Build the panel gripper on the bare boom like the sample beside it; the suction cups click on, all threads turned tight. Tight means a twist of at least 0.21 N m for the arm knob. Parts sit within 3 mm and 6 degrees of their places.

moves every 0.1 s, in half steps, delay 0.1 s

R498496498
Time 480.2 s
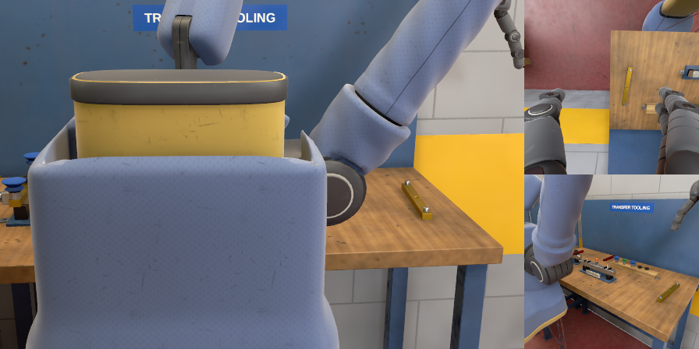C517 R625548652500600500400500493152t500408677i515590678m485590678e605469541

B500502501
B498508503
B496517505
R492494494 B495525507
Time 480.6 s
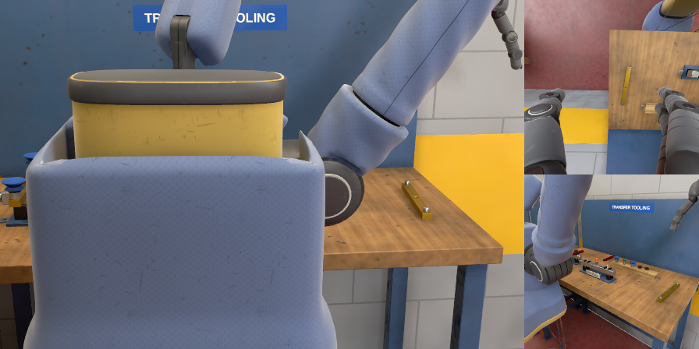C517 R622548653500600500400500492152t500408677i515590678m485590678e604469541

B494533509
B492540512
B491547514
B489552516
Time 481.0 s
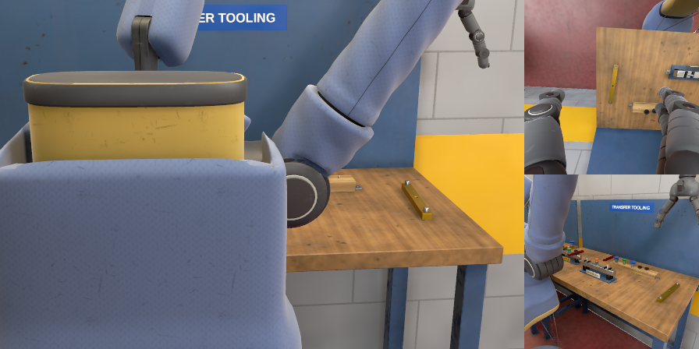C517 R602548653500600500401500489152t500408677i515590678m485590678e589469541

B488557517
B487561519
B487565520
B486567520
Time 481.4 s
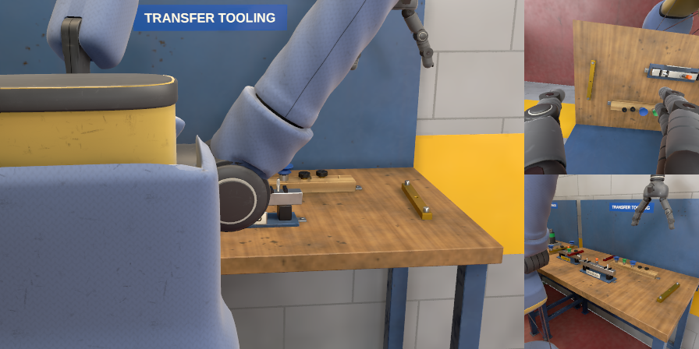C517 R569548652500600500401500484152t500408677i515590678m485590678e563469540

B486567520
B486567520
B487566520
B487563519
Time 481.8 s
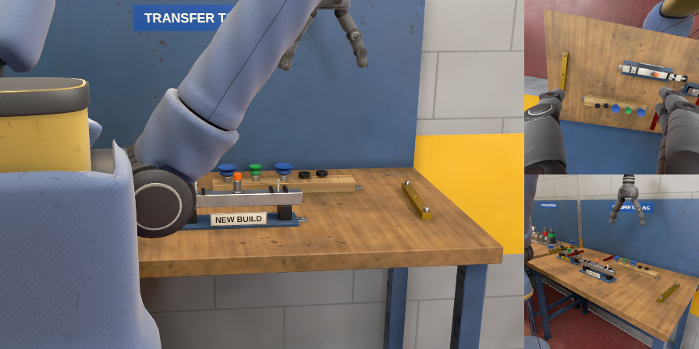C517 R536548650500600500402500478152t500408677i515590678m485590678e533469537

B487560518
B488556517
B490551515
B491544513
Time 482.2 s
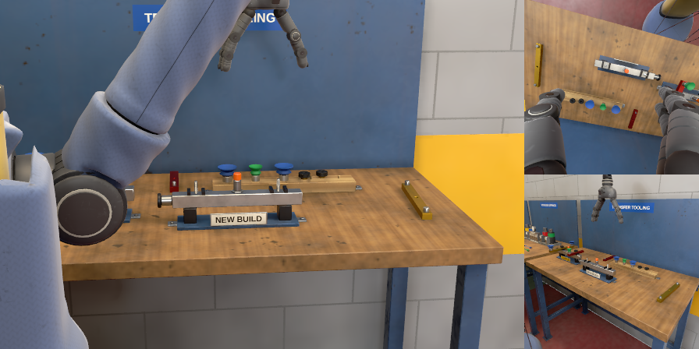C517 R499548645500600500404500472152t500408677i515590678m485590678e506470533

B492537511
B494530509
B496523507
B497515505
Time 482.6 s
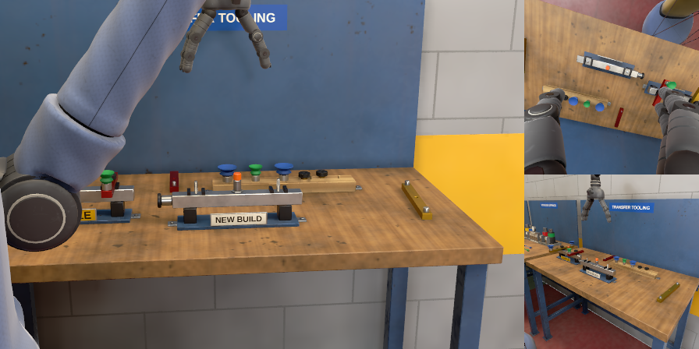C517 R480548642500600500405500469152t500408677i515590678m485590678e489470530

hold
hold
hold
hold
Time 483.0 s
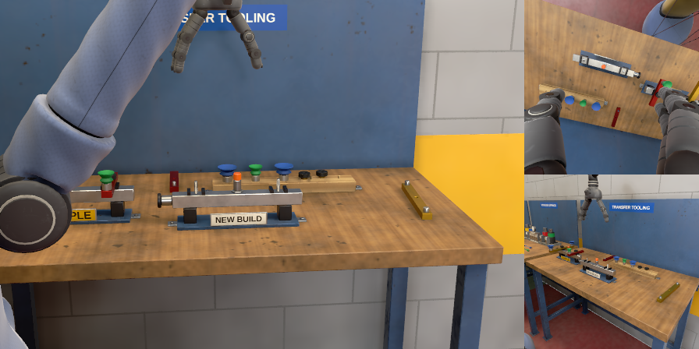C517 R477548641500600500405500469152t500408677i515590678m485590678e485470529

hold
hold
hold
hold
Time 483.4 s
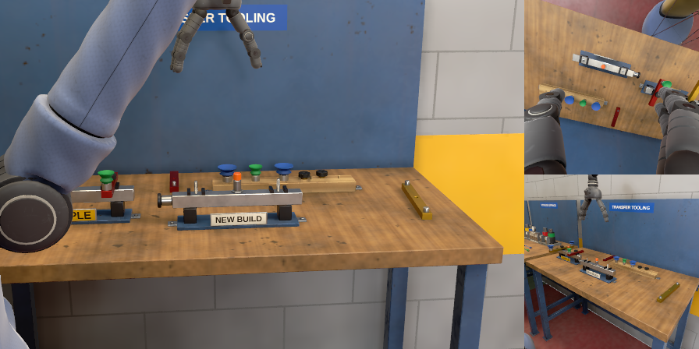C517 R476547641500600500405500469152t500408677i515590678m485590678e485469529

R490510512t500503500i500497500m500497500
R480522528500502500500t500512500i500489500m500489500e496502530
R469538546i500489500m500489500e491502544
R459550557500504500500t500510499i500490499m500490499e503514562
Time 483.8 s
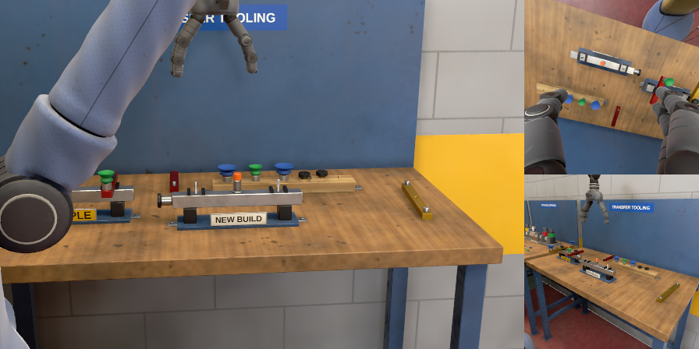C517 R474552646500600500405500470143t500416677i515582679m485582679e484469532

R455558565502504500500t500508499i500490499m500490499
R457560569502504500500t500507500i500489500m500489500
R455560569502506500500t500506500i500488500m500488500
R453560569502506500500t500506500i500488500m500488500
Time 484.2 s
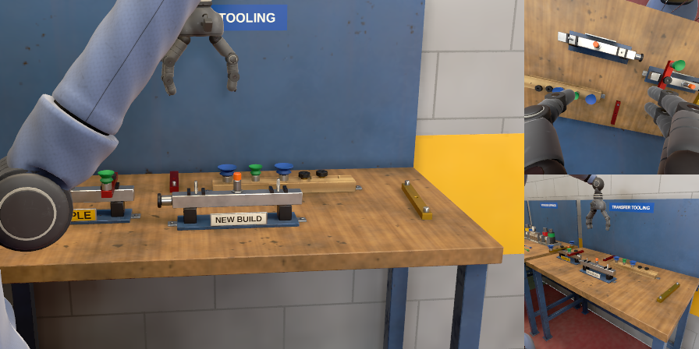C517 R464565661501600499404500473120t500427677i515569678m485569678e483473548

R453560569502506502500t500507500i500488500m500488500e515544586
R453558571504506502500t500508500i500488500m500488500e511546586
R455560571504506500500t500508500i500488500m500488500
R455560569502506500500t500509500i500488500m500488500
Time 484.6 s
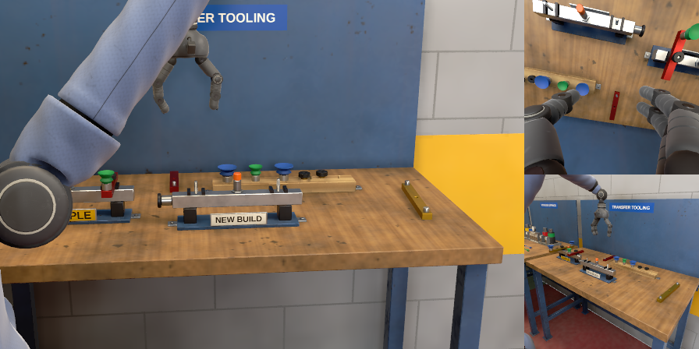C517 R454579678500600499403500477096t500435677i515554678m485554678e483480567

R453560569502504502500t500509500i500488500m500488500
R455560569504504502500t500510500i500488500m500488500
R457564567504506500500t500509500i500488500m500488500e487550582
R459568563502506500500t500511500i500488500m500488500e487556582
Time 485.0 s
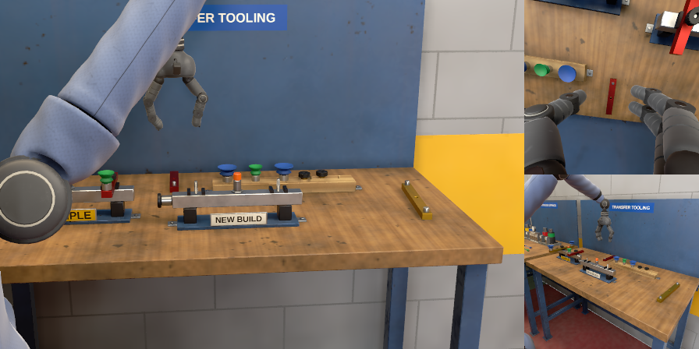C517 R444594694500600499402500481071t500447677i515540678m485540678e476486585

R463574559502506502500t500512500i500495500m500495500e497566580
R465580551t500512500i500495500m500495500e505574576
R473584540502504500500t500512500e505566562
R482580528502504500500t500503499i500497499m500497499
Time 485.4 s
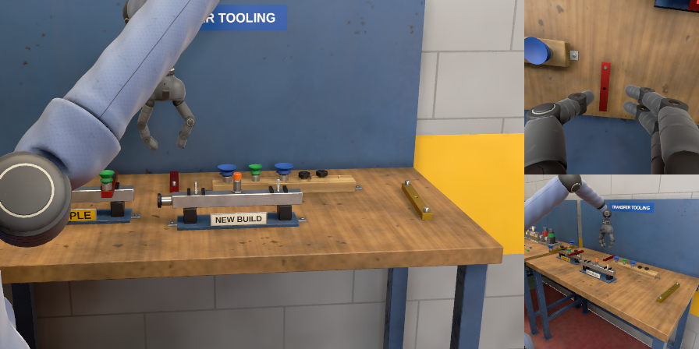C517 R436612707500600499401500485048t500461677i515531678m485531678e474498602

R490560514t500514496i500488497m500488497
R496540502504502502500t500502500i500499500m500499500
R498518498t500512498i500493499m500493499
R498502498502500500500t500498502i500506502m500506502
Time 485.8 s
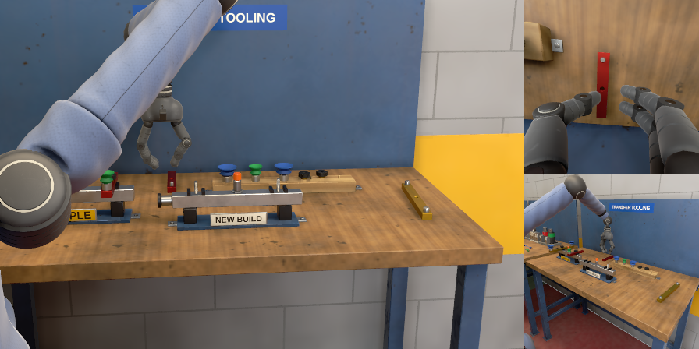C517 R434625710500600500401500487033t500470675i515525677m485525677e474506609

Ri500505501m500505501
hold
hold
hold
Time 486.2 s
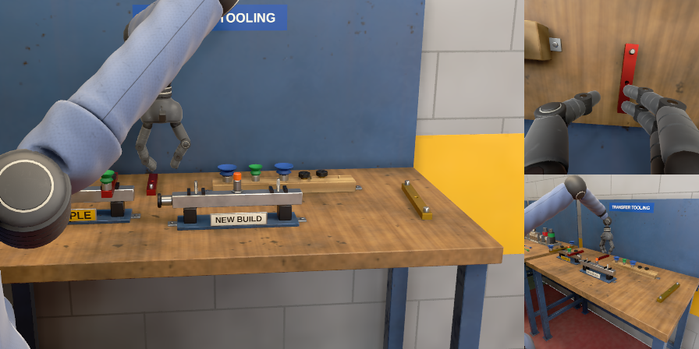C517 R434625710500600500401500487038t500469677i515529678m485529678e474507609

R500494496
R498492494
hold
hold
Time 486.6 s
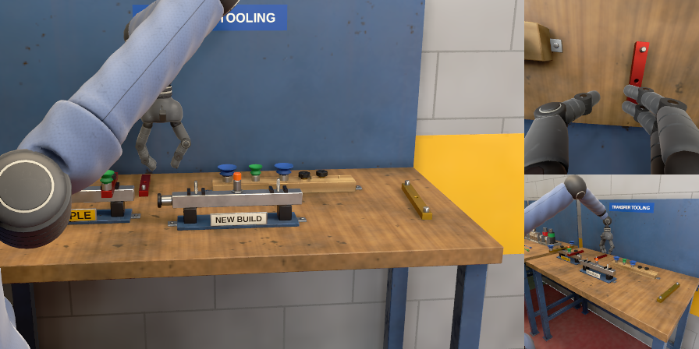C517 R434624709500600500401500487038t500469677i515530678m485530678e475506609

hold
R488486504
R472478508
R452484515500502500500e468508528
R440496519e471528540
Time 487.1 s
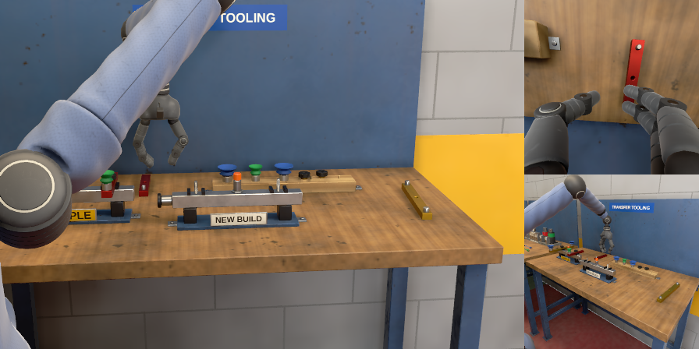C517 R431622711500600500401500487038t500469677i515530678m485530678e472505609

R452508515e479532538
R472514510500502500500
R488506502
hold
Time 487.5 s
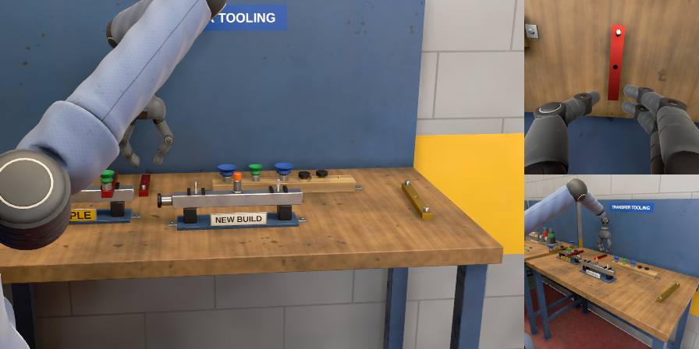C517 R422624714500600499401500488038t500469677i515530678m485530678e467509616

R498496496
hold
hold
hold
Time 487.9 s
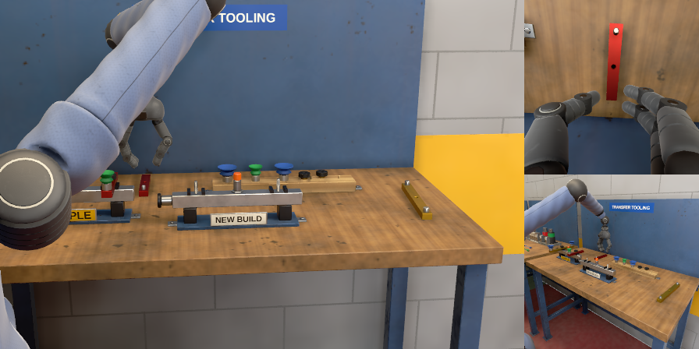C517 R421624714500600500401500489038t500469677i515530678m485530678e467510616

R498496498
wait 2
R498514494
R498530490
R500538492500498500500
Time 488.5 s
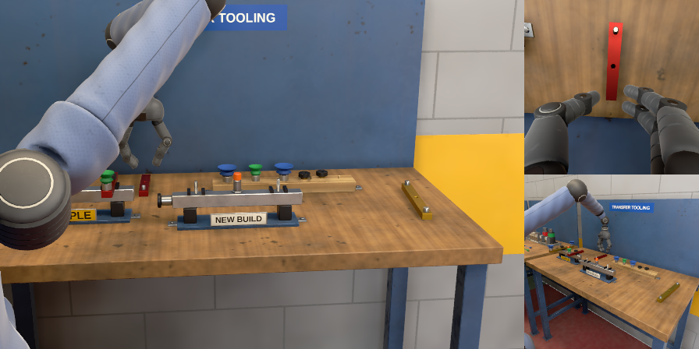C517 R421626714500600500401500489038t500469677i515530678m485530678e467510616

R500536496t500504500i500496500m500496500
R498528498502500500500t500512500i500488500m500488500
R498518496t500512500i500488500m500488500
R500508496t500504499i500497499m500497499
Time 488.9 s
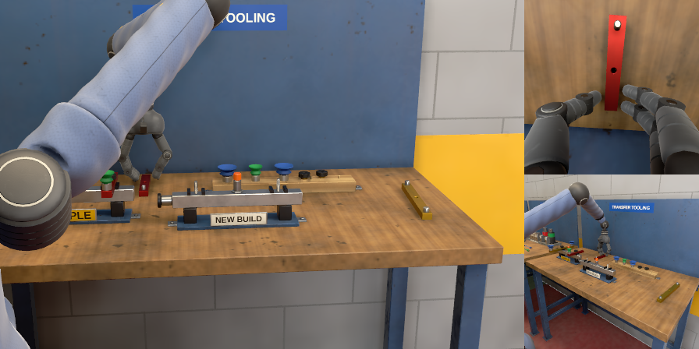C517 R421634714500600500401500488030t500473677i515526678m485526678e469514618

Rt500514494i500490496m500490496
R498498498t500527487i500480492m500480492
Rt500533482i500474489m500474489
Ri500474489m500474489
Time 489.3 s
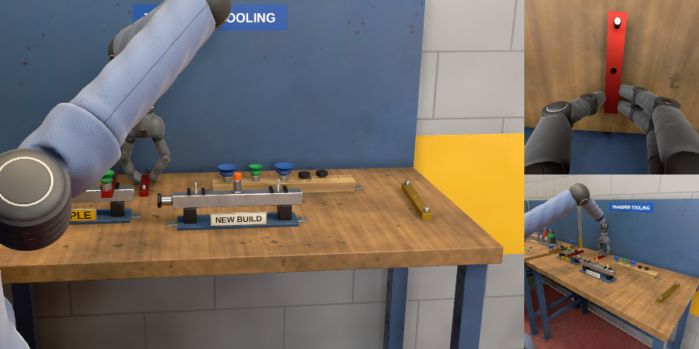C517 R421636714500600500401500488018t500480676i515520677m485520677e470515618

Rt500533482i500473488m500473488
Rt500532483
hold
R500494496
R500484496
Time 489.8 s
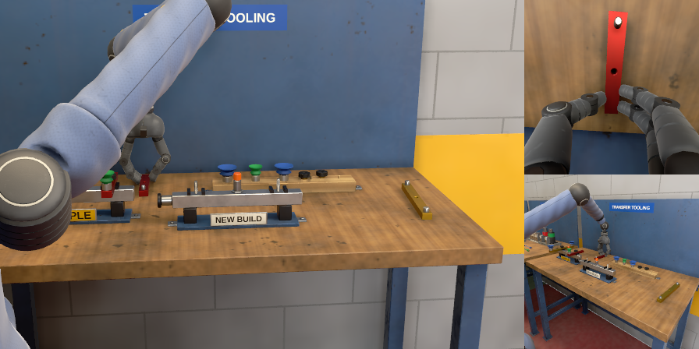C517 R421636714500600500401500488017t500481675i515520677m485520677e470515618

R498472498
R498458498
R500444496
R506422492
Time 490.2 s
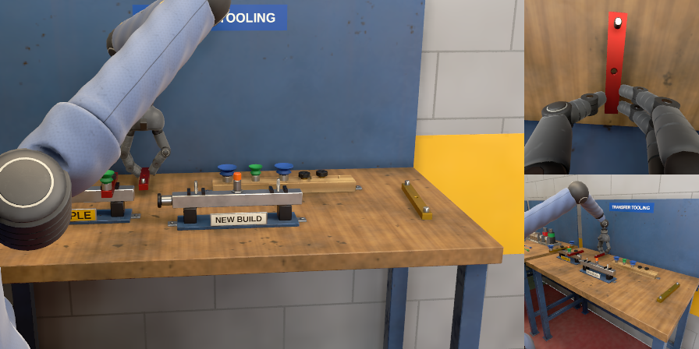C517 R421630714500600501401500488017t500481675i515520677m485520677e469512616

R516404486
R528402476e504468470
R540408469e514472466
R557422459
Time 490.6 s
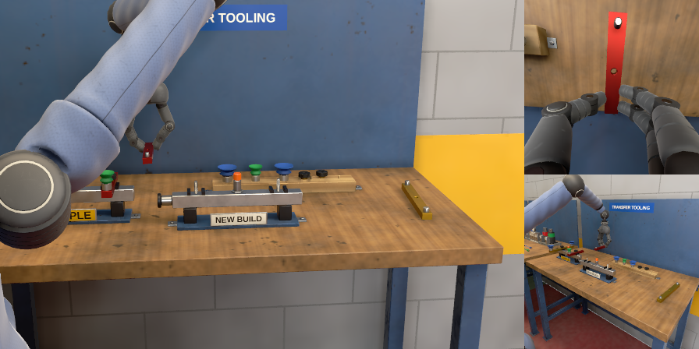C517 R426610710500600501401500488017t500481675i515520677m485520677e470504609

R567436451
R575454445e535474447
R579468441e531470442
R581478439
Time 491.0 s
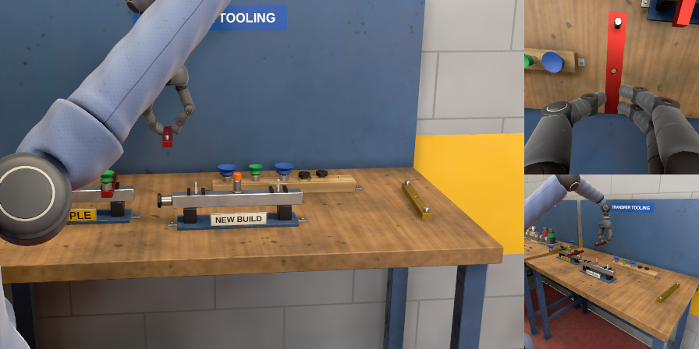C517 R439599701499600501401500488017t500481675i515520677m485520677e480497596

R583488439e543490443
R587494437e535484441
R585496437e541494443
R583496437498500498500e543502445
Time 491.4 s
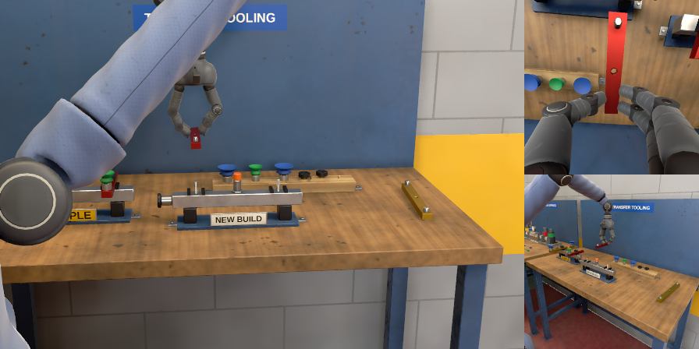C517 R461596686499600501401500488017t500481675i515520677m485520677e490494580

R583496439e527488442
R583496439e523488440
R583496437e533500442
R585500437e539512447
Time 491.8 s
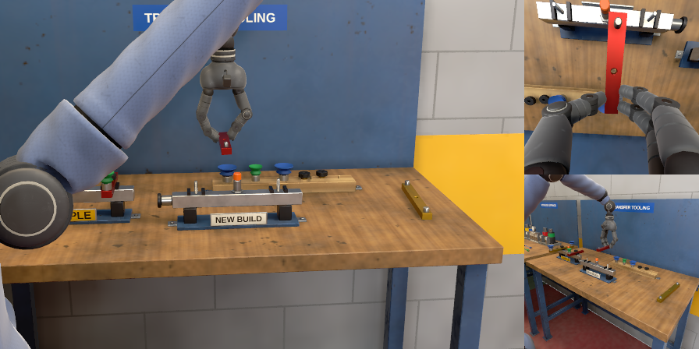C517 R480596673500600501401500488017t500481675i515520677m485520677e499492564

R585502439e531508448
R581506439e509488448
R579510441e507486450
R571518445e519506460
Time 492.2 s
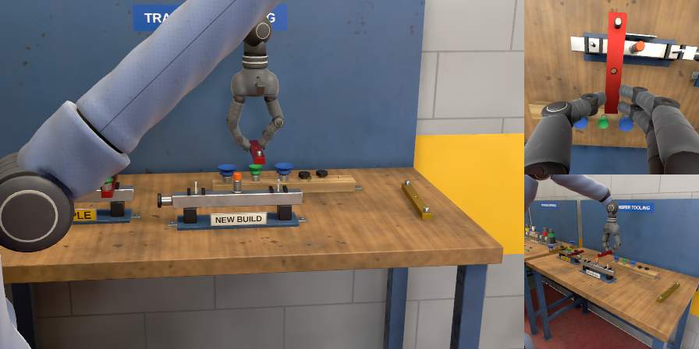C517 R499598659500600501401500488017t500481675i515520677m485520677e506492550

R559530455e526520472
R536534475e522522490
R514530490e514518506
R500516496
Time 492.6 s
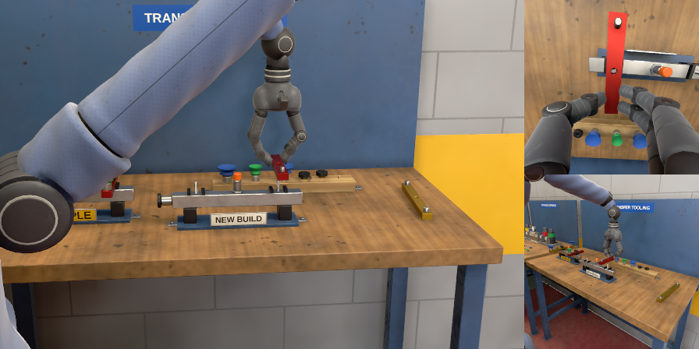C517 R510605652500600501401500488017t500481675i515520677m485520677e511495541

R496500496
hold
hold
hold
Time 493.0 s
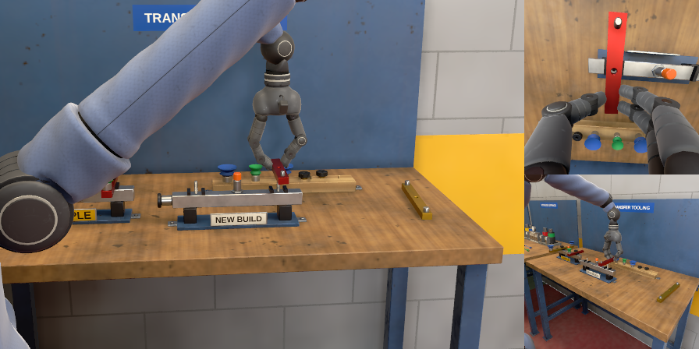C517 R510607652501600500401501488017t500481675i515520677m485520677e512496542

R498500498
R496502498500502502500
R496504496
R498506496
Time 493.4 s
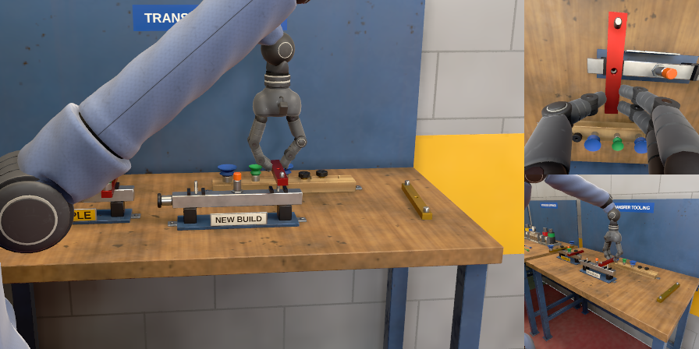C517 R510608652500600500401500489017t500481675i515520677m485520677e512496542

R500506498
R500506498
R498506498
R498506496
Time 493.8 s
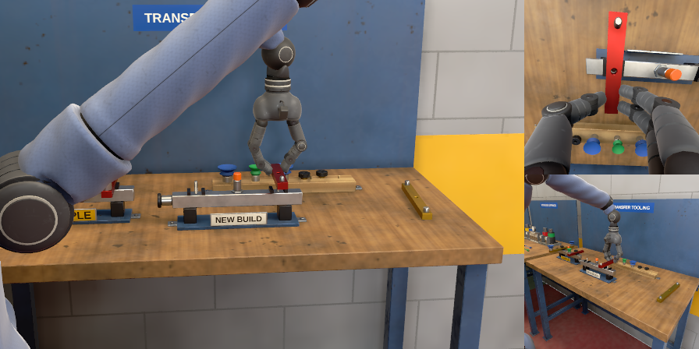C517 R510610652500600500401500489017t500481675i515520677m485520677e513498542

R498506496t500531484i500472488m500472488
R498506498
R498506498
R498506498
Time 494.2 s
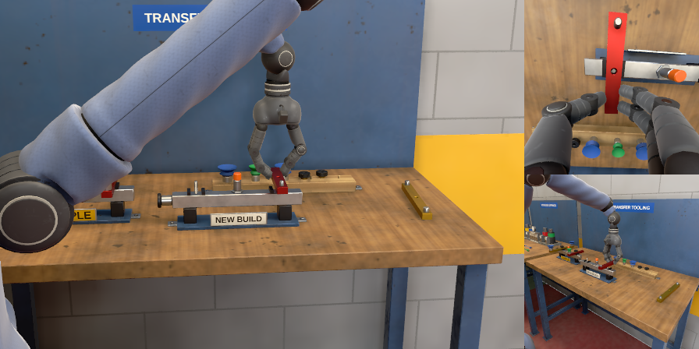C517 R510613652500600500401500489017t500480675i515520677m485520677e514499542

R498506496
R498506496
R498506498
R498506498
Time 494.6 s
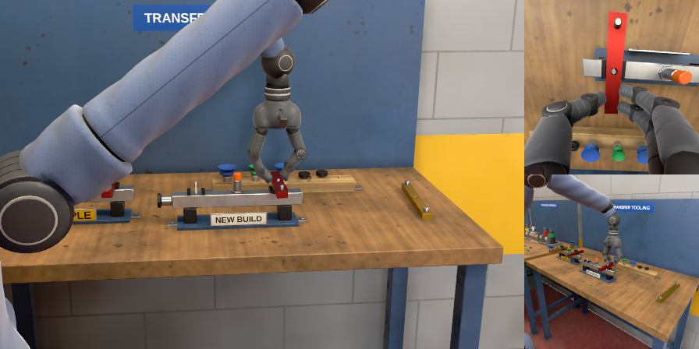C517 R510615652500600500401500489017t500480675i515520677m485520677e515500543

R498506498
R498506498
R498506496
R498506496
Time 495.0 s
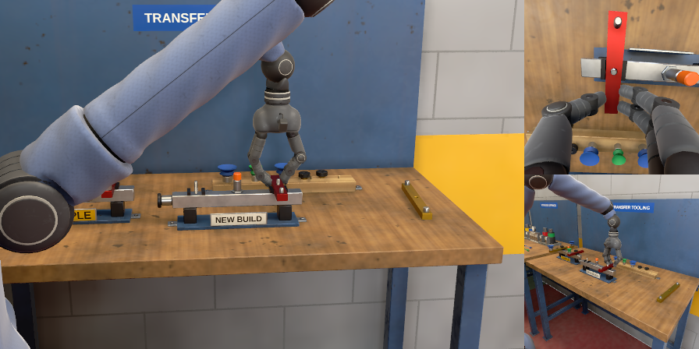C517 R510617652500600500401500489017t500480675i515520677m485520677e516501543

hold
R500496498
hold
hold
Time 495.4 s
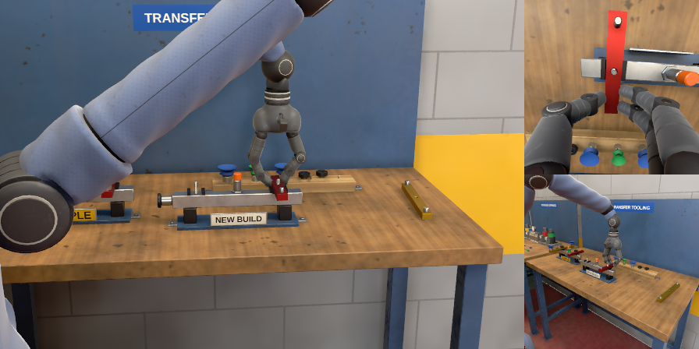C517 R510617652499600500401499489017t500480675i515520677m485520677e516501544

hold
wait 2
R498498496500498500500t500528486i500475489m500475489
Rt500513495i500488496m500488496
Rt500499500i500500501m500500501
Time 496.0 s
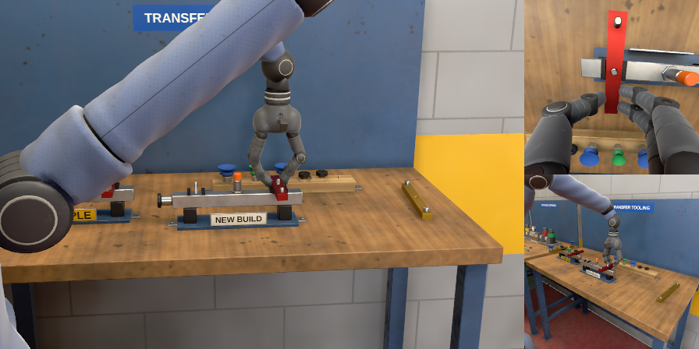C517 R510617652499600500401499488017t500480675i515520677m485520677e516501544

R498496498500502498500t500499500i500502500m500502500
R498486498t500498500i500503500m500503500
R498470496t500497499i500504499m500504499
R500452496t500493500i500506500m500507500
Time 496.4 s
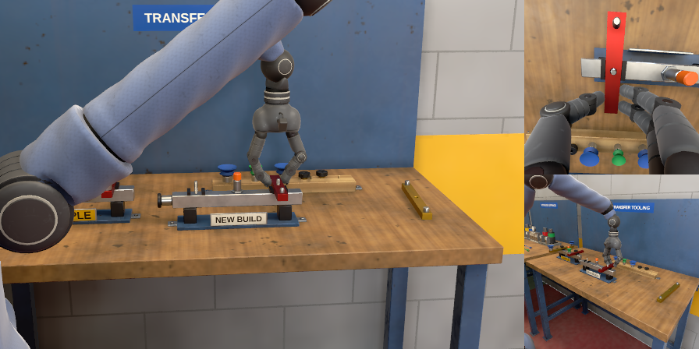C517 R510617652500600499401500489022t500477676i515522678m485522678e515501544

R504444500i500506501
R522448508t500495501
R546456517
R570468525500502500500
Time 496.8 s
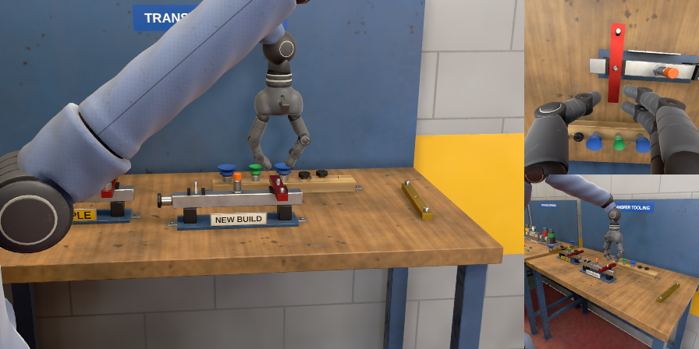C517 R512606652500600500401500489035t500471676i515528678m485529678e512496543

R586478531
R592484531500502500500
R592488533
R594492533502504498500
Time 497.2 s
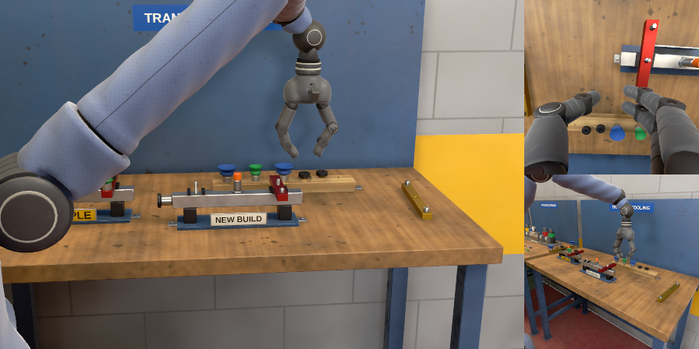C517 R530601659499600499400499490037t500470676i515529678m485529678e508495550

R594494533
R594496531
R592498533502502498500
R590498531502504496500
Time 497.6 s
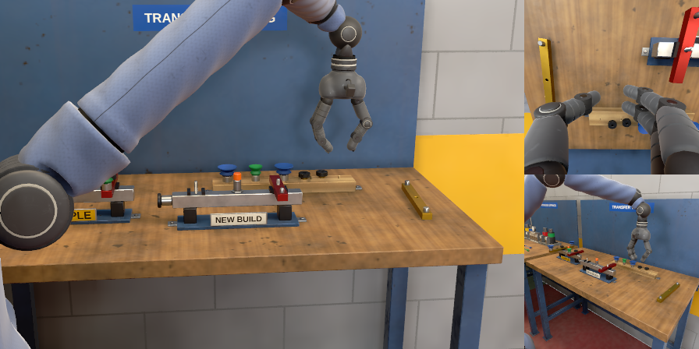C517 R551600667499600500400499492037t500470676i515529678m485529678e506498564

R586498529500504496500
R584500529e477546590
R582506529502502498500e477548588
R584512527e483560584
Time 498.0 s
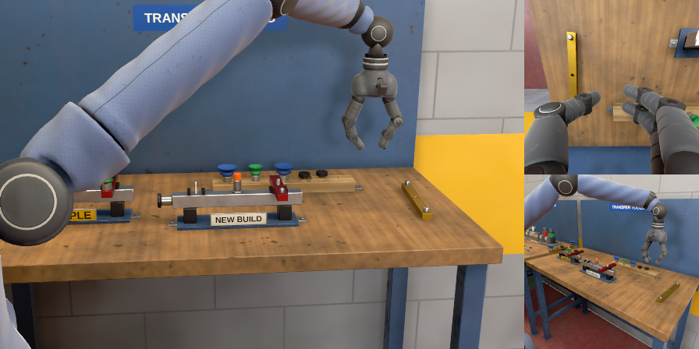C517 R571600675499600499400499494037t500470676i515529678m485529678e501506582

R586520529502502498500e497576578
R584534529502504496500e515594566
R580550525e529606550
R564566519502502498500e535604535
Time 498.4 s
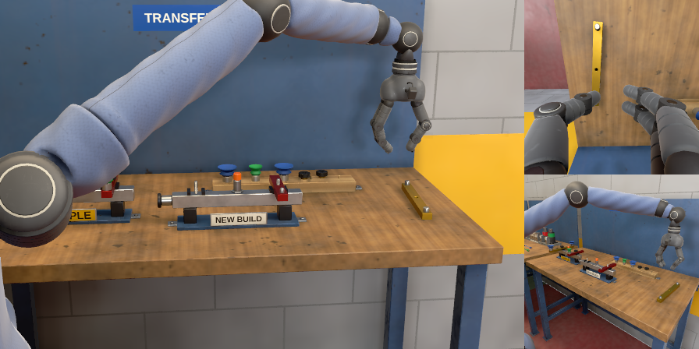C517 R590605682500600499400500496037t500470676i515529678m485529678e499520598

R542574511
R520566504504502498500
R506548500
R498526496
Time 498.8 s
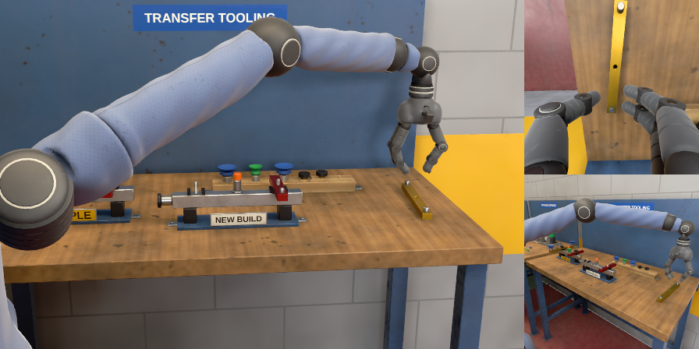C517 R601621686500600499400500497037t500470676i515529678m485529678e504535603

R496510496
hold
hold
hold
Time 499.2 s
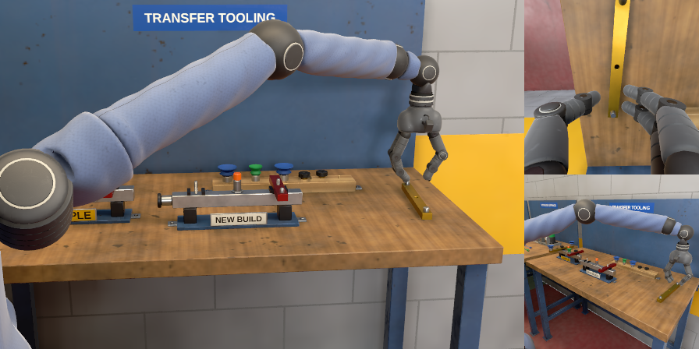C517 R601625686500600500400500497037t500470676i515529678m485529678e505536602

R490512494
R486528492
R488538494
R492538496t500503501i500495500m500497501
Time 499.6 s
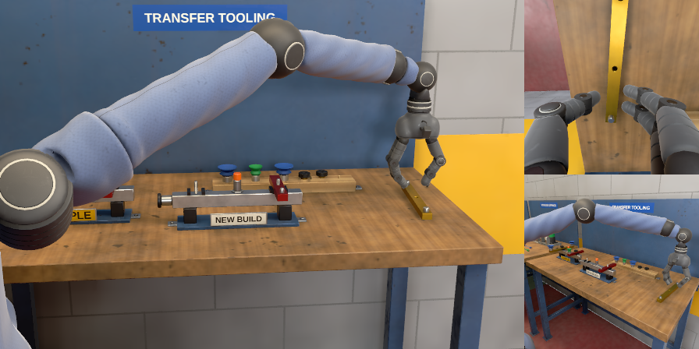C517 R600630686500600500400500498037t500470676i515529678m485529678e505535601

R496530496t500511501i500488500m500489501
R498518496t500512500m500488500
R498506496t500505499i500496499m500496499
Rt500514493i500488495m500490495
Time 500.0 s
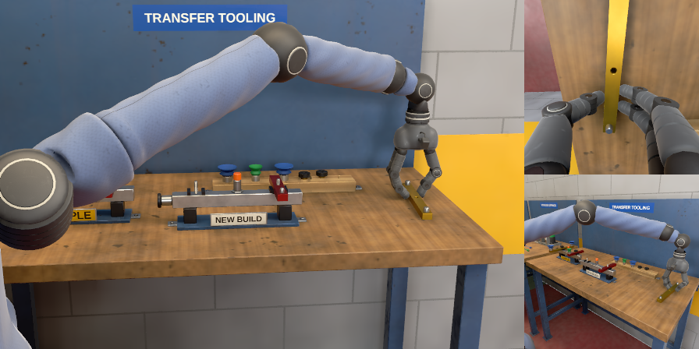C517 R599635686501600500400501497021t500477677i515521679m485521679e507537601

R496502496500500502500t500526487i500479491m500481492
Rt500532483i500474489m500476490
Rt500532483i500473488m500475489
Rt500532483m500474489
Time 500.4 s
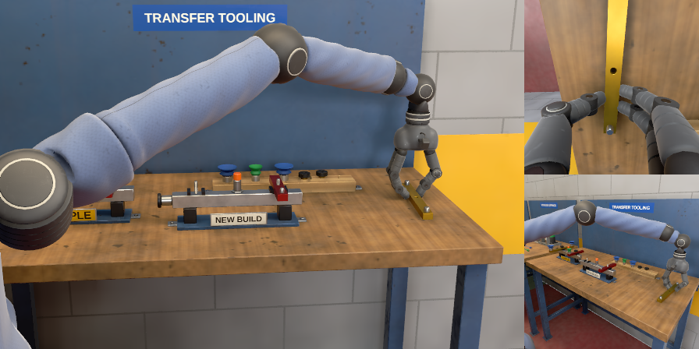C517 R599636686500600500400500497017t500480675i515520677m485520677e507538601

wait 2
R498488496
R498474496
R496454498
R492436496
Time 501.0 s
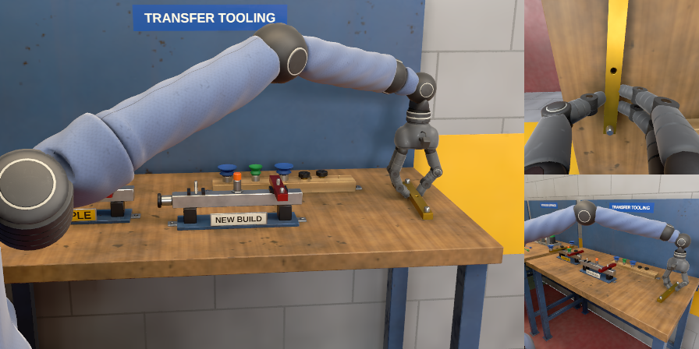C517 R600634685500600500400500497017t500480675i515520677m485520677e507537601

R486414494
R478400492
R464398487
R452404485
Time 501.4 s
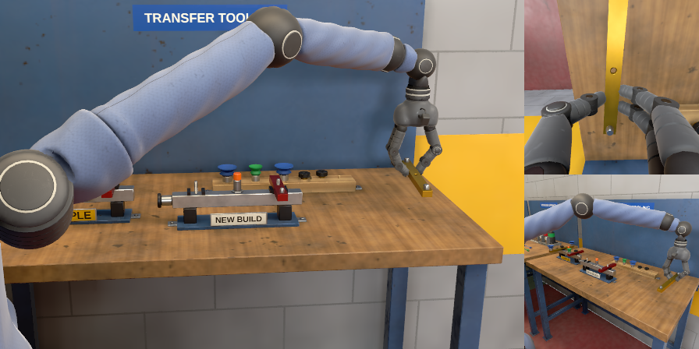C517 R597618685500600501400500497017t500480675i515520677m485520677e503528599

R434416481
R420430477498498500500
R410446473
R404460471
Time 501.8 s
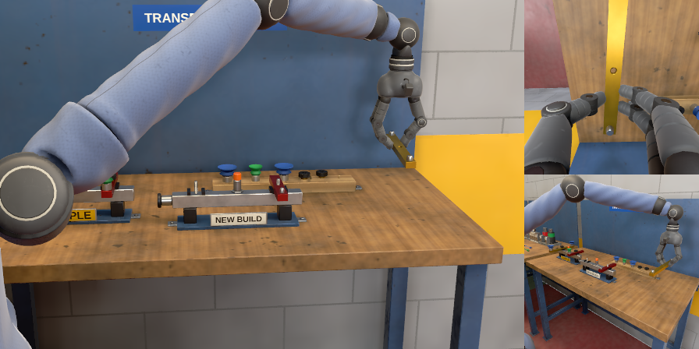C517 R584600681500600501400500497017t500480675i515520677m485520677e496508591

R400474469498498502500
R398484469
R396492470498498502500i500472488
R394496470
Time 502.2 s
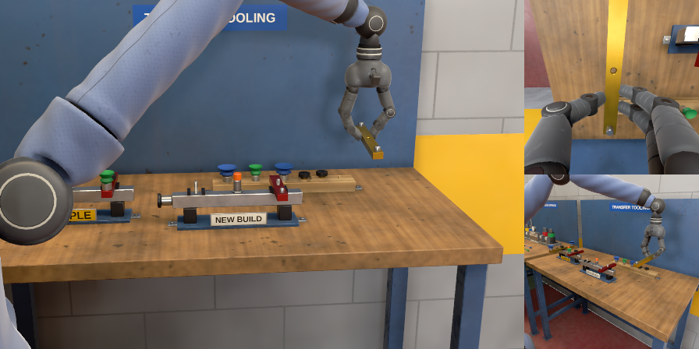C517 R563594675500600501400501496017t500480675i515520677m485520677e491491576

R394496468498498502500
R396494468498496502500e517492456
R396496470e543516455
R396498470498498502500e553528459
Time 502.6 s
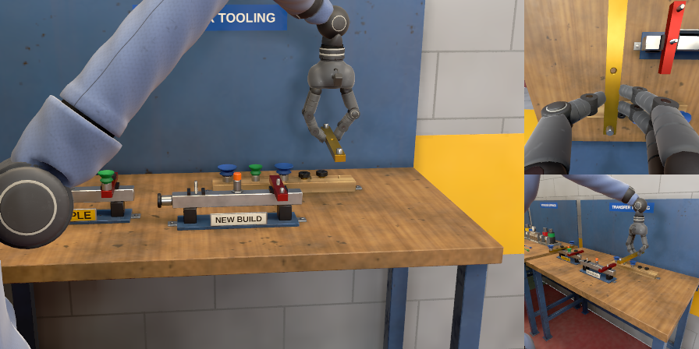C517 R540594668501600501400501494017t500480675i515520678m485520677e491483562

R396498470498496502500e551530465
R396496470e540526475
R394494470e522514480
R394496470498498502500
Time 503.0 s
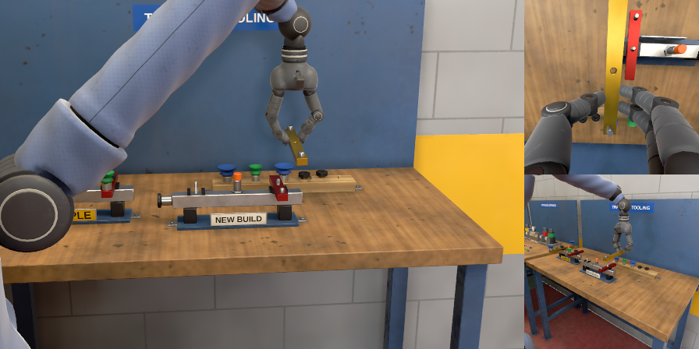C517 R517594662501600501400501492017t500480675i515520678m485520677e502488550

R396496468
R396498468498498502500
R396500470498496502500t500532484i500472487
R398504471
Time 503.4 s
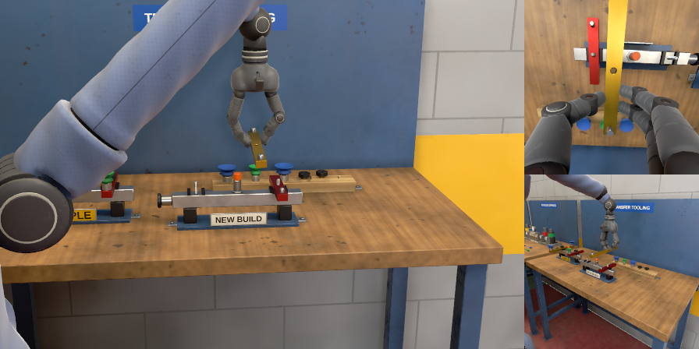C517 R495594656501600501400501491017t500480675i515520678m485520677e503487544

R398508471
R400514471498498502500
R412526475e506510518
R428538479e512516522
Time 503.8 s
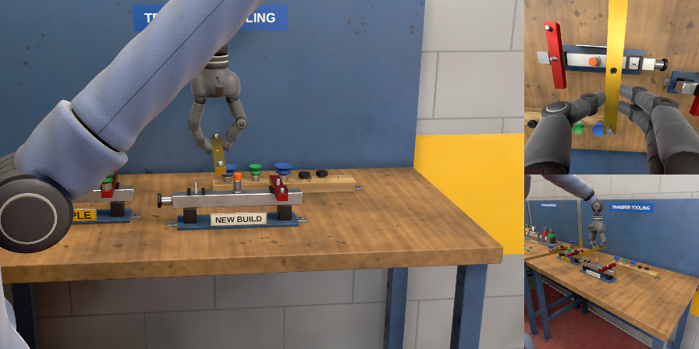C517 R473597649501600501401501489017t500480675i515520678m485520677e503488543

R456540487e516522522
R482534494
R494516498
hold
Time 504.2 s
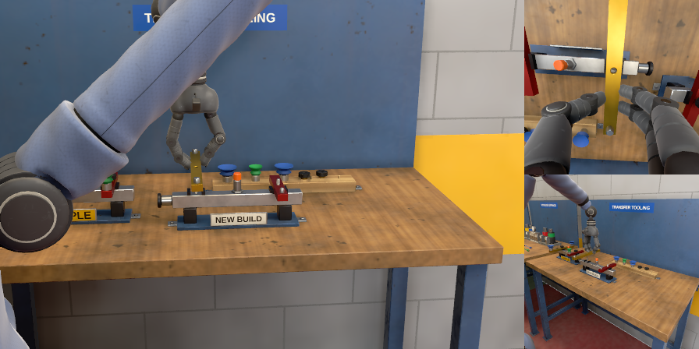C517 R463606647501600500401501489017t500480675i515520678m485520677e505490547

hold
hold
Ri500471486
R498500496
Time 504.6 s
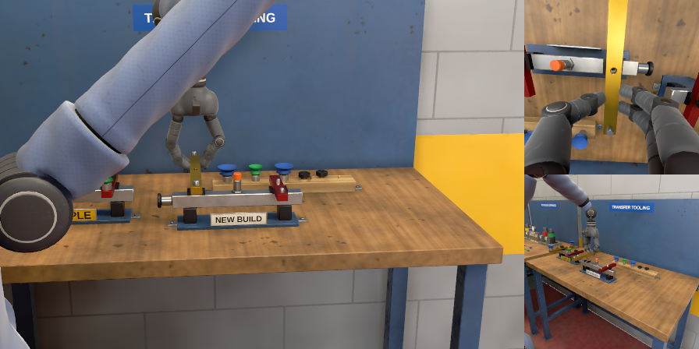C517 R462606647500600500401500489017t500480675i515520678m485520677e506491547

R498502494
R498504496
R498506498
R500506498
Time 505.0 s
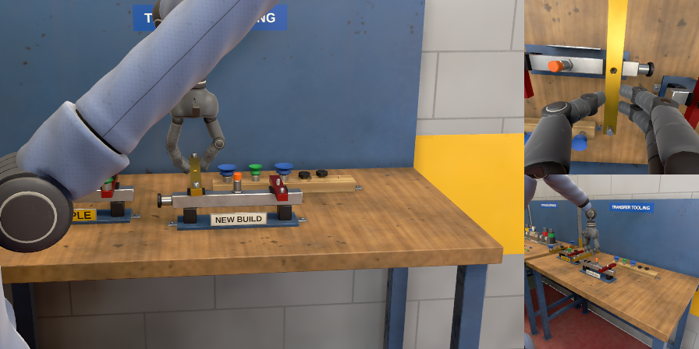C517 R462608646500600500401500489017t500480675i515520678m485520677e506492548

R500506498
R498506496
R498506496
R498506498
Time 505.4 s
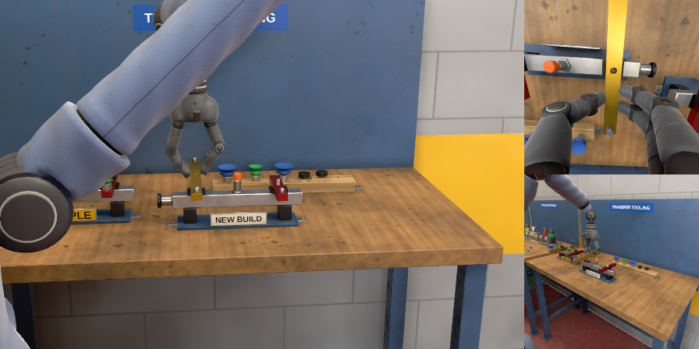C517 R462610646500600500401500489017t500480675i515520678m485520677e507493549

R498506498
R498506498
R498506498
R498506496
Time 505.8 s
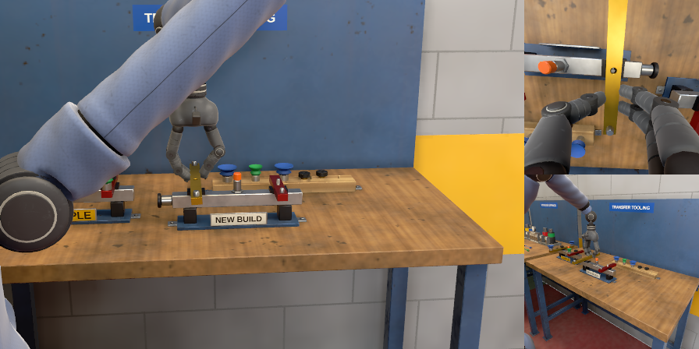C517 R462613647500600500401500489017t500480675i515520678m485520677e508494550

R500508496
R498508498
R498506498
R498506498
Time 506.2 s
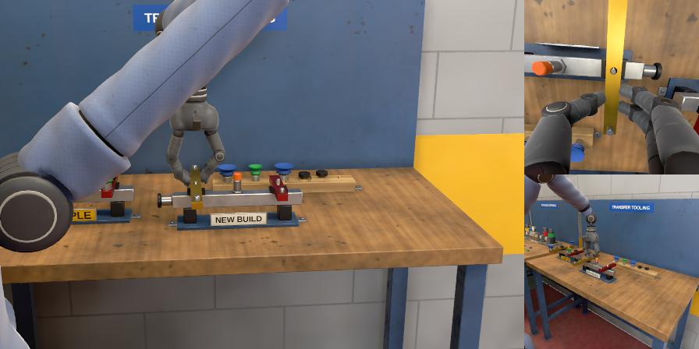C517 R462615646500600500401500489017t500480675i515519678m485520677e509495551

R498506496
R498506496
R498506496
hold
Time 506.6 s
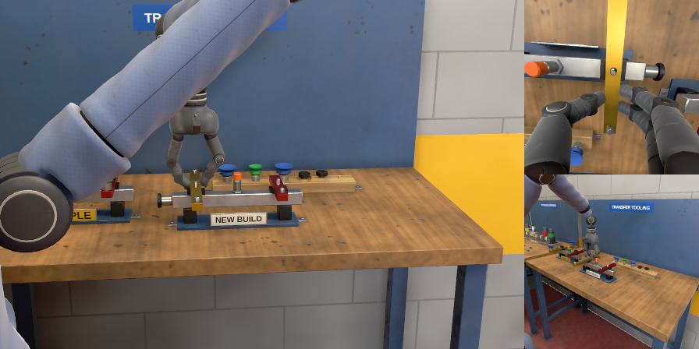C517 R462617646500600500401500489017t500480675i515519677m485520677e509496551

R498496498
hold
hold
hold
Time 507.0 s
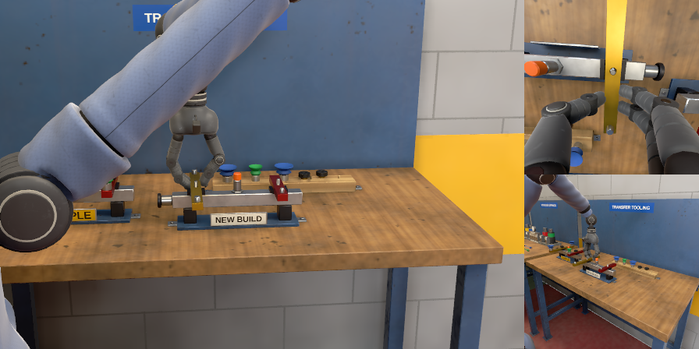C517 R462617647500600500401500489017t500480675i515519677m485519677e509496552

hold
hold
R498496498
hold
hold
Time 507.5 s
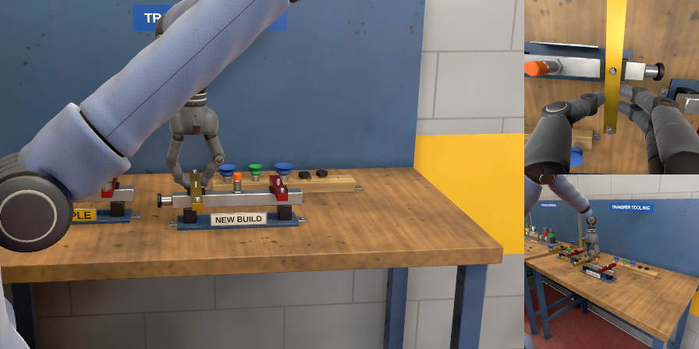C517 R462617647500600500401500489017t500480675i515519677m485519677e509496552

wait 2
R500498498t500517493i500485494m500487495
R500500496500498500500t500501500i500499500m500499500
R498498496500500500500t500499500i500501500m500501500
R498496498t500498500i500502500m500503500
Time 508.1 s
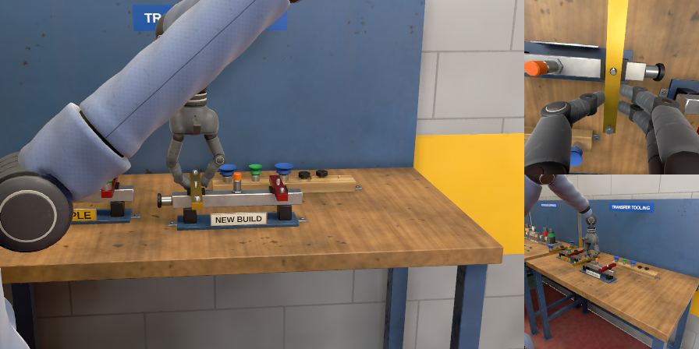C517 R462617647500600500401500488019t500479676i515520677m485520677e509496551

R500484498t500497500i500503500m500504500
R500470498t500494500i500508500m500507500
R500452498t500494500
R504442502500498500500i500504500
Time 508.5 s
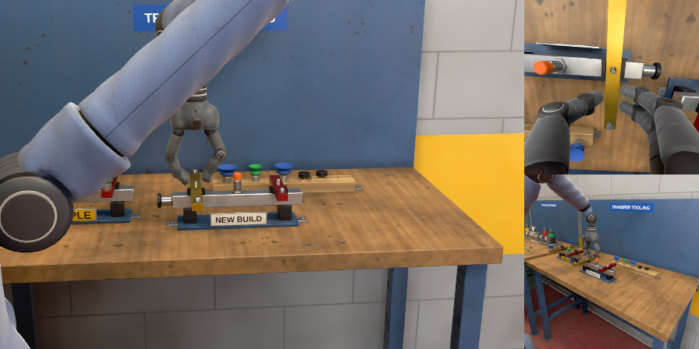C517 R462613647500600500401500489030t500473676i515526678m485526677e509495550

R524448518500488500500
R545460537500474500500t500500501
R563472553500464500500t500500501m500500501
R575480561500456500500
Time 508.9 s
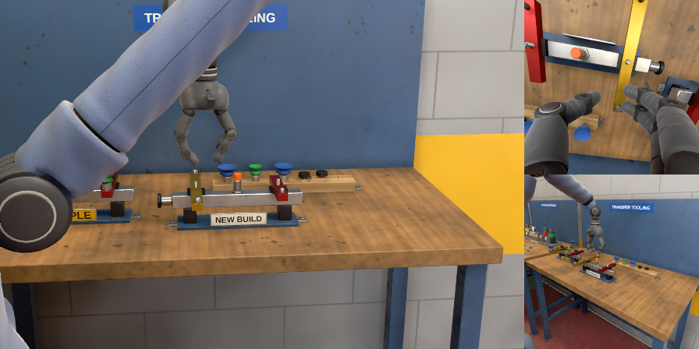C517 R470603653499600500403499475036t500470676i515528678m485528677e504490548

R581484563502448498500e493510540
R581490563502444498500e495516546
R583496563502444500500e479504552
R581494565502442500500
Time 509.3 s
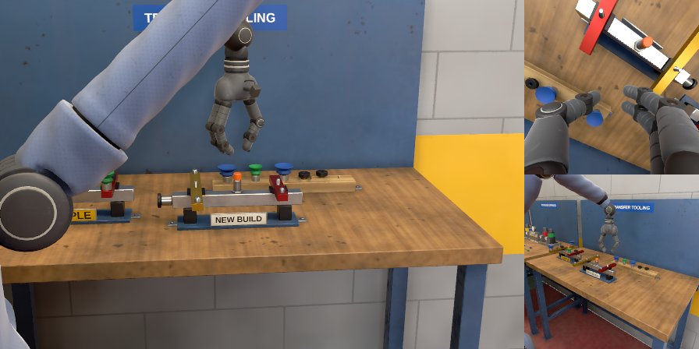C517 R488601667499600499421499439036t500470677i515528678m485528678e501490557

R581494565502442498500e477510562
R581498565504442498500e487524566
R583506565504442498500e479522570
R583508563502442498500e467520578
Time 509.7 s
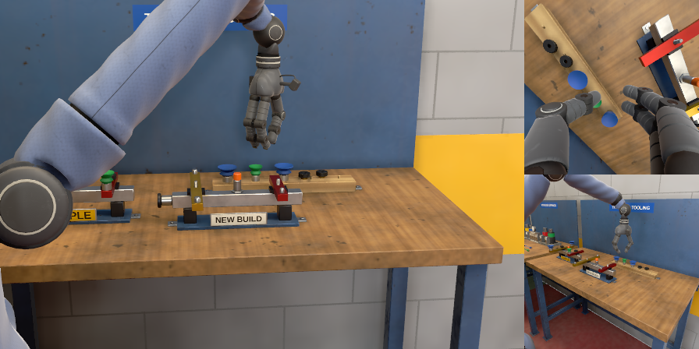C517 R507601683499600499455499411036t500470677i515528678m485528678e495491569

R579514563502446498500e467526582
R575524561504450498500
R567542549504456498500
R551552537502462500500
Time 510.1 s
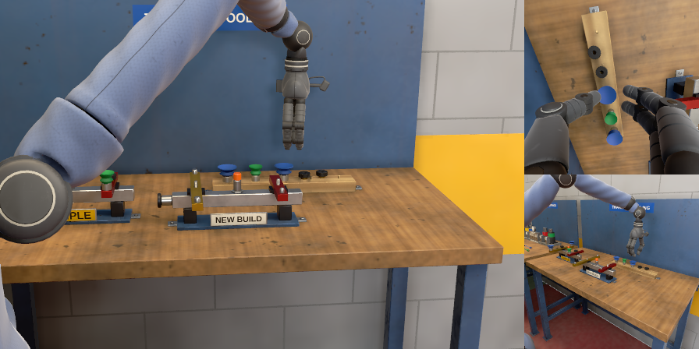C517 R524606697499600499494499400036t500470677i515528678m485528678e487495586

R530548520502476500500
R510538506504488498500
R498520496
R496502496
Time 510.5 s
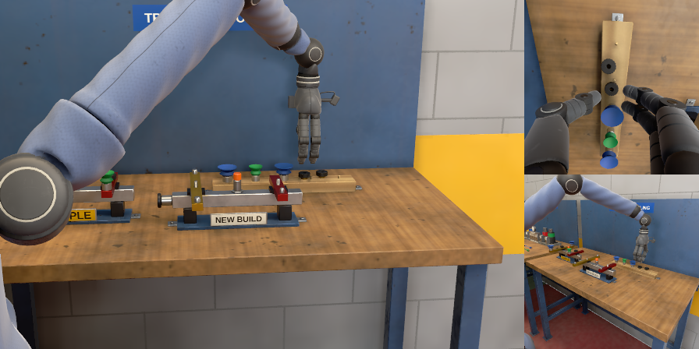C517 R530616701499600500511500401036t500470677i515528678m485528678e487502594

hold
hold
R498516500
R498532502
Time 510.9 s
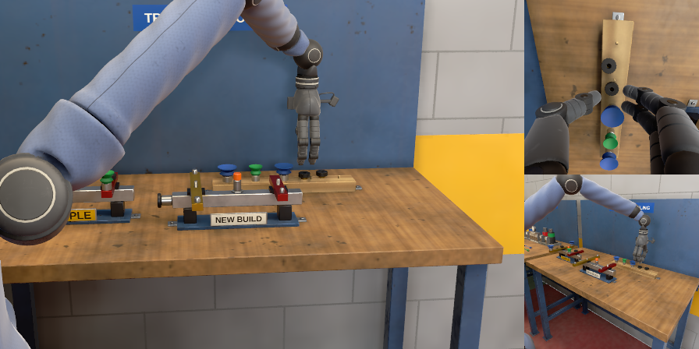C517 R530617701500600500511500401036t500470677i515528678m485528678e488502593

R498540502
R498540500500500498500t500505500i500497501m500495500
R498532496t500506500i500490501m500494500
R498518496t500506500m500494500
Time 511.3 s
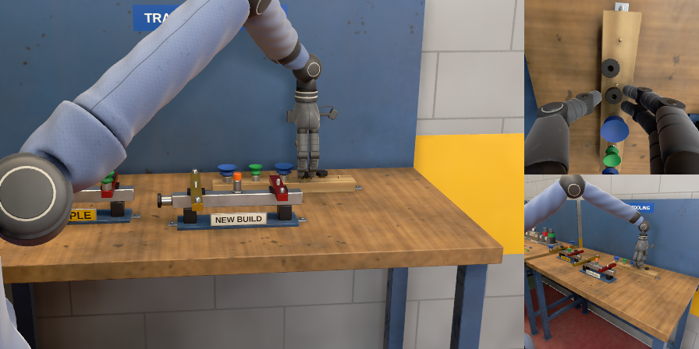C517 R530627702500600500511500401031t500473677i515527678m485526678e490506595

R498506496t500506500i500494500m500494500
Rt500502499i500498499m500498499
Rt500512495i500490496m500491496
Rt500522490i500482493m500483493
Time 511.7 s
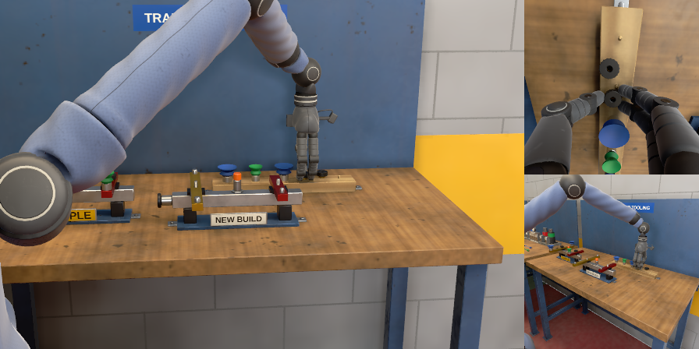C517 R530628702501600500511500401022t500477677i515520678m485522678e490507595

Rt500528487i500478491m500478492
Rt500529485i500477490m500476490
Ri500477490
Rt500528486
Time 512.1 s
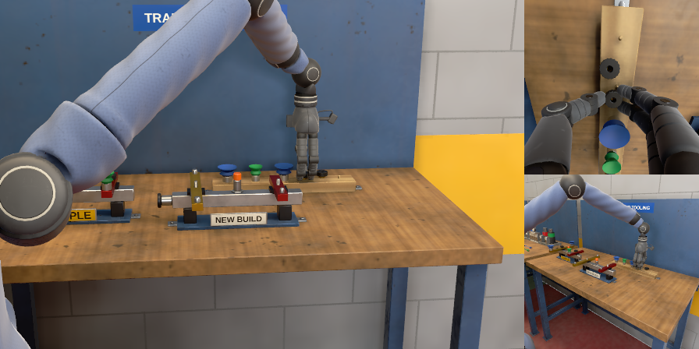C517 R530628702500600500511500401017t500480675i515518677m485521677e490507595

R498494498m500475490
R498486498t500528486i500476490
R498474498
R498460496
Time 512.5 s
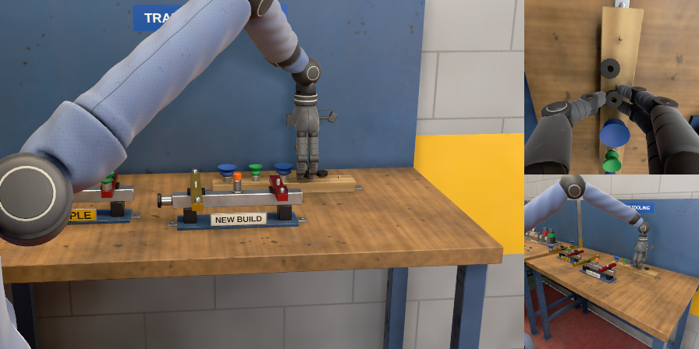C517 R530627702500600500511500401017t500480675i515518677m485521677e490507595

R498448494500498500500
R494430486500492500500
R490416474500484500500
R485414454500478500500
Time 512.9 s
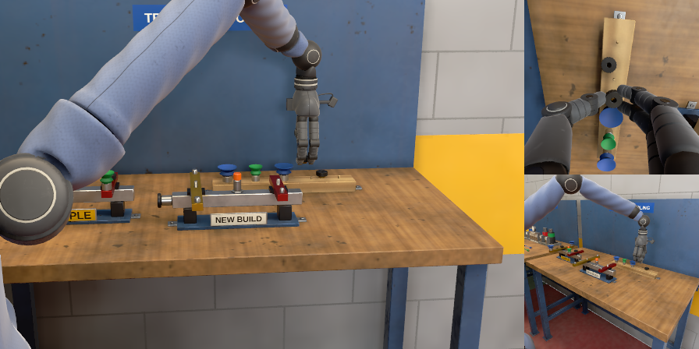C517 R529615700500600500515500401017t500480675i515518677m485521677e487501593

R479424434498476500500
R475442420498472500500e509460436
R473460412500470500500e539480423
R473480408498470502500e545490419
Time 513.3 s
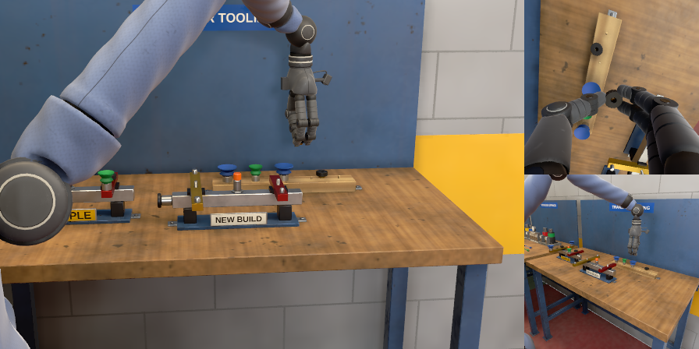C517 R524600685501600501535500406017t500480675i515518677m485521677e485488578

R469488406498470502500
R467494406498470500500
R467498402498470500500
R467504402498470502500
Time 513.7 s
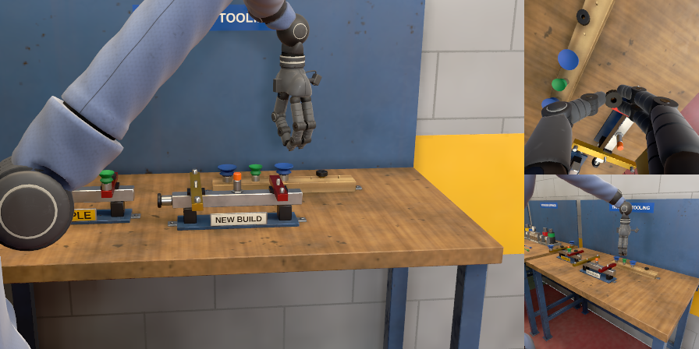C517 R518598665501600501555501417017t500480675i515518677m485521677e492482556

R469508404498472502500
R473516414498478500500e533510434
R477524430498482500500e561540445
R485530458498488502500e566554471
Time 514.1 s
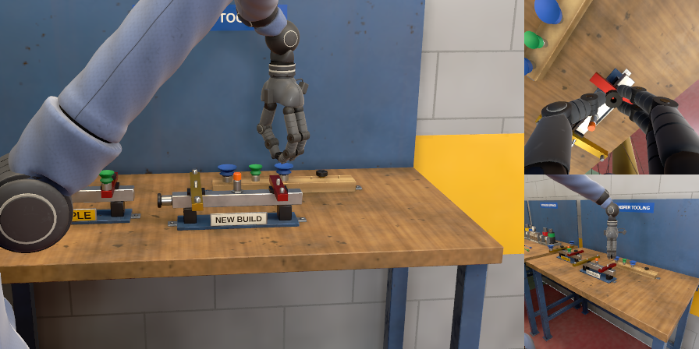C517 R512602645501600501570500429017t500480675i515518677m485521677e496479537

R492528482498494502500e556552497
R496516494e534534508
Re512514510
R496496498
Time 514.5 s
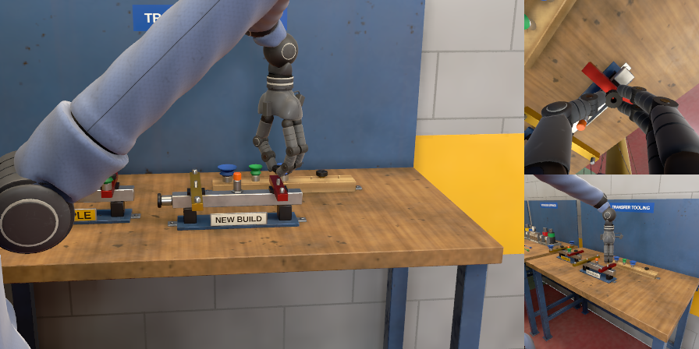C517 R511607641500600500573501432017t500480675i515518677m485521677e507488532

hold
hold
R500500498e512514508
R498502498500500498500e522524506
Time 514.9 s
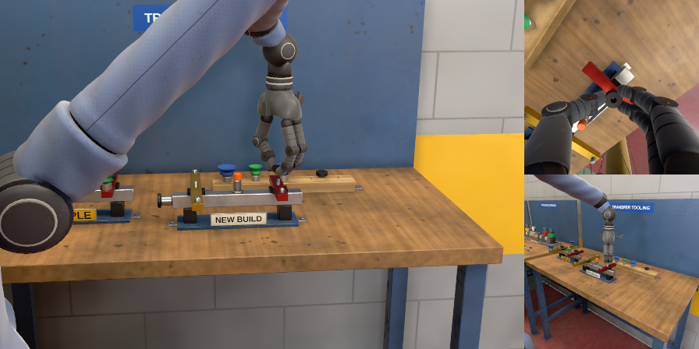C517 R511607641500600500573500432017t500480675i515518677m485521677e507489532

R498504498e524528506
R498506498t500527487e524526506
R498506498e518522508
R498506496
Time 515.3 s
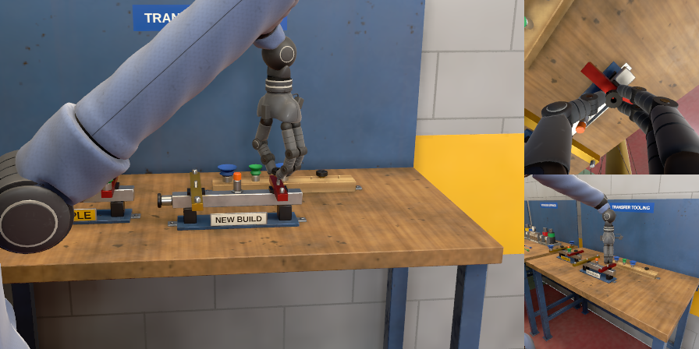C517 R511609641500600500573500432017t500480675i515518677m485521677e512493532

R498506496
R498506498
R498506498
R498508498
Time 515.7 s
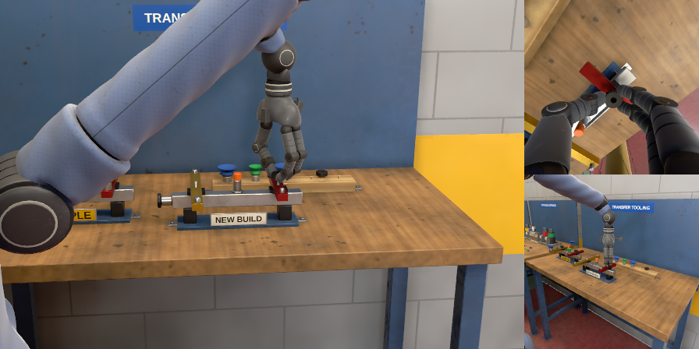C517 R511611641501600500573500432017t500480675i515518677m485521677e513495532

R498508498
R500506498
R498496498
hold
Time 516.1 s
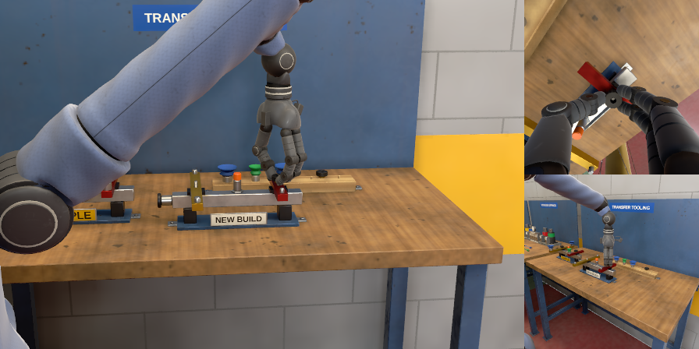C517 R511612641501600500573499432017t500480675i515518677m485521677e513495533

hold
hold
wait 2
R500498498500540500500
R500498498500580500500
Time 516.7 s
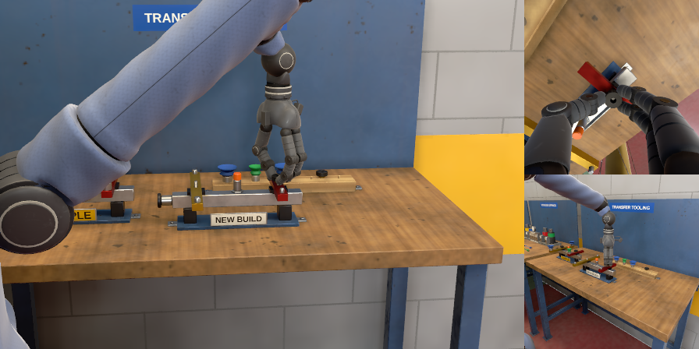C517 R511612641501600500570499429017t500480675i515517677m485521677e513495533

R500498498502594500500
R500498498502596500500t500526488i500478491m500476490
R500498496500596500500
R498498496500594500500
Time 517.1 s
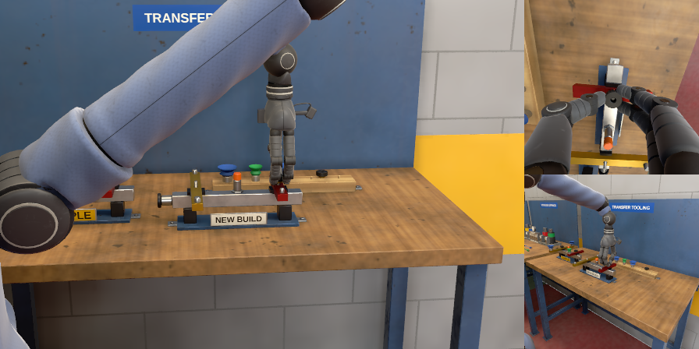C517 R512612641500600500505500400017t500480675i515517677m485520677e519502532

R498498496500594500500
R498498496500594498500
R496498496500594498500t500526488i500479491m500478491
R496498496500590500500e500500502
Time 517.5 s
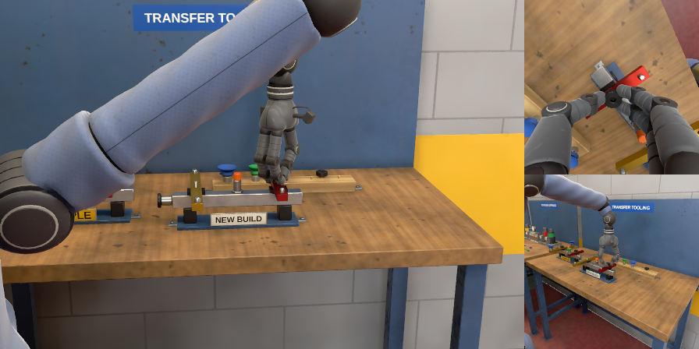C517 R512612640500600499438500422017t500479675i515517677m485520677e523508532

R496498496500584500500e494492502
R496498496500582498500
R496498496500584500500i500481492e512518502
R496498496500586500500t500525489m500480492e496492502
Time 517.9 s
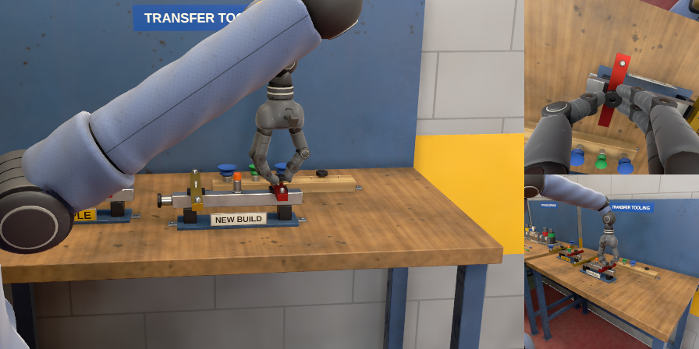C517 R512612640500600499403500477016t500479676i515517677m485519677e524509532

R494498498500588500500
R494498498500592498500e512520502
R496498498500590500500e506512502
R494498498500584500500t500525489i500483493m500481493e494492502
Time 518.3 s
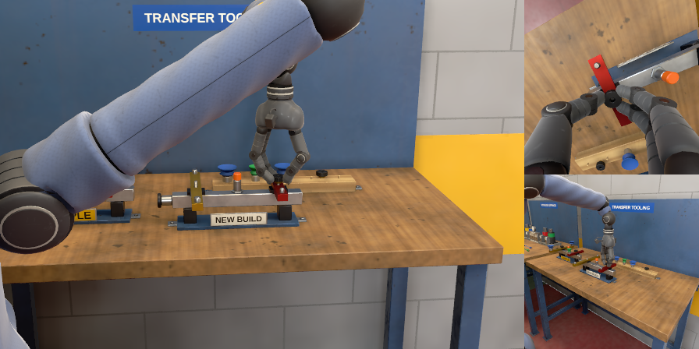C517 R512612640500600500410500544016t500479676i515516677m485519677e524509532

R494498498500584500500t500524489
R494498500500584500500m500482493e512520504
R494498500500582500500i500484493e500502504
R494498500500582500500e494490504
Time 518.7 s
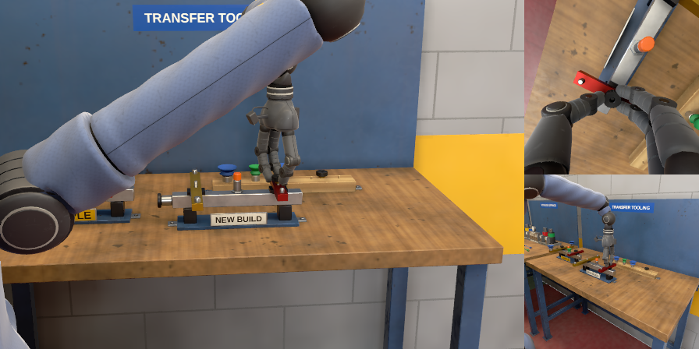C517 R511612640499600500455500589017t500479676i515516677m485519677e524510531

R494498500500584498500
R494498500500584500500
R494498500502582500500e506510502
R494498502502584500500t500518492i500488495m500486495e490486504
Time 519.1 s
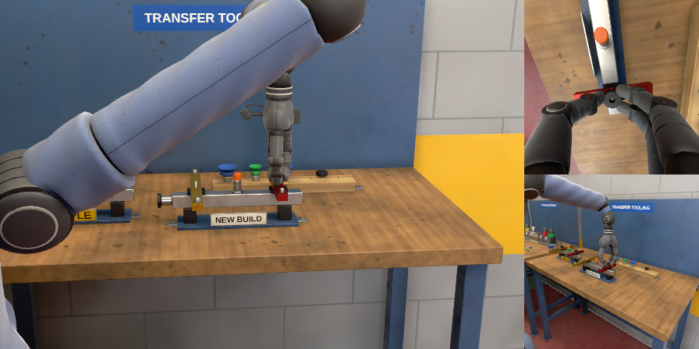C517 R511612640500600500518500598017t500479676i515516677m485519677e525510532

R494498502500588500500t500506498i500496499m500495499
R496498502500588500500t500499500i500501500m500501500
R496498502500560500500t500498500i500502500m500501500
R496498500500524500500t500497500i500504500m500502500
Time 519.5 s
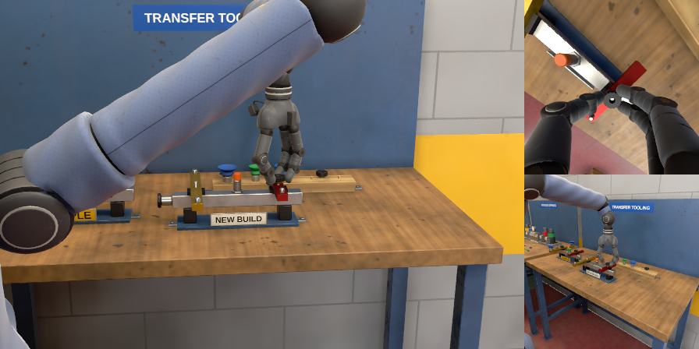C517 R511612640500600500574500568020t500477676i515517677m485521678e525510532

Rt500497500i500504500m500503500
hold
R498496496500496500500t500499500
R500496496500466500500e494490500
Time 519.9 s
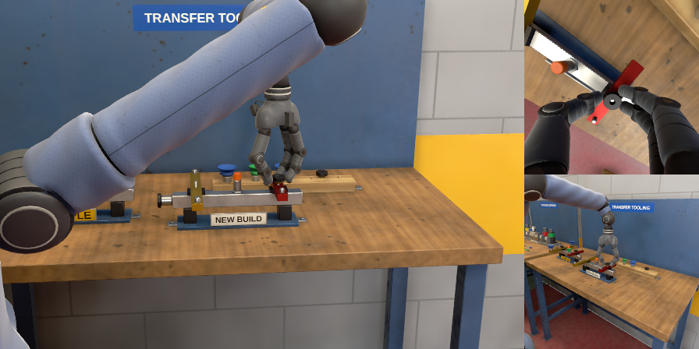C517 R510612641500600500577500564026t500474676i515521677m485525678e525511532

R500494496502430500500
R498492496502410502500i500503501
R500494496500406502500i500504501e482474502
R502494496500406500500t500499500i500504501m500501500
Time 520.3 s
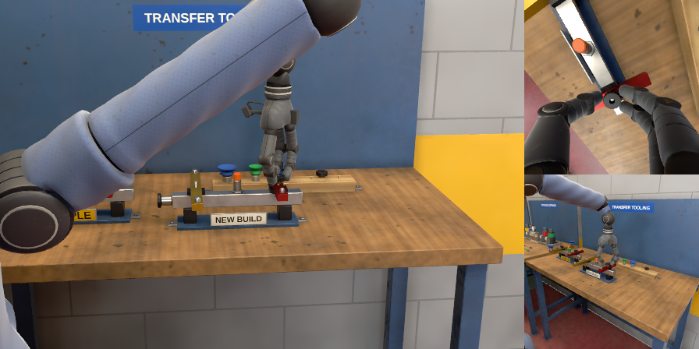C517 R510612640499600500533500594027t500474676i515522677m485525678e523508531

R500492496500406500500
R500494496500406500500i500502500
R500494496502406500500e478474504
R500492496502408502500
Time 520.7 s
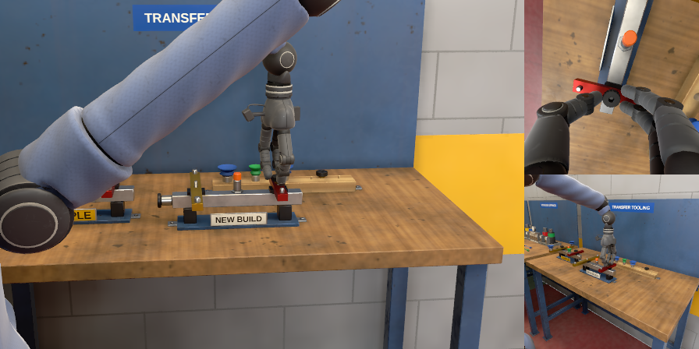C517 R511611640500600500462500592030t500473676i515525678m485525678e518500532

R500492496500408502500
R502496498500406500500e474472510
R502496500502406500500
R500496498502404500500
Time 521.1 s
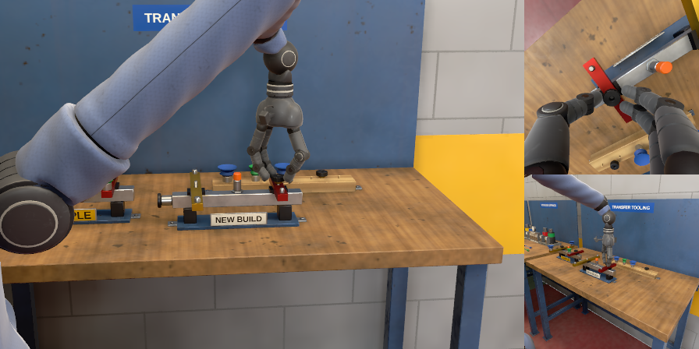C517 R511611640500600499410500544030t500473676i515526678m485525678e511493532

R498496498500402500500e470472514
R498496498500402500500
R498496500502402502500e468472514
R500496498502402502500
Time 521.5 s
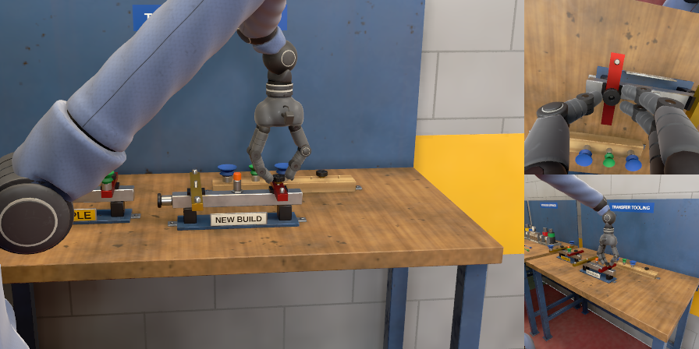C517 R511611640500600499405500470030t500473676i515526678m485525678e504486534

R498496498502402500500
R496498498500402500500
R496496498500402500500
R498496498502404502500e464476517
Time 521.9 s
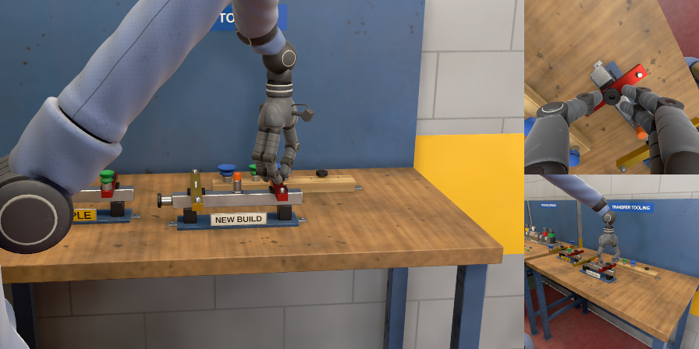C517 R511611641500600499452499412030t500473676i515526678m485525678e495479536

R498496496502404502500
R496496498502402500500
R498496498502404500500e482488516
R498496498500406500500e500500508
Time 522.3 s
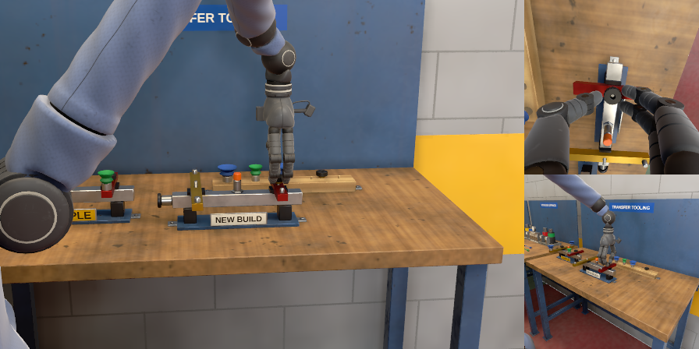C517 R511611641501600500525499403030t500473676i515526678m485525678e486472539

R498498496500406502500e508506504
R498498496502406502500e506506504
R498498498502408500500e506506504
R498498496500408500500e508508508
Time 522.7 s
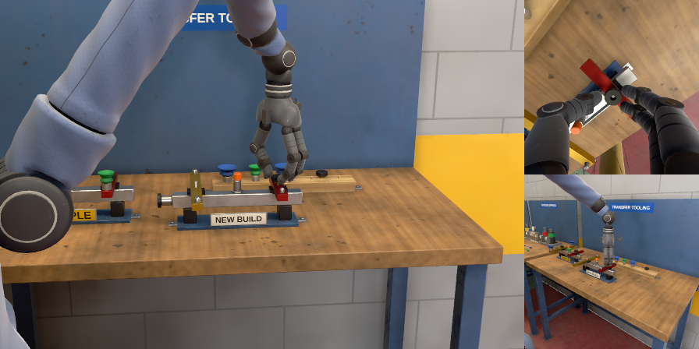C517 R511611641500600500583500444030t500473676i515526678m485525678e485472539

R498500496500406500500t500504500i500495500m500496500e508506508
R498500498500406500500e506506508
R498500496500416500500t500504500e508508506
R498498496500450502500t500504500i500496500m500501500e514510502
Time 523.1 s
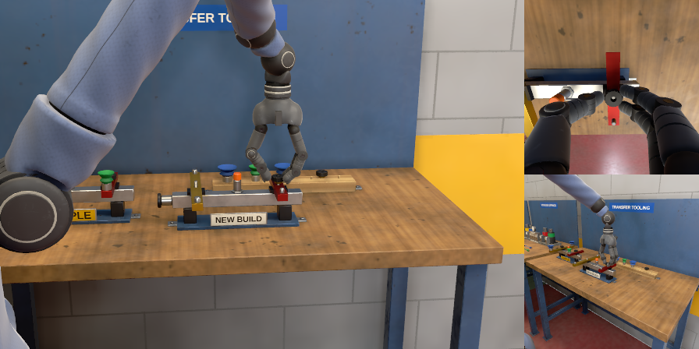C517 R510612640501600500599499512024t500476676i515522678m485523678e485472539

R498498498500490500500t500503499i500497499m500497499e532522496
R498498500500540500500t500515494i500487495m500487496e552536491
R498498500500578500500t500524489i500480492m500480493
R500496498500594500500t500527487i500478491m500477491
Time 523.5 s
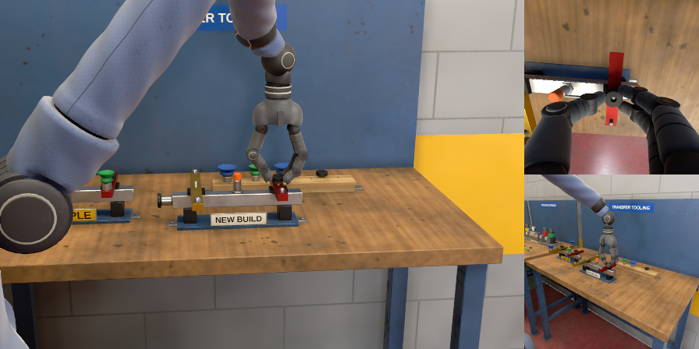C517 R510612640500600500600500504019t500479675i515519677m485522677e491476537

R498496498500598498500t500528486i500478491m500476490
R498496498500598498500t500527487i500479492m500478491
R498494498500598500500t500525488i500480492
R498496498500598500500t500524488i500481492m500480492
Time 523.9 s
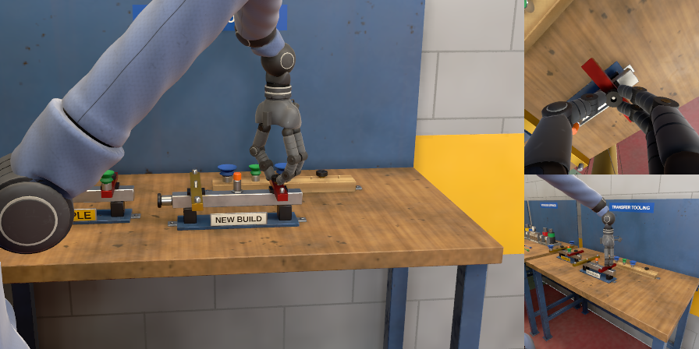C517 R511612641500600500576500435016t500481675i515519677m485520677e500482534

R498496496498596500500
R498496496498596500500t500523489i500482492m500481492
R498496496500598498500
R496496494500598498500
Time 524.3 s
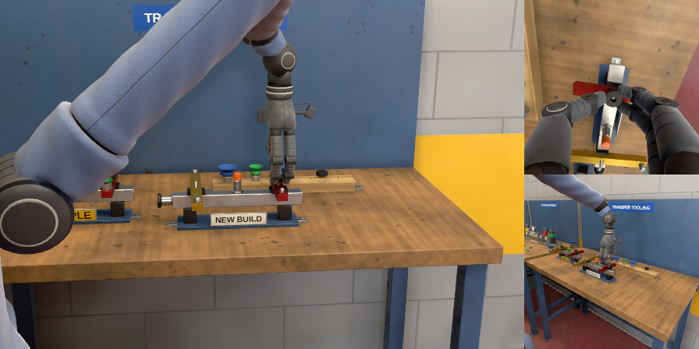C517 R511612641500600500520500402016t500480675i515519677m485520677e508489533

R496496494500598500500
R496496496500598500500
R496496496498592500500t500526488i500482493m500481493e518520508
R496494496498586500500e510512508
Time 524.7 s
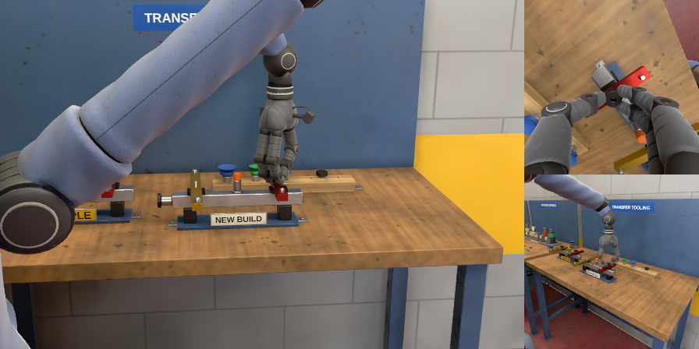C517 R512612641500600500440500420016t500480675i515518677m485519677e515497532

R496496496500586500500
R496496496500590500500
R496496496500594500500t500525488
R494496496500596500500
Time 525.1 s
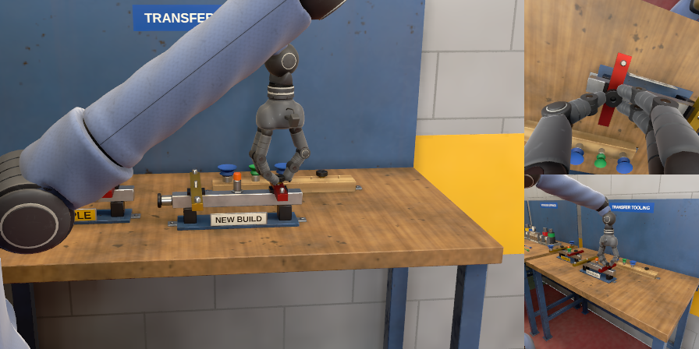C517 R512612640500600500403500477016t500480675i515518677m485519677e518501531

R494496496500594500500t500524489i500483493m500482493
R494496498498594500500e518526508
R494496498498594500500
R494496498500592500500e514522504
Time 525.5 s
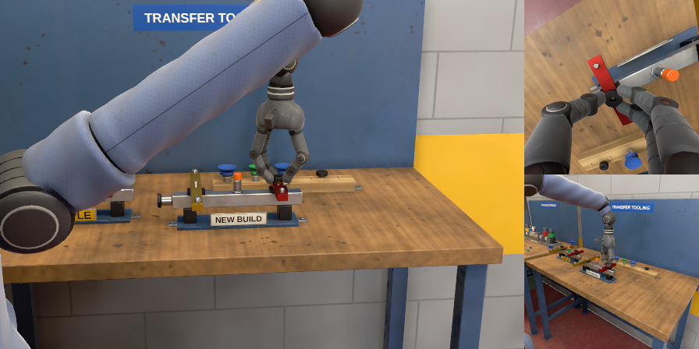C517 R512612640500600500408500540016t500480675i515518677m485519677e523508531

R496496498500588500500t500523489i500484493e506512502
R496496498500586500500m500483493e496494504
R496496498500586500500e490484502
R496496498500586500500
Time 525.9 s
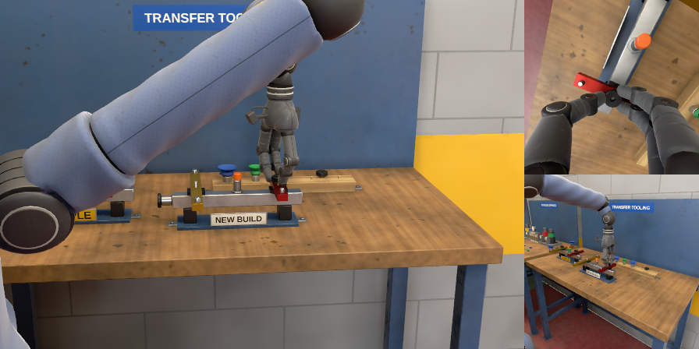C517 R511612639500600500462500593017t500480675i515518677m485519677e524509531

R496496498500586500500
R496496498500586500500e506512504
R496496498500586498500t500519492i500487495m500485495e490486504
R496496498500588498500t500507497i500495498m500494498e496496504
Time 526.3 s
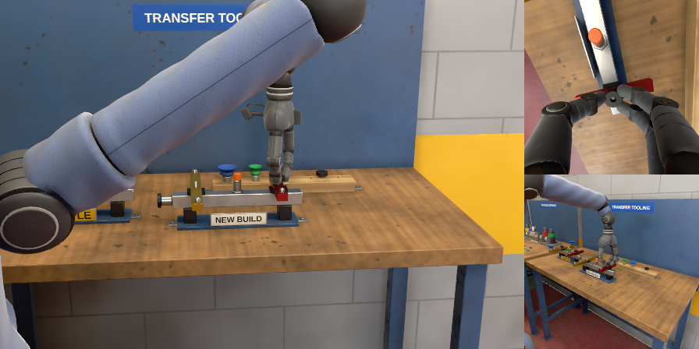C517 R511612639500600500528500596017t500480675i515518677m485520677e525510531

R498496498500590500500t500499500i500501500m500501500
R500496498500568500500t500498500i500502500m500501500
R500496498500530500500t500497500i500502500m500502500
Ri500502500m500502500
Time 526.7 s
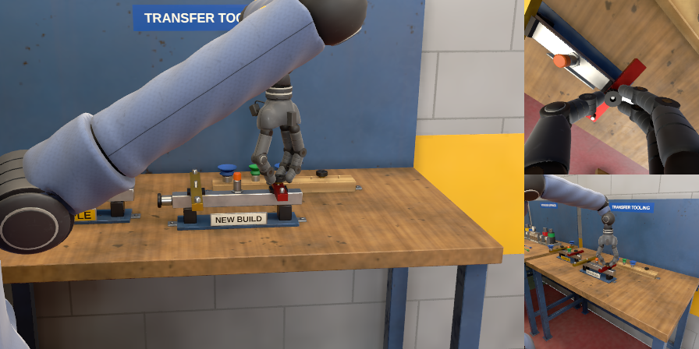C517 R511612640500600500574500567021t500477676i515520677m485522677e525511531

hold
hold
R498496496500476500500
R498494496500436500500e490484500
R498494498502412500500i500502500m500501500
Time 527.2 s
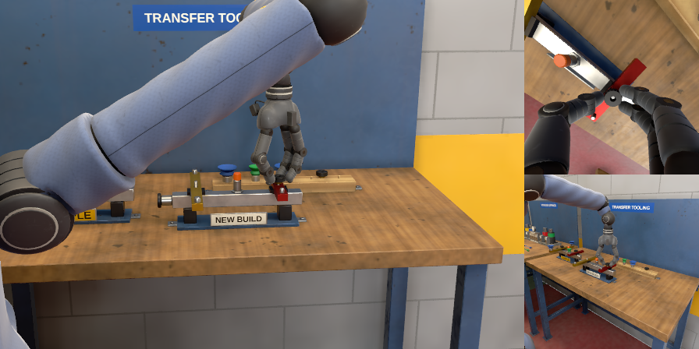C517 R511612639500600500570500572024t500476675i515522677m485523677e525511531

R498494498502408502500e484476502
R500492496500408502500
R502492498500406500500t500498500i500502500m500501500
R502494500502406500500t500498501
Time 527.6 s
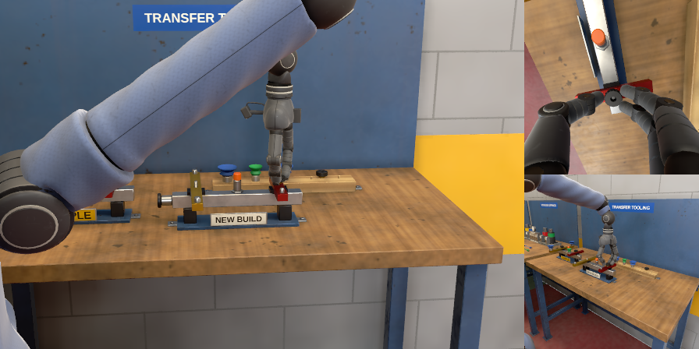C517 R511611639499600500508500600026t500476675i515524677m485524677e521504531

R500496498500406500500t500498501e478474506
R498496496500404500500t500498501i500501501m500501501
R498496498502404502500e476472508
R500496500502404502500
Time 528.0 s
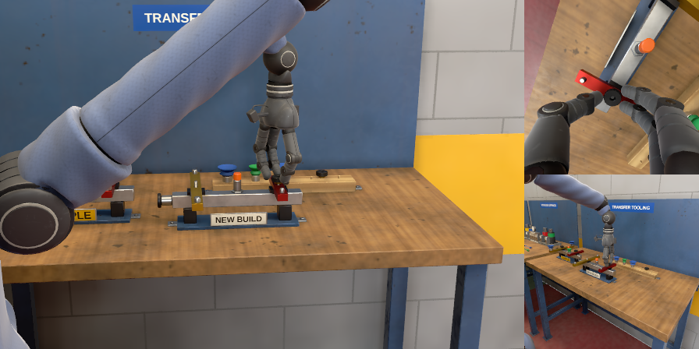C517 R511611640500600500439500579029t500473676i515525678m485525678e515497531

R500496500502402500500
R500496498500402500500
R498496498500402500500
R498496500502404500500e468472514
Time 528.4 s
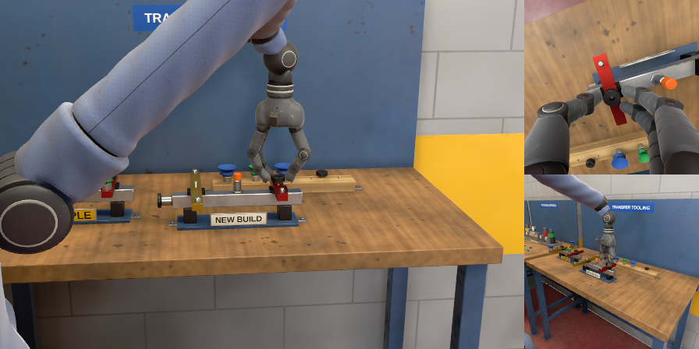C517 R511611640500600499401500516031t500473676i515526678m485526678e509490532

R498496500502404502500
R498496498500402500500
R498496498502402500500
R498496498502404502500e468474516
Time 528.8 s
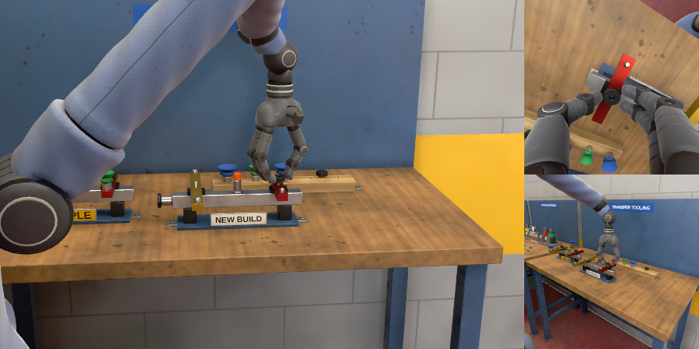C517 R511611640500600499417500444031t500473676i515526678m485526678e501483535

R498498496500404502500
R496496498502402500500
R496496498502400500500
R498496496502400500500
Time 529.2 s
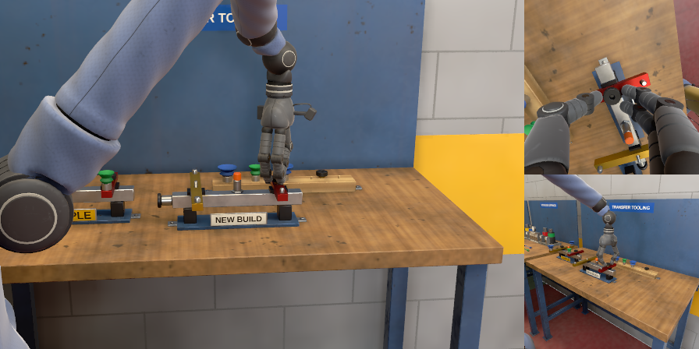C517 R511611641500600499478499402031t500473676i515526678m485526678e492476537

R498496498502402500500
R498496498500406502500e488494512
R498496498500408502500e504506506
R498500496502408502500e510508504
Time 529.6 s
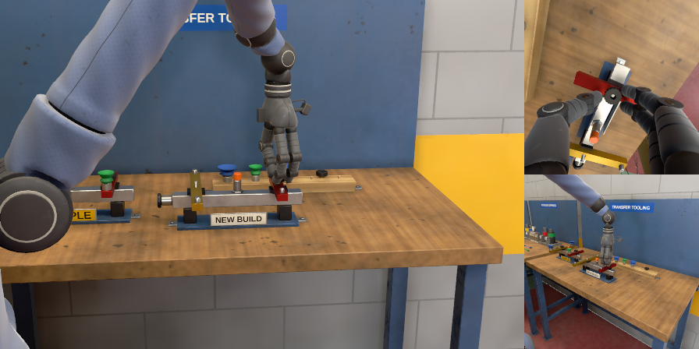C517 R510611641501600500551499414031t500473676i515526678m485526678e485472540

R498498496502406500500e508506504
R498498496500406500500e506506506
R498500496500408500500t500505500i500494500m500494500e506506508
R498500498500408500500e506504508
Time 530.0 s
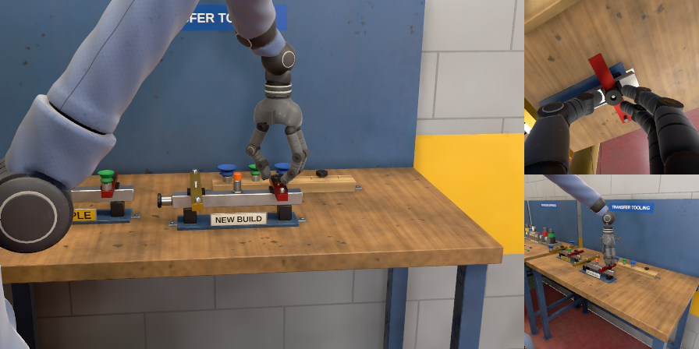C517 R510611640500600500595500470031t500473676i515526678m485526678e485472539

R498500498500418500500t500505500i500494500m500494500e510506506
R498498498500452500500t500501499i500499499m500498499e518512502
R498498498500496500500t500508497i500494497m500493497e536524495
R498498500500546500500t500516494i500488495m500487495e552536489
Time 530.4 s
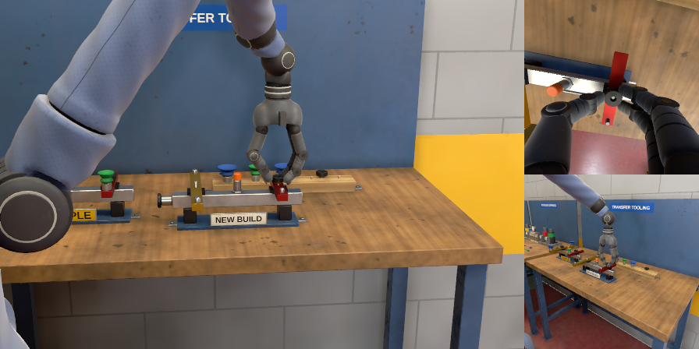C517 R511612640501600500597499525021t500477677i515521678m485521679e486472539

R498498500500582500500t500523490i500482493m500481493
R498496500500596500500t500524489i500482493m500480492
R498496500500598500500
R498496498500598498500t500522490i500483494m500481493
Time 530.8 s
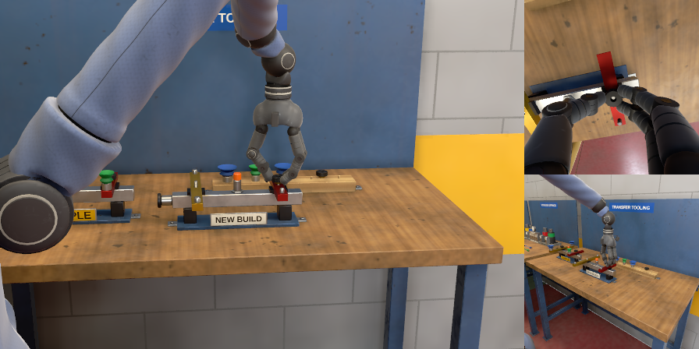C517 R511612640500600500597500474016t500480675i515519677m485519677e496479536

R498496498500598498500t500521491m500482493
R498496498500598500500
R498496496500598500500
R498496496500598500500t500519492i500484494m500483494
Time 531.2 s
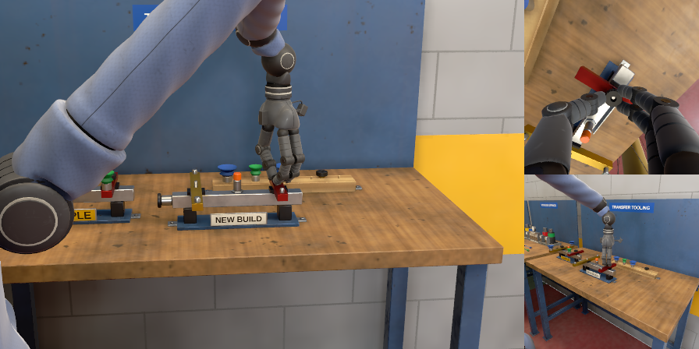C517 R511612641500600500552500415016t500480675i515519677m485519677e504486534

R498496496498598500500i500485495m500484495
R498496496498598500500t500519492i500486495m500485495
R496496496500598498500t500518492
R496496496500596498500t500517493i500488496m500487495
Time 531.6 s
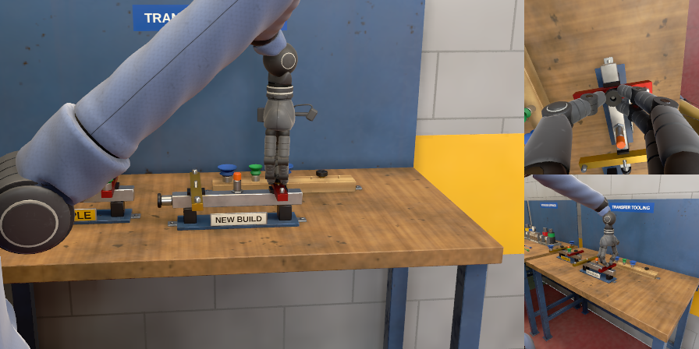C517 R511612641500600500479500402016t500480676i515518677m485519678e512494533

R496496496500590500500t500516494i500489496e514518506
R496496496500586500500m500489496
R496496496498586500500t500516494i500490496
R498496496498592500500m500490496
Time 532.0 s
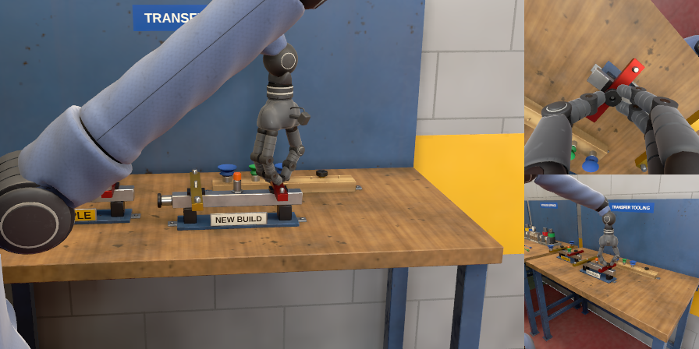C517 R512612640500600500420500439017t500478676i515518677m485518678e516498532

R496496496500596500500t500515494i500491497e522530504
R496496496500594500500
R496496496500594500500t500514494i500492497m500491496
R496496496500594500500m500491497
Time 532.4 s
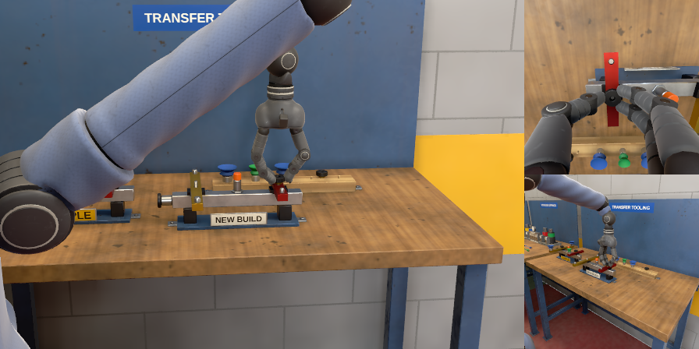C517 R512612640500600500400500507017t500478676i515518677m485518678e521504531

R496496496500594500500
R496496496498592500500t500516494i500491497m500489497e512518506
R494496496498588500500e504506506
R494496498500586500500t500517493i500490496m500488495e494490504
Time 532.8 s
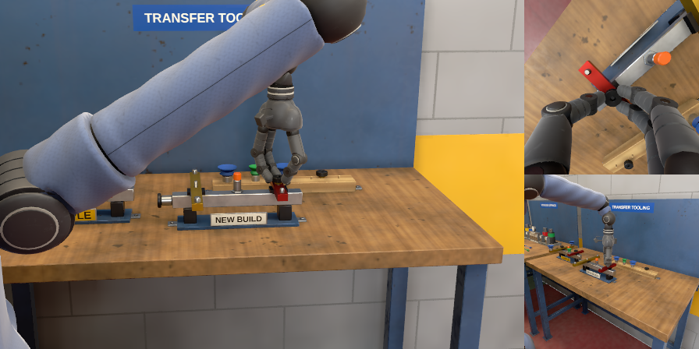C517 R512612640499600500430500571017t500479676i515518678m485519678e525510531

R496496496500586500500e490486502
R496494496500586498500t500515494i500491497m500489496
R496494498500586500500
R496496498500586500500e506510502
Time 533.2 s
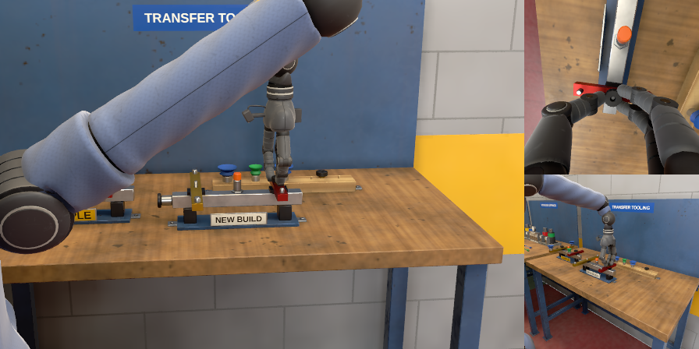C517 R511612639500600500489500599017t500479676i515518678m485519678e524509531

R496496498500586500500t500512496i500492497m500491497e490486504
R496494498500588498500t500504499i500497499m500497499
R498494498500590500500t500499500i500501500m500501500
R498496498500564500500t500498500i500502500m500502500
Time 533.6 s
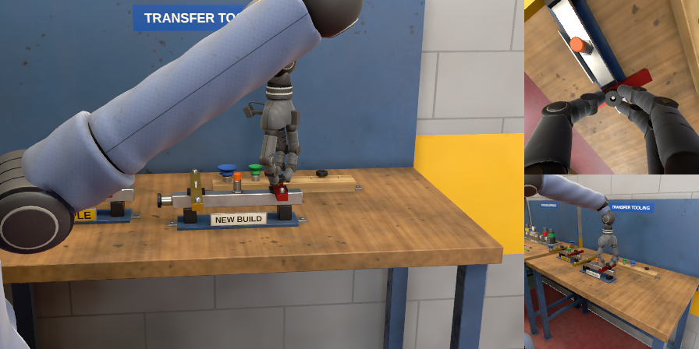C517 R511612639500600500553500585018t500479676i515519678m485520678e524509531

R498496498500526500500t500497500i500503500m500503500e504506504
R498496496500506500500t500496500i500504500m500504500
R498496496
Rt500499500
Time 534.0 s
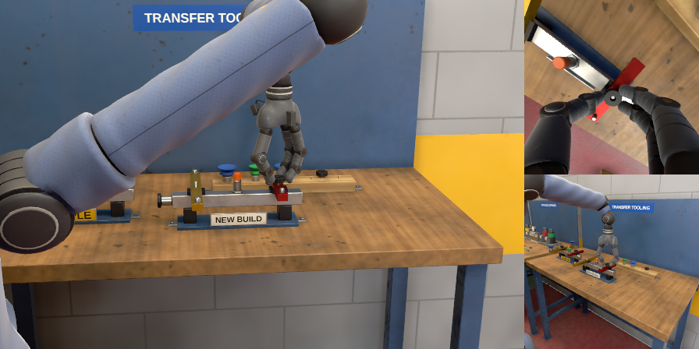C517 R511612639500600500576500565025t500475676i515522678m485523678e525511531

R500498498500498500500i500502500m500502500
R500496498500470500500t500499500i500502500
R500494498500432500500t500499500
R498492498502412500500
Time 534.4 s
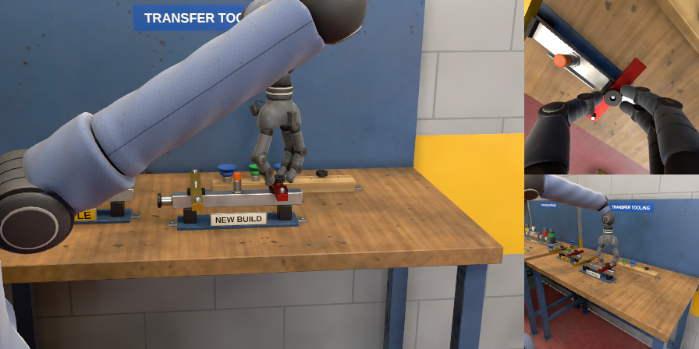C517 R511612639500600500569500572029t500474676i515525678m485526678e525510531

R498494498502408500500i500501500e482474502
R500494496500408500500
R500496498500406500500
R502496498500406502500
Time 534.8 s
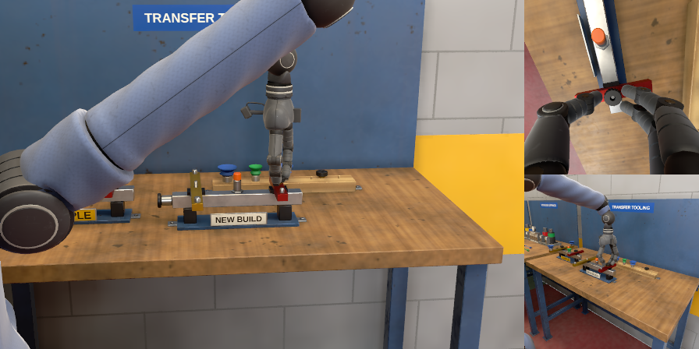C517 R511611639500600500507500600030t500473676i515526678m485526678e520504531

R502496498500406502500e480474506
R500496498502408500500
R498496498502406500500
R498496498500404500500e474474512
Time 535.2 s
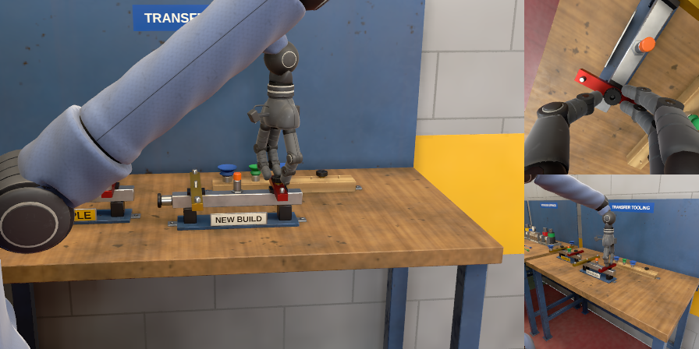C517 R512611640500600500439500579031t500473676i515526678m485526678e515497531

R500496500500404500500
R498496500500402502500e472472512
R500496498502402502500
R500496498502402500500
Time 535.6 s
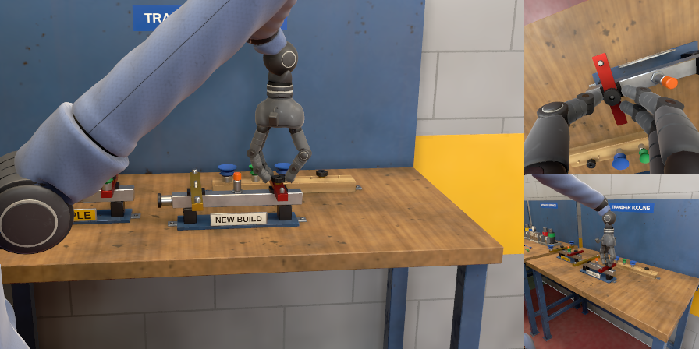C517 R511611640500600499401500516031t500473676i515526678m485526678e508490533

R498496500502402500500e468470516
R498496498500404500500
R496496498500404500500
R496498498502402502500
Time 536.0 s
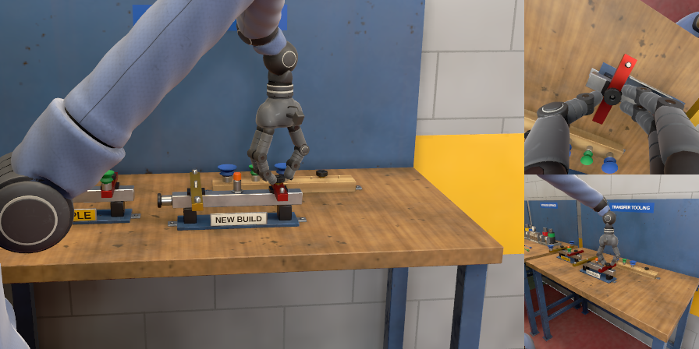C517 R512611640500600499417500444031t500473676i515526678m485526678e500483535

R498498498502402502500e466476515
R498496498502402500500
R496494498502400500500
R496496498500400502500
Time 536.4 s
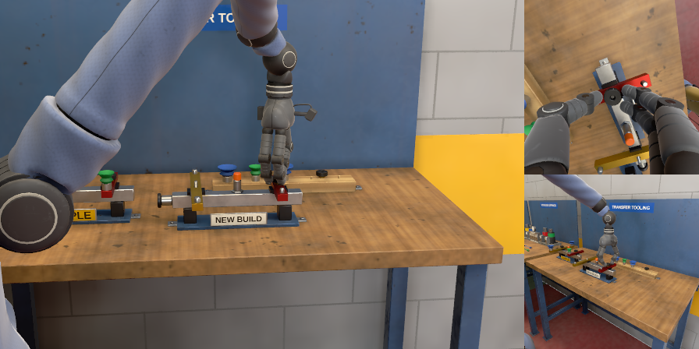C517 R511611641501600499479500402031t500473676i515526678m485526678e491476538

R498496496500404502500
R498496498502406500500e490496510
R498496498502406500500e506506502
R500498496502406502500e510508504
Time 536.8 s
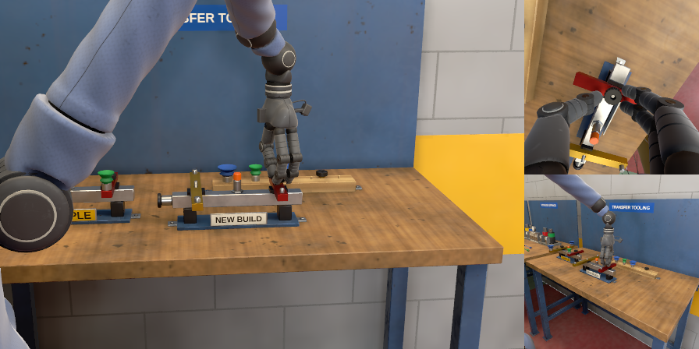C517 R511611641501600500551499414031t500473676i515526678m485526678e484471540

R498500496500408502500e508506504
R496500496500408500500e508506506
R498500498502406500500t500504500i500495500m500495500e506506506
R498498498502406500500e506506506
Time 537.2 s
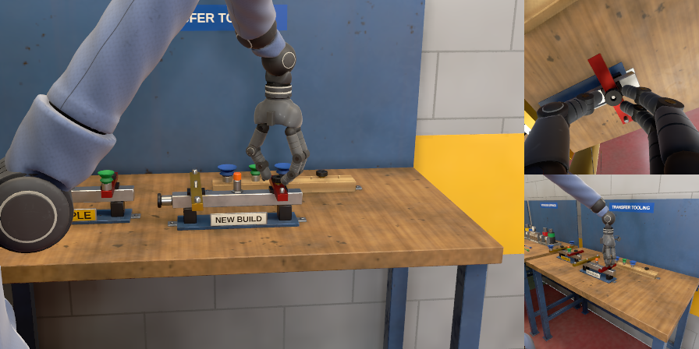C517 R510612641500600500595500470031t500473676i515526678m485526678e485472540

R498498496500418500500t500504500i500495500m500495500e510508506
R498498496500454500500i500499500m500499500e516512504
R498498498500496500500t500509497i500493498m500492497e536524497
R498498498500544500500t500518492i500486494m500484494e552536491
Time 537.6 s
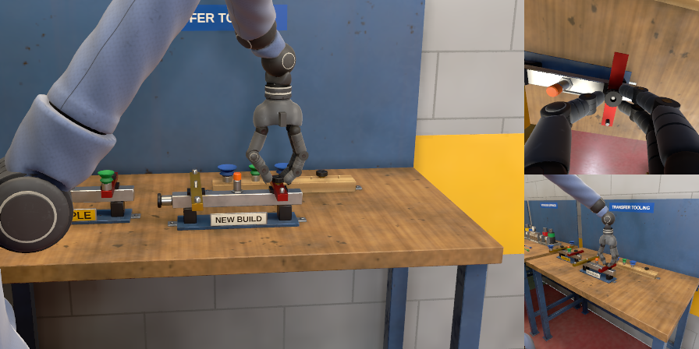C517 R510612640500600500597500524023t500477676i515522678m485522679e486472539

R500498500500580500500t500518492i500486494m500484494
R500496500500596500500t500518493i500487495m500483494
R498496498500598498500t500522490i500485494m500481492
R498496498500598498500t500526488i500481493m500477491
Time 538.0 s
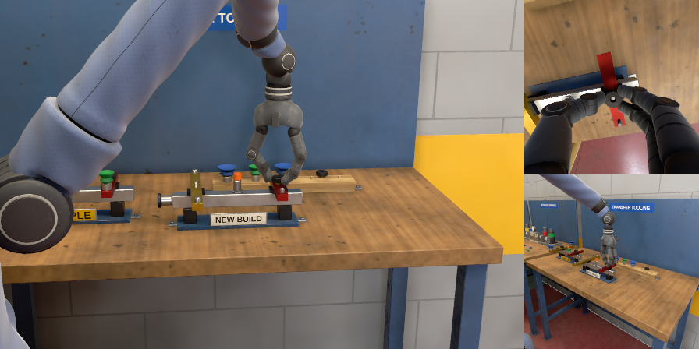C517 R511612641500600500597500474018t500479675i515519677m485521678e496479536

R498496498500598500500
R498496498500598500500t500525488
R498494496498598500500t500524488m500478491
R498496496498598500500t500523489i500483493m500479492
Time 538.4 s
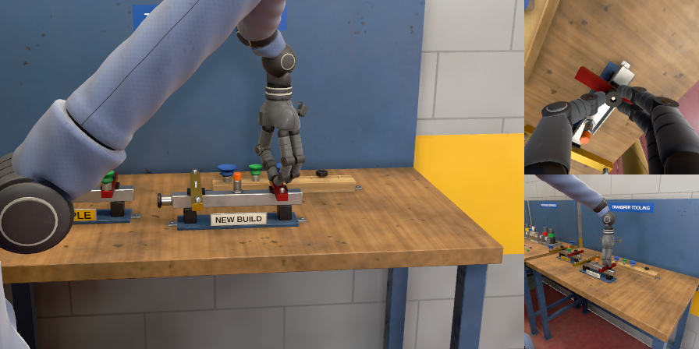C517 R511612641500600500560500420017t500480675i515518677m485520677e504486534

R498496496500598500500
R498494496500596498500t500522489i500484493m500481492
R498496496500596498500t500522490
R496494496500598500500i500485494m500481493
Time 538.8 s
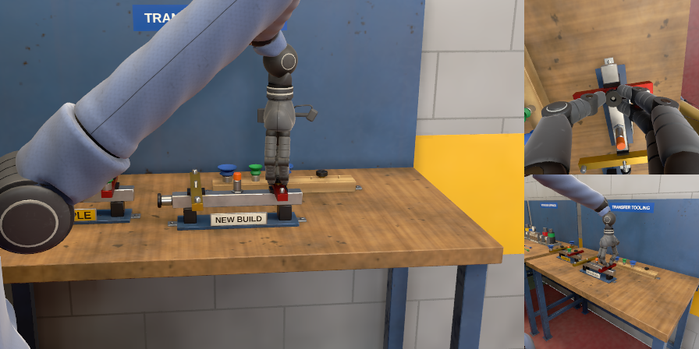C517 R512612641500600500480500402017t500480675i515518677m485520677e511493533

R496494496500592500500i500484494e518522506
R496494496498586500500e510512508
R496494496500586500500
R496496498500590500500
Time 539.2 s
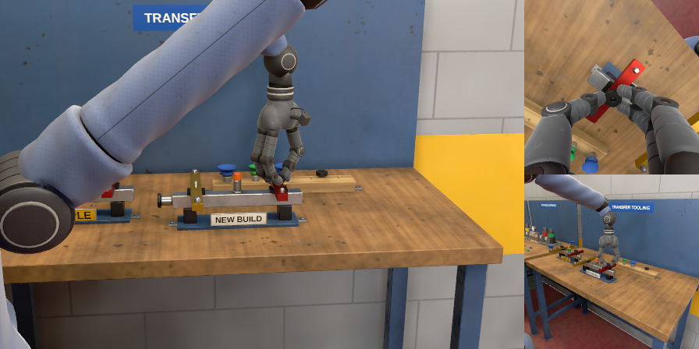C517 R512612640500600500421500439017t500479675i515518677m485520677e516498532

R496494496500596500500
R496494498500596500500t500522490i500486494m500482493
R496494498500594500500
R496494498500594500500
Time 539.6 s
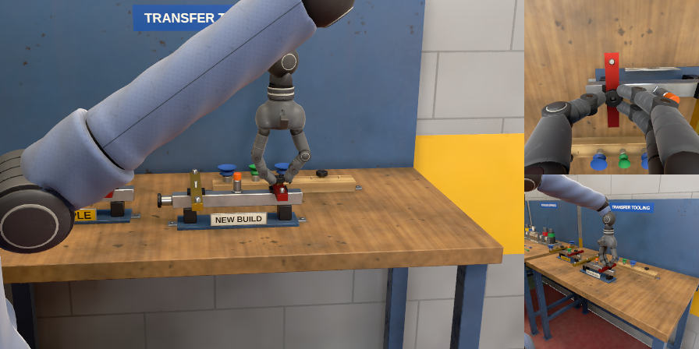C517 R512612640500600500400500507017t500479675i515518677m485520678e521505531

R496494498498594500500e516526508
R496494498498590500500e506512508
R496494500500588498500e504506504
R496494498500586498500e504506502
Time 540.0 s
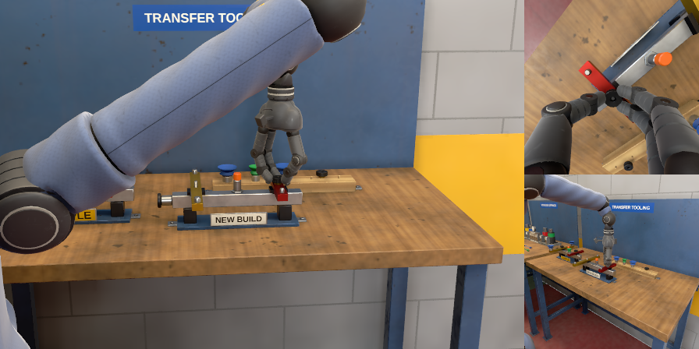C517 R512613639499600499429500571017t500479675i515518677m485520677e525510531

R496494498500586500500e492488502
R498494500500586500500e494492502
R498494498500586500500
R498494498500586500500e506510502
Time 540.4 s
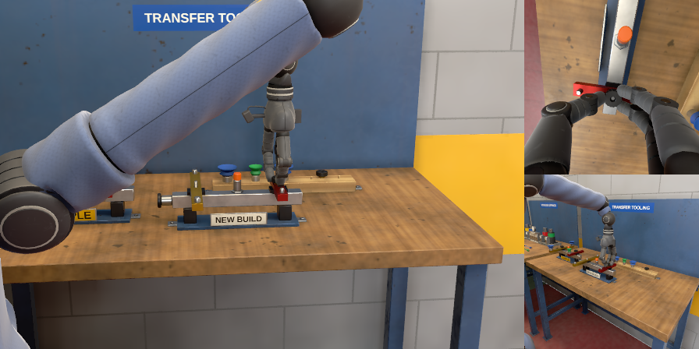C517 R511613639500600500488500599017t500479675i515518677m485520677e524509531

R498494498500586498500t500516493i500489496m500487495e492488504
R498494498500590498500t500506498i500496499m500496499e498498504
R498494498500592500500t500499500i500501500m500501500
R500494498500564500500t500498500i500502500m500502500
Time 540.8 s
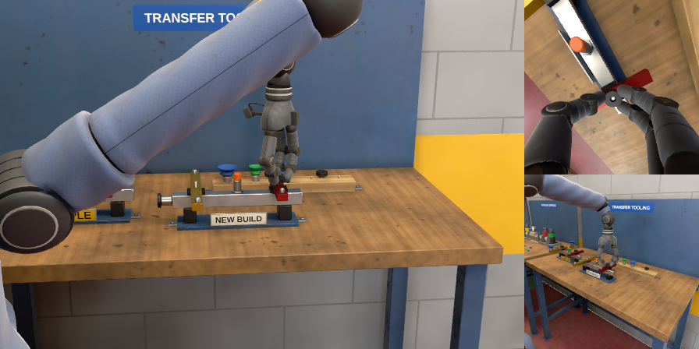C517 R511613640500600500553500585018t500479675i515518677m485521678e524509531

R500496498500526500500t500497500i500503500m500502500
Rm500503500
Rm500502500
Ri500502500m500502500
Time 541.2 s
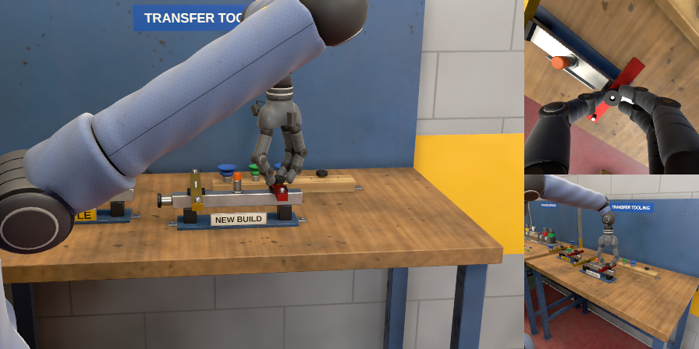C517 R511612640500600500576500565024t500476676i515521677m485523678e525511531

R498496496500470500500t500499500i500503500
R498494496500432500500t500498500i500503500m500502500
R498492496502412500500e484474500
R500492498502408500500t500498501i500502501e482472500
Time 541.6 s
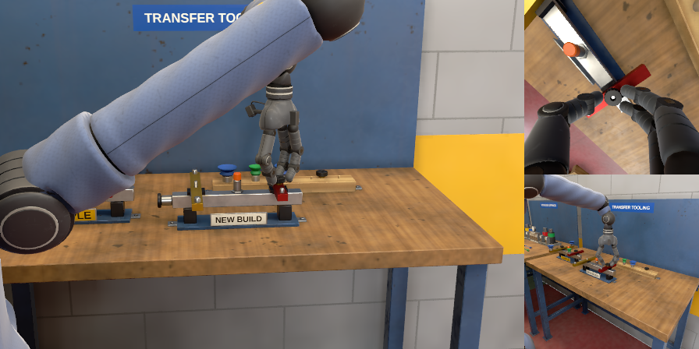C517 R511612639500600500549500587029t500474676i515525678m485525678e524509531

R500492498500408500500e482474504
R500496498500408502500e482478506
R500496498500408502500
R500496498502406500500
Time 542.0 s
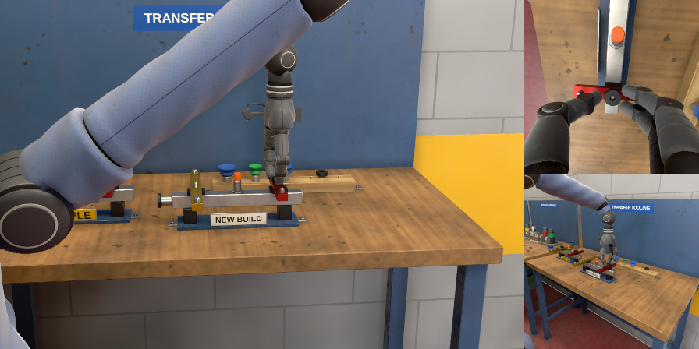C517 R511611640499600500480500598031t500472677i515526678m485526678e519502531

R500494498502404500500e478472506
R500494498500404500500
R498496498500404500500
R498498500502402502500e474474510
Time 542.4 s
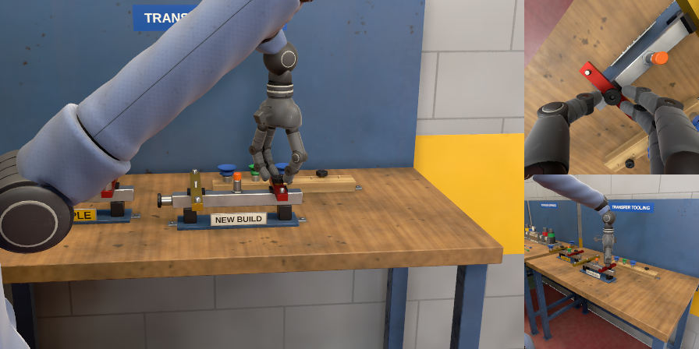C517 R511611640500600499425500566031t500472677i515526678m485526678e514495532

R500496500502402502500
R500494498502404500500
R498496498500404500500
R498498500500404500500
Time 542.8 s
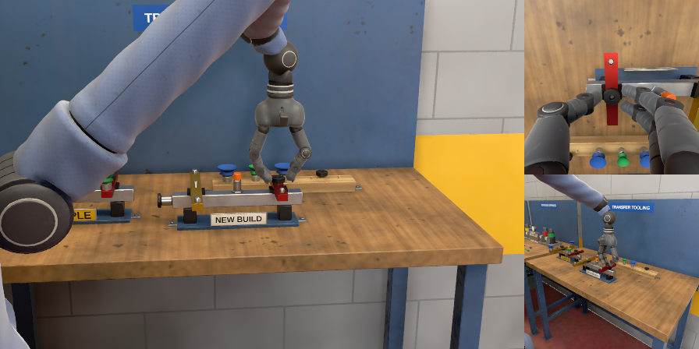C517 R511611640500600500401500487031t500472677i515526678m485526678e507488533

R498498500502404500500e466472515
R498496498502402502500
R496494496500400502500
R498496498502400500500
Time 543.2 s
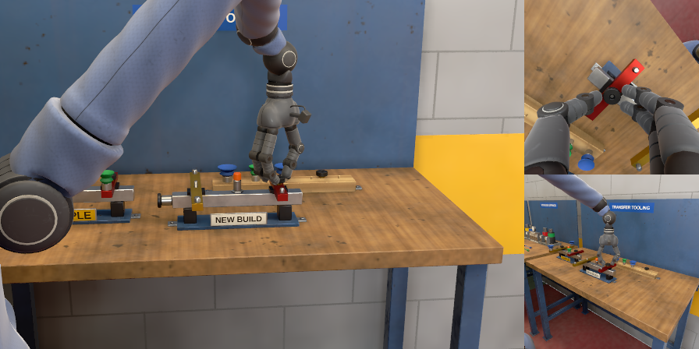C517 R511611641500600499429499429031t500472677i515526678m485526678e498481535

R498496500502400500500
R498496496500400500500e460476519
R496496496500402502500
R496496498502404502500
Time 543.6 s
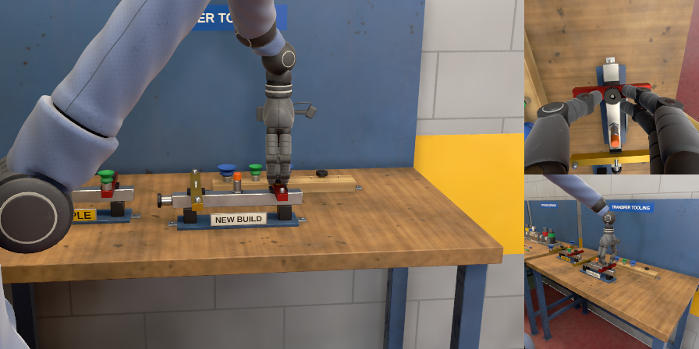C517 R511611641501600499509499400031t500472677i515526678m485526678e489474539

R498498498502406502500e494496510
R498500496502408500500e508506504
R500502498502408500500t500505500i500495500m500496500e510506504
R498500498500408500500t500506500i500494500m500495500e508506506
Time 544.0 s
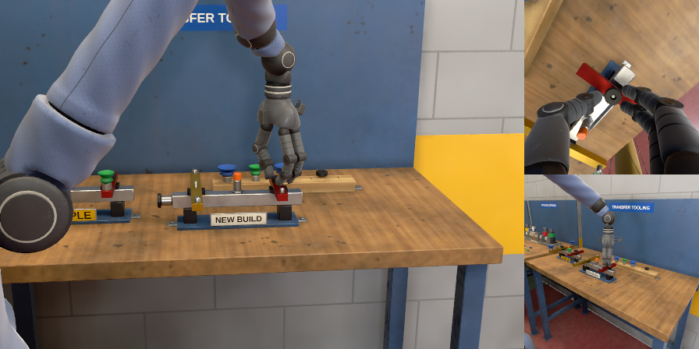C517 R511612641501600500573500431031t500472677i515526678m485526678e485472540

R496498496500408500500t500506500i500494500m500495500e508506506
R498498496500434502500t500505500i500498500m500495500e512510504
R498496498500474500500t500501499i500498499m500498500e522514500
R498498498500522500500t500507497i500493497m500495498e546530493
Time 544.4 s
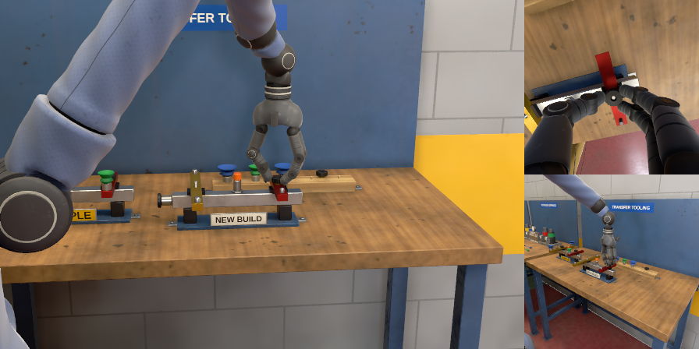C517 R510612640500600500598500481020t500479677i515522679m485521678e485472539

R498498500500566500500t500512495i500489496m500492497
R500498500500590500500t500514495i500488496m500490496
R498496498500598498500t500515494i500488496m500489496
R500496498500600498500t500516494i500487496m500488496
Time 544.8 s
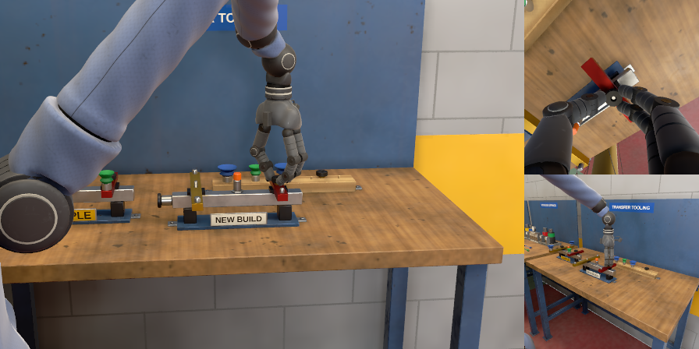C517 R511612641500600500576500435017t500480676i515520678m485520678e495478537

R500496498500598500500
R498496496500598500500
R498496496498598500500
R498496496498596500500
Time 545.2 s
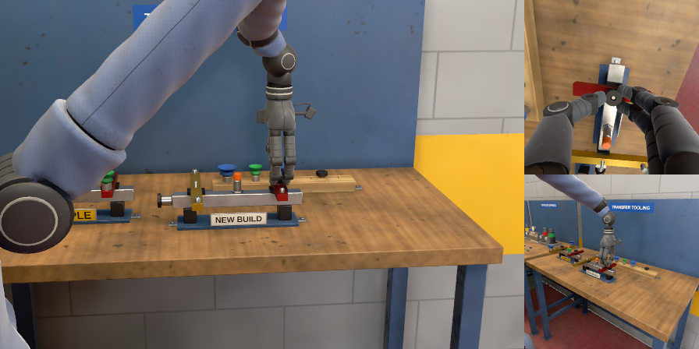C517 R511612641500600500519500402017t500480676i515519678m485519677e503485534

R498496496498596498500
R498496496500596498500
R496496496500596500500
R496496494498596500500
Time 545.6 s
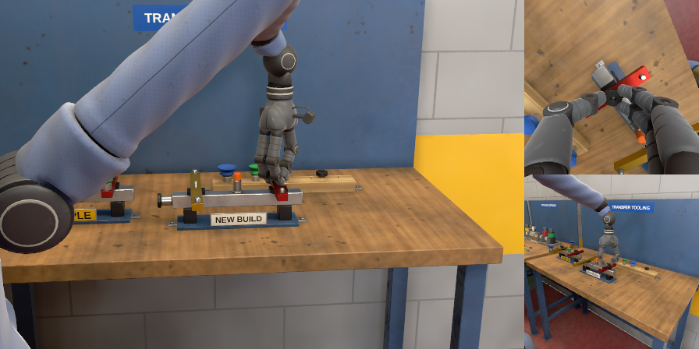C517 R512612641500600500440500420017t500480676i515519678m485519677e511492533

R496496496498594500500
R496496496500590500500e512518504
R496496496500588500500
R496496496500590500500
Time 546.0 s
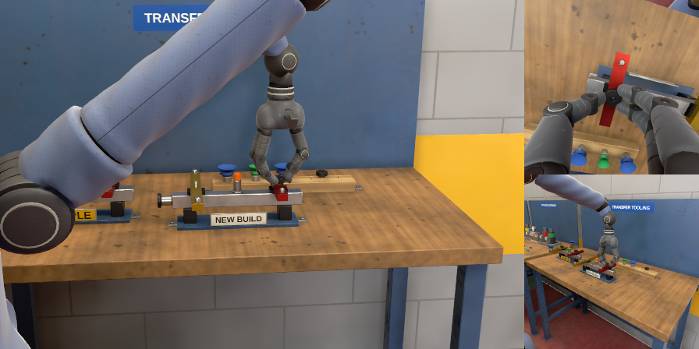C517 R512612640500600500402500480017t500479677i515519678m485519677e516498532

R496498496500594500500
R496496496500596500500e522530506
R494496496498596500500
R494496496500594500500
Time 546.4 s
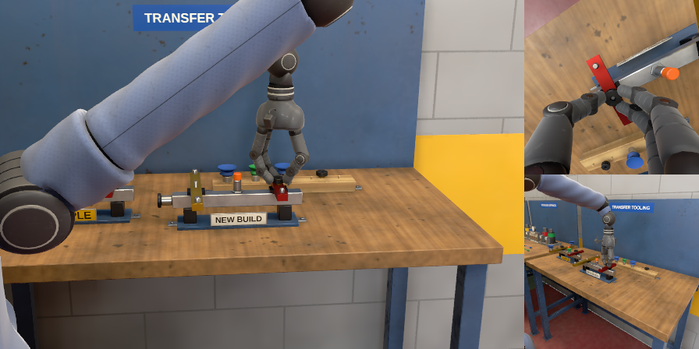C517 R512612640500600500413500550017t500479677i515519678m485519677e520504531

R496496498500594500500
R496496498500586500500e512518506
R496496498500566500500e488482504
R496496498500552500500e470456504
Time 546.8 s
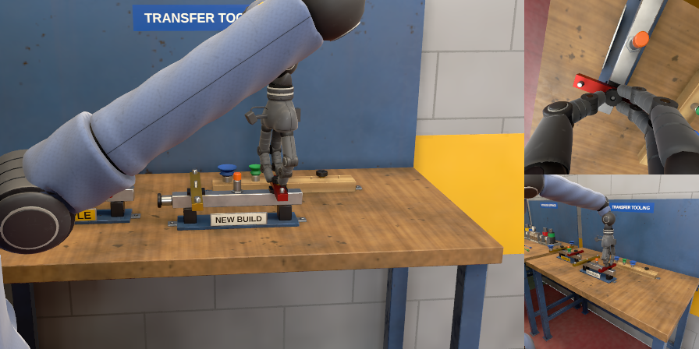C517 R512612639500600500464500593017t500479677i515518678m485519677e524509531

R496496498500548500500e466454504
R496496498500546500500t500517493i500490496e484480502
R496496498502546500500
R498496498502548500500
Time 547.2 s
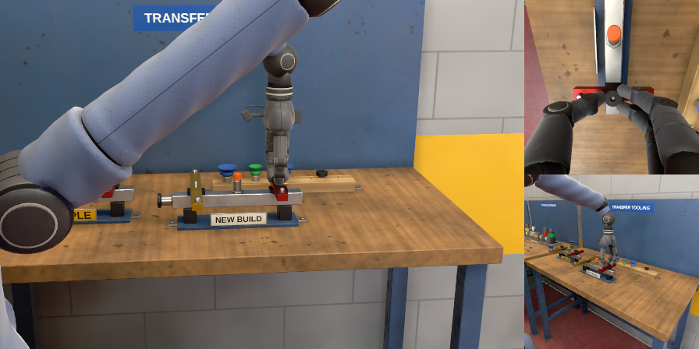C517 R511612639500600499495501600017t500480677i515518678m485519678e518501531

R498496498500548500500e500500504
R498496498500548500500e486482508
R496496500500548500500
R498496498502540500500
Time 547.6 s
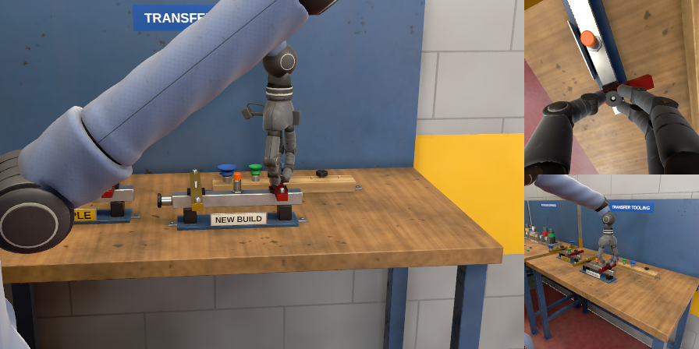C517 R511612639500600500534500594017t500480676i515519678m485520678e517500531

R500496498502522500500
hold
hold
R498496498500514500500t500519492i500488496m500486495e500502508
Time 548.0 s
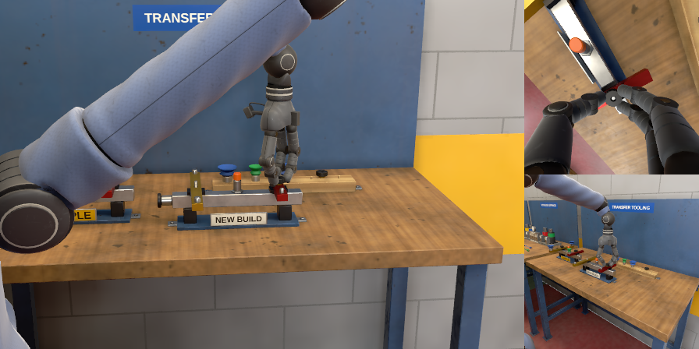C517 R511612639500600501547500588017t500480676i515519678m485520678e519501530

R498496498500526500500t500521490i500486495m500485494
R498496498500530500500
R500496498500530500500m500484494
R500496500500530500500t500521490i500485494
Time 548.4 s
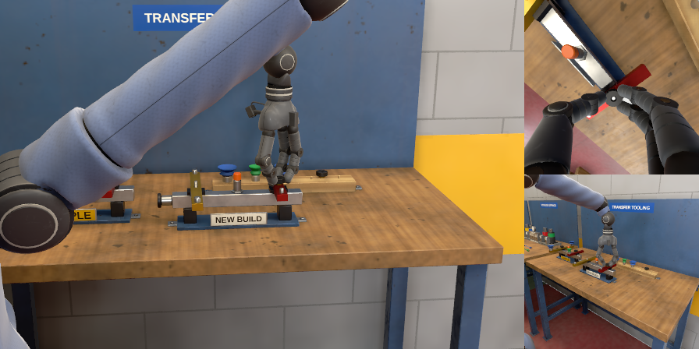C517 R511612639500600500562500579017t500480676i515519678m485520678e519502530

R500496498500530498500t500522490
R500496498500520498500
hold
hold
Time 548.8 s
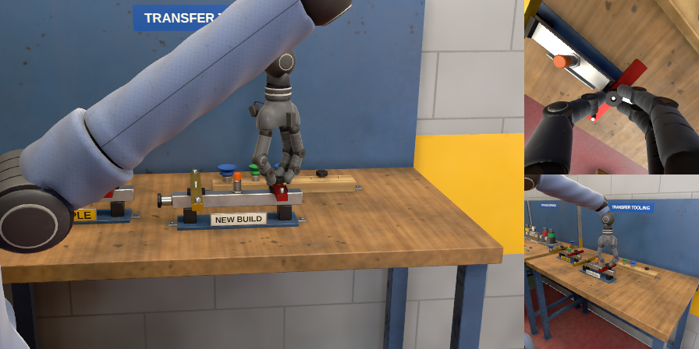C517 R511612640500600500573500568017t500480676i515518678m485520678e520504531

R498496498500500500500
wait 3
R500496498t500519492i500488496m500486495
Rt500508497i500495498m500494498
Rt500499500i500501500m500501500
R500494498500504500500t500498500i500502500m500502500
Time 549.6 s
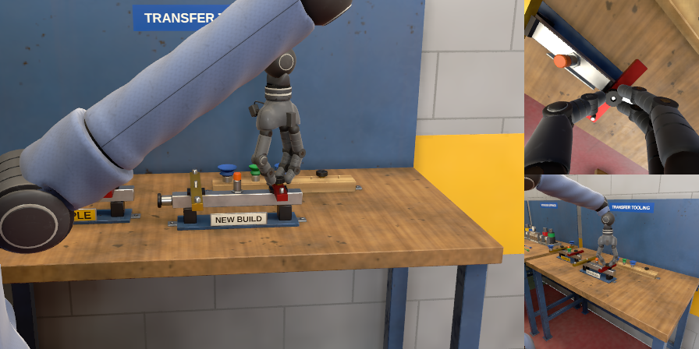C517 R511612640500600500573500569018t500479676i515519678m485520678e520504531

R500482498t500498500i500503500m500503500
R502468498t500497500i500504500m500504500
R506458508500492500500t500493500i500508500m500506500
R512456526500480500500t500494500i500507500
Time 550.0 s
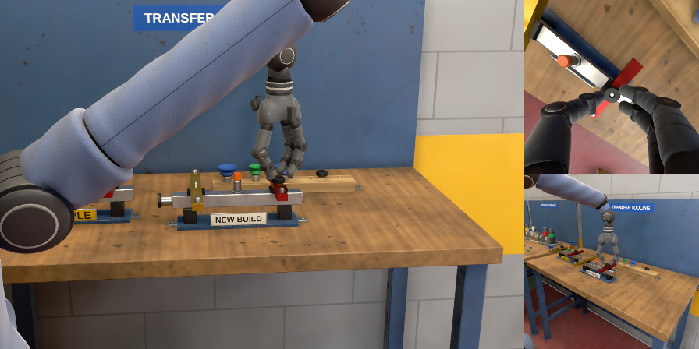C517 R511608640500600500573500568025t500476677i515523678m485524678e519502530

R525464554500460500500
R537474577500442500500e461474577
R541484585500432500500e455476587
R539488583502430500500e455482589
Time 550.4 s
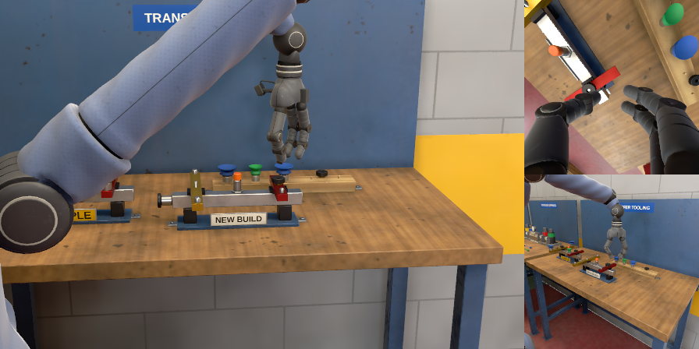C517 R518601654500600500545500589035t500470677i515529678m485528678e512496541

R539490579502428500500e455488587
R539492577504428500500e453492589
R537498577504428500500
R537498575504426500500
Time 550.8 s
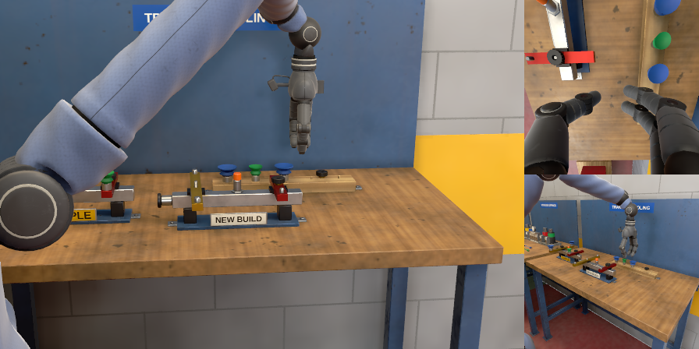C517 R526601670499600499498501600036t500470677i515529678m485528678e500491561

R537502575502428500500
R539506577502428498500
R539516579504428498500
R539524579504428500500
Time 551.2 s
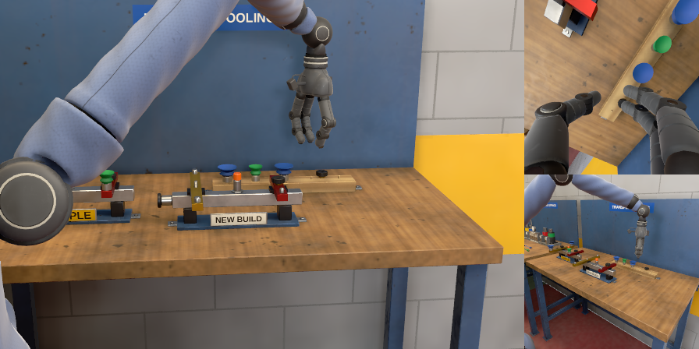C517 R535602690499600499439500579036t500470677i515529678m485528678e488493582

R535540567504434500500
R527552550504446500500
R516548526504464498500
R504536506504482498500
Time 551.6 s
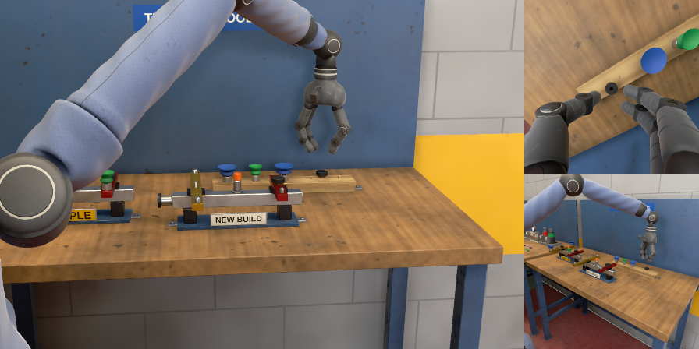C517 R542613704499600499410499544036t500470677i515529678m485528678e483503599

R498516496
R500500496502498500500
hold
R498498498
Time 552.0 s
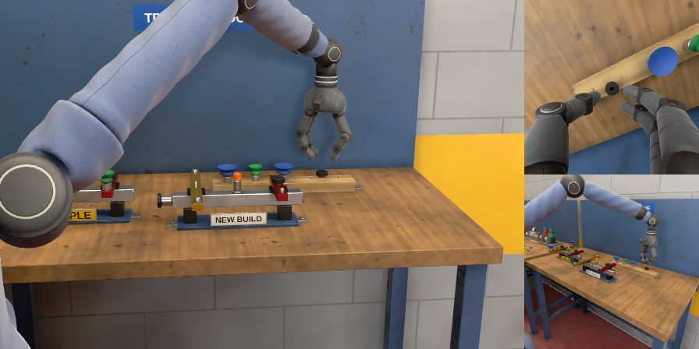C517 R542616705499600500408499539036t500470677i515529678m485528678e484505600

R498502498
R500516496500502498500
R500532494
R500540494
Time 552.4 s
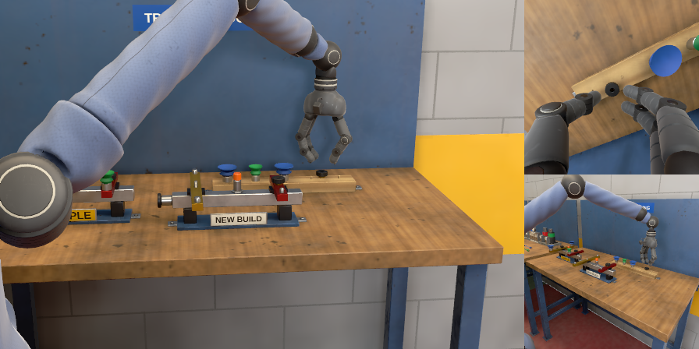C517 R542619705500600500408500540036t500470677i515529678m485528678e484506600

R500540496t500504500i500496500m500496500
R498530498502502500500t500510500i500489500m500490500
R498520498t500508498i500494499m500494499e506520512
Rt500502500i500498500m500498500e500514514
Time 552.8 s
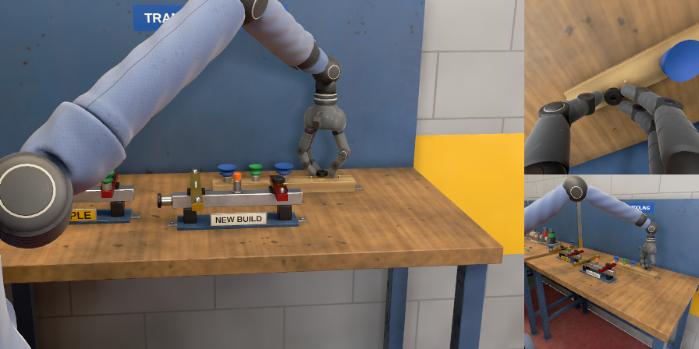C517 R543628705500600500409500541024t500477676i515523678m485523678e487510601

R496500496t500503499i500497499m500498499
Rt500517494i500486496m500487496
Rt500529486i500477491m500477491
Rt500533483i500473489m500474489
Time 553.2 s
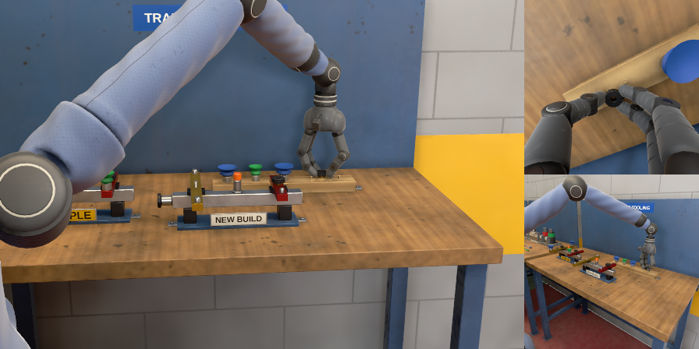C517 R542628705500600500409500541017t500480675i515520677m485520677e487509601

Rt500531484i500474489
Rt500529485
hold
R500496498t500527486i500475490m500476490
R500488498i500476490
R498474498t500525488i500478491m500478491
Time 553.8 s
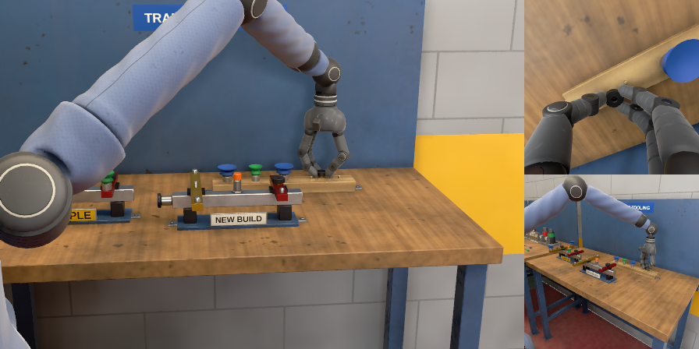C517 R542629705500600500409500541015t500482675i515520677m485519677e487509601

R496458496t500520491i500482493m500482493
R494444494500496500500t500518492i500484494m500484494
R488426488500478500500
R476412480500458500500
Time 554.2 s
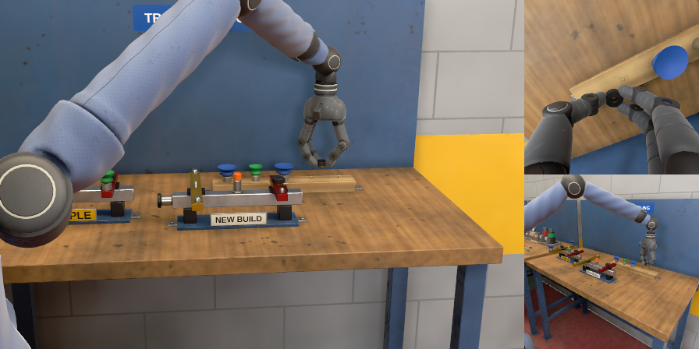C517 R542619704500600500407500537016t500481675i515520677m485519677e485506599

R463412465500442500500t500520492i500482494m500483494
R449422453500434500500t500523489i500480492m500480492
R441442445500430500500t500526488i500478491m500478491
R439460443500430500500t500527487i500477491e481452454
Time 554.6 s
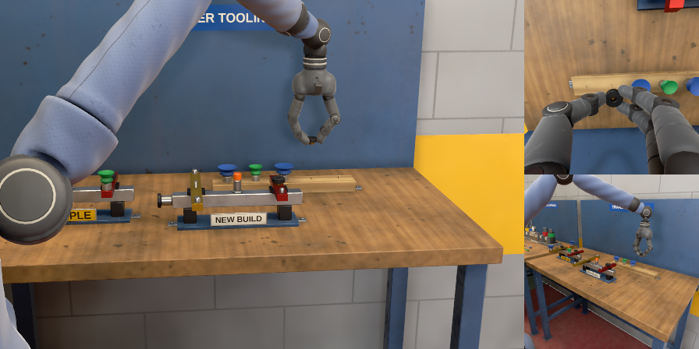C517 R533602696500600501400500492016t500481675i515520677m485519677e476490591

R437472443498430500500t500526488i500478491e501468450
R439482443498430502500t500525488m500479491e509474450
R437488445498430502500e509476452
R437490445498428500500t500524489i500479492m500480492e513482454
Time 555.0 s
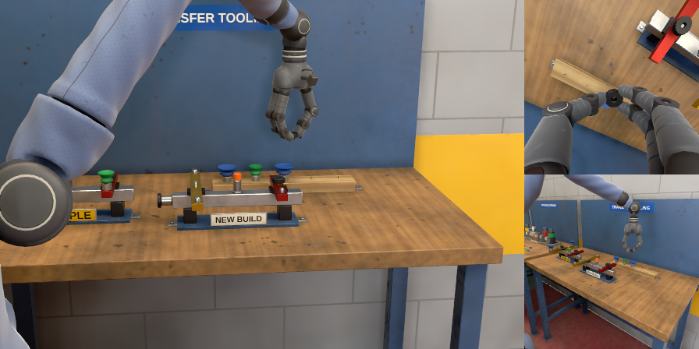C517 R519597684500600501419501441015t500481675i515520677m485519677e473479576

R437492445498428500500e517488454
R437496445498430502500e521492454
R439498445498430502500e521494456
R439496445498430502500t500523489i500480492e521494456
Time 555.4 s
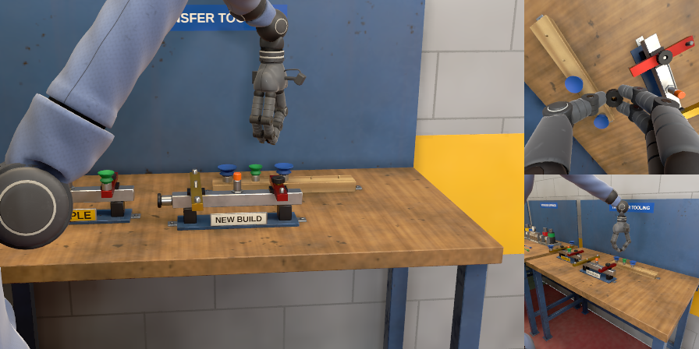C517 R505596672500600501462501407016t500481675i515520677m485519677e476474563

R439496447500430502500e521496458
R437496445500430502500m500481492e523498458
R437498443498430500500t500523490e535508459
R435498443498428500500e549520459
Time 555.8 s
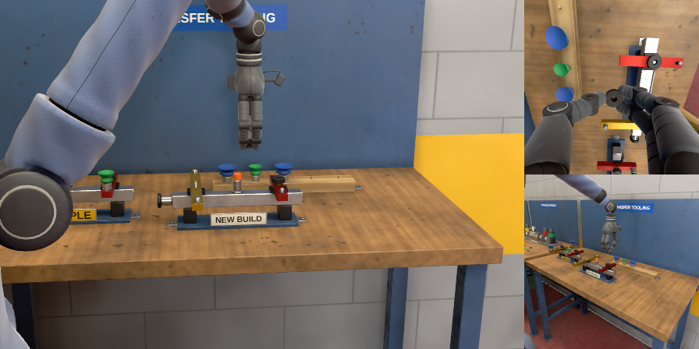C517 R494596662500600501509501400016t500481675i515520677m485519677e480471550

R435500443498428502500e559532461
R433502441498430502500e567540465
R429506437498430502500e572548471
R427512435498430502500e576558479
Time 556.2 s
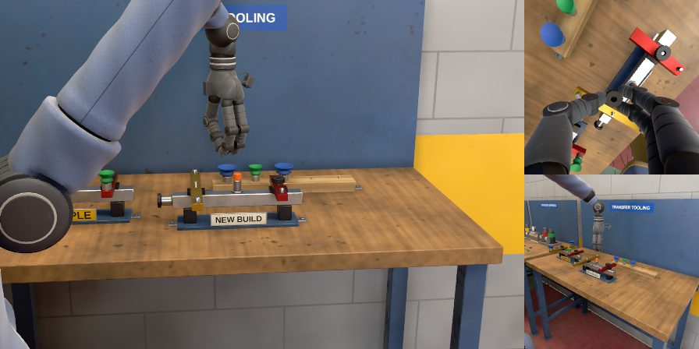C517 R477597647500600501565500424016t500481675i515520677m485519677e492477539

R433522441498438500500e576566493
R445530451498448500500e556554503
R464534471498466502500
R482530486498484502500t500522490i500481492
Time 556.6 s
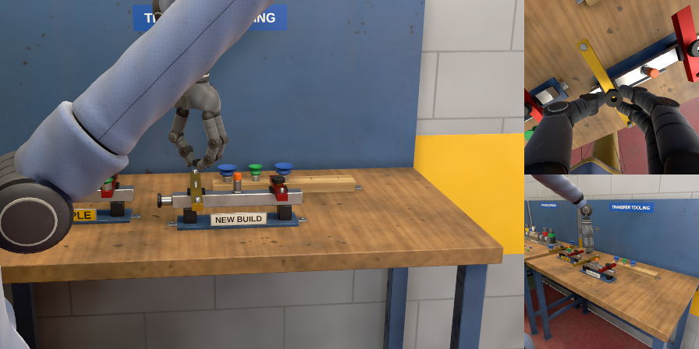C517 R464603636501600500592500460016t500481675i515520677m485519677e506488535

R494516494t500520491i500483493m500483493
Rt500514494i500487495m500487495
hold
hold
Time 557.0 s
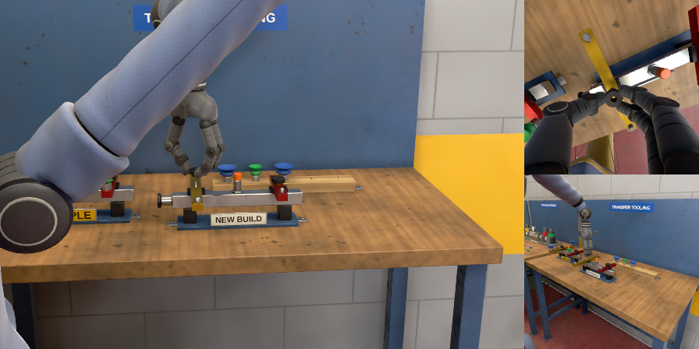C517 R463607635500600500593500463016t500481675i515520677m485519677e508490537

R498498498t500516494i500486495
R498502500
R498504502
R498504502
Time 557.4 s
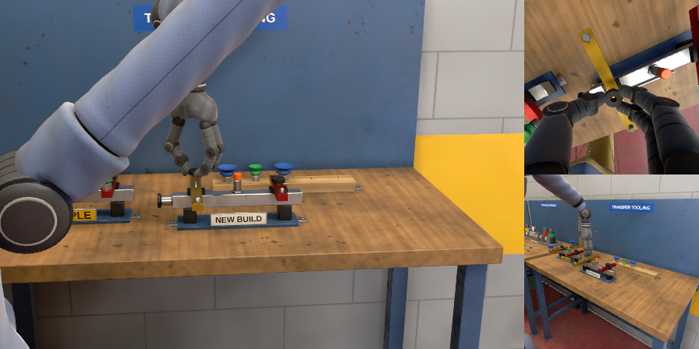C517 R463607635500600500593500463016t500480676i515520677m485519677e508491537

R498506498502498500500
R498506496
R498506496
R498506498
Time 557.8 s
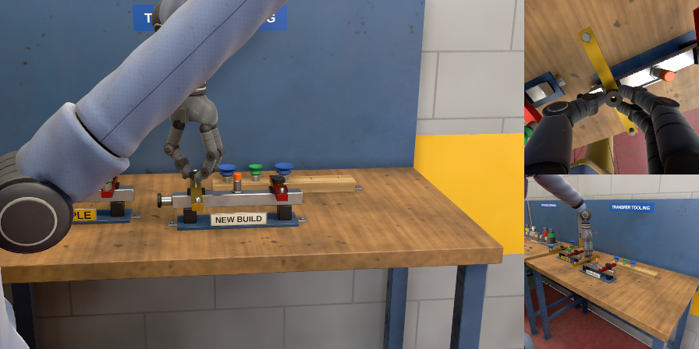C517 R463609635500600500593500464016t500480676i515520677m485519677e509492538

R498508500
R498506498
R498506498
R498506498
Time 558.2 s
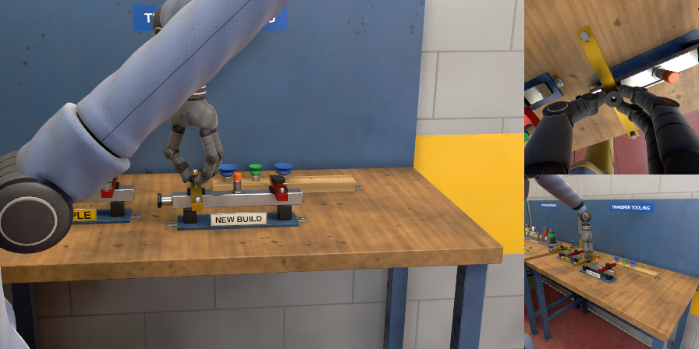C517 R463612635500600500593500464016t500480676i515520677m485519677e510493539

R498506498
R498498498t500519492i500484494m500484494
R498496498
hold
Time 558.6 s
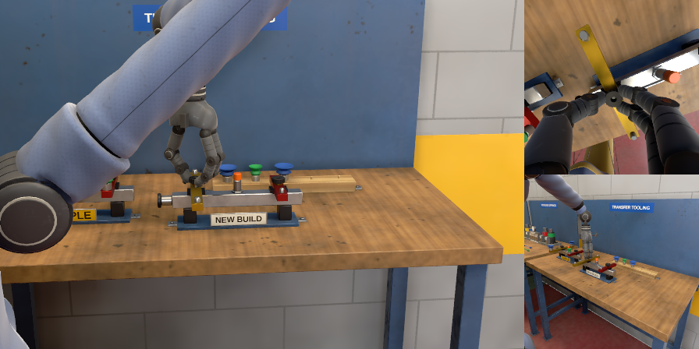C517 R463612635500600500593500464016t500481676i515519677m485519677e510493539

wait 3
R498498500500540500500t500521490i500482493m500482493
R500498500500582500500t500523490i500481493m500481493
R500498500500594500500m500481492
R500498500500594498500
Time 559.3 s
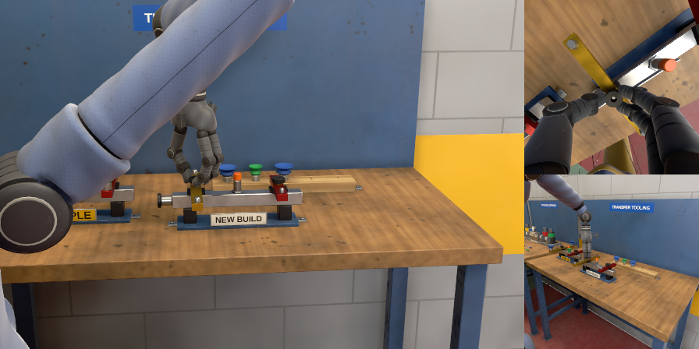C517 R463612635500600500578500438016t500481675i515519677m485519677e512495540

R500498500500594498500
R500498498500594500500
R500498498500594500500
R500498498500594498500
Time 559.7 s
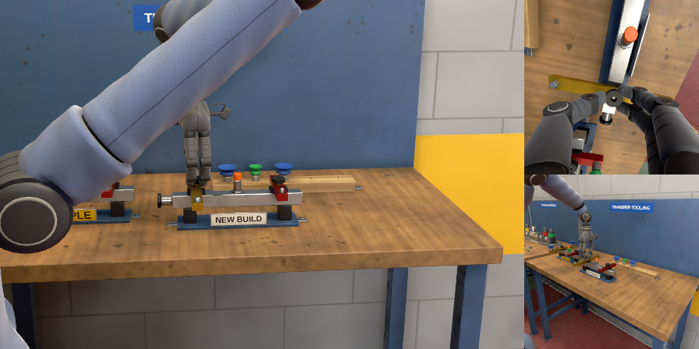C517 R464612636500600500517500401016t500481676i515519677m485519677e515499541

R500498496500594498500t500521490i500482493
R498498496500594500500
R498498496500594500500
R498498496500594500500
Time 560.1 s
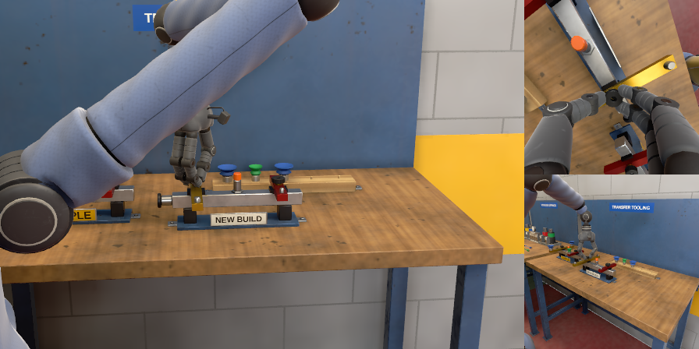C517 R464612636500600500447500415016t500481676i515519677m485518677e518504542

R498498496500594500500e510514502
R498498496500590498500e488480494
R496498496500588498500t500523490e486480494
R496498496500588500500
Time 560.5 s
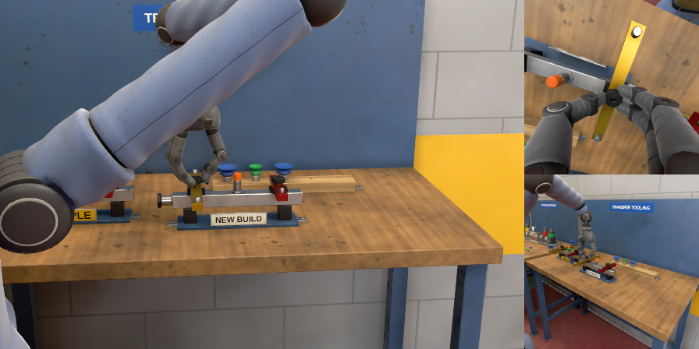C517 R464612635500600500404500471016t500480676i515519677m485518677e518503542

R498498496500590500500
R496498496500592500500
R494498496502590500500
R496498496502586500500e492488494
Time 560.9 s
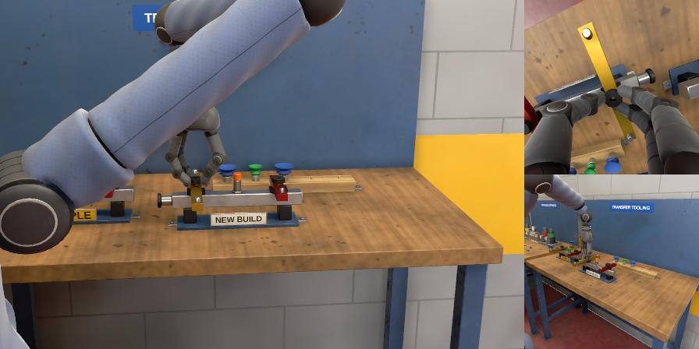C517 R464612635500600499405500531016t500480676i515518677m485518676e519506542

R494498496500588500500e482472494
R494498496500592500500
R494498498500594500500i500484494m500483494
R494498498500594500500
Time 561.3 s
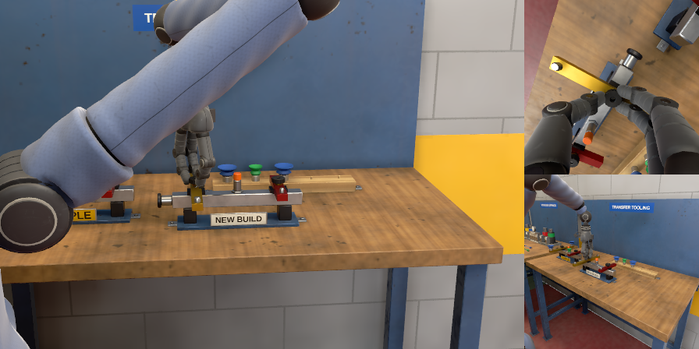C517 R464612634500600500454500589016t500480676i515518677m485518676e518503541

R494498498500594500500t500513495i500491497m500491497
R494498498502594500500t500501500i500499500m500499500e514522504
R494498498502582500500t500499500i500501500m500501500
R494498498500544500500t500498500i500502500m500502500
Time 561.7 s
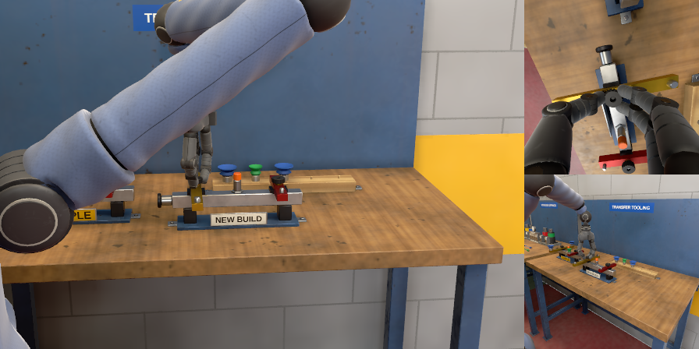C517 R464612634500600500516501599017t500479676i515519677m485518677e521507542

R496498500500512500500t500497499i500503499m500502499
Rt500497500i500503500m500502500
R498498498t500497500i500503500m500502499
R498498496500488500500
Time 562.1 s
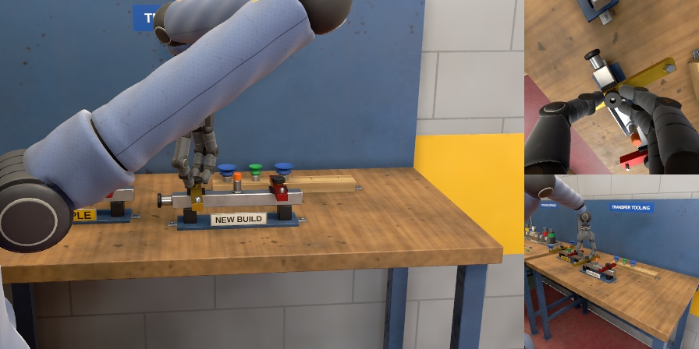C517 R463612635500600500544500590024t500476676i515522677m485522677e521508543

R500496496500452500500t500499500i500501500
R500494498500418500500
R500492498500408500500
R500492496500406500500e488482492
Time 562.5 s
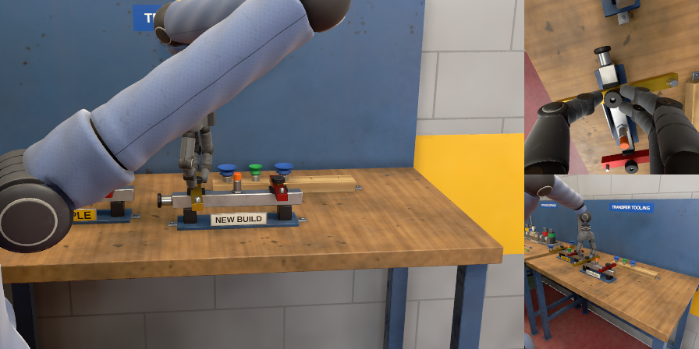C517 R463612634500600500510500599027t500474676i515523677m485523676e520507542

R500492496500406500500i500501500m500500501e488482492
R500494498500406502500t500499500i500502500m500501501e490486494
R502494500500406502500i500502501m500502502
R502494500500406500500m500502501
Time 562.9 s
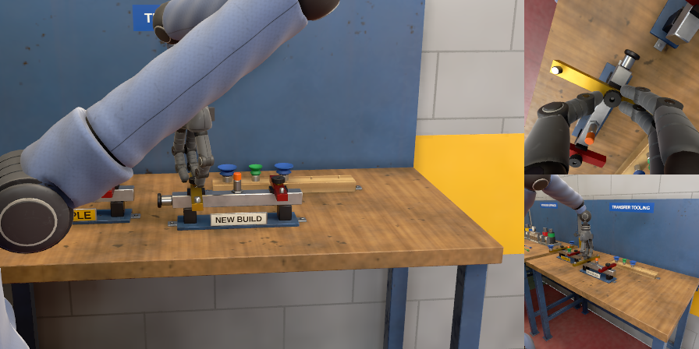C517 R464611634500600499442500581028t500474676i515524677m485524677e517502541

R500494498500408500500
R498496498500408500500
R498496498502406500500e488484496
R500496498500406502500
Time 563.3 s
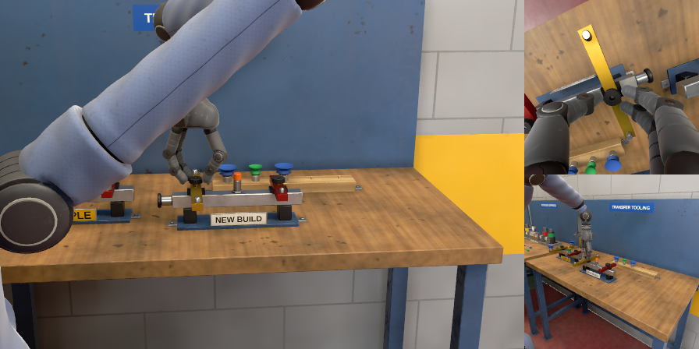C517 R464611635500600499403500523030t500473676i515526678m485526678e514498540

R498496498500406502500
R498498500500406500500
R498498500502406500500e482482498
R498496498502406500500
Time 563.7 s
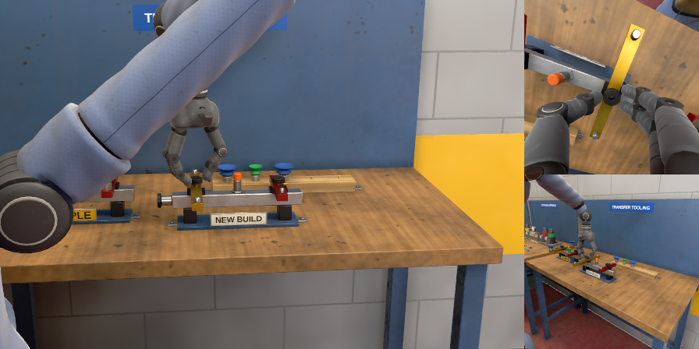C517 R464611635500600499412500452030t500473676i515526678m485526678e511494539

R498496496500406500500
R496496498500406500500
R496496500500408502500
R498496498500408502500e486484496
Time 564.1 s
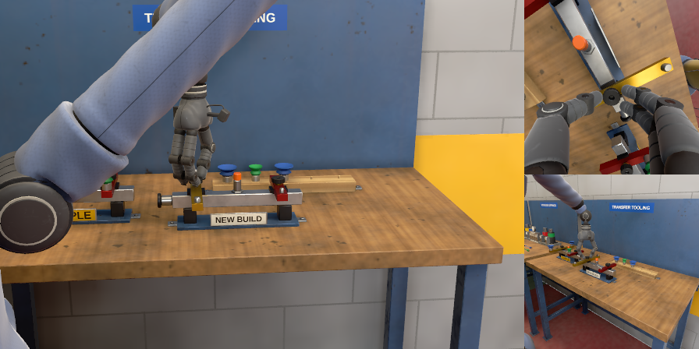C517 R464611635501600500467500406030t500473676i515526678m485526678e506489538

R498498498502406502500
R496496498502406500500
R498496496500406500500
R498498496500406500500e482482500
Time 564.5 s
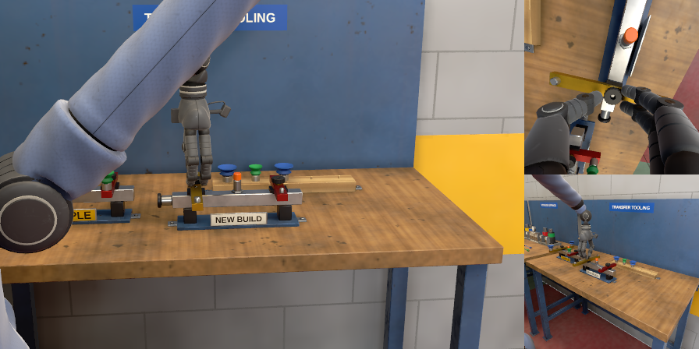C517 R463611635500600500529500404030t500473676i515526678m485526678e502485537

R498498498500406502500
R498496496500408502500
R498498496502408502500
R498498496502406500500e480484498
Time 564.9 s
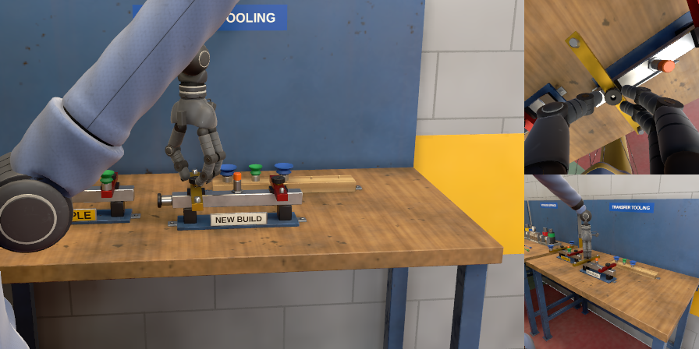C517 R463611635500600500585500448030t500473676i515526678m485526678e498480537

R498498496500406500500
R498500496500406500500t500504500i500495500m500495500
R500502496500406502500
R500500496500412502500i500495500m500495500
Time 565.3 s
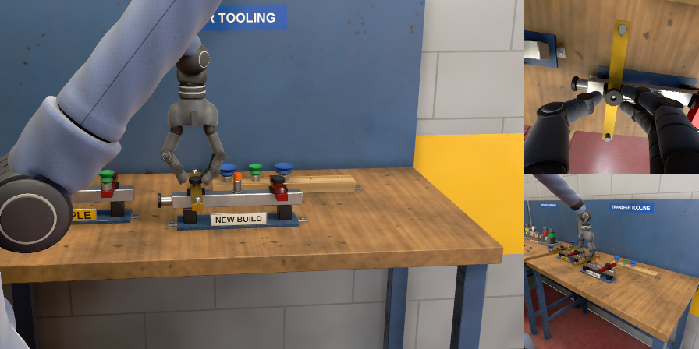C517 R463611635500600500596500526028t500474676i515525678m485525678e493476536

R498498498502446500500t500504501i500496500m500496500
R498496498502486500500t500504499i500496499m500496499e522518504
R498496498500528500500t500516493i500487495m500486495e546538505
R498498500500562500500t500526487i500478491m500478491
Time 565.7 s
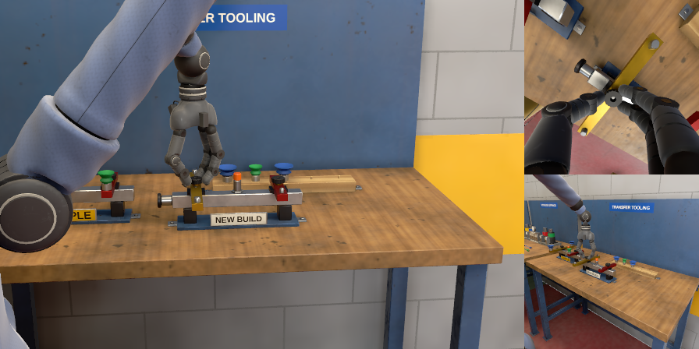C517 R463612635500600500578500563021t500478677i515521678m485521678e492476536

R498498500500578500500t500521490i500483493m500482493
R496496498500586498500t500521491i500484494
R498496498500592498500t500520492i500485495m500484494
R498496498500594500500t500519492
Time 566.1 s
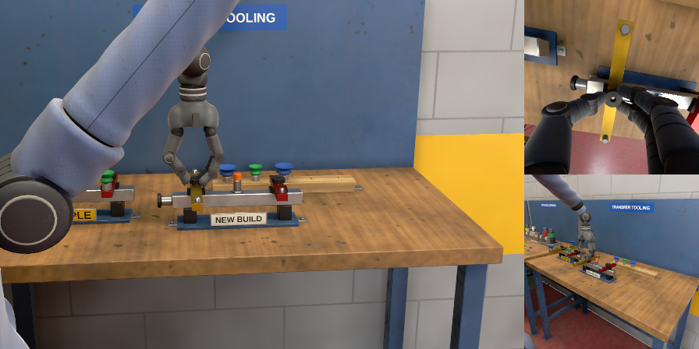C517 R463612635500600500599500513016t500480675i515518677m485519677e499482537

R498496498500594500500t500518492i500485494m500485494
R498496498500592500500t500517493i500486495
R498496498500592500500m500486495
R498496496500594498500t500516494i500487495
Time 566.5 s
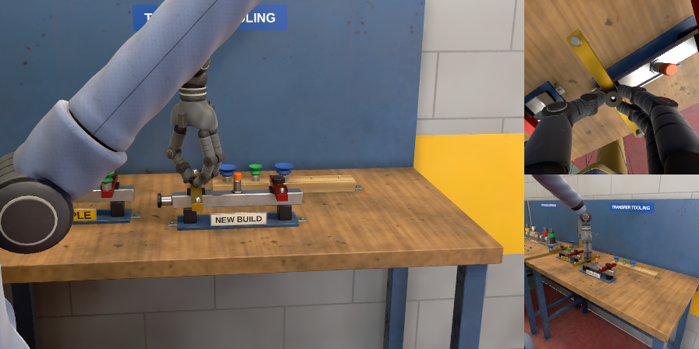C517 R463612635500600500583500444016t500480675i515518678m485519677e504486537

R498496496500594498500
R498496496500594500500m500487495e518520508
R500496496500594500500t500516494i500488496
R498496496500592500500t500515494m500488496
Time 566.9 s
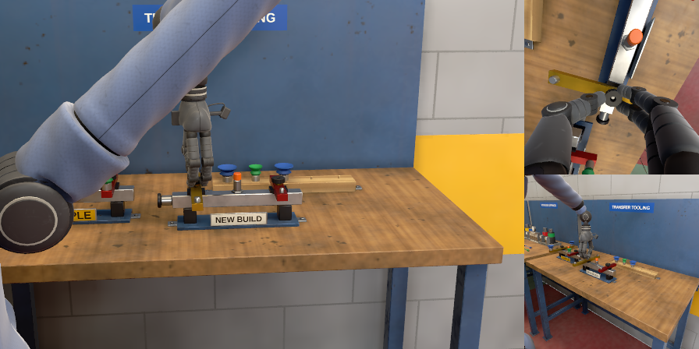C517 R464612636500600500525500403017t500479676i515518678m485519677e508490538

R498496496500592500500i500489496
R498496496500594500500t500515494m500489496
R498496496498592500500t500514494i500490496
R498496496498588500500m500490496e510514508
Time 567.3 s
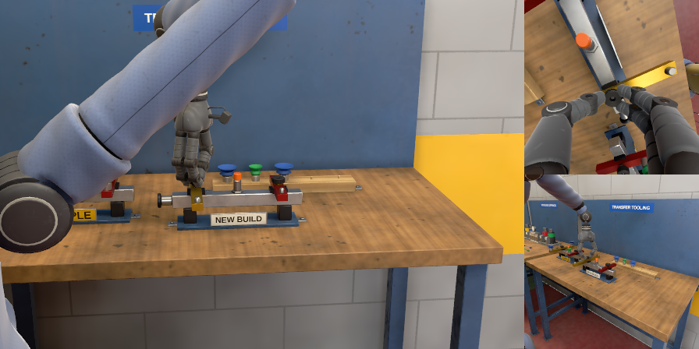C517 R464612635500600501455501411017t500479676i515518678m485518678e512495539

R498496496500586498500e498498502
R498496496500588498500
R498496496500592500500t500516494i500489496m500488496e512514504
R498496496500594500500
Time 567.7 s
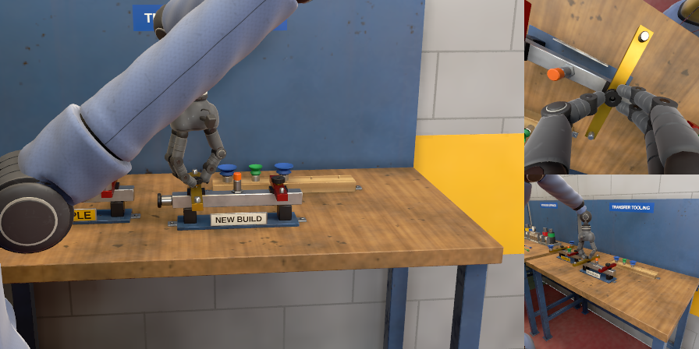C517 R464612635501600500409500459017t500478676i515517677m485518677e513496540

R498496496500594500500t500518493i500488496
R498496496500592500500t500517493
R498496496500592500500i500489496
R496496496500594500500t500516494
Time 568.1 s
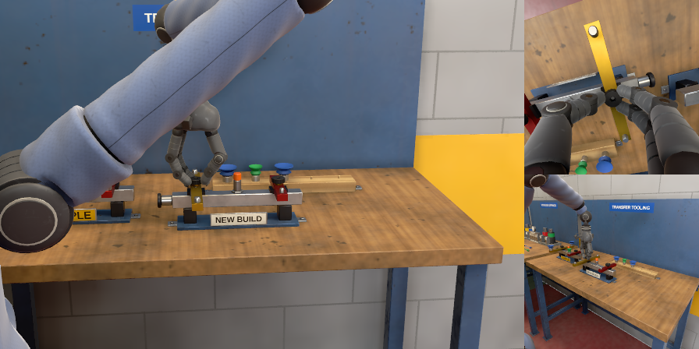C517 R464612635500600500404500530017t500479676i515518678m485519678e516500540

R496496496500594500500
R496496496500592498500t500515494i500490496m500489496e510516506
R496496496498590498500t500514494
R498496498500588500500t500514495
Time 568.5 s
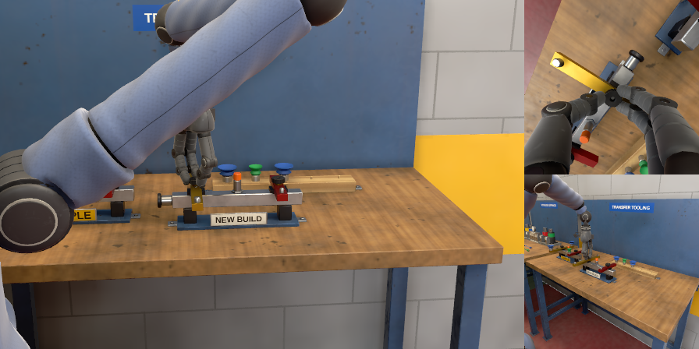C517 R464612634500600500448500585017t500479676i515518678m485519678e519505541

R498498498500588500500t500509497i500494498m500493498e504504498
R498496496500590500500t500502500i500499500m500498500
R498496496500588500500t500499500i500501500m500501500e506510502
R500498498500556500500t500498500i500502500m500502500
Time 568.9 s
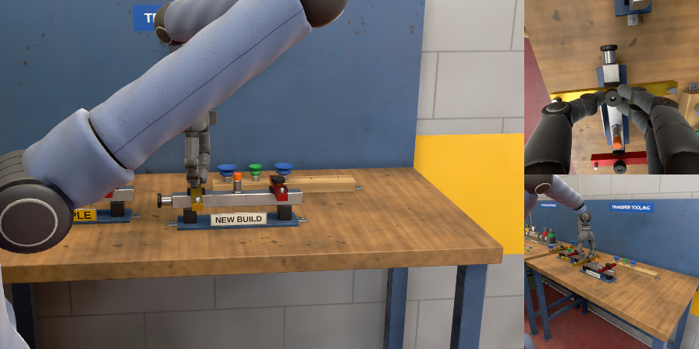C517 R464612634500600500514500599018t500479676i515519678m485520678e520506542

R498498498500520500500t500497499i500503499m500503499
Rt500496500i500504500m500504500
Rt500497500m500503500
R500496496500496500500t500499500i500504500m500503500
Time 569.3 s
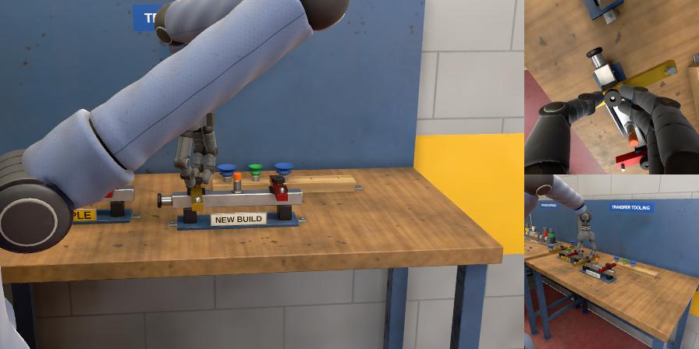C517 R464612634499600500538500592023t500476676i515521678m485522678e520507542

R500496496500464500500t500499500i500503500
R500494498500426500500
R500494498500410500500m500501500
R500494498500408500500
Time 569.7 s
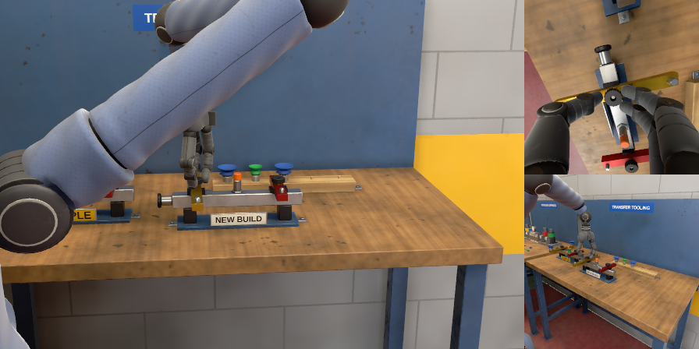C517 R464612634500600500511500599030t500473676i515525678m485525678e519505541

R500494498500406500500e488482494
R500492498500406500500
R498492498502408502500
R498496498500408502500e490486494
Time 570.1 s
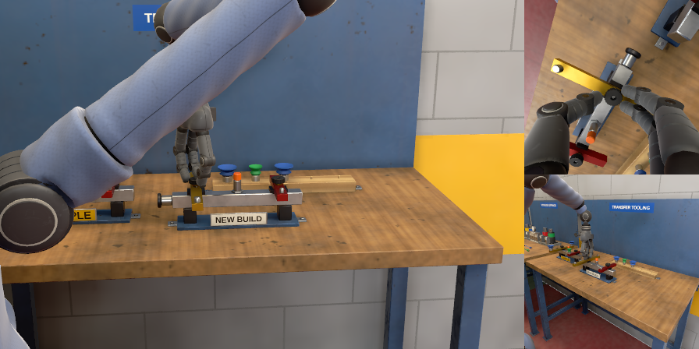C517 R464611634500600499442501582030t500473676i515526678m485526678e516500540

R500496498500406500500
R498496500500406500500
R498496500500406500500
R498498500502408500500e486484498
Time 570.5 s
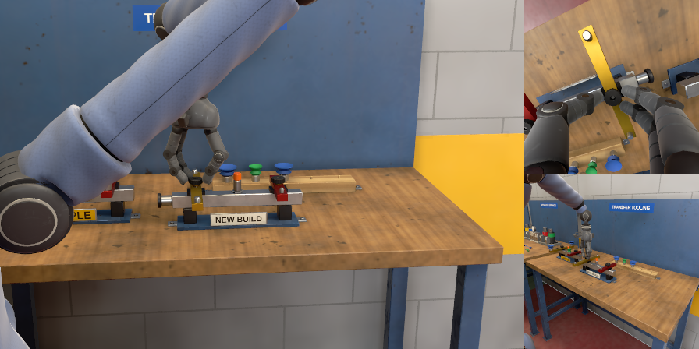C517 R464611635500600499405500532030t500473676i515526678m485526678e513496539

R498498498500408502500
R498496498500406502500
R500496500502406500500
R498496498502408500500e484482498
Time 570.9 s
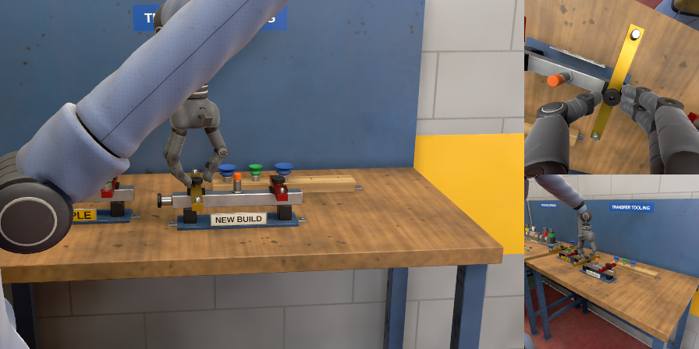C517 R464611635500600499408500461030t500473676i515526678m485526678e509492538

R496496498500408500500
R496496498500406500500
R498498498500406502500
R498498498500408502500e484484496
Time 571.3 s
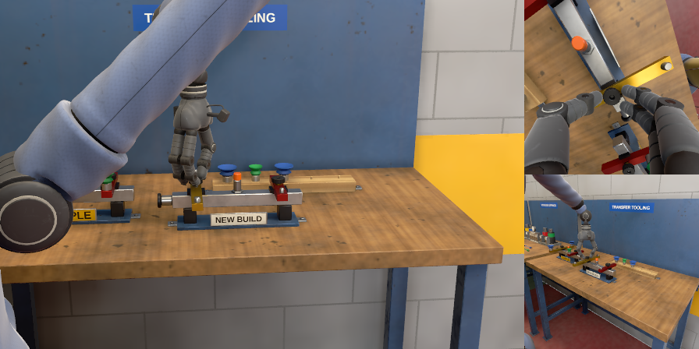C517 R464611635501600500465500406030t500473676i515526678m485526678e505487538

R498496498502408500500
R496496498502406500500
R498496496500406502500
R498496496500408502500
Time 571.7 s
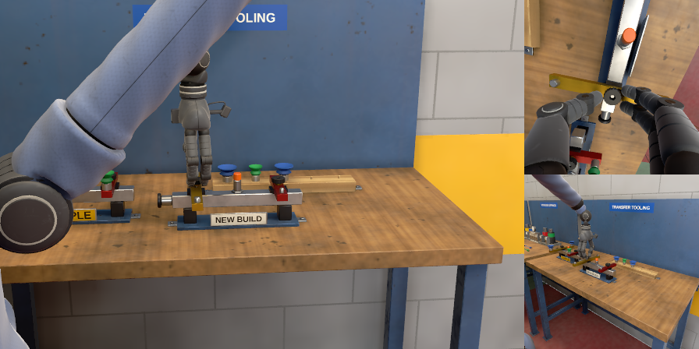C517 R463611635500600500536500407030t500473676i515526678m485526678e500483537

R498496498500408500500e480482500
R498498496500408500500
R496498496502406502500
R498498496502406502500e480484500
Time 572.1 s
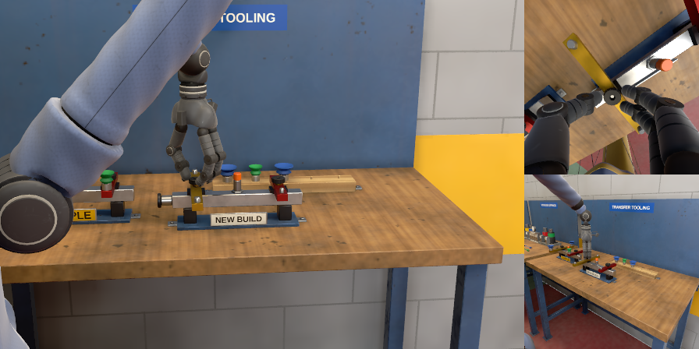C517 R463611635500600500588500453030t500473676i515526678m485526678e496479537

R500498496500408500500
R498500496500408500500t500503500i500496500m500496500
R498500498500406502500t500504500m500495500
R500500496502408502500i500495500
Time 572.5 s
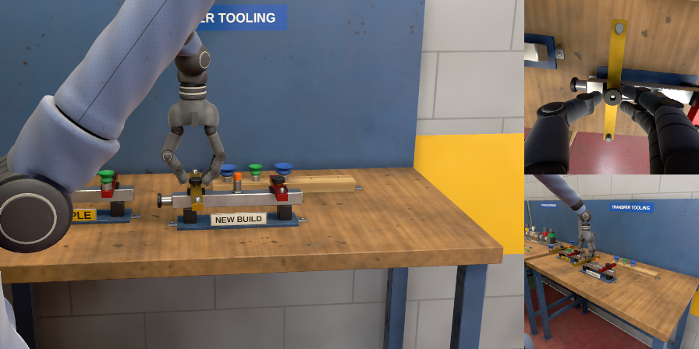C517 R463612635500600500597500523029t500474676i515525678m485525678e490474536

R500500496502436500500t500504500i500495500m500496500
R498496496500472500500t500501500i500499500m500499500e510510506
R496496498500516500500t500514494i500490496m500489496e542534507
R498498500500556500500t500526488i500480491m500479491
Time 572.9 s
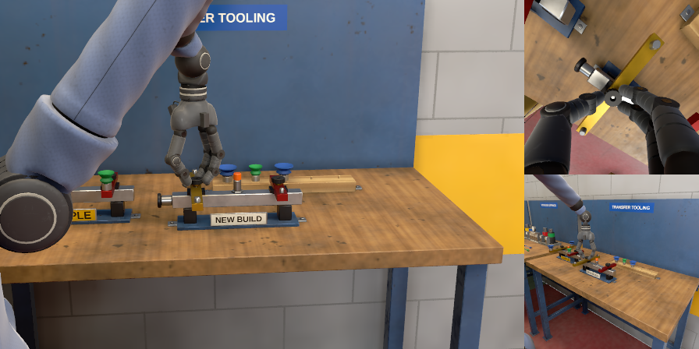C517 R463612635500600500575500566022t500477676i515521678m485522678e489473536

R498498500500574500500t500528486i500477490m500475489
R498496498500584498500t500528487m500477491
R498494498500592498500t500527487i500480492m500478491
R500494498500594498500
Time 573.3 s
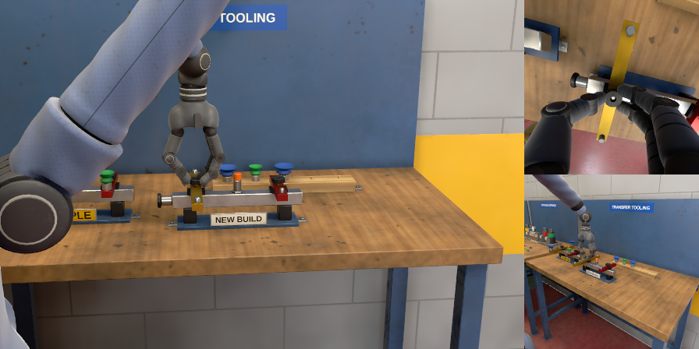C517 R463612635500600500598500520016t500480675i515518677m485519677e496479536

R500496498500594500500t500526488m500479491
R500496498500594500500t500525489i500481493m500480492
R500494498500594498500
R500494498500594498500i500482493
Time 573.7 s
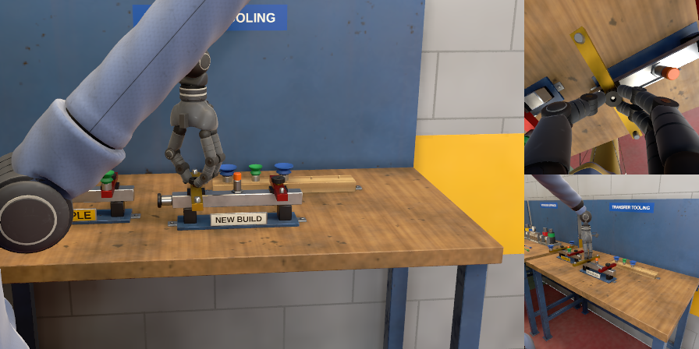C517 R463612635500600500586500450016t500480675i515518677m485519677e501484537

R500496496500594500500t500524489m500481493
R500496496500594500500t500523490i500483493m500482493
R500496496500592498500t500522490i500484493m500483493e516516508
R500496496500592498500
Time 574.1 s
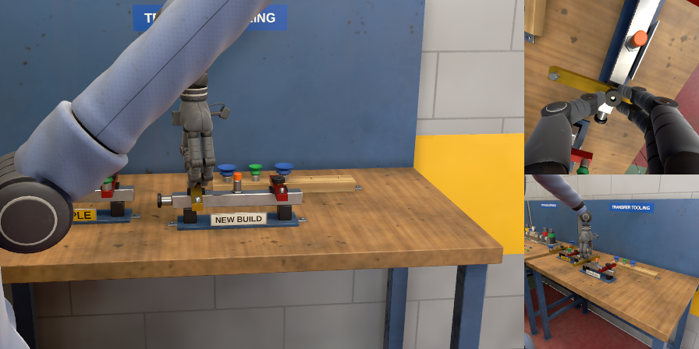C517 R464612636500600500531500405016t500479675i515518677m485519677e506489538

R500496496500594500500t500521491i500485494
R500494494500594500500
R500496494498594500500
R498496496498594498500m500484494
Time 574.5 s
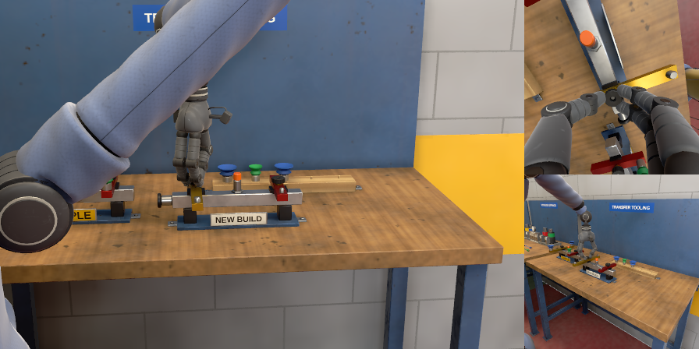C517 R464612636500600501469501405017t500479675i515518677m485519677e510493538

R498494496500594498500i500486494e512516508
R498496494500590500500
R498496494500588500500t500520491e502504502
R498494494500588500500
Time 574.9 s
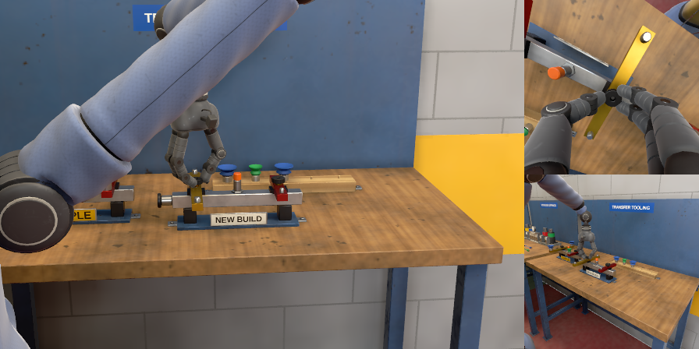C517 R464612635500600500410500456017t500479675i515518677m485519677e513497539

R498494494500590498500e508512504
R498496496498592500500
R498494496500594500500
R498494496500594500500
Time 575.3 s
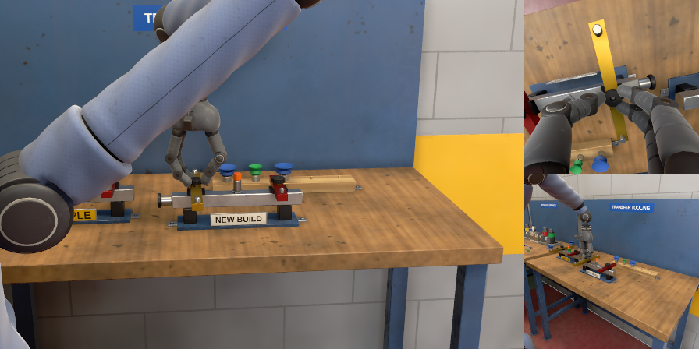C517 R464612635500600500403500524017t500479675i515518677m485519677e514498540

R498494496500594500500e514518506
R498494496500592500500
R498494496500592498500
R498494496500594500500
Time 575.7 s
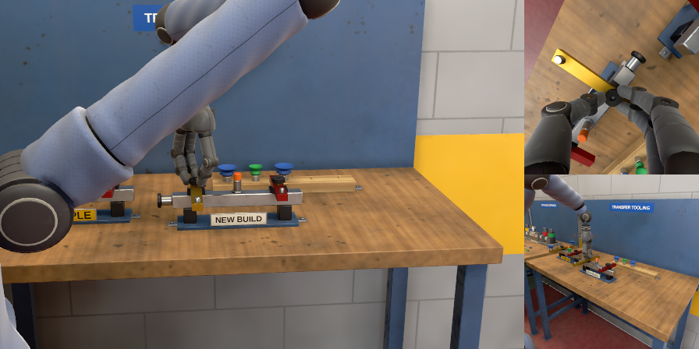C517 R464612634500600500436500577017t500479675i515518677m485519678e518503540

R498494498500594500500t500515494i500489496m500488495
R498494498500594500500t500504499i500497499m500496499
R498494498500592498500t500499500i500501500m500501500e508514506
R500494498500562498500t500498500i500502500m500502500
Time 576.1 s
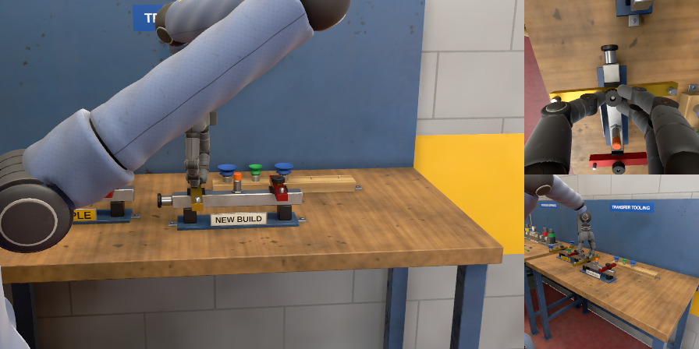C517 R464612634499600500512500599018t500479676i515519677m485519678e521507542

R500496498500524500500t500497500i500503500m500503500
Rm500503500
Ri500502500
R498496496500496500500t500500499
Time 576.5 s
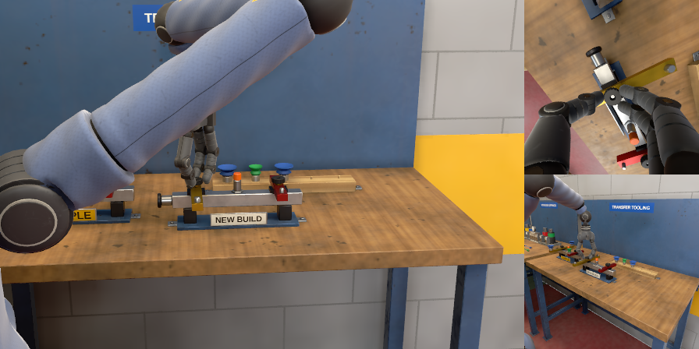C517 R464612634500600500540500592024t500475676i515522678m485522678e521508542

R496496496500466500500
R496494498500428500500
R498494498500410500500i500501500m500502500e488482498
R498494498500408500500t500498501i500502500
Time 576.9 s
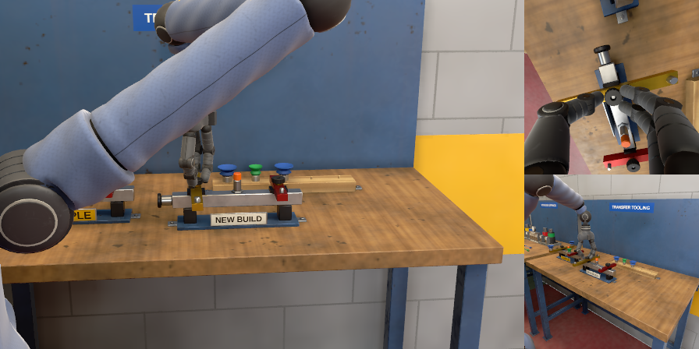C517 R464612634500600500513500599025t500475675i515523678m485523678e520507542

R500494498500408500500m500502500
R500496498500406500500t500498501i500502500
R500496498500406502500m500501500e488486496
R498496500500406502500
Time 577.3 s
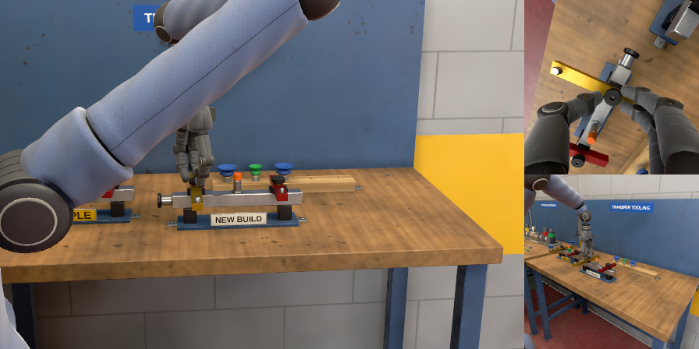C517 R464611634500600500444500583029t500474676i515525678m485525678e517502541

R498496500500408500500
R500496498500408500500
R500498498500406500500
R498498498502406500500e488484496
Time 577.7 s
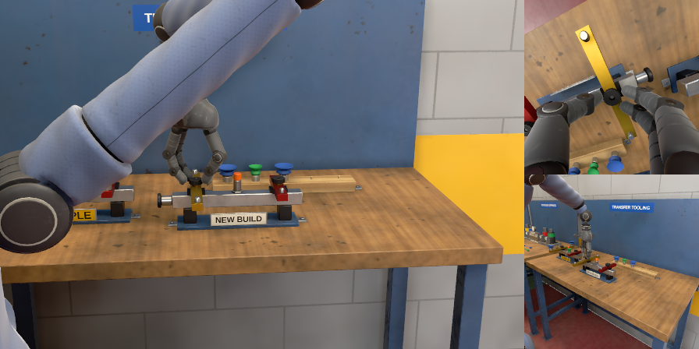C517 R464611635500600499403500525030t500473676i515526678m485526678e514498540

R496496498502406502500
R498494498500408502500
R498498500500408500500
R498498500500406500500e482482500
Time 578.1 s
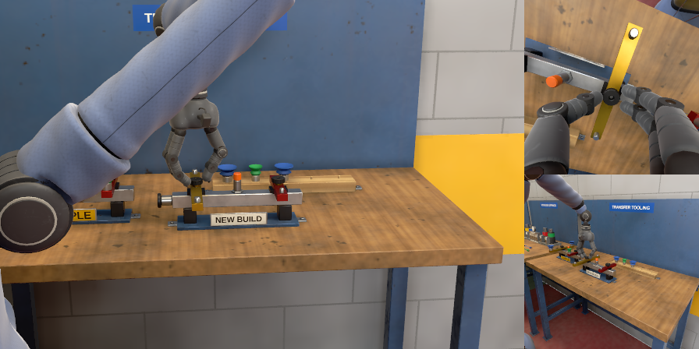C517 R464611635500600500411500455030t500473676i515526678m485526678e511494539

R498496498500406500500t500499500
R498494498502408500500
R498496498502408502500
R498498498500406502500e484484500
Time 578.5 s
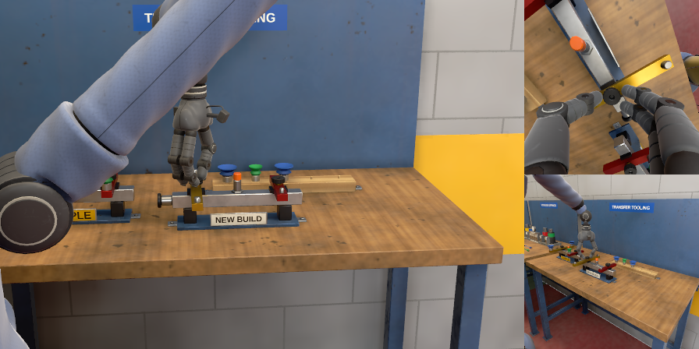C517 R464611635501600500463500407031t500473676i515526678m485526678e507489538

R496498498500406500500
R496496498502408500500
R496496498500406502500
R498496496500406500500
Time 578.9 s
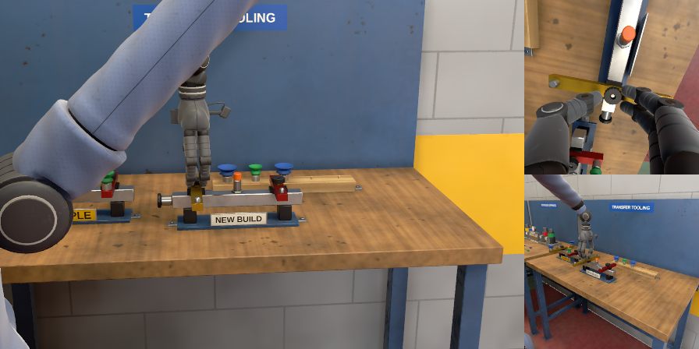C517 R463611635500600500525500403031t500473676i515526678m485526678e502485537

R498496496502408500500e480482498
R498496496500408502500
R498498496500406502500
R498500496502406500500
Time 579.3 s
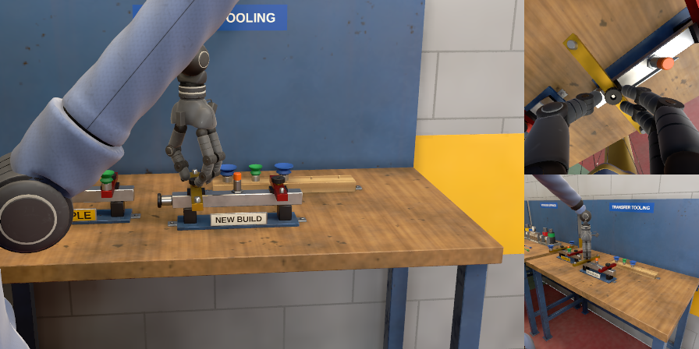C517 R463611635500600500588500452031t500472676i515526678m485526678e497480537

R498500496502408500500e480484500
R498498496500408502500t500502500i500497500m500497500
R498498496500406500500t500504500i500496500m500495500
R500500496500406500500i500496500m500495500
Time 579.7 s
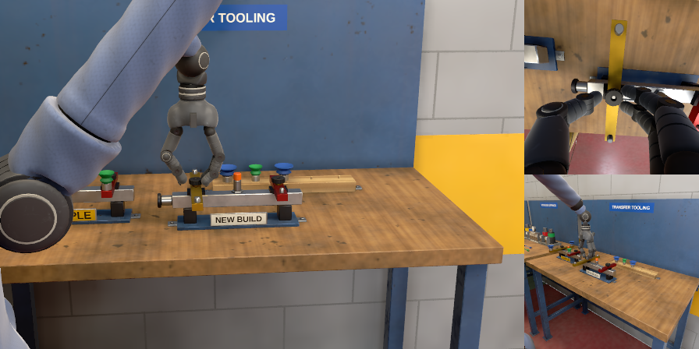C517 R463612635500600500598500522030t500473676i515525678m485525678e493476536

R500500498500432500500t500504500i500496500m500499500
R498498498500470500500t500504500i500496500m500501500e512510504
R498498498500512500500t500506498i500495498m500494498e544534503
R498498498500550500500t500518492i500485494m500482493
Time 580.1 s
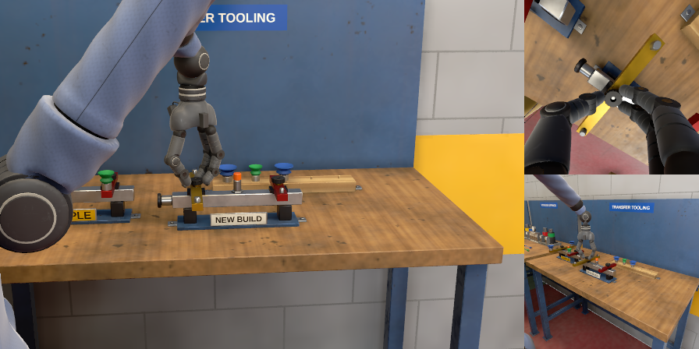C517 R463612635500600500575500566023t500477676i515522678m485523678e490475537

R498498498500572500500t500529485i500477490m500473489
R498496498500584500500i500478491
R498494498500590500500t500528486m500474489
R498494498500592498500
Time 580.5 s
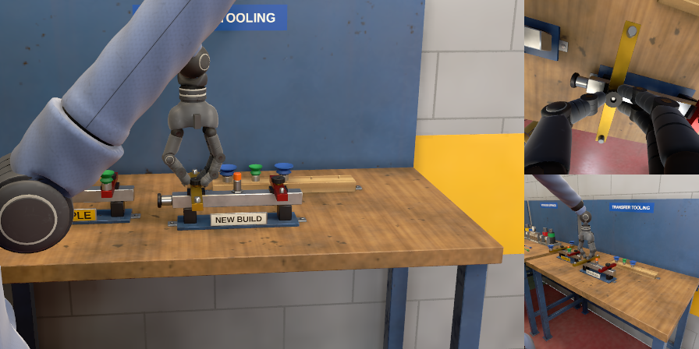C517 R463612635499600500598500521017t500480675i515519677m485521677e498481537

R498494496500594498500
R498494496500594500500m500474490
R498494496500594500500
R498494496500594500500
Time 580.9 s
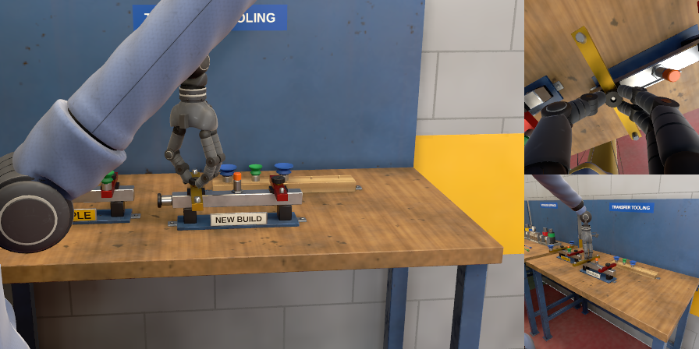C517 R463612636500600500588500452017t500480675i515518677m485521677e503485538

R498494496500594498500
R498494496500594498500t500527487i500480492m500476490
R496494496500594500500
R496494494500594500500t500526488i500481492e518520504
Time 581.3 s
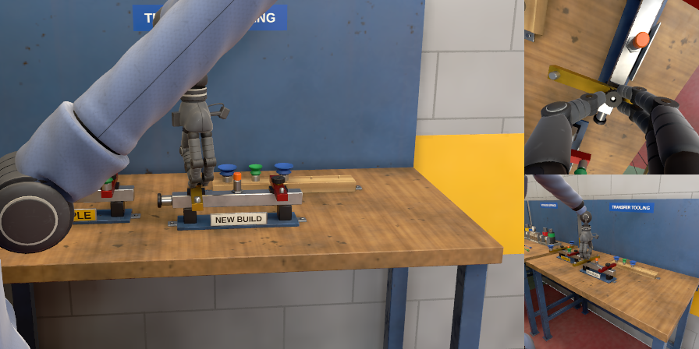C517 R464613636500600500533500406017t500480675i515518677m485520678e507490539

R496494494500594500500t500525488i500482493m500477491
R496494494500594500500m500478491
R496494496500592500500t500525488i500483493
R496494496500590498500
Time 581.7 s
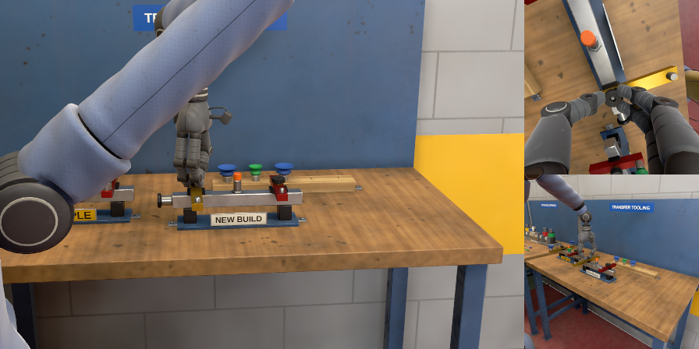C517 R464612635500600500462500407017t500479675i515518677m485520677e511494539

R496494496500588498500e508510508
R496494496500588500500e498498502
R496494496500590500500t500525489i500484494m500480492
R496494496500592500500
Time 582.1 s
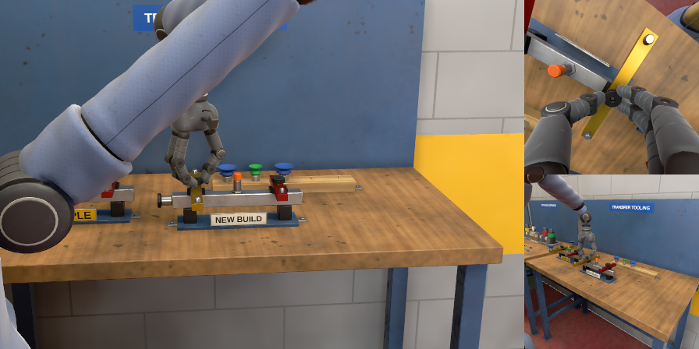C517 R464613635500600500412500452017t500479675i515517677m485520677e513496539

R496494496500594500500
R496494496500594500500t500524489i500485494e514518506
R496494498500594500500
R496494498500594500500t500523490i500486494
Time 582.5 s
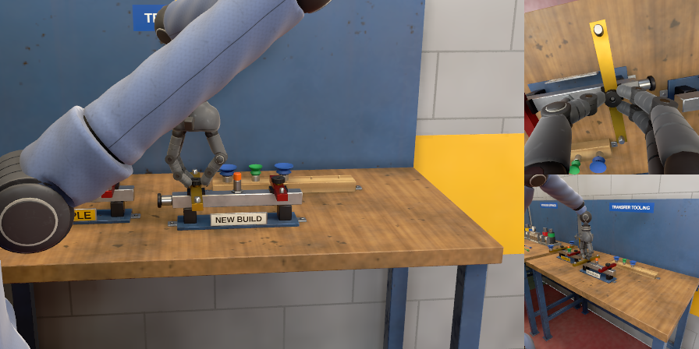C517 R464613635500600500402500522017t500479675i515517677m485520678e516500540

R498494498500594500500m500481492
R498494498500594500500
R498494498500594498500
R498494498500594498500e508516506
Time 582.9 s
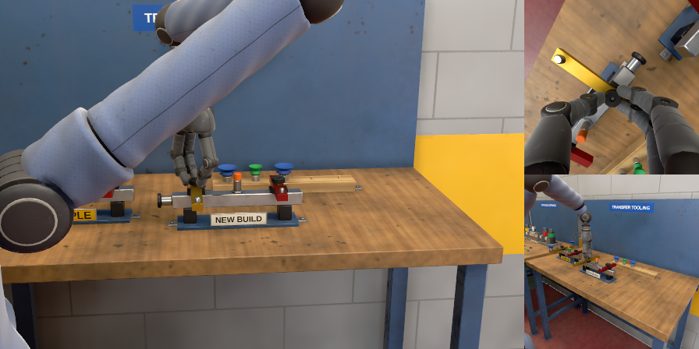C517 R464613634499600500442500581018t500479675i515518677m485520678e519504541

R498494498500592500500t500517493i500489496m500485495
R498494498500590500500t500506498i500496499m500495499e494488496
R498494496500588500500t500499500i500501500m500501500e484474494
R498494496500566498500t500498500i500502500m500502500
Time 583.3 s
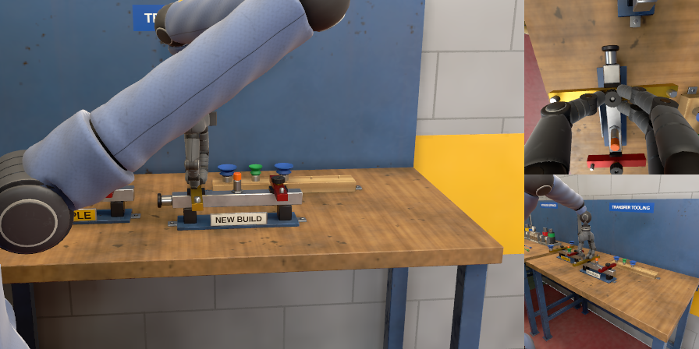C517 R464613634499600500509500600019t500478676i515518677m485520678e519505541

R500496496500530500500t500497499i500503499m500502499
R500496498500508500500m500501499
Rt500499500
Ri500501500m500501500
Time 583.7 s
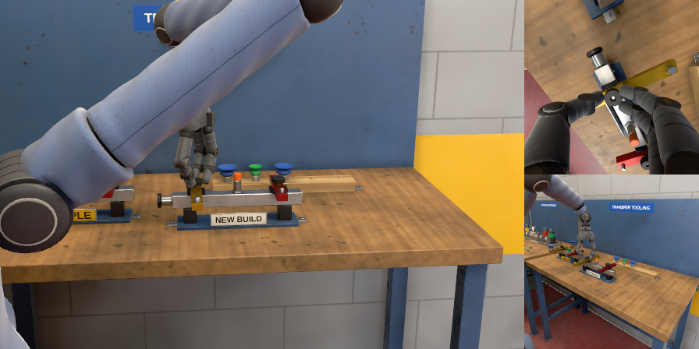C517 R464612634500600500539500592024t500476675i515521677m485523678e518504541

R498496496500478500500i500502500m500502500
R500496496500440500500t500499501i500503501
R500494498500414502500t500498501i500503501e490486494
R500492498500406502500t500498501
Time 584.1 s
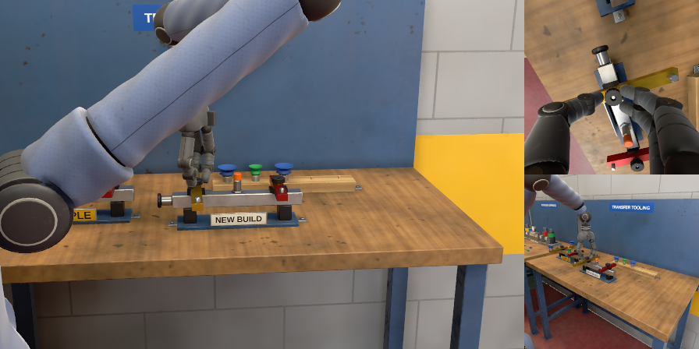C517 R464612634500600500518500598027t500475676i515524677m485525678e518502541

R500494498500406500500
R500496498502406500500
R498496500500408500500t500499500i500501500e486482496
R498496498500408500500
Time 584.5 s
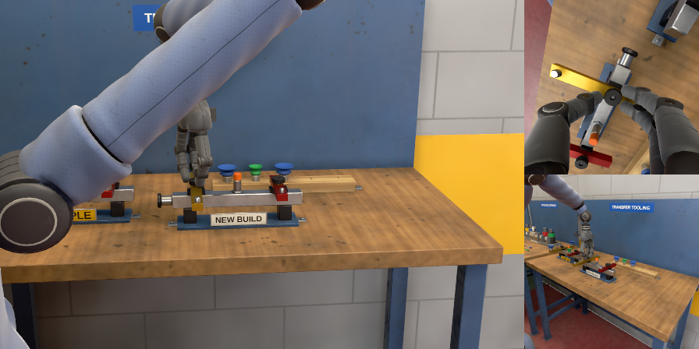C517 R464611634500600500448500586030t500473677i515525678m485526678e515498539

R498496500500406502500
R500496498500406502500e488484498
R500498498500406500500
R498496498502406500500
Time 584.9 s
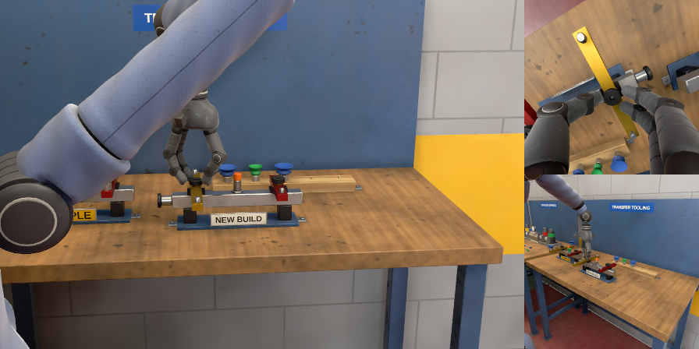C517 R464611635500600499405500530031t500472677i515526678m485526678e511493539

R498496500502408500500
R498496500500408500500e482482500
R498496500500406500500
R498496498500406500500
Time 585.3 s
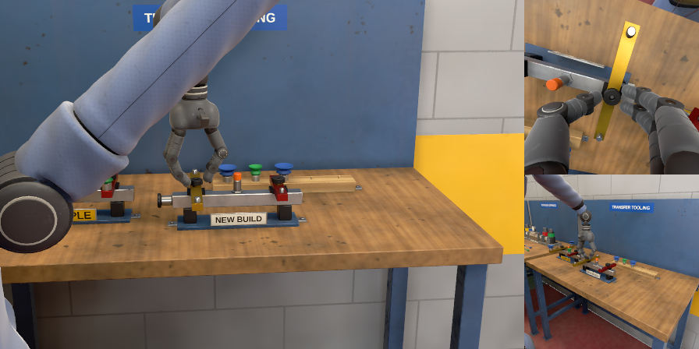C517 R464611635500600500409500459031t500472677i515526678m485526678e506489538

R498498498500408502500e484484500
R498496498500408502500
R496496498502406500500
R496498498502406500500
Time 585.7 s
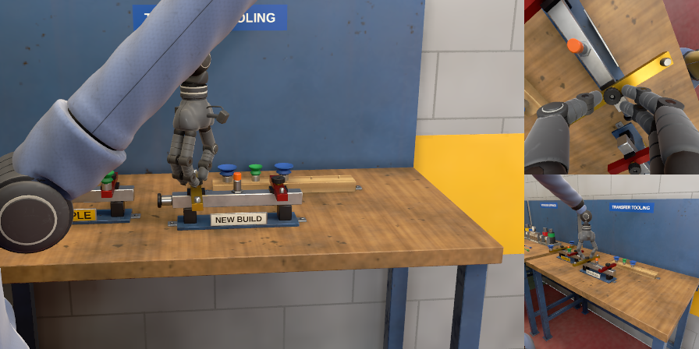C517 R464611635500600499458500409031t500472677i515526678m485526678e502484538

R498496498500406500500e480482500
R498496498500406502500
R496496496500408502500
R498498496500408500500e480484500
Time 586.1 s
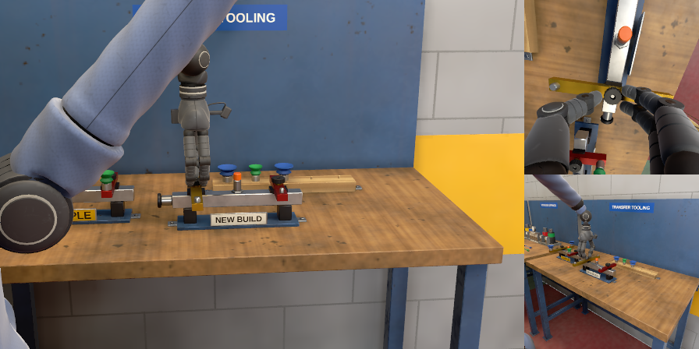C517 R463611635500600500530500404031t500472677i515526678m485526678e497480537

R498498496502406500500
R496498498502406502500
R498500496500406502500e480484504
R500500496500408500500t500503500i500497500m500498500
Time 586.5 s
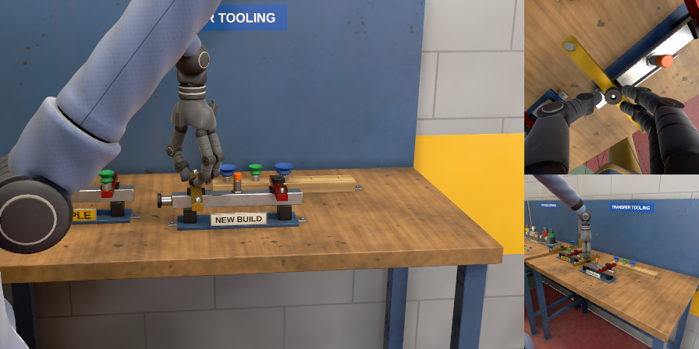C517 R463611635500600500585500448031t500472677i515526678m485526678e492476536

R496498498500410500500t500505500i500496500m500496500e490492504
R498500496500412500500t500505500i500496500e520516504
R500500496500430500500t500505500i500499500m500496500e528520502
R500498498500464502500t500505500i500501500m500496500e524518504
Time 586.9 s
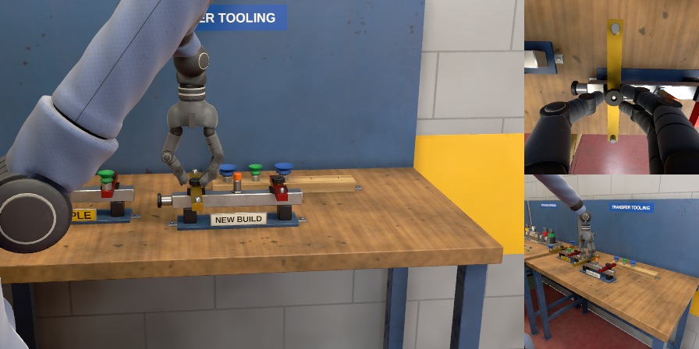C517 R463612635500600500599500515024t500477677i515523678m485523678e490475537

R498496498500504500500t500500501m500496500e538530505
R498496498500544498500t500505498i500496499m500497499e544536507
R498498500500570500500t500512495i500490497m500492497
R498498500500582500500t500518492i500486495m500488495
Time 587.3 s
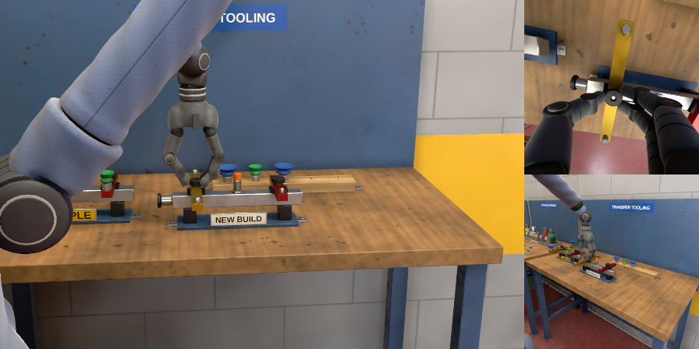C517 R463612635500600500599500516021t500478677i515523678m485521678e497480537

R498496500500588498500i500488496
R498496498500592498500t500517493m500488496
R500496498500594500500
R500496498500594500500e520520506
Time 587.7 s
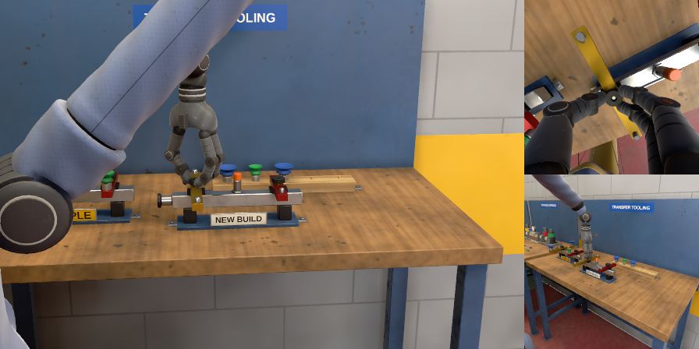C517 R463613635500600500587500451017t500481676i515520677m485519677e502485538

R500496496500594498500
R500496496500594498500
R500496496500594500500
R500496494500594500500
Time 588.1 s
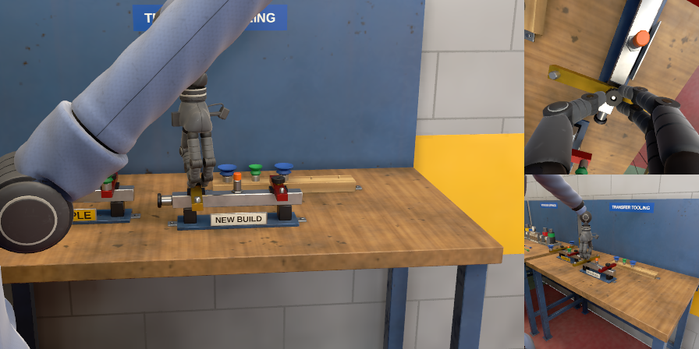C517 R463613636500600500533500406017t500480676i515520677m485519677e506489538

R498496494500594498500
R498496494498594498500
R498496494498592500500e516518508
R498496494500592500500
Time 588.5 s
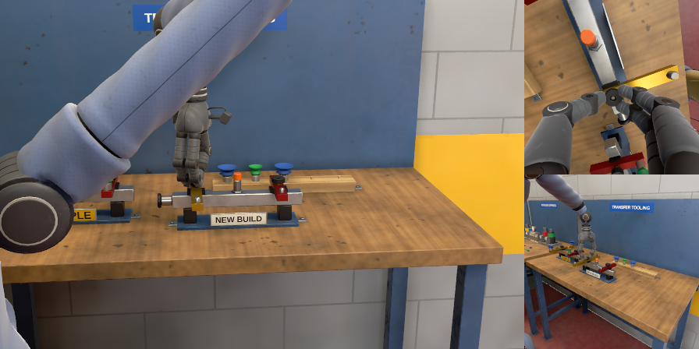C517 R464613636500600500462500408017t500480676i515519677m485518677e510494539

R498496494500594498500
R496496494500592500500e504506504
R496496494500588500500
R496496494500588500500e508512504
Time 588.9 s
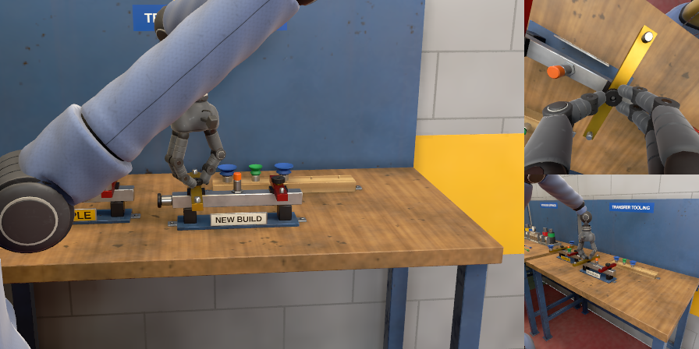C517 R464613635500600500410500455017t500480676i515519677m485518677e513496540

R496496494500590500500
R496496494500592500500
R496496496500592500500
R496496496500592500500
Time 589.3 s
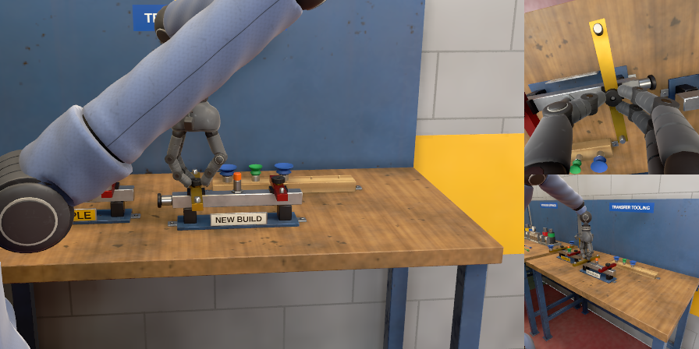C517 R464613635500600500403500523017t500479676i515519677m485518677e515499540

R496496496500580500500e496496500
R496496496500560500500e478472496
R496496496500550500500
R496496498500548500500
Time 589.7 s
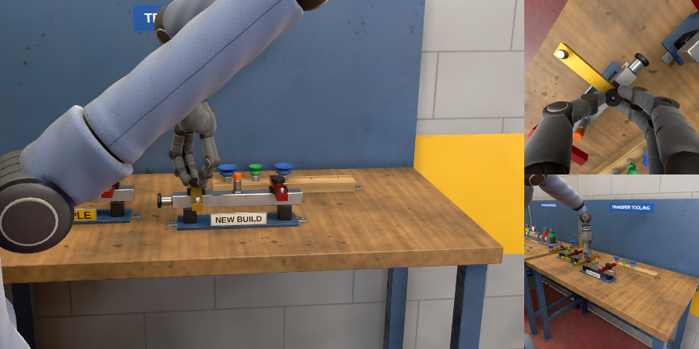C517 R464613634500600500432500574017t500480676i515519677m485519677e514498540

R496496498500546502500
R496496498500546500500e508512502
R496496498500548500500i500491498
R496496498500548500500
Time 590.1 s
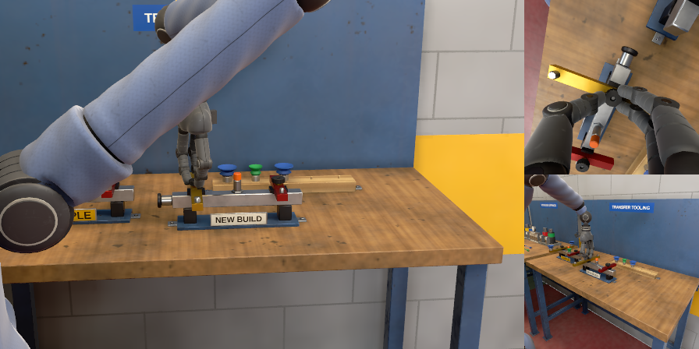C517 R464613634500600500462500593017t500480676i515519677m485519677e515499540

R496496498500548500500
R498496500500548500500
R498496500500534500500
hold
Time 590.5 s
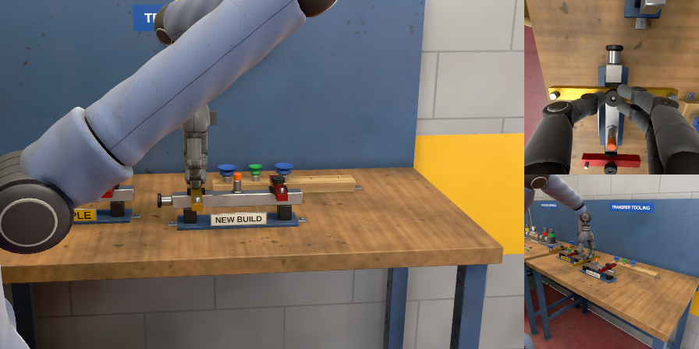C517 R464613634500600499497500600017t500480676i515519678m485520678e517502540

hold
R498496498500516500500
R498496498500528500500t500522490i500488495m500484494e502502500
R498496500500530500500t500523490i500487495e488484496
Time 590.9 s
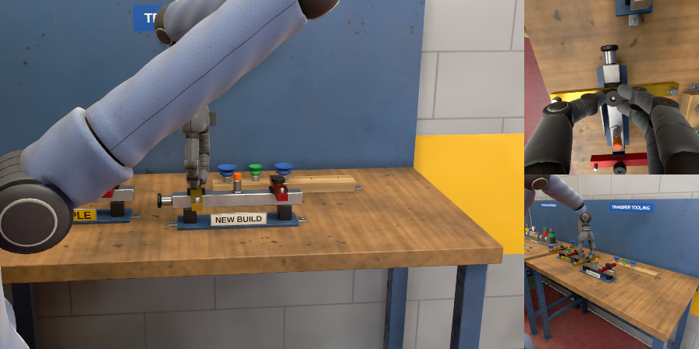C517 R464613634499600500507501600017t500480676i515519678m485520678e517502541

R498496498500530498500m500483494e478470494
R498496498500520498500m500483493
hold
hold
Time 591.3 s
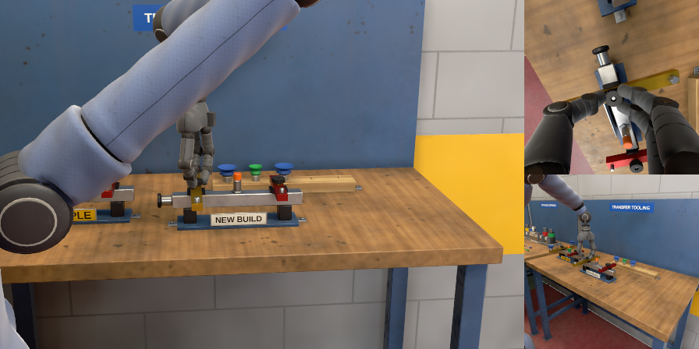C517 R463613634500600499526500597017t500480676i515519677m485520678e514498540

Rt500517493i500490496m500487495
R498496500500500500500t500506498i500497499m500496499
Rt500499500i500501500m500501500
R500494498502504500500t500498500i500502500m500502500
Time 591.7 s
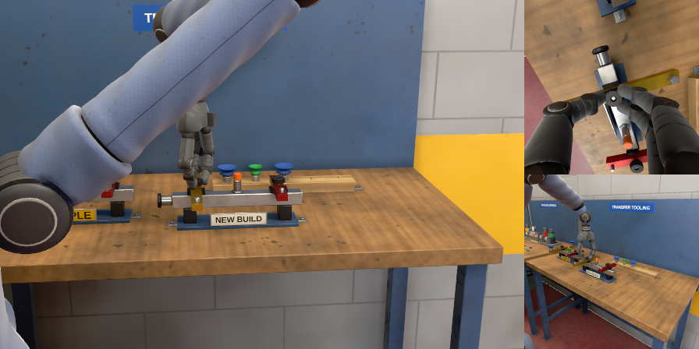C517 R464613634500600499525501597018t500479676i515519677m485520678e514498540

R500482498t500498500i500504500m500503500e498494492
R500468500500502500500t500497500i500505500m500504500
R504458510500500500500t500493499i500507500m500506500
R514458524500496500500t500496499i500504500m500503500
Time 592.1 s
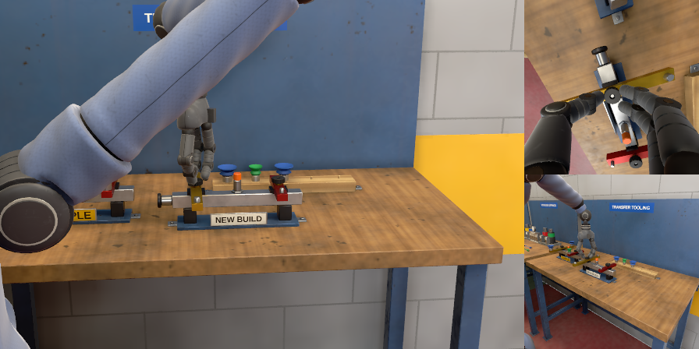C517 R464609635500600500526500596025t500476677i515523677m485523678e512495538

R527466550500492500500t500493500i500507500m500506500
R539474575500488500500m500505500
R547484587500486500500
R549488589500484500500e467490564
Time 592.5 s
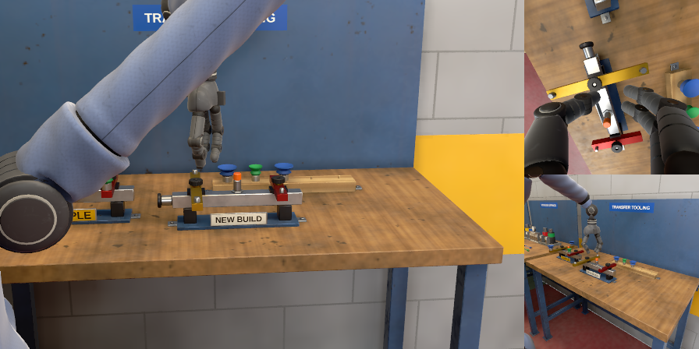C517 R470602646499600500521500598039t500468676i515530678m485529678e508492544

R549492589502482500500e465492565
R549494589502482498500
R551498591504482498500
R549504591504482500500
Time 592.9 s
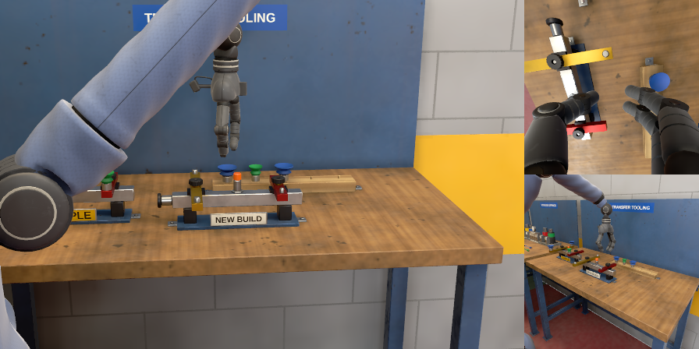C517 R481601666499600499508501600042t500467677i515532678m485531678e499489558

R551508589502484498500
R549514587502484498500
R541526577502486498500e473526578
R533538560504488498500e483532564
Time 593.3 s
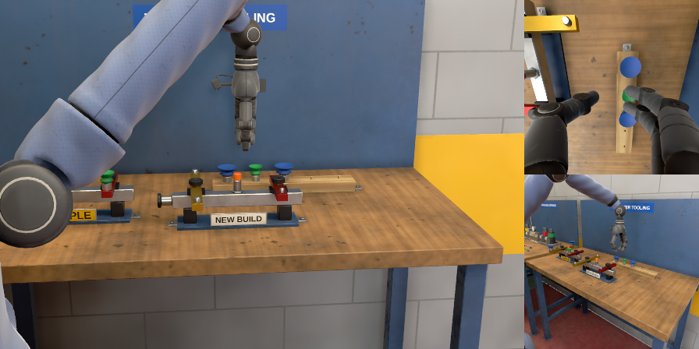C517 R492603687499600499495501600042t500467677i515532678m485531678e491491576

R519538534504492500500
R508532510
R500516498
hold
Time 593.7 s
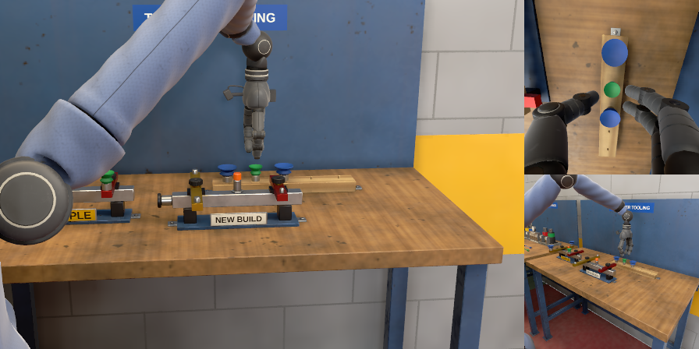C517 R497612696499600499489501599042t500467677i515532678m485531678e489496585

hold
R498498498
hold
hold
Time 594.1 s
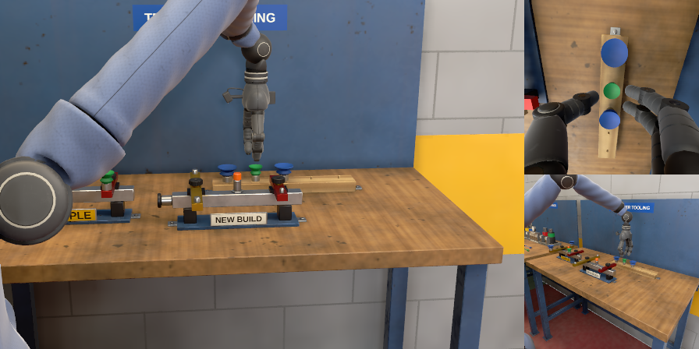C517 R497613696499600500489500599042t500467677i515532678m485531678e490497585

hold
R500496496
hold
hold
hold
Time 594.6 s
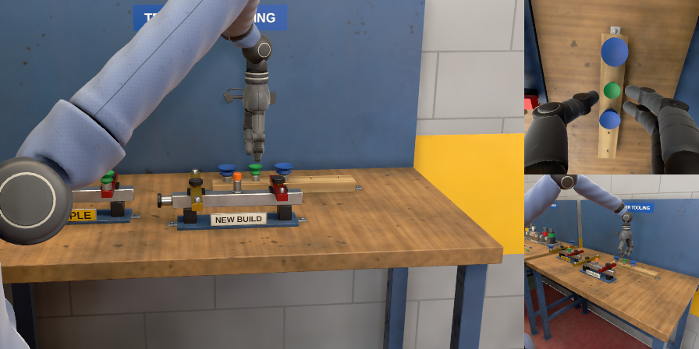C517 R497613696499600500489500599042t500467677i515532678m485531678e490497584

R498514496500500498500
R498532496
R498542496
R500540496t500504500i500497500m500496500
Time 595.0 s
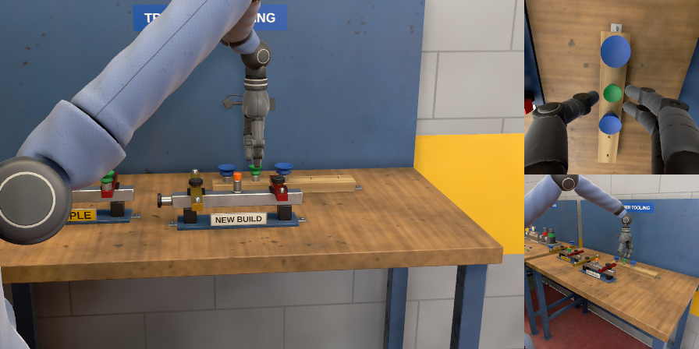C517 R497618696500600500489500599042t500467677i515532678m485531678e491499585

R500528496t500512500i500489500m500489500
R498516498t500512500m500489500
R496506498t500511500i500489500m500489500
Rt500505500i500496500m500495500
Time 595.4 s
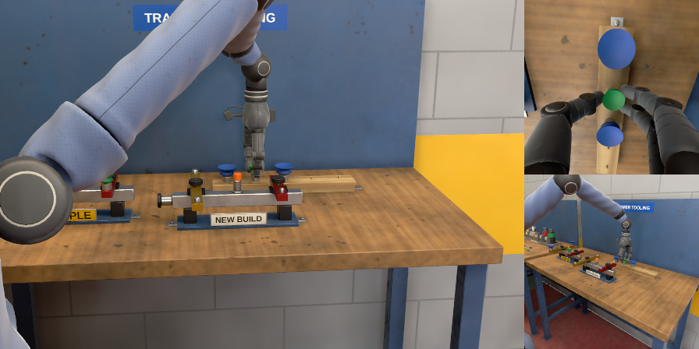C517 R497624696500600500489500599022t500478677i515523678m485522678e494502587

Rt500501500i500501500m500499500
Rt500514494i500491496m500491496
Rt500525488i500481493m500481492
Rt500530484i500477490m500477489
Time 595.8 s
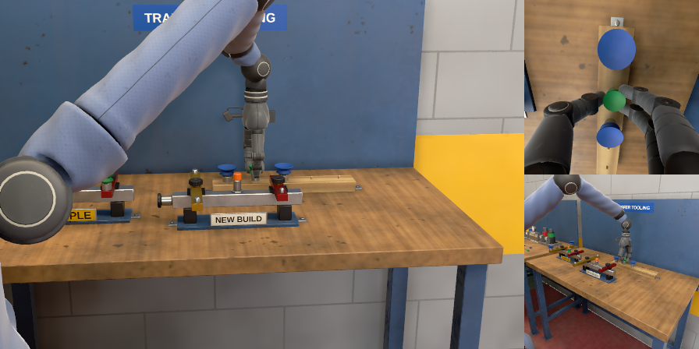C517 R497625696500600500489500599017t500481676i515520677m485519678e494502587

Rt500530485i500477491m500477490
Rt500530484i500476490m500476490
Rt500531483m500475489
hold
R498494498i500476490
R498484498
R498472498
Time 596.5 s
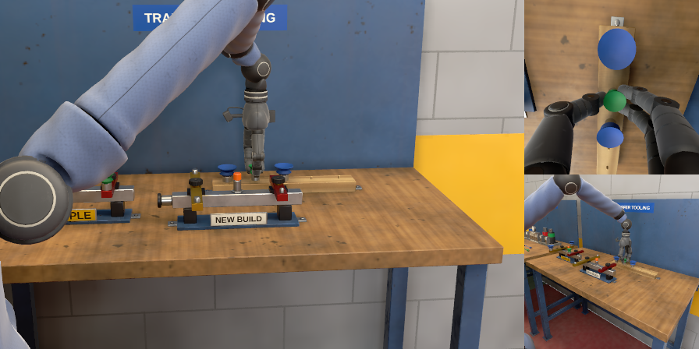C517 R497625696500600500489500599014t500482675i515519677m485518677e494502587

R500456496
R500442490e480476496
R504422476e482464480
R507410460
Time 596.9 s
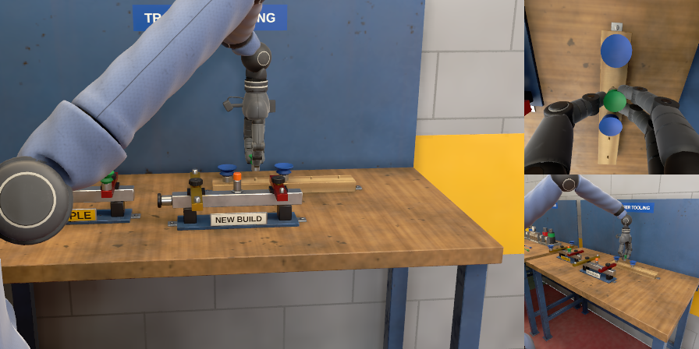C517 R497616695500600500489500599014t500482675i515519677m485518677e491498584

R511418436502500500500
R513434416
R519452406502500500500
R519468402e531486412
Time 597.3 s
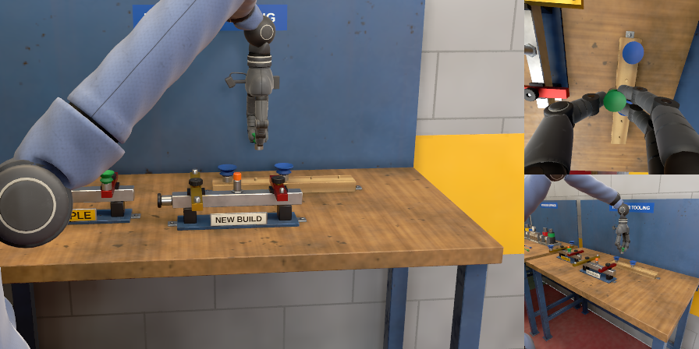C517 R500599682500600502489498599014t500482675i515519677m485518677e494489568

R517482398500500500500e531490412
R518490396500500500500e533498410
R520496394500500500500e533504408
R520500392500500500500i500475489e531506406
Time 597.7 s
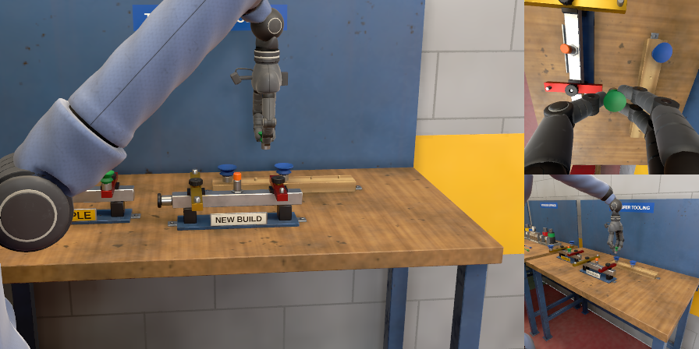C517 R505595661500600504489496599014t500482675i515519677m485518677e502486545

R520504392500500500500e527508404
R520508392e523512404
R517516400500498500500e521514414
R515522414
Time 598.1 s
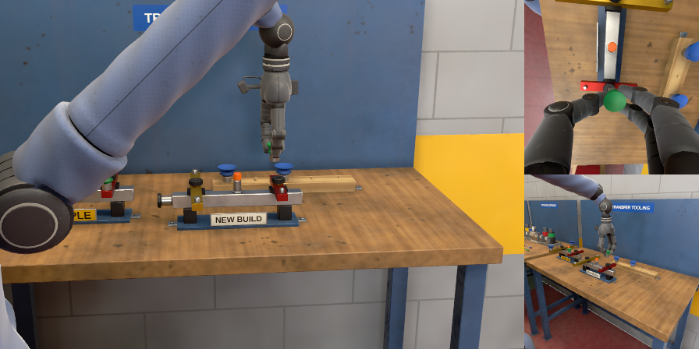C517 R510596637500600506489494599014t500482675i515519677m485518677e508488521

R509528442e531532456
R502532472e544550485
R500522492e534540502
R498506500e514516508
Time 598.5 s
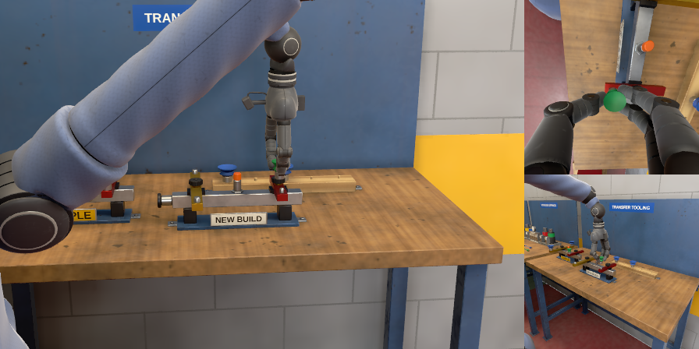C517 R512602624500600506488494599014t500482675i515519677m485518677e515495509

Re504504508
hold
hold
hold
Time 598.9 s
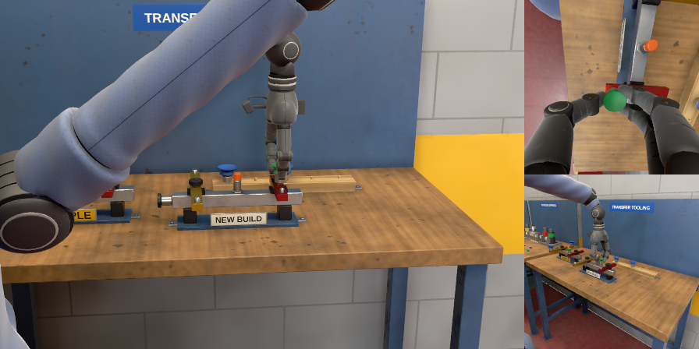C517 R512603624500600506488494599014t500482675i515519677m485518677e516497509

hold
hold
hold
R500498498
R504500498502500500500
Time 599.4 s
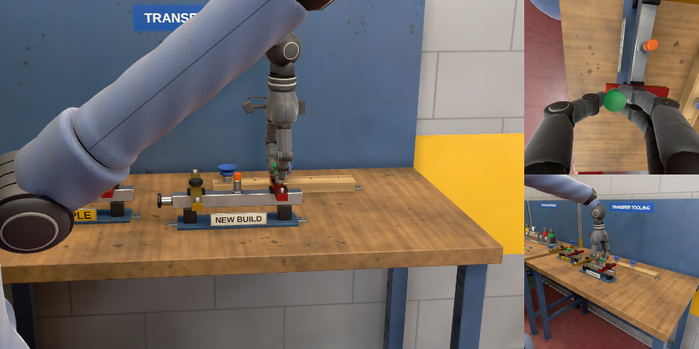C517 R512604624500600506488494599014t500482675i515519677m485518677e516497509

R504504498
R502506498
R500506498
R498508498
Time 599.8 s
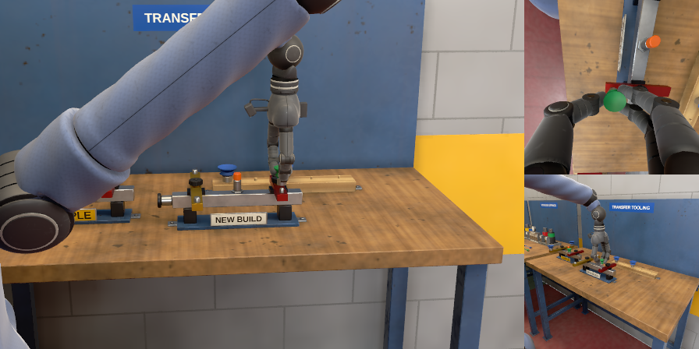C517 R513605624500600506488494599014t500482675i515519677m485518677e517498509

R498508498
R498508498
R498508496
R498508498
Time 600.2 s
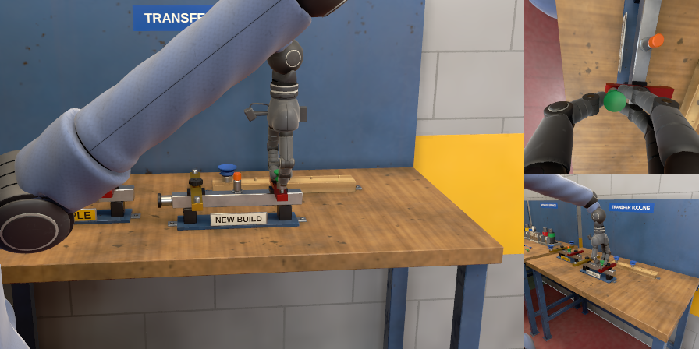C517 R513608624500600506488494599014t500483675i515519677m485518677e518499509

R498510500
R498508500
R498506500i500474489m500474489
R498510500
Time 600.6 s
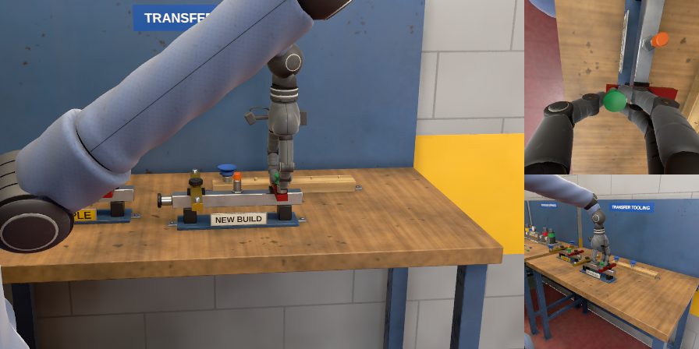C517 R513609624500600506488494599014t500483675i515519677m485518677e519500510

R498514500
R498518500500500502500
R498524500t500532482
R498528500
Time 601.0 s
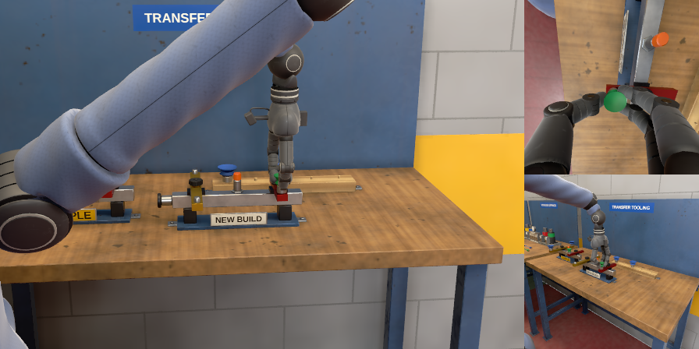C517 R513610624499600507488493599013t500483675i515519677m485518677e519501510

R500500502500500500500
R498498502
hold
hold
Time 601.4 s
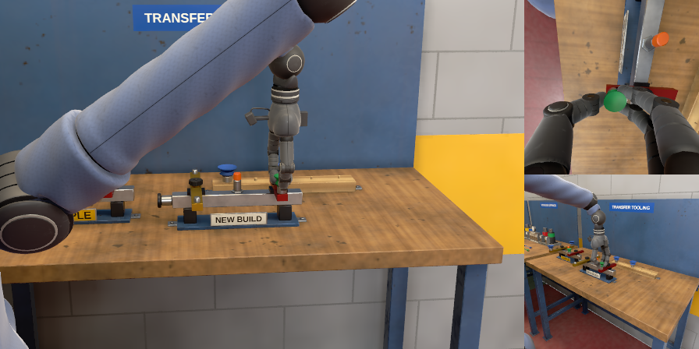C517 R513610624499600507488493599013t500483675i515519677m485518677e519501509

hold
hold
R496496500
R496494500
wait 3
Rt500525488i500480492m500480492
Rt500509497i500493498m500493498
R498496500500498500500t500499500i500501500m500501500
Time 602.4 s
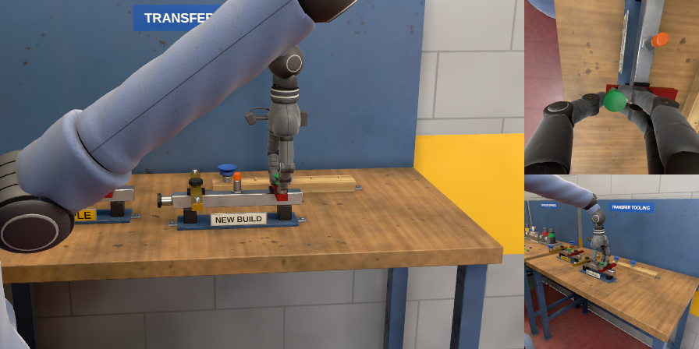C517 R513610624499600507488493599014t500483675i515519677m485518677e519501509

R498496500t500498500i500502500m500502500
R498496500500502500500t500498500i500503500m500503500
Rt500497500i500504500m500504500
R498494500t500489500i500511500m500511500
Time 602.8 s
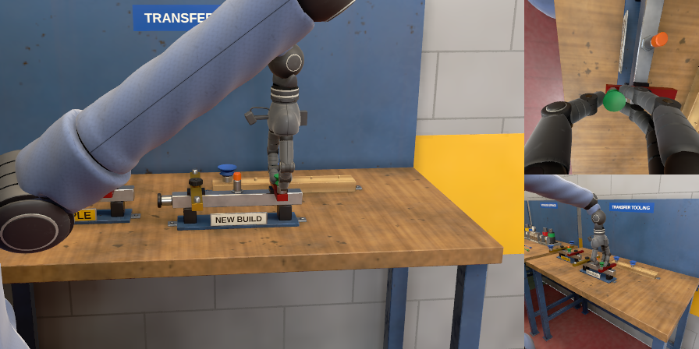C517 R513609624499600506488494599020t500479676i515522678m485521678e519501509

R498482498t500487500i500509500
R498466498t500490501
R494454504t500497501
R490452516t500495500i500505500m500505500
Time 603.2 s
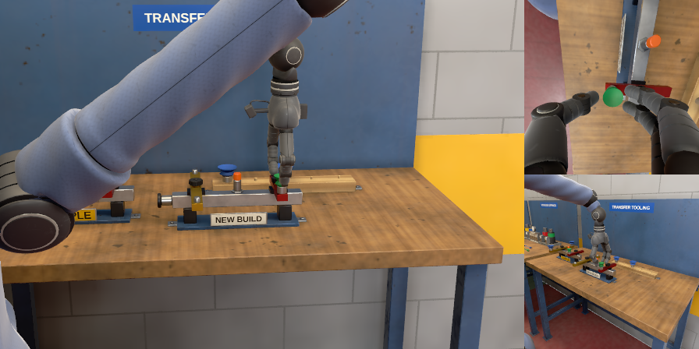C517 R513605624499600507488493599042t500466676i515531678m485531678e518499509

R477458542498500500500t500494500i500507500m500507500
R465468567e485480578
R457478587498500500500e483484596
R453486593498500500500e480492604
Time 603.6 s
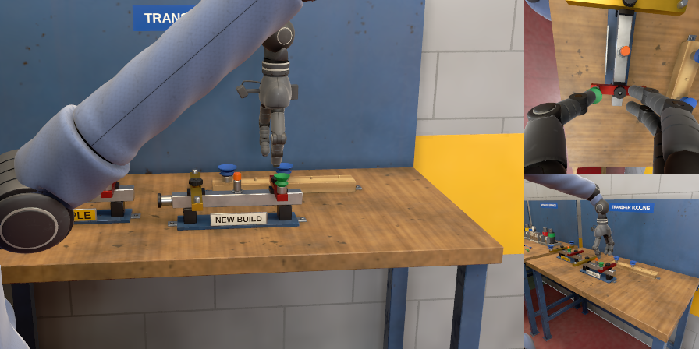C517 R507596636499600505488495599054t500461676i515538678m485537678e514494518

R453492591e478496604
R455492589500500500500
R455494587500500500500
R455498587500500500500
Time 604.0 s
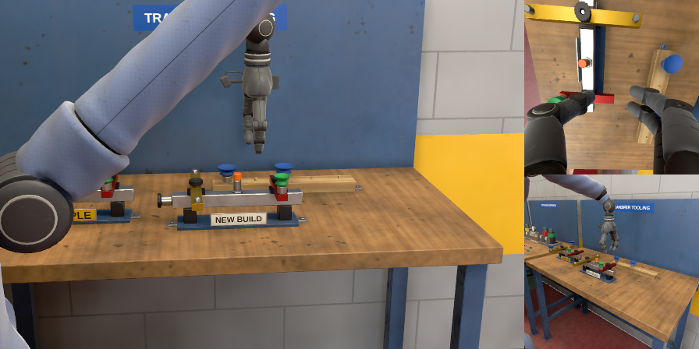C517 R497595657499600503489497599055t500461676i515538678m485538678e508491541

R455500589500502500500
R455504589500502500500e453500599
R455514587500500500500
R455524587500500498500
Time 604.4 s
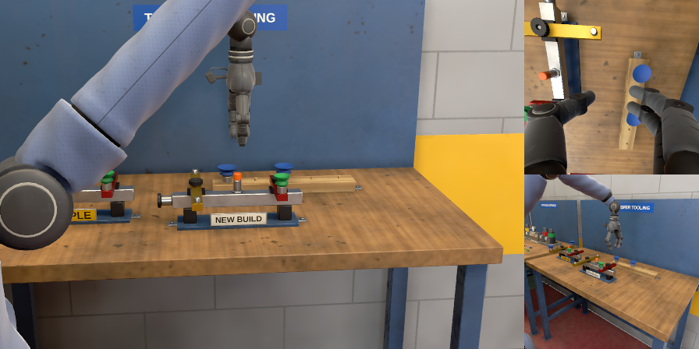C517 R487597678500600501489499599055t500461676i515538678m485538678e497490563

R461540575500500500500
R469554560
R484552534502500500500
R492540510
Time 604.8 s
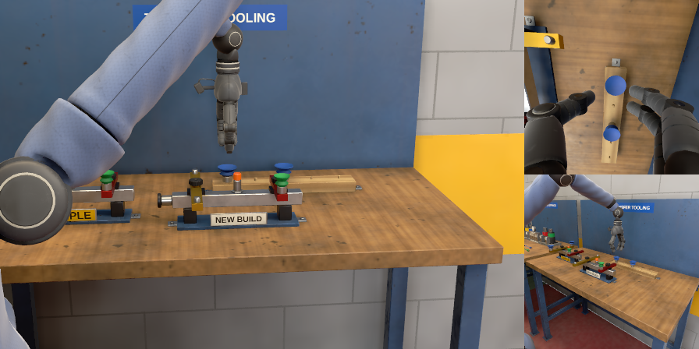C517 R479608693500600499489501599055t500461676i515538678m485538678e489494582

R496520498
R500506496
hold
hold
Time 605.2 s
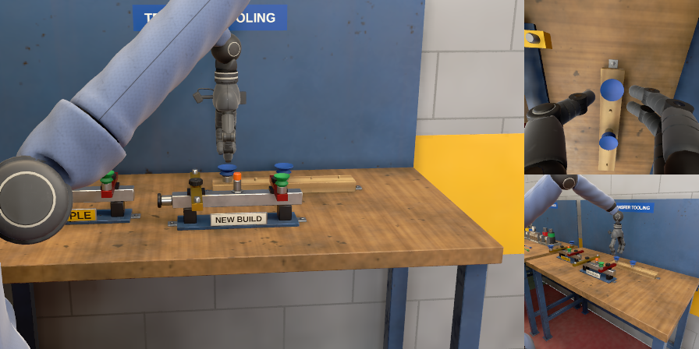C517 R479612694500600500489500599055t500461676i515538678m485538678e490497585

R498514496
R498532494
R500542496
R498540498t500504500i500496500m500496500
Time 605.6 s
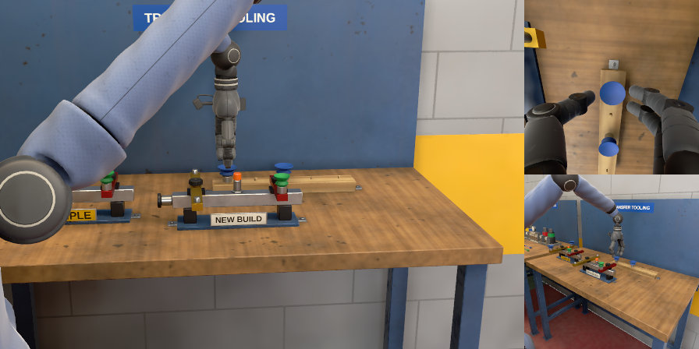C517 R479618694500600500489500599055t500461676i515538678m485538678e492499586

R498530496t500511500i500489500m500488500
R498518496t500511500i500489500
Rt500511500i500489500m500489500
R498498498t500505498i500497499m500497499
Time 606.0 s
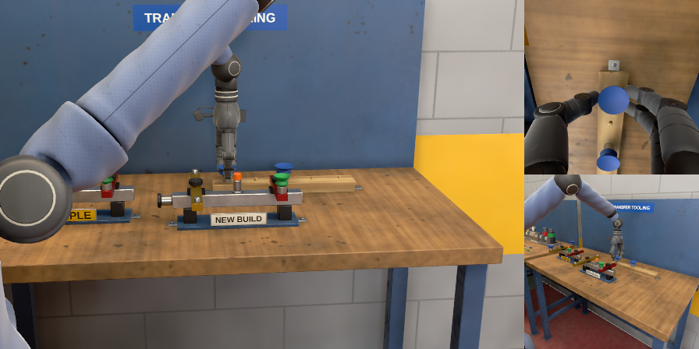C517 R479624694500600500489500599036t500470676i515529678m485529678e494503587

Rt500517493i500488496m500487495
Rt500530486i500478491m500477491
Rt500531486i500476491m500475490
Rt500531486i500473490m500472490
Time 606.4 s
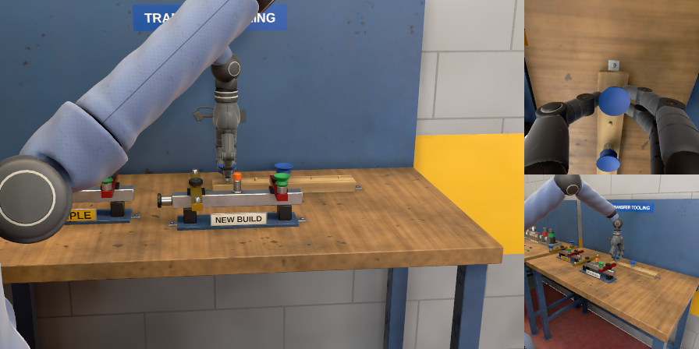C517 R479624694500600500489500599028t500476674i515526677m485526677e494503587

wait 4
R498496496
hold
hold
hold
R498484498e494496502
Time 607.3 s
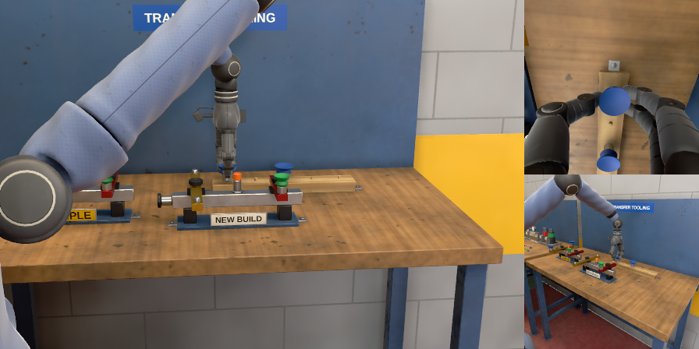C517 R478624694500600500489500599028t500476674i515526677m485526677e494503587

R498470498e490490498
R498452496e488484494
R498438490e488478488
R496420474502500500500e492468470
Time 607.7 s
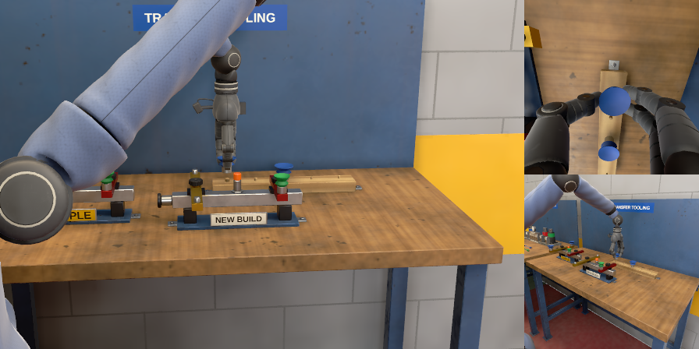C517 R478617694500600500489500599028t500476674i515526677m485526677e493500585

R493412454
R489418432
R487434412500500500500
R487454400500500500500
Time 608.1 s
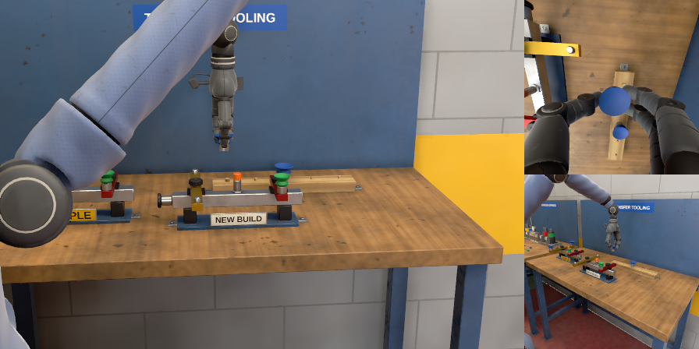C517 R477600682500600502489498599028t500476674i515526677m485526677e493492573

R486470394500500500500
R486482392500500500500e541502415
R484490390e541506413
R484494388500500500500e541514415
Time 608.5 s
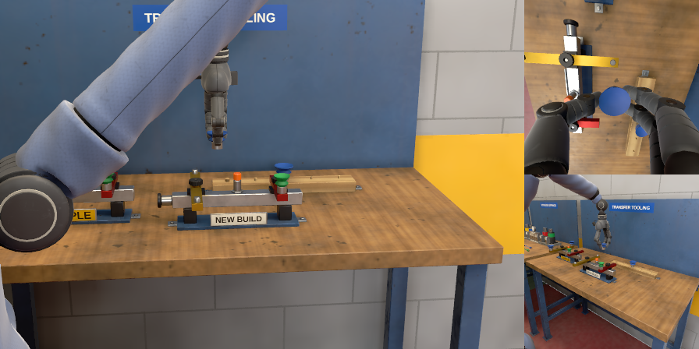C517 R474594659500600504489496599028t500476674i515526677m485526677e503490551

R484498390t500529487m500472489e541518413
R484500388500500502500e537520415
R484502388
R484506388
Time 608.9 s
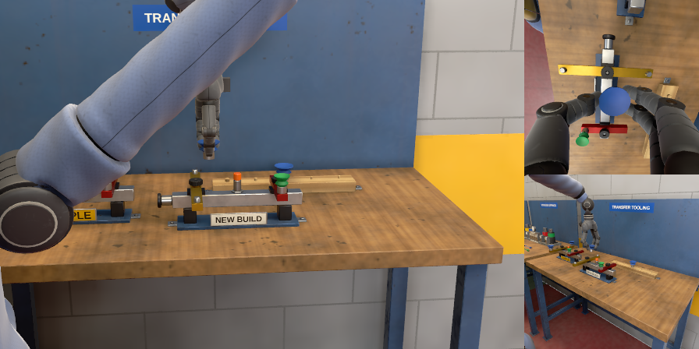C517 R471594635499600506489494599028t500476674i515526677m485526677e512493530

R484512392500500500500
R485520402
R487528416
R491532446
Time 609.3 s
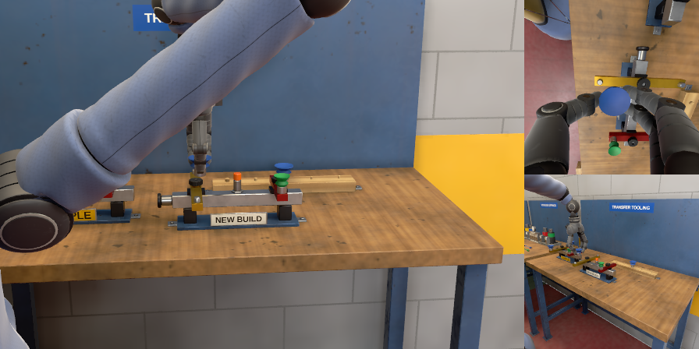C517 R468598612500600507489493599028t500476674i515526677m485526677e519500510

R494532476
R496520494
hold
hold
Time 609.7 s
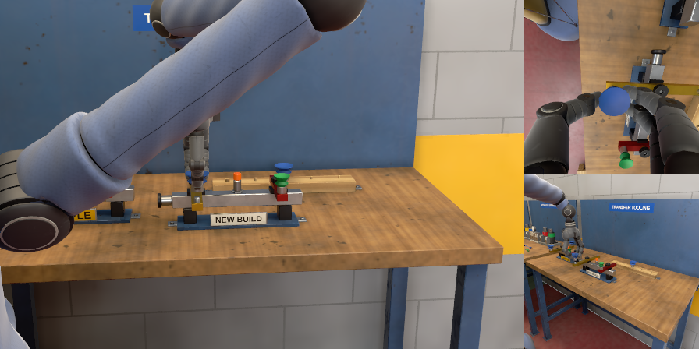C517 R467604607499600506489494599028t500476674i515526677m485526677e522504506

hold
hold
R498500498
R498504500
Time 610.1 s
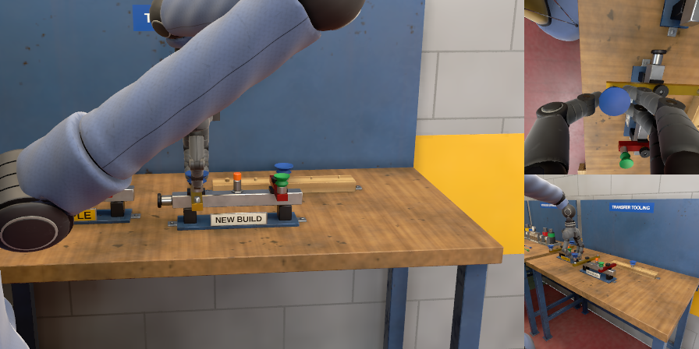C517 R467604607499600506489494599028t500476674i515526677m485526677e522504507

R498506500e504506498
R498508498e504506496
R496508498
R496506498
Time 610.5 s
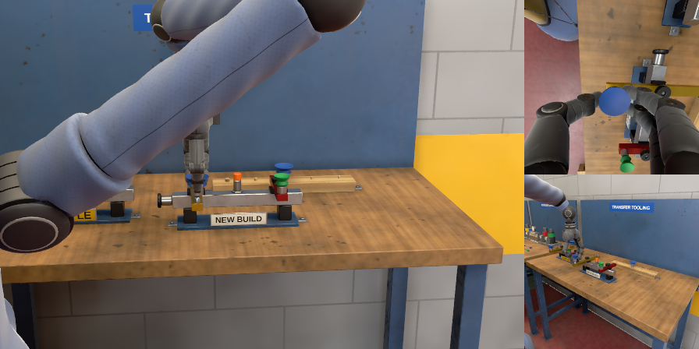C517 R467606607499600506489494599028t500476674i515526677m485526677e522504507

R498508498
R498508498
R498508498
R498508498
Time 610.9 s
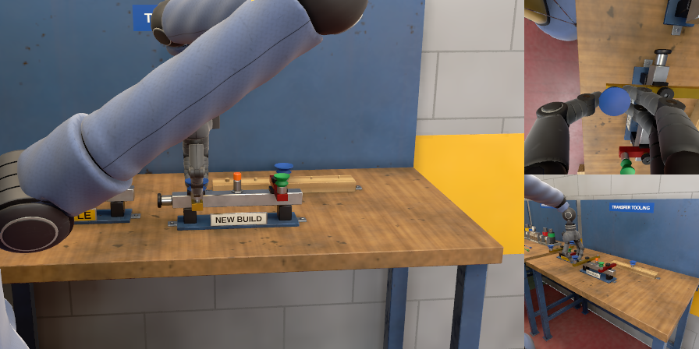C517 R467608607499600506489494599028t500476674i515526677m485526677e522505508

R498508498
R498508498
R498510498
R498514498
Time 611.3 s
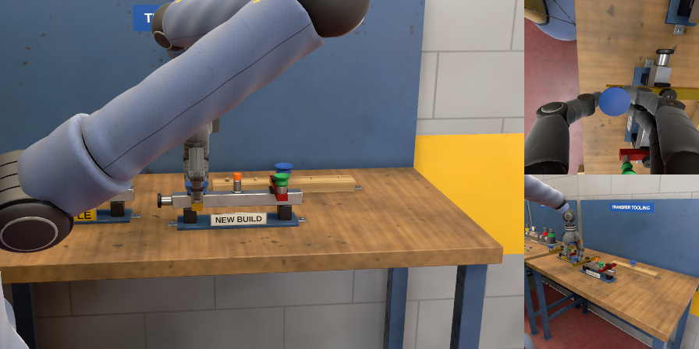C517 R467610607499600506489494599027t500476674i515526677m485526677e523506509

R498518500
R498522498t500530486i500475491m500474491
R498526498
R498500500500500500500
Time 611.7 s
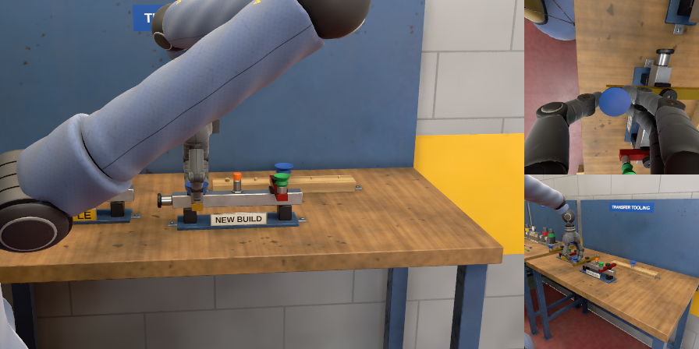C517 R467610607499600507489493599027t500476674i515526676m485526676e524507509

hold
R498500500
hold
hold
hold
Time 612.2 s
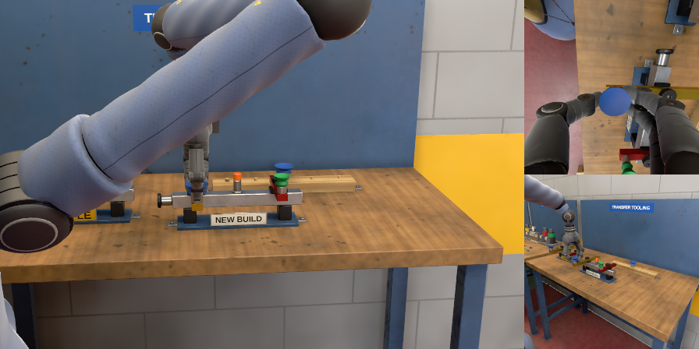C517 R467610607499600507489493599027t500476674i515526677m485526677e524507508

hold
R498498500498498500500
R498496500
R498494500
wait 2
R498496500
R498498500t500524490i500481493m500480493
Rt500508497i500493498m500493498
R498498500498498500500t500499500i500501500m500501500
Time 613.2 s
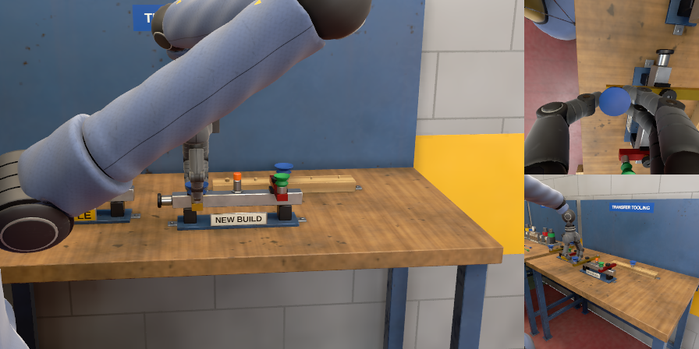C517 R467610607499600507489493599027t500476674i515526677m485526677e524507508

Rt500498500i500502500m500502500
R498498498500502500500t500498500i500503500m500503500
R498496498t500497500i500504500m500504500
R498492498t500489502i500510501m500511501
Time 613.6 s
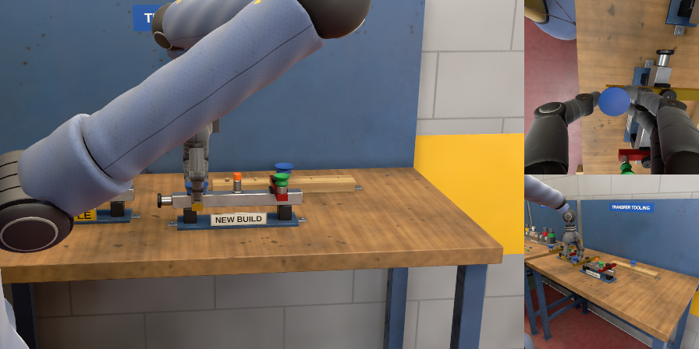C517 R467610607499600507489493599033t500473674i515528677m485528677e524507508

R498482498t500488502i500510501m500511501
R500468500i500507501m500507501
R502454506m500502500
R508448514
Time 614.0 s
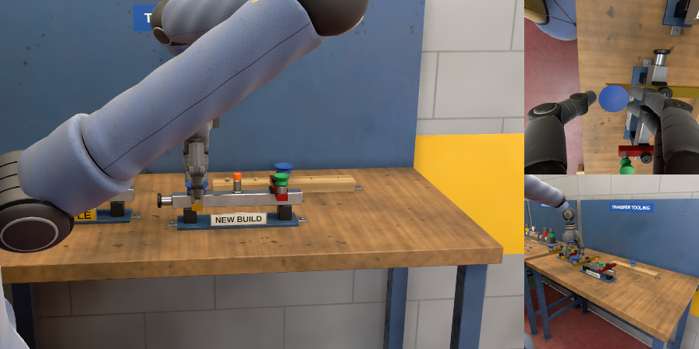C517 R467606608499600507489493599054t500461676i515538678m485539678e522505507

R521452542498500500500
R537464569
R545476587498500500500
R549484593e483480570
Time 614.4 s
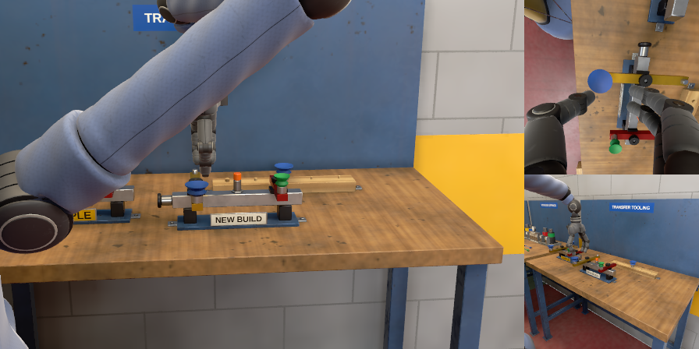C517 R472596617499600506489494599056t500460676i515538678m485538678e518499512

R549490595
R549494593500500498500
R551496593
R551496595500500498500
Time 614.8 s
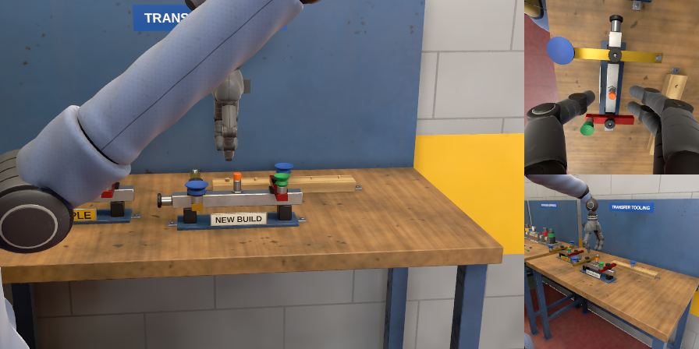C517 R484594638499600503489496599056t500460676i515538678m485538678e514495528

R551496593500500498500e473492586
R551498593500500498500e469494588
R551498593e469500590
R553500593500500498500e467504594
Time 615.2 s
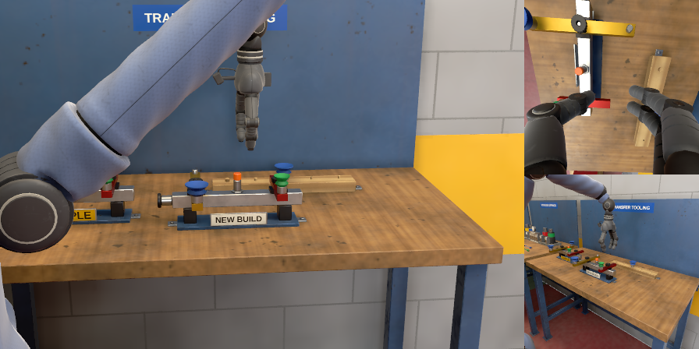C517 R495594659499600501489499599056t500460676i515538678m485538678e507492547

R551504591e465510595
R549510589
R547518585500502498500
R545524581
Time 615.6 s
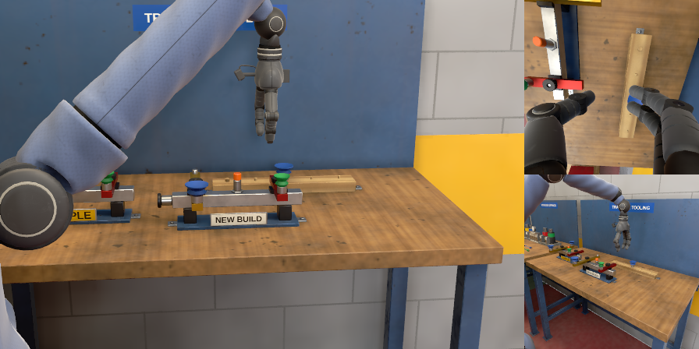C517 R507596680499600500489500599056t500460676i515538678m485538678e498493568

R537540571
R531556554502500498500
R522558532
R508546512
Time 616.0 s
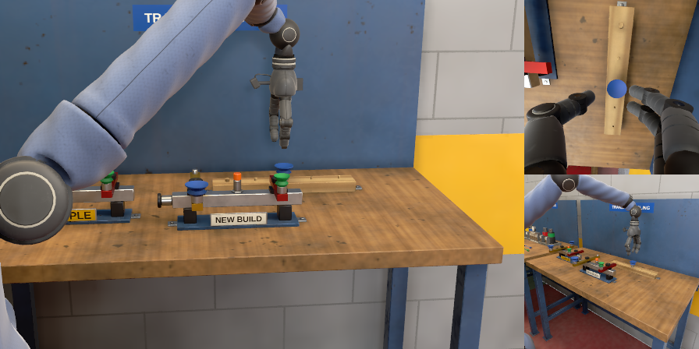C517 R515605697499600499489501599056t500460676i515538678m485539678e492501586

R498524498
R496504496
hold
R500498498
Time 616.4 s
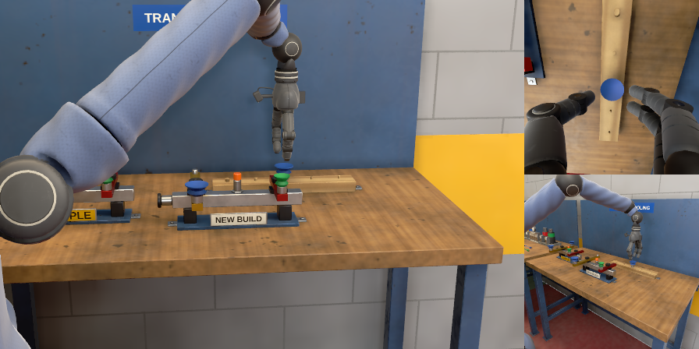C517 R516612698500600499489501599056t500460676i515538678m485539678e495504588

hold
hold
hold
hold
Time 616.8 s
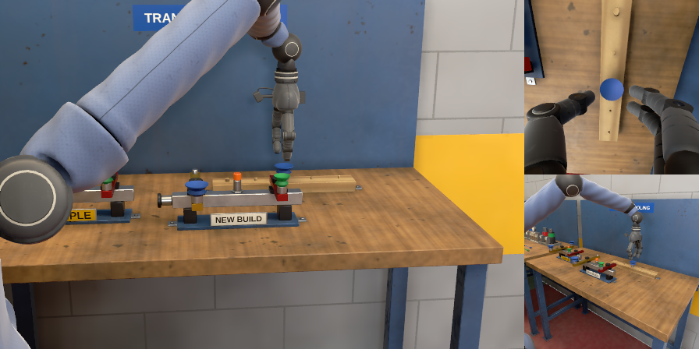C517 R517613699500600500489500599056t500460676i515538678m485539678e495505588

hold
R498514494
R496532494500498500500
R496542494
R496540496t500504500i500496500m500496500
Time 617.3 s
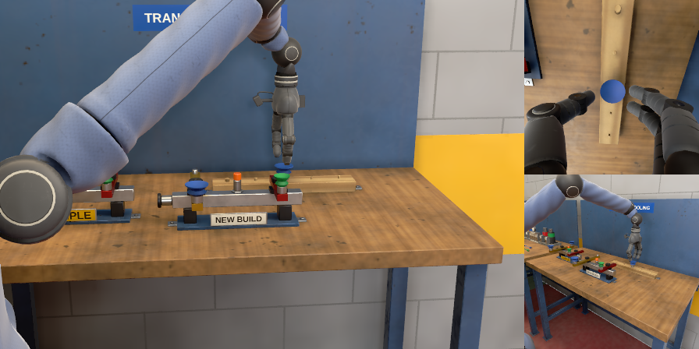C517 R516616698500600499489501599056t500460676i515538678m485539678e497506588

R498530498t500511500i500488500m500488500
R498518498t500511500i500488500
R498506496t500511500i500488500m500488500
Rt500509497i500493498m500494498e496504508
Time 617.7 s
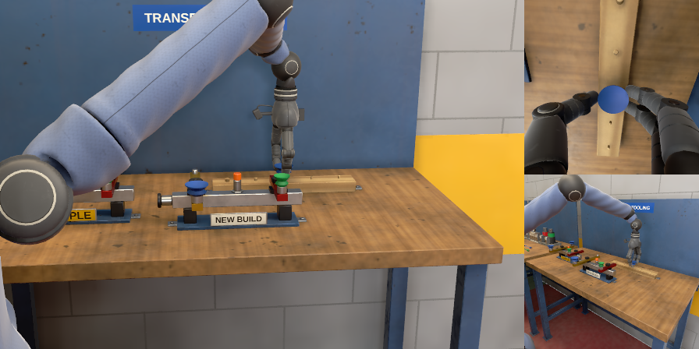C517 R516624698500600499489501599038t500469676i515530678m485530678e499510589

Rt500521492i500484494m500485495
Rt500532485i500475490m500475490
Rt500531486i500474490m500474490
Rt500532486i500471489m500472490
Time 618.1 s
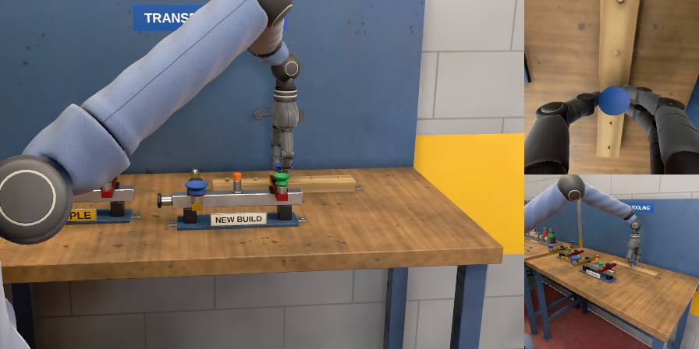C517 R516624698500600499489500599029t500475675i515526677m485526677e499510588

R498496498t500531486m500472489
hold
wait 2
R498486496
R498472496
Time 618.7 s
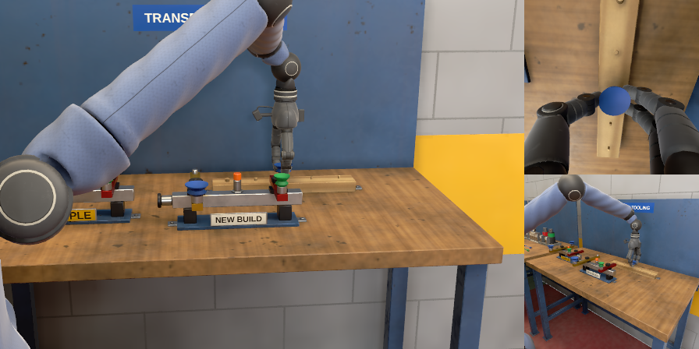C517 R516624698500600499489501599028t500476674i515526677m485526677e499510588

R498458498
R496448496
R486430488502500498500
R474414480
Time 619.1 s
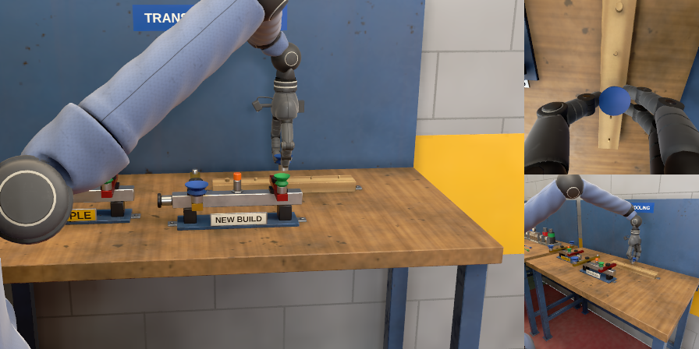C517 R516617698500600500488500599028t500476674i515526677m485526677e497506587

R456416467
R439430457502500500500
R427450449
R421466443500500502500e513480454
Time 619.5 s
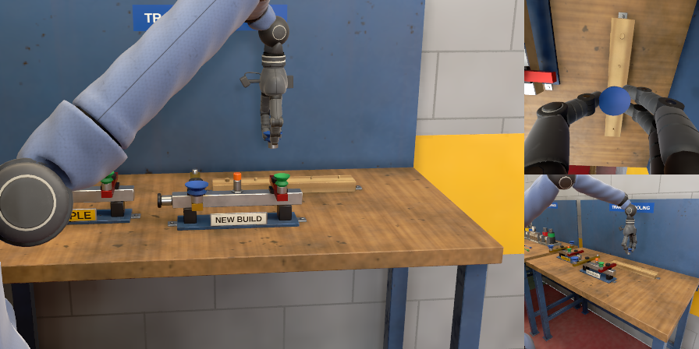C517 R507600691501600502489498599028t500476674i515526677m485526677e495497577

R417480441500500502500e517488454
R415490441502500502500e523496456
R415498441
R415500439502500502500
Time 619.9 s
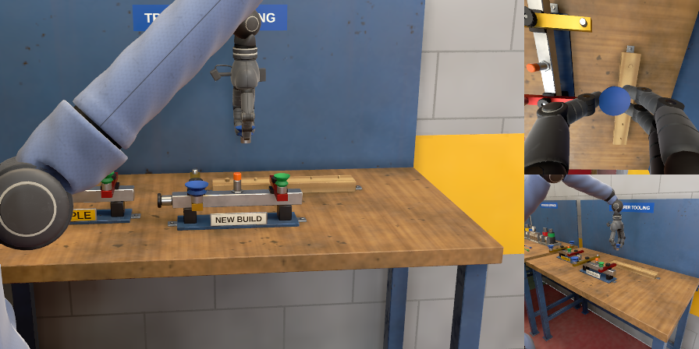C517 R489595679500600504489496599028t500476674i515526677m485526677e499492564

R413506439
R415510441
R425516449500500502500
R439524457
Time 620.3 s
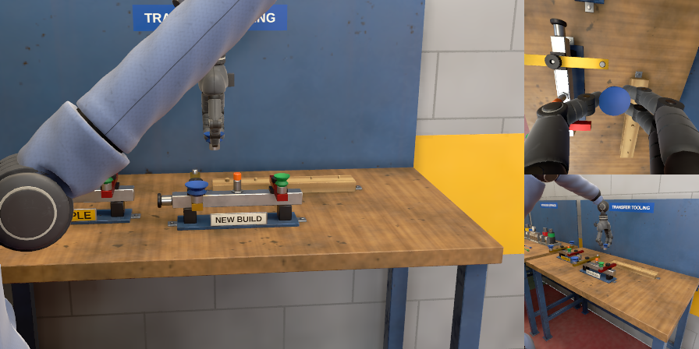C517 R470597666500600505489495599028t500476674i515526677m485526677e504493557

R460530471500500502500
R482528488e512516506
R494516496
hold
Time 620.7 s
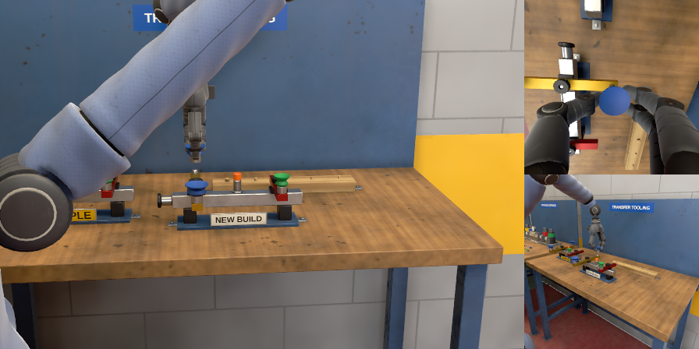C517 R461602660500600506489494599028t500476674i515526677m485526677e507496556

hold
hold
hold
R498502498
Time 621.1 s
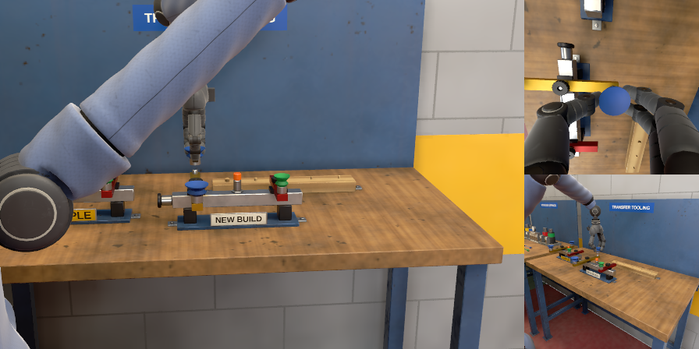C517 R461604660500600506489494599028t500476674i515526677m485526677e508496556

R498506498502500502500t500530487i500471488
R498506498
R500506498
R498506498
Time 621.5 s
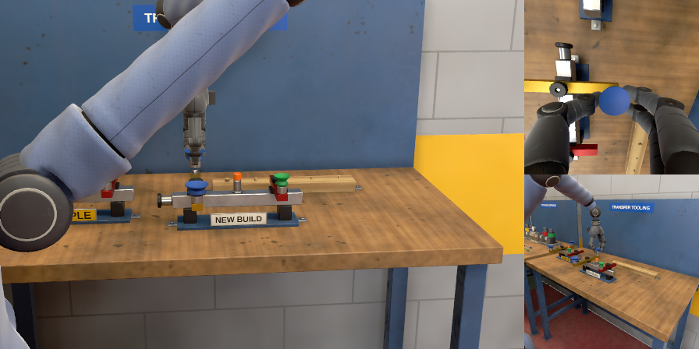C517 R461606660498600506489494599028t500476674i515526677m485526677e509498556

R498508498
R498508498
R498508496
R498506496
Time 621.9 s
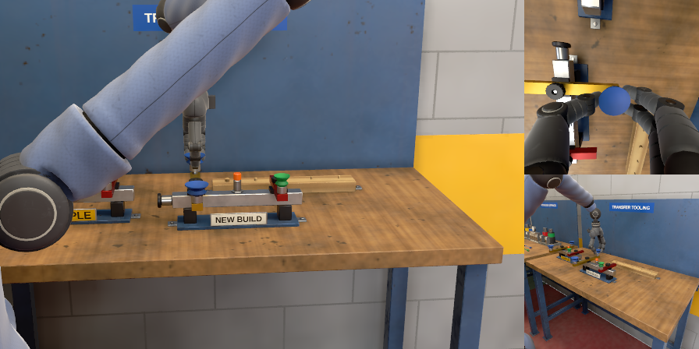C517 R461608660499600506489494599028t500476675i515526677m485526677e510499557

R500506498
R500508498
R498508498
R498514498
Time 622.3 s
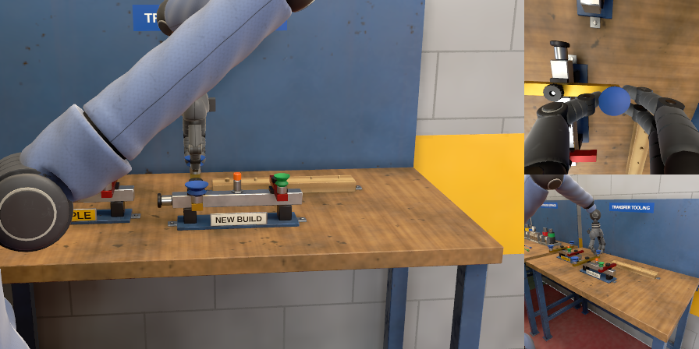C517 R461610660499600507489493599027t500476674i515526677m485525677e510500557

R498518498
R500522498t500532485i500473490m500474490
R500526498
R500530498
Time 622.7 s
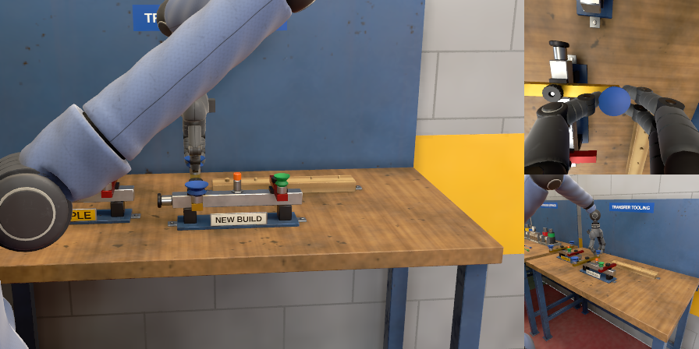C517 R461610660499600507489493599027t500476674i515526677m485525677e511501557

R500498500500500500500
R500498500498500500500
hold
hold
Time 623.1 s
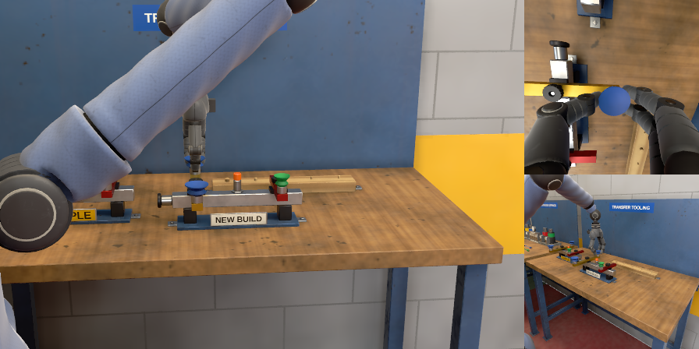C517 R461610660498600507489493599027t500476674i515525677m485525677e511501557

hold
hold
R498498498
R498494498
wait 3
R498496498t500524490i500479493m500480493
R498496498498498498500t500508497i500493498m500493498
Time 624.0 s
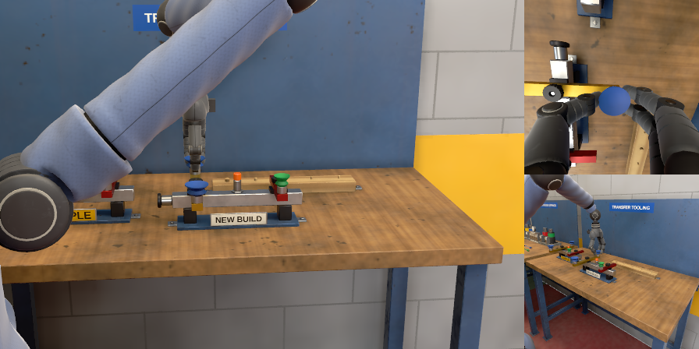C517 R461610660498600507489493599027t500476674i515526677m485525677e511501557

Rt500499500i500501500m500501500
R498496498500500500500t500498500i500502500m500502500
R500496498500502500500t500498500i500503500m500503500
Rt500497500i500504500m500504500
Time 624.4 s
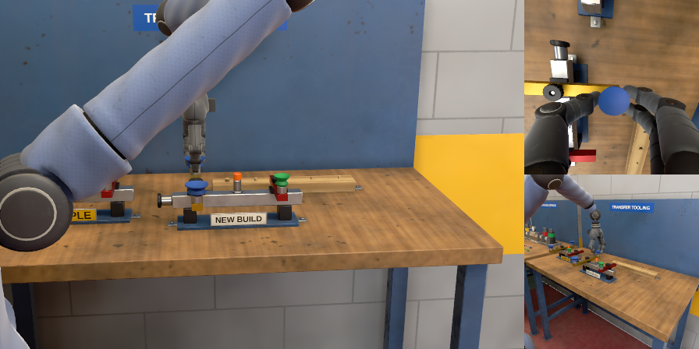C517 R461610660499600506488493599032t500473675i515527677m485527677e510500557

R498494498t500489501i500511500m500511500
R498482498t500487501
R498468496t500491501i500507500
R498450496t500497501m500502501
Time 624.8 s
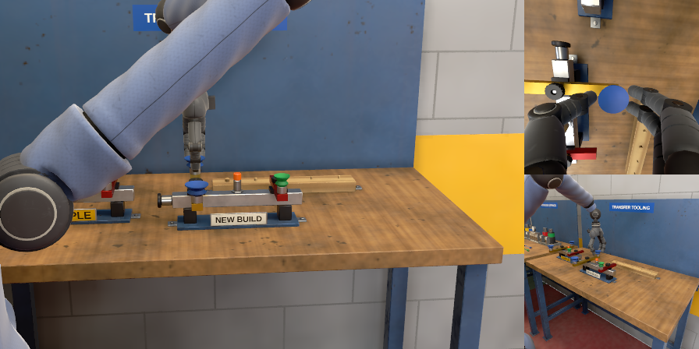C517 R461608660499600506489494599053t500462676i515538678m485537677e510500557

R500432494
R500416484
R500408470
R503412456
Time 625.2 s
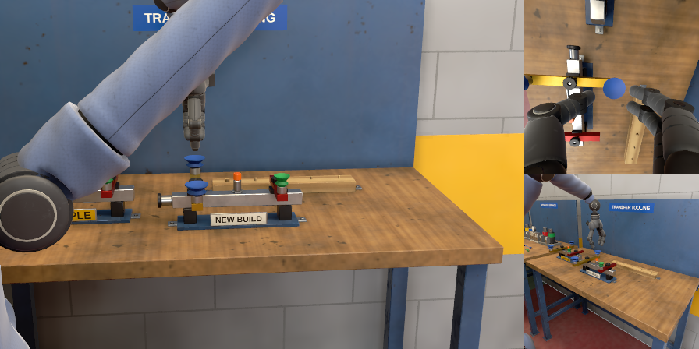C517 R461592658499600506489494599056t500460677i515539678m485538678e506494552

R505426450e491472448
R505448458e491478458
R502468470e484478470
R500486484e486484484
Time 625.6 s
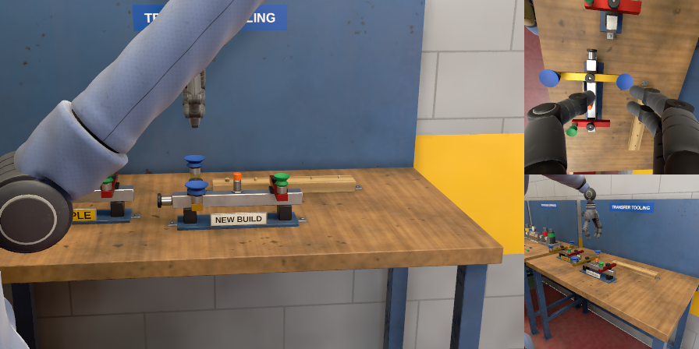C517 R462578649499600507489493599056t500460677i515539678m485538678e504487540

Re496494498
R498498498
hold
hold
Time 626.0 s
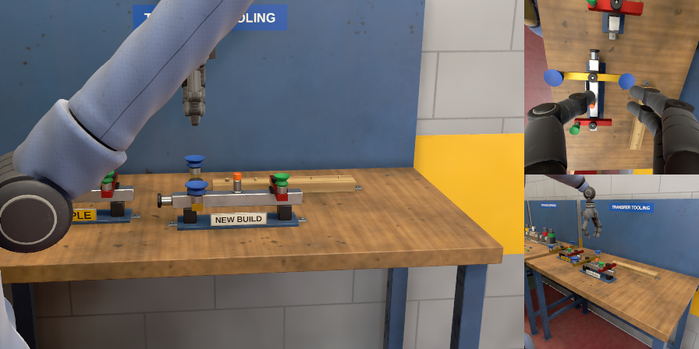C517 R463577648499600506489494599056t500460677i515539678m485538678e502484537

hold
hold
hold
hold
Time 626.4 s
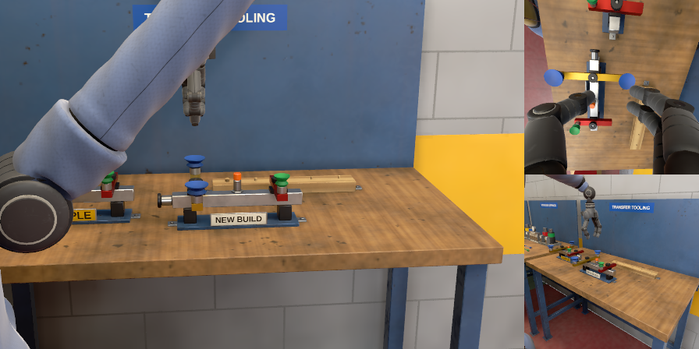C517 R463577648499600506489494599056t500460677i515539678m485538678e502484537

hold
hold
hold
hold
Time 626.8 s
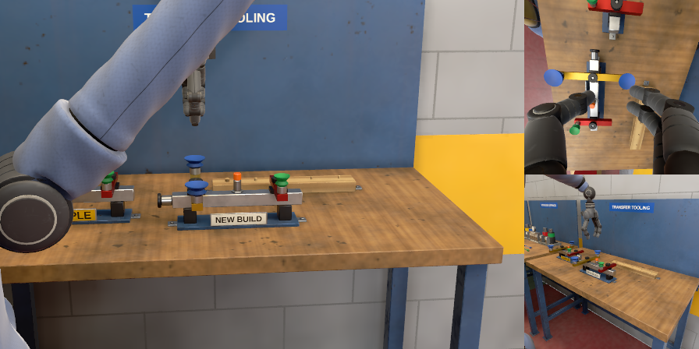C517 R463577648499600506489494599056t500460677i515539678m485538678e502484537

done
